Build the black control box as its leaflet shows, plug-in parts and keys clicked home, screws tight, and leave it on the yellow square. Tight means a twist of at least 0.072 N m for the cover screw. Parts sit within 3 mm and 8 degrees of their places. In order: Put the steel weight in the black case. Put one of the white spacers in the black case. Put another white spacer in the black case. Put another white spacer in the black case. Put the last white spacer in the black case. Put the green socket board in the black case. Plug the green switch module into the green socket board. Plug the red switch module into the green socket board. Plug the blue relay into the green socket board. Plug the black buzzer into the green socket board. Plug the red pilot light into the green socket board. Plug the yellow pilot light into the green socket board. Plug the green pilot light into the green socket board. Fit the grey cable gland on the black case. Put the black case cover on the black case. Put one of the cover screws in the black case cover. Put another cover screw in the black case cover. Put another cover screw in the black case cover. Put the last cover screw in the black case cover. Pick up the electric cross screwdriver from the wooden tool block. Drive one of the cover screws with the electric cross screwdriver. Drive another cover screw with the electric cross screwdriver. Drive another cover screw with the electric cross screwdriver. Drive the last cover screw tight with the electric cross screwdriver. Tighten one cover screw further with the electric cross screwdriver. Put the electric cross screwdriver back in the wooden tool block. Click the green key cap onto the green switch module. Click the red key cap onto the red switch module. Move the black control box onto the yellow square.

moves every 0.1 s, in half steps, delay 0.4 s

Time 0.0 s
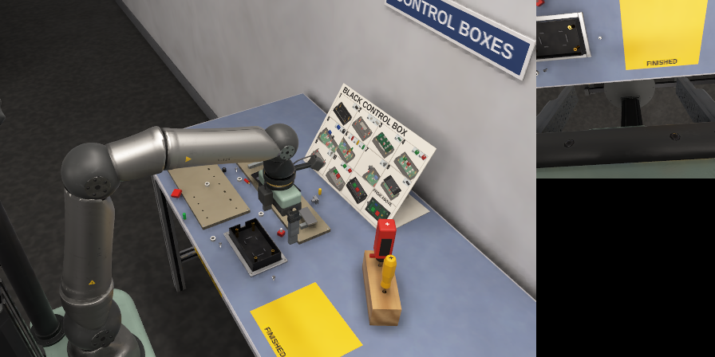C541 R502715458500600500548500412110e422643419

hold
B500504500
B500514500
B500528500
B500540500
B500550500
B500557500
B500560500
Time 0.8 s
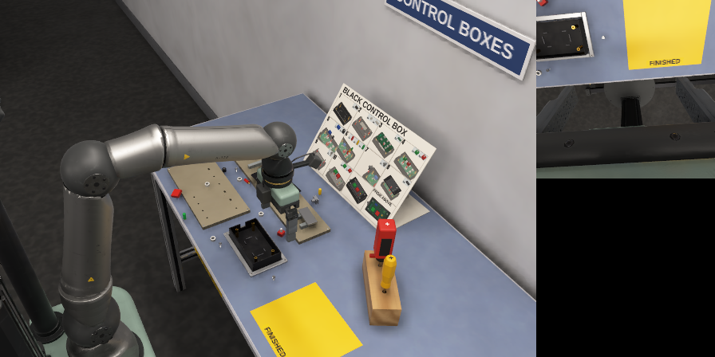C541 R501715461500600500548500412110e421643421

B500559500
B500555500
B500548500
B500539500
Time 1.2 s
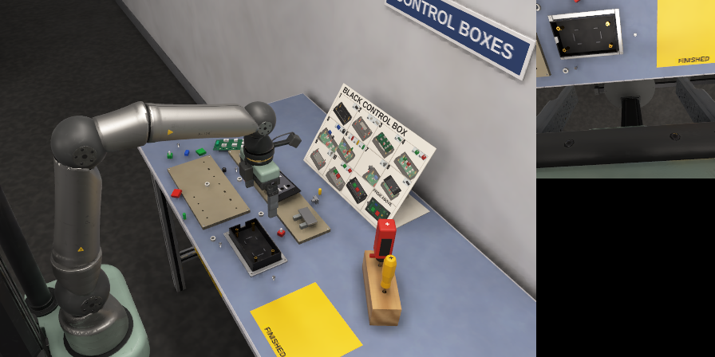C541 R489715482500600500548500412110e411643440

B500527500
B500513500
hold
hold
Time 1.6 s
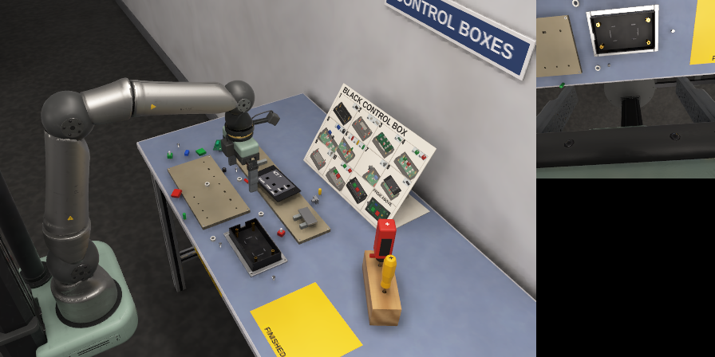C541 R478715503500600500548500412110e399643462

hold
hold
hold
R514516507500488500460
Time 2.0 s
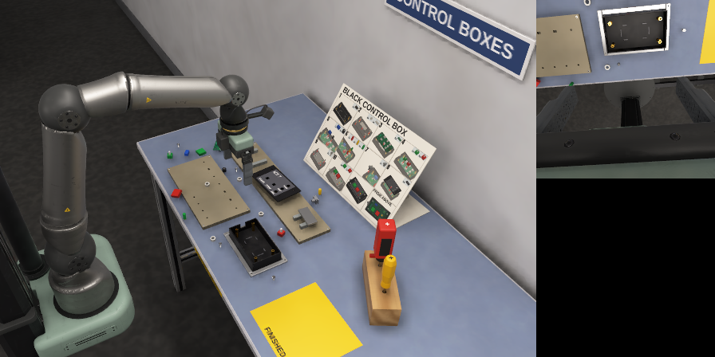C541 R476715507500600500548500412110e395643468

R529534515500474500460
R550558525500458500460
R564574532500444500470
R575586535500436500500
R579588535500432500500
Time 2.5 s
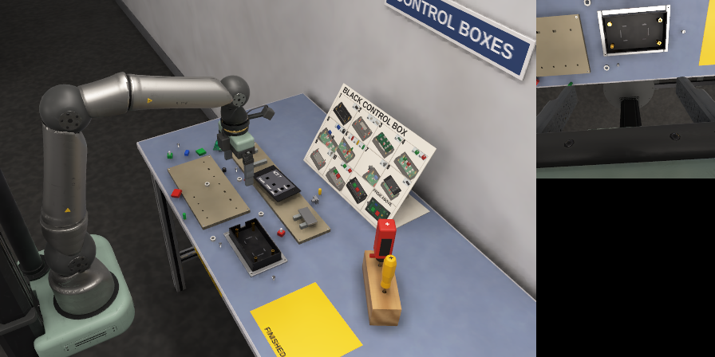C541 R477717508500600500551500414104e397643469

R577588536501432497500
R577590536501432497500
R577590536500432500500
R578590538502432499500
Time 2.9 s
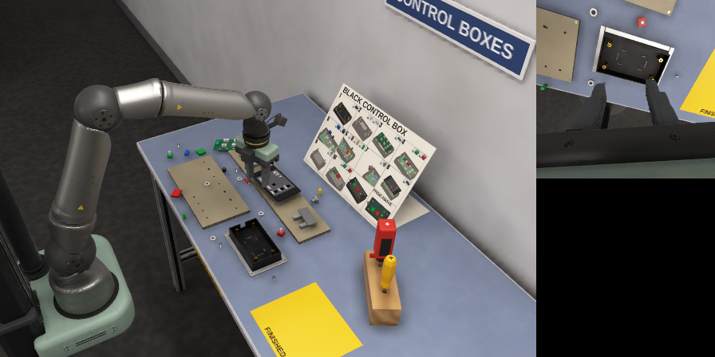C541 R490732514499600500580500441043e412649478

R575586537501434497500
R568578532501440497500
R551560524502456499500
R534536515502472499500
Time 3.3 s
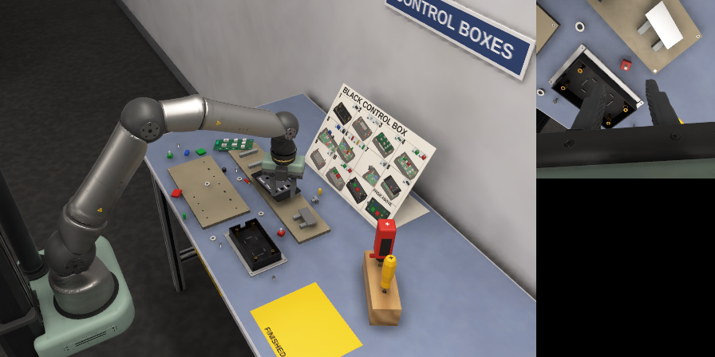C541 R508752522499600499599501489043e432663485

R515516508499486498500
R506506504499496498500
hold
hold
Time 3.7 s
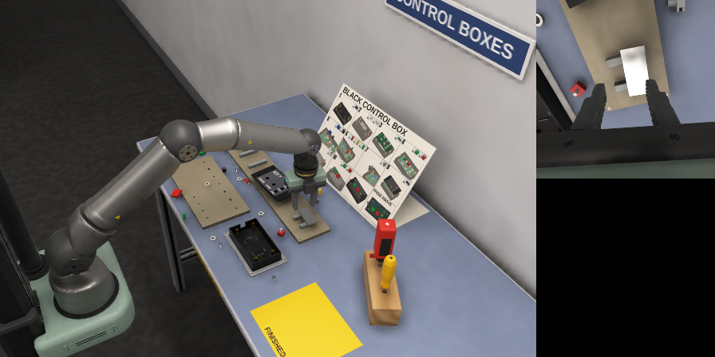C541 R522769529499600500595501532043e447680489

hold
R500520500
R500538500500498500500
R500540500
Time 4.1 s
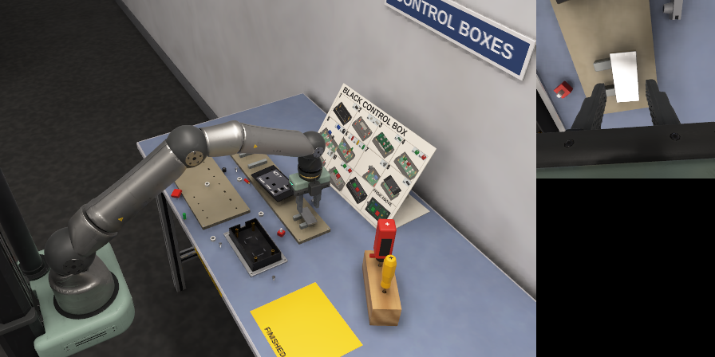C541 R524771530500600500592500538043e449683490

R500530500
R500516500
R500506500500500500481
hold
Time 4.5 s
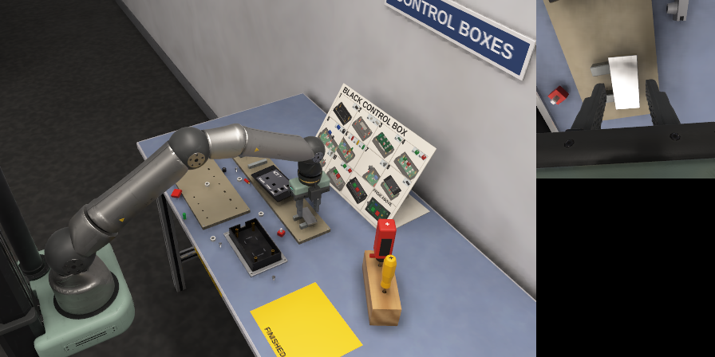C541 R524777530500600500592500539043e450684490

hold
hold
R500496500
R496482497500500500490
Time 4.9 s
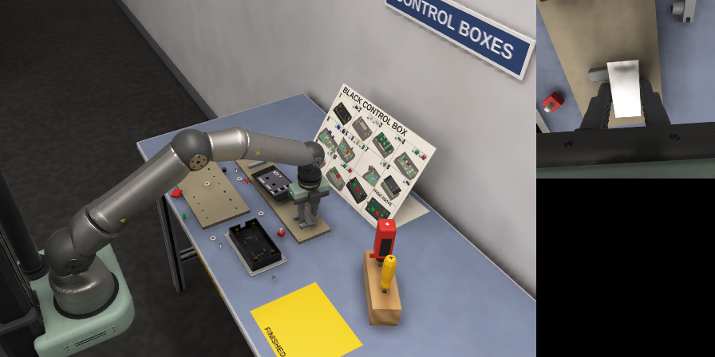C541 R524780530500600500592500539031e451686491

R489468492
R464472475502498499500
R436484460500496500500
R416490445500494500500
R407496440500492500500
R405498437499494503500
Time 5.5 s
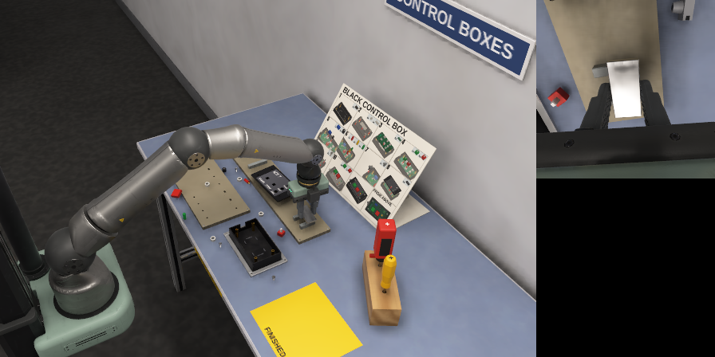C541 R523776529500600500592500539031e449683490

R406500438499494503500
R413510444500494500500
R425520449500494500500
R455528471
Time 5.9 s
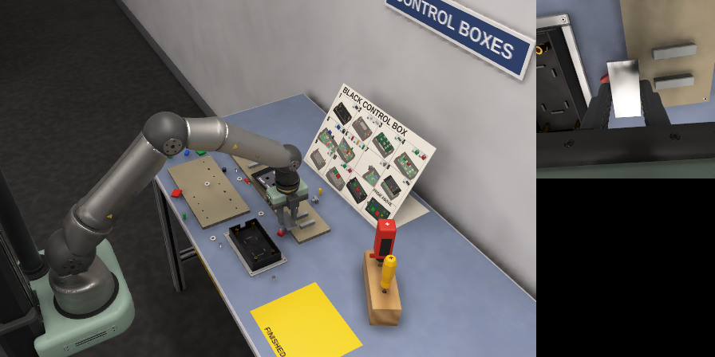C541 R506774518501600500590499543031e438667482

R485528492
R498520501
R500508500
hold
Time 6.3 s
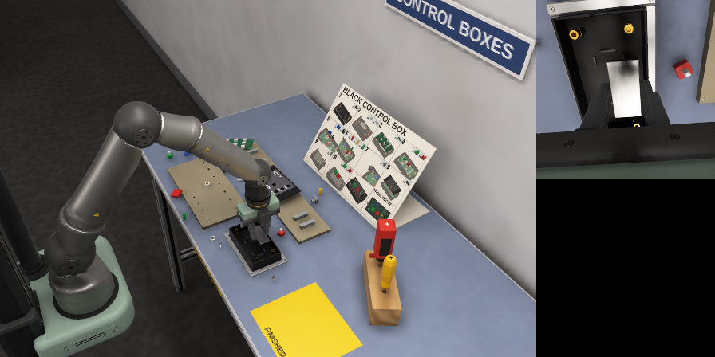C541 R487776505501600500588499547031e427657474

hold
hold
hold
hold
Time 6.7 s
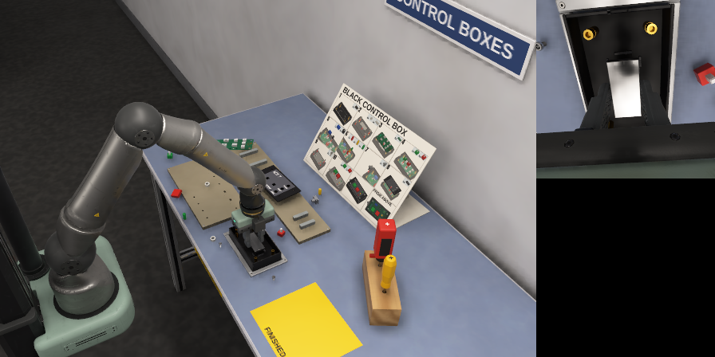C541 R484781504500600500588500548031e428657475

R501508502
R501516502
R500516500
R499512498
R500506500
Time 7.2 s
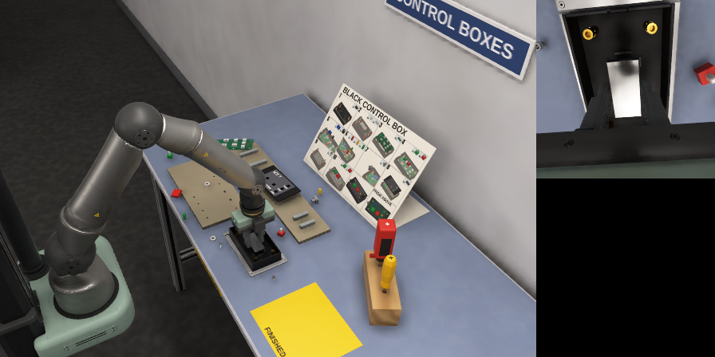C541 R485781504500600500588500548031e429657475

hold
hold
R500500500
R500502500
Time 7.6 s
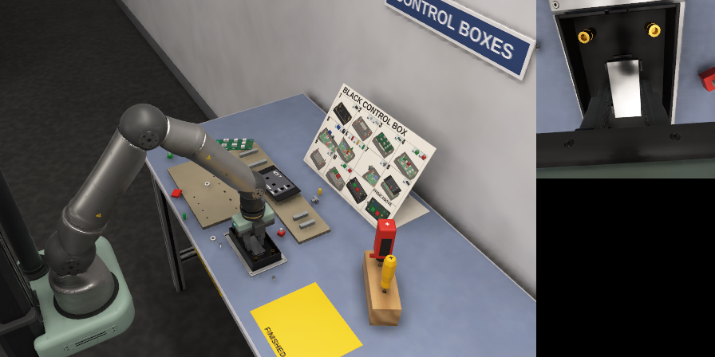C541 R485784504500600500588500548031e431659476

hold
R500500500500500500510
R500500500500500500505
hold
hold
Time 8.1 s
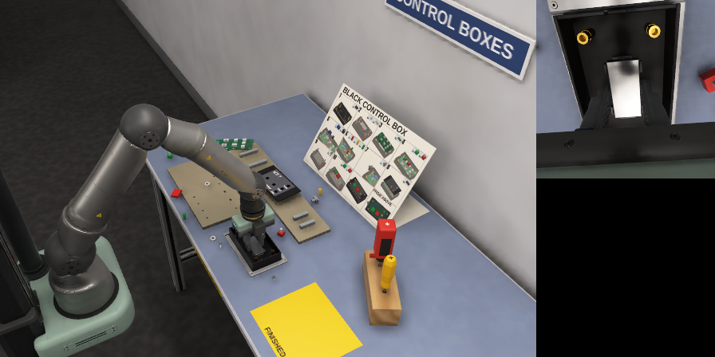C541 R485785505500600500588500548031e431659476

R500498500
R500480500
R500460504
R503444530e473484508
R507440561498500501491
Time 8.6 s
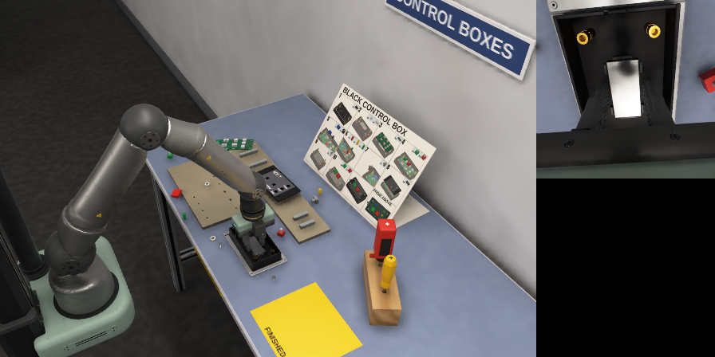C541 R485785505500600500588500548036e431659476

R510460591
R512486609
R514502613
R511508601
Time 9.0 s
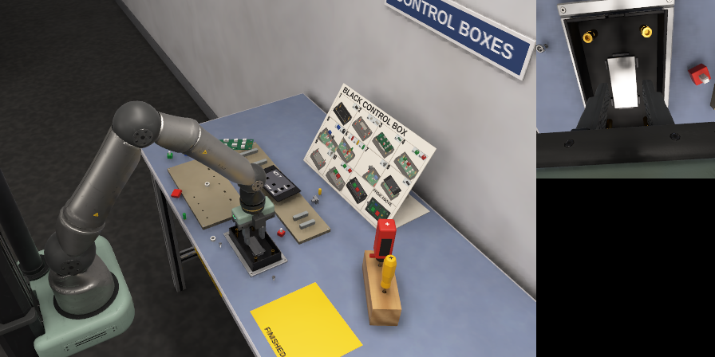C541 R485777507500600500588499548036e427656476

R506518564
R502526528
R502518508
hold
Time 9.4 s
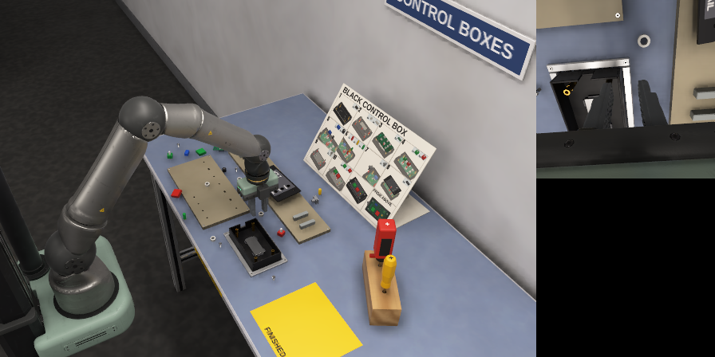C541 R488772530500600499588501548027e429661486

R500502500502500499500
hold
hold
hold
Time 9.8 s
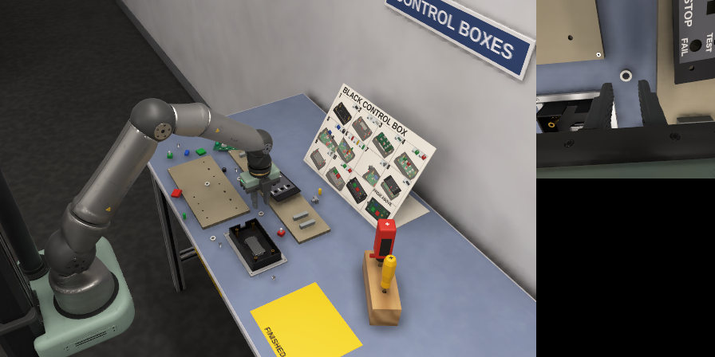C541 R489776539500600499588500548027e432666492

hold
hold
R502500499
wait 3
R499522498
R499542498
R500544500
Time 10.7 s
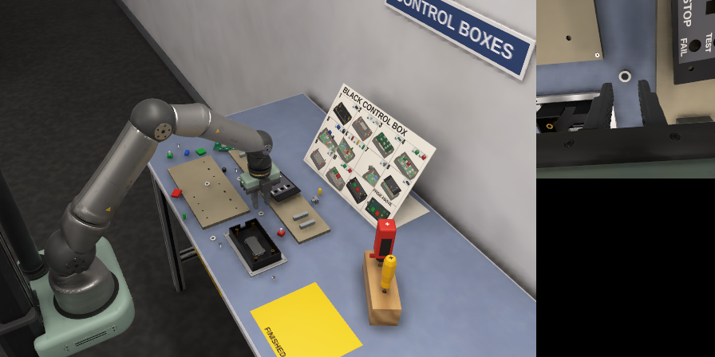C541 R489776539500600500588500548027e432665491

R500534500
R500518500
hold
hold
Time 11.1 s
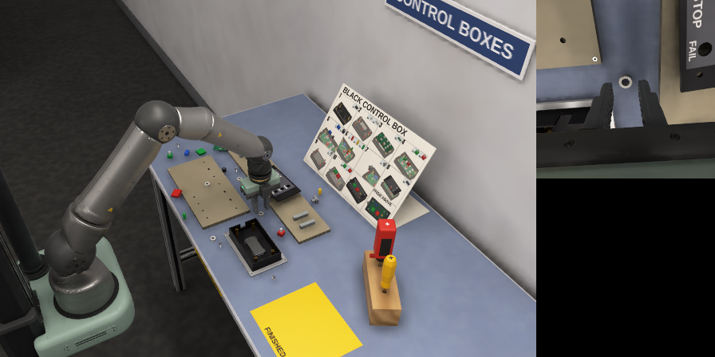C541 R489782538500600500588500548027e433667492

R500500500500500500482
hold
hold
hold
R500492500
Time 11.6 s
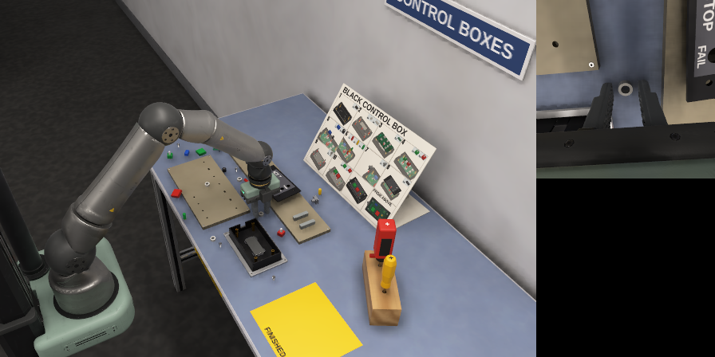C541 R489785538500600500588500548027e435669493

R500474500
R497456488500500500490
R492442469
R483448446
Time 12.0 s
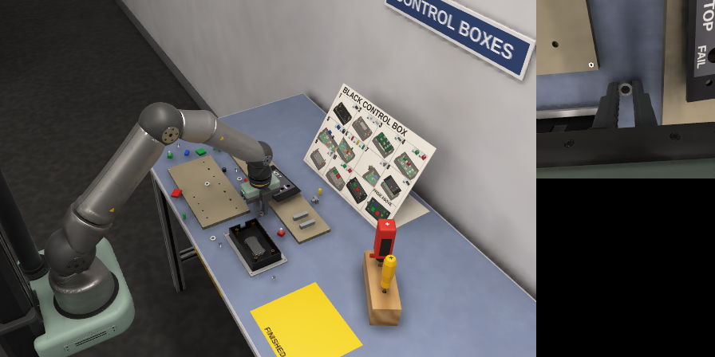C541 R489785538500600500588500548014e435669493

R476470427
R479492433
R486506458
R495510480
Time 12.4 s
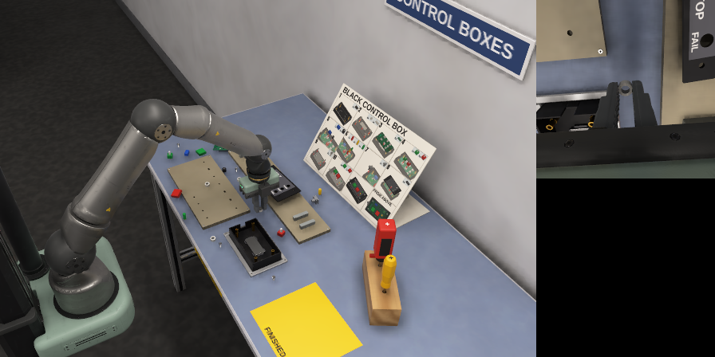C541 R488777535500600500588500548014e431664489

R498508492
hold
hold
R500500500
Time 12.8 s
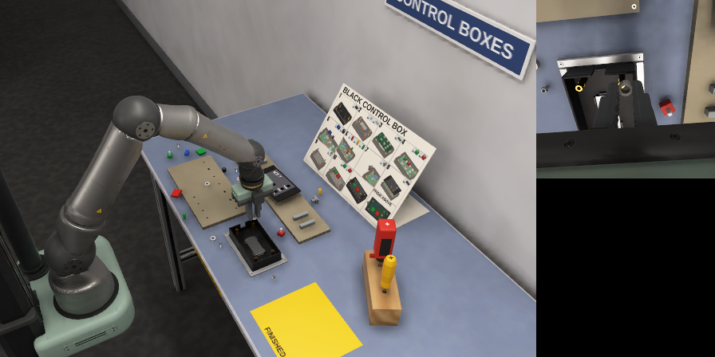C541 R484773522500600500588500548014e426658481

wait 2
R500508500
R500514500501500502500
R502514499
R502508499
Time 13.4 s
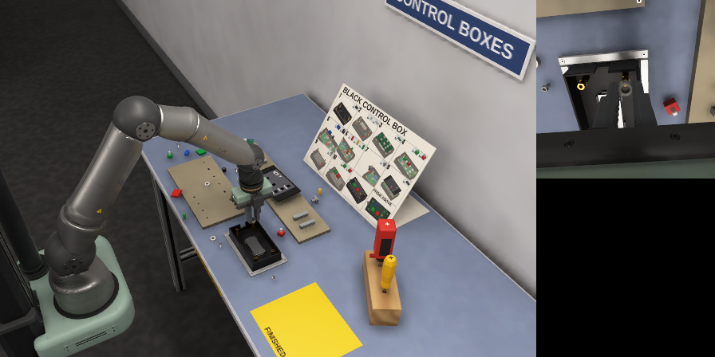C541 R483774521500600500588500548014e426658481

R500504500
R500504500
hold
hold
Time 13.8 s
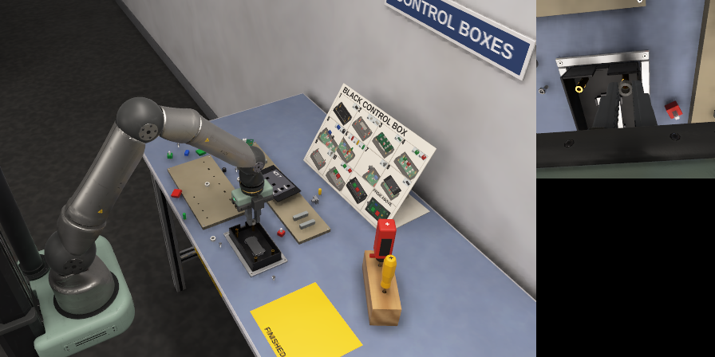C541 R484777521499600500588500548014e428659482

hold
R500500500500500500510
R498500501500500500506
hold
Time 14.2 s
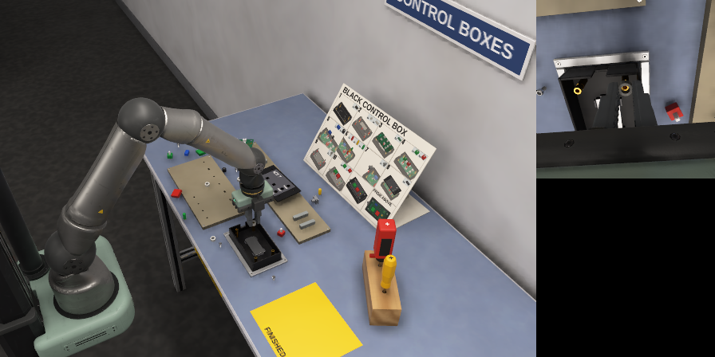C541 R484777521499600500588500548014e428659482

R500500500
R494494496
R481482493
R455480488500500500507
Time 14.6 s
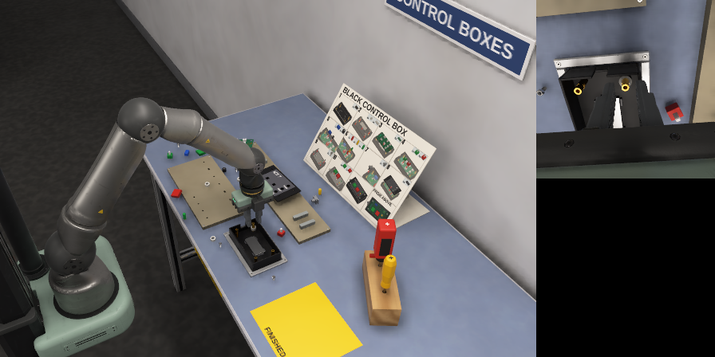C541 R483777521499600500588500548020e428659482

R421490478
R400496472
R395498470
R415504474
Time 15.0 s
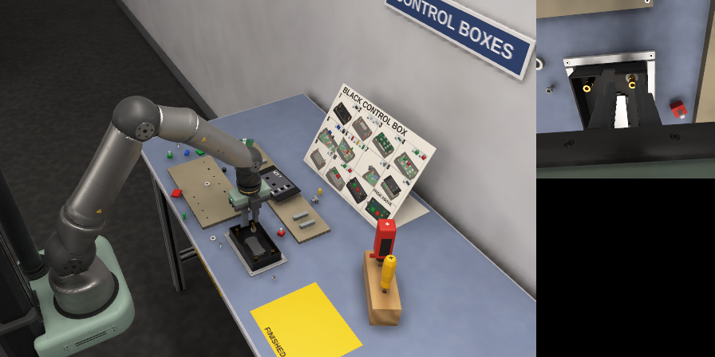C541 R480775520500600500588500547021e426657481

R446510484
R474510492498500501500
R490506498
R497502499
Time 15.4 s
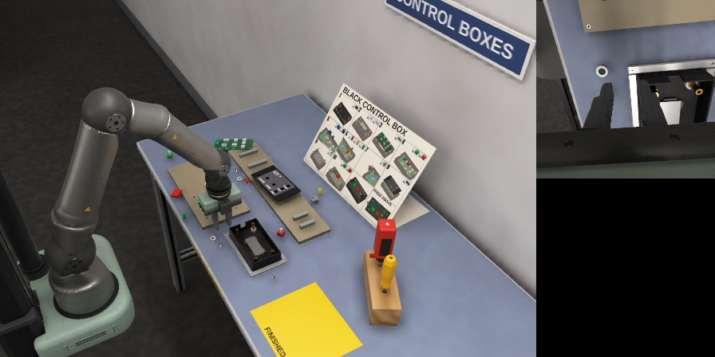C541 R459774514500600500588500547027e413649476

hold
hold
hold
R500522500
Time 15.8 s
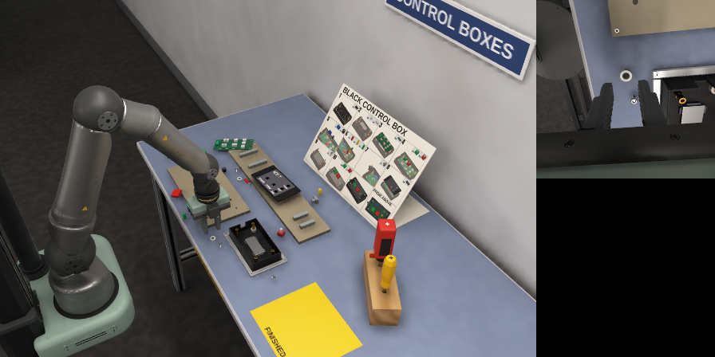C541 R453776512500600500588500547027e409648475

R501544502
R501544502
R500534500
R499518498
R500506500
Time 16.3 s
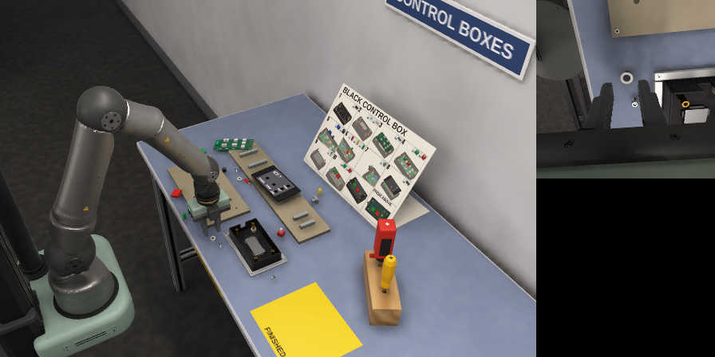C541 R453779512500600500588501547027e411648476

hold
hold
R500500500500500500482
hold
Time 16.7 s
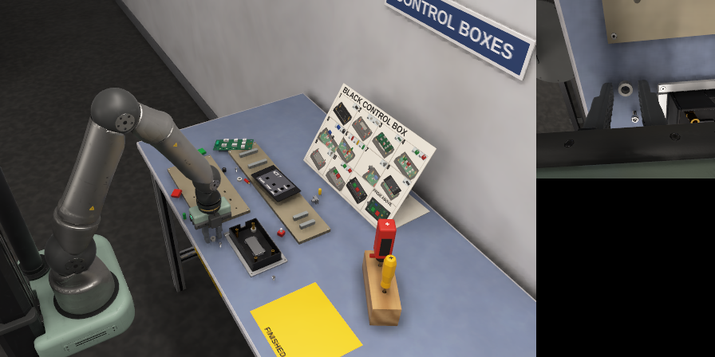C541 R454785513500600500588501547027e416652479

hold
hold
R500496500
R502482499
R504466500
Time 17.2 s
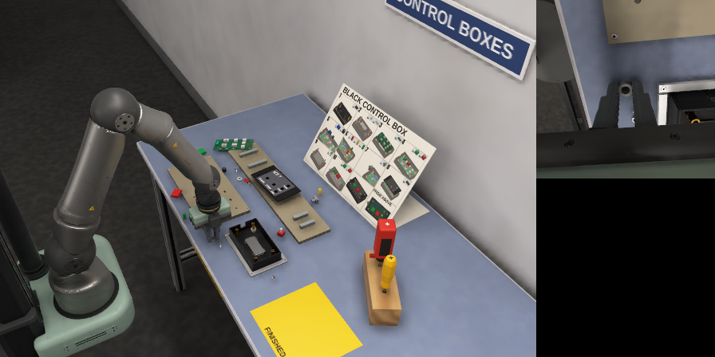C541 R453786513500600500588500547014e416652480

R521450503
R543442506
R566458508e506502499
R577482508
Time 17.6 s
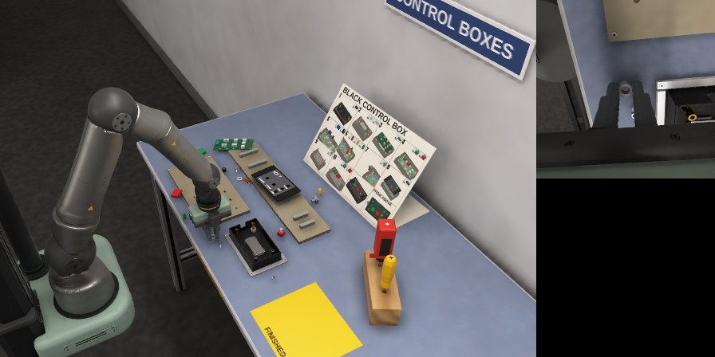C541 R454783512500600500588501547014e415651479

R559504507
R532512502
R512508503
R504504500
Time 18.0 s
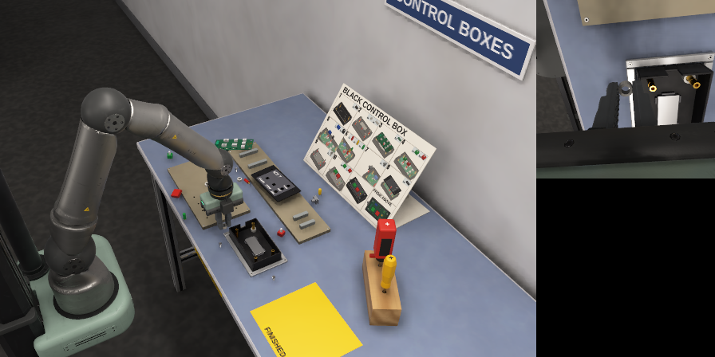C541 R465773514499600500588501548014e413649476

hold
hold
hold
R500506500
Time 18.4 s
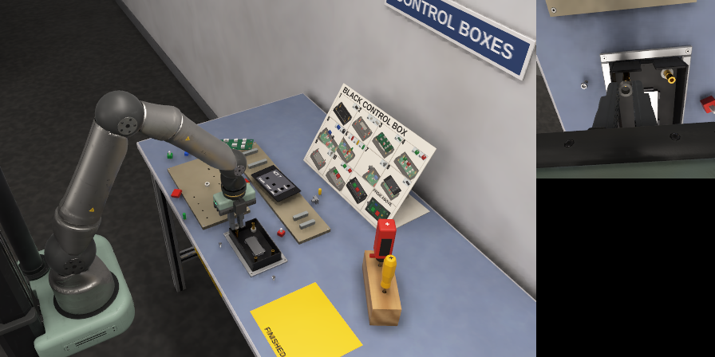C541 R471774515499600500588501547014e418652478

R500512500
R500514500
R499510498
R500506500502500499500
R500504500
hold
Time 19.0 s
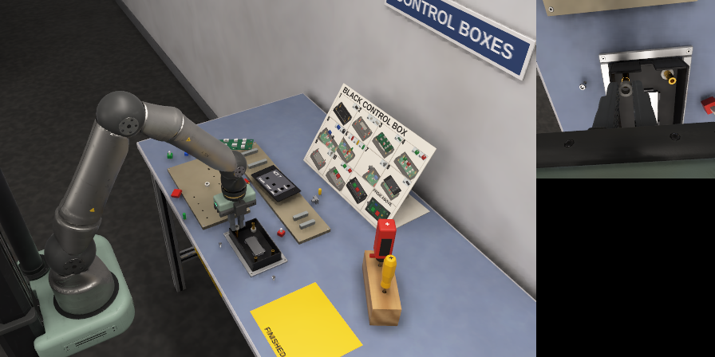C541 R472776515500600500588500547014e419653478

hold
hold
R500500500500500500510
R500500500500500500506
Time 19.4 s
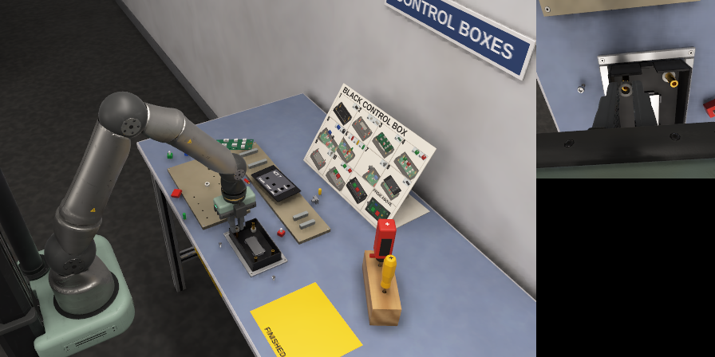C541 R471777514500600501588500547014e420653479

hold
hold
R498494505
R494482512
R482480533500500500507
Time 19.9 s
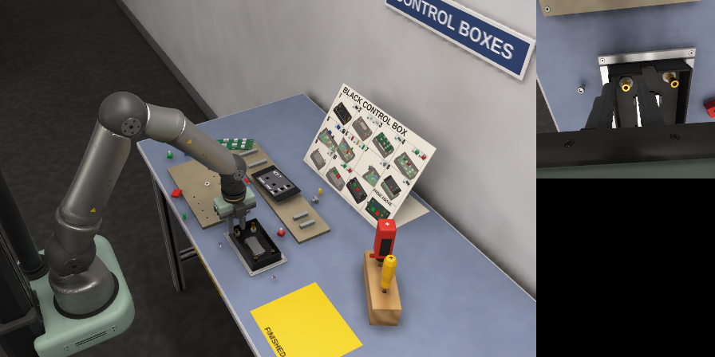C541 R471777514500600501588500547020e420653479

R468488564
R459494586
R454494595
R451494597
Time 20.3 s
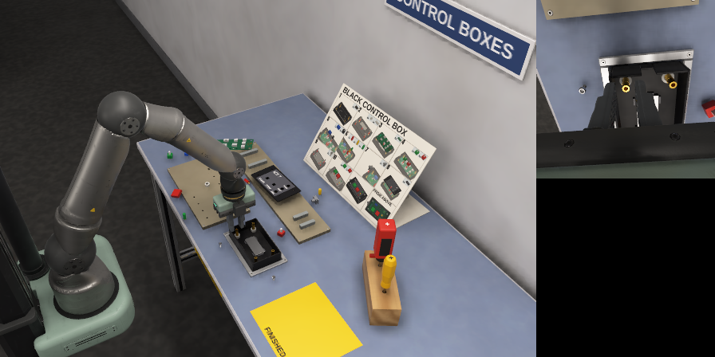C541 R471776516500600501588500547020e419653478

R452494598
R452494598500500500500
R451494597
R454494593
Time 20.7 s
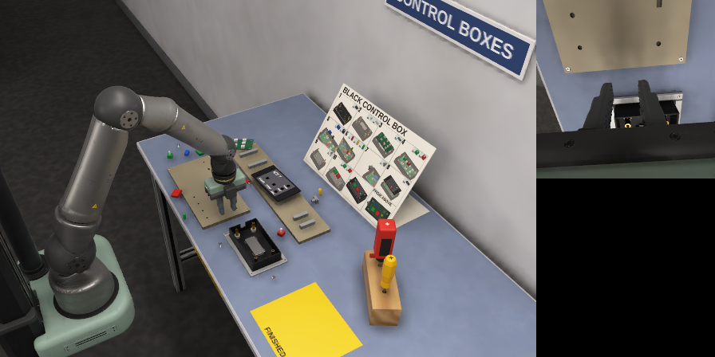C541 R463773533500600500588500547027e416653485

R456496588
R465502570
R480508543
R491510518
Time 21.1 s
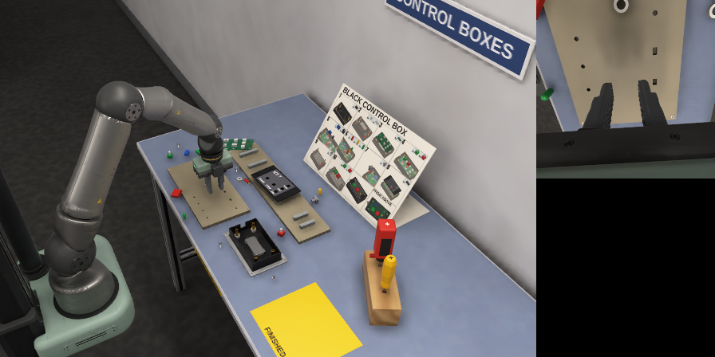C541 R452772555500600500588500547027e414657496

R496506506
R499502503
hold
hold
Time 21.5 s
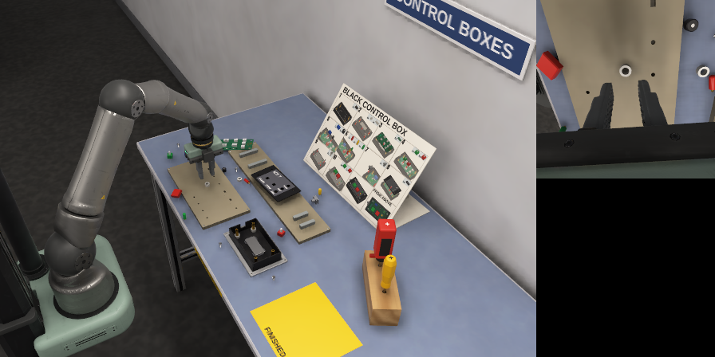C541 R444772570500600500588500547027e412661504

hold
R499522498
R499542498
R502544499
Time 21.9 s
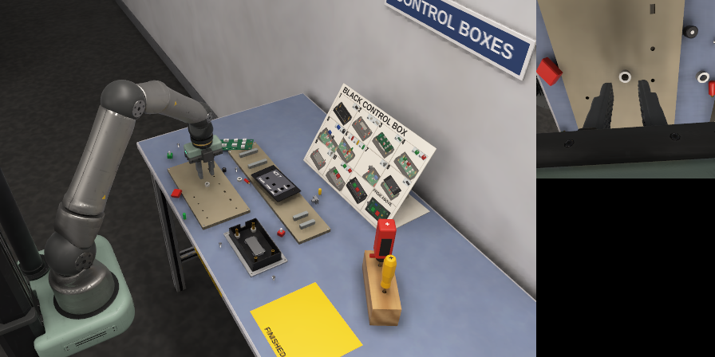C541 R444773571500600500588500547027e413661505

R502534499
R499520498
R500506500500500500482
hold
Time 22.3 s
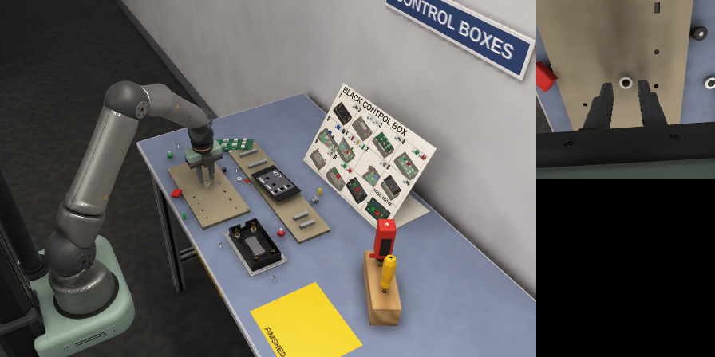C541 R444779571500600500588500547027e414663506

hold
hold
R500496500
R500480500500500500490
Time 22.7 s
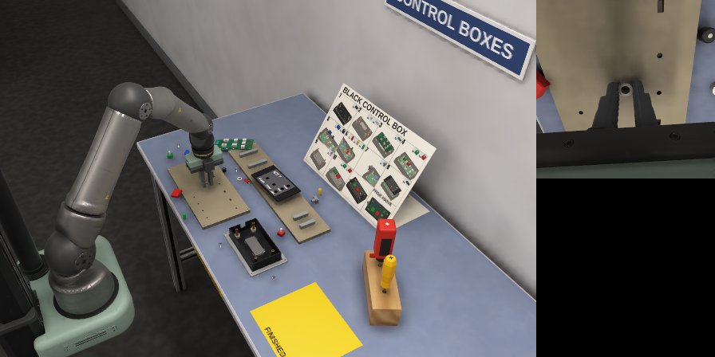C541 R444783570500600500588500547014e415665508

R504462494
R519458462
R536464427
R550478405
R553492397e504476447
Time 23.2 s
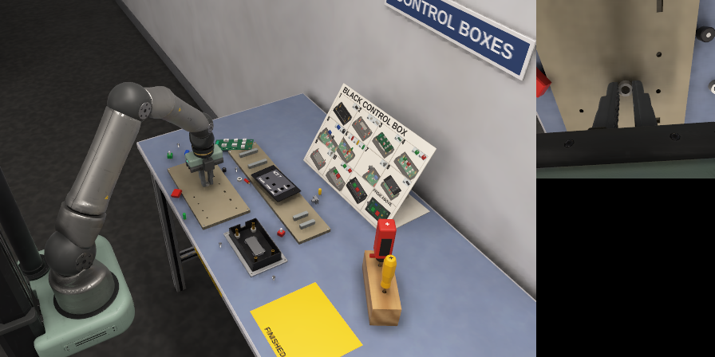C541 R444781570500600500588500547014e415664507

R554500394
R556498394
R555498392
R553500393
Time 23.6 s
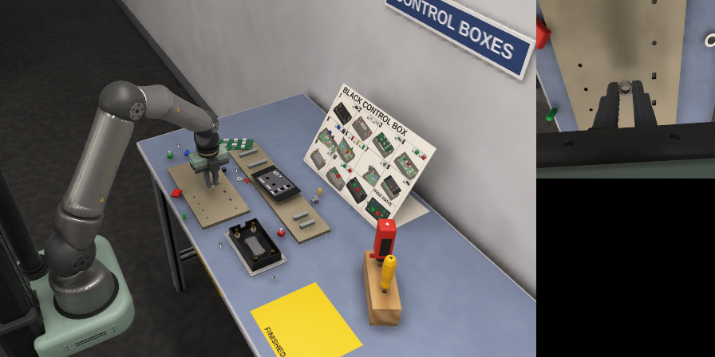C541 R451773556500600501588500547014e415657496

R556498394
R556498394
R555498392
R554498394
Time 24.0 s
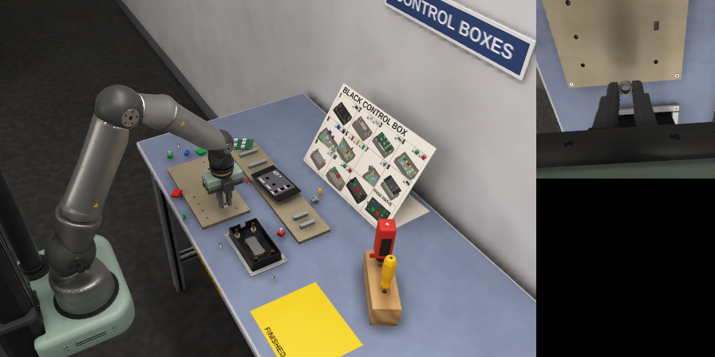C541 R463773533500600500588500547014e416653485

R552500400
R547502409
R533506435
R519512465
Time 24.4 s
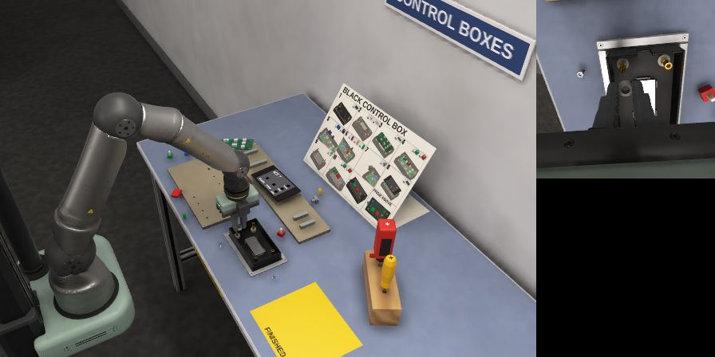C541 R475773508500600500588500547014e419652474

R508510485
hold
hold
hold
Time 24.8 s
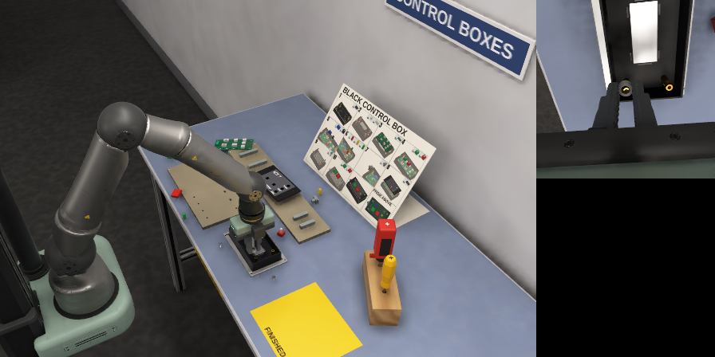C541 R485773489500600500588500547014e423653467

hold
R500508500
R502514499
R501514497
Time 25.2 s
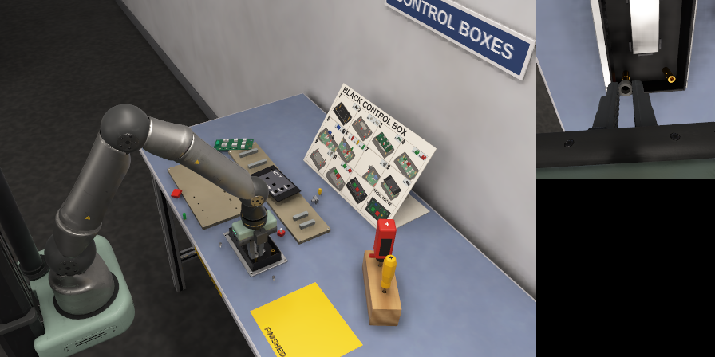C541 R486774487500600500588500547014e424653466

R499508498
R500506500
hold
hold
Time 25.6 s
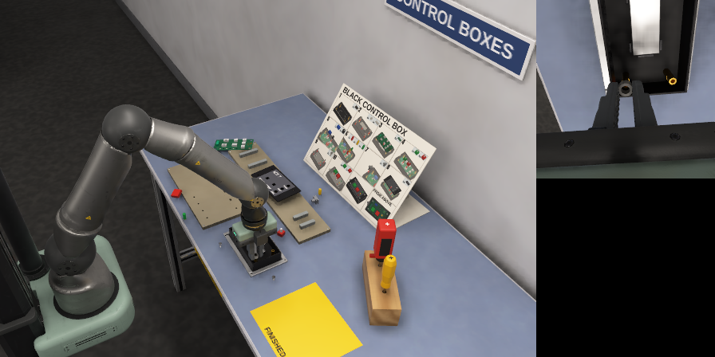C541 R486776487500600500588500547014e425654467

R500498500
R500490500
R500488500
hold
hold
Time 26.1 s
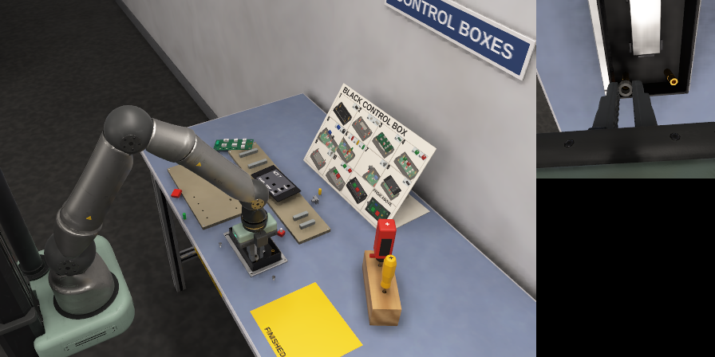C541 R486777487500600500588500547014e426654467

hold
R498508501
R499516503
R501512502
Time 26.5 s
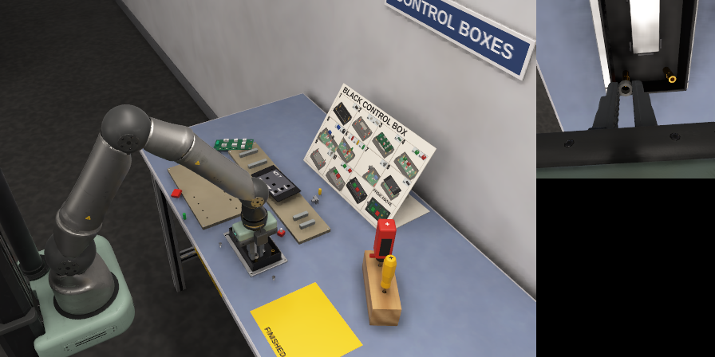C541 R486775487500600500588500547014e425654466

R500506500
hold
hold
hold
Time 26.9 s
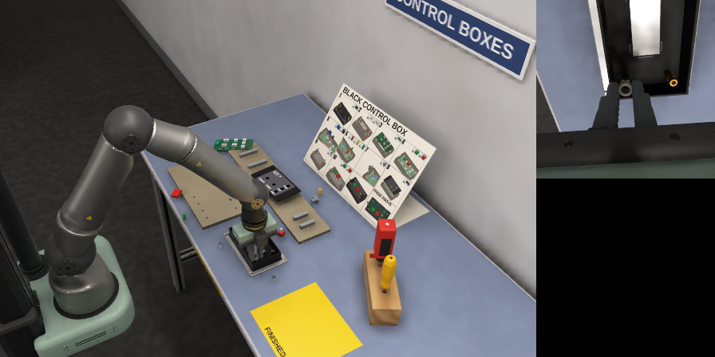C541 R486777487500600500588500547014e426654467

R499500498500500500510
R500500500500500500506
hold
hold
R498494505
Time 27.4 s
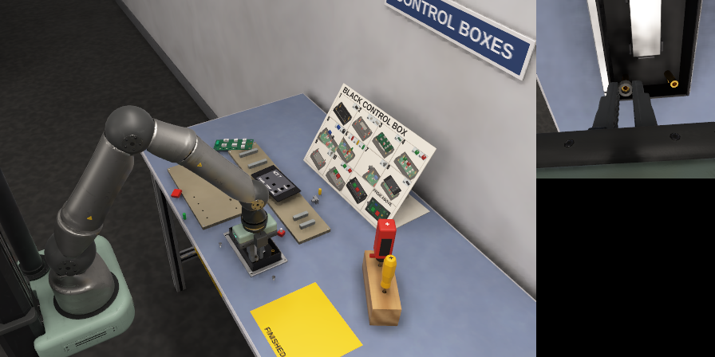C541 R486777487500600500588500547014e426655467

R496482515500498500500
R492480544500496500507
R486490578500494500500
R482498602500492500500
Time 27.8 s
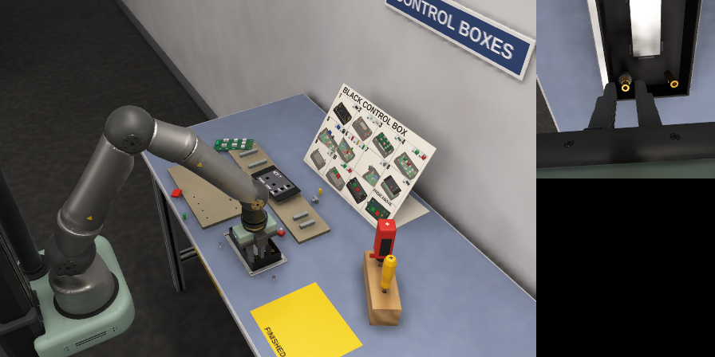C541 R486777487500600500588500547020e426655467

R480500611500490500500
R477500615500490500500e500512555
R478500617500492500500
R478500617500492500500
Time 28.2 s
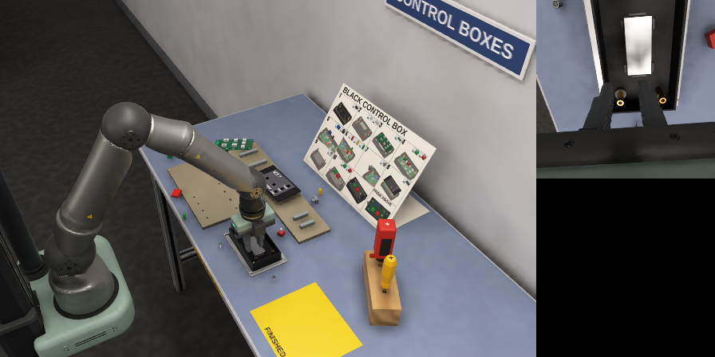C541 R484774497500600500587500550027e424654470

R477500615500490500500
R477500615500490500500
R480500616502492499500
R480500616502492499500
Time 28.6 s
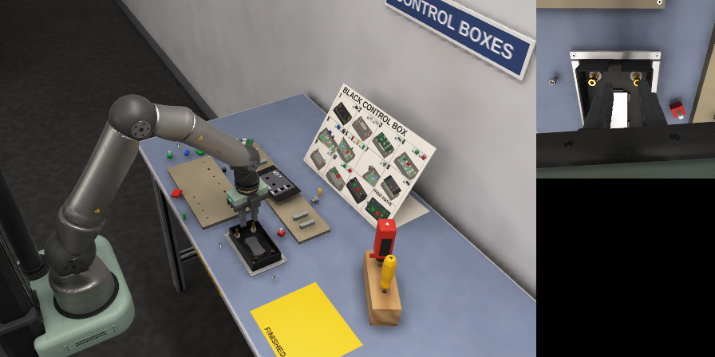C541 R480774523500600500583500556027e425657482

R477498615500490500500
R478500612500490500500
R481502604502492499500
R484504583502494499500
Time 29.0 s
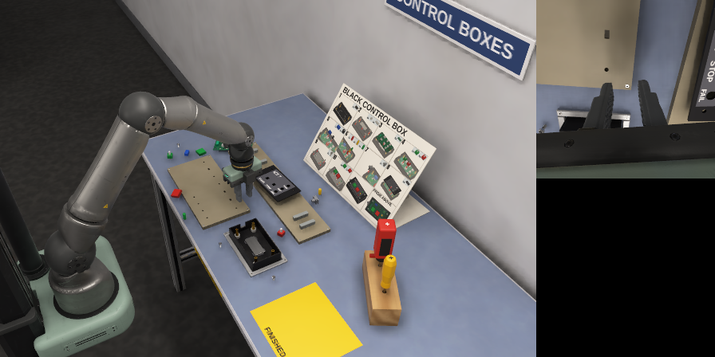C541 R475774549500600500579500561027e426663494

R489510552500496500500
R495512527
R499506512502498499500
hold
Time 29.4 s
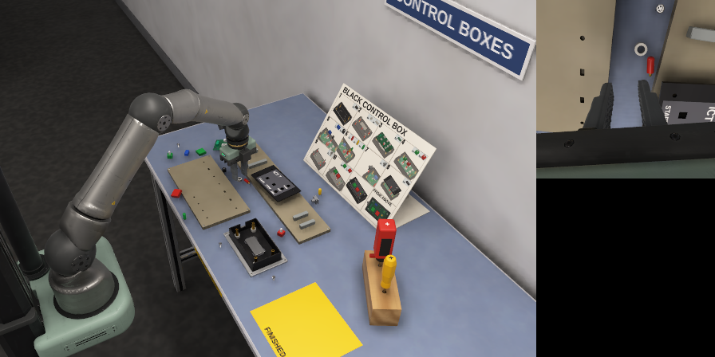C541 R470774573500600500574500567027e427672507

hold
hold
hold
R501522497
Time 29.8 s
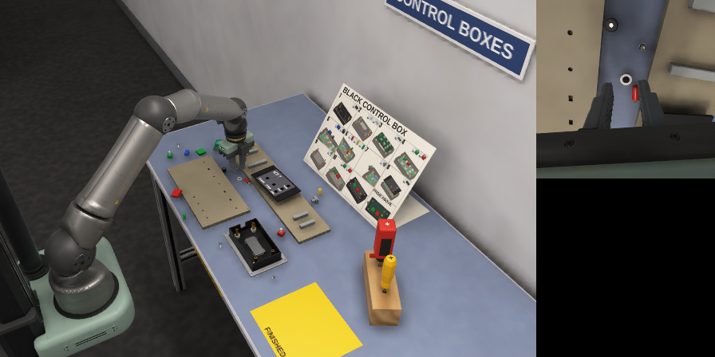C541 R469776581500600500573500569027e427676512

R503544496
R504546498
R502532499
R500518500
R500506500500500500482
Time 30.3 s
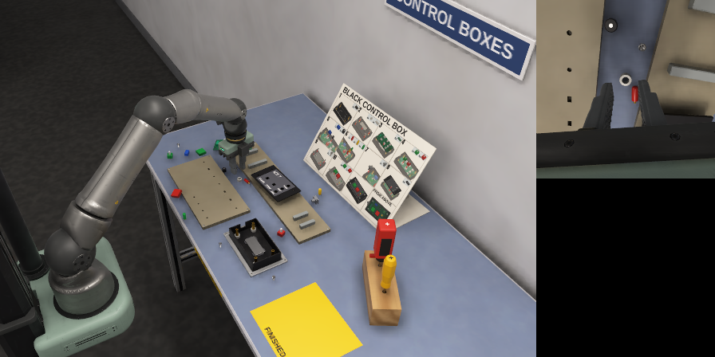C541 R469778581500600500573500569027e427677513

hold
hold
hold
R500496500
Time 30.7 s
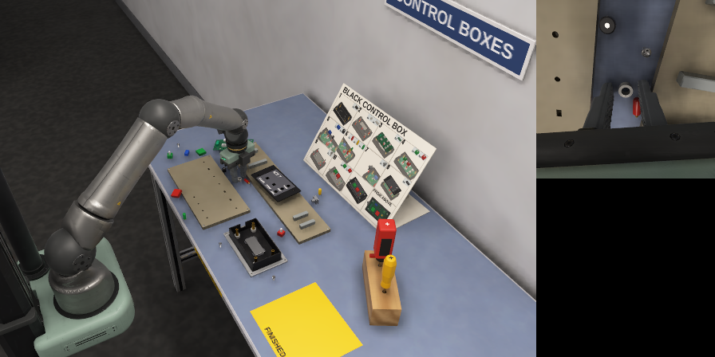C541 R470785581500600500573500569027e429680514

R500480500
R502460495
R509448469
R521448437
R531464408
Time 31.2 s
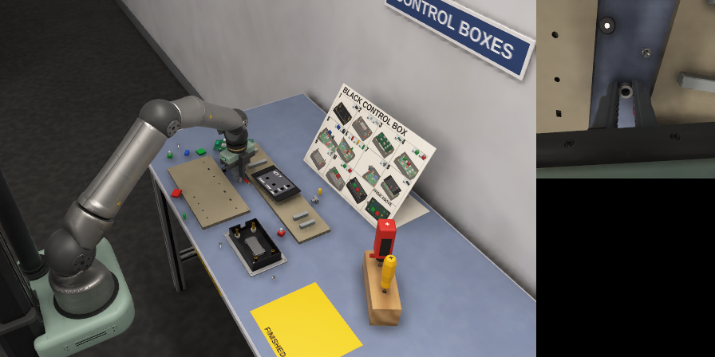C541 R469785581500600500573500569015e429680514

R535486392
R537498387e501464442
R539498386
R537498387
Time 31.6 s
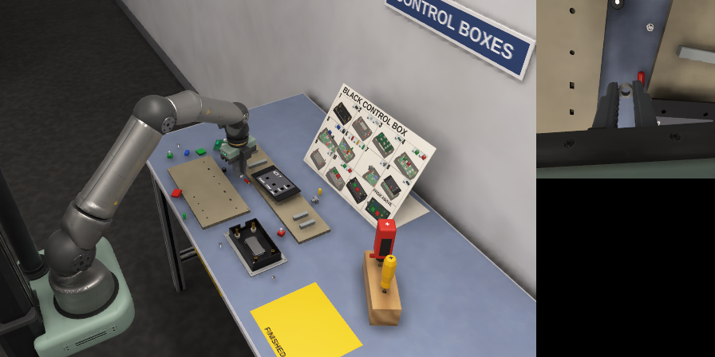C541 R472775573500600500573499569015e428673507

R538498384
R537498387
R537498387
R539498386
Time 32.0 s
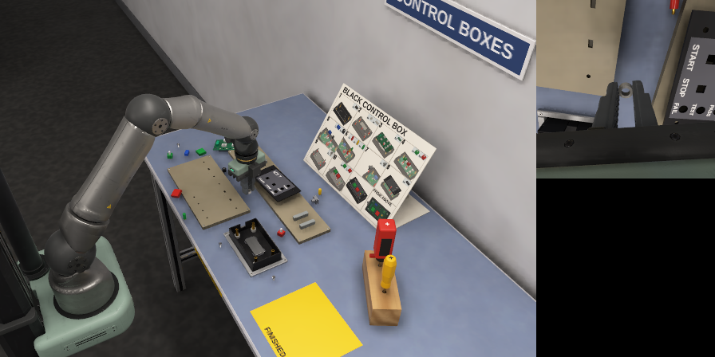C541 R480773549500600501573499569015e428664494

R538498389
R535500392
R533502402
R523506432
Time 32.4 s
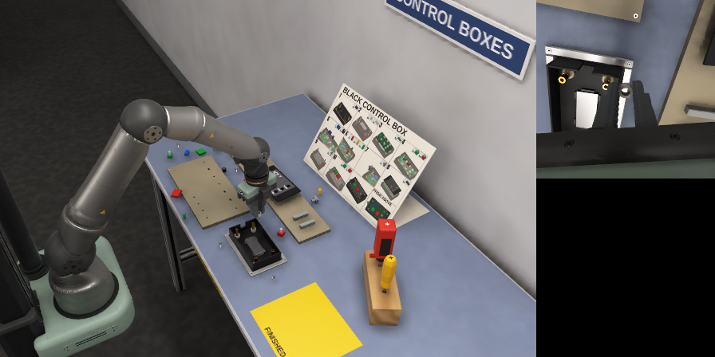C541 R488773523500600500573500569015e430660480

R513512463
R506510484
hold
hold
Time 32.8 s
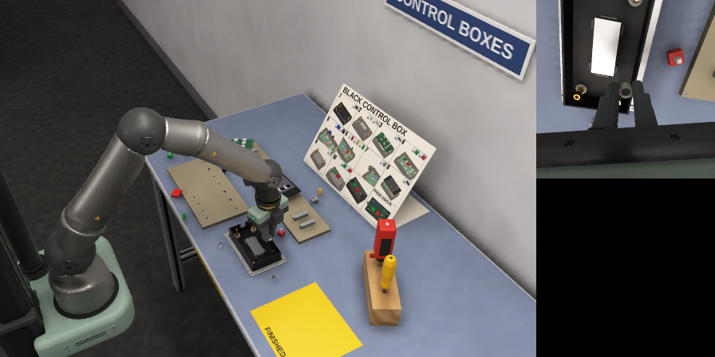C541 R496773499500600500573500569015e431658469

hold
R500506500
R502514499
R502514499
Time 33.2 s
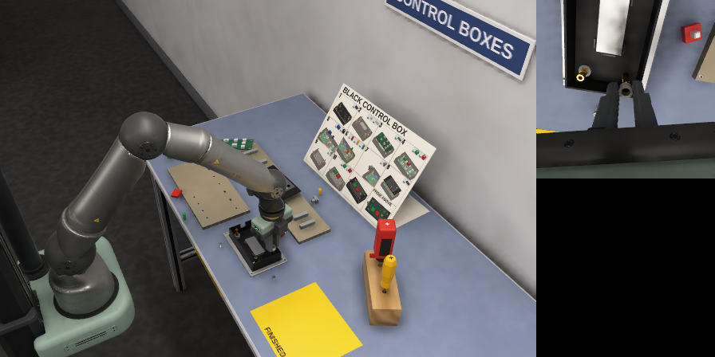C541 R498774494500600500573500569015e433659467

R500510500
R500506500
R500504500
hold
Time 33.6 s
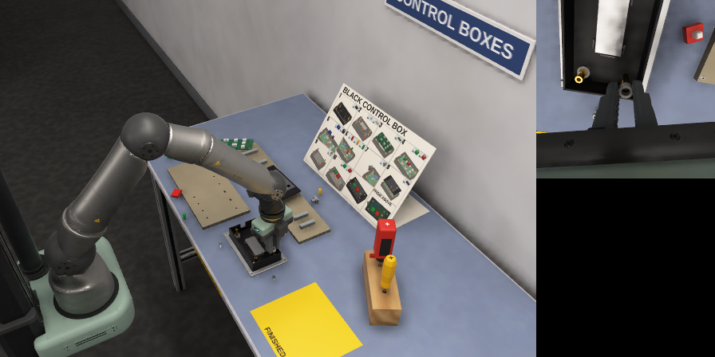C541 R498776494500600500573500569015e433659468

hold
hold
R500500500500500500510
R500500500500500500506
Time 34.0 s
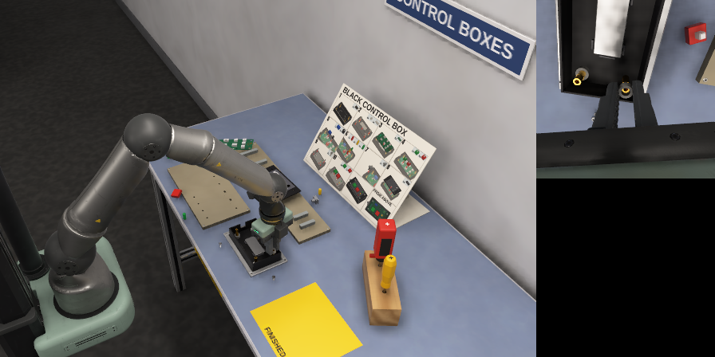C541 R498777494500600500573500569015e434660468

hold
hold
R498494505500502500500
R497482517500504500500
R489480543502508499504
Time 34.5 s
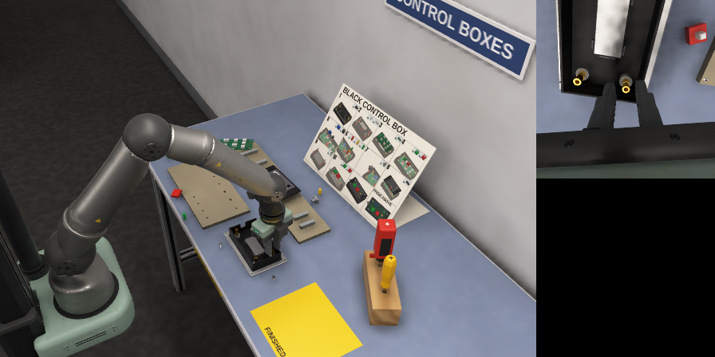C541 R498777494500600500573500569021e434660468

R479490577504514498500
R473498602504518498500
R471498611504520500500
R470498614504520500500e487508557
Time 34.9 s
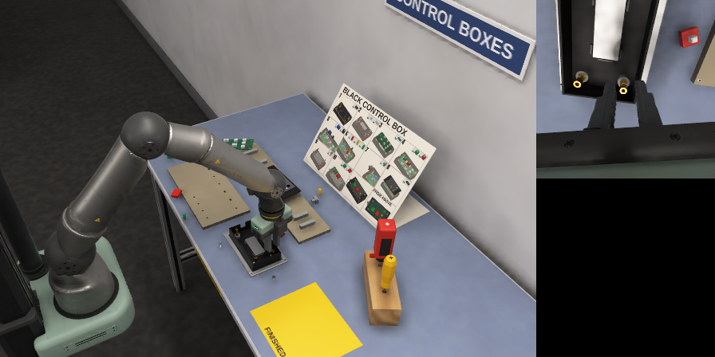C541 R497775497500600500574499567021e433659468

R468498615504520498500
R469498617505520497500
R470498614506520499500
R470500614506520499500
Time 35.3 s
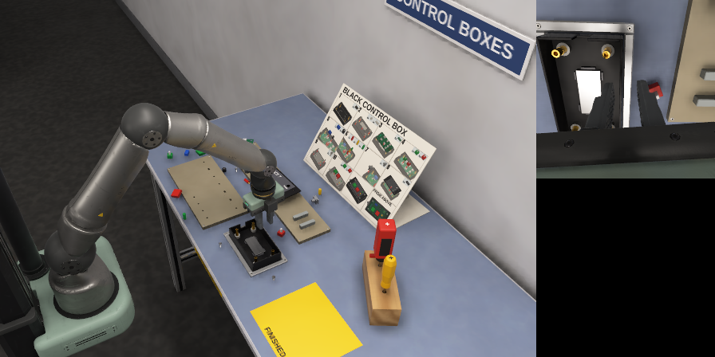C541 R491774519501600503583497556025e431660477

R470498614506522499500
R470498614504522500500
R470498614504520500500
R468500615506520499500
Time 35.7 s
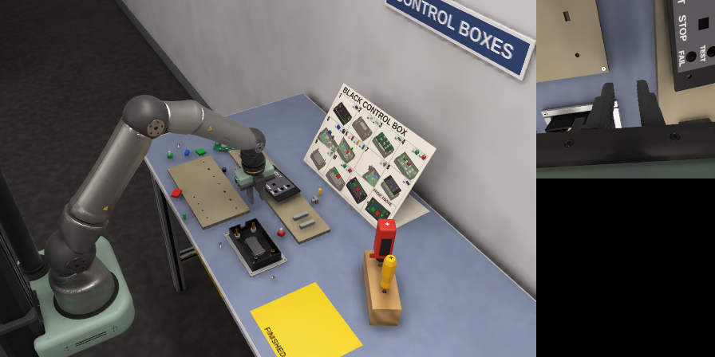C541 R485774545503600506591495542025e428663490

R470498614506520499500
R470498614506520499500
R470498614507520501500
R468498615507520501500
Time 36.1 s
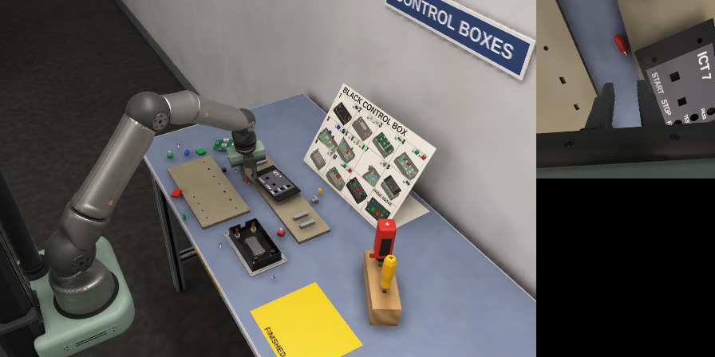C541 R478773571504599509596493526025e426668504

R470500614506520499500
R471500611506520499500
R473500606505518502500
R480504583505514502500
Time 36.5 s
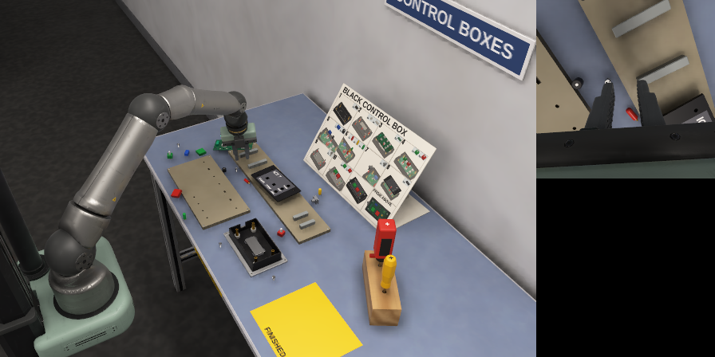C541 R471773597506599513599493510025e423678517

R487510553504510500500
R494508525
R498506510
hold
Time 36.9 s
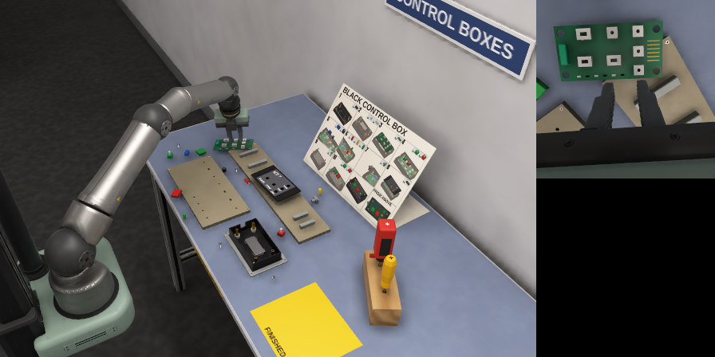C541 R465773621507599516600494495025e419695532

hold
R498520501
R498538501
R498540501
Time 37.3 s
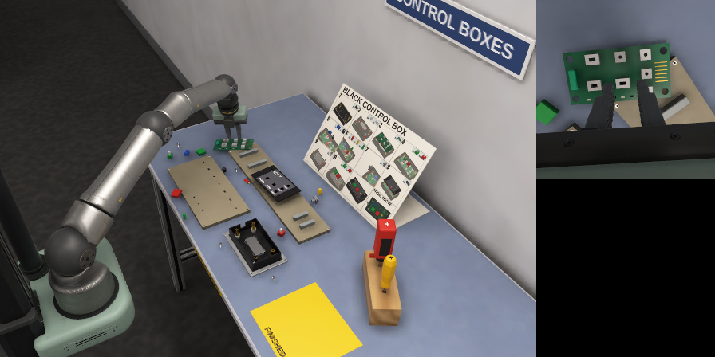C541 R464774626508598517599493492025e418703536

R497530499
R500518500
R500506500500500500486
hold
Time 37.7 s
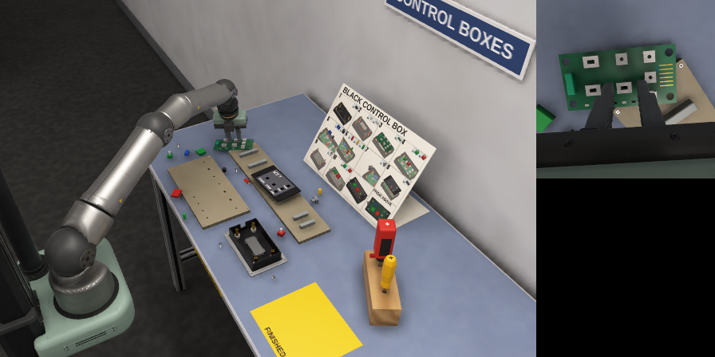C541 R463780626508598517599494492025e419704537

hold
hold
R500496500
R500480500500500500490
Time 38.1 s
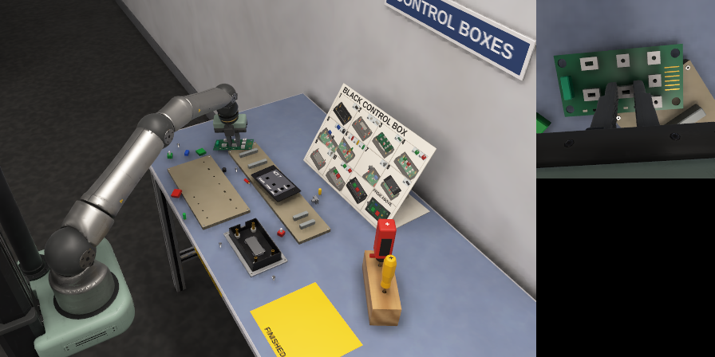C541 R463783626508598517599493492017e419705537

R501462497
R503452483500504500500
R506452466500508500500
R511466435500514500500
R517482405500522500500e484402448
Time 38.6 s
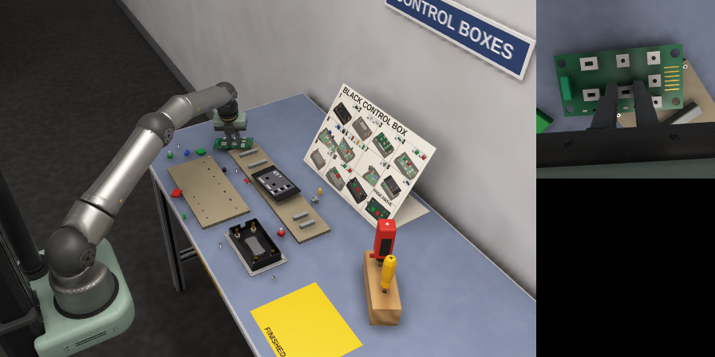C541 R463780626508598517599493492017e419705537

R520492389502526499500
R520498384502528499500
R520502380501528502500
R520502380501526502500
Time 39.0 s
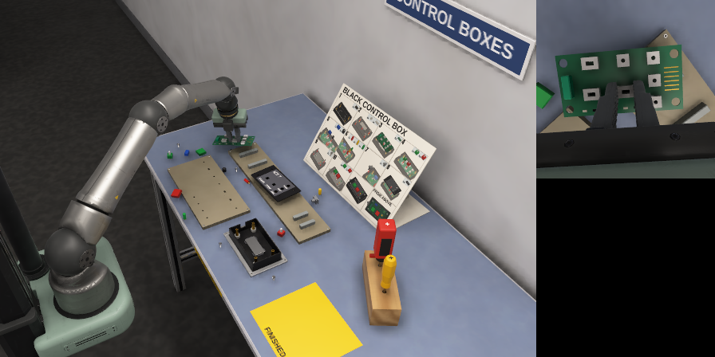C541 R465772615510598517598493484017e417691531

R521502381501528502500
R519500382502528499500
R519500382502528499500
R519500382503526501500
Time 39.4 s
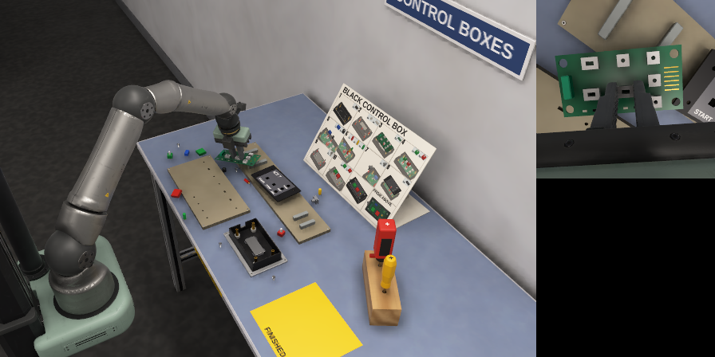C541 R470771589513598516593494463017e414672517

R521502381503526501500
R521502381503528501500
R519502382504528498500
R521502381504528498500
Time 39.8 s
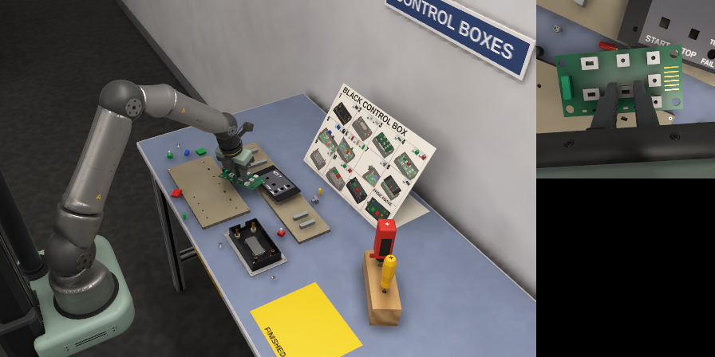C541 R474771562517597515583495444017e412661504

R521500381504526500500
R520502384504526500500
R518502389504526500500
R516502399503524501500
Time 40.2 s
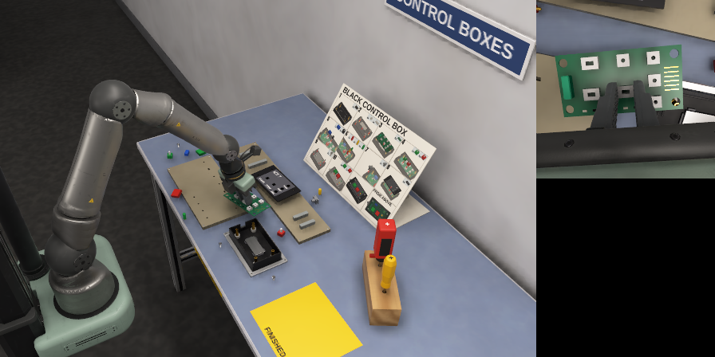C541 R478772535521597515569496427017e411654492

R513508430502516499500
R508512461502508499500
R503510483500504500500
R502504495
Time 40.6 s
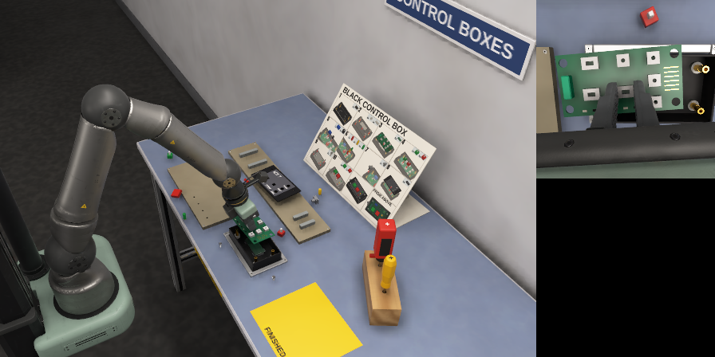C541 R482772510523596514553499415017e411650480

hold
hold
R500504500504500494500
R498508501506500490500
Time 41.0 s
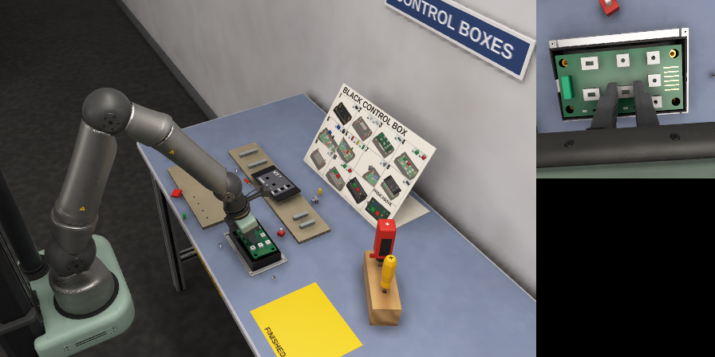C541 R484774502524596513547500412017e413650476

R497512499505500493500
R500514500
R500512500
hold
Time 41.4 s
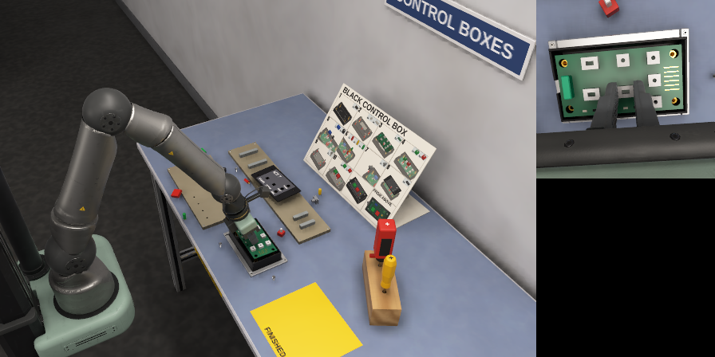C541 R484775502527595515547500412017e413650476

hold
hold
R500510500
R500518500
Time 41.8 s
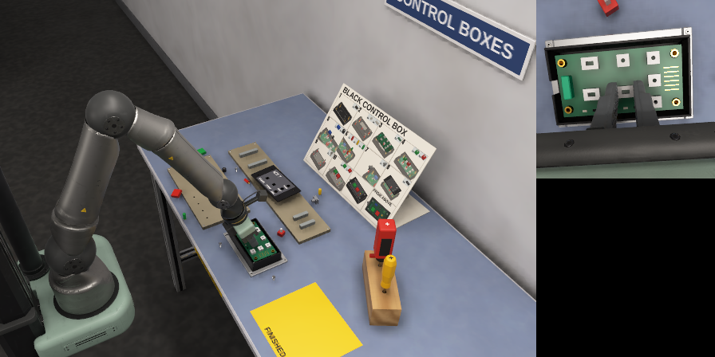C541 R484778502529594516547501412017e415650474

R500514500
hold
R500500500
hold
hold
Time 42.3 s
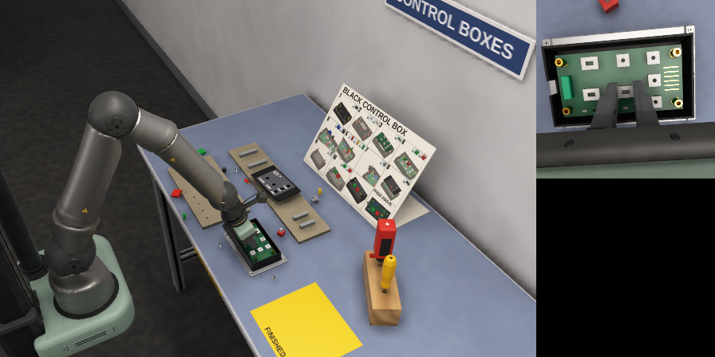C541 R484780502529594516548501412017e417651474

R500508500
R500514500
R500510500
R500504500499500498510
R500502500500500500507
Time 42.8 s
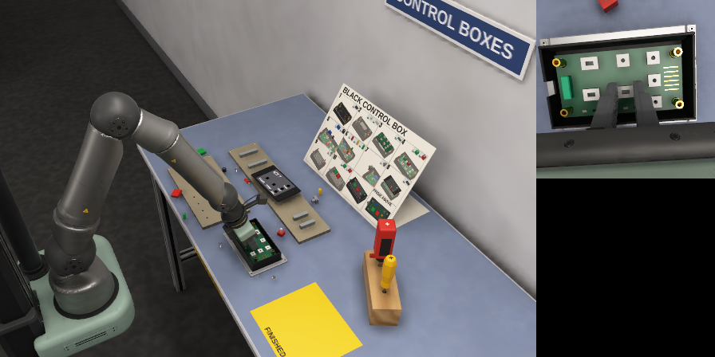C541 R484780502529594516547501412017e417651475

hold
hold
R500498500
R500482500
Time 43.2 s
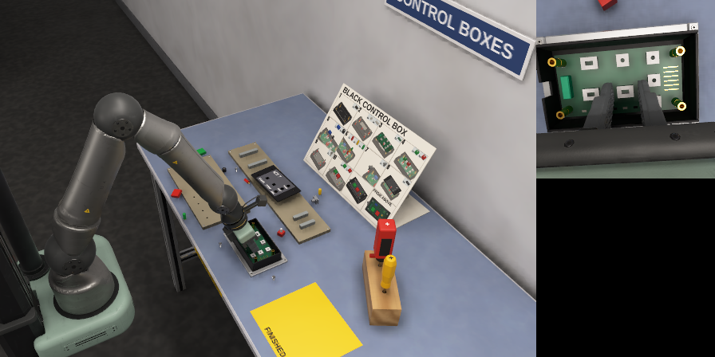C541 R484782502530594516548500412027e419652475

R495464504500502500510
R473460531499504498500
R450466557498508496500
R433480572500510496500
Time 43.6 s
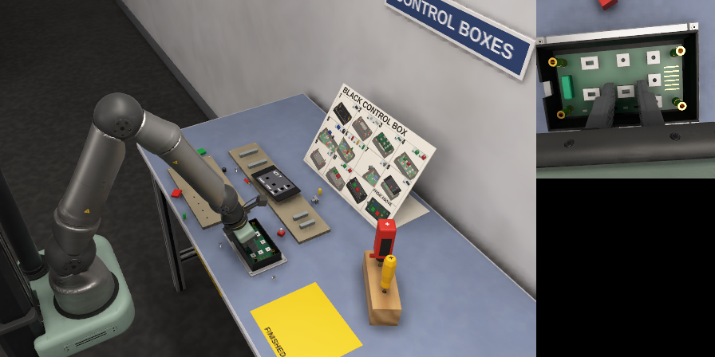C541 R484782502529594516548500412024e419652475

R425494580500512496500e437494544
R422498584500512496500e439498545
R423498585500512496500e437502545
R422498584500512496500e437506545
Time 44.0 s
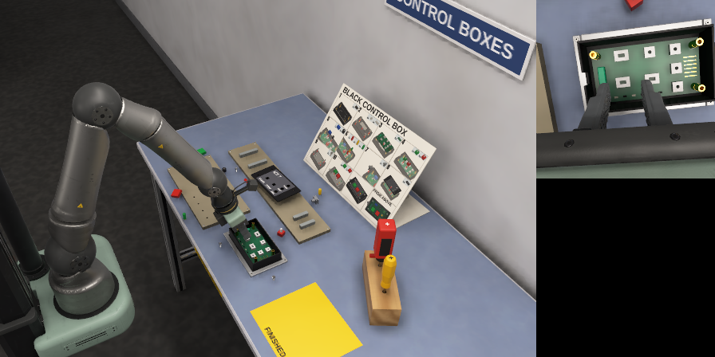C541 R476774511532594514544499410034e407648479

R425500580500512496500e436508546
R424498583502512495500
R422498584502512495500
R421498584502510495500
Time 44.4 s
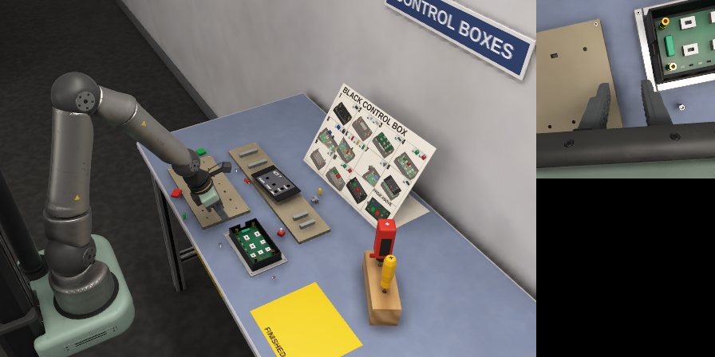C541 R459773529536593511535498407034e393647489

R422498584502510495500
R422498584502512495500
R422498584502512495500
R422498584500510496500
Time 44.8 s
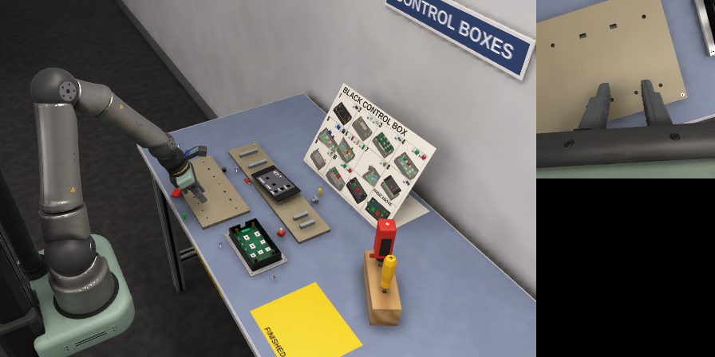C541 R442772547541591509527497404034e378650500

R423498585502510495500
R422498584502510495500
R422498584502510495500
R424500583502510495500
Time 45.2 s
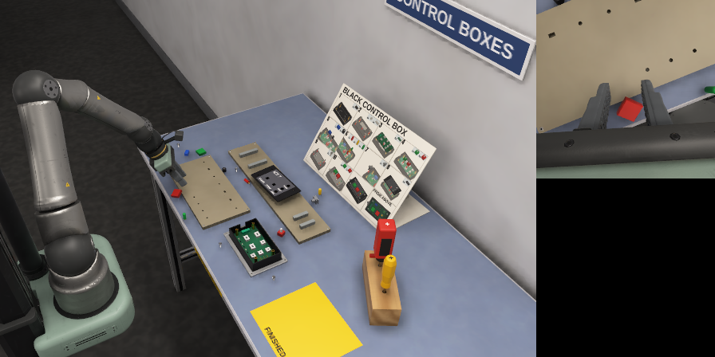C541 R425772566545589506518497402034e363656508

R422500584502510495500
R421498584503510492500
R424498583503510492500
R427500579504510494500
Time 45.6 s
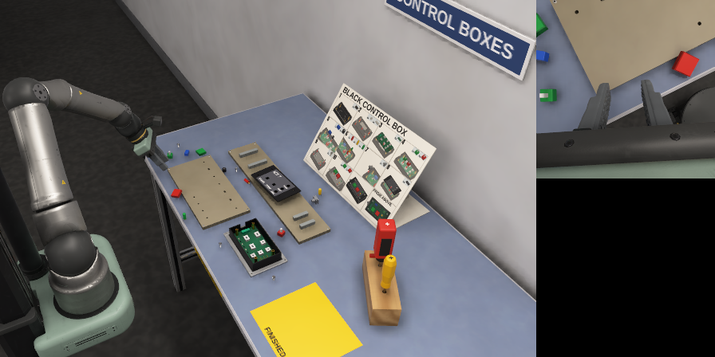C541 R407771585549587503510497400034e351665516

R434500571503508496500
R453506551501506497500
R475512527501504497500
R490510511
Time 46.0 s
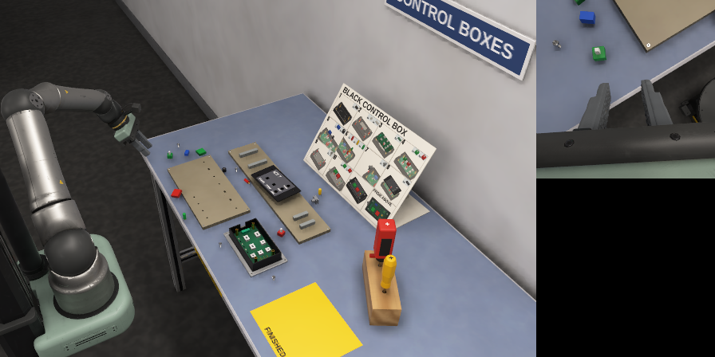C541 R390771604554584500501499400034e342678524

R496502506
R501500502
hold
hold
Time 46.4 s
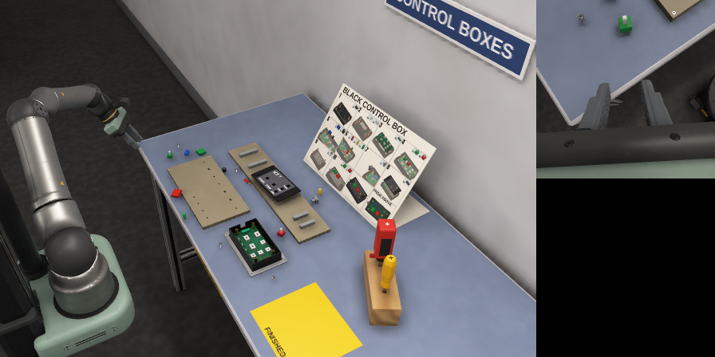C541 R381772613556583498497500400034e339689531

R520506499500498513495
R542514495500496527500
R574524491499496545500
R588528489499494558500
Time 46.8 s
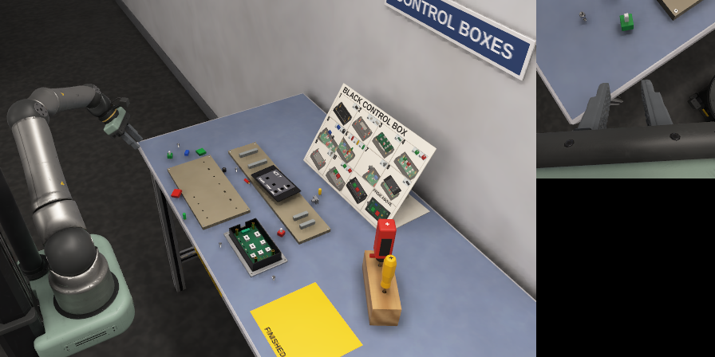C541 R381773614556583498497500400034e339690531

R595526490499492563500
R581524492501492557500
R549526496501496535500
R519526498502500513500
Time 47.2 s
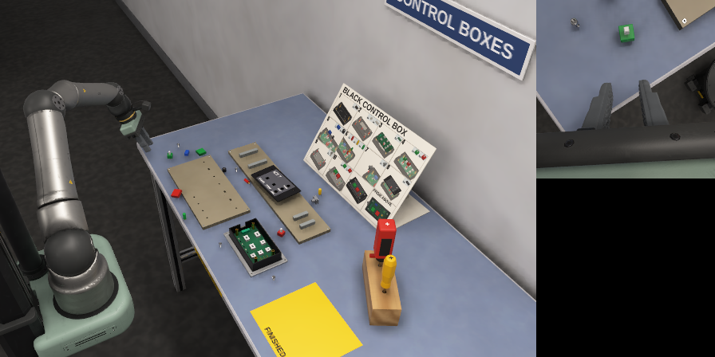C541 R392777612533594499500499400029e351684533

R500518500502500504500
R503506501501500502481
R502500499
hold
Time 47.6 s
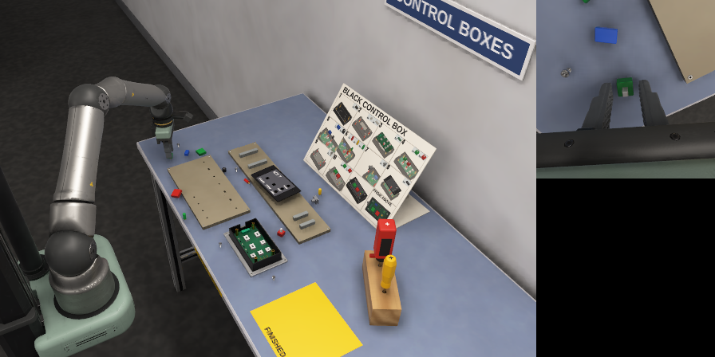C541 R407783611501600500504500400029e379681535

hold
R500496500
R500480500
R503462496
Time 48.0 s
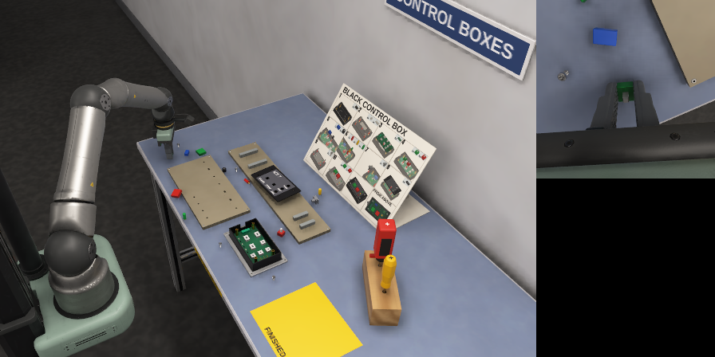C541 R407784611500600500505500400017e381682536

R517450476500496500500
R536448450500494500500
R553464426500492500500
R562486413498488501500
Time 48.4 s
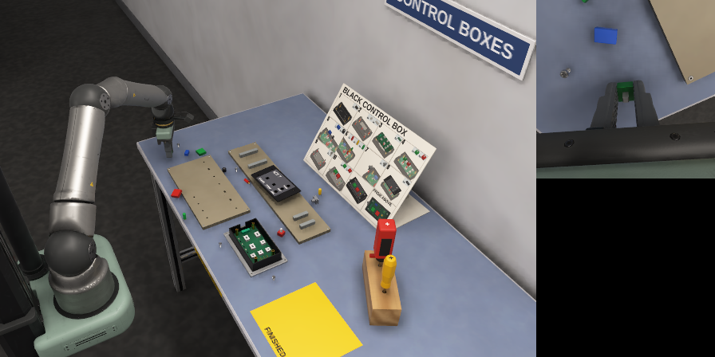C541 R407781611500600500505500400017e380681535

R567498408498488501500
R567500408499488498500
R566500406499488498500
R568500405498488501500
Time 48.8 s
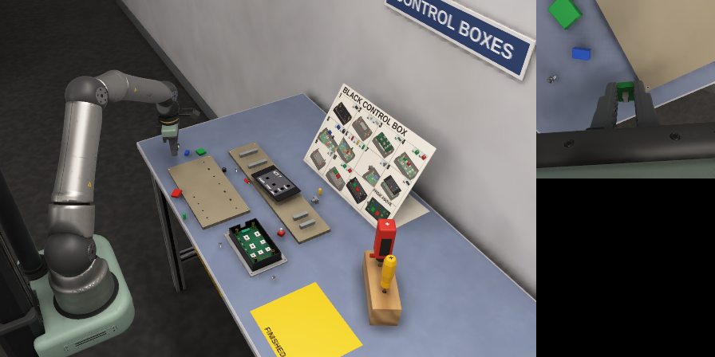C541 R416772598500600501510501401017e383671527

R568500405498488501500e527476458
R566500406500488500500e523478460
R565500409500488500500e528480460
R569498407500488500500
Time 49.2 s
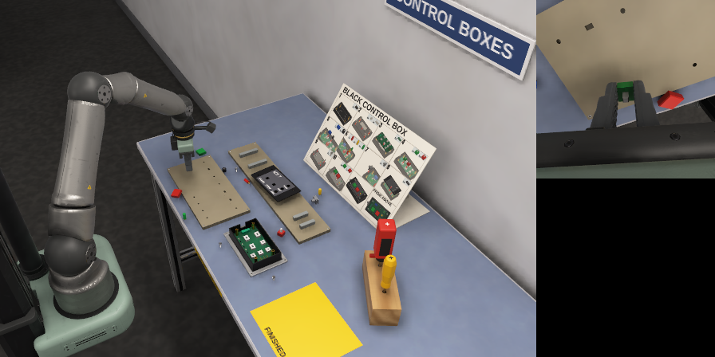C541 R431772577500600500520500402017e390662516

R568500405499488498500
R566500406497490499500
R567500408498490501500
R568500405500488500500
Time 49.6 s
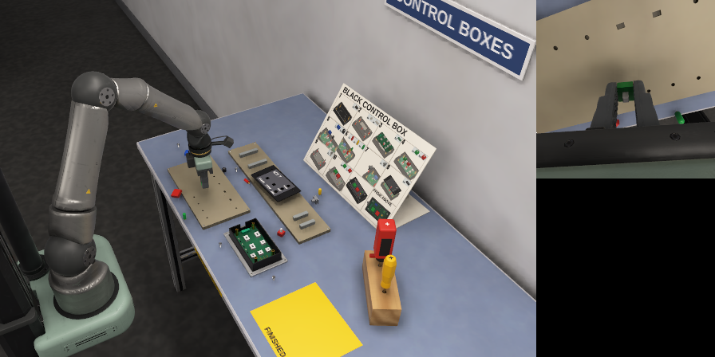C541 R446772556500600501529501404017e397657506

R568500405500488500500
R567500408500488500500
R563504414500488500500
R556508422499490498500
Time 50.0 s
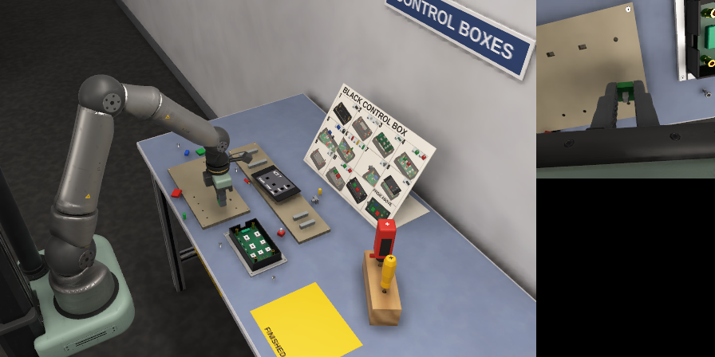C541 R461772535500600500537500407017e404654498

R536516450
R516522479
R504518494498498501500
hold
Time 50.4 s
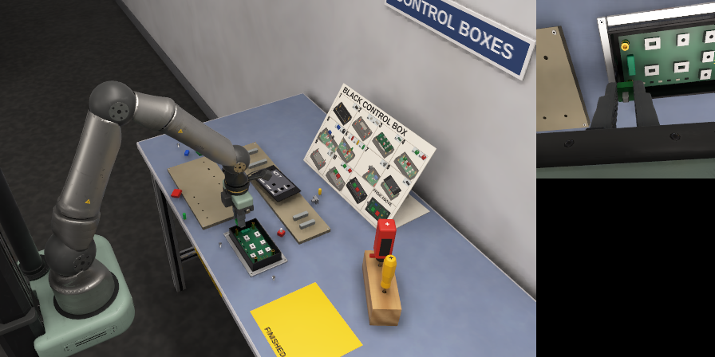C541 R475773515500600501546501411017e412653490

R500500500
hold
hold
hold
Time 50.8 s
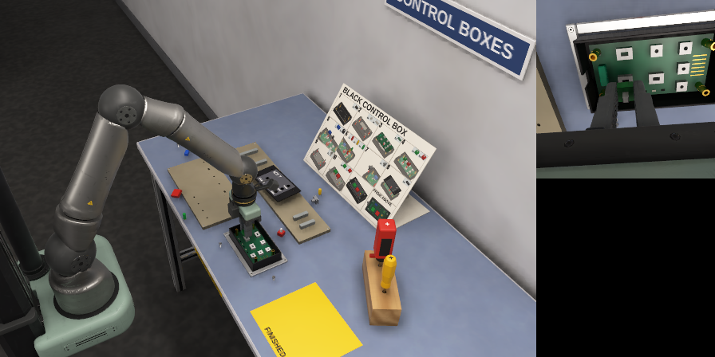C541 R479776510500600500548500412017e417655489

R500508500
R501516502502500499500
R501518502
R500516500
R499516498
R499520498
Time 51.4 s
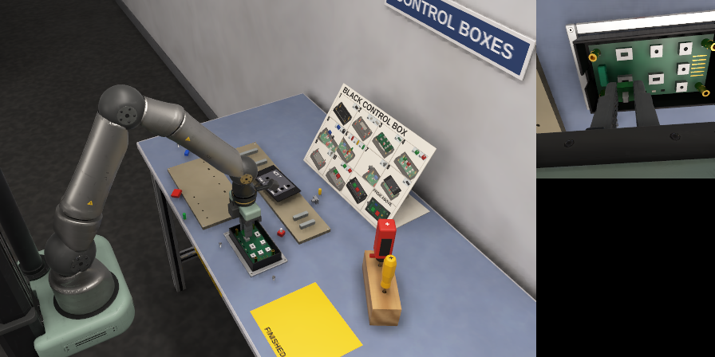C541 R479777510500600500548500412017e417656489

hold
hold
R499504498
R499500498498500501510
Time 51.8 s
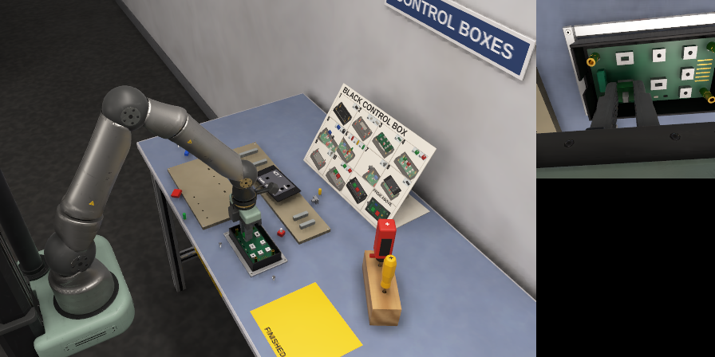C541 R479780510500600501547501412017e419656490

R499498498498500501506
R500494500
R501480502
R502466504499504498511
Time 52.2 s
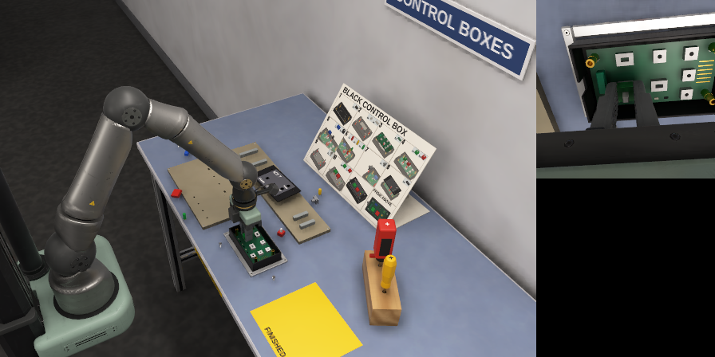C541 R479780510500600501547500412022e419657490

R504462513495522489500
R507466528491540480500
R507480539488550475500
R511494541489556472500e452516572
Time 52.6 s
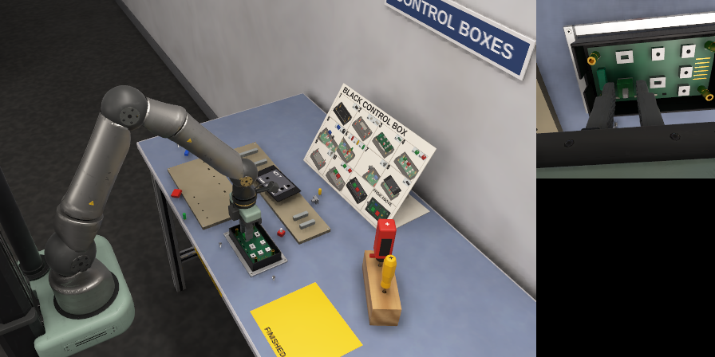C541 R479777510500600500547500412023e418656490

R509500542492558469500
R509498542494556465500
R511496541497556461500
R509498542501554460500
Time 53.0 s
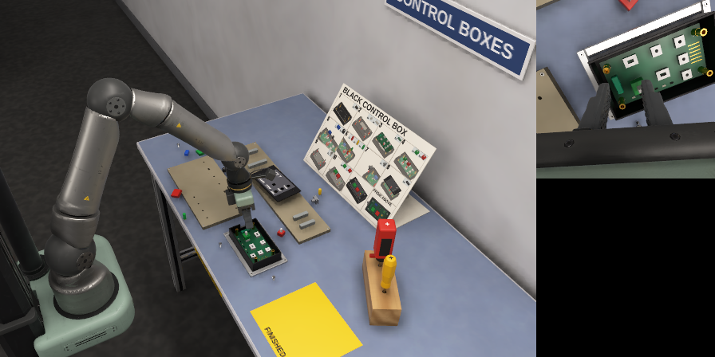C541 R481771516514599491516488402034e409655495

R508498540503550461500
R507498534503544465500
R505506524502528477500
R502514513503514488500
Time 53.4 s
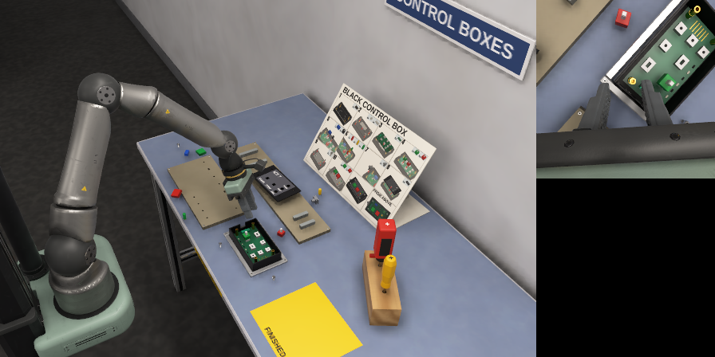C541 R483771526533592477470487406034e397661513

R502510504502506495500
R501506502501502497500
hold
hold
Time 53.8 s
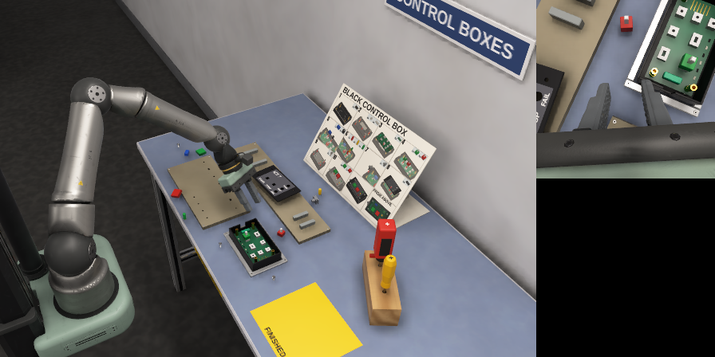C541 R484772533545584468443499418034e386673528

hold
R511504490504500509492
R524508480510500517500
R543512464520500528500
R552514455526500536500
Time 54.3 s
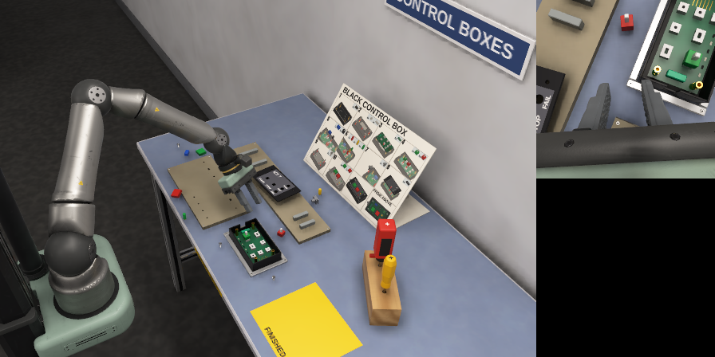C541 R484773533546583468442501419034e385675530

R564512447531502543500e627488428
R565512447533502546500e627512437
R552526460526500536500
R534538473517498523500
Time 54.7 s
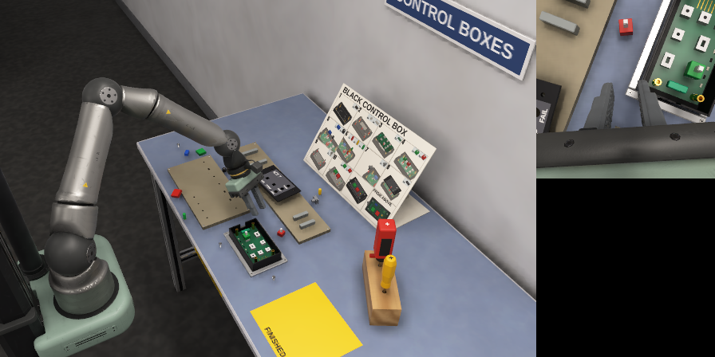C541 R489774529535590475442500419026e398670523

R515538489510498511500
R506528495504500505500
R500516500
R500506500500500500484
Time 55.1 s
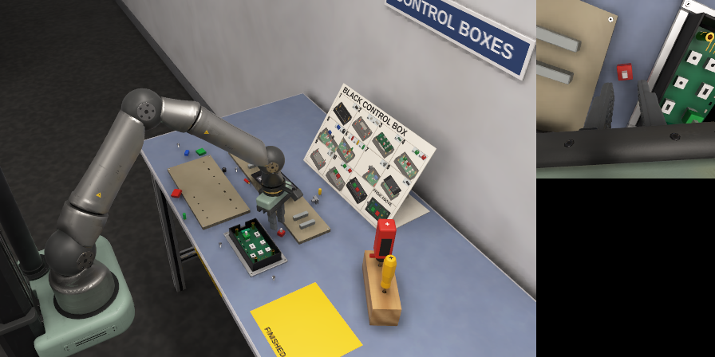C541 R502778518505600495441499419026e424671509

hold
hold
hold
R500498500
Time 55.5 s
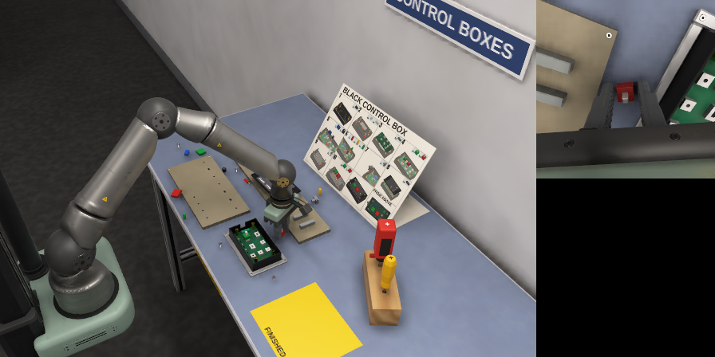C541 R504785516500600500441500419026e430675507

R500486500
R500470500
R491452495500488500500
R481442487500470500500
R469458477500454500500
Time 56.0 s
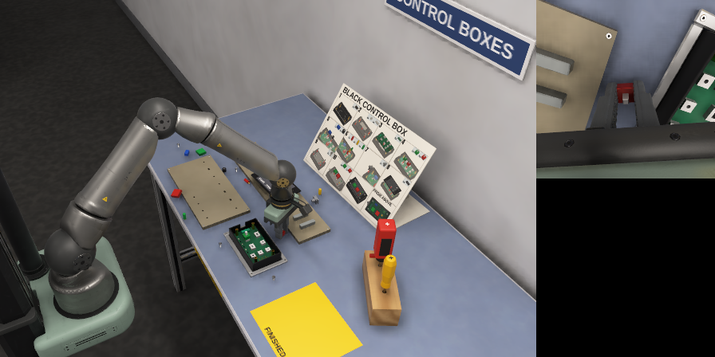C541 R504785516500600500442500419017e430675507

R463482473500442500500
R459496471500438500500
R459498469500438500500
R458500472498436501500
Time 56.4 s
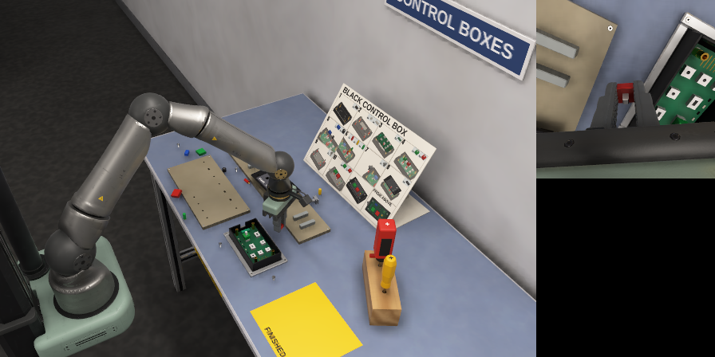C541 R502775515500600500451500413017e426668504

R458500472498436501500
R460502472501440502500
R466506474501446502500
R477516484500464500500
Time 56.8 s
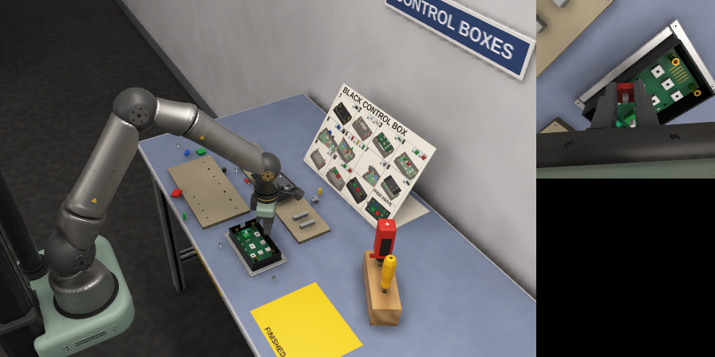C541 R493773508501600500495500400017e421660495

R490524494500484500500
R498520496
hold
R498502501
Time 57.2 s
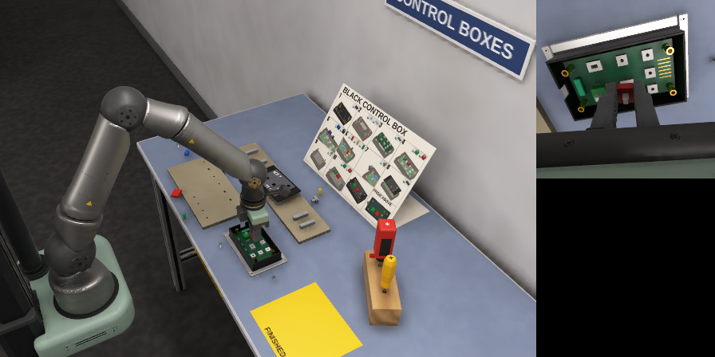C541 R485773502500600500541500409017e418655487

hold
hold
hold
R501508502
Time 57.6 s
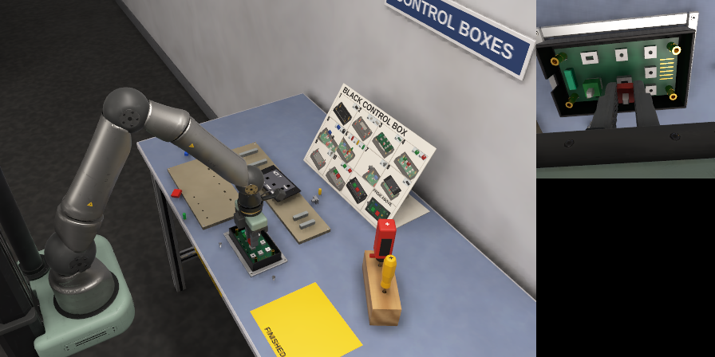C541 R483777501500600500547500412017e420656487

R501516502
R500518500e506510513
R499516498
R499516498
R499520498
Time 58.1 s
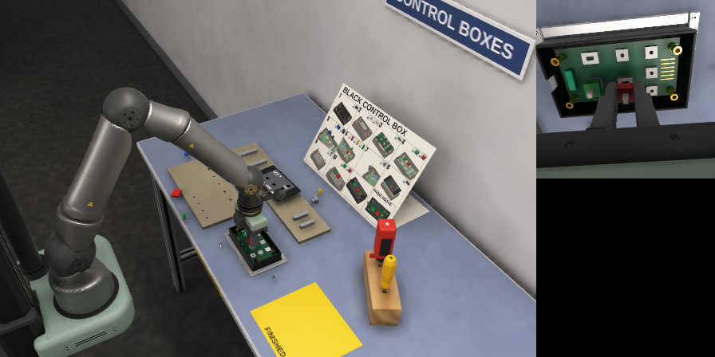C541 R483778502500600500547500412017e420656487

hold
hold
R499506498
R499500498498500501510
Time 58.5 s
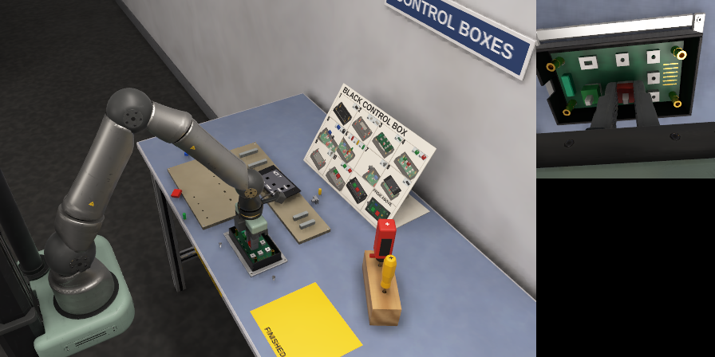C541 R483780502500600501547500412017e421657489

R499500498498500501506
R500500500
hold
R500496500
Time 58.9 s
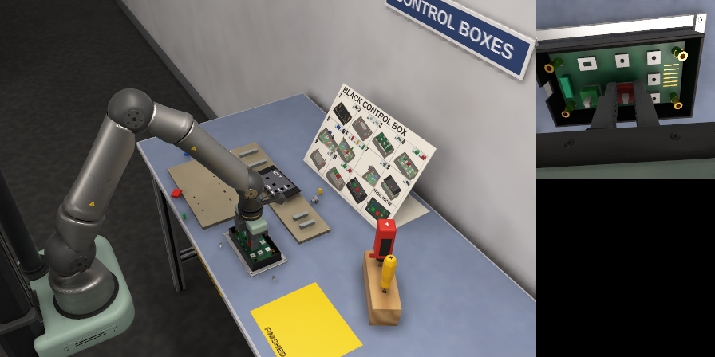C541 R483781502500600500547500412017e421658489

R500480500
R497460504500498500500
R484444527500494500500
R470440554500490500506
R456460579500484500500
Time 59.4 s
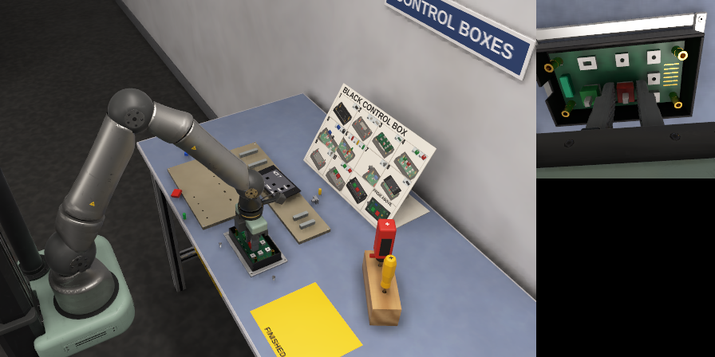C541 R483781502500600500547500412023e421658489

R446486597500480500500
R444498605500478500500
R444498605500478500500
R443500603500480500500
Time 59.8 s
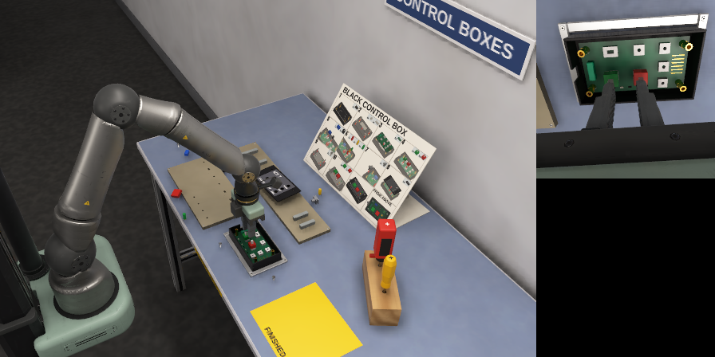C541 R480770508500600500551500414023e413653487

R441502604501480502500
R442500605501478502500
R444498605500478500500
R441500604500480500500
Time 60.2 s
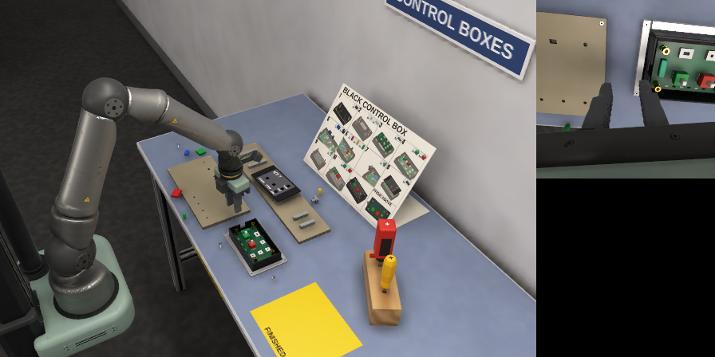C541 R468767530500600500564500423029e407653493

R443500603502480499500e480522547
R444500605502478499500e479526550
R441500604500478500500
R443500603501480502500
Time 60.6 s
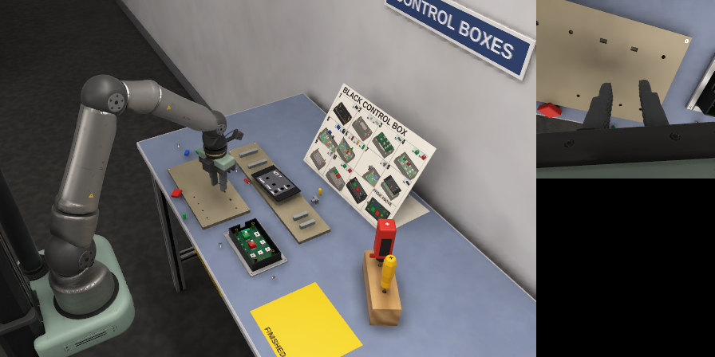C541 R455767554500600499576500435029e404656501

R444500605501480502500
R444500605502478499500
R443502603502478499500
R445502597500480500500
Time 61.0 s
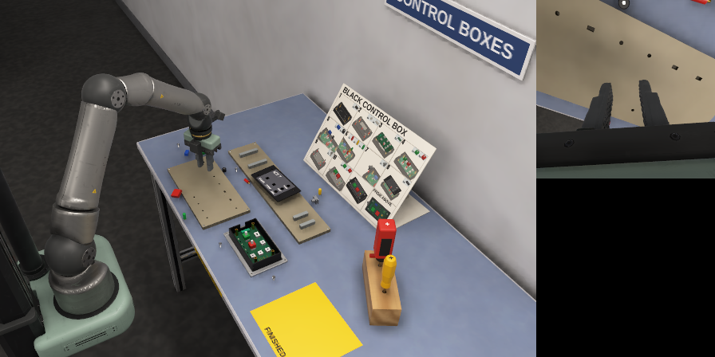C541 R442767577500600499586499448029e400662512

R450502590500482500500
R466508563502488499500
R482512533503494501500
R493508514501496502500
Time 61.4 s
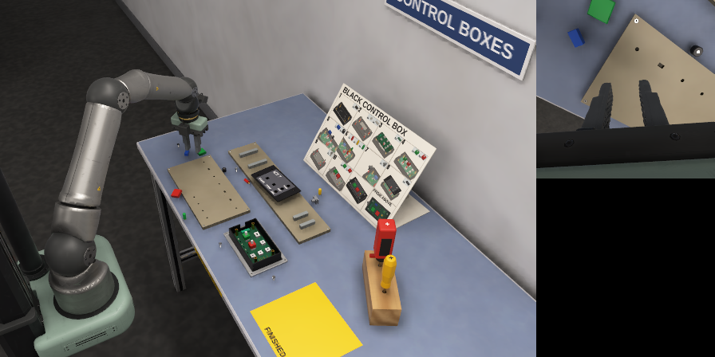C541 R429767600500600500593500463029e397671524

R498504505500498500500
R498502501
hold
hold
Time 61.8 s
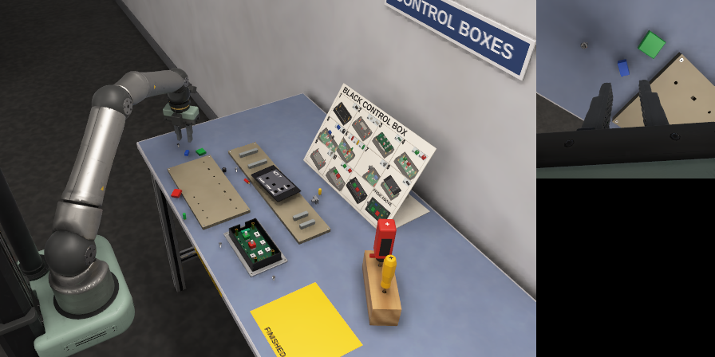C541 R421769614500600500596500472029e396681533

hold
R502500499500512500503
R502502499500526500500
R500506500500540500500
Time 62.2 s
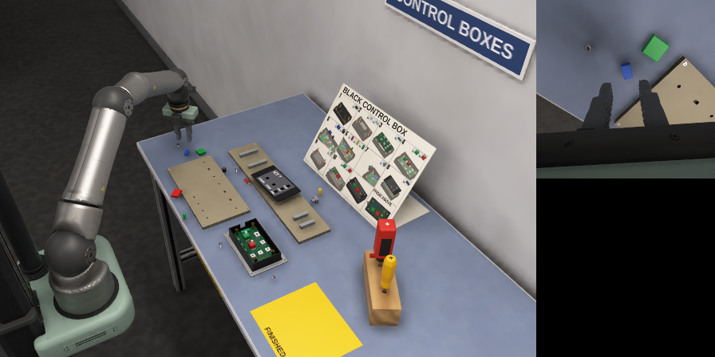C541 R421769615500600500596500473029e396682533

R502508499500554500500
R502508499500564500500
R502508499500568500500
R500508500500568500500
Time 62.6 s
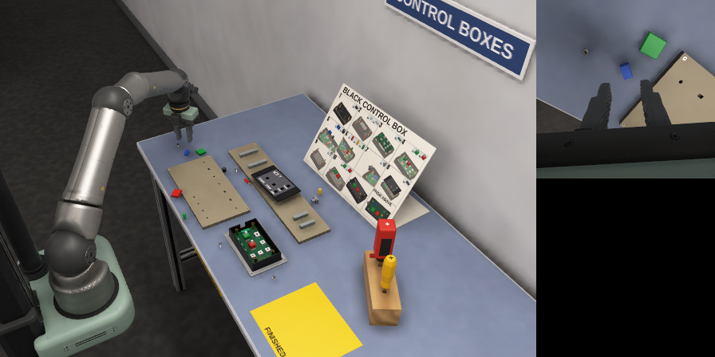C541 R421770615500600500592500460032e395682533

R502508499500568500500
R502508499500568500500e477506509
R502508499500568500500
R500508500500564500500
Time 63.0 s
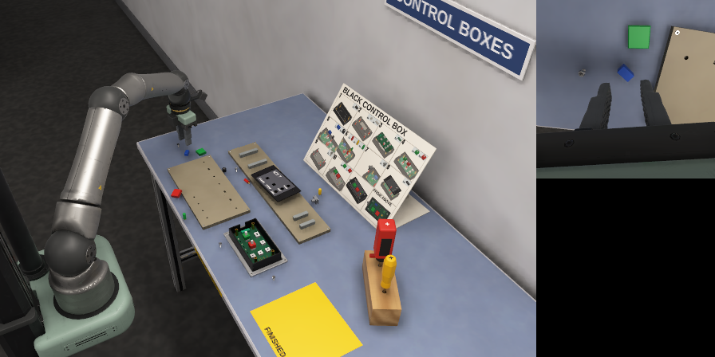C541 R421771615500600500561500421032e392683535

R502508499500558500500
R502510499500540500500
R500514500499520498500
R500512500499510498500
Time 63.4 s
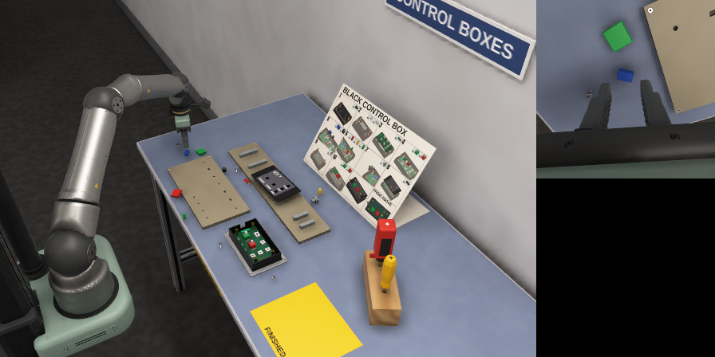C541 R422773615500600500514500401032e388684536

hold
hold
hold
R500520500500502500500
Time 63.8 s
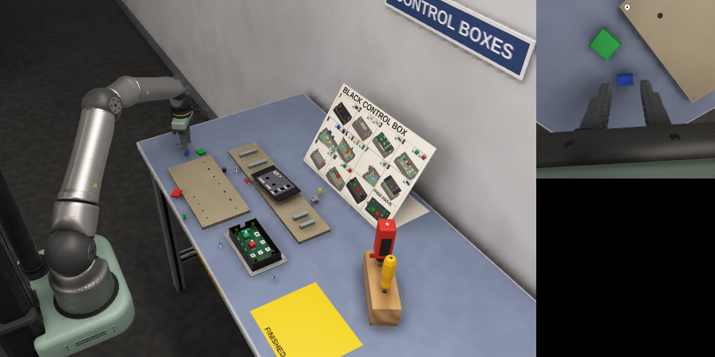C541 R422776615500600500487500401032e386686538

R502540499500506500500
R502542499
R500532500
R500518500
R500506500500500500481
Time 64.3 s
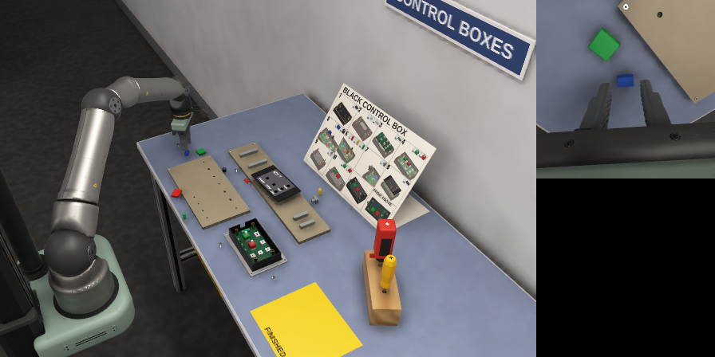C541 R422778615500600500486500401032e386687538

hold
hold
hold
R500496500
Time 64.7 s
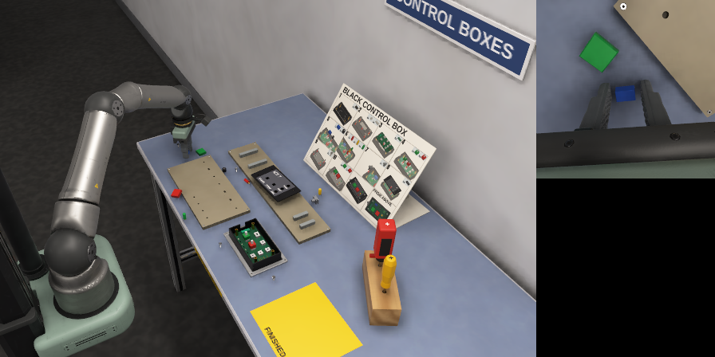C541 R422785615500600499484500401032e387690540

R500478500500500500490
R504458494
R520446468500494500500
R540448441500488500500
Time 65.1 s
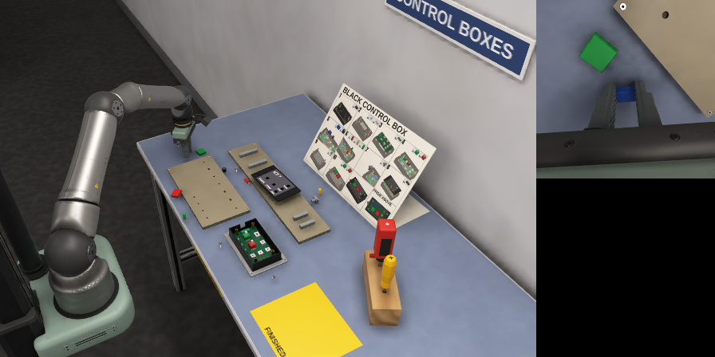C541 R422785615500600499484500401020e387690540

R555466416501484502500
R563490401500482500500
R566500397500482500500
R566498397498480501500
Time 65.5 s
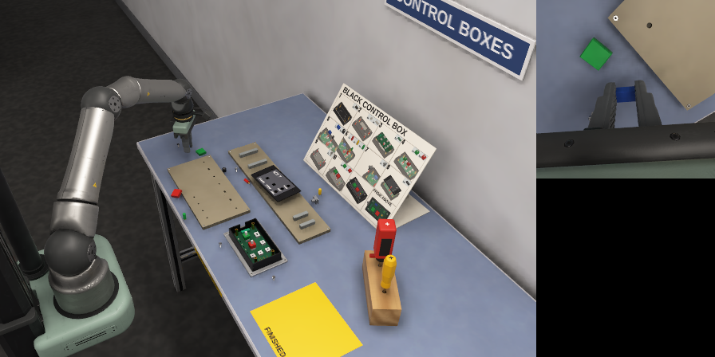C541 R425776610500600500487500401020e387684536

R566500397498480501500
R566500397498480501500
R568500397499482498500e528472456
R568500397499482498500e528476458
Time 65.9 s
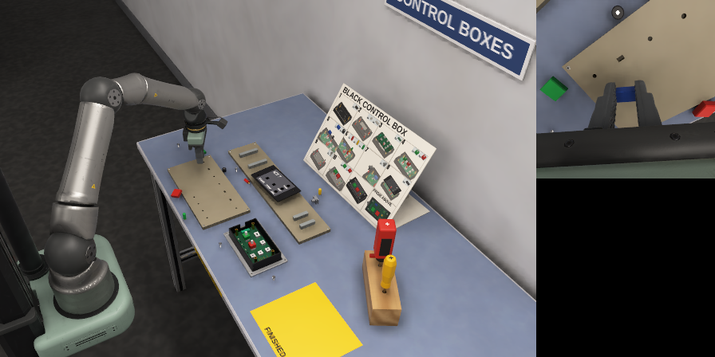C541 R439773588500600501501501400020e393671525

R566500397500480500500e534480455
R566498397498480501500
R566500397498482501500
R567500399500482500500
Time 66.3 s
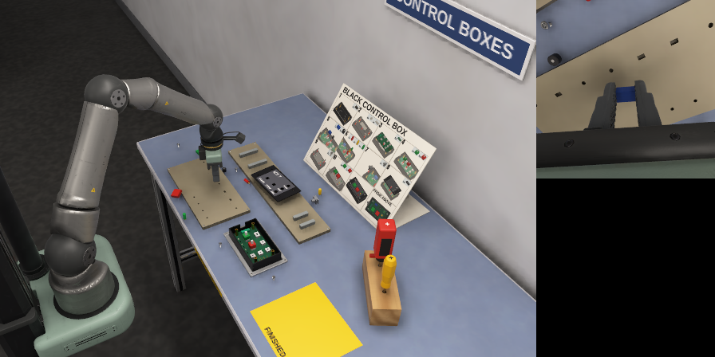C541 R454773565500600500516500401020e400663514

R568500397500480500500
R566500397500480500500
R564504403500482500500
R558508412499484498500
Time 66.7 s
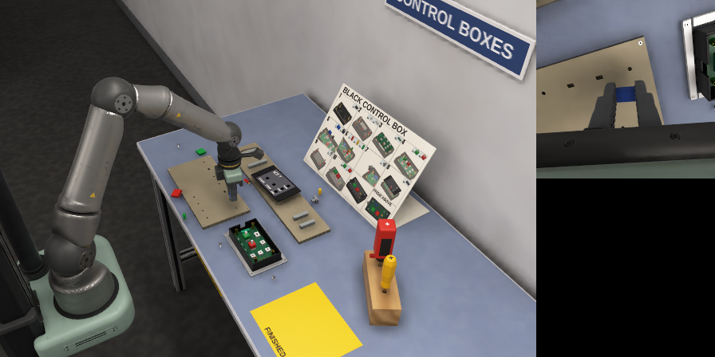C541 R469773542500600500530500405020e408659504

R537516443499490498500
R517524474500496500500
R505518493
hold
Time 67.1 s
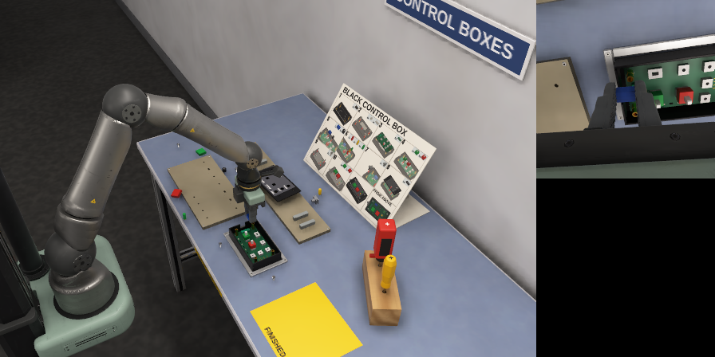C541 R483773519500600501544501410020e417658494

hold
hold
R500502500
hold
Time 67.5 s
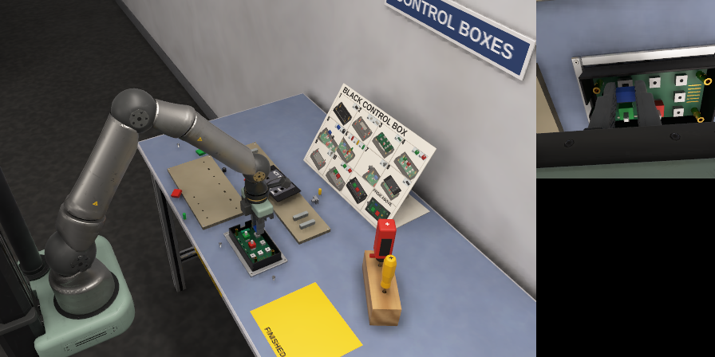C541 R487777514500600501547500412020e422659492

R500500500
hold
R500504500
R500512500
R498518501
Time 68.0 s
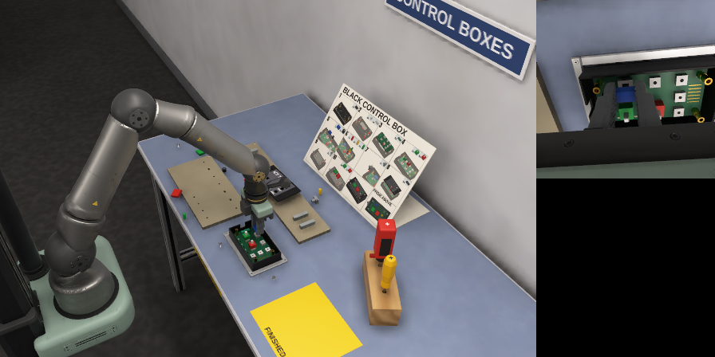C541 R487777514500600500547500412020e422659492

R498518501
R500516500
R499518498
R499518498498498501500
hold
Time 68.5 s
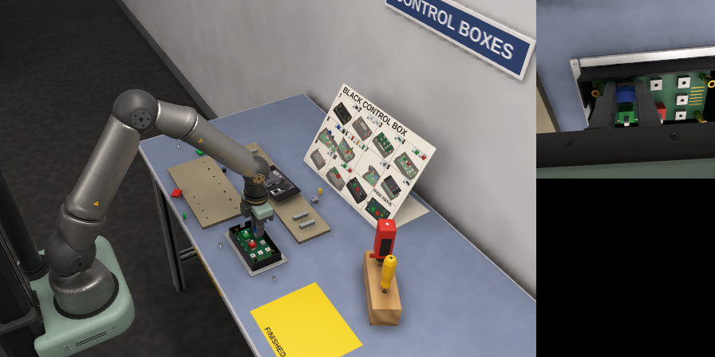C541 R487780514500600500547500412020e423660493

hold
R499506498500500500500
R499500498500500500510
R499498498500500500506
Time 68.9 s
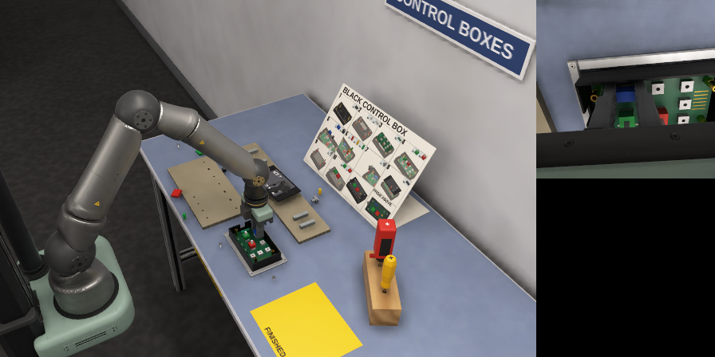C541 R487781514500600500548500412020e424661493

R500494500
R500482500
R498466505
R489458532
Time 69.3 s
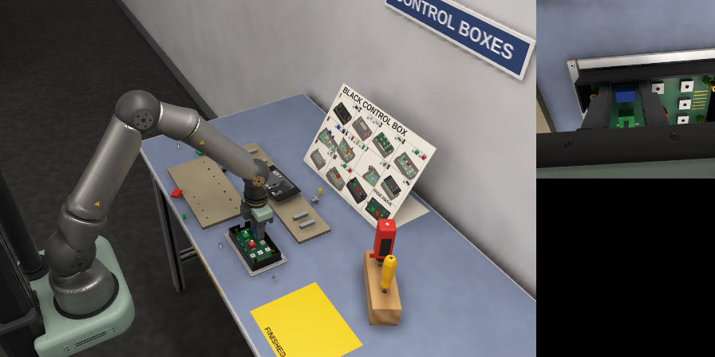C541 R487781514500600500548500412030e424661493

R477460564
R467476589
R461492599e475510545
R459500604
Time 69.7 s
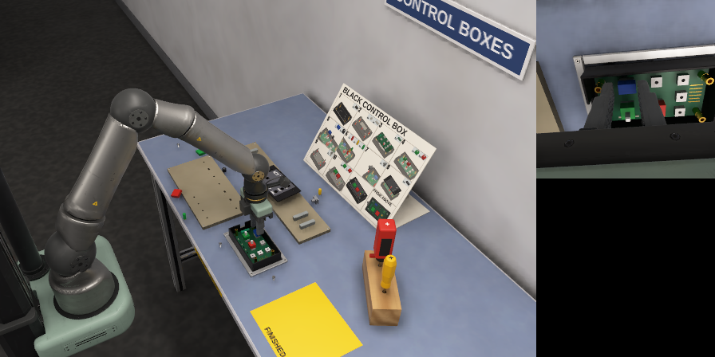C541 R486776515500600500548500412026e422659492

R460500606
R461502603
R461502605500500500500
R460500606
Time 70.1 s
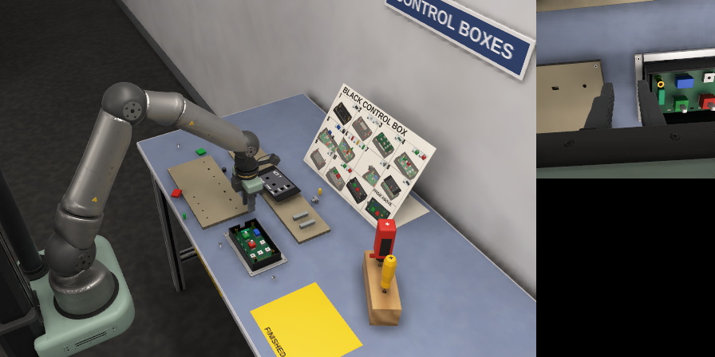C541 R479771535500600500548500412026e416659498

R461500603
R461500603
R461502603
R462504598
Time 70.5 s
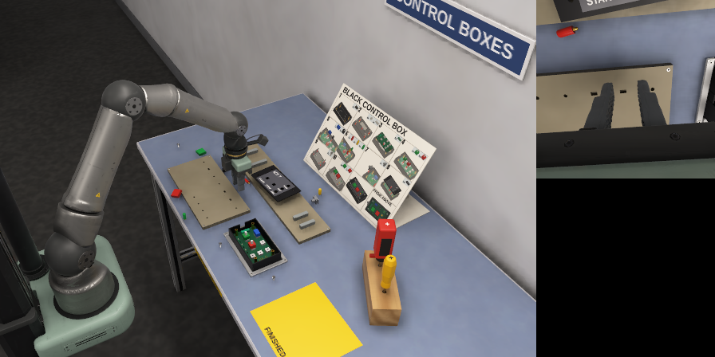C541 R470772558500600500548500412026e412663508

R467510584
R481518553
R492524521
R498516505
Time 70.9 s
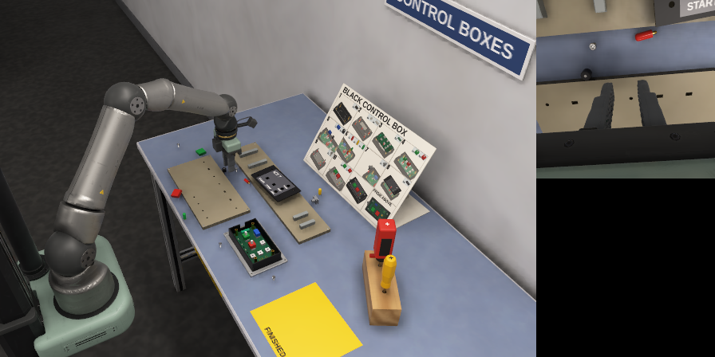C541 R461772582500600500548500412026e409671519

R499506503
hold
hold
hold
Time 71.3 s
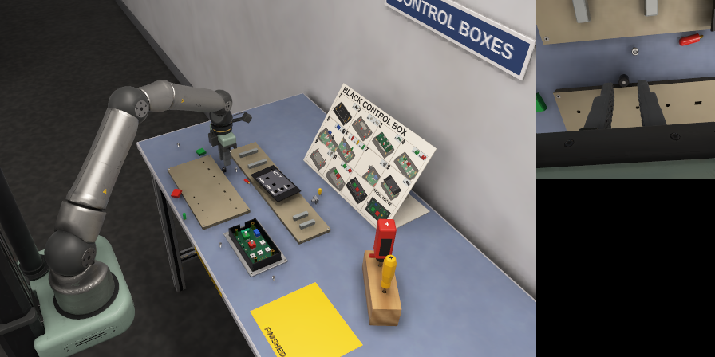C541 R457776591500600500548500412026e408678526

R500520500
R500540500
R500542500
R500530500
R500518500
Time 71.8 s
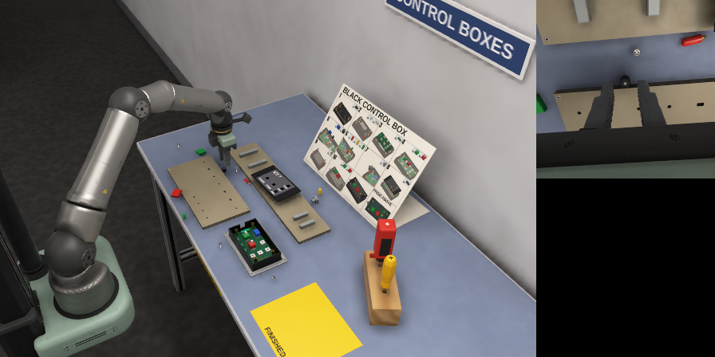C541 R457776592500600500548500412026e408678526

R500506500500500500482
hold
hold
hold
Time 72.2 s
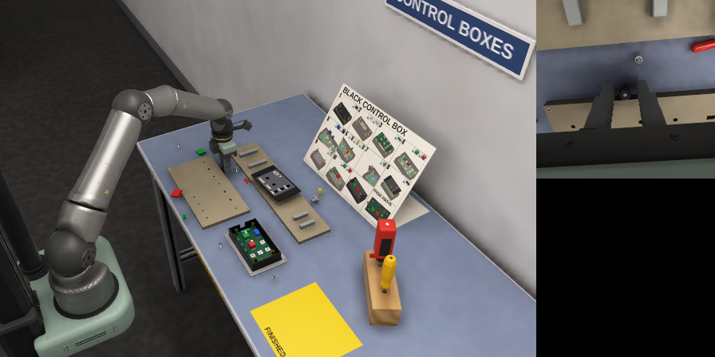C541 R457784592500600500548500412026e409682529

R500496500
R500480500
R502460495
R513448467
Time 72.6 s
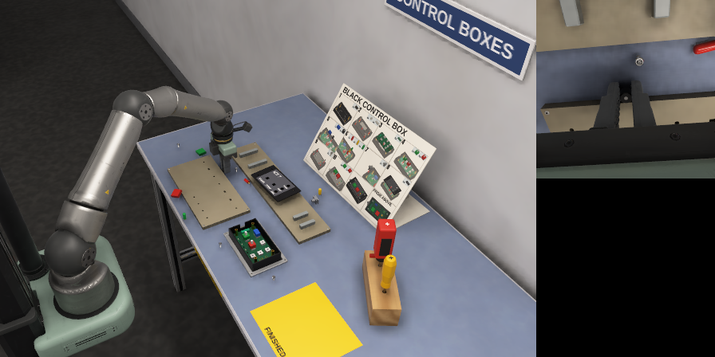C541 R457785592500600500548500412012e409682529

R528448433e495450458
R539466406
R544488393
R546498387
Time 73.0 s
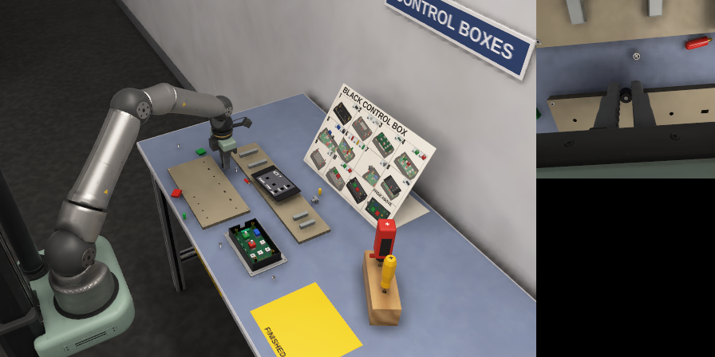C541 R458779590500600500548500412012e409680527

R545500385
R545500385
R546500387
R546500387
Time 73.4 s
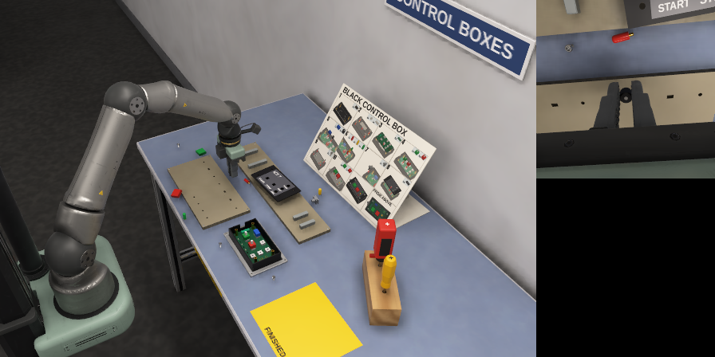C541 R467773569500600500548500412012e410669516

R548500386
R546500387
R546500387
R543502391
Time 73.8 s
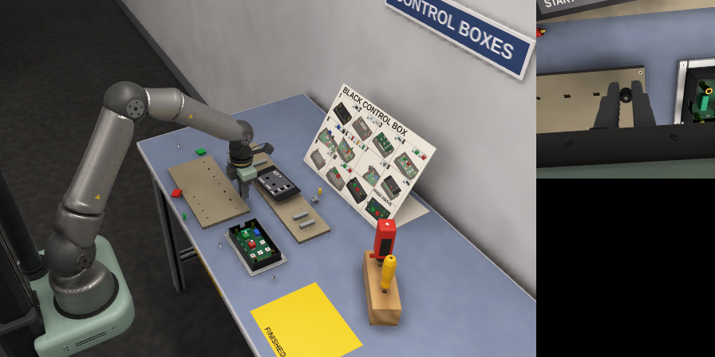C541 R477773543500600500548500412012e414662504

R540506403
R525518437e521506488
R513526472
R503518492
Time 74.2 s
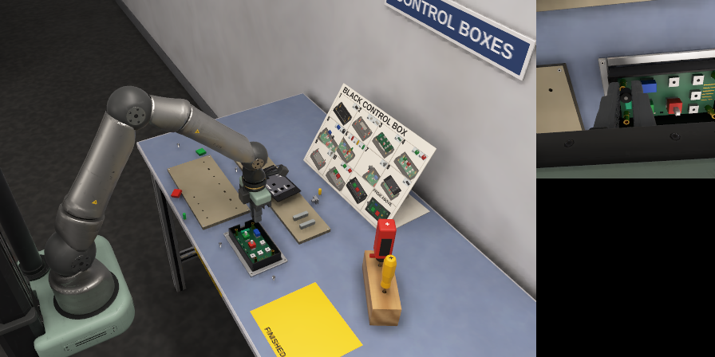C541 R487773518500600500548500412012e420659494

hold
R500500500
hold
hold
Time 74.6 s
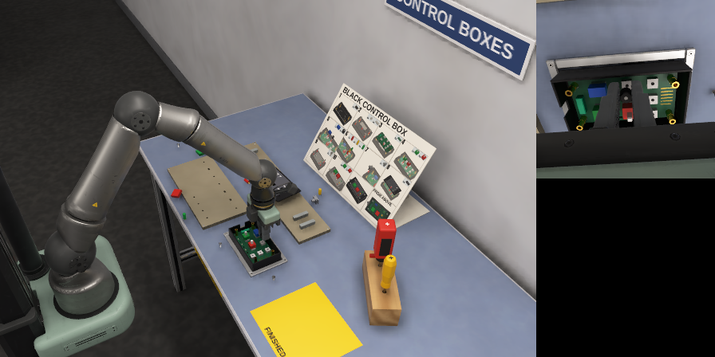C541 R492777506500600500548500412012e424660489

hold
R500510500
R498518501
R498518501
R500516500
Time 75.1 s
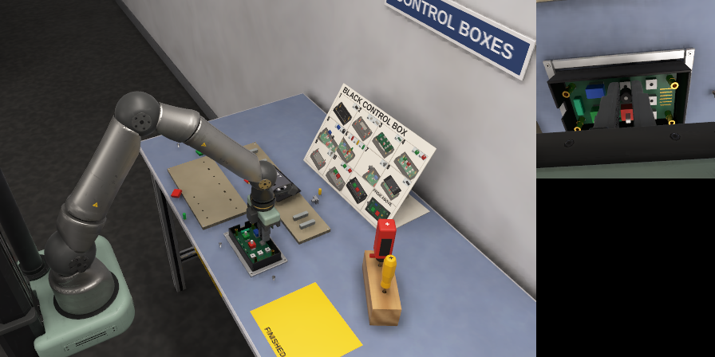C541 R492777506500600500548500412012e425660490

R499518498
R500520500
R500518500
hold
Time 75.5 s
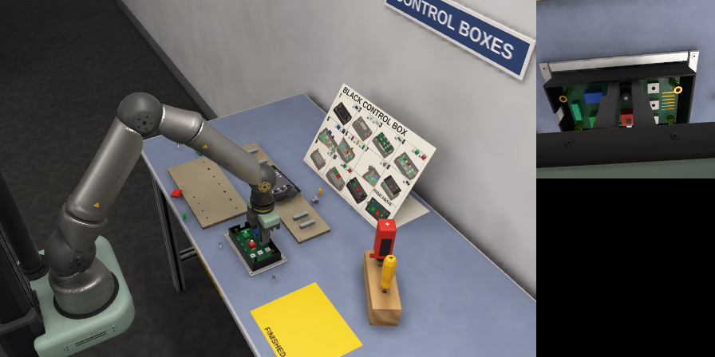C541 R492780506500600500548500412012e426661490

hold
R499506498
R499500498500500500510
R499500498500500500506
R500500500
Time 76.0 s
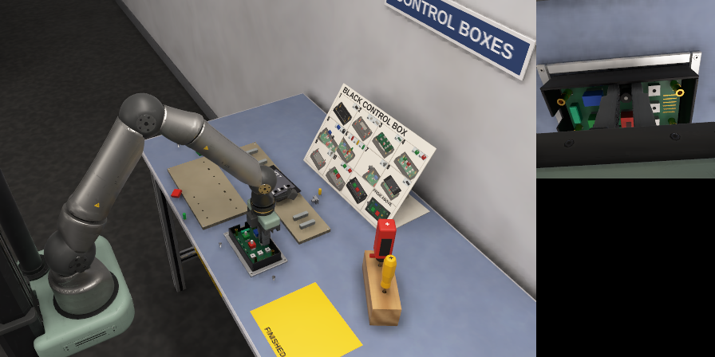C541 R492781506500600500548500412012e427662491

hold
R501496502
R499482503
R497468508500500500515
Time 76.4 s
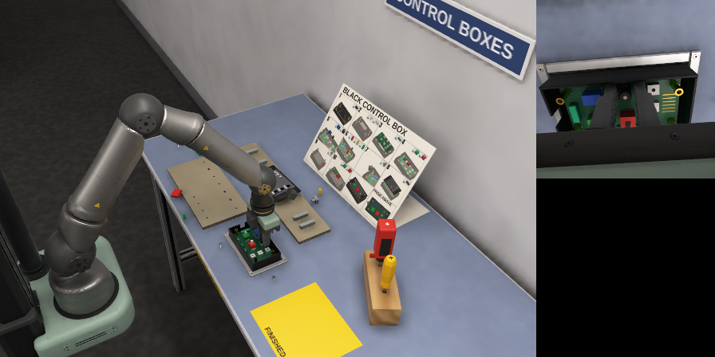C541 R491781506500600500548500412018e427661490

R490470540500496500500
R483478575500494500500
R477490595500492500500
R476496602500492500500
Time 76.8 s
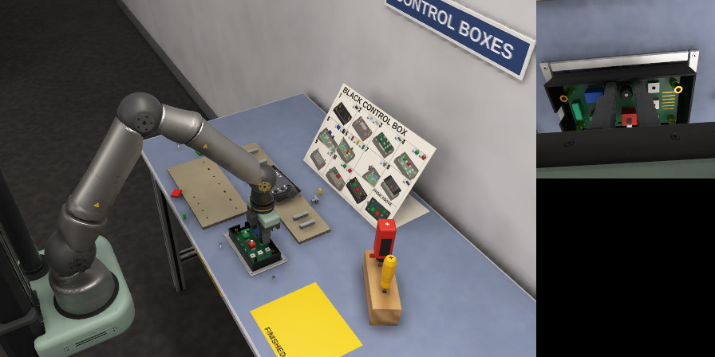C541 R491778506500600500548500412024e426661490

R475500605500492500500
R473500606500492500500
R473500606500492500500
R476500607500490500500
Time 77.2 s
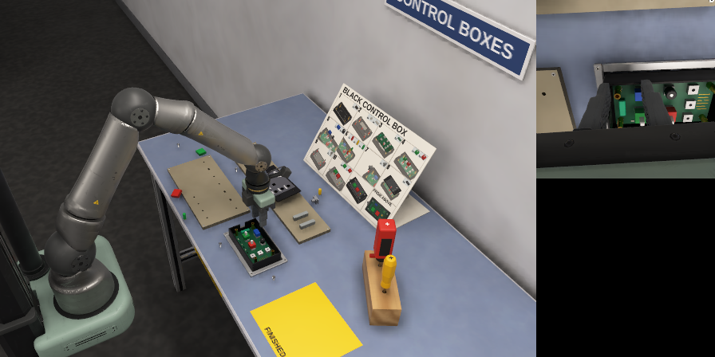C541 R487774523500600500552500415033e422660494

R476500607500490500500
R475500605500492500500e489534552
R476500598500492500500e488534550
R477502586502494499500
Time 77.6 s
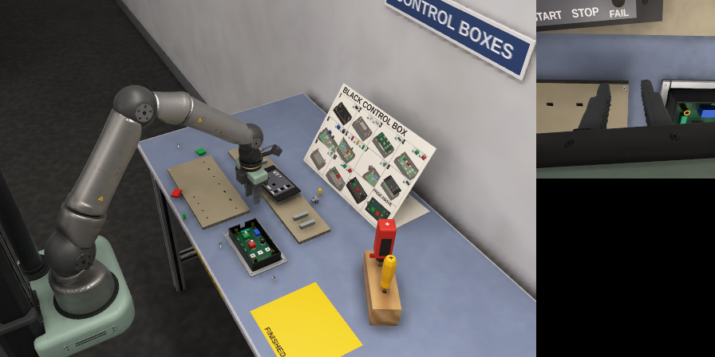C541 R482774547500600500557500418033e419664504

R486508558502496499500
R493512532
R498510514
hold
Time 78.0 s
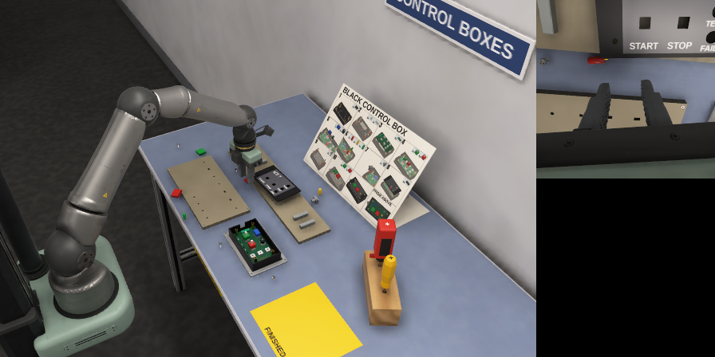C541 R476774570500600499563499422033e417672515

R500500500
hold
hold
R500524500500504500504
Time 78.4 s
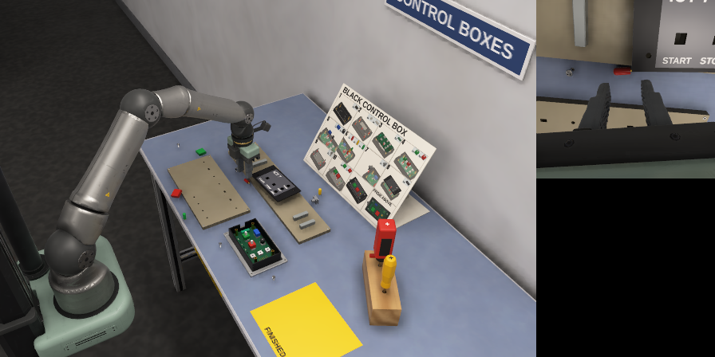C541 R475776576500600500564500423033e417676520

R501546502500508500500
R502550504500506500500
R500536500
R500520500500502500500
hold
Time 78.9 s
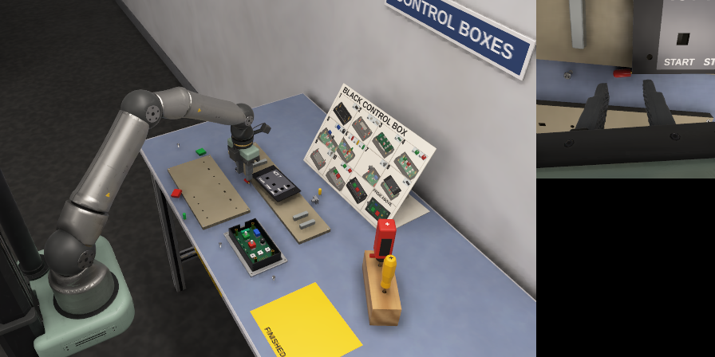C541 R475780576500600500562500422037e418677520

R500500500
R500498500500500500483
hold
hold
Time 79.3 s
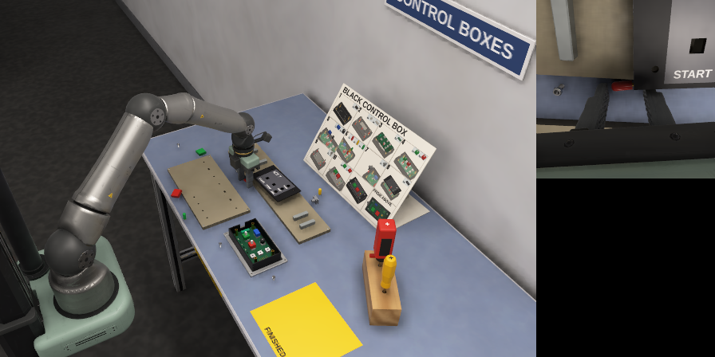C541 R475786577500600500560500420037e419681523

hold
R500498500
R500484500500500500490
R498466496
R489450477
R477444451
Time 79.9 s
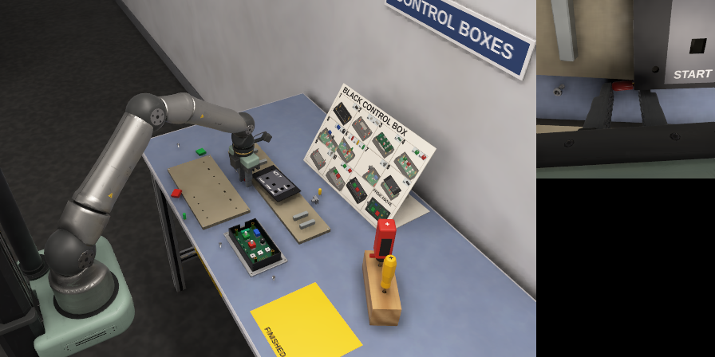C541 R475786577500600500560500420027e419681523

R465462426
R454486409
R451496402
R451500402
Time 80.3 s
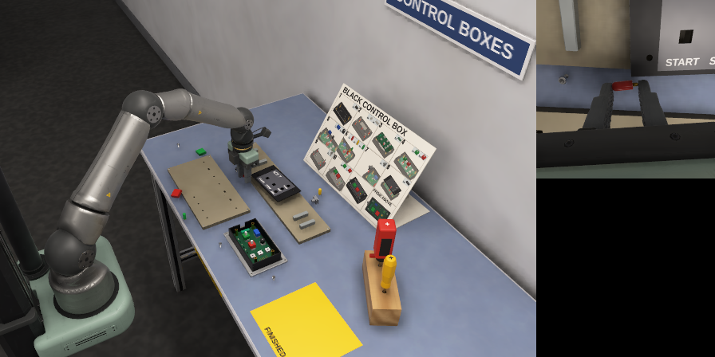C541 R474780575500600500560500420028e417676520

R457510410
R465520426
R479528457
R493528486
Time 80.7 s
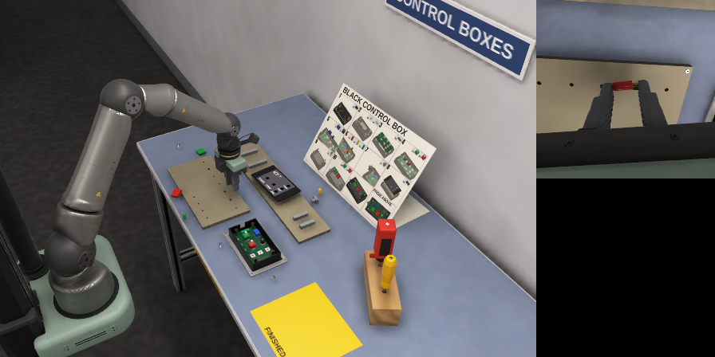C541 R464774556501600500560500420027e410662508

R499520498
hold
hold
hold
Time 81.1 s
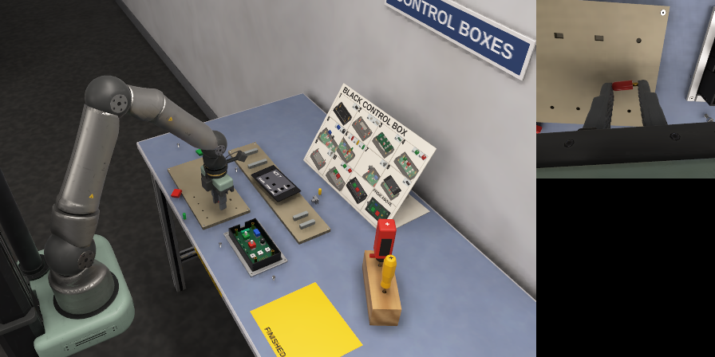C541 R457778540500600500560500420027e407656500

R500510500
R500518500
R500514500
R498506501500500500510
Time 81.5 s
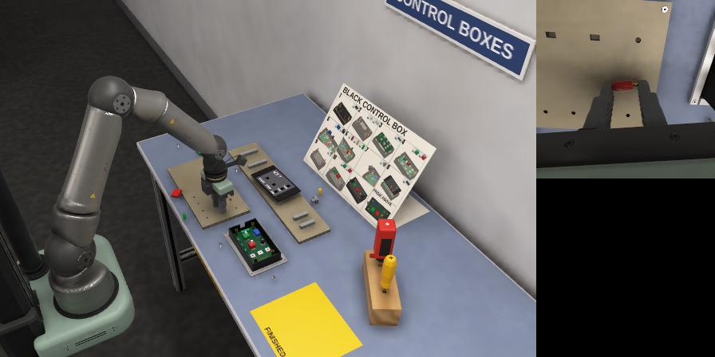C541 R457781540500600500560500420027e408657501

R498500501500500500507
R500500500
hold
R500498500
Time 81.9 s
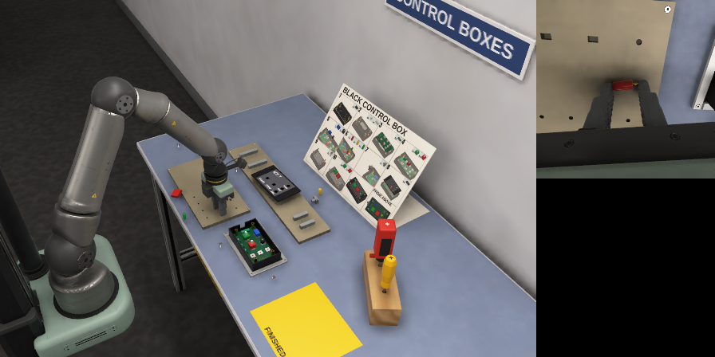C541 R457783540500600500560500420027e409658502

R500482500
R500466500499502498487
R501460502492520493500
R501462502484540485500
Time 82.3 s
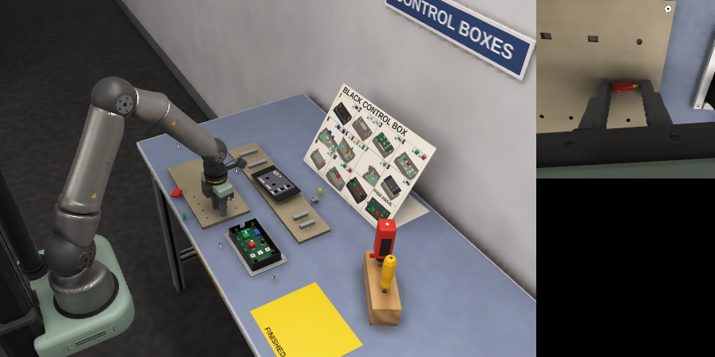C541 R457783540500600500560500420034e409658502

R501476502481550478500
R503488501481556474500e443518552
R501494502482558471500
R501494502482556467500
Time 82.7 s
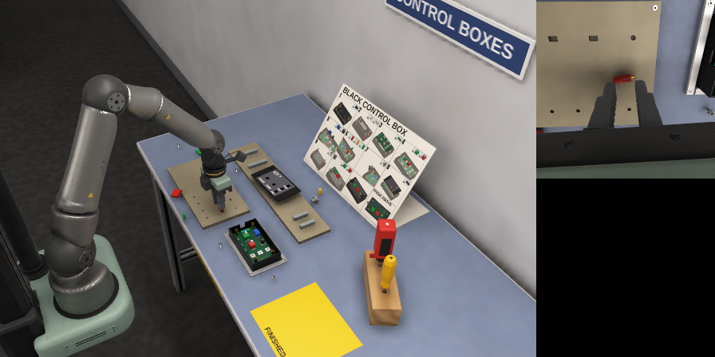C541 R457776540504600495551494414021e405655501

R503494501485556463500
R502494504488554461500
R501492502491552458500
R501494502493550457500
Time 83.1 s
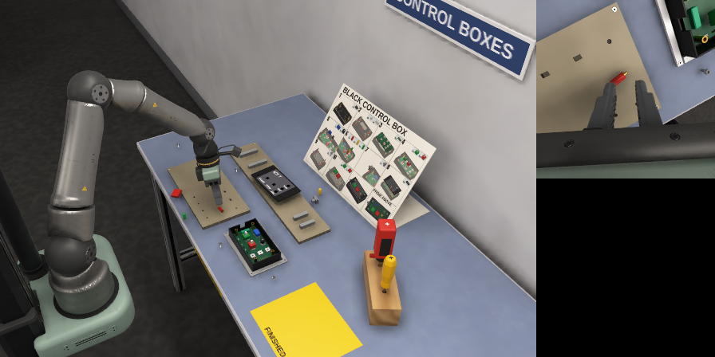C541 R457773540518596477507475403021e392658511

R500492504494548454500
R501492502495546452500
R499492503497542453500
R499494503499536456500
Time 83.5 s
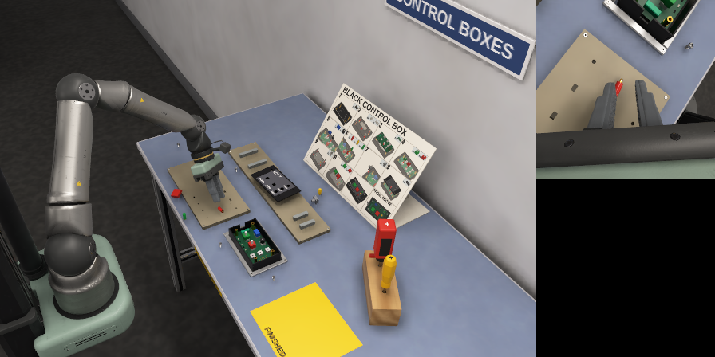C541 R457772541532585458460472413021e379667523

R501502502501522469500
R501510502500510482500
R500510500
R500504500499502498500
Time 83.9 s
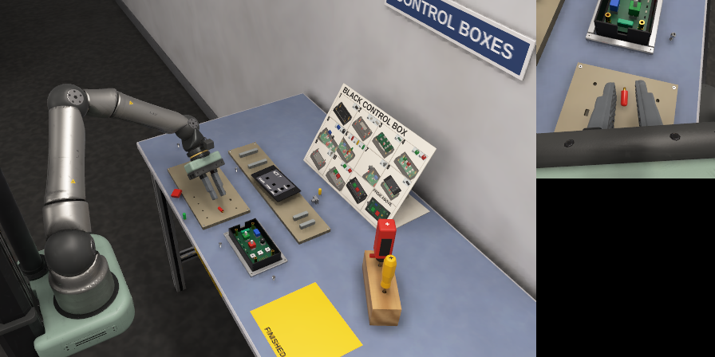C541 R457770541543570443426491433021e367681534

hold
hold
hold
R499524498500498500500
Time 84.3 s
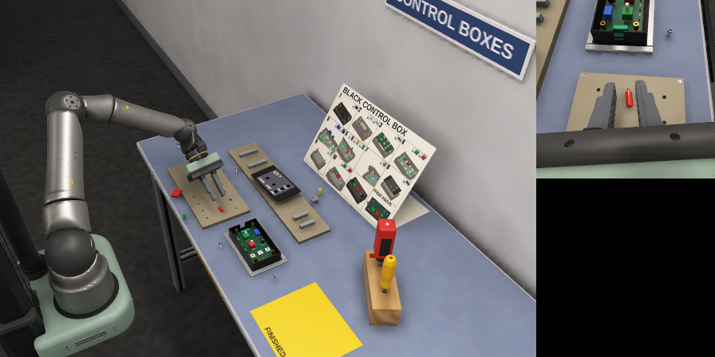C541 R457771542546564439420500439021e362688538

R498546496500494500500
R498548496
R499536498
R500520500
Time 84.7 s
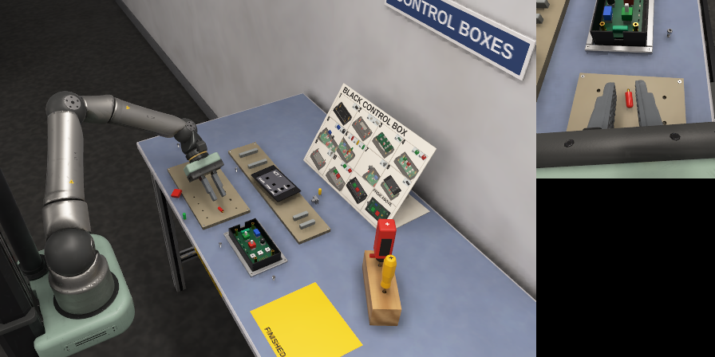C541 R457772542546564439420500440021e362689538

R498508501500500500479
hold
hold
hold
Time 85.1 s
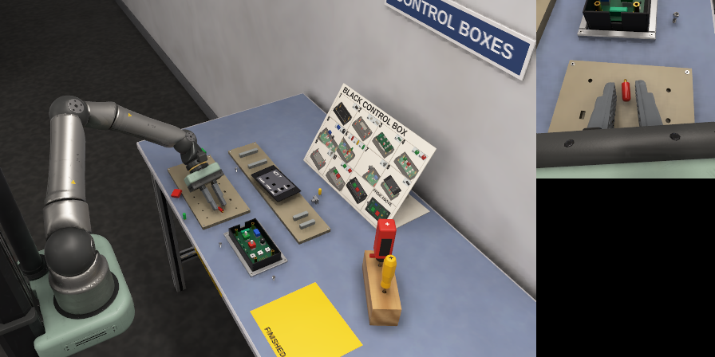C541 R457781541548564440422500438021e362693541

R500496500
R500478500
R503460496500498504500
R512450479498492523500
R525450459495484545500
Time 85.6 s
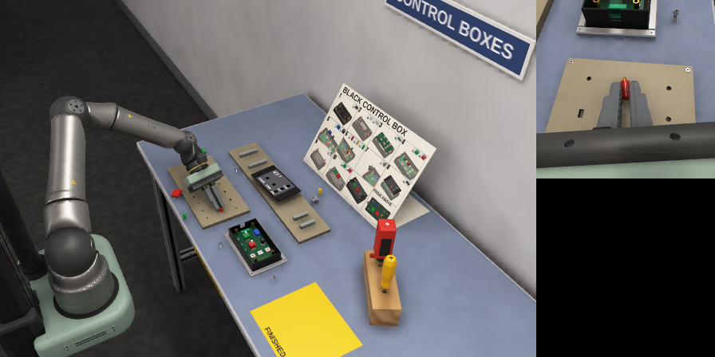C541 R457781541548564440422500438008e362694541

R535468443496478562500
R537490438498472570500
R538500435501468572500
R538500435506466573500
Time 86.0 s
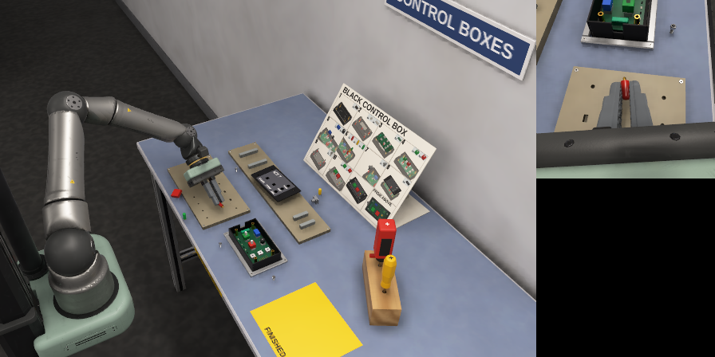C541 R458774539544567441424493435008e365686537

R538498435509466571500
R538496435514464571500
R536496436518462569500
R538496435521464567500
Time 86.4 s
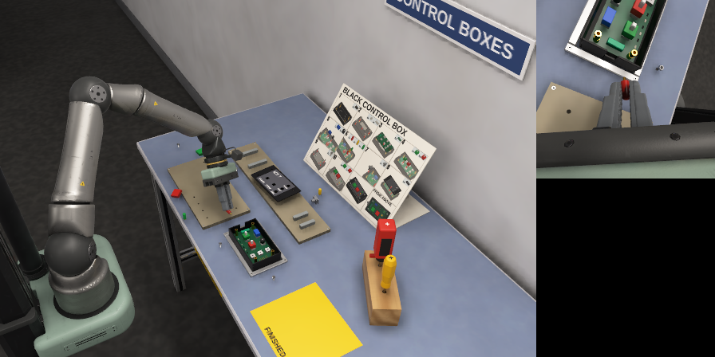C541 R466770526518582446452459422008e389670525

R538496435526464568500
R538496435531464565500e597536453
R535506439533468560500
R530516448531474552500
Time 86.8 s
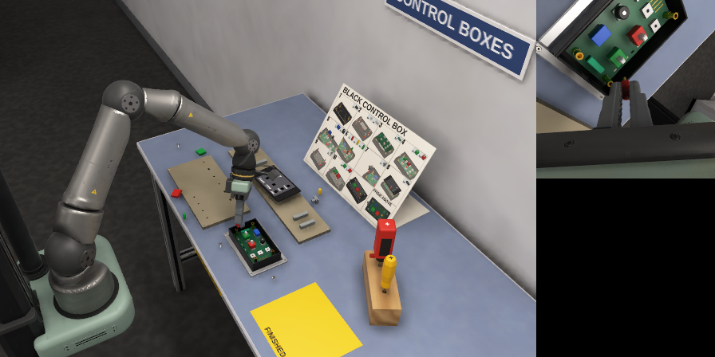C541 R474769511484588455500455411008e413666512

R520528468519484531500
R506532488505494511500
R498522501
R502510499
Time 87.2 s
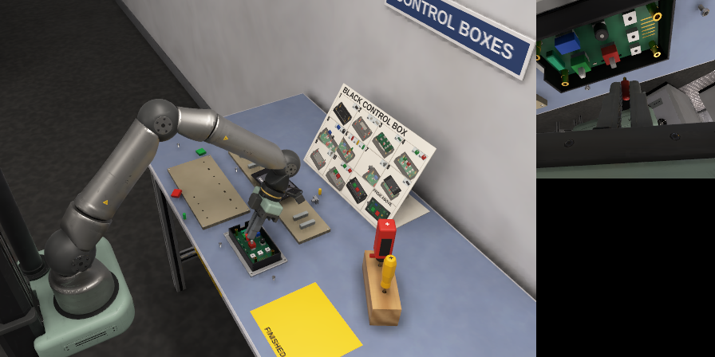C541 R482769497452581466540486410008e435674501

hold
hold
hold
R500508500
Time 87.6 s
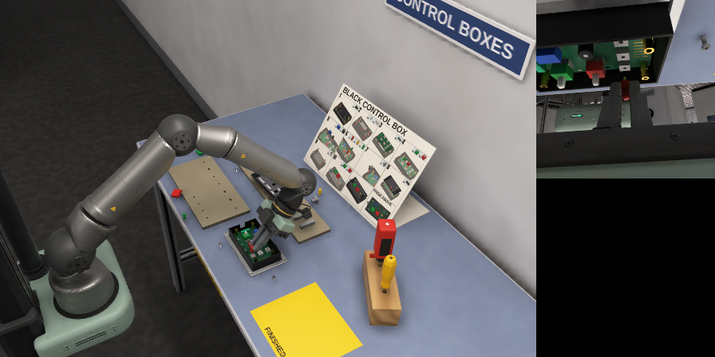C541 R485774493443576469548500412008e443681498

R500516500
R500518500
R500514500
R500510500
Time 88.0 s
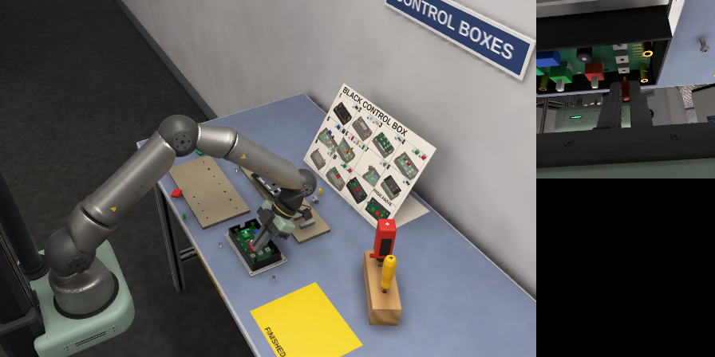C541 R485775493443576469548500412008e443681498

hold
hold
R500512500
R500516500
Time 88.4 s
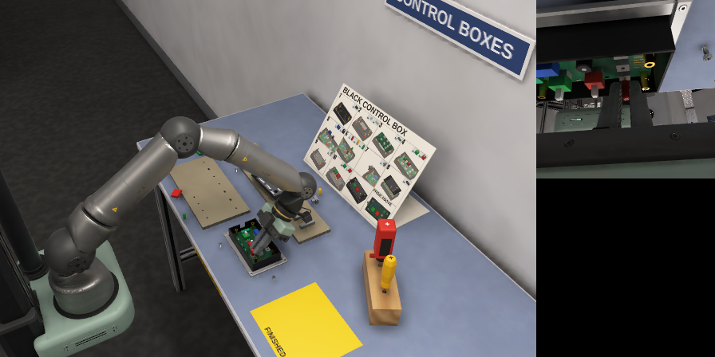C541 R485777493443576469548500412008e444682498

R500516500
hold
hold
R500506500
R500500500502500499510
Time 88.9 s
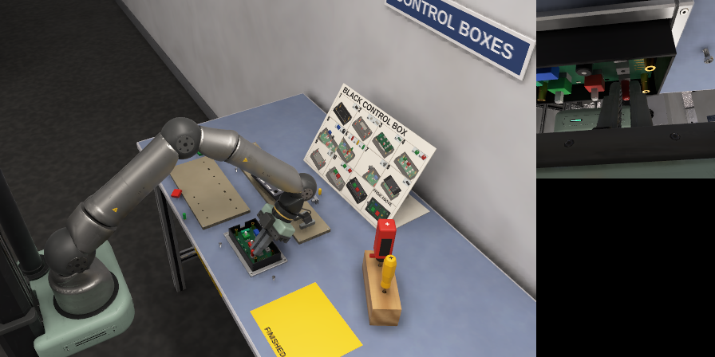C541 R485779493443576469548500412008e445683499

R500500500502500499506
R500496500
R503482505501500497500
R511470513505498496507
R533474542516492488500
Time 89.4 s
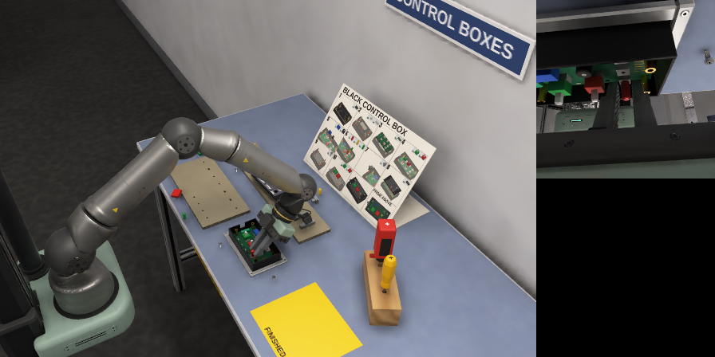C541 R485779493443576469548500412018e445683498

R556488575526488481500
R567498594531486476500
R573502598534482473500
R574502600532482469500
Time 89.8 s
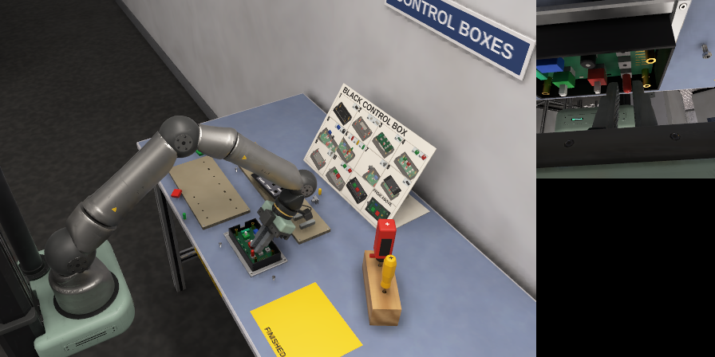C541 R486775495444577470548501412021e443681498

R576502603532482469500
R576502603531480467500
R577502601530480466500
R576498603528480467500
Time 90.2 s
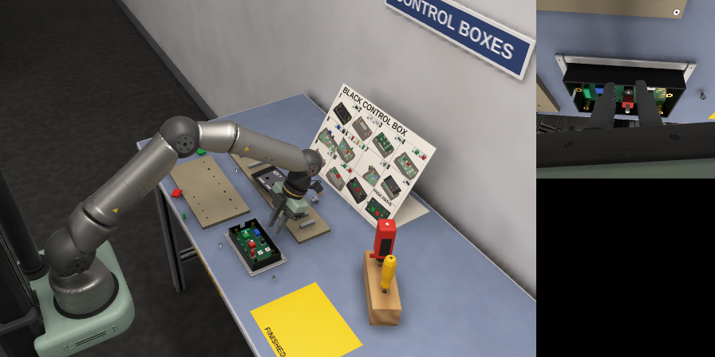C541 R500773513462591484559510420021e444682498

R577498601526480466500
R573500596526482466500e509536520
R564500587523484469500
R545506563516488477500
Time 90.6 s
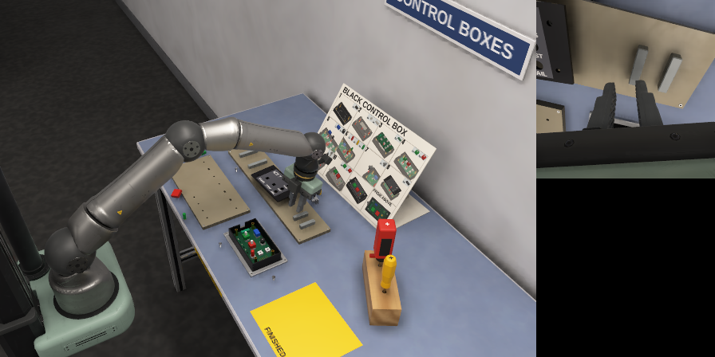C541 R517773536486599502573511432021e447687500

R525512534508494485500
R511508515
R505504506501498497500
hold
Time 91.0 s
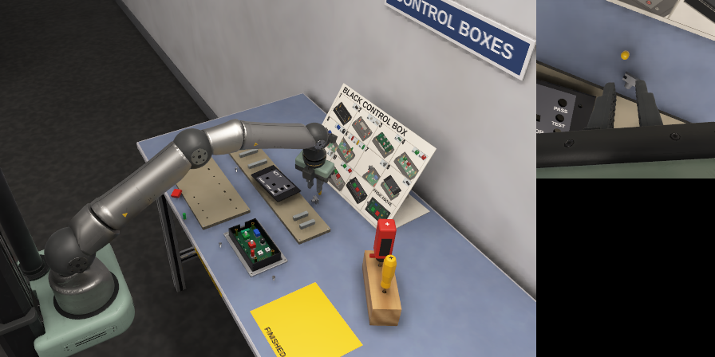C541 R533773557508598519583504445021e450696504

hold
hold
R499520498
R497538499
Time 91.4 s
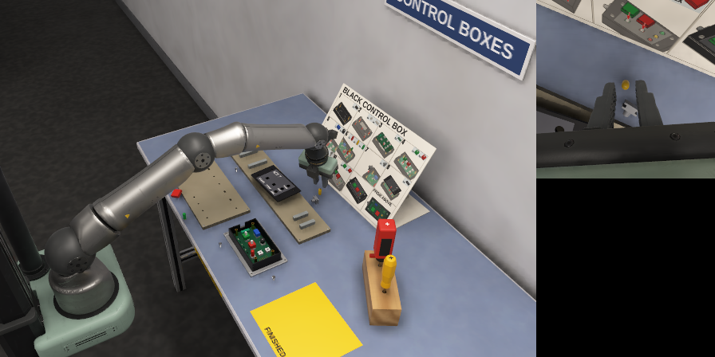C541 R536774562514596523585500448021e450699505

R497542499
R500530500
R500516500
R500506500500500500479
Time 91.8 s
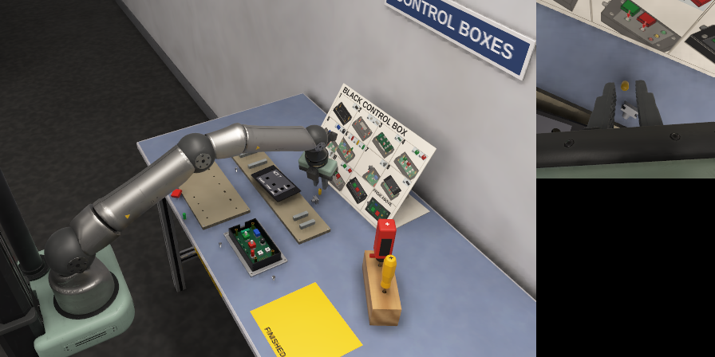C541 R536778561514596523585500448021e451699505

hold
R500500500
hold
R500496500
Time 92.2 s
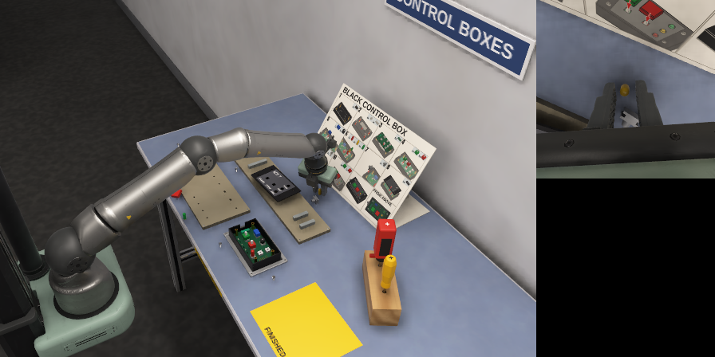C541 R536783562514596523585500448021e451702506

R500482500
R498466496
R485450478
R468446456
R452460432
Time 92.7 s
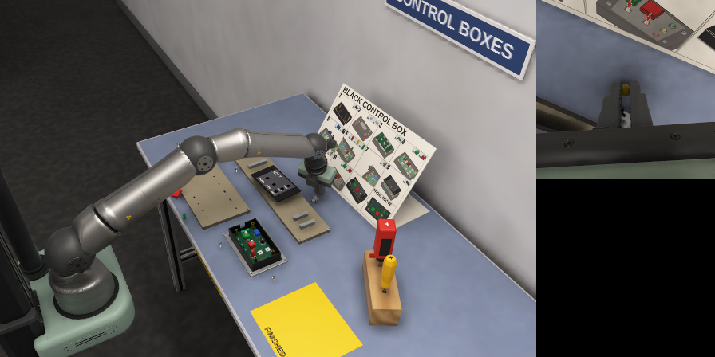C541 R536783562514596523585500448008e451702506

R440484416
R435498411
R435500409
R436500409
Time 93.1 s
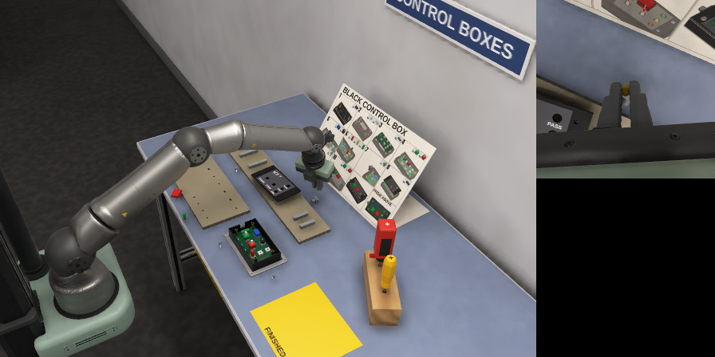C541 R532773556515596523585500448008e447690502

R435500407
R436500409e459448451
R436500409e458454454
R436500409e459458451
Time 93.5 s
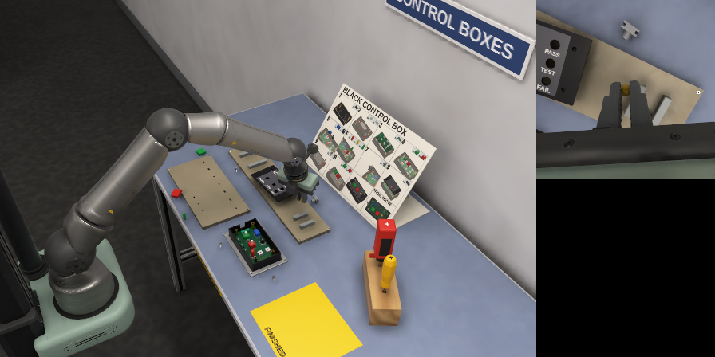C541 R519771537515596524585500448008e438671491

R437502410e461462450
R441504418e465470455
R448510428e470478461
R467518454e489492477
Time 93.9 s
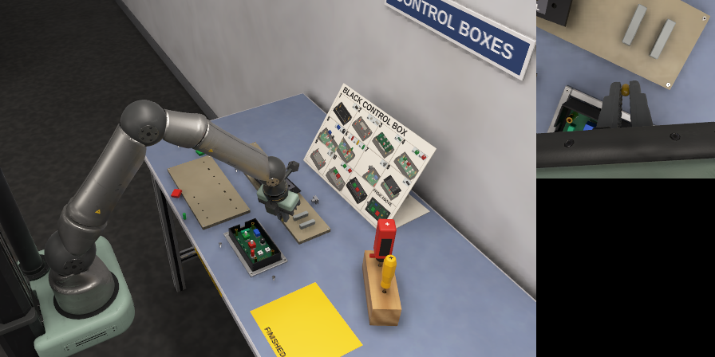C541 R504771517515596524585500448008e428659479

R487522482e507502492
R497518495e511504499
Re504502500
hold
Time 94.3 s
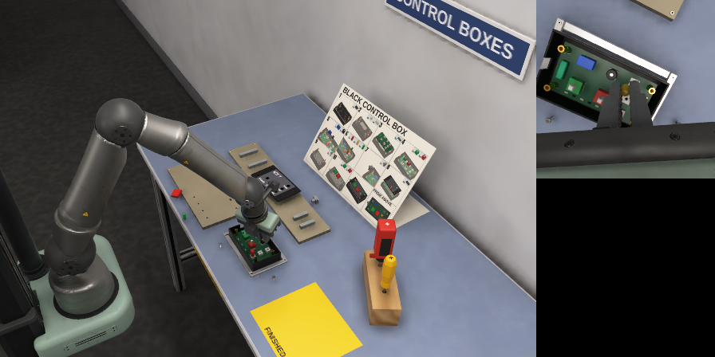C541 R491772498515596523585500448008e420652469

hold
R500510500
R499518498502500499500
R500518500
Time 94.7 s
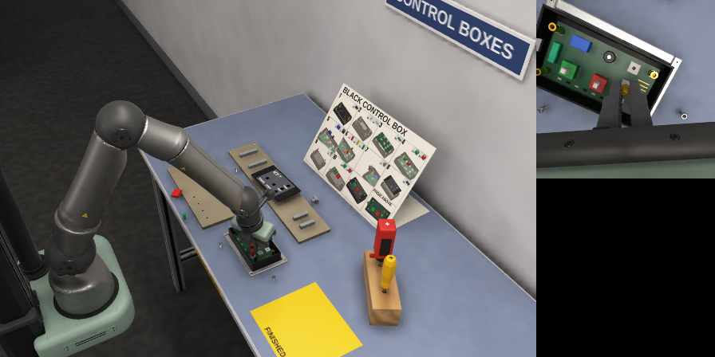C541 R489776496514596523585500448008e422652468

R500516500
R500518500
R500520500
R500518500
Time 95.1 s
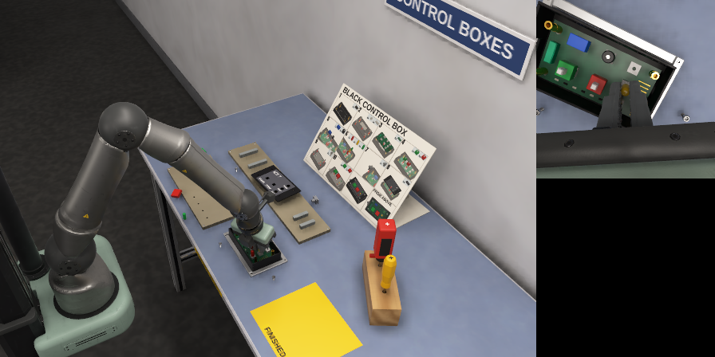C541 R489778496515596524585500448008e423653467

hold
hold
R500506500
R500502500498500501510
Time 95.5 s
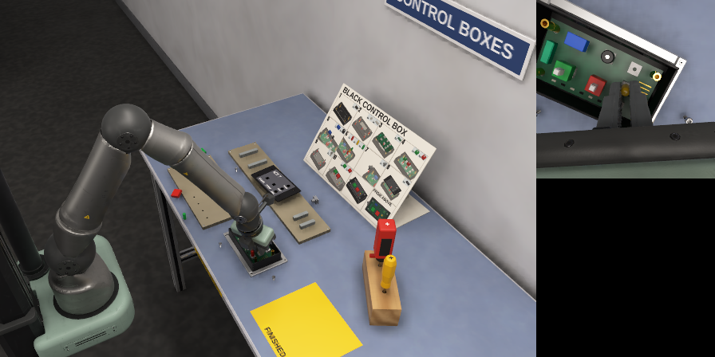C541 R489779496515596524585500448008e425654467

R500500500498500501506
R500496500
R500480500
R495466503501502502507
R469462519498514505500
R441468539496528511500
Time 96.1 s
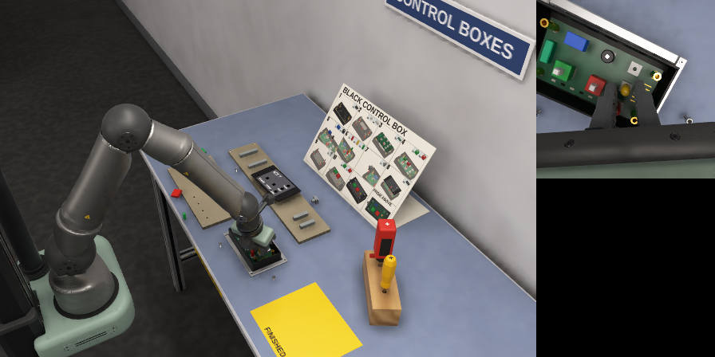C541 R489780496515596524585500448015e424654467

R419482554495538513500
R410496557494544516500
R406500558493546514500
R406502558493548514500
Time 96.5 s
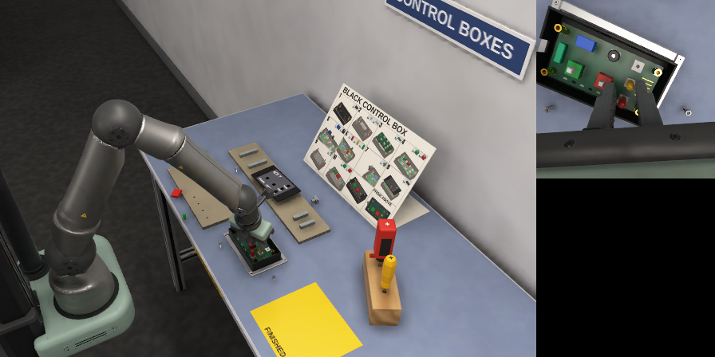C541 R486774497514596523583501444021e418651469

R407502560493548514500
R407502560493548512500
R407500560492548511500
R407500560492546511500
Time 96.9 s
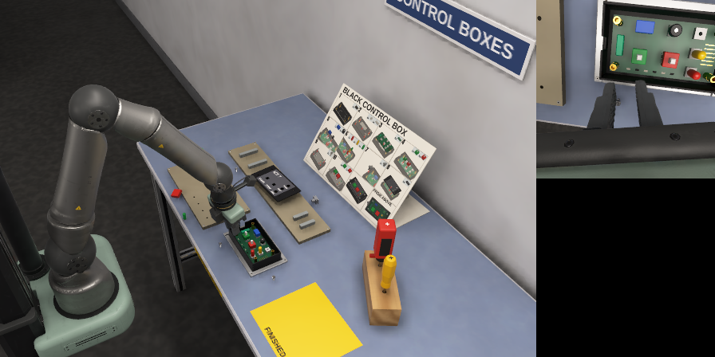C541 R467771510510598515560506420021e405647476

R413504555491544509500
R423508548492540506500
R449516533495526504500
R478520515499512503500
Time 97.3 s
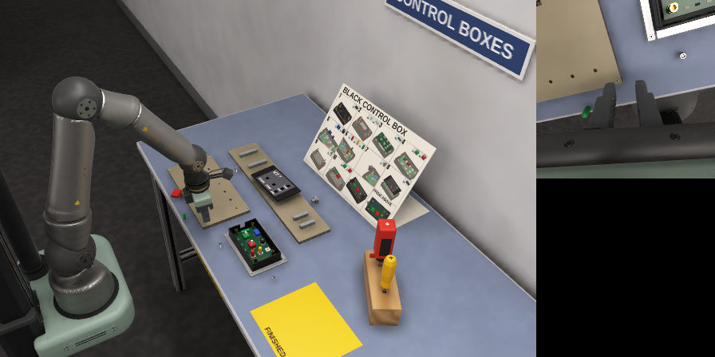C541 R446771523505600507527505404021e396646482

R494514505
R498506501
hold
hold
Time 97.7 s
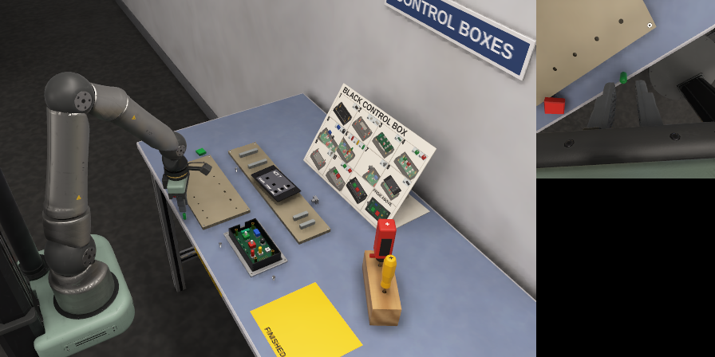C541 R430773533501600500499500400021e391647488

hold
R500520500
R502538499
R502540499
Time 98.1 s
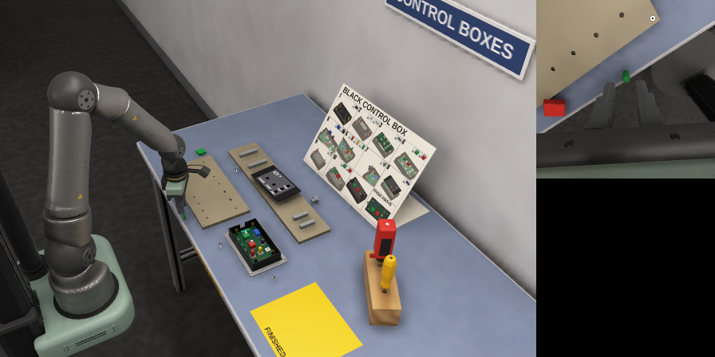C541 R429775534500600500497500400021e391647490

R500530500
R500516500
R502506499500502500479
hold
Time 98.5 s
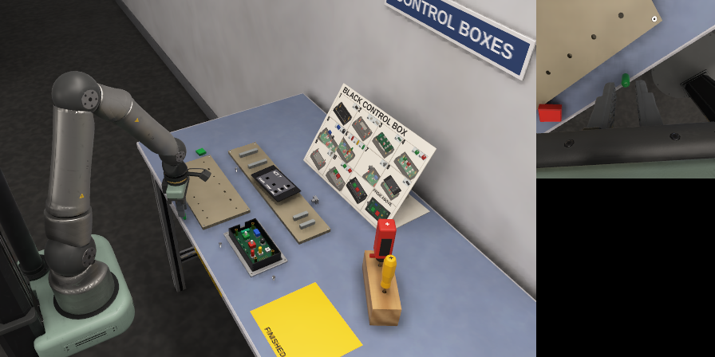C541 R429780534500600500497500400021e393649493

R500500500
hold
R500496500
R500478500
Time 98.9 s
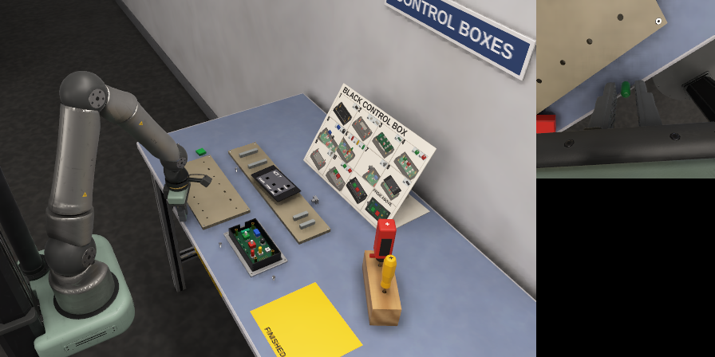C541 R429784534500600500497500400009e395650496

R504458498
R524440486
R551434473
R578454458
R597480447
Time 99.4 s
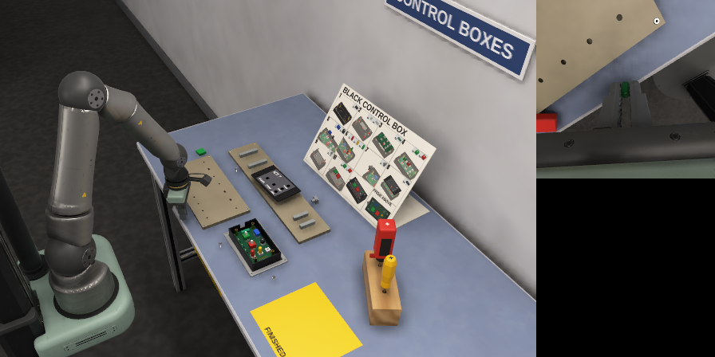C541 R429782534500600500497500400008e394650494

R607496442e538510506
R608500439e544514512
R607500442
R607500442
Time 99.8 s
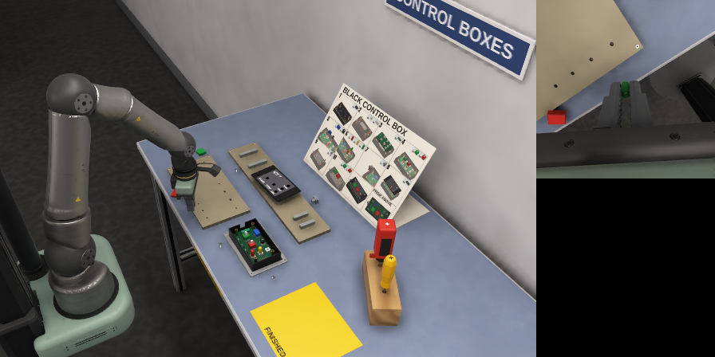C541 R440769528500600501497501400008e394646485

R607502442500498500500
R606504443
R598510446
R586520452
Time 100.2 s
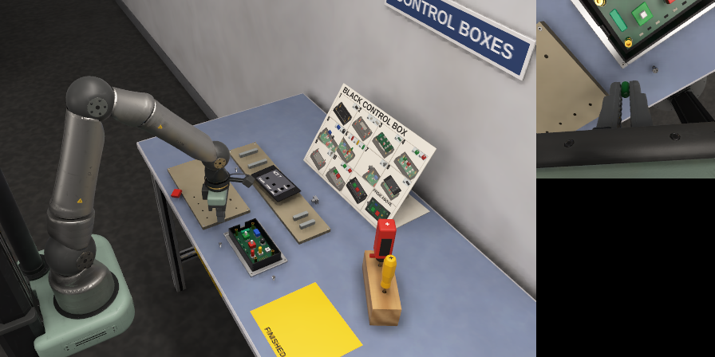C541 R464769515500600500497500400008e403649486

R552532471
R517536490
R500522500
R498508501
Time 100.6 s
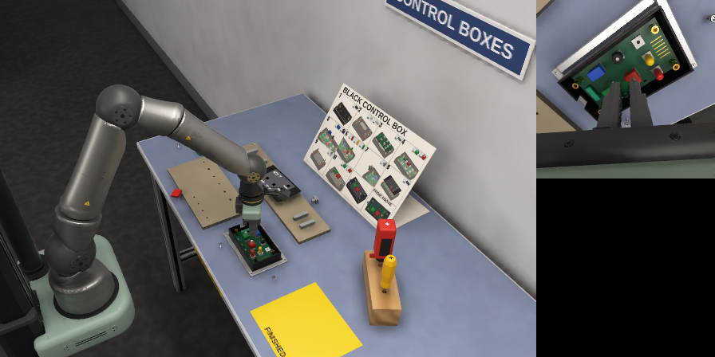C541 R487770502499600500498500400008e418655487

R498502501
hold
hold
R500508500
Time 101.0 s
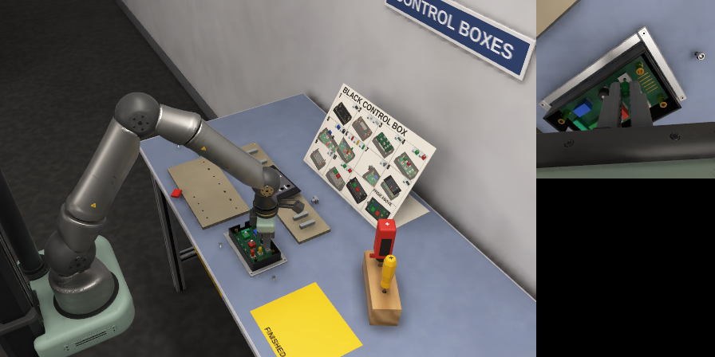C541 R494776498500600500498500400008e425659488

R500516500
R501518502499500498500
R501516502
R500518500
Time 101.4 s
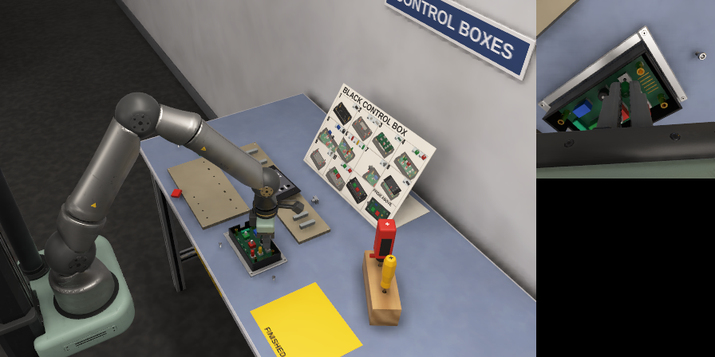C541 R494776498500600500498500400008e425659488

R500520500
R500518500
hold
hold
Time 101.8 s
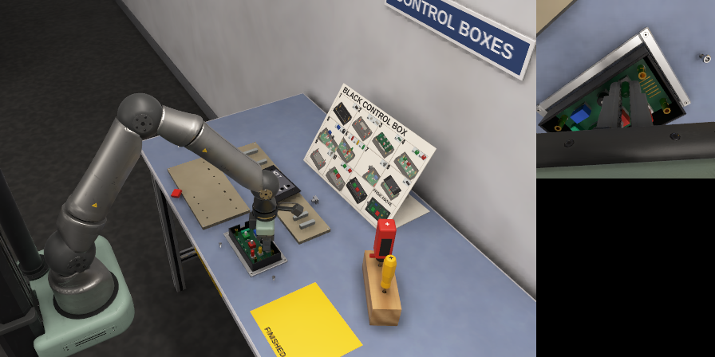C541 R494779498501600500498500400008e426660489

R500506500
R500502500501500502510
R500500500500500500506
hold
R500498500500500500500
R500496500
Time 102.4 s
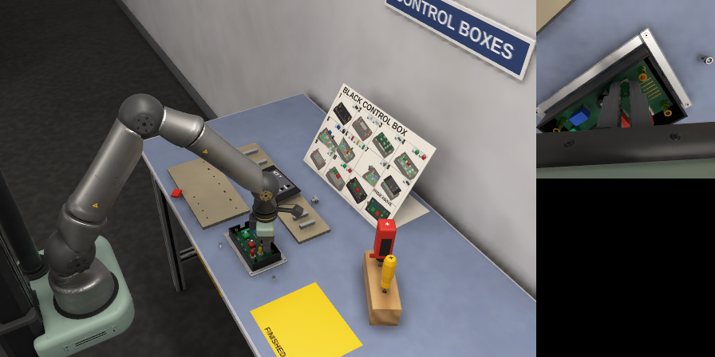C541 R494780498501600500498500400008e427661489

R500480500
R504462505500494500510
R520460528500472500500
R534470552500448500500
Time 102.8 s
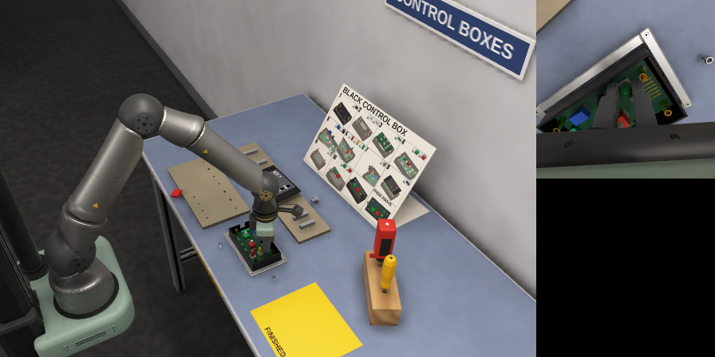C541 R494780498501600500498500400014e427661489

R544486565498434501500
R546496569500430500500
R547502571500428500500
R549500570500428500500
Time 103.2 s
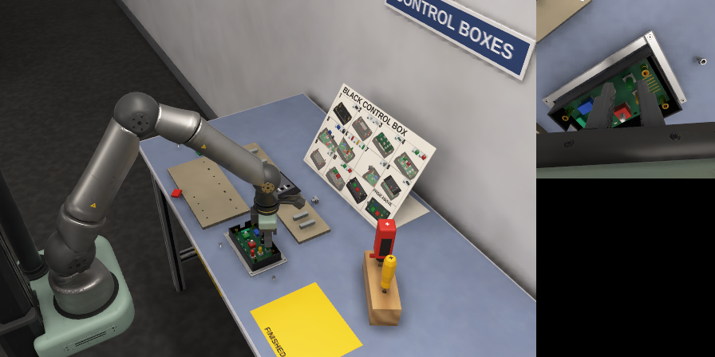C541 R496773501501600500507500400024e425659488

R548500572500428500500
R547502571502428499500
R547502571502428499500
R549500570500430500500
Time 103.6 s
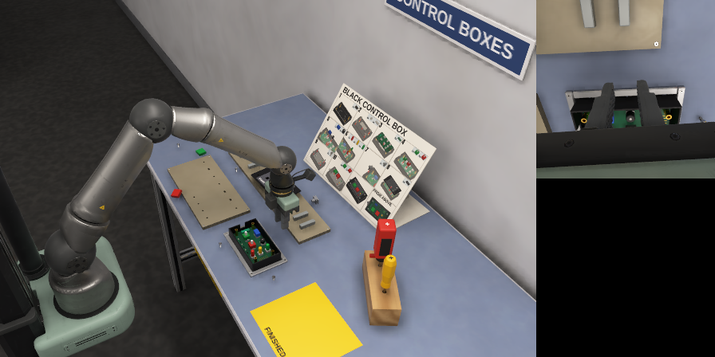C541 R506771516500600500557500418024e433666491

R549500570500428500500
R547502571502428499500
R545504567502432499500
R542508560502438499500
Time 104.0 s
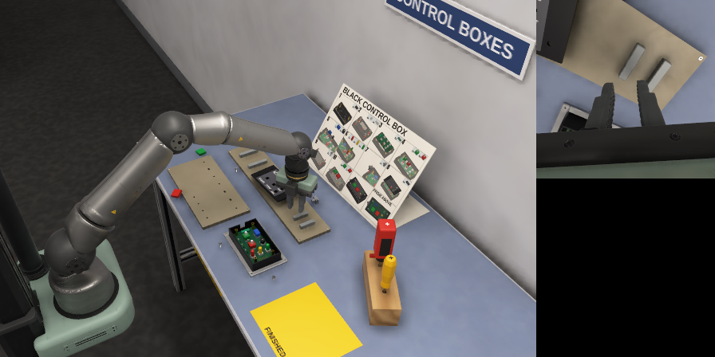C541 R516771532500600500592500461024e442677494

R528518540501460497500
R513526518499482498500
R504518509
R502508504502498499500
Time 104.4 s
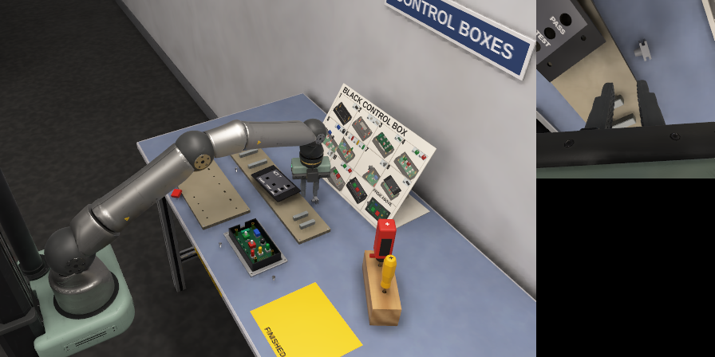C541 R527772547499600500599501515024e452696500

hold
hold
hold
hold
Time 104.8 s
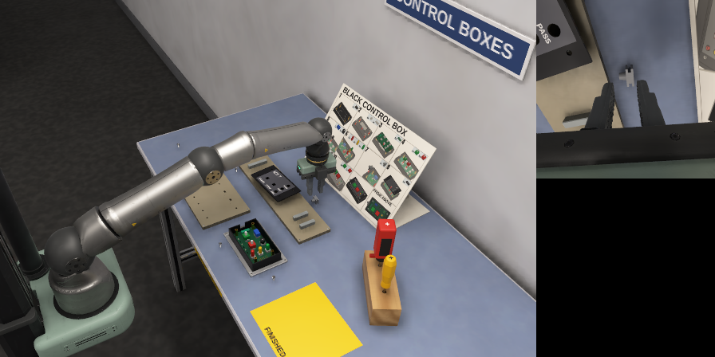C541 R531776553500600499594500534024e455709504

R499520503
R500540504
R499542503
R500530500
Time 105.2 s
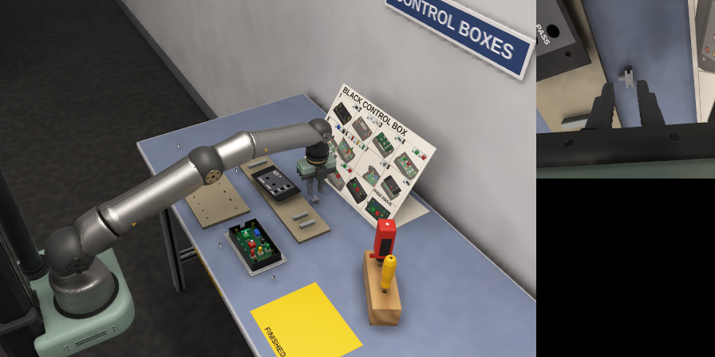C541 R531776553500600500594500535024e455708504

R500518500
R500506500500500500486
hold
hold
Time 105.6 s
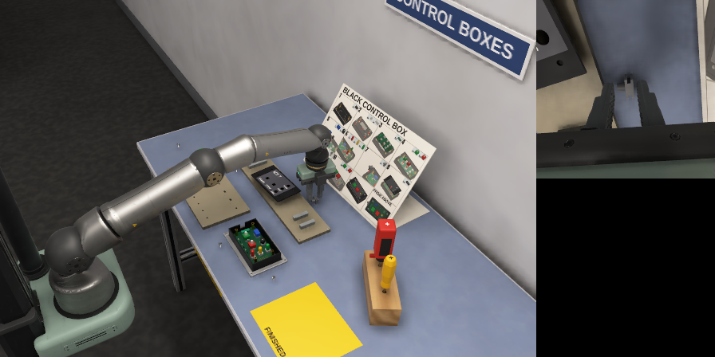C541 R531782554500600500594500535024e456711504

hold
R500498500
R500484500
R497466499500504500500
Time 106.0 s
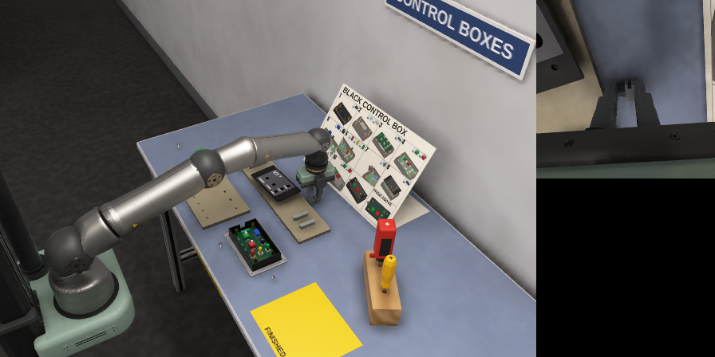C541 R531785554500600500594500535018e456711504

R479448488500516500500
R457444476498532501500
R434458463498548501500e449382482
R418484455500560500500e436382482
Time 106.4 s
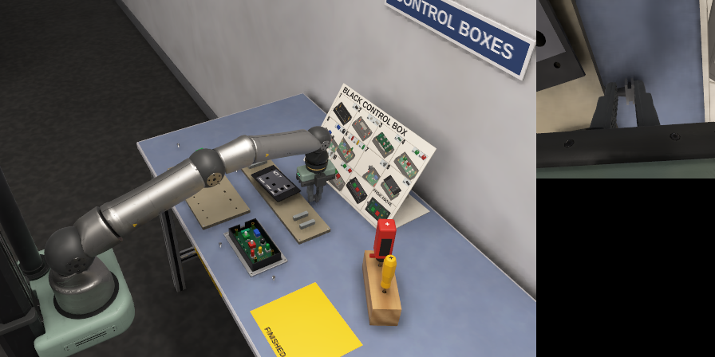C541 R531782554500600500594500534018e456711504

R411494449500564500500
R411498447499564503500
R411500447499564503500
R411500449499566503500
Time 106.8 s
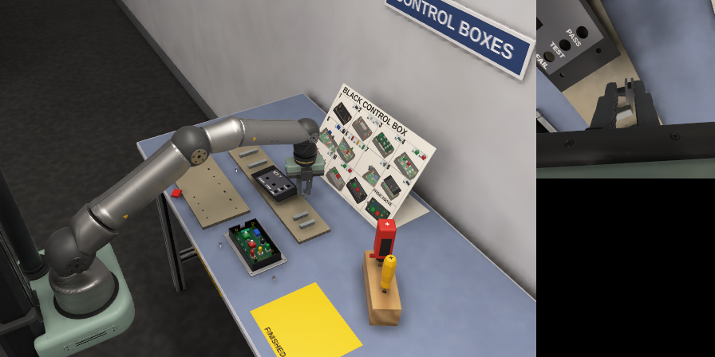C541 R520773548501600500600499506018e449691501

R411498449499566503500
R412500451498564501500
R416500454500560500500
R427502459500552500500
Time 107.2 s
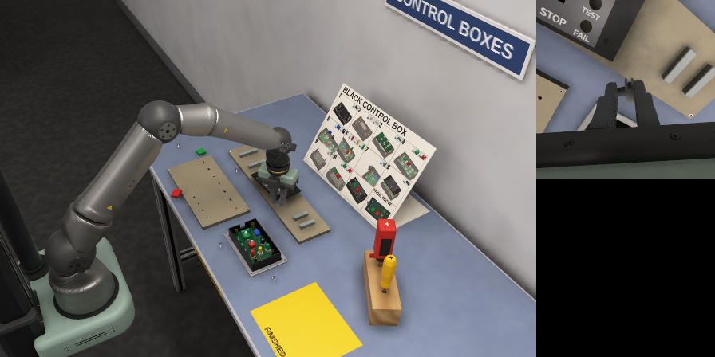C541 R500772536501600500590500457018e434670496

R451506472499536503500
R473510486499520503500
R490510494
R496504497500502500500
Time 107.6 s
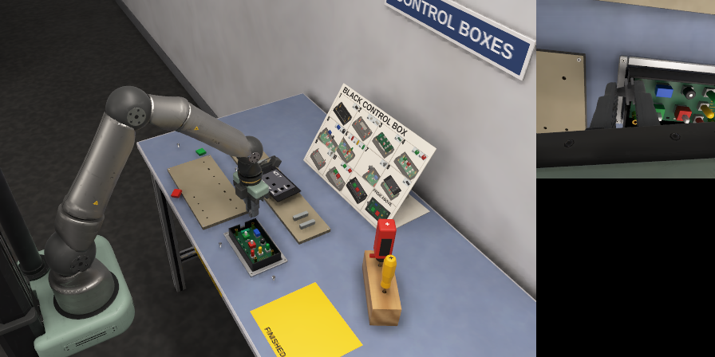C541 R481772526501600501560500420018e419658492

hold
hold
R500506500
R497514499
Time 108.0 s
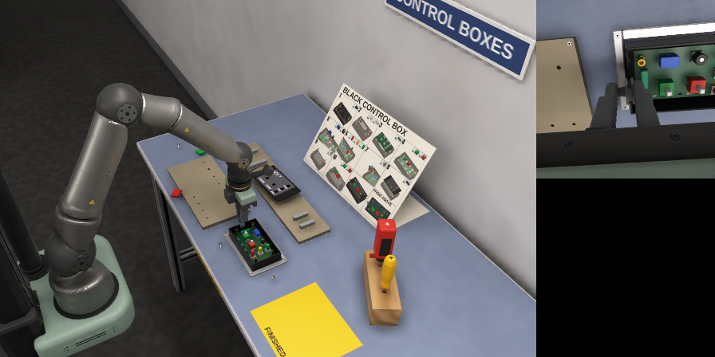C541 R475774522500600500548500412018e415655491

R498516501
R500512500
hold
R500502500
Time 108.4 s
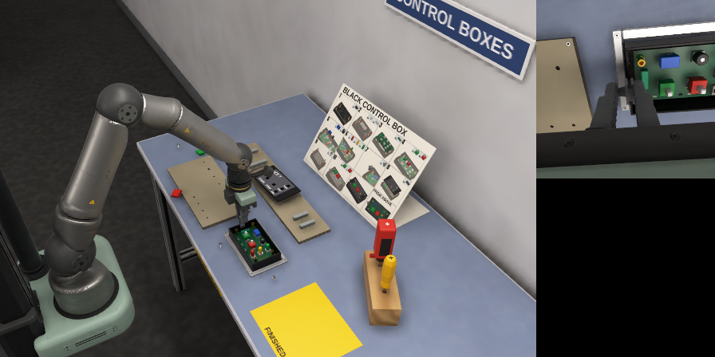C541 R475775522500600500548500412018e415656491

hold
hold
R500508500
R500516500
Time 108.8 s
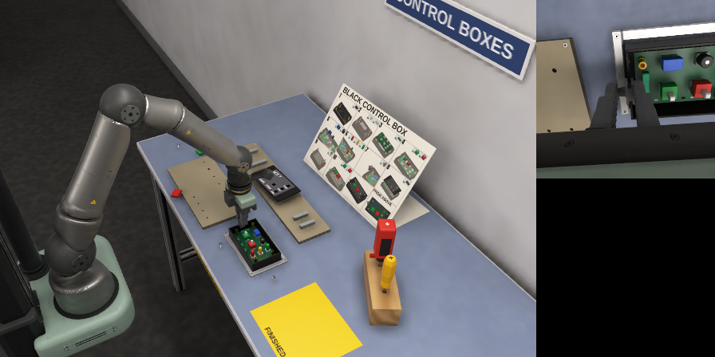C541 R475777522500600500548500412018e416656492

R500516500
R500512500
hold
R500502500500500500510
R499500498500500500506
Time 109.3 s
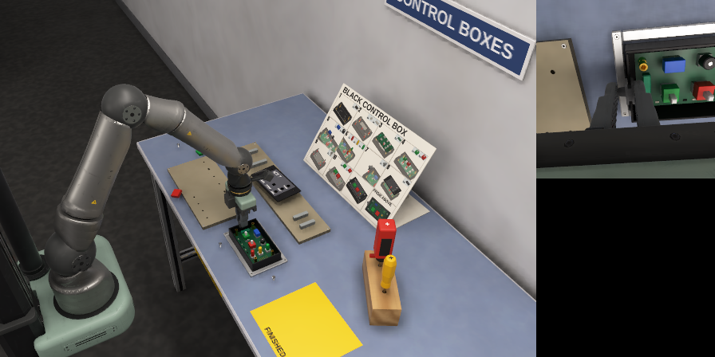C541 R475779522500600500548500412018e417657493

hold
R500500500
hold
hold
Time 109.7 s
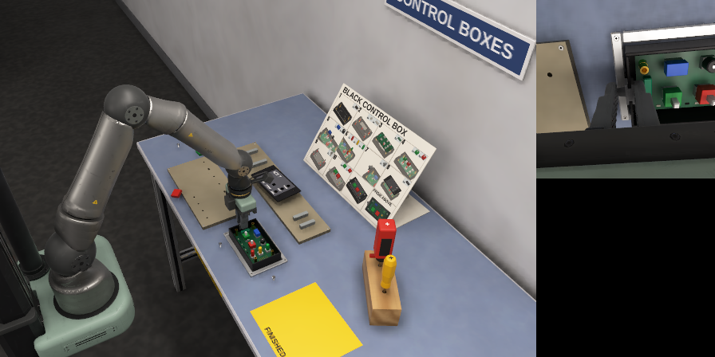C541 R475780522500600500548500412023e418658493

hold
hold
R500498500
R500482500
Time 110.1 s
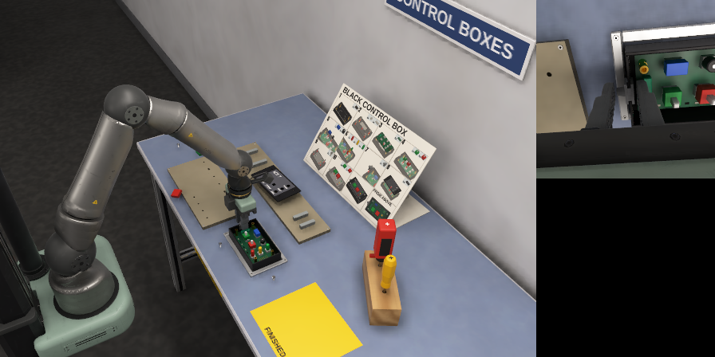C541 R475780522500600500548500412024e418658493

R502464504500504500500
R510448517500518500500
R520442537500534500540
R530460554500550500540
R536484567500562500540
R539500572500566500537
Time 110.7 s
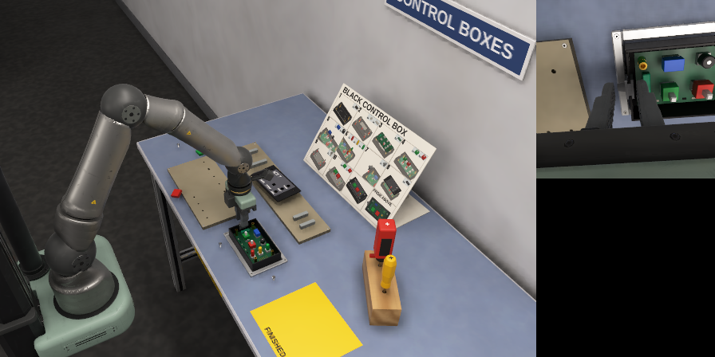C541 R475776523500600500547500412024e416656492

R539502572500566500500
R540500570500568500500e512548563
R541500571500568500500
R539500572500566500500
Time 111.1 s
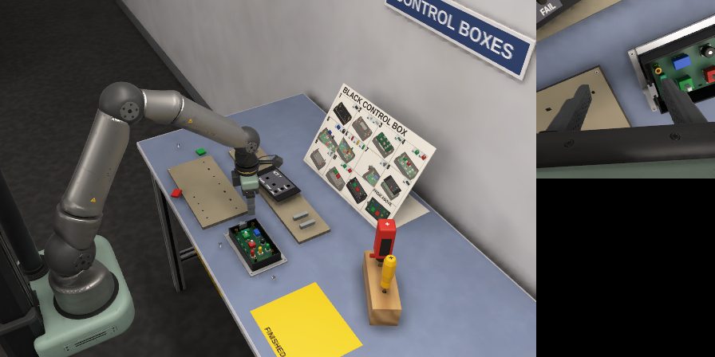C541 R481768534500600500512500401082e415659498

R540502570499566498500
R536502565501562497500
R530504559502554499500
R523508540502538499500
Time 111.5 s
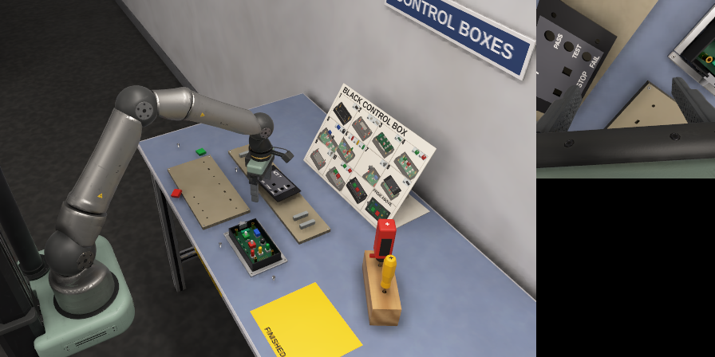C541 R490768550500600500461500408101e419670511

R515514522502522499500
R504510509
R502504504500502500500
hold
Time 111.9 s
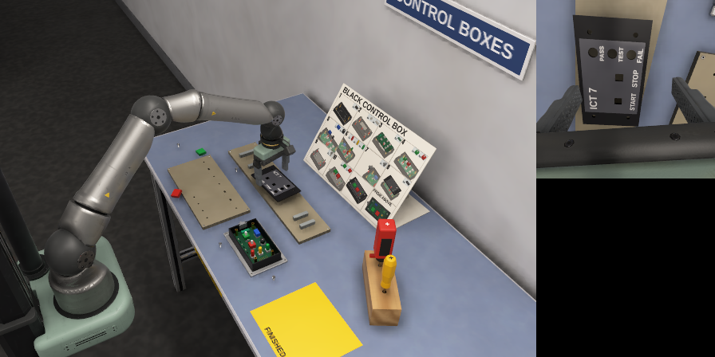C541 R498768564500600500423499436101e424683521

hold
hold
R500520500
R500540500
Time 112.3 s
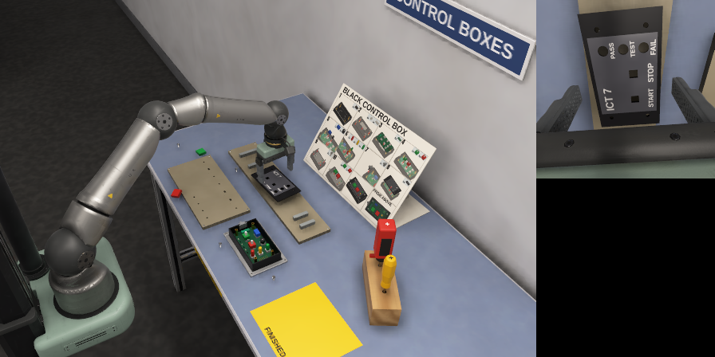C541 R500770567500600500417500444101e426687523

R499542498
R499530498
R498514501
R501506502500500500481
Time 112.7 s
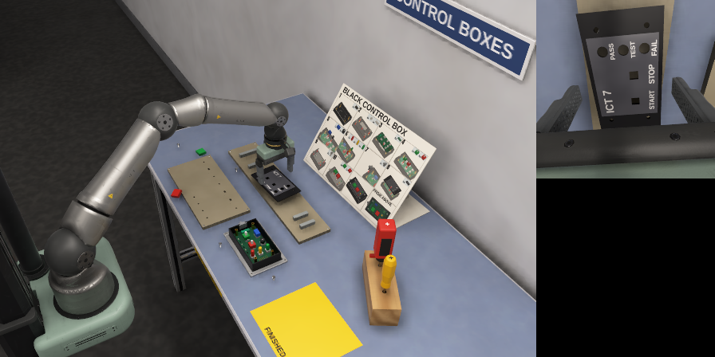C541 R500773567500600500417500444101e426687523

R500500500
hold
R500500500
R500498500
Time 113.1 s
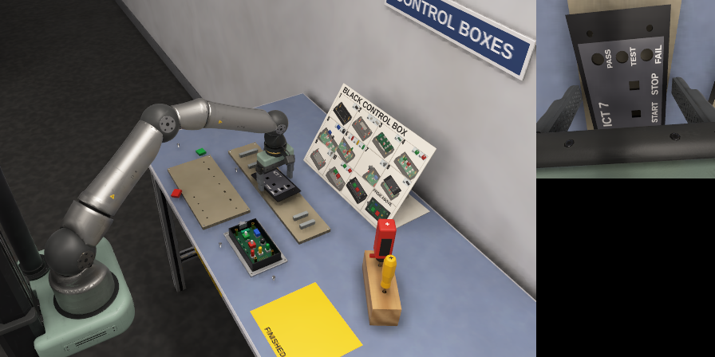C541 R500778567500600500417500444095e426690524

R498482496500500500490
R496468487
R490470456500502500500
R483480424500504500500
R477486400500504500500
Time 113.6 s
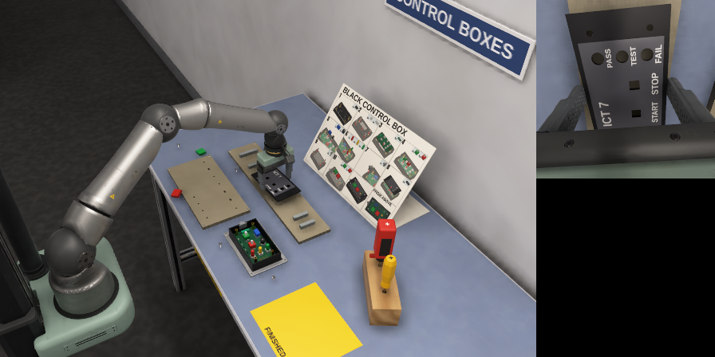C541 R500778567500600500417500444089e427690524

R472490389500504500500
R472492387498506501500
R474492386498506501500
R472494387498504501500
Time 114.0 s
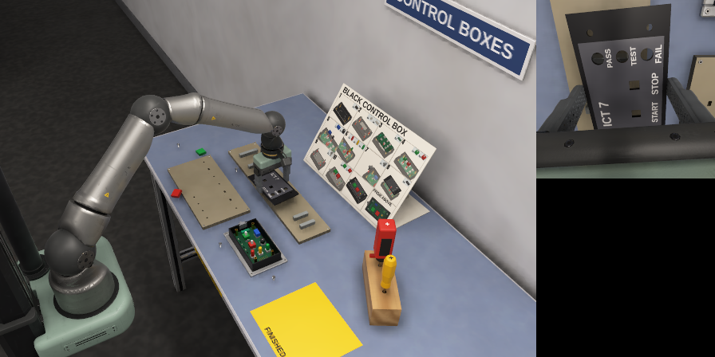C541 R497772555500600500416500446089e423680520

R472492387498504501500
R475492392500506500500
R477496405
R483504433498502501500
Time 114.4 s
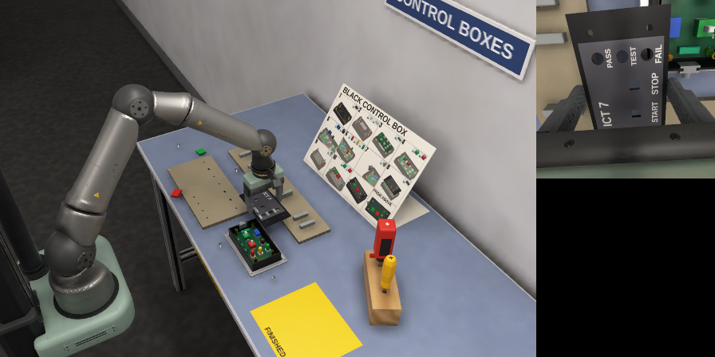C541 R491771530500600500414500449089e417666509

R492510464498502501500
R498508486
R499502494
hold
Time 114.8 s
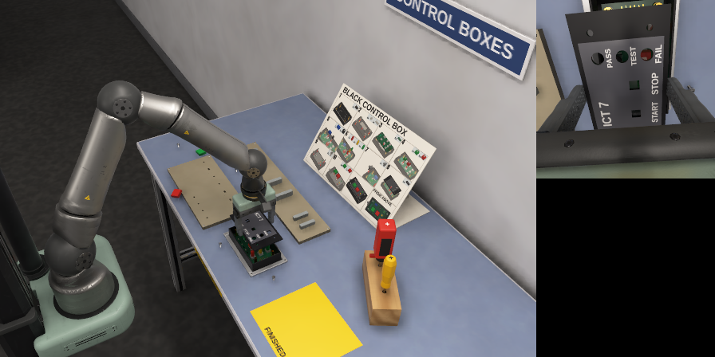C541 R485770507501600501412501452089e414657497

hold
hold
R500512500
R500522500
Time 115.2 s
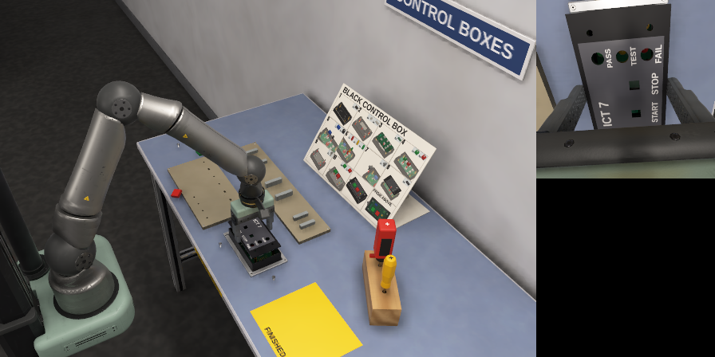C541 R484771504500600500412500452089e414656495

R500524500
R500520500
R501516502
R501514502
Re502506508
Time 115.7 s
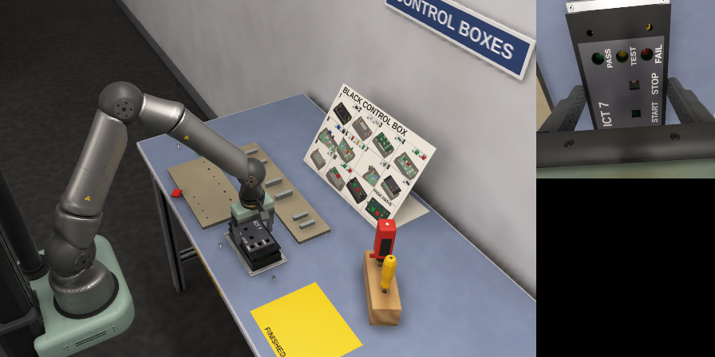C541 R485774504500600500412500452089e415657496

hold
hold
R500502500
R500500500502500499510
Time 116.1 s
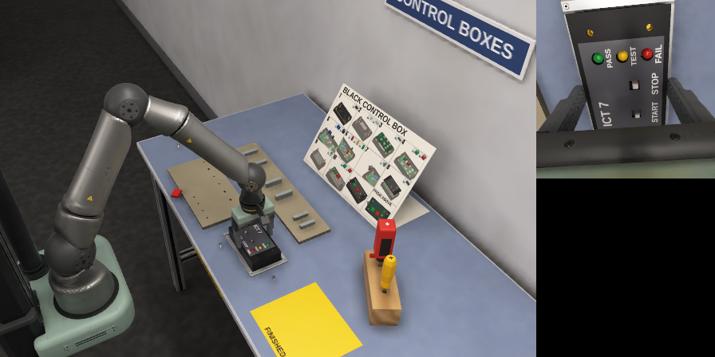C541 R485778504500600500412500452089e417659497

R500500500502500499505
hold
hold
R500496500
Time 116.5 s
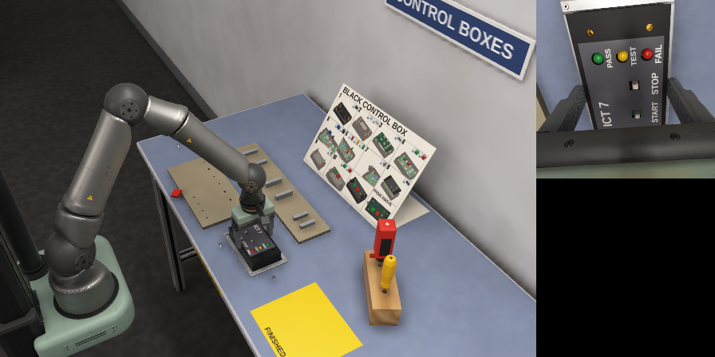C541 R485778504500600500412500452089e417659498

R497482499
R487468500500500500460
R451472504500500500460
R415484507498500501460
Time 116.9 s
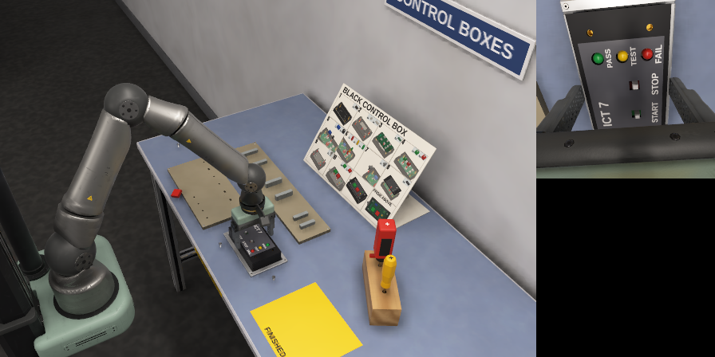C541 R485778504500600500412500452094e417659498

R400494508498500501466
R407502505
R439514503
R472522502
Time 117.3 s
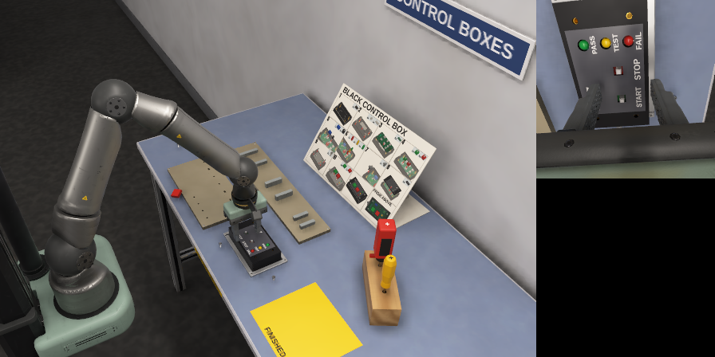C541 R477772505500600500412500452054e411655495

R492518502
hold
R500502500
hold
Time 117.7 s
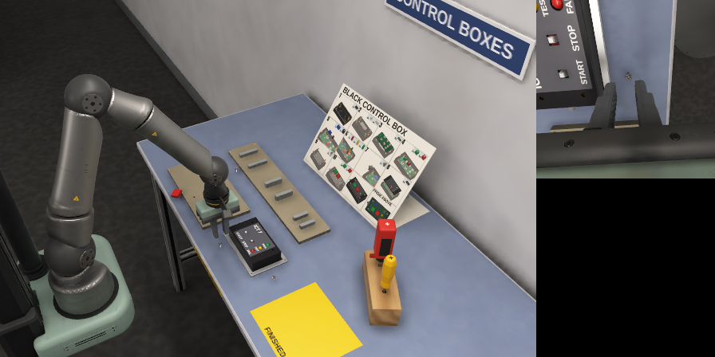C541 R460774506500600500412500452020e400649490

R500500500
hold
R500504500
R500520500
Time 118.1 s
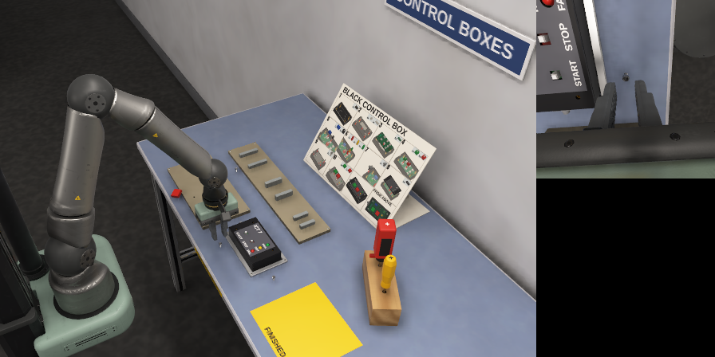C541 R460775506500600500412500452020e401650491

R499536498
R499538498
R500530500
R500516500
hold
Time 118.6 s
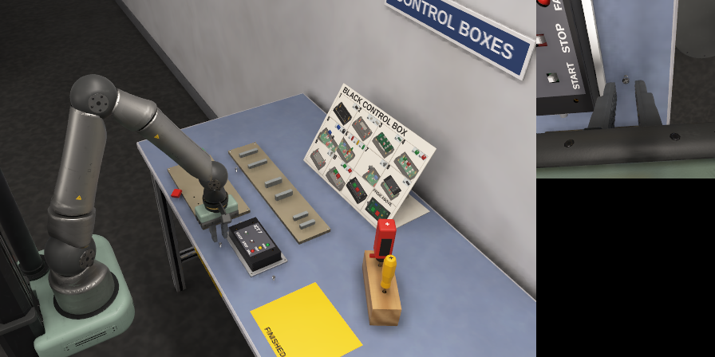C541 R460778506500600500412500452020e402651492

R500500500
R500500500500500500480
hold
R500500500
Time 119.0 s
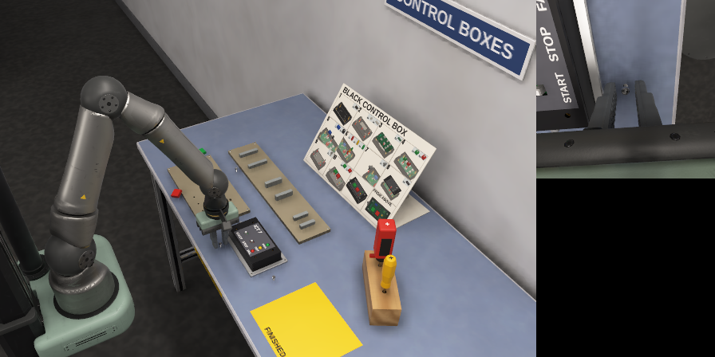C541 R459784506500600500412500452020e406653495

hold
R500498500
R500484500
R503468501
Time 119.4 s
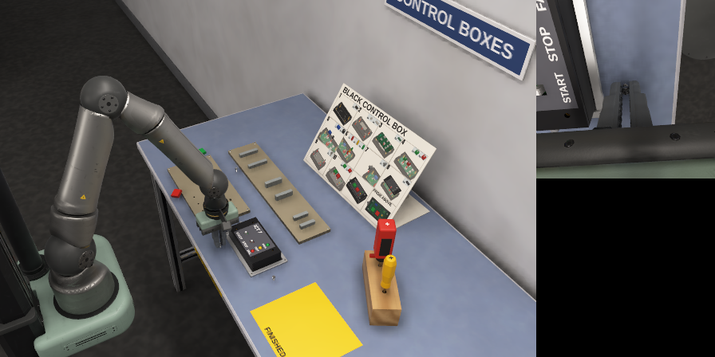C541 R459784506500600500412500452008e406653495

R511450510
R525442519
R541456531
R554480539
R541502531
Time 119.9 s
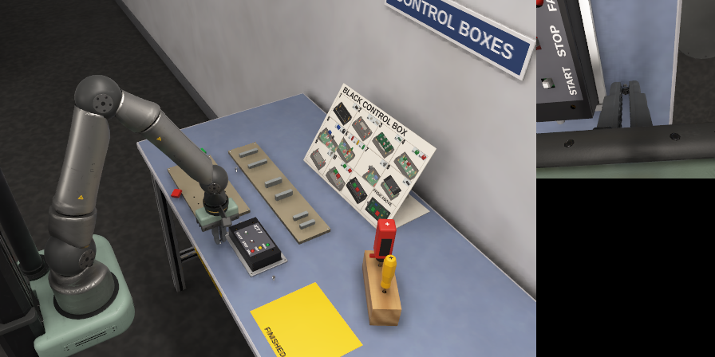C541 R460779506500600500412500452008e403652494

R521510516
R508508507
R504504503502500499500
hold
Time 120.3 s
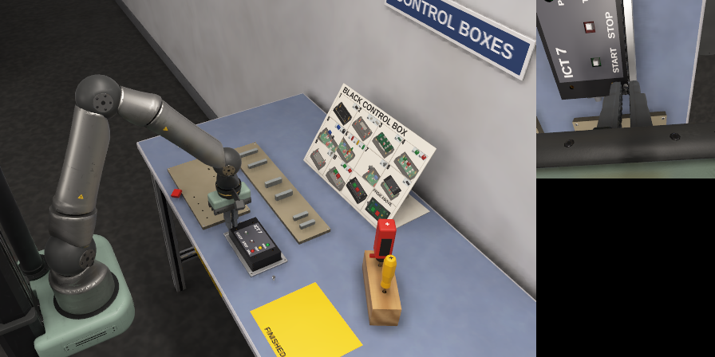C541 R469771513500600499412499452008e403652495

hold
hold
R500506500
R500512500
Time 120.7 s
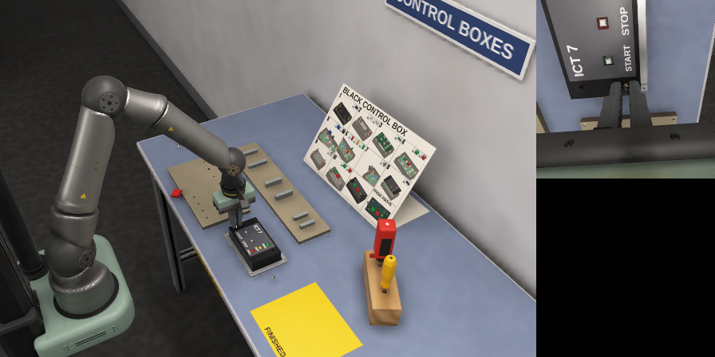C541 R471773514500600500412500452008e406654497

R500514500
R500512500
hold
hold
hold
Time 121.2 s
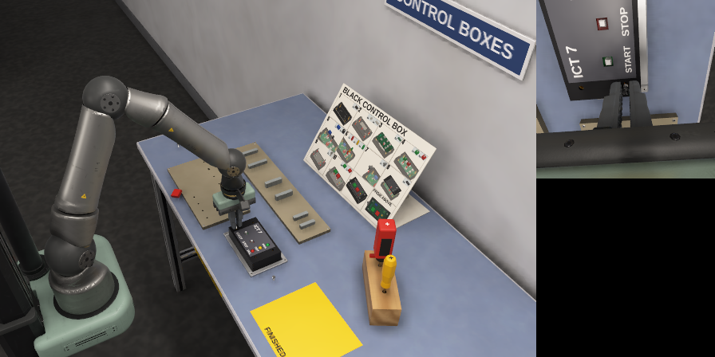C541 R471774514500600500412500452008e406655498

R500504500
R500506500
hold
R500502500500500500510
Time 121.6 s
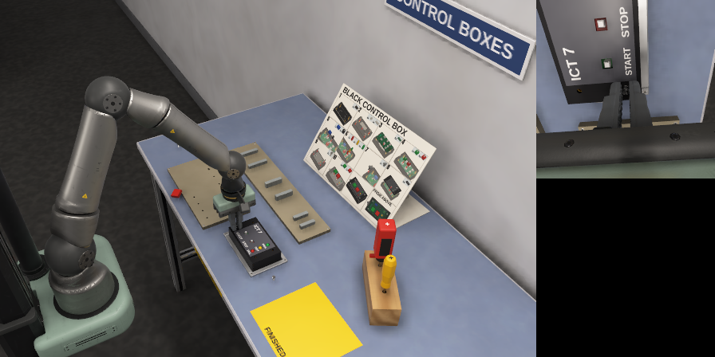C541 R471775514500600500412500452008e407655498

R500502500500500500506
R502498499
R502484495
R507472488500500500506
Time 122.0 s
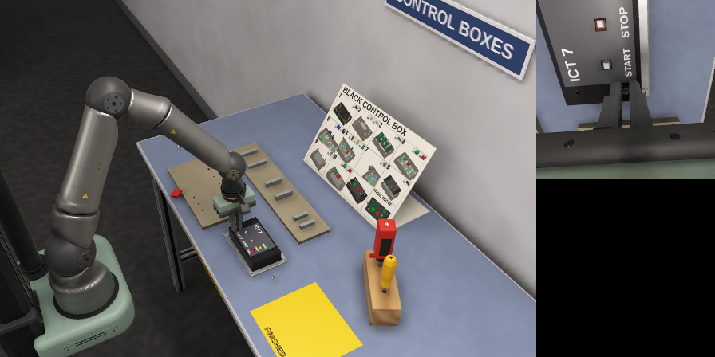C541 R471776514500600500412500452011e407655499

R527476463
R549488435
R558496417
R560500412
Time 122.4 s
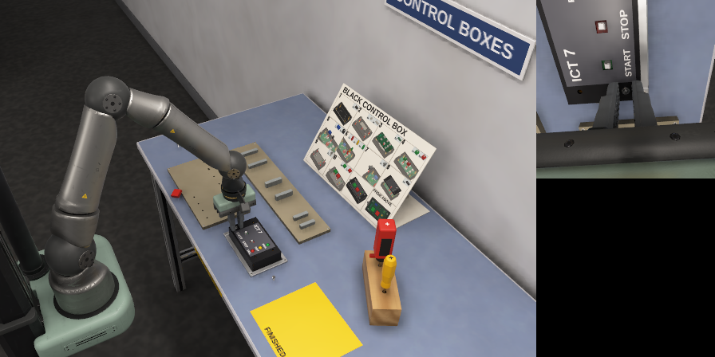C541 R472774514500600500412500452014e407655498

R562500411
R564502412e549518486
R558504417
R550508428
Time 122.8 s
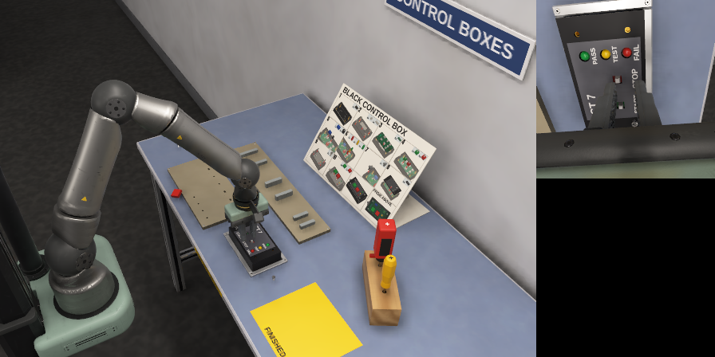C541 R482771499500600500412500452020e412655493

R533514453
R515520480
R504514494
R501506497
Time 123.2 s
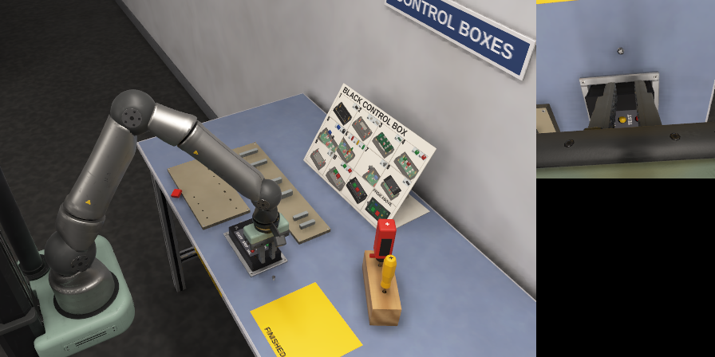C541 R495772480500600500412500452020e423658489

hold
hold
R501520502
R499538503
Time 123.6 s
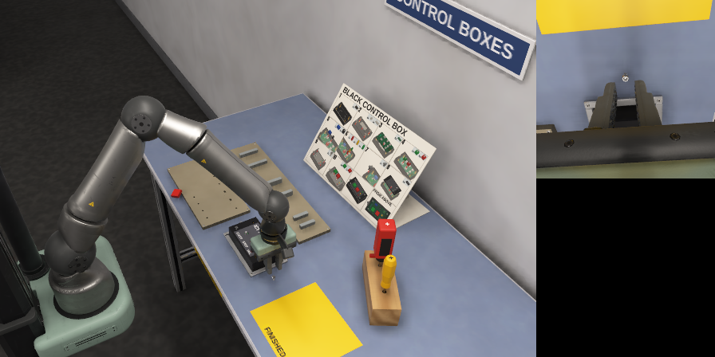C541 R499775475500600500412500452020e428661487

R500540500
R500530500
R500518500
hold
R500500500500502500500
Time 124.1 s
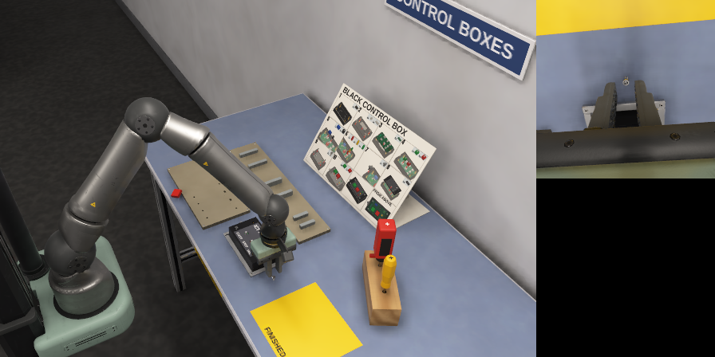C541 R499780475500600500412500452020e430663488

R500498500500502500480
hold
hold
hold
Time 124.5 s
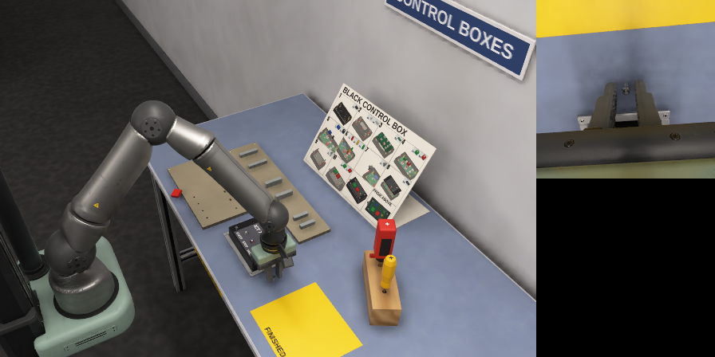C541 R499784475500600500412500452020e433665488

R500498500
R500484500
R497466504
R485448514
R469440528
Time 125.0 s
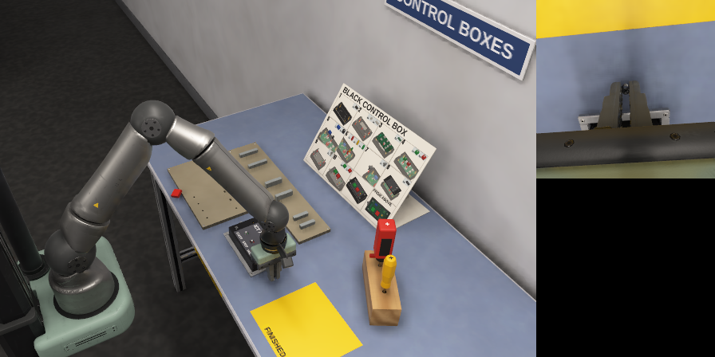C541 R499784475500600500412500453008e433665488

R454458544
R447484552
R459502540
R477508522
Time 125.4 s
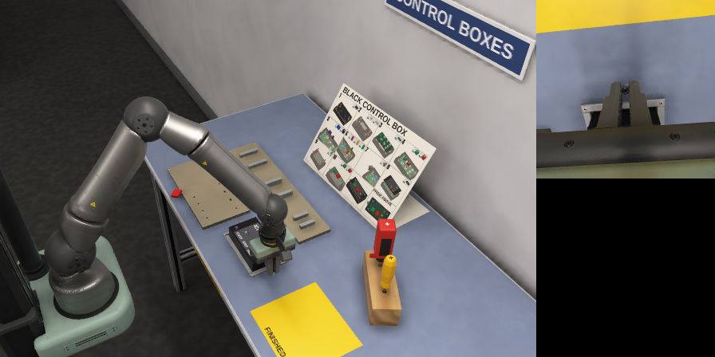C541 R497777476500600500412500453008e428661488

R491508509
R497504504
hold
hold
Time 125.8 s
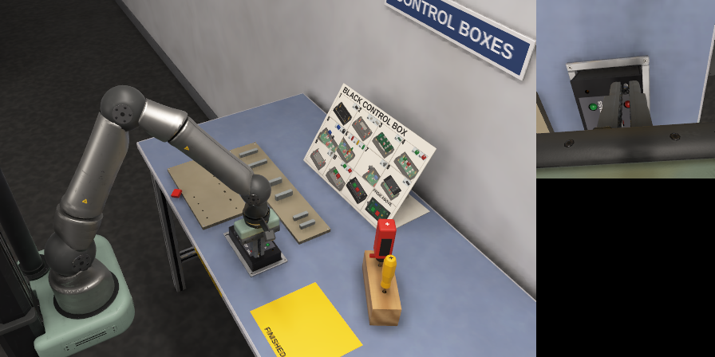C541 R487772486500600500412500453008e417656489

hold
R500506500
R500512500
R500512500
R500510500
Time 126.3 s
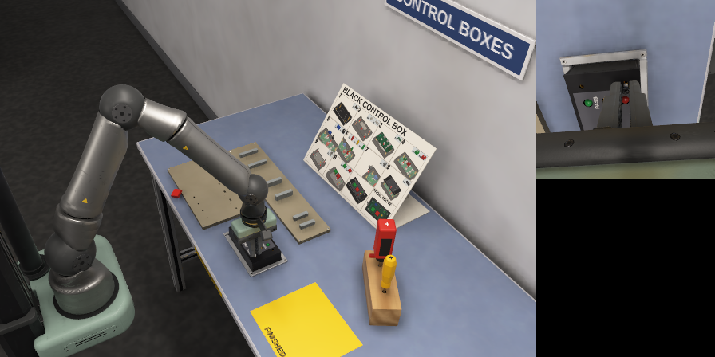C541 R486773487500600500412500453008e417656490

R500506500
hold
hold
R500504500
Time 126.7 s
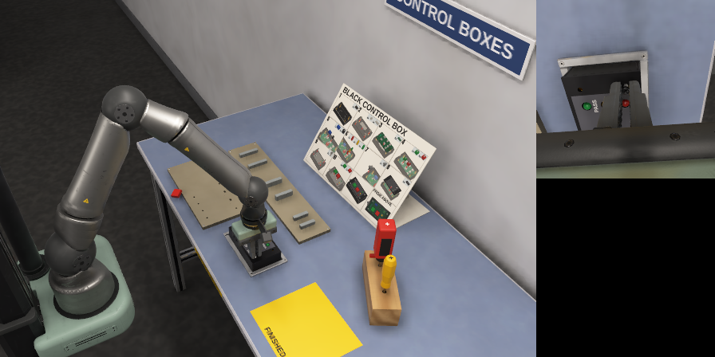C541 R486775487500600500412500453008e418656490

R500506500
hold
R500502500500500500510
R500500500500500500506
hold
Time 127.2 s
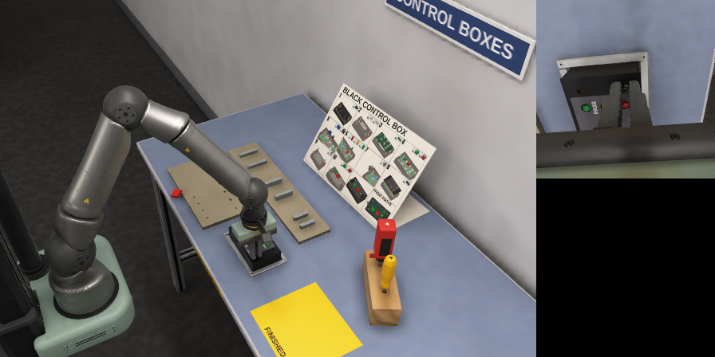C541 R486776487500600500412500453008e419657490

hold
R501498502
R499484507500498500500
R496472520500492500506
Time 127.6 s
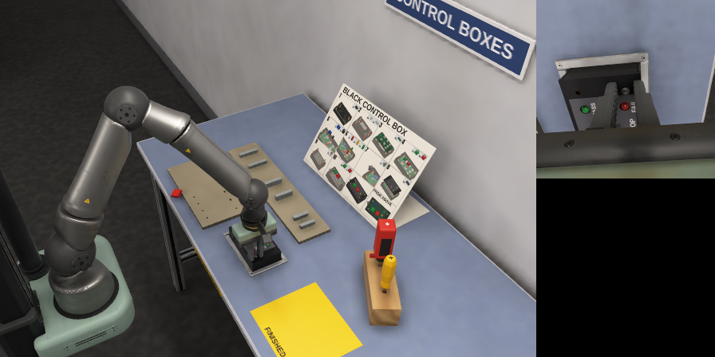C541 R486776487500600500412500453016e419657491

R490478553499480498500
R485490589500468500500
R479496610500462500500
R477500613500460500500
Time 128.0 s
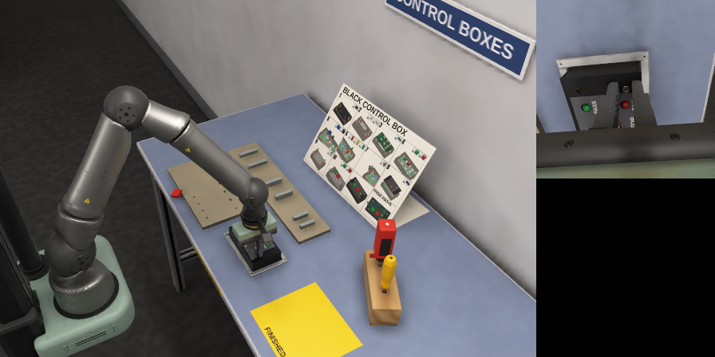C541 R486775488500600500412500452014e418656490

R477500615500458500500
R480500616500458500500
R477500615500458500500
R476502616500458500500
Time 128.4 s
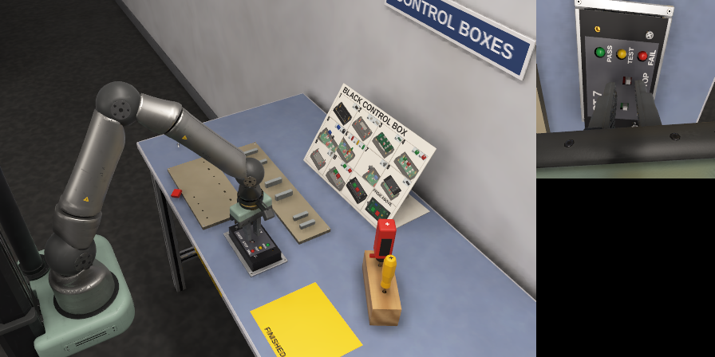C541 R483772505500600500425500434020e413656494

R478500617503458501500e495526545
R479500614503458501500
R477500615500458500500
R477500615500458500500
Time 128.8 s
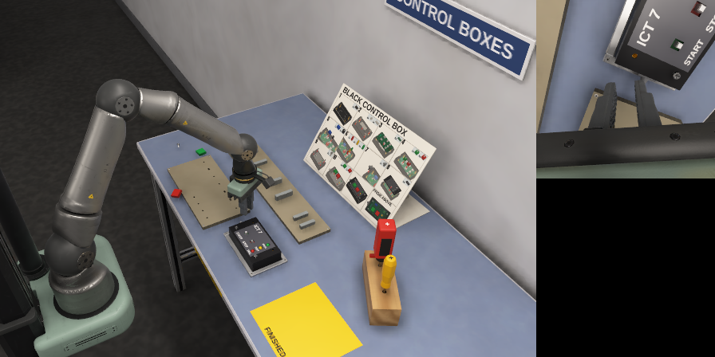C541 R478771531500600499450499414020e411659502

R478502617502460499500
R479502614502460499500
R478504608500460500500
R482506597500464500500
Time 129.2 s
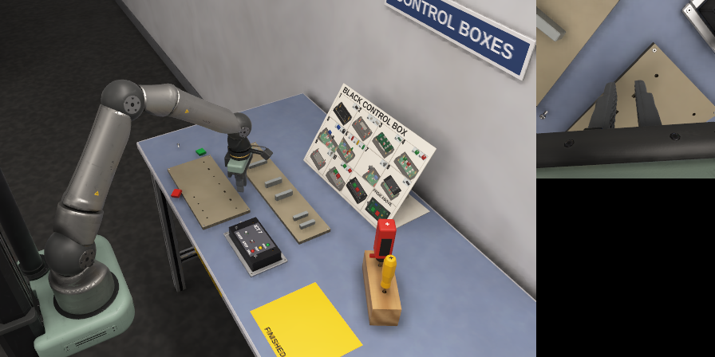C541 R473771557500600500480500402020e411666512

R488514563502478499500
R494522529502490499500
R498516510
hold
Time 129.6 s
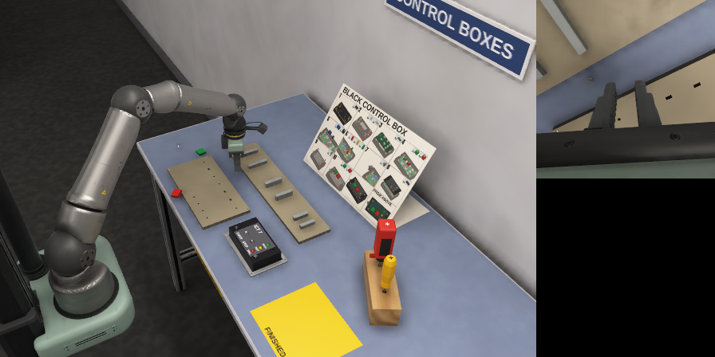C541 R468772582500600499512499401020e412676522

R500500500
hold
hold
R500506500500488500500
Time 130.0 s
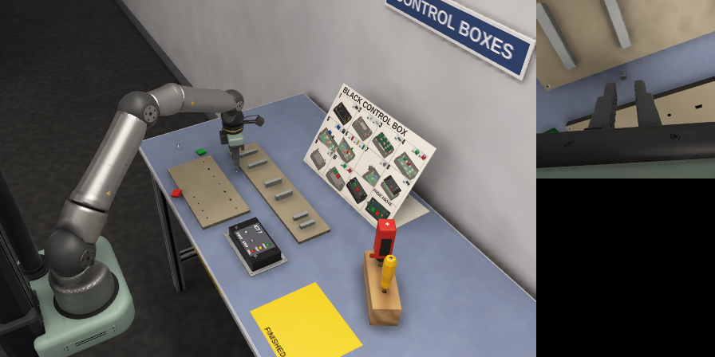C541 R467775592500600500523500403020e413682527

R501516502500476500500
R501526502500468500500
R500530500500464500500
R500530500501476502500
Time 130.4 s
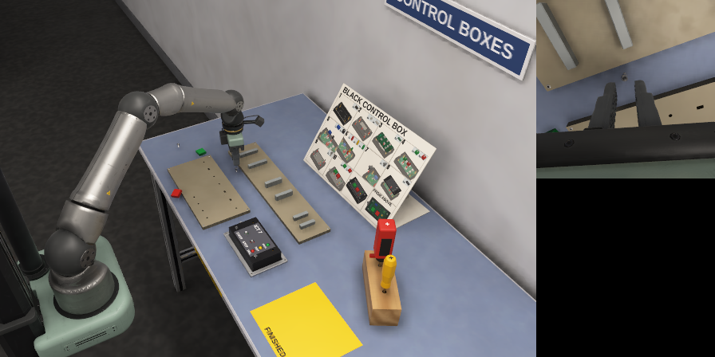C541 R466776592500600500524500403020e413682527

R500526500
R500514500500500500500
R500504500500500500480
R500500500
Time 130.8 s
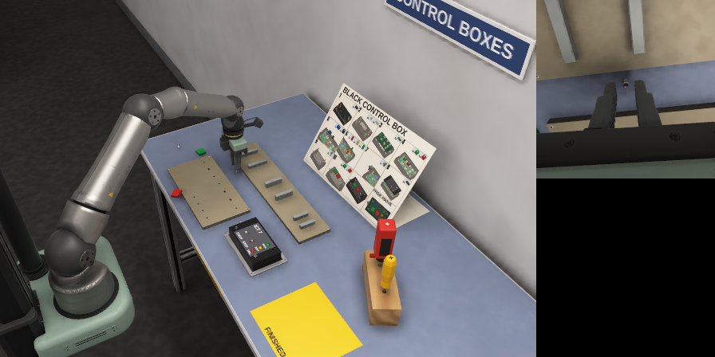C541 R466781592500600500546500411020e415684527

hold
hold
R500496500
R500482500
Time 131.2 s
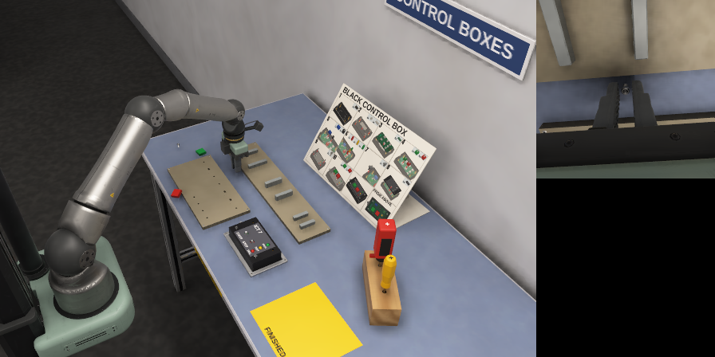C541 R467784592500600500548500412008e417686528

R500464496
R507448472
R514444442
R521462414
R526484397
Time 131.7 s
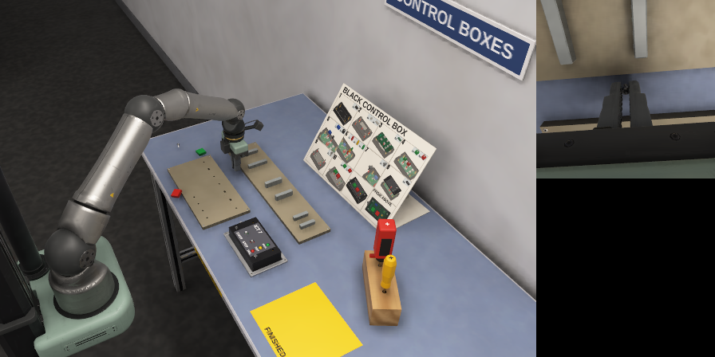C541 R467782592500600500548500412008e416685527

R527496390
R526498388
R526498388
R527498390
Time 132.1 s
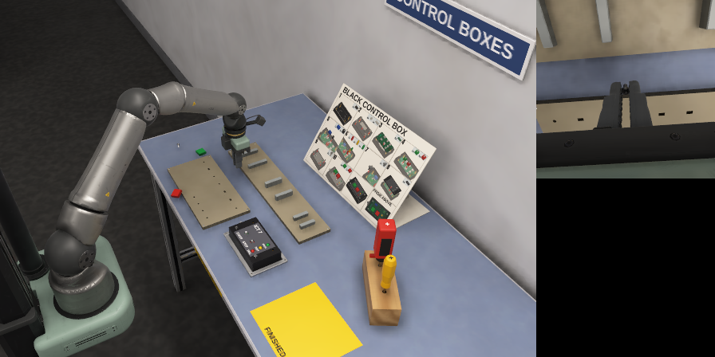C541 R469772580500600501548501412008e415674519

R527498390e501472455
R527498390e501476455
R523498396
R523500405
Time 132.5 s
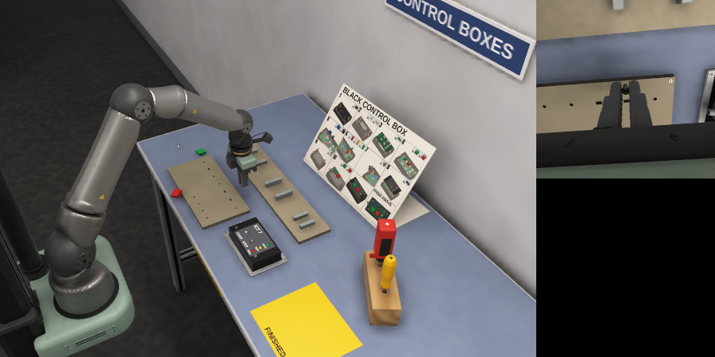C541 R475771555500600501548501412008e417664506

R515506435
R508512465
R505508487
hold
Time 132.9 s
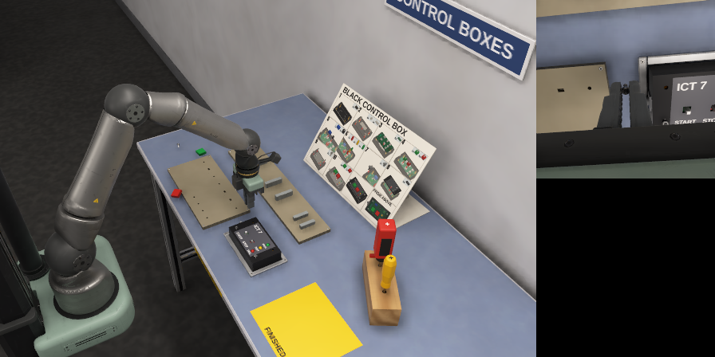C541 R481771531500600501548501412008e418658495

R500500500
hold
R500500500
hold
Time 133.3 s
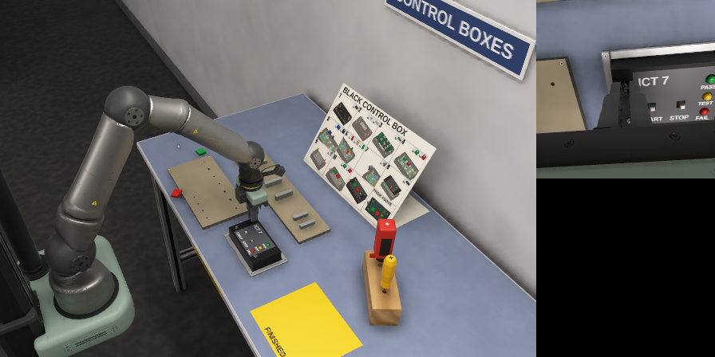C541 R483773521500600500548501412008e419658491

R500502500
R500506500
R500512500
R500512500
R500510500
R500506500
hold
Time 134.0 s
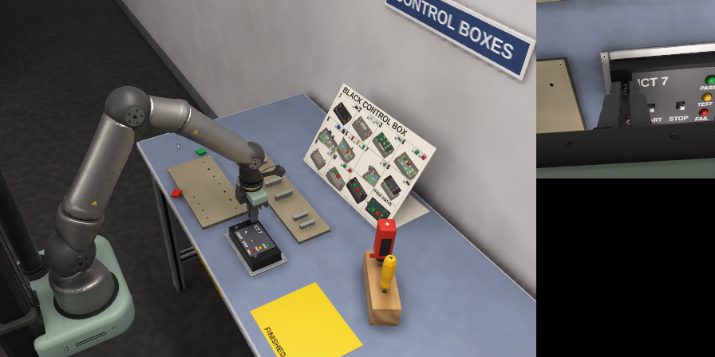C541 R483773521500600500548500412008e419658492

R500500500
hold
R500500500
R500504500
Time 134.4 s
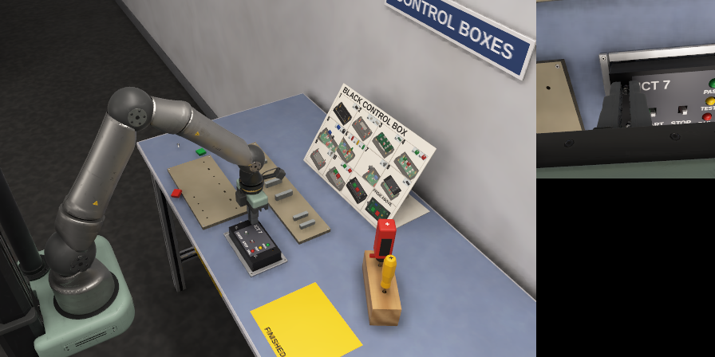C541 R483775521500600500548500412008e420659492

R500506500
hold
R500502500499500498510
R500500500500500500506
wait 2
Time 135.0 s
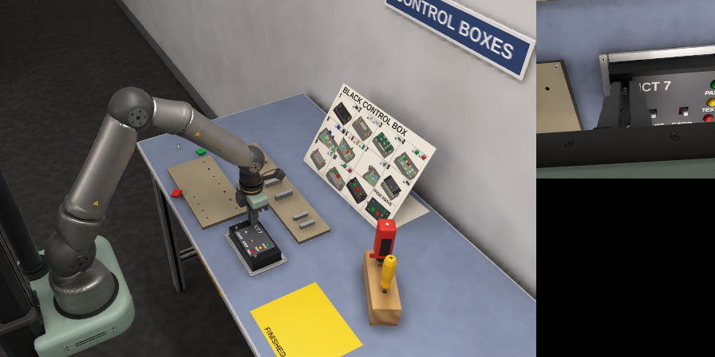C541 R483776521500600500548500412008e421659493

R500498500
R500480500
R496464506499500498506
R475462536501498497500
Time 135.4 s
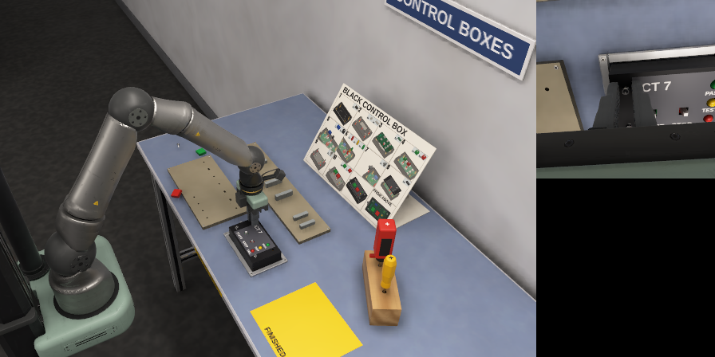C541 R483776521500600500548500412014e421659493

R453470569502496499500
R439482587502494499500
R437494595503492496500
R434500598503492496500
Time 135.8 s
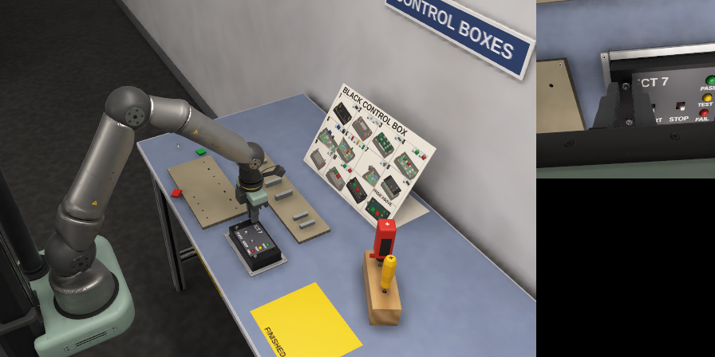C541 R483772521500600500548500412019e419657492

R432500599502494499500
R434500598504494498500
R434500598503492496500
R434500598503492496500
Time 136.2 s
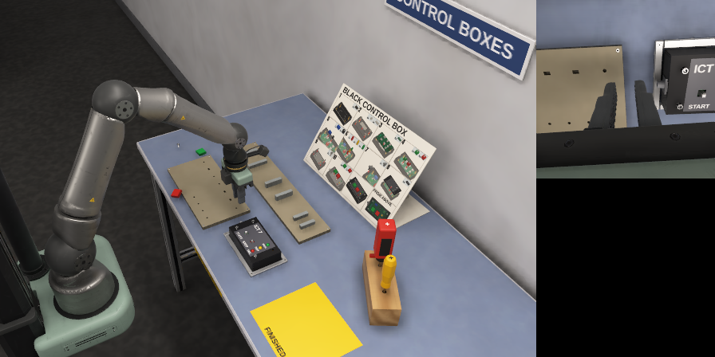C541 R471768539502600502551500414020e411655495

R434500598503494496500
R434500598503494496500
R434500598503492496500
R434500598504492498500
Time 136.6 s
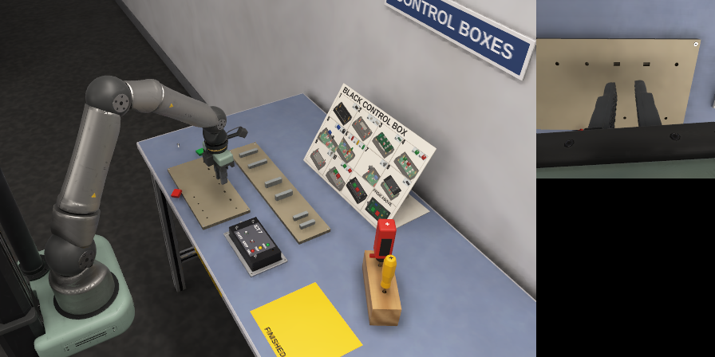C541 R456768562504600504556501417020e405657503

R433500596504494498500
R434500598503494496500e465538552
R434500598503492496500
R432500599503492496500
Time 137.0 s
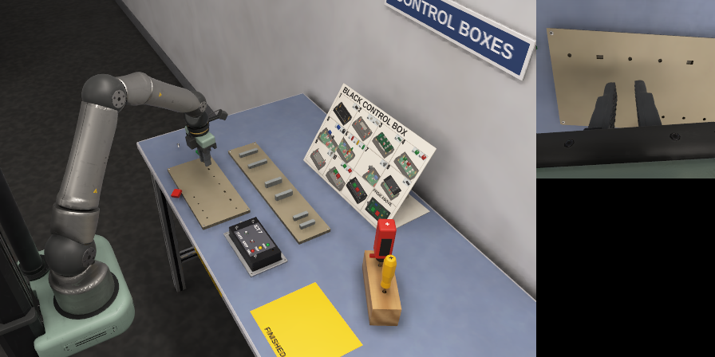C541 R441768584507600505560500420020e399662513

R435502595503494496500
R440514588503494496500
R449524575503494496500
R471532545502496499500
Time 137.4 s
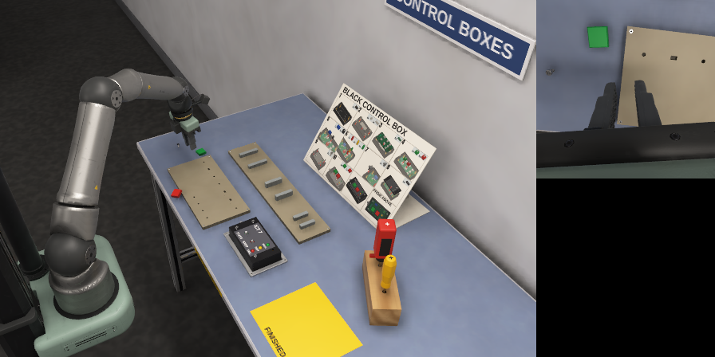C541 R426767606508599507565500424020e392671525

R490534516
R501522502
hold
R499500498
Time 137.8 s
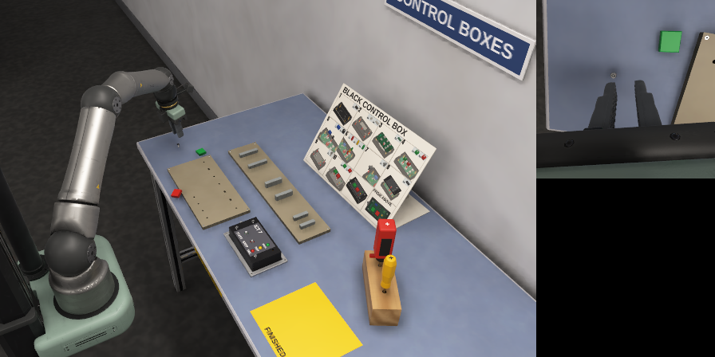C541 R413770625510599509568500427020e387684536

hold
R500500500
hold
R500504500
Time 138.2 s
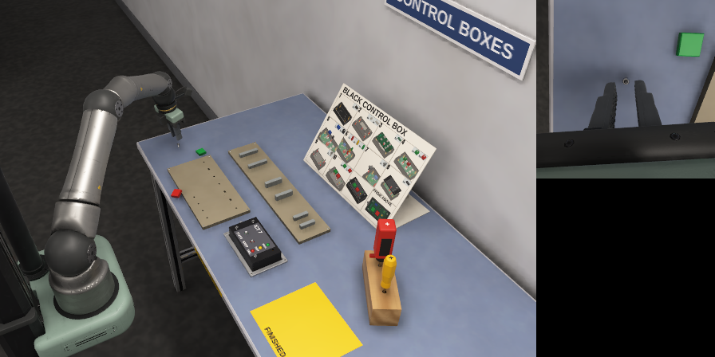C541 R412775627510599509569500427020e387687538

R500520500
R500536500
R500538500
R500532500
R500518500
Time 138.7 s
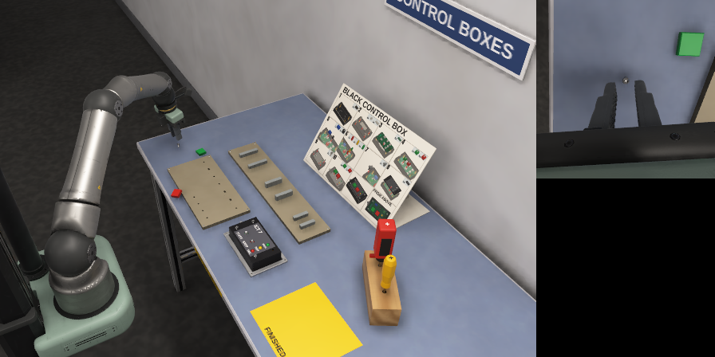C541 R412775627510599510569500427020e387687538

R500504500500500500480
hold
R500500500
hold
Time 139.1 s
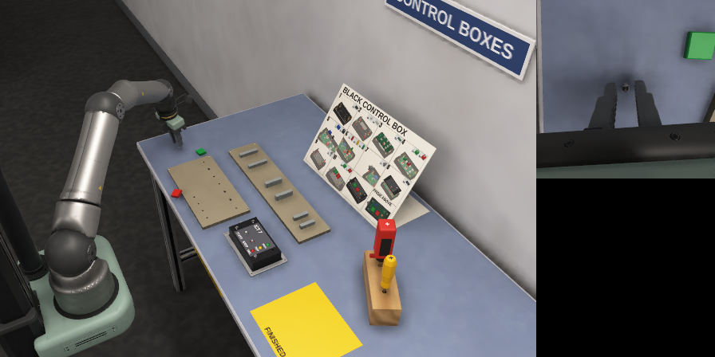C541 R412783627510599510569500427020e387690540

R500496500
R500480500
R504460494
R519448471
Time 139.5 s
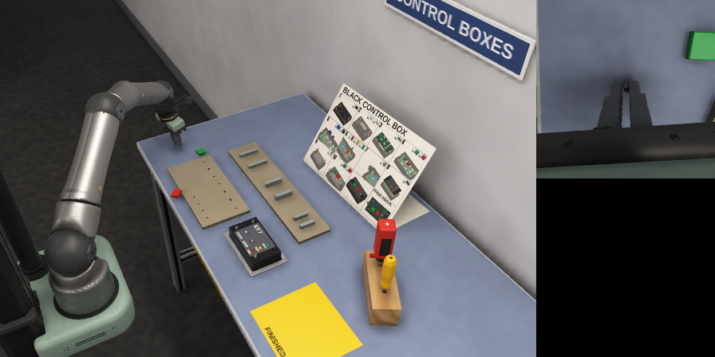C541 R412784627510599510569500427008e387691540

R537448443
R554464419
R563486405
R565498400
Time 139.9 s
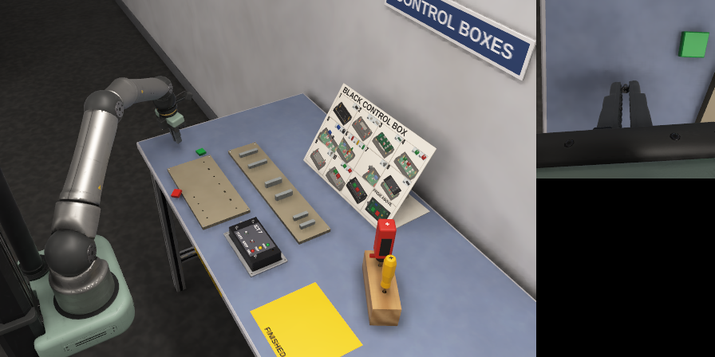C541 R412778626510599510569500427008e387688539

R564498398
R564498398
R565500400
R565500400
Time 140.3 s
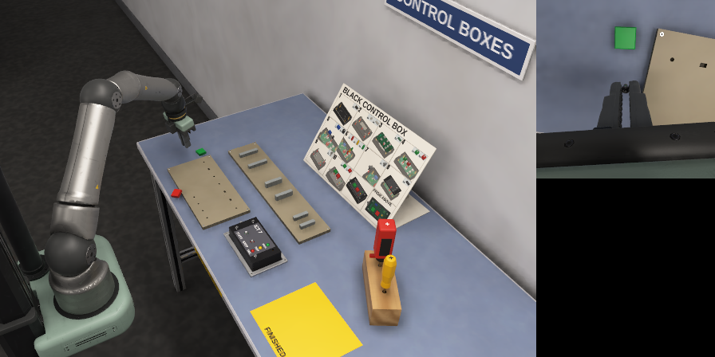C541 R425771607510599510569500427008e391673527

R567498399
R565498400
R565500400
R565500400
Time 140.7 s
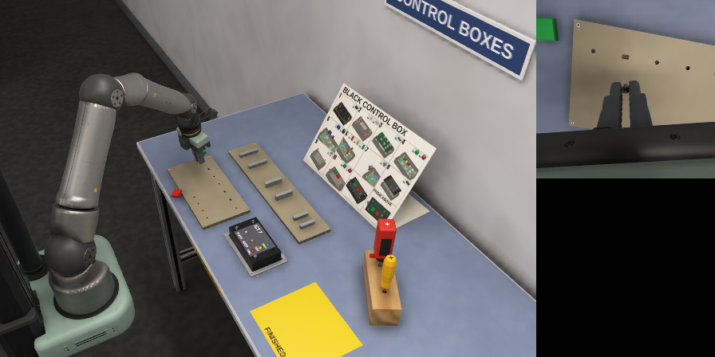C541 R439771584510599510569500427008e397663515

R565498400
R565498400e520486459
R565500400
R565500400
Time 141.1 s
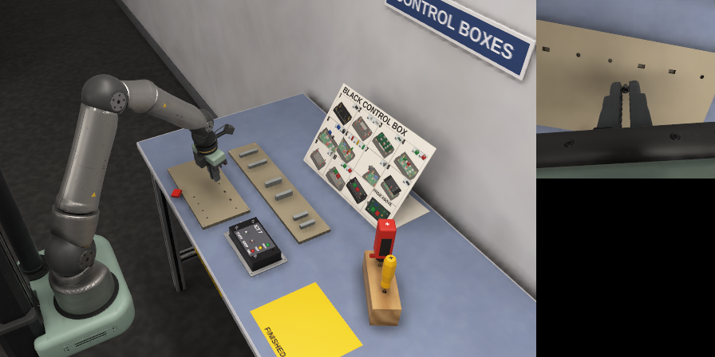C541 R454771562510599510569500427008e403657503

R567498399
R565498400
R565498400
R566498397
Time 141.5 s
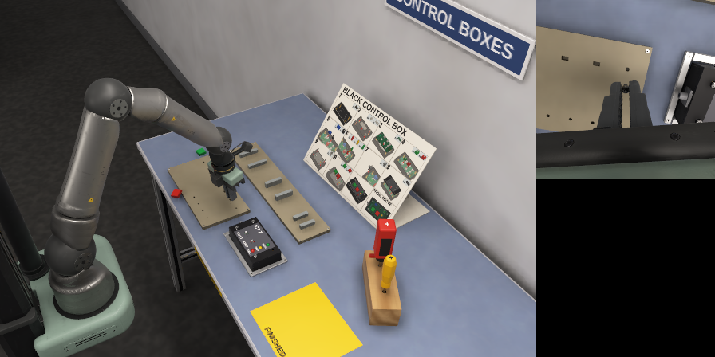C541 R468771539510599510569500427008e409653493

R565500400
R562502406
R556502413
R540506439
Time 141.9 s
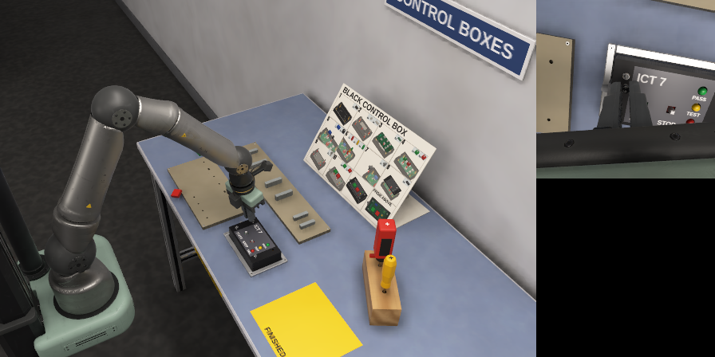C541 R483770517510599510569500427008e415652483

R522512467
R509510487
hold
hold
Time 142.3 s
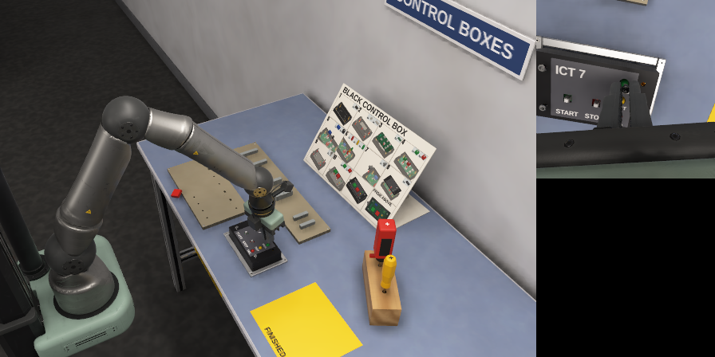C541 R496771496510599510569500427008e423654475

R500500500
hold
hold
R500506500
R500510500
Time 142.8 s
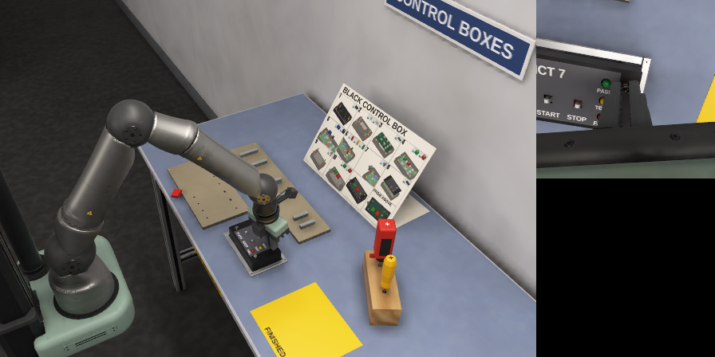C541 R498772494510599509569500427008e425655474

R500512500
R500510500
R500506500
hold
hold
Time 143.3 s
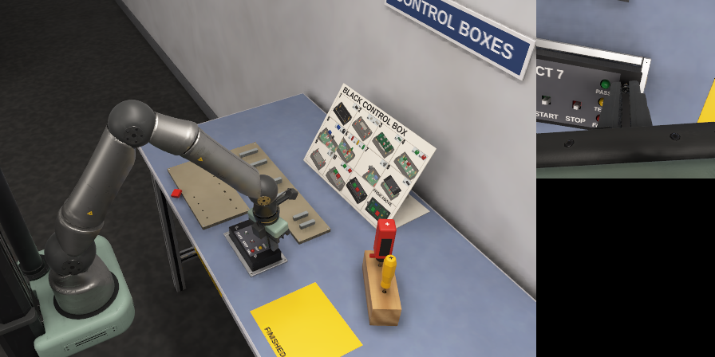C541 R498774494510599509569500427008e426656474

R500504500
R500506500
R500504500
R500502500500502500510
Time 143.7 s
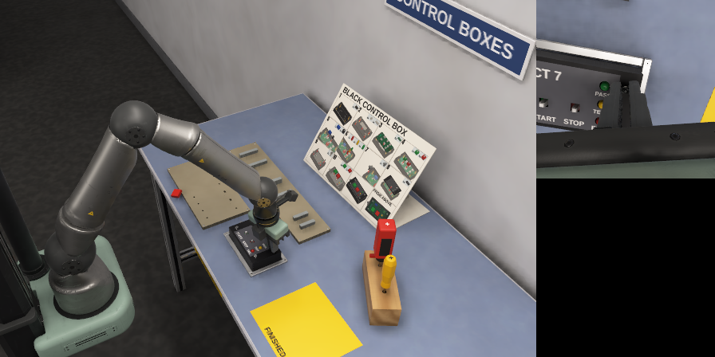C541 R498775494510599510569500427008e427656474

R500500500500502500506
R500500500500500500500
hold
R500498500
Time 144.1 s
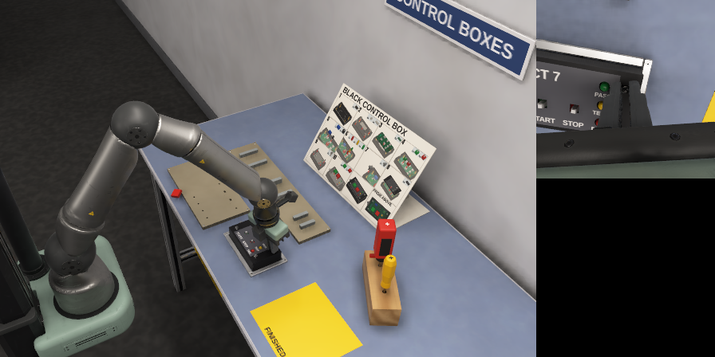C541 R498776494510599510568500427008e427656474

R504482498
R508462494499504498540
R523444478499518494540
R544430463501532488531
R562424457501536488500
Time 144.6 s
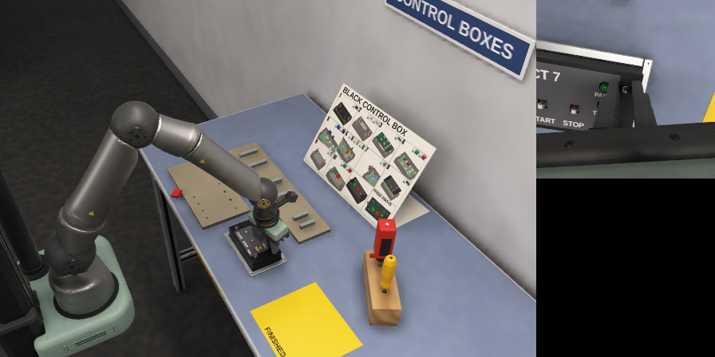C541 R498776494510599509568500427014e427656474

R573424458503538488500
R584430462503536488500
R592434465503532488500
R597442471503530488500
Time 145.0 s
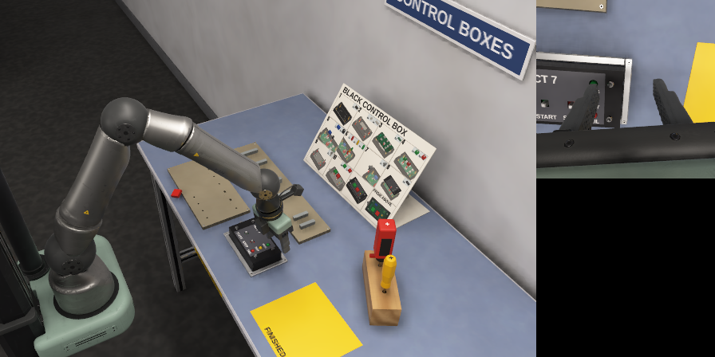C541 R504764489516598508558497418060e422653473

R600446477504526489500
R602452482504522489500
R606458485504522489500
R607458487504522489500
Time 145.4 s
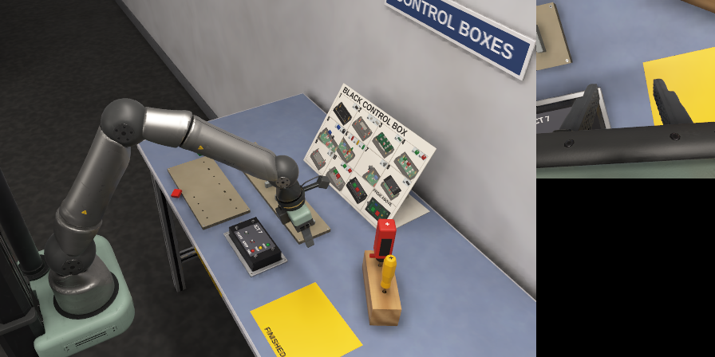C541 R522748480527596504533495406060e424654472

R608460488505520491500
R601462489506518490500
R593466491505516491500
R567474492503510492500
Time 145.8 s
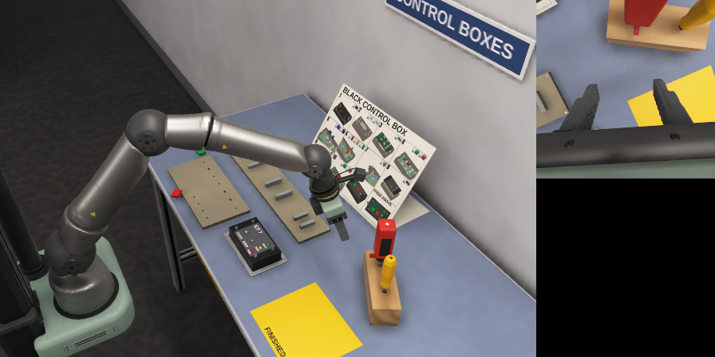C541 R545737476534594501514496401060e436663474

R542486495502506495500
R520490499
R509498500
hold
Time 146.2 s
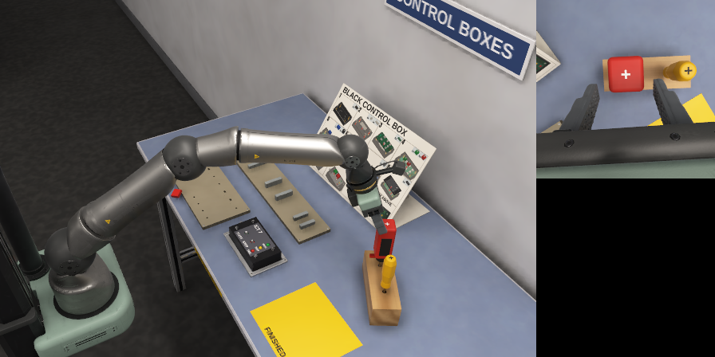C541 R567728473540592499500499400060e453680472

hold
hold
R499514503
R498532501
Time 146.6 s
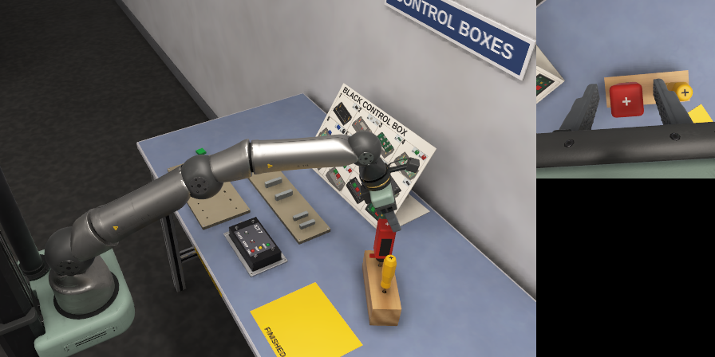C541 R573726473542591498497500400060e459689470

R498556501
R496570502
R495566503
R496554502
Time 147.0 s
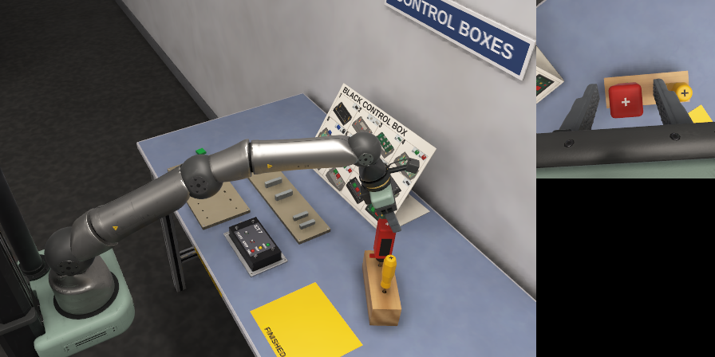C541 R572727473542591498497500400060e459688470

R498540501
R498528501
R500512500
R500504500500500500460
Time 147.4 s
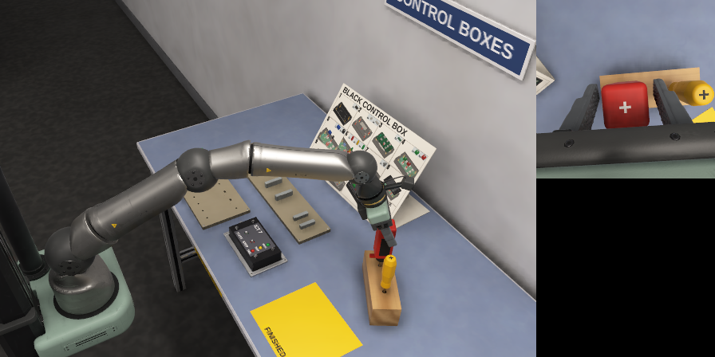C541 R572741473542591498497500400060e457686472

R500500500500500500460
R500498500500500500460
R500498500500500500490
R500496500500500500490
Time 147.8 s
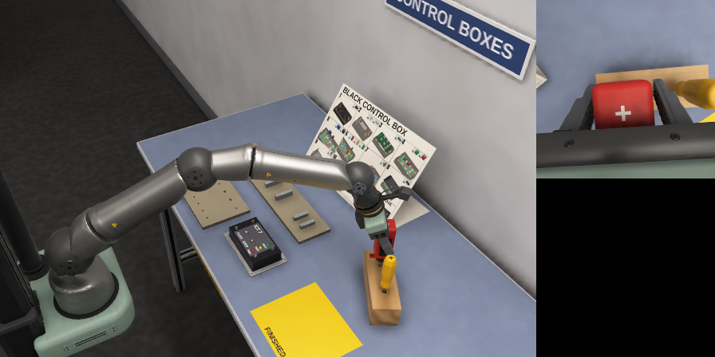C541 R572747473542591498497500400060e457686473

R500486500500500500490
R500468500
R500446500
R498428501
R499424498
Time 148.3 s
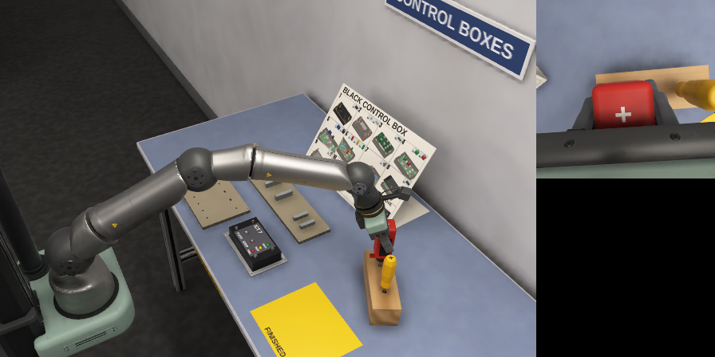C541 R572747473542591498497500400042e457686473

R496430500
R475452508
R446470517e442428528
R416488524
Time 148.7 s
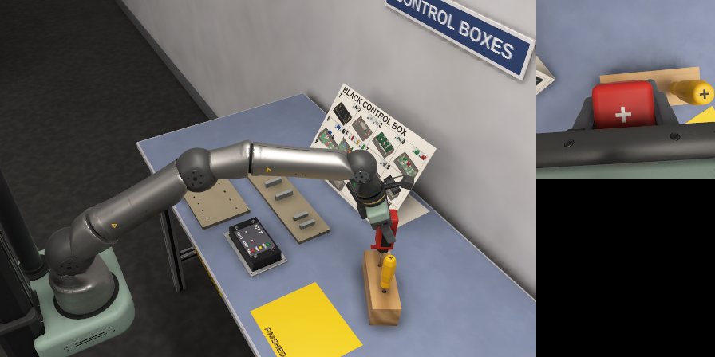C541 R572737473542591498497500400042e457685472

R398506529
R390514530
R389514531
R389516531
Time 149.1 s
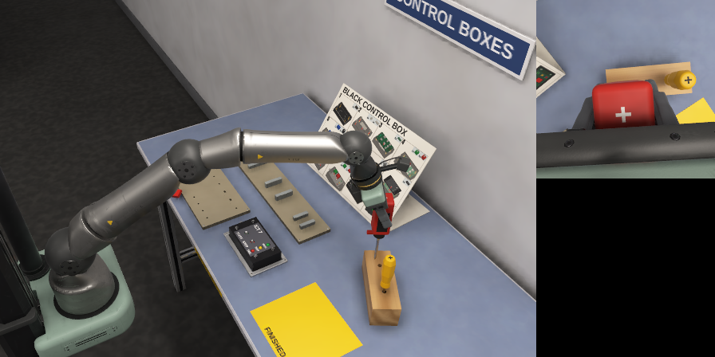C541 R566726475542591499497500400042e451677474

R389516531
R390514530
R393514531
R397514529500500500500
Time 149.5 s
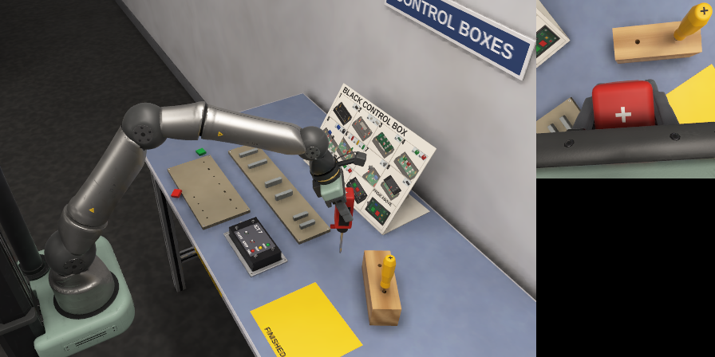C541 R542728482543590499497500400042e429658478

R406512527
R432508519
R460504513
R480502505
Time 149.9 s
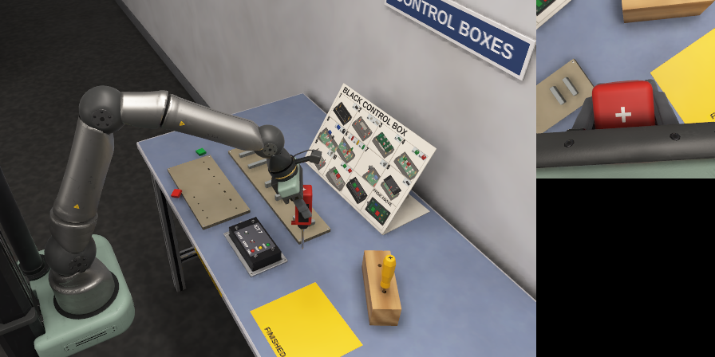C541 R518732489542591499497500400042e409648477

R492500502
hold
hold
hold
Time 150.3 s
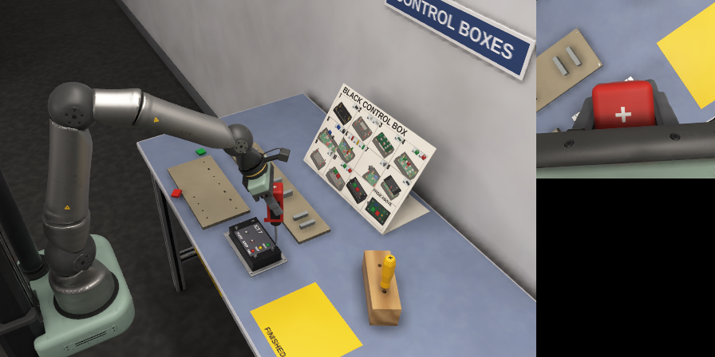C541 R502734493543590499497500400042e398644472

R500506500
R498512501
R498514501
R500514500
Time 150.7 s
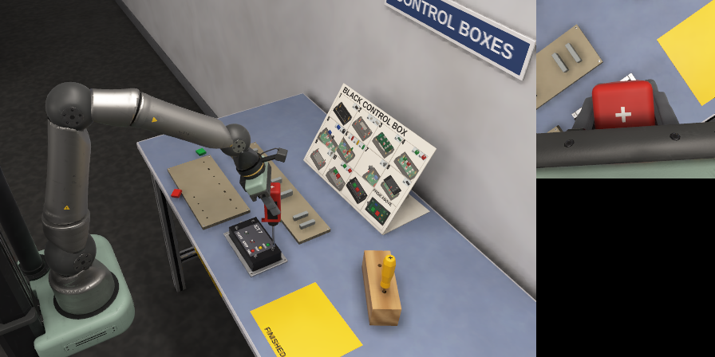C541 R501735494542591499497500400042e397644472

R500516500
R500524500
hold
R502520499
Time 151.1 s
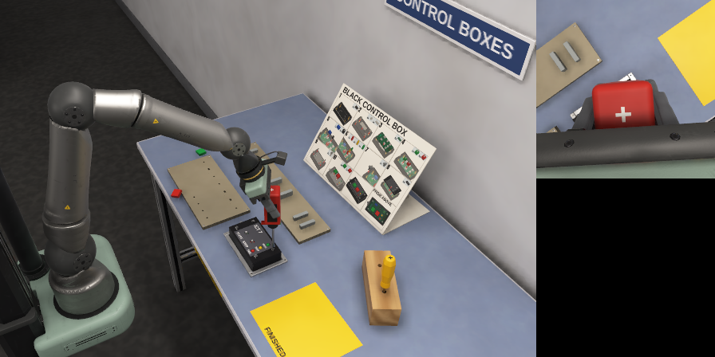C541 R501737494542591499497500400042e398644473

hold
hold
hold
hold
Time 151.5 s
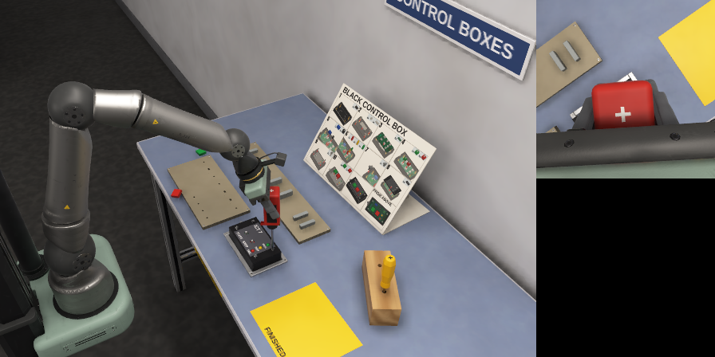C541 R501738494542591499497500400042e398644473

hold
hold
hold
hold
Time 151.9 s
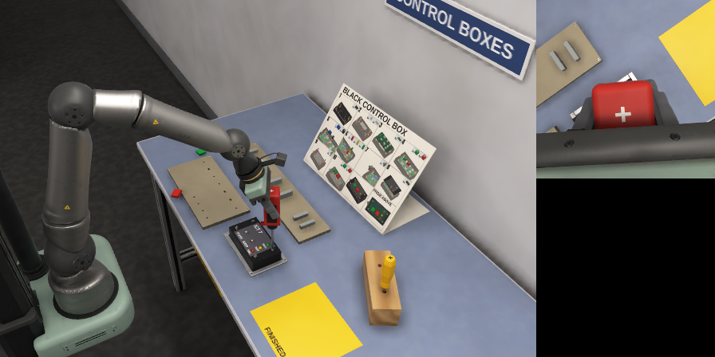C541 R501738494542591499497500400042e398644473

hold
hold
hold
hold
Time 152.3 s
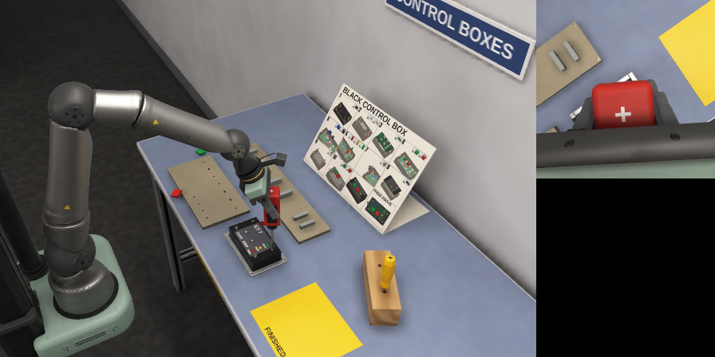C541 R501738494542591499497500400042e398644473

hold
hold
hold
hold
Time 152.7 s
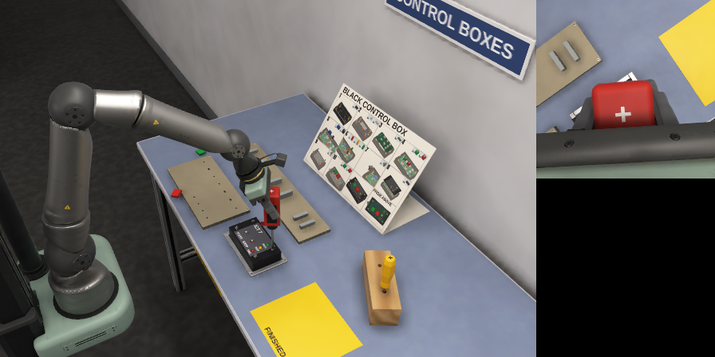C541 R501738494542591499497500400042e398644473

hold
hold
hold
hold
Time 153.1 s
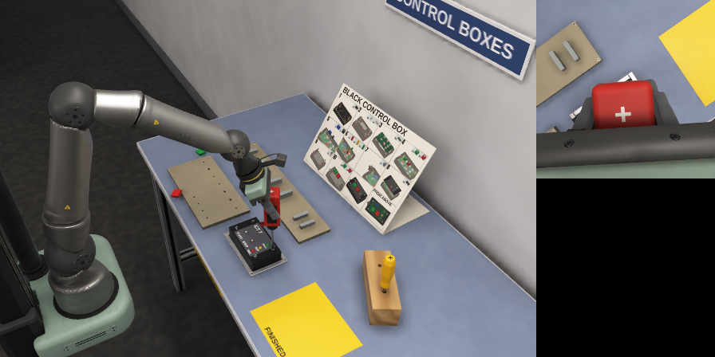C541 R501739494542591499497500400042e398644473

R502514499500502500500
hold
hold
hold
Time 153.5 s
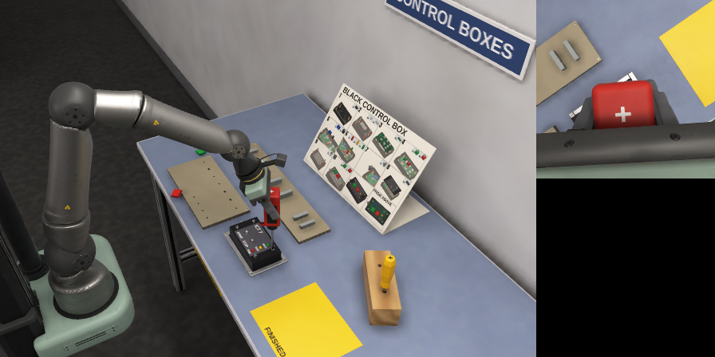C541 R501739494542591499498500400042e398644473

hold
hold
R501514497
hold
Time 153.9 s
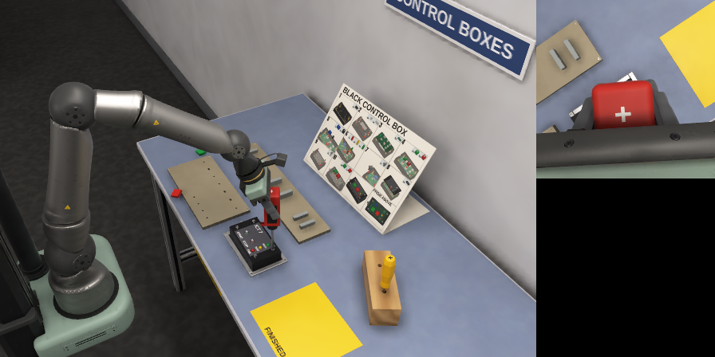C541 R501739494542591500499500400042e399644473

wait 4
R502510499500500500500
R500506500500496500500
R500502500500494500500
R500498500500494500500
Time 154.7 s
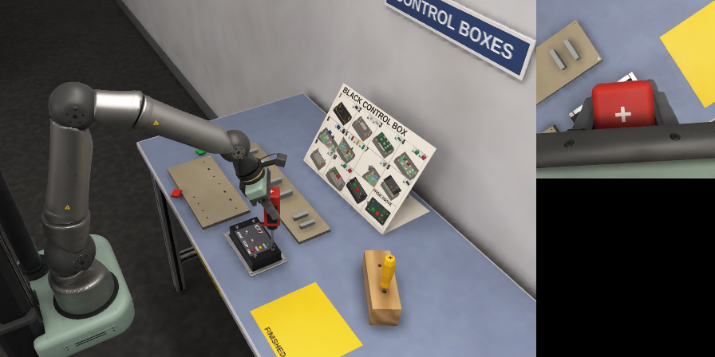C541 R501739494542591500499500400042e398644473

R500490500
R498480501
R498474501
R499472503
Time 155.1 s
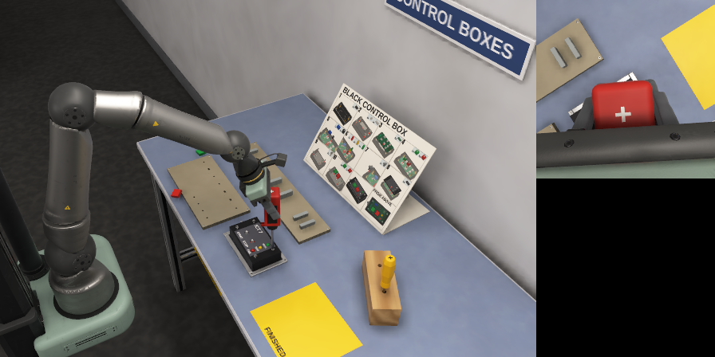C541 R501739494542591501502500400042e398644472

R493482517
R481494535500502500500
R467498560500504500500
R457498581500504500500
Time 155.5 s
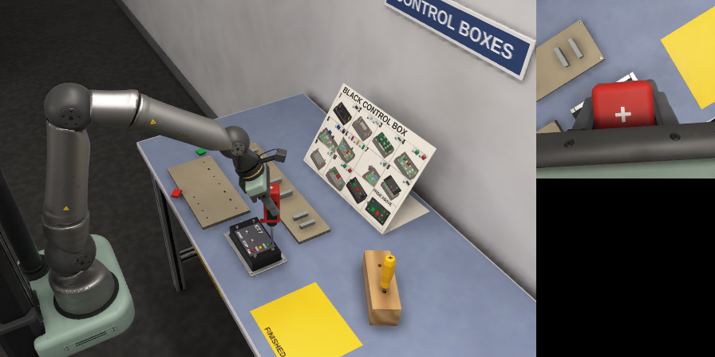C541 R501735494542591501503500400042e397643471

R452498590500506500500
R454500584500506500500
R469504559
R482508533500502500500
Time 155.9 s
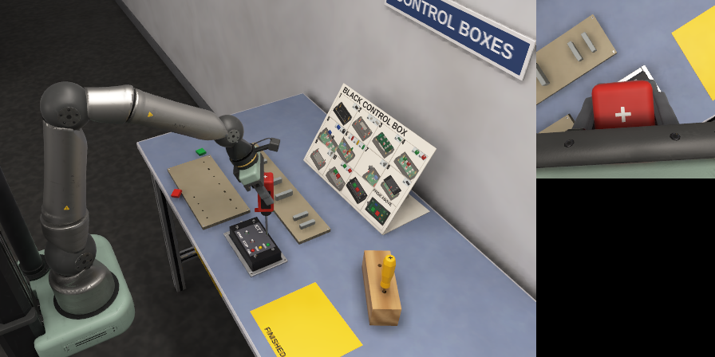C541 R495733504542591501501500400042e395643472

R493508514
R495502504
R498498501
hold
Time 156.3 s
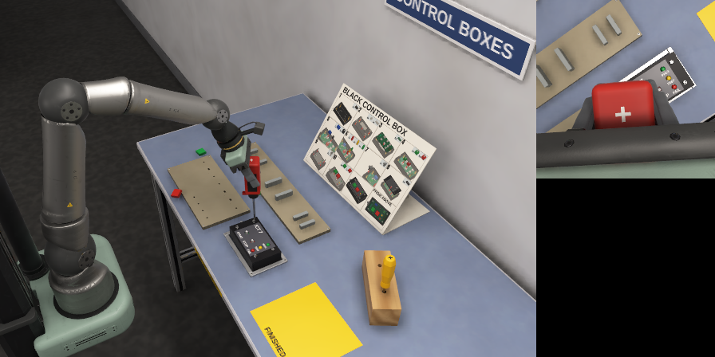C541 R487734520542591499498500400042e393643476

R500500500
hold
hold
R503506501
R503512501
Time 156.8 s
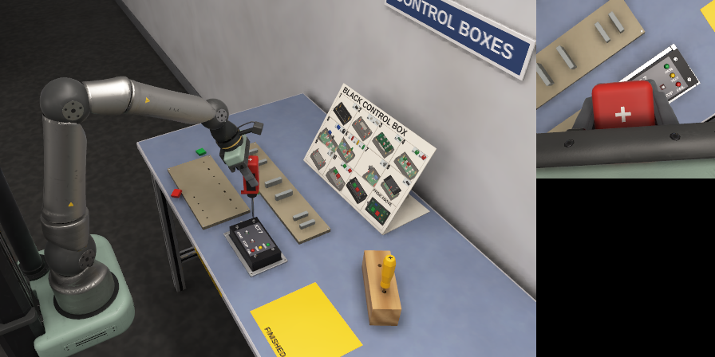C541 R486734521542591499497500400042e393644477

R503514501
R500514500
R498516501
R498524501
R500524500
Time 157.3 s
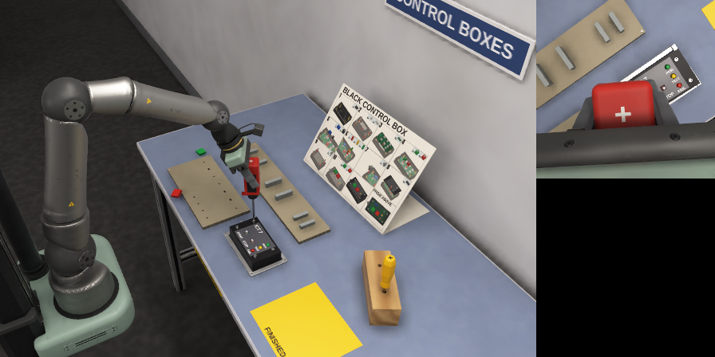C541 R487736521542591499497500400042e393644478

hold
R504522498
hold
hold
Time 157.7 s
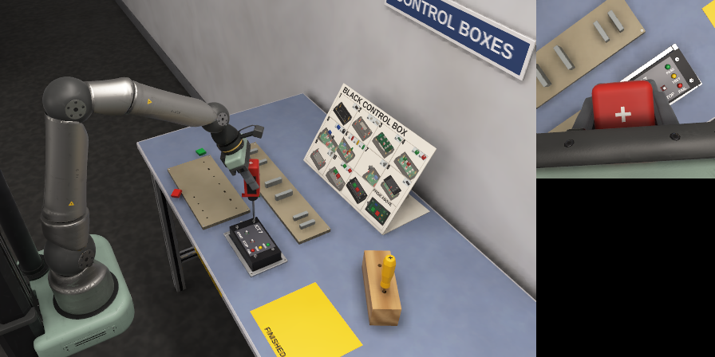C541 R487737521543590498497499400042e394644478

hold
hold
hold
hold
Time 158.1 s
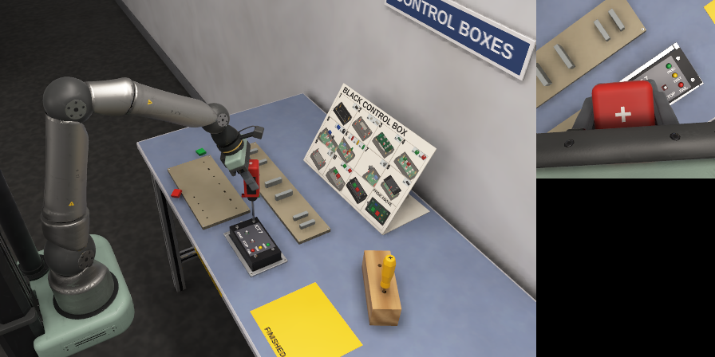C541 R487738521542591499497500400042e394644478

hold
hold
hold
hold
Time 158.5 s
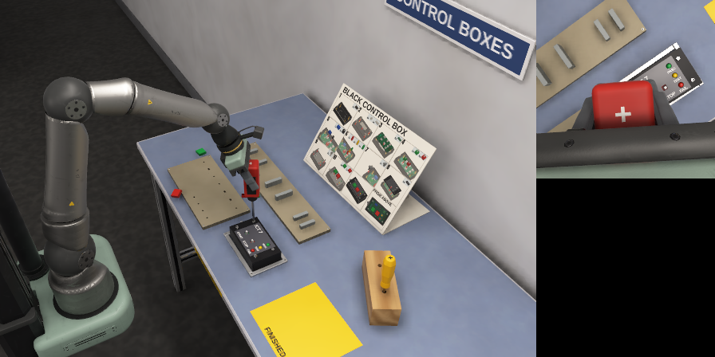C541 R487738521542591499497500400042e394644478

hold
hold
hold
hold
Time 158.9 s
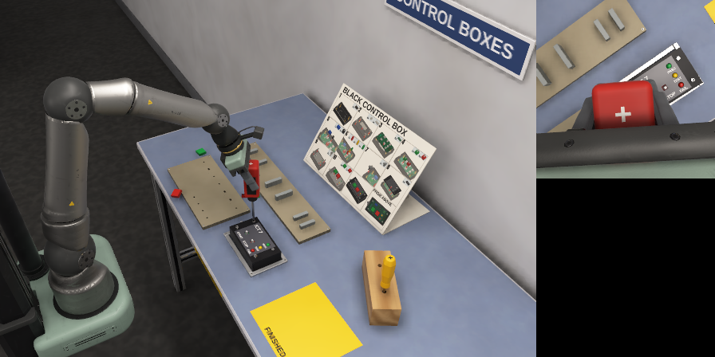C541 R487738521542591499497500400042e394644479

hold
hold
hold
hold
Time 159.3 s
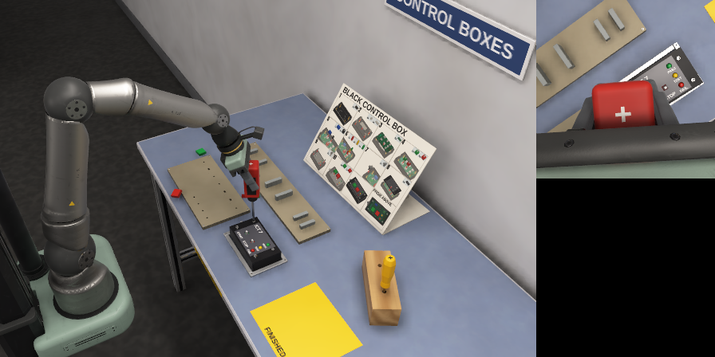C541 R487738521542591499497500400042e394644479

hold
hold
hold
hold
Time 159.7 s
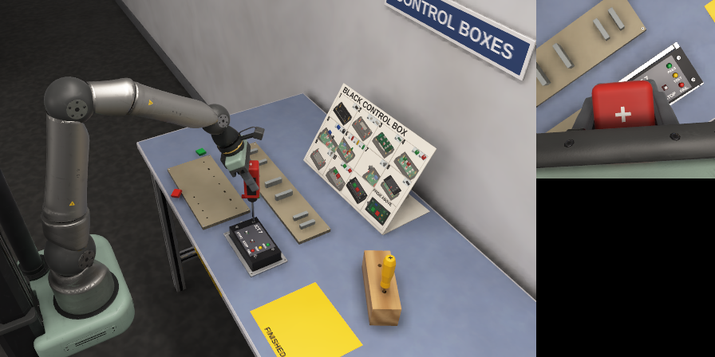C541 R487739521542591499498500400042e394644479

hold
hold
hold
hold
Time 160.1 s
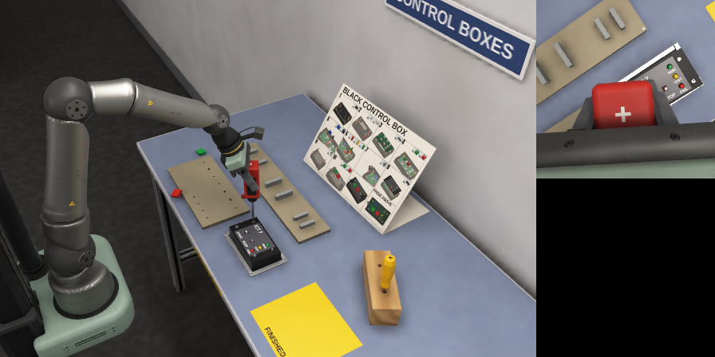C541 R487739521542591499499500400042e394644479

hold
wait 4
R502510499502500499500
R500506500502496499500
R501502502500494500500
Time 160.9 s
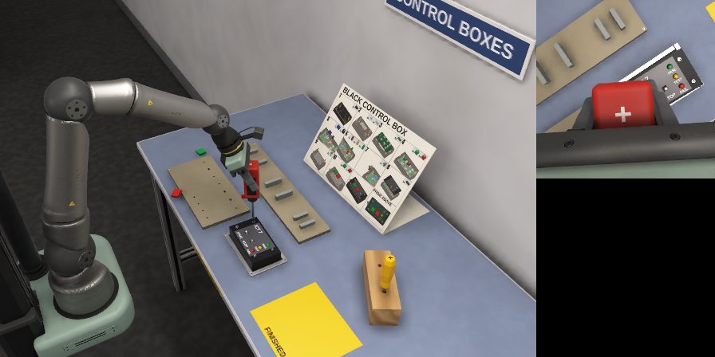C541 R487739521542591499499500400042e394644479

R501498502500494500500
R501490502
R500480500
R500474500
R497472499
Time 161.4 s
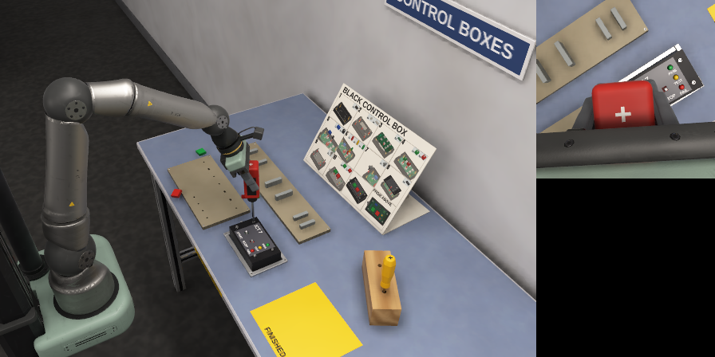C541 R487739521542591501502500400042e394644478

R486482493
R473494486500504500500
R457498476500506500500
R449500471500508500500
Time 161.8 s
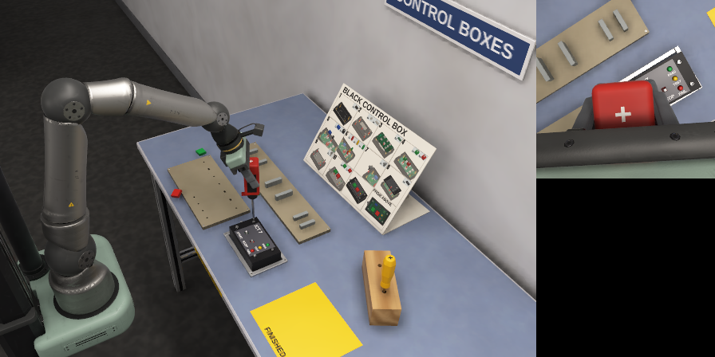C541 R487735521542591501503500400042e393644476

R460502477
R479508488
R491508495498502501500
hold
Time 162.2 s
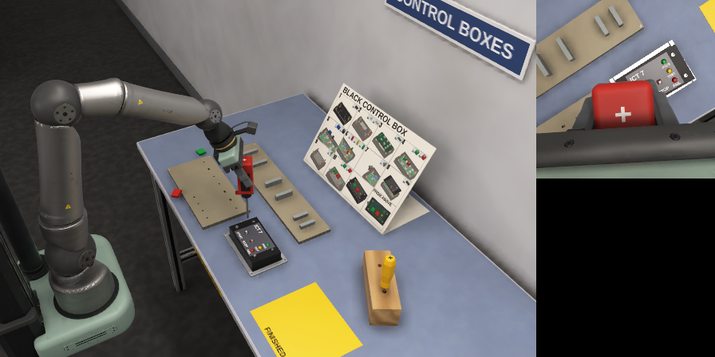C541 R481733518542591500501500400042e389642471

hold
hold
hold
R497506499
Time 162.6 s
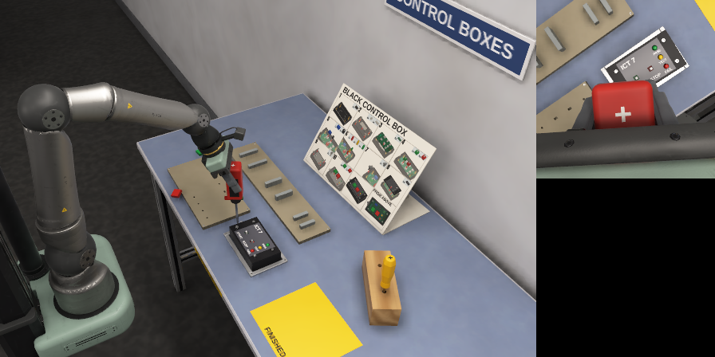C541 R475734515542591499498500400042e386641466

R497514499
R500516500
R500516500
R497516499
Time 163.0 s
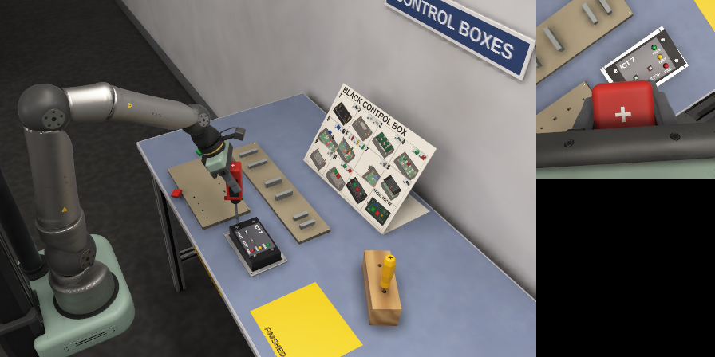C541 R475735515542591499497500400042e386641466

R497524499
R500526500
hold
hold
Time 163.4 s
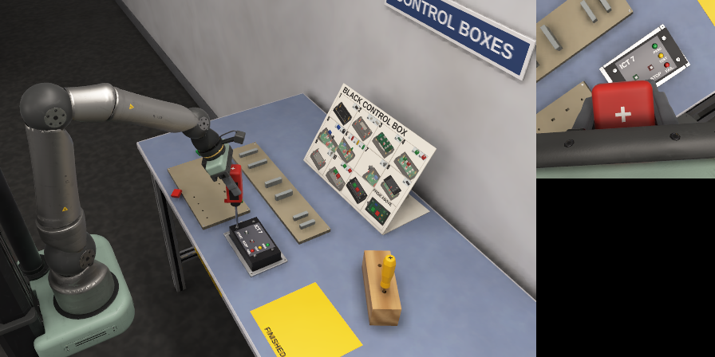C541 R475737515542591499497500400042e387641467

hold
hold
hold
hold
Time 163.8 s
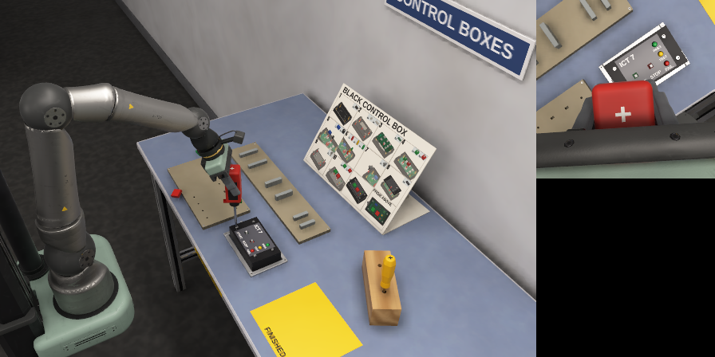C541 R474737515541591499498500400042e387641468

hold
hold
hold
hold
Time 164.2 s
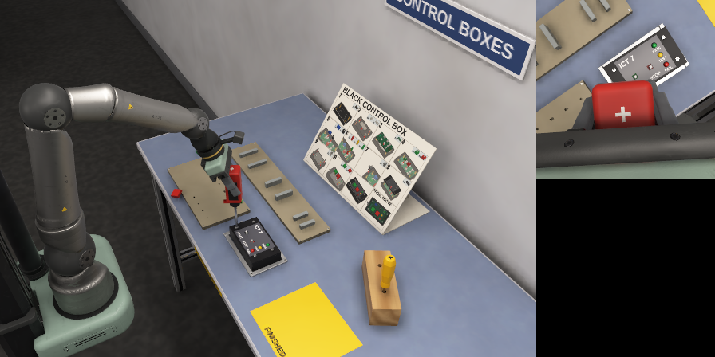C541 R474737515542591498498499400042e387641467

hold
hold
hold
hold
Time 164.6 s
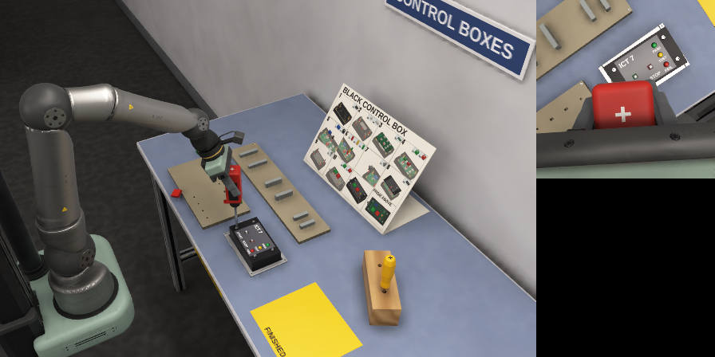C541 R474738515542591498498499400042e387641468

hold
hold
hold
hold
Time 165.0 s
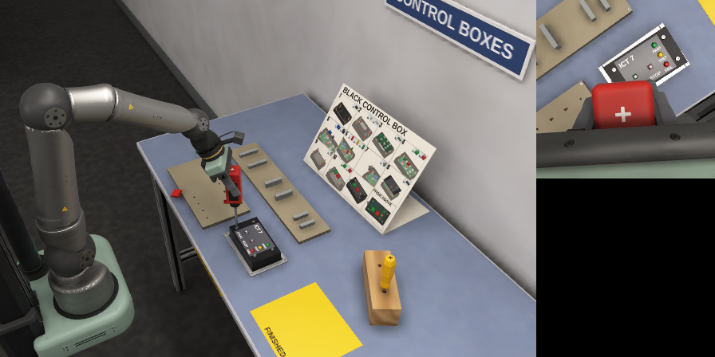C541 R474738515542591498498499400042e387641468

R501500502
hold
hold
R500498500
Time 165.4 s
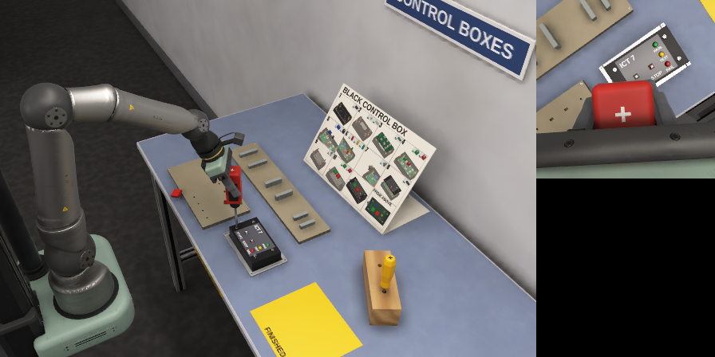C541 R475738515542591498498499400041e387641468

hold
hold
hold
hold
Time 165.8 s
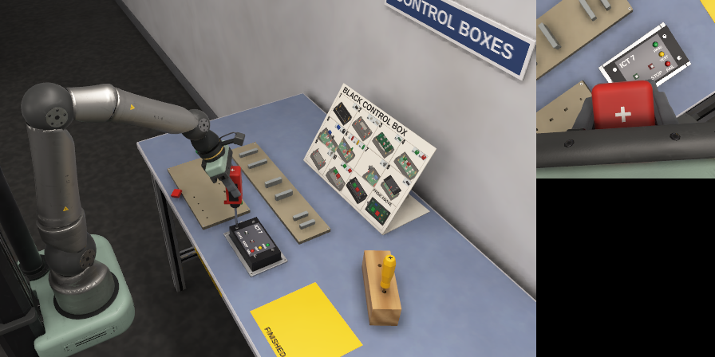C541 R475739515542591498497499400042e387642468

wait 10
R498494501502496499500
R499490503502492499500
R499490503500492500500
R499490503500494500500
R498486501500496500500
R499480498
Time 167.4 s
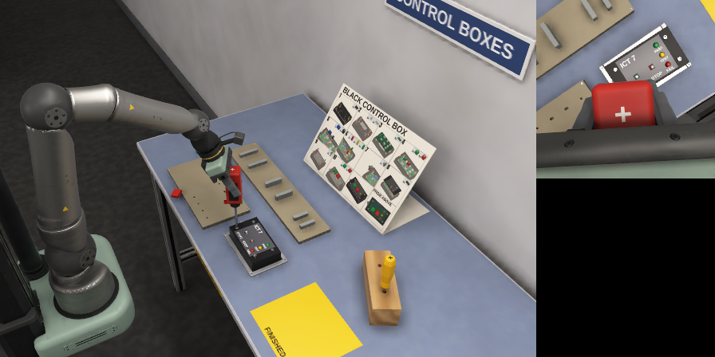C541 R475738515542591500500500400042e387641467

R500474500
R501472497
R509482482
R519494462500502500500
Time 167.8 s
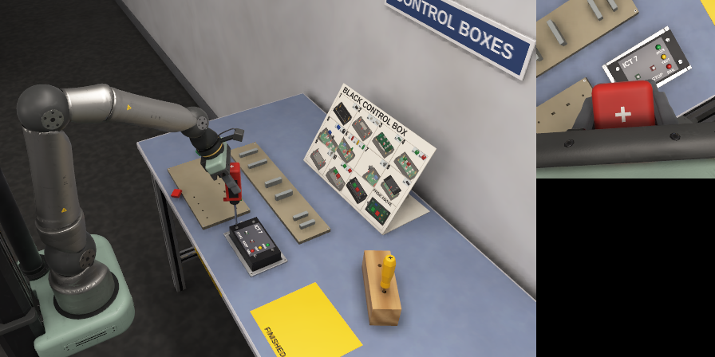C541 R474735516542591501504500400042e386641466

R532500436500504500500
R542498416500506500500
R547498409500506500500
R544500412500506500500
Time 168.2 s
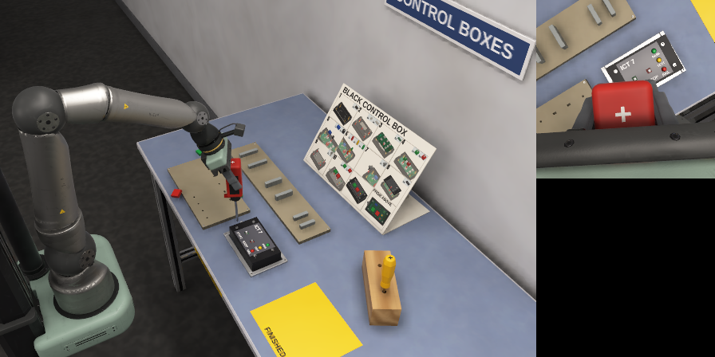C541 R476731513542591501504500400042e385641463

R531504439
R517506465
R507504486497502499500
R502502495
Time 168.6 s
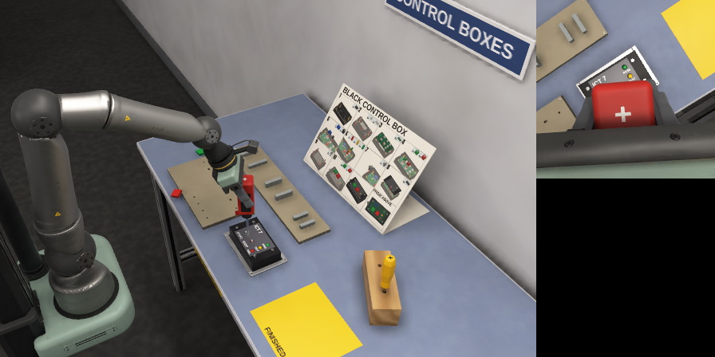C541 R485731495542591500499500400042e385641461

hold
hold
hold
hold
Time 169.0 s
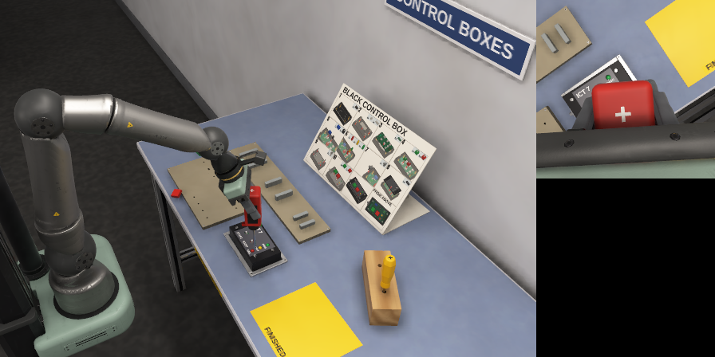C541 R489732487542591498498499400042e387641461

hold
R498498501
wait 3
R500506500
R500514500
R500516500
R500514500
R500514500
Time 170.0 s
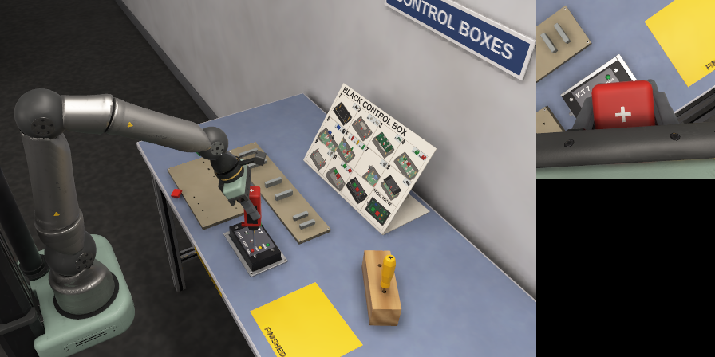C541 R489733488542591498498499400042e387641461

R500516500
hold
hold
R500506500
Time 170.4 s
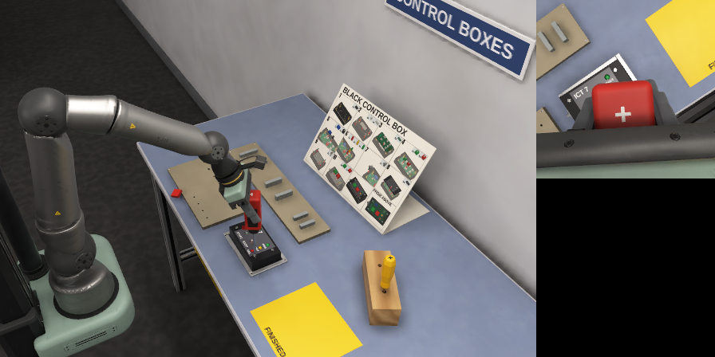C541 R489736488542591498498499400042e388641463

hold
hold
hold
hold
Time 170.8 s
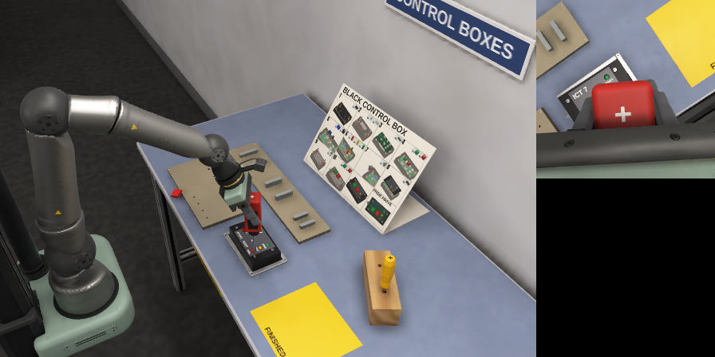C541 R489738488542591498498499400042e389641463

hold
hold
hold
hold
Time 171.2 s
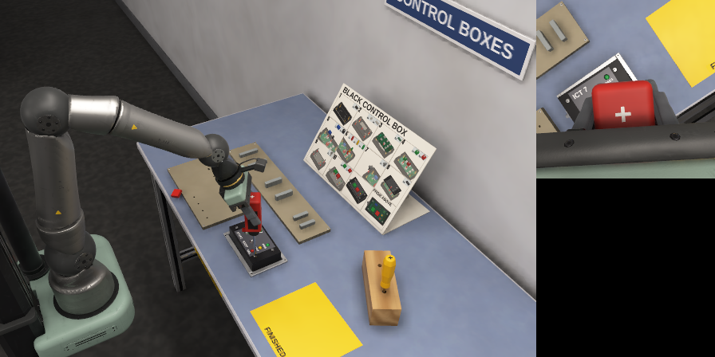C541 R489738488542591498498499400042e389641463

hold
hold
hold
hold
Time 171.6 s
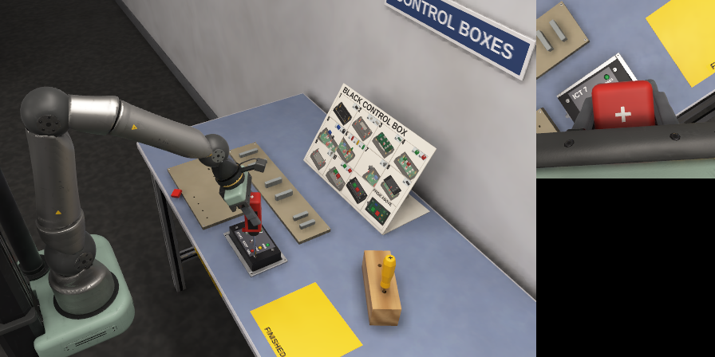C541 R489738488542591498498499400042e389641463

hold
hold
hold
hold
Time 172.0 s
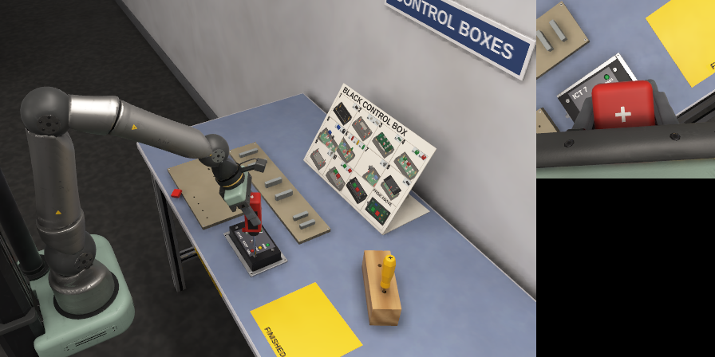C541 R489738488542591498498499400042e389641463

hold
hold
hold
hold
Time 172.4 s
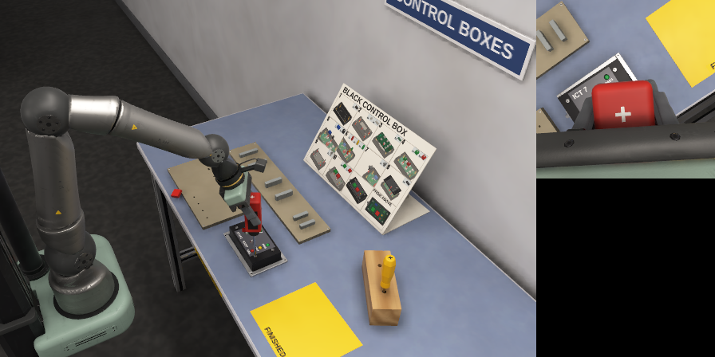C541 R489738488542591498498499400042e389641463

hold
hold
hold
hold
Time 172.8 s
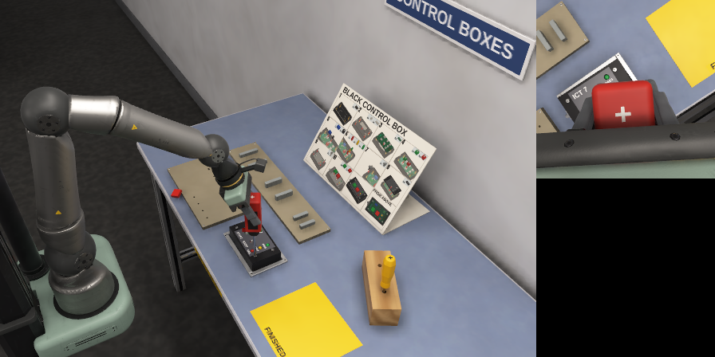C541 R489738488542591498498499400042e389641463

hold
hold
hold
hold
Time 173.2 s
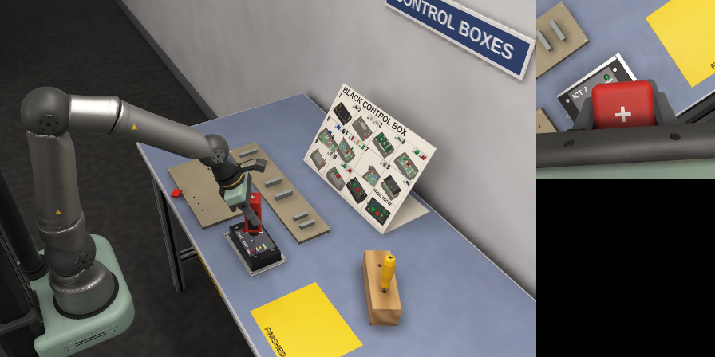C541 R489738488542591498498499400042e389641463

hold
hold
hold
hold
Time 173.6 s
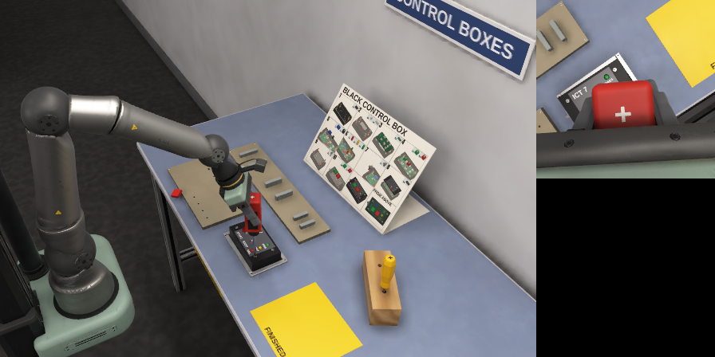C541 R489738488542591498498499400042e389641463

hold
hold
hold
hold
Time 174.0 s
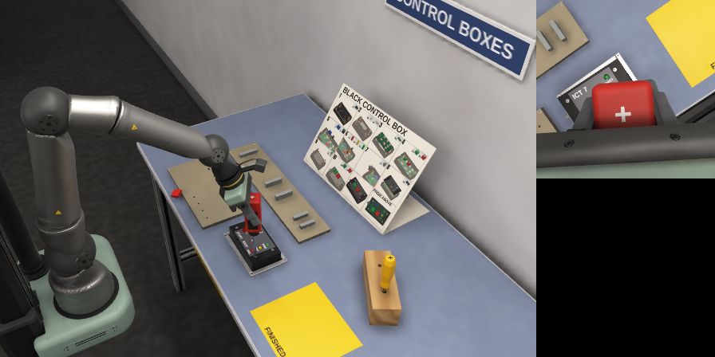C541 R489738488542591498498499400042e389641463

hold
hold
hold
hold
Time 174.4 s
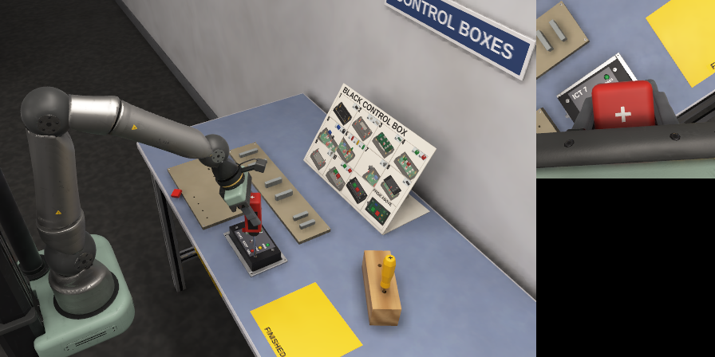C541 R489738488542591498498499400042e389641463

hold
hold
hold
hold
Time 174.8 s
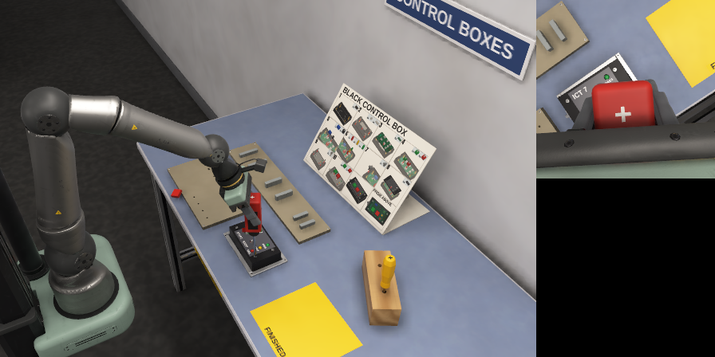C541 R489738488542591498498499400042e389641463

hold
hold
hold
hold
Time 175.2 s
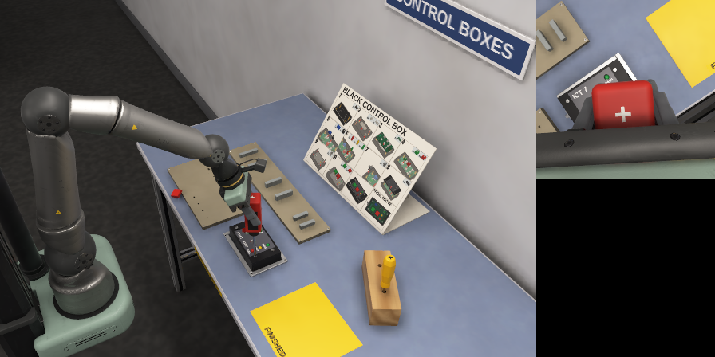C541 R489738488542591498498499400042e389641463

hold
hold
hold
hold
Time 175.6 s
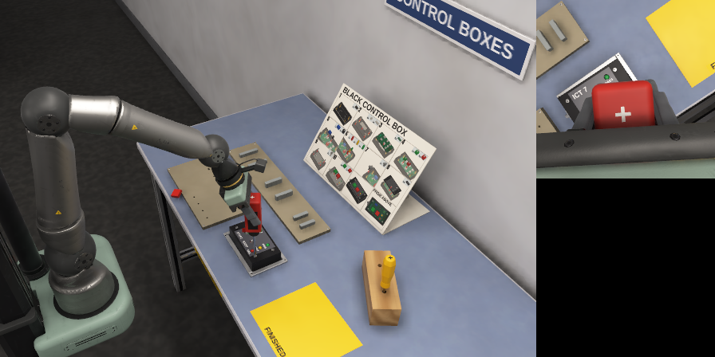C541 R489738488542591498498499400042e389641464

hold
hold
hold
hold
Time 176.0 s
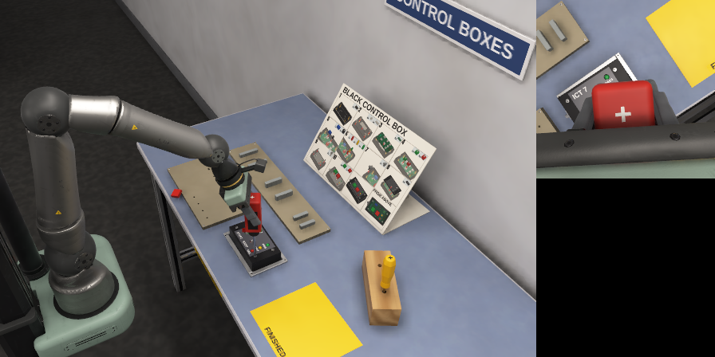C541 R489738488542591498498499400042e389641464

hold
hold
hold
hold
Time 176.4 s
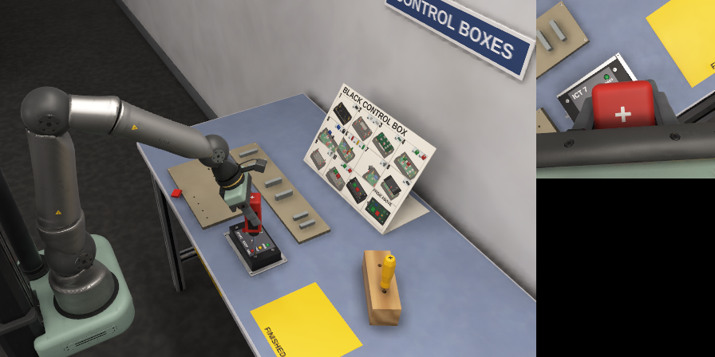C541 R489738488542591498498499400042e389641464

hold
hold
hold
hold
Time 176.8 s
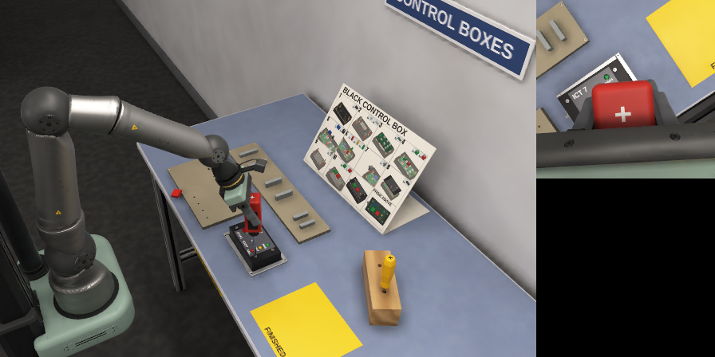C541 R489738488542591498498499400042e389641464

hold
hold
hold
hold
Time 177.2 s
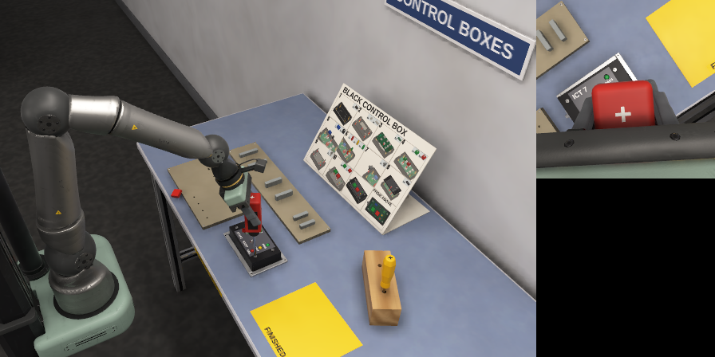C541 R489738488542591498498499400042e389641463

hold
hold
hold
hold
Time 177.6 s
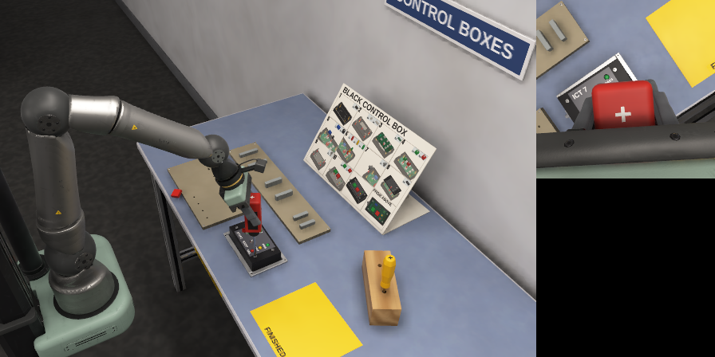C541 R489738488542591498498499400042e389641463

hold
hold
hold
hold
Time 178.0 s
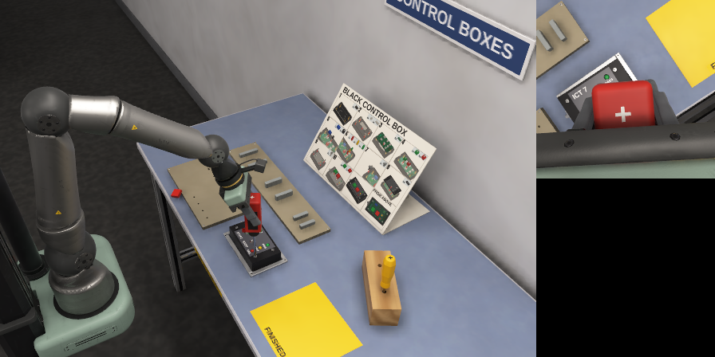C541 R489738488542591498498499400042e389641463

R498498501500496500500
R497494504500492500500
R497490504501492502500
R499486503501494502500
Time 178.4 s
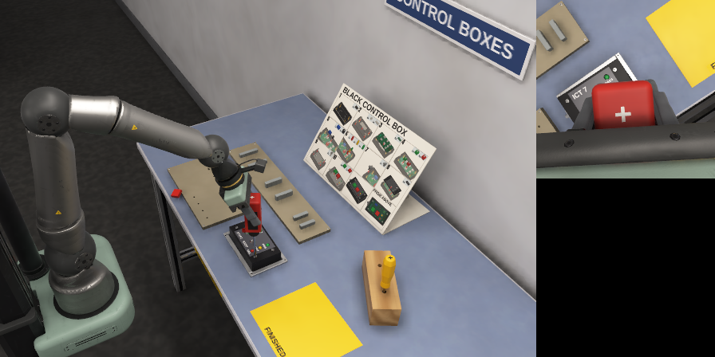C541 R489738488542591498498499400042e389641463

R501484502
R501480502
R500474500
R504470498
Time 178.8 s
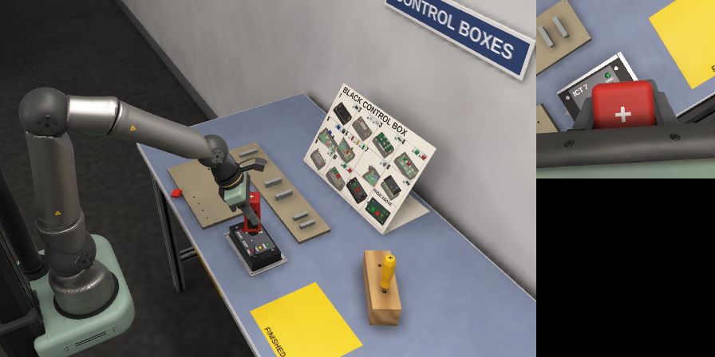C541 R488737488542591500502499400042e388641463

R519480498
R541492494
R569494487
R593490482499502498500
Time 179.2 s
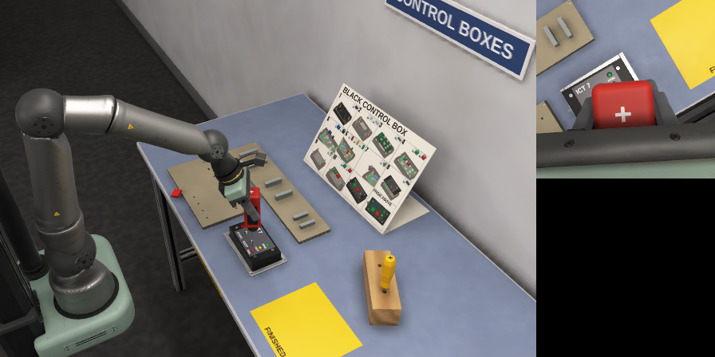C541 R488733488542591501503499400042e387641461

R610492479
R614492479502502499500
R616490478502504499500
R617490480
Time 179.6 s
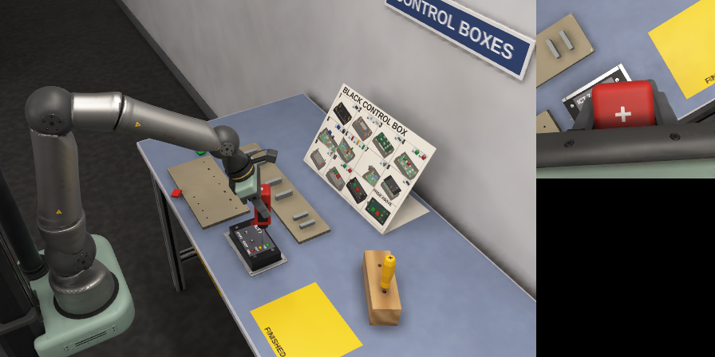C541 R497730487542591501503499400042e392642466

R615490481499502498500
R614490479499502498500
R616490478501504497500
R617490480
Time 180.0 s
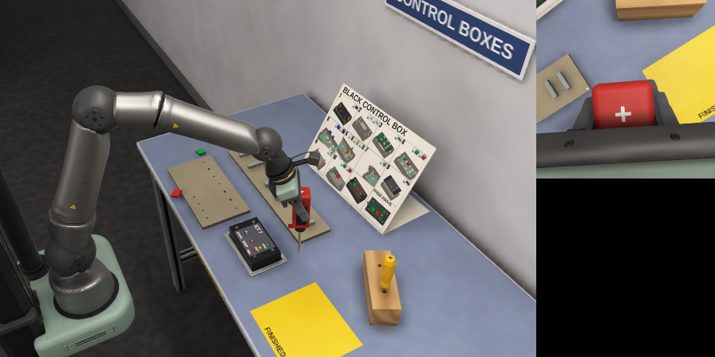C541 R522729482542591500501500400042e412649476

R607490482499502498500
R596492483499502498500
R569500487
R539508493
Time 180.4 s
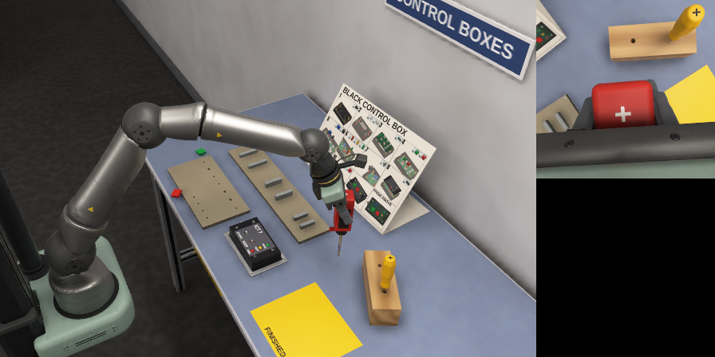C541 R548727477542591499499500400042e434662478

R517502499
hold
R501498497
hold
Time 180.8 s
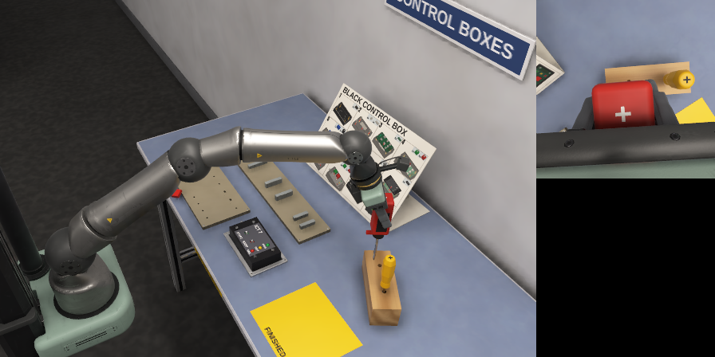C541 R569727474542591499498499400042e454682474

hold
hold
R499504503
R501512502
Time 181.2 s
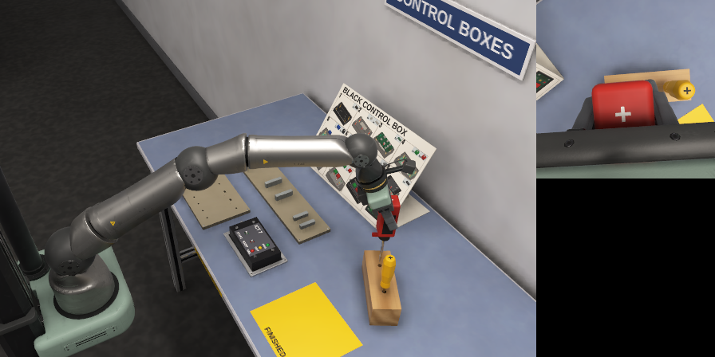C541 R571727473542591499498499400042e456685473

R500514500
R500512500
R498506501
hold
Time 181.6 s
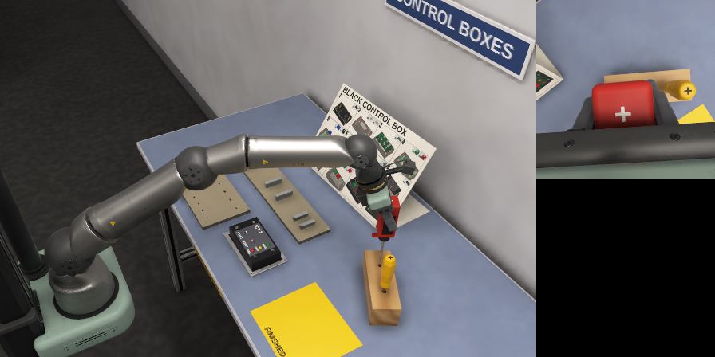C541 R571728473542591499498499400042e456685473

hold
R500490500
R500484500
R499484498
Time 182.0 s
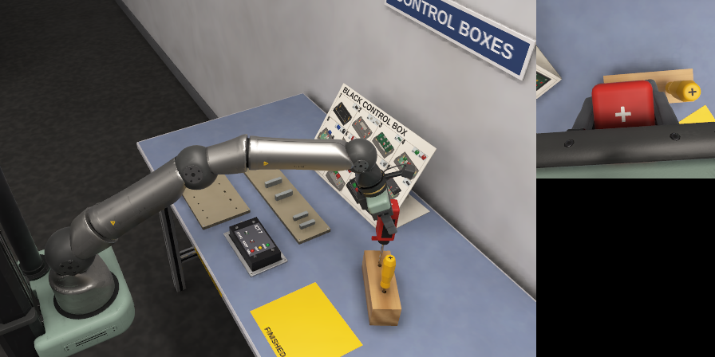C541 R571731473542591499498499400042e456685473

R499486498
R500490500
hold
hold
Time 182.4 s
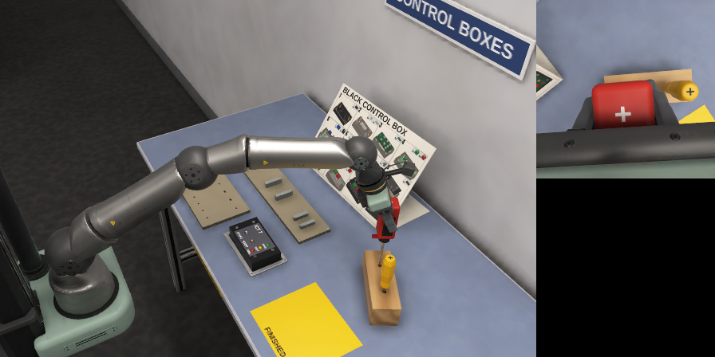C541 R571729473543590499498499400042e456685473

hold
R498504501
R496512500
R496512500
R498510501
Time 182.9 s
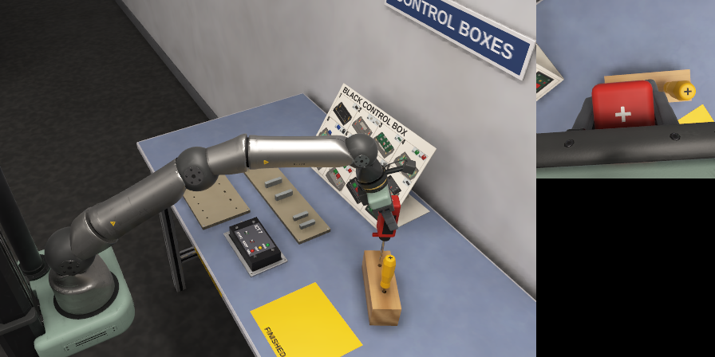C541 R571728473542591499498499400042e456685473

hold
R500500500
hold
hold
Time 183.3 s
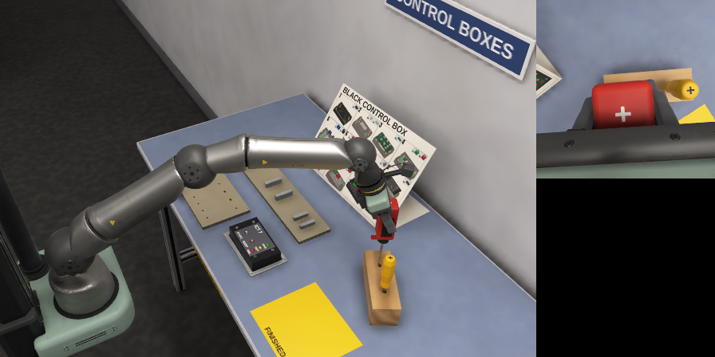C541 R571730473542591499498499400042e456684473

R500492500
R500486500
R499484498
R499484498
hold
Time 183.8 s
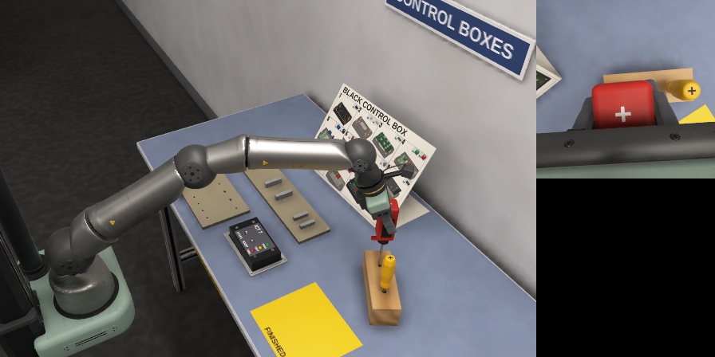C541 R571731473542591499498499400042e456684474

R498496501
hold
hold
R502504499
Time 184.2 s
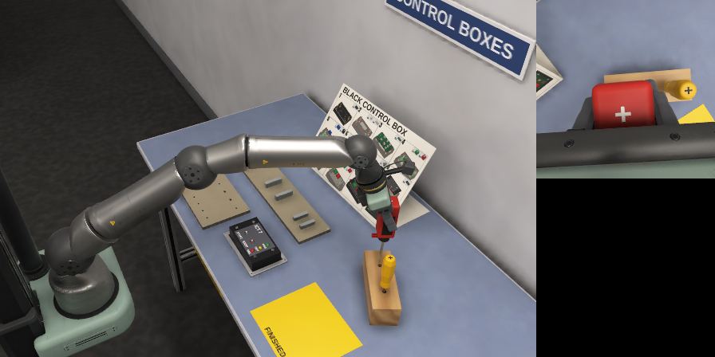C541 R571728473542591499498499400042e456685473

R504510500
R504512500
R500512500
R498508501
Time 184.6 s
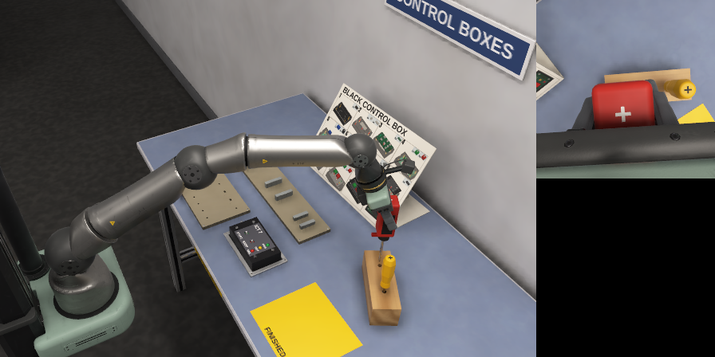C541 R571728473542591499498499400042e456685473

hold
R500498500
hold
R499496498
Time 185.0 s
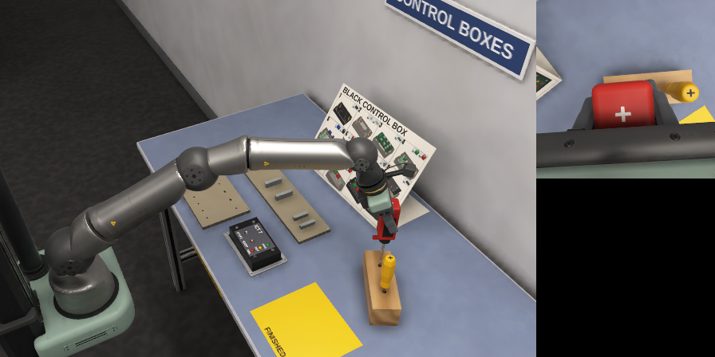C541 R572731473543590499498499400042e456685473

R500484500
R496472500
R477472502
R453474509e452440525
R425484514
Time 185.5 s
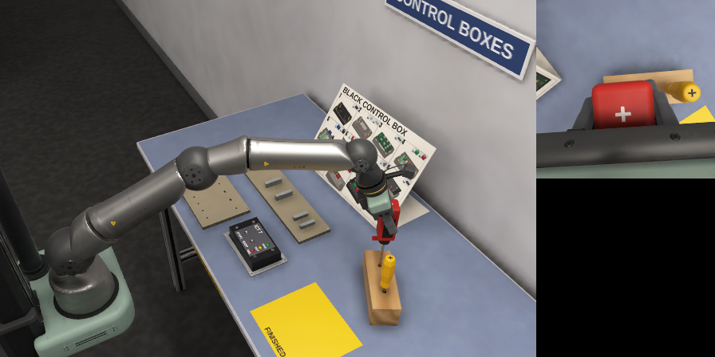C541 R572731473542591499498499400042e456685473

R402498518
R389504518
R384506518
R384508518
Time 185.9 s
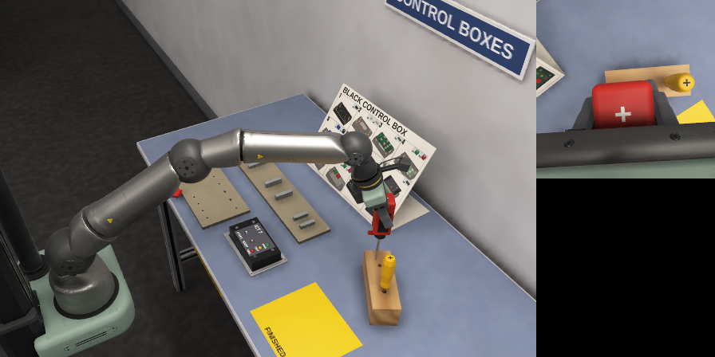C541 R567726474543590499498500400042e451679475

R385508519
R387506519
R385506519
R385506519
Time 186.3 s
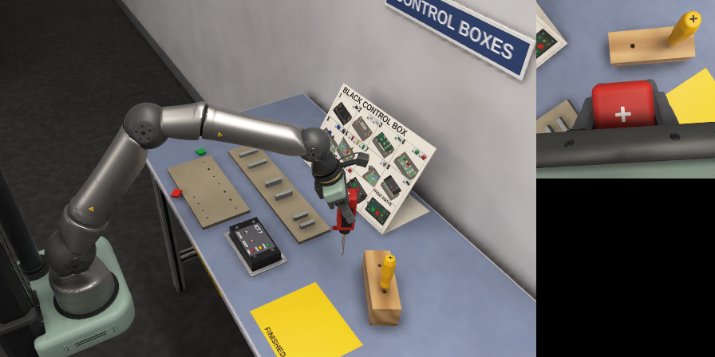C541 R543726478543590499498500400042e429659480

R387508519
R393508518
R403508515
R432510510
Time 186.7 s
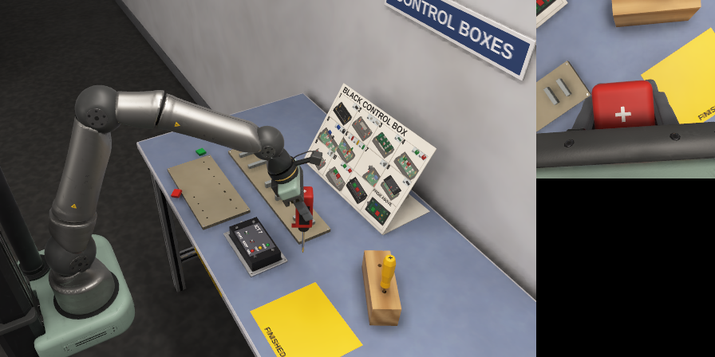C541 R518728483543590499498500400042e407647476

R463510507
R485508505
hold
hold
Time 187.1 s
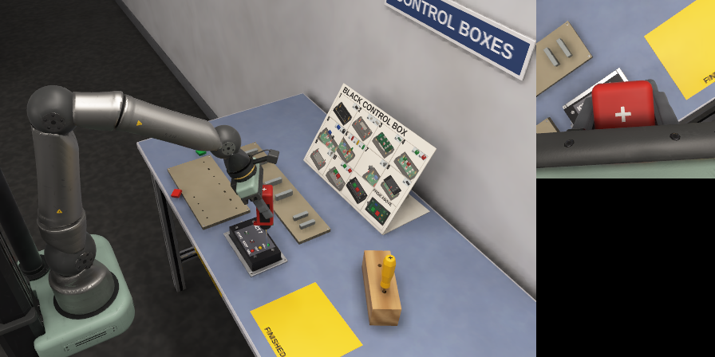C541 R494731487543590499498500400042e389641464

R500498500
hold
hold
R501512497
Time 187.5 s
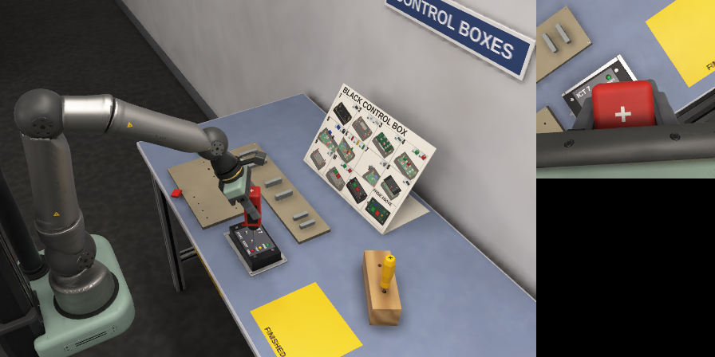C541 R489733488543591499498500400042e387641461

R503522496501502502500
R501524497
R499518498
R499518498
R500520500
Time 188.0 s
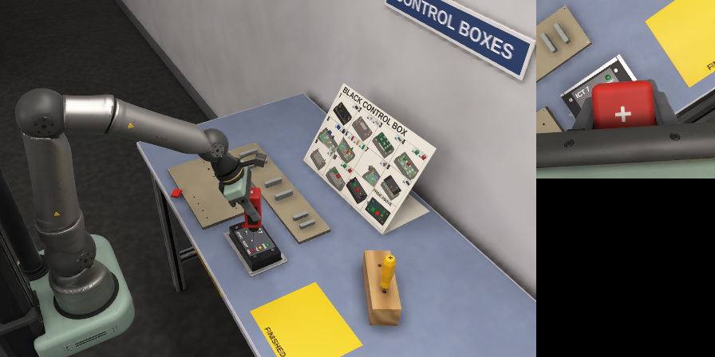C541 R489735487542591499498500400042e387641462

R499516498
hold
hold
hold
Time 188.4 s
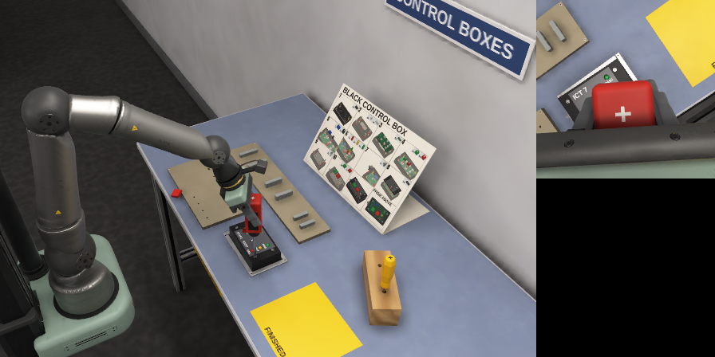C541 R489738487542591499497500400042e389641464

R500516500
hold
hold
hold
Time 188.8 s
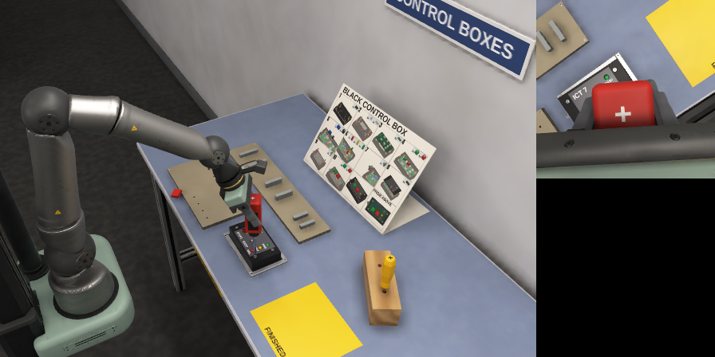C541 R489738487542591499497500400042e389641464

hold
R500514500500500500500
R499514498
hold
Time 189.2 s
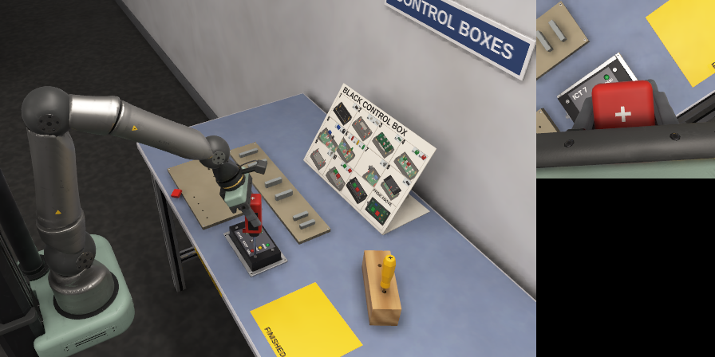C541 R489738487542591499497500400042e389641464

hold
hold
hold
hold
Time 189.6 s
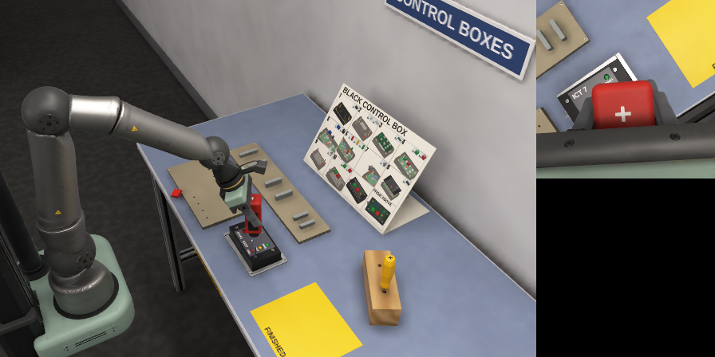C541 R489739487542591500498500400042e389641464

hold
hold
hold
hold
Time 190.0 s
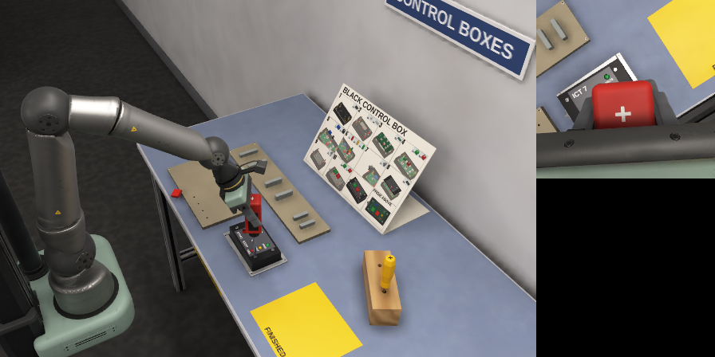C541 R489739487542591500499500400042e389641464

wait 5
R502510499500500500500
R500506500500496500500
R500502500500494500500
R500498500500494500500
R500490500
R500480500498498501500
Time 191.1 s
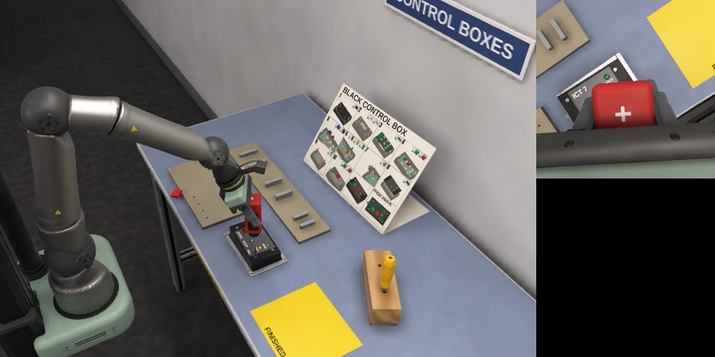C541 R489739487542591500499500400042e389641464

R498474501
R497472504
R491480518
R481494535502502499500
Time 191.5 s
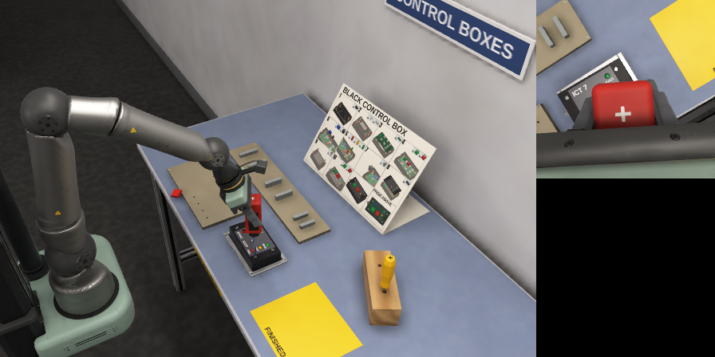C541 R489738487542591501503500400042e388641463

R468500562500506500500
R457498582500506500500
R455498592500506500500
R456500585500504500500
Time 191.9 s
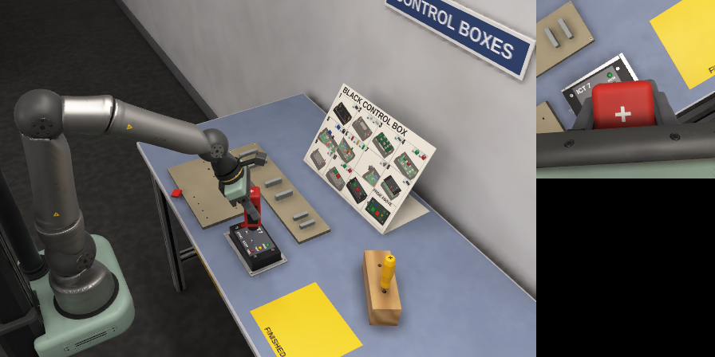C541 R488733489542591501503500400042e386641461

R469506559500502500500
R482512531
R493510512
hold
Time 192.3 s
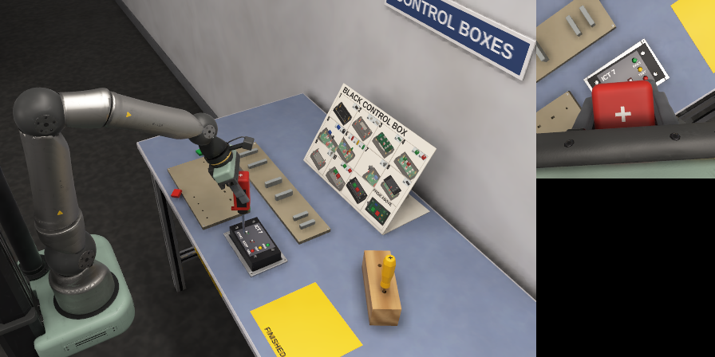C541 R480733506542591499499500400042e386641463

R500498500500502500500
R500498500
hold
hold
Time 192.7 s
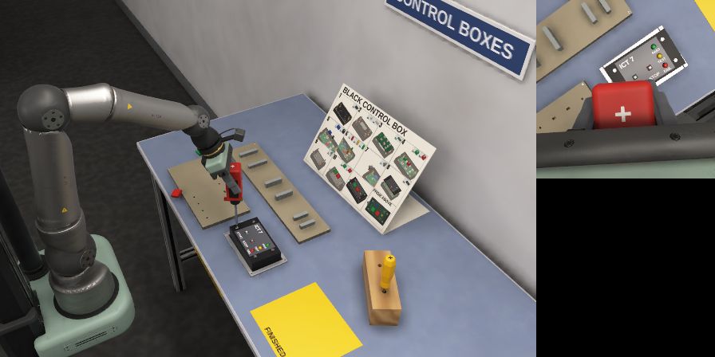C541 R475735515542591499498500400042e386641466

R500506500
R500514500
R500514500
R500512500
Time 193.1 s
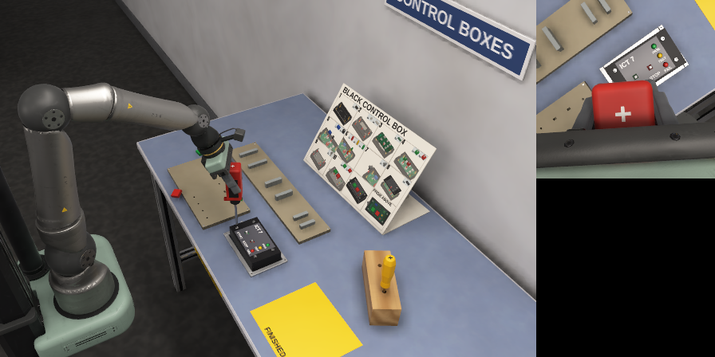C541 R475735515542591499497500400042e386641466

R500514500
R500514500
R499514498
hold
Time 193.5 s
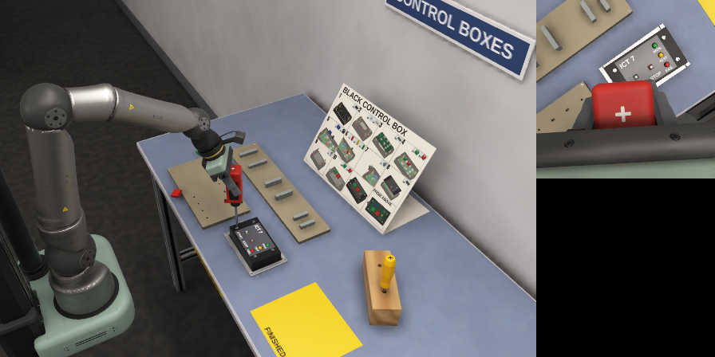C541 R475738515542591499497500400042e387641467

hold
R502516499
hold
hold
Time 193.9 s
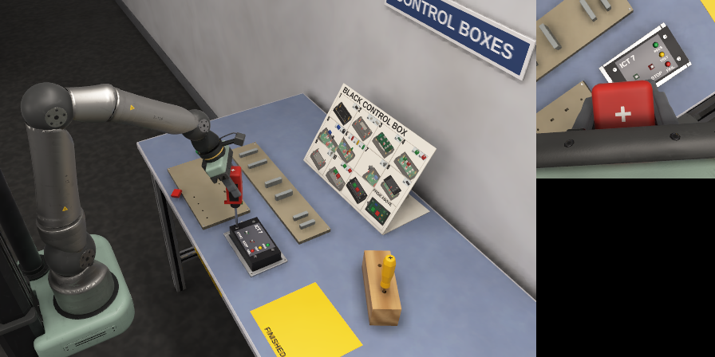C541 R475739515542591499497500400042e387641468

hold
hold
hold
hold
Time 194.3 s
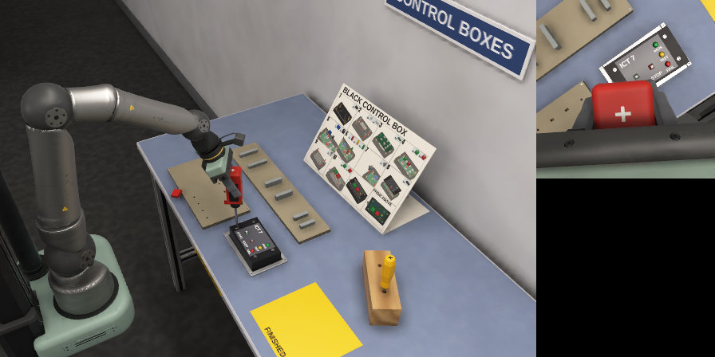C541 R475739515542591499498500400041e387642468

hold
hold
hold
hold
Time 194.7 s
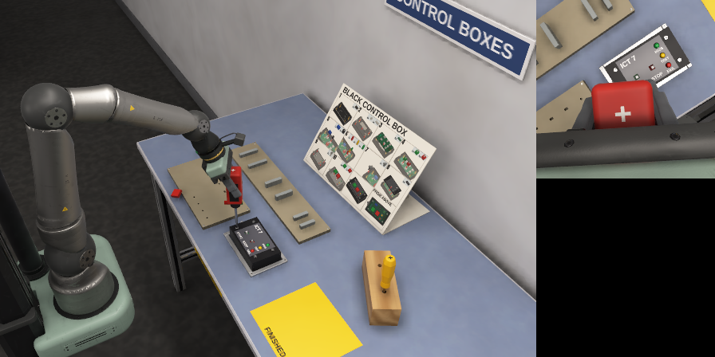C541 R475739515542591500499500400042e387642468

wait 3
R500510500500500500500
R500506500500496500500
R500502500500494500500
R500498500500494500500
R500490500500496500500
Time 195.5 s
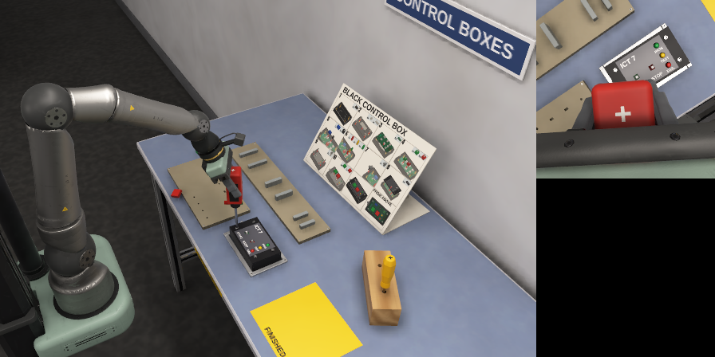C541 R475739515542591499499500400042e387642468

R500480500
R500472500
R502472499
R515480495
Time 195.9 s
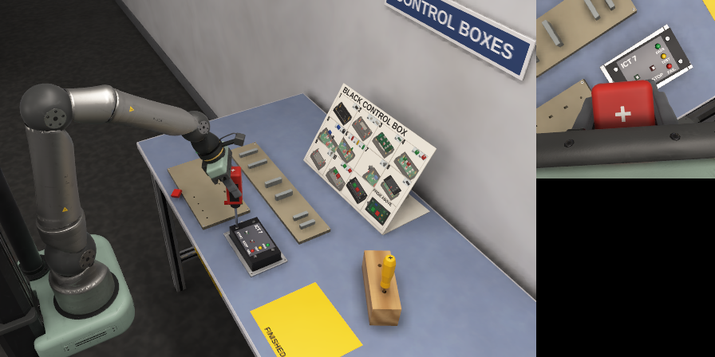C541 R475739515542591501502500400042e387641467

R535492485
R562496472
R584494462500502500500
R597492458
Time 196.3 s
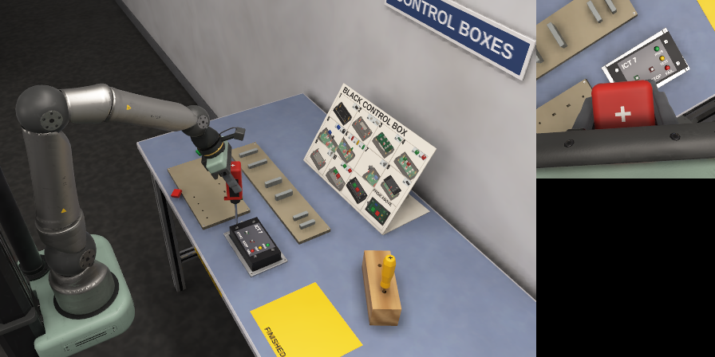C541 R475734515542591502503500400042e386641465

R603492455500502500500
R603492455
R603494455499502498500e565524538
R603492455
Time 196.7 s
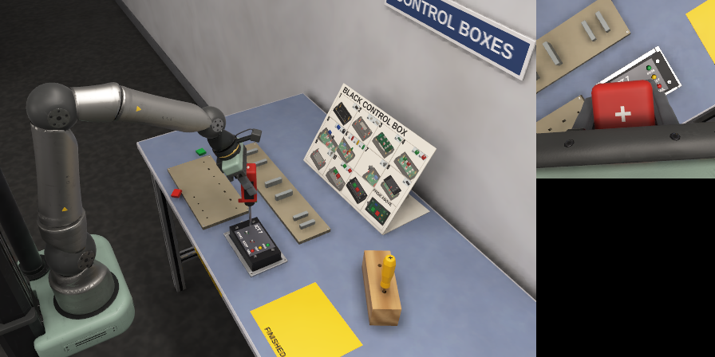C541 R488732509542591501503500400042e391642470

R604492457499502498500
R604492453
R605492454502502499500
R603492455502502499500
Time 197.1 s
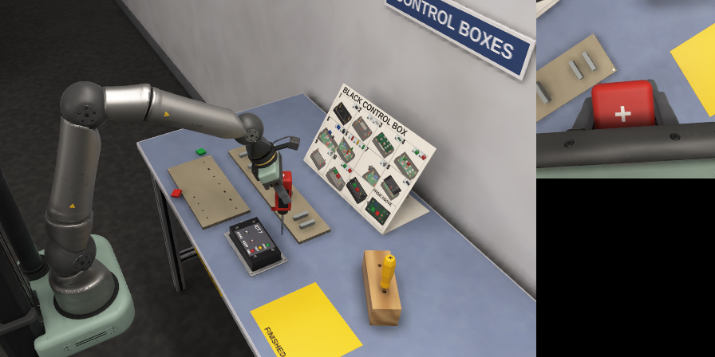C541 R511731499542591500501500400042e404647478

R603492455499502498500
R603492455499502498500
R603492455
R597494458502502499500
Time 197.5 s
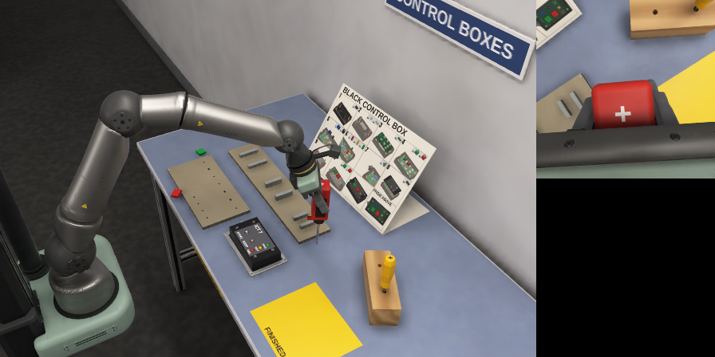C541 R535730489542591500500500400042e423655481

R587496463
R561500475499502498500
R533506486
R513502496
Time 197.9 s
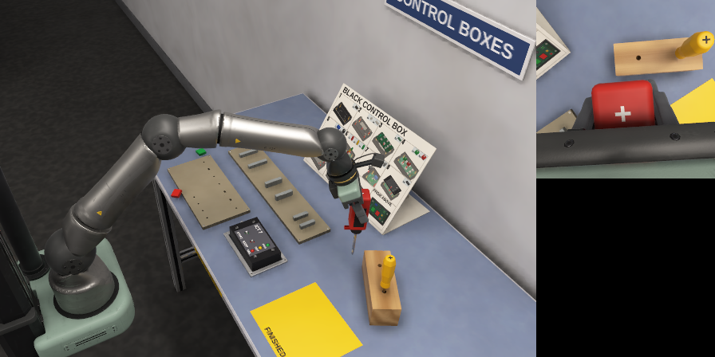C541 R558728479541591499498500400042e443670477

hold
R500496500
hold
R500498500
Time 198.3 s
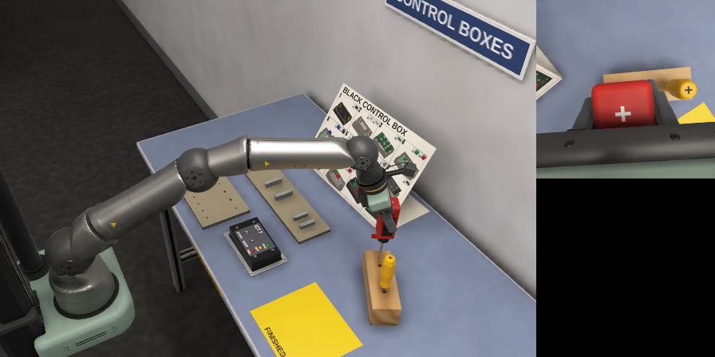C541 R571729473541591499497500400042e457686472

hold
R500500500
R500506500
R499512503
R499512503
R500510500
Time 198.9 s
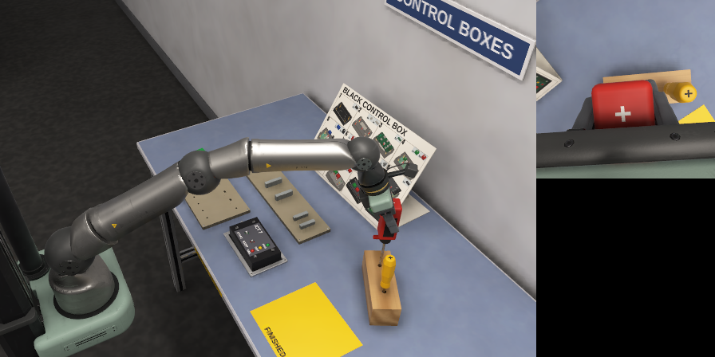C541 R572729473542591499497500400042e458687471

R499506498
hold
hold
hold
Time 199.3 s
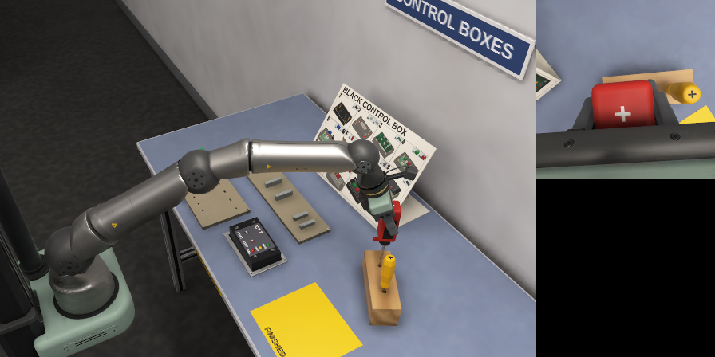C541 R572732473542591499497500400042e458687472

R500516500
R500536500
R500552500
R498556501
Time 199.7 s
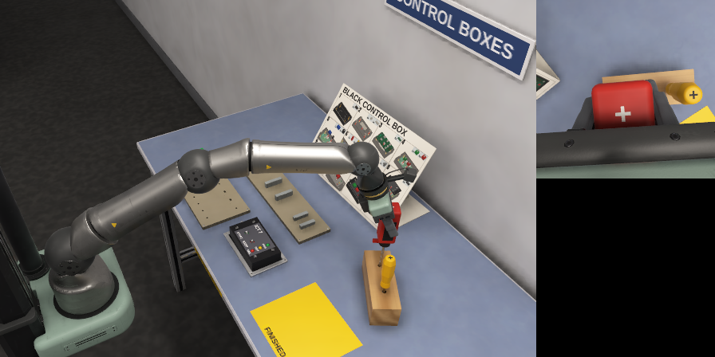C541 R572733473542591499497500400042e457687472

R500544500
R500524500
R499508498
R500504500500500500514
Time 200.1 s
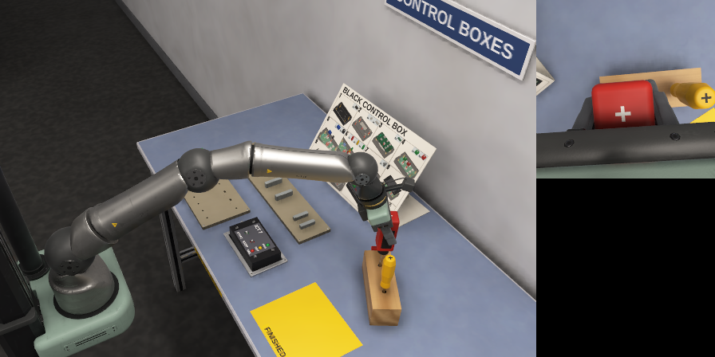C541 R572742473542591499497500400042e457687473

hold
hold
hold
R498498501
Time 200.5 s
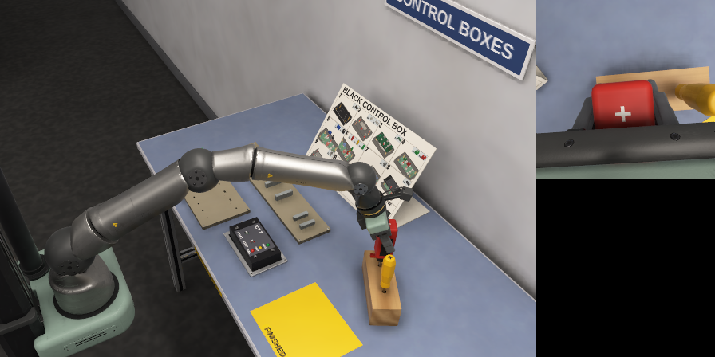C541 R572747473542591499497500400042e457687474

R499482498
R499458498
R500428500
R496408506
R475410525498496501500
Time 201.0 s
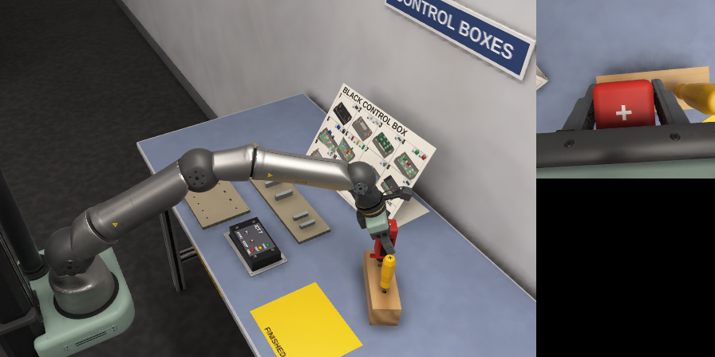C541 R572747473542591499497500400056e457687474

R453424549497494504483
R433450572496492506500
R423480581495490509500
R419494585497490508500
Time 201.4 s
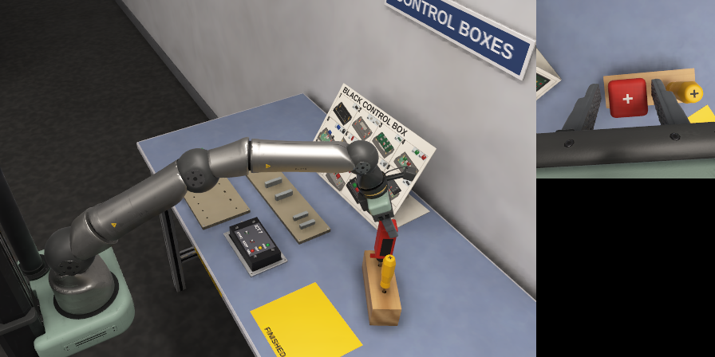C541 R571730474542591499497500400056e457686472

R418498584497490508500
R418500584495490509500e440464542
R419502585495490509500
R418502588497490508500
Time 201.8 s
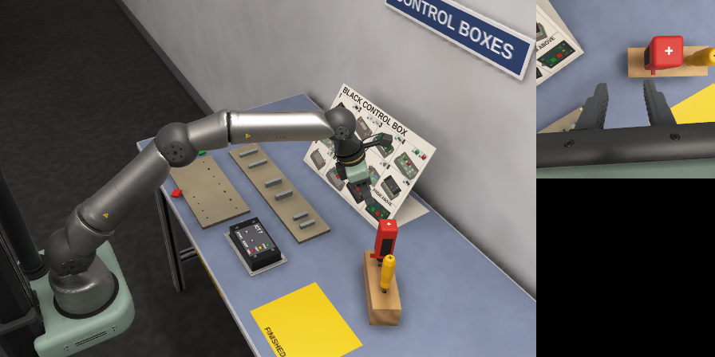C541 R556721490538593499504497400039e446674479

R418500584497490508500
R416500584495488509500
R417502586495488509500
R419500585497490508500
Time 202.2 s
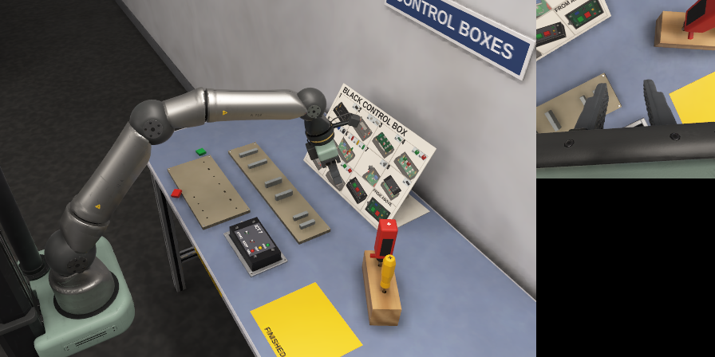C541 R538721509532595499512495401039e432664488

R419500585497490508500
R419502585498490510500
R419500585498490510500
R419500585499488507500
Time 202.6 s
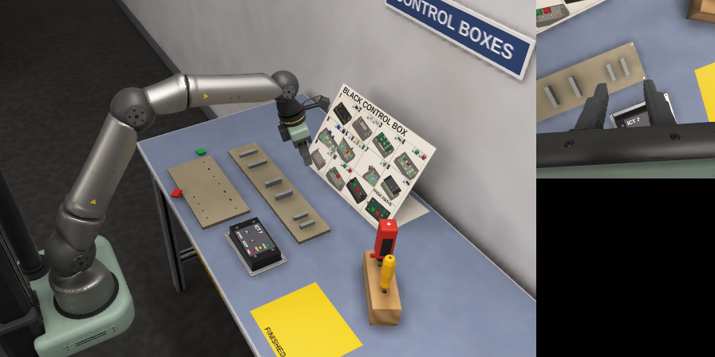C541 R519721528527596499521493403039e421659493

R419500585499488507500
R419500585497490508500
R419502585497490508500
R416502584499488507500
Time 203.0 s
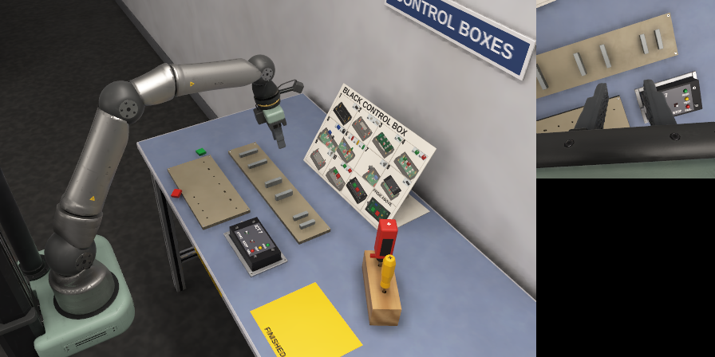C541 R501721548521598499529493405039e414658498

R418500584500488509500
R419502585500490509500
R419502585499490507500
R417500586499488507500
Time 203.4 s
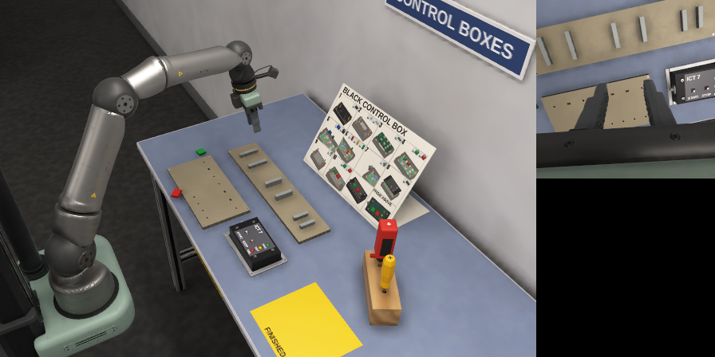C541 R483721567516599499538493408039e409659504

R419500585500488509500
R419502585500490509500
R419502585499490507500
R419506585499488507500
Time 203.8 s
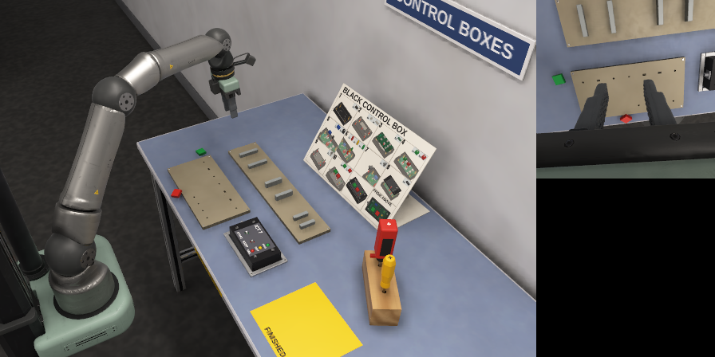C541 R464721586510599499546495411039e405663512

R423518581502488508500
R439552562501492506500
R456586543500494504500
R478606524
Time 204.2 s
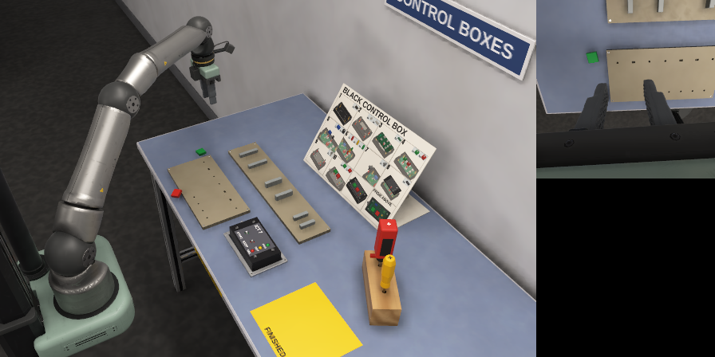C541 R446722605504600499554497416039e404673524

R492614511e483502506
R497616504
R500616500
R502610499
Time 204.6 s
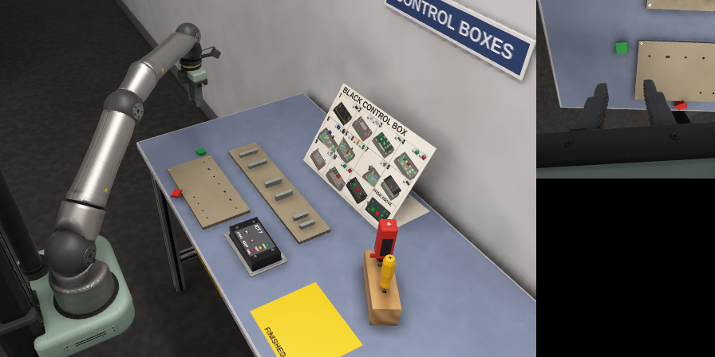C541 R434736618500600499559499419039e402685534

R500598500
R500572500
R500544500
R500522500
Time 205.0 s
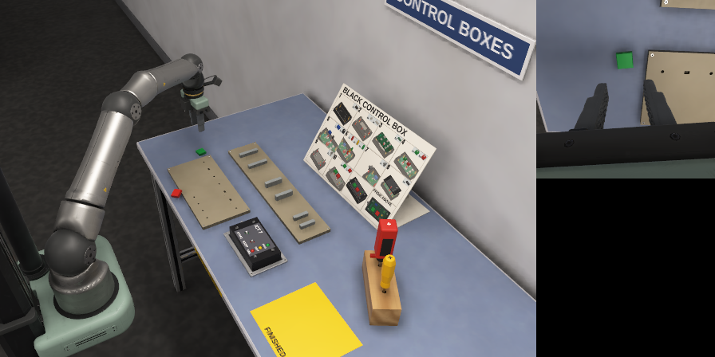C541 R433762618500600499559500419039e400687536

hold
hold
hold
R500500500
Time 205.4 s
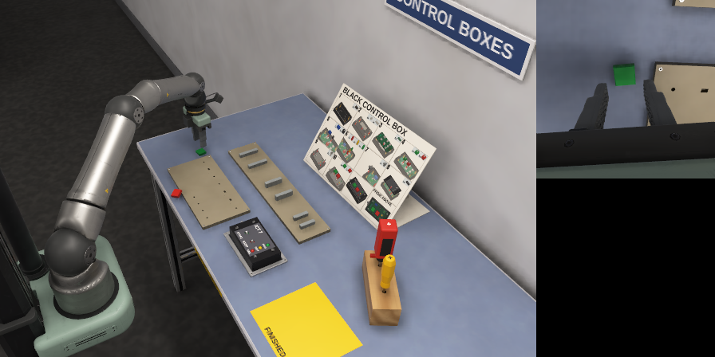C541 R433776618500600499559500419039e400692538

R500504500
R499524498
R499544498
R500546500
R500538500
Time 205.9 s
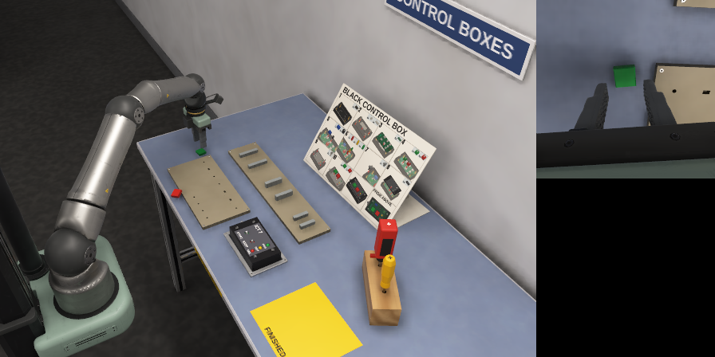C541 R433776618500600500559500419039e400692538

R500520500
R500506500502500499481
hold
hold
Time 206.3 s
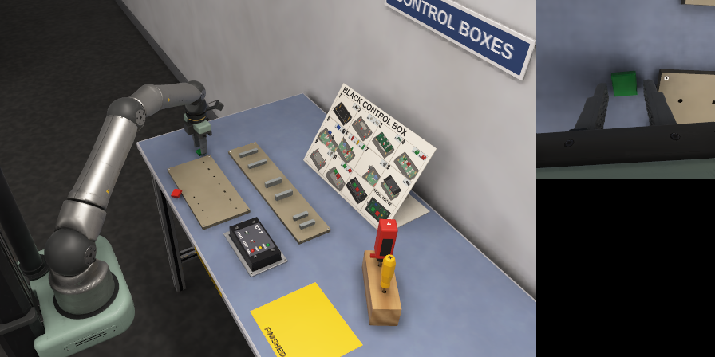C541 R433784618500600499559500419039e400695540

hold
R500496500
R500480500500500500490
R503460496
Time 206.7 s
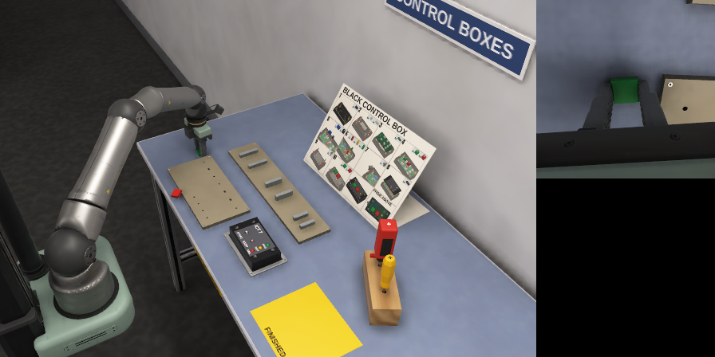C541 R433786618500600500559500419027e400696540

R512446470
R526446439498502501500
R537462411498504501500
R546484396498504501500
R548494391500504500500
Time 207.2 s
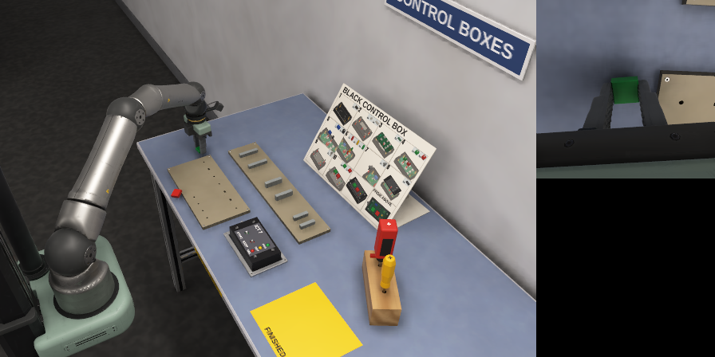C541 R433782618500600501559500419027e400693539

R547494389500506500500
R545496390e508452447
R548496391498504501500
R548496391498506501500
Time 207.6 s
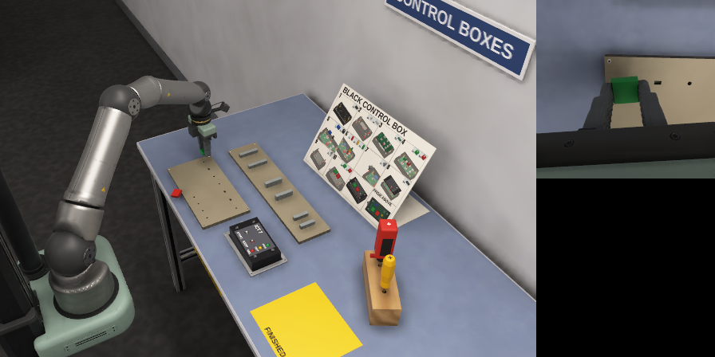C541 R441774600500600500557500418027e402677528

R547496389
R547496389500504500500
R548494391500506500500
R548494391
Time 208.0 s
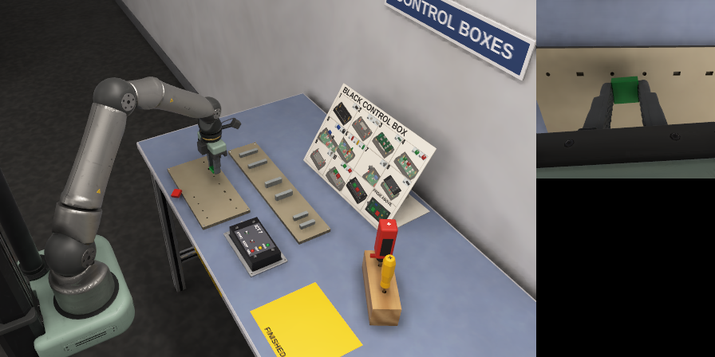C541 R451773575500600500554500416027e405665515

R548496391497504499500
R548496391497506499500
R546496392500506500500
R543496395500504500500
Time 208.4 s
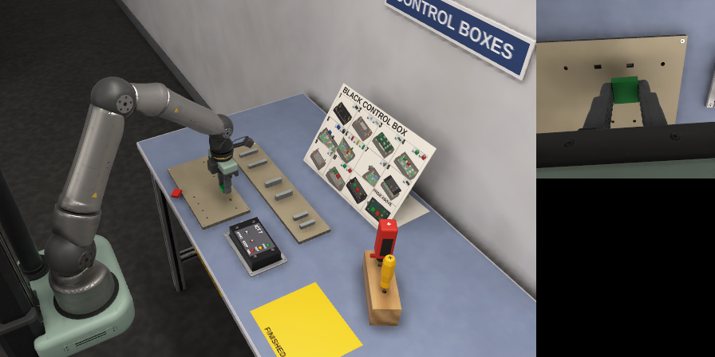C541 R462772550500600501551501414027e408658503

R541500405500504500500
R529506435
R516510464
R506508484
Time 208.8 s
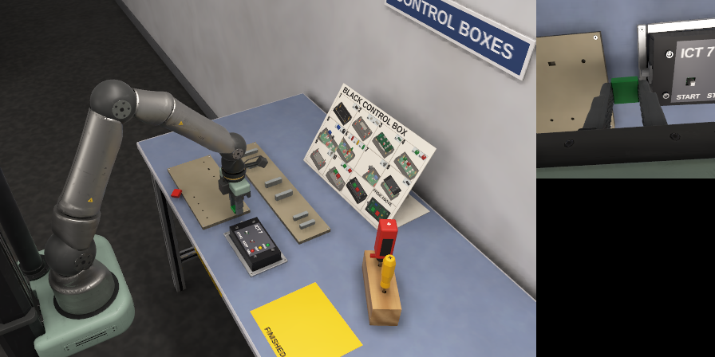C541 R472771526500600500547500412027e412654492

hold
hold
hold
R500508500
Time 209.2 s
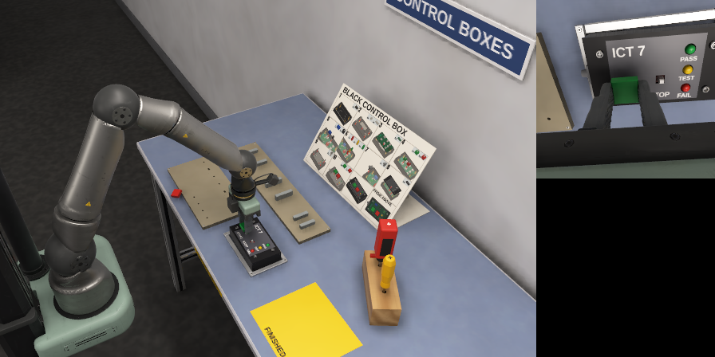C541 R479772510500600501546501411027e415653486

R498516501
R498518501
R500516500
R500516500
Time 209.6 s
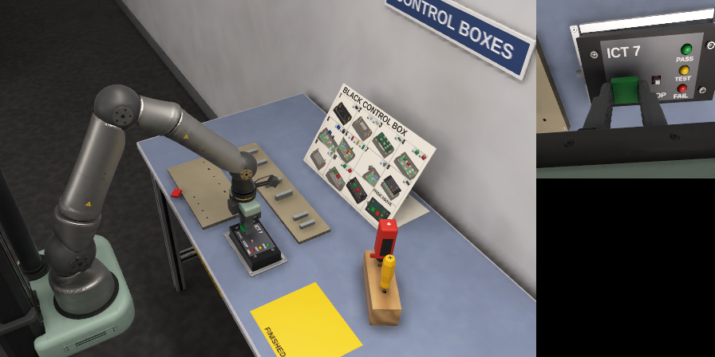C541 R479773510500600500546500411027e415654486

R500514500
R500514500
hold
hold
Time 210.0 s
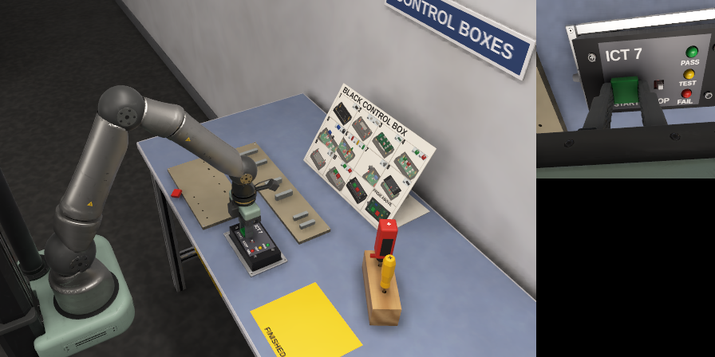C541 R479776510500600500546500411027e417655487

R500508500
R500502500500502500510
R500500500500502500505
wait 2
R500496500
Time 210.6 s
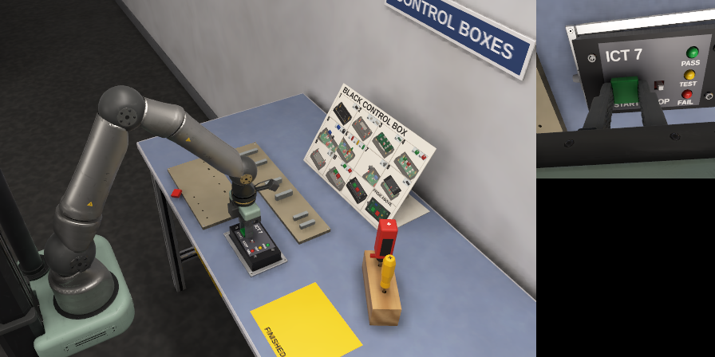C541 R479776510500600500546500411027e417655488

R498478501
R492460506499496498504
R464460531500486496500
R433472559501476493500
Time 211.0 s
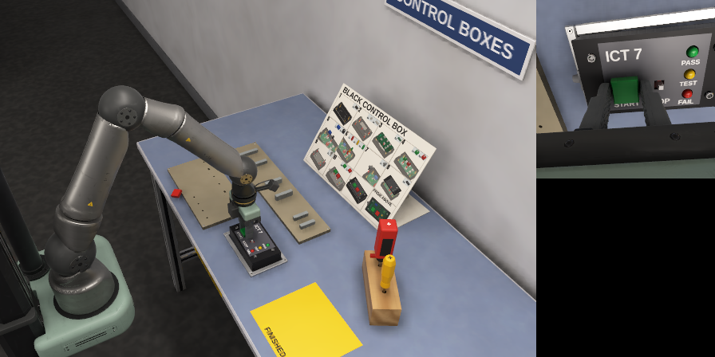C541 R479776510500600500545500411032e417655488

R416484574500470491500
R409494579500470491500
R408498582500468491500
R407498580500468491500
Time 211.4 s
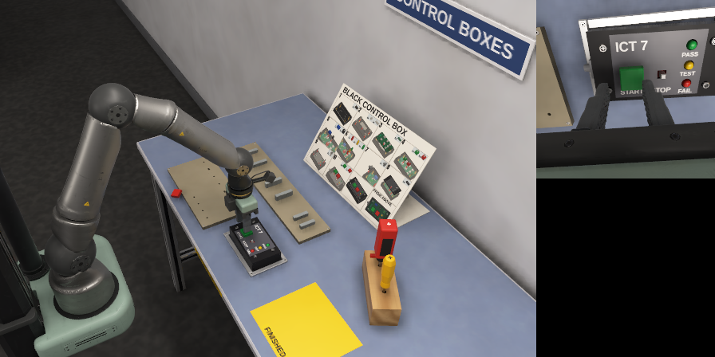C541 R475770513502600500549500413036e411652485

R407498580500468491500
R407498580499468489500e457498521
R407498580497466490500e457502525
R409500579497468490500
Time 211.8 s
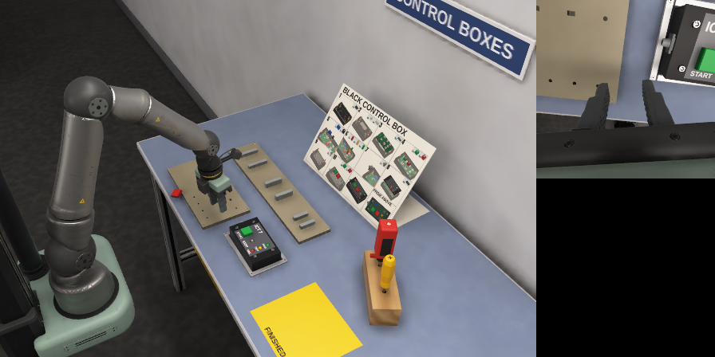C541 R456767530509600502568495427036e400648486

R416510574497472490500
R426524564497474493500
R456534539498484496500
R487536511
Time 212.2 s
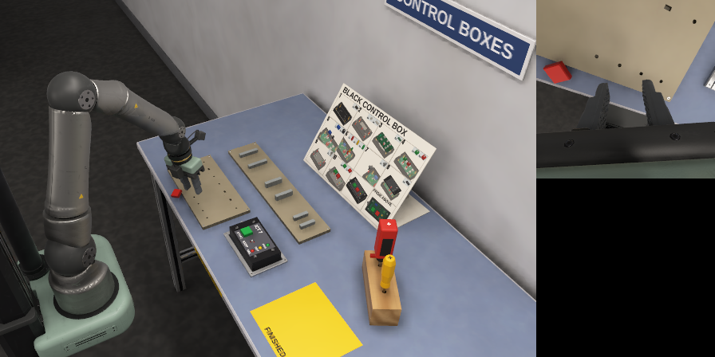C541 R435767548516599504584489447036e390647490

R500524500
hold
hold
hold
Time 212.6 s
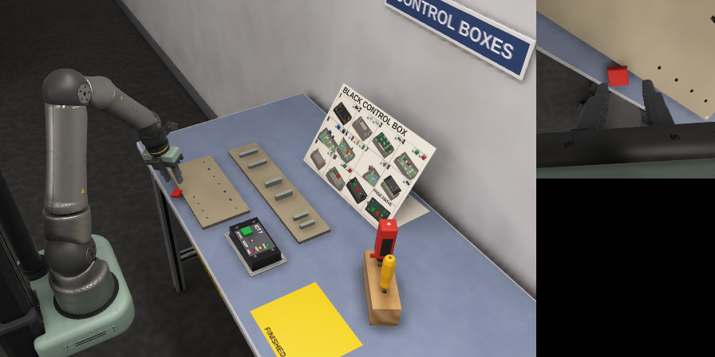C541 R420771562521598505591482463036e385650498

R502512499506498495500
R502524499514498491500
R500534500516498492500
R500540500516496492500
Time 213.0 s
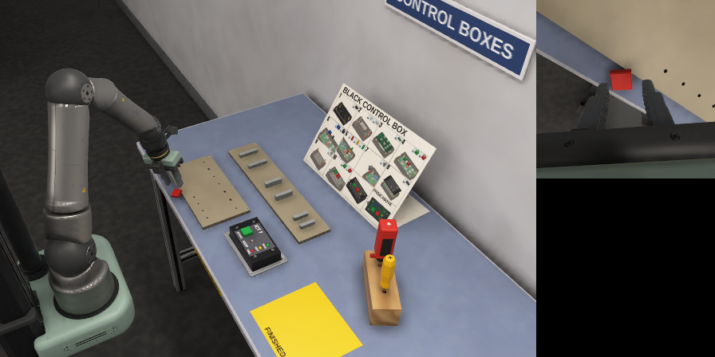C541 R419774562521598505591483463036e385651500

R500532500
R499518498
R500508500
R500502500500500500484
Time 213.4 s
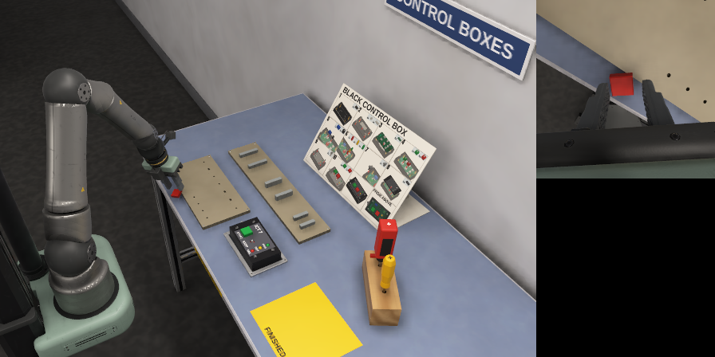C541 R420779562525596513591481463036e383652502

R500500500
hold
hold
R500498500
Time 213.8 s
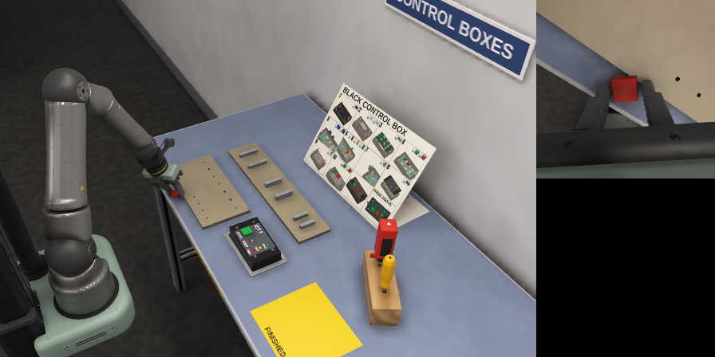C541 R420784561527595517591481463036e381654506

R500482500500500500490
R503462496
R523448478496492502500
R546446458493484503500
R568464439489476505500
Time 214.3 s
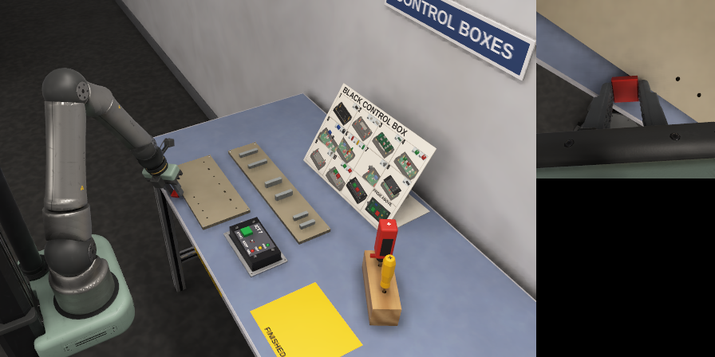C541 R420784561527595517591481463027e381654505

R578486427487472504500
R585496422485470505500
R584496420486470507500
R584496420488468508500
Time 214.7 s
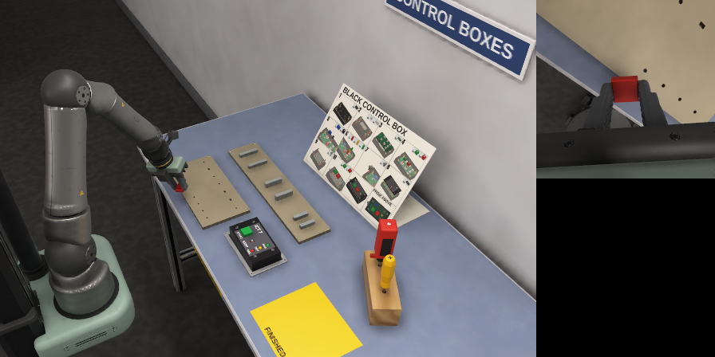C541 R427773555524596516594481472027e386648494

R585498422488468508500
R586498419487468506500
R586498419490468507500
R584496420490468507500
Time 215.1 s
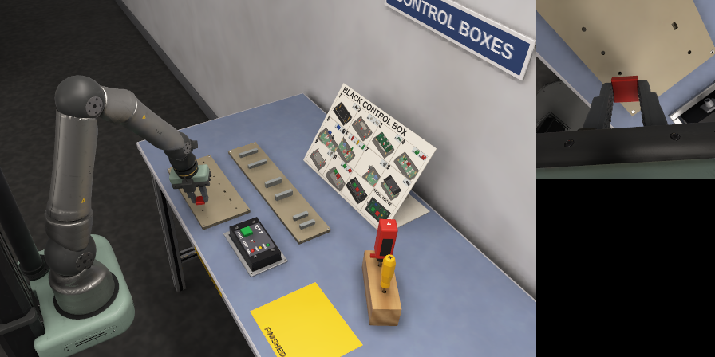C541 R445771537516598511599484496027e397647484

R585498422490470507500
R580498426491470509500
R572500432493472508500
R550506452495482504500
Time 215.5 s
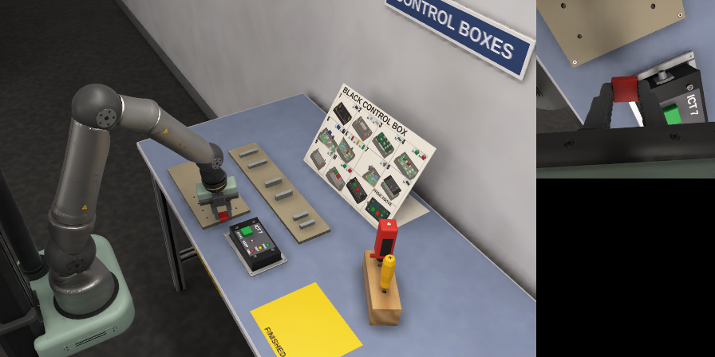C541 R464771519508600506597491522027e408648477

R527510474497490504500
R513508489
hold
hold
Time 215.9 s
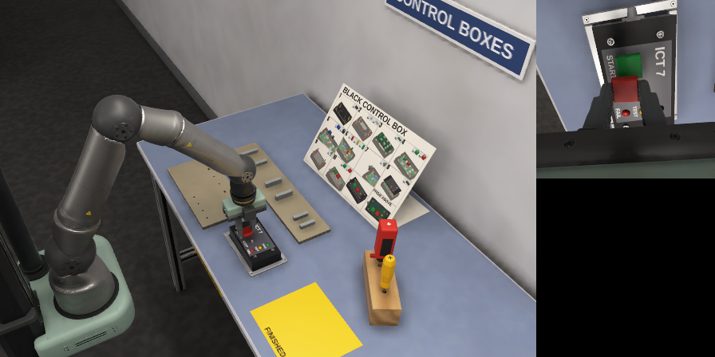C541 R481771504501600501591499542027e419651472

R500500500
R500500500500498500500
hold
hold
R500508500
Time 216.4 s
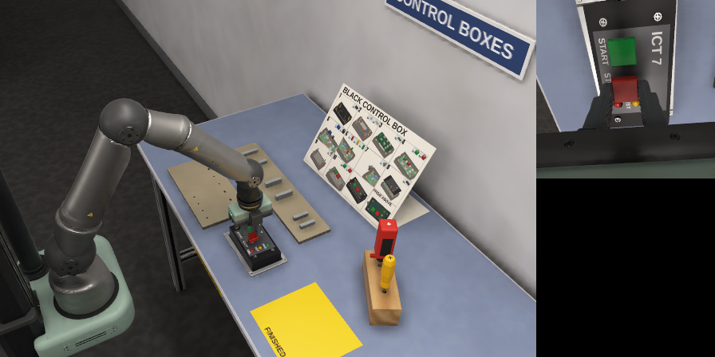C541 R483772501500600500589500545027e422653472

R500516500
R500518500
R500516500
R500514500e505504511
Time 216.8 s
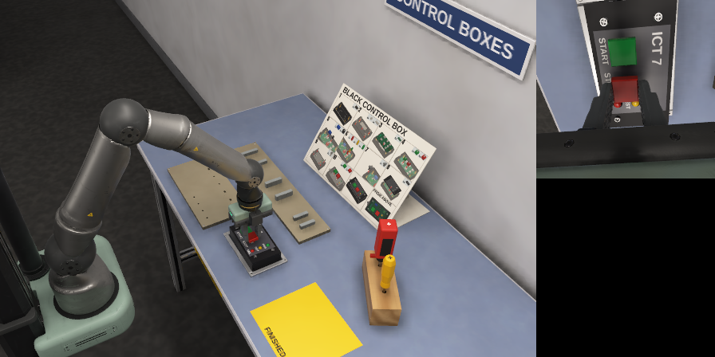C541 R483772501500600500589500546027e422653472

R500516500
hold
hold
R500508500
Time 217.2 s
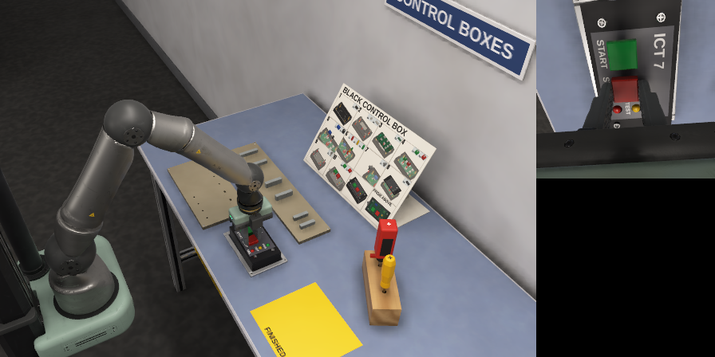C541 R483775501500600500589500546027e424654472

R500502500500500500510
R500502500500500500505
hold
hold
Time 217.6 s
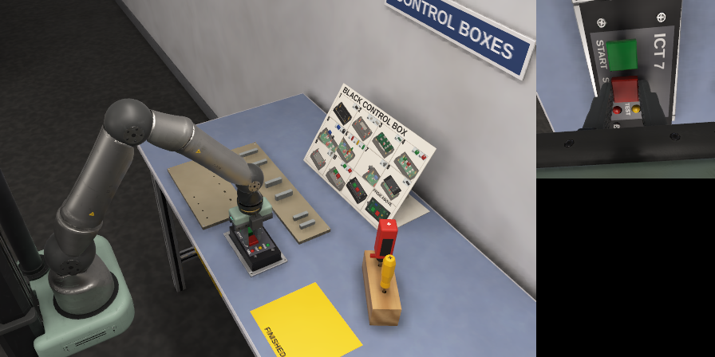C541 R483775501500600500589500546027e424654473

R501496502500500500540
R503482507500500500540
R505470511500502500540
R507476510500502500533
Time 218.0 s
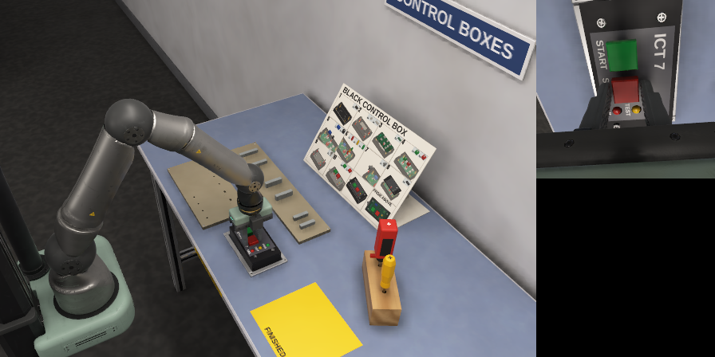C541 R483776501500600500589500546032e424654473

R507488510
hold
R502500504
hold
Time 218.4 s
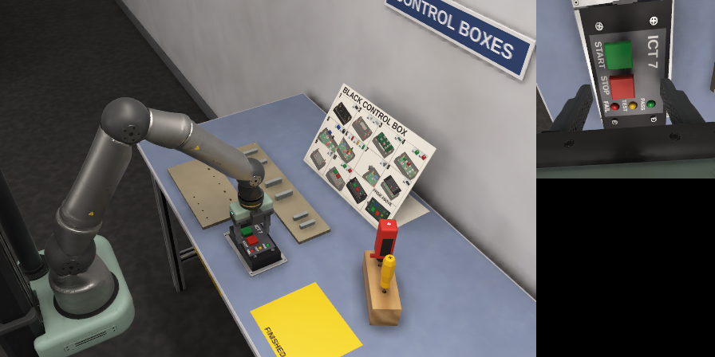C541 R484771503500600500589500545091e423654473

hold
hold
R500514500
R500532500
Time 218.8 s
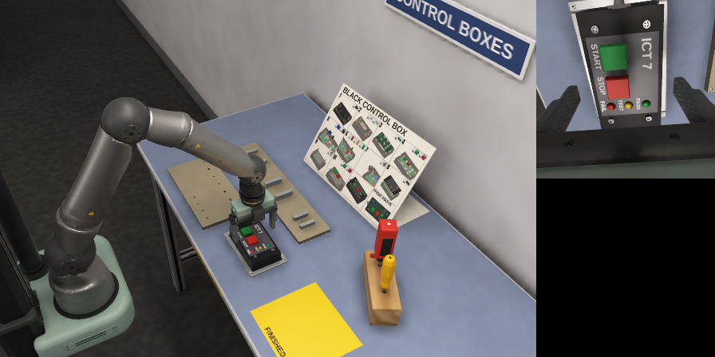C541 R485771504500600500589500545104e423654474

R500546500
R500552500
R500544500
R499526498
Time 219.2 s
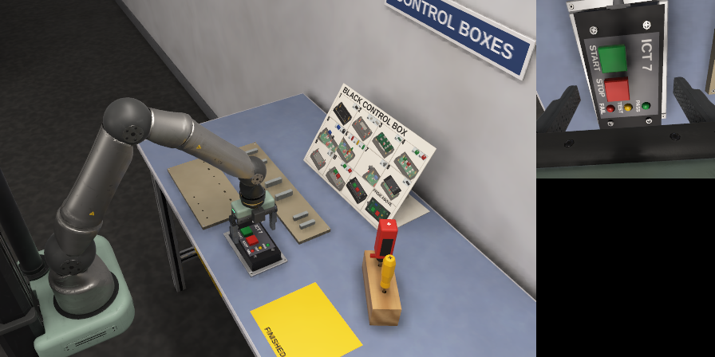C541 R485773504500600500589500545104e423654474

R499512498
R500504500500500500476
hold
hold
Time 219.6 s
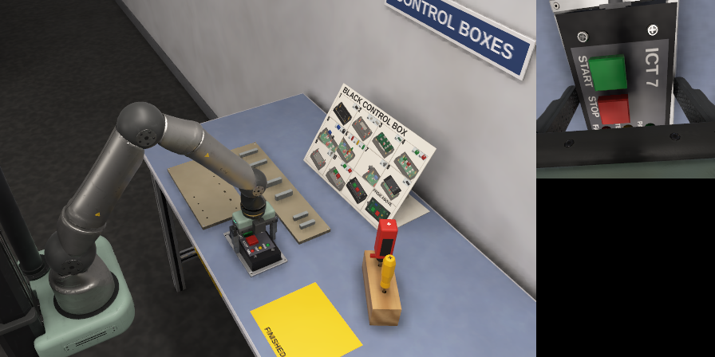C541 R485783504500600500589500545104e429658476

R500498500
R500496500
R500482500
R502464499
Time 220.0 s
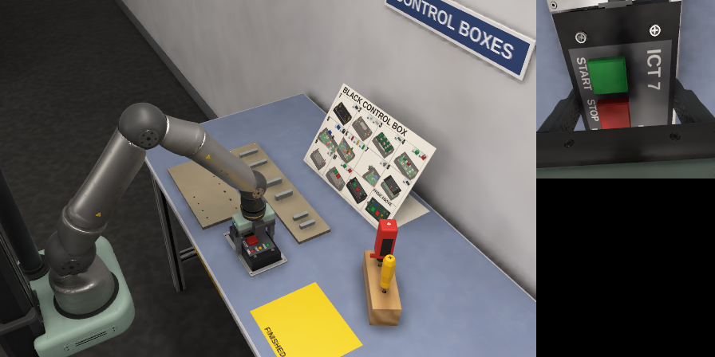C541 R485784504500600500589500545090e430659476

R504454494
R507452483
R517462465
R529474444
R540486421
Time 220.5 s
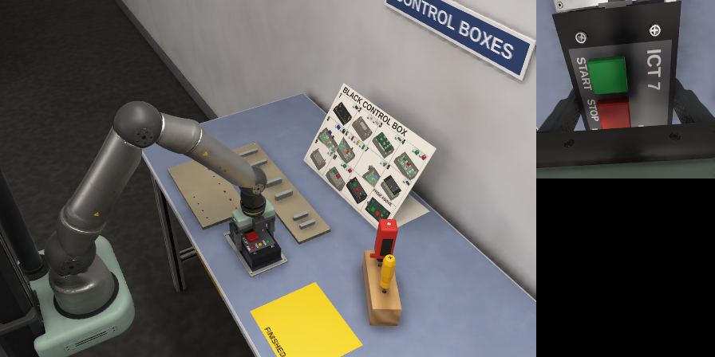C541 R485779504500600500589500545090e428657475

R547492404
R553498397
R553498397
R551498398
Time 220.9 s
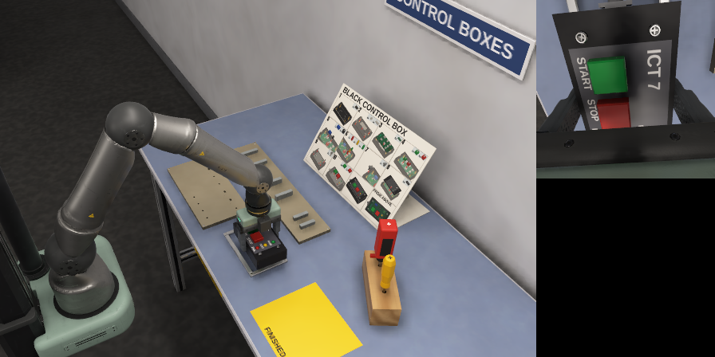C541 R490772494500600500589500545090e425655470

R550498396
R553498397
R553500397
R549506399
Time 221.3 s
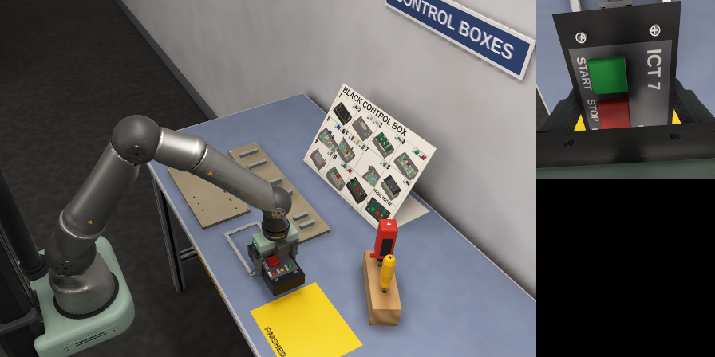C541 R501772471499600500589500545090e430657461

R545516408
R531538441e533534477
R515554475499500498500e530530492
R503544496e520520499
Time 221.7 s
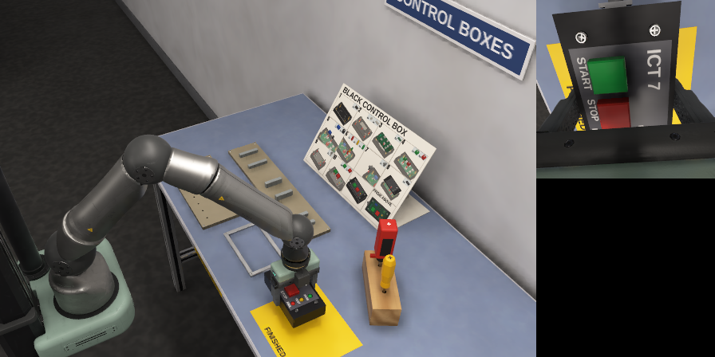C541 R513772448499600500589500545090e437662452

R498524501
R498508501
hold
hold
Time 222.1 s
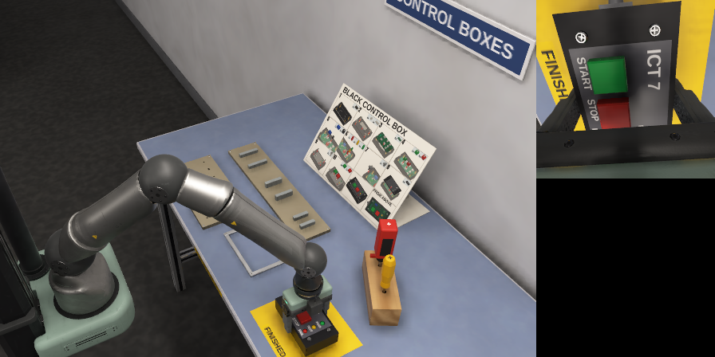C541 R519781437500600500589500545090e445670445

R501500502500500500514
hold
hold
hold
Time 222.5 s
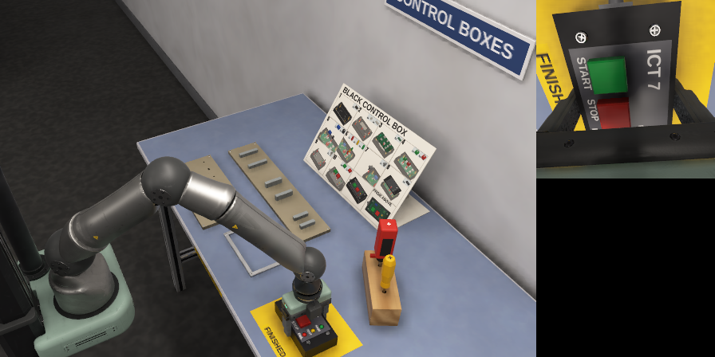C541 R518783437500600500589500545090e446671445

R498488501
R500466500
R500436500
R500408500
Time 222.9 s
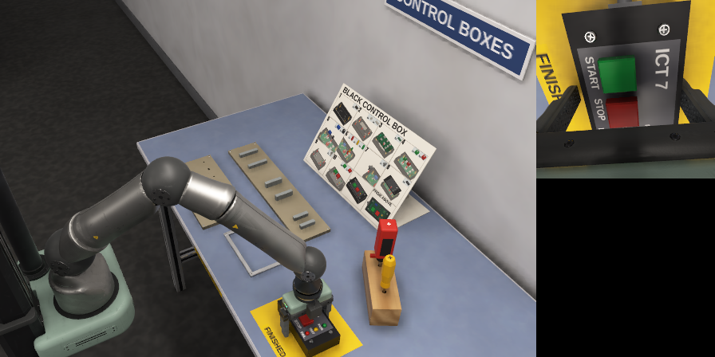C541 R518783437500600500589500545104e446671445

R500406500
R499430498
R499462498
R500486500
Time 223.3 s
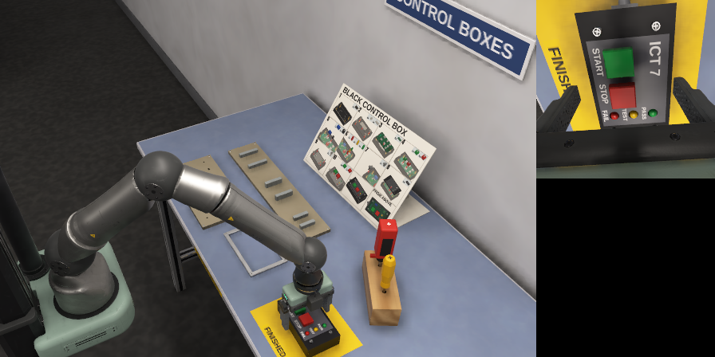C541 R518773437500600500589500545104e443668446

hold
R500500500
hold
hold
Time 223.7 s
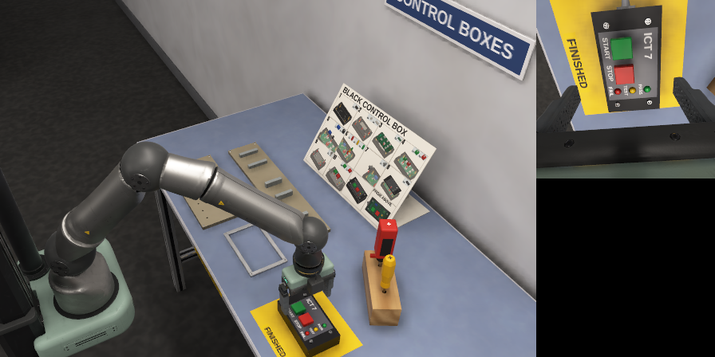C541 R518760437500600500589500545104e437662446

hold
hold
hold
hold
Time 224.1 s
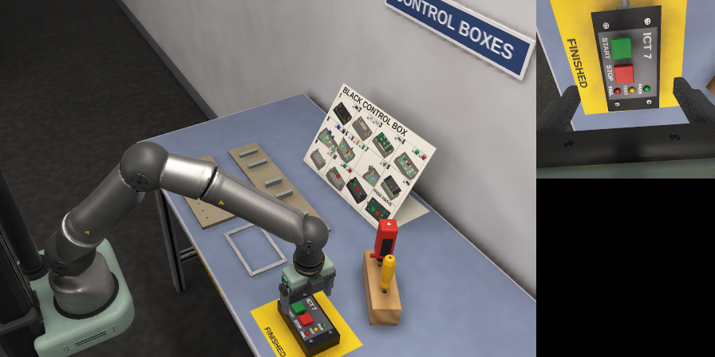C541 R518760437500600500589500545104e437662446

hold
hold
hold
hold
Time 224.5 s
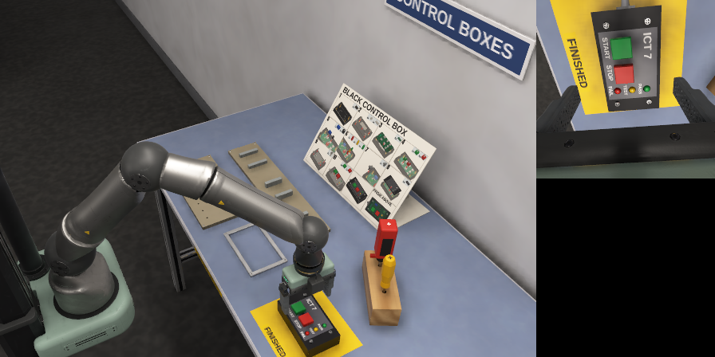C541 R518760437500600500589500545104e437662446

done
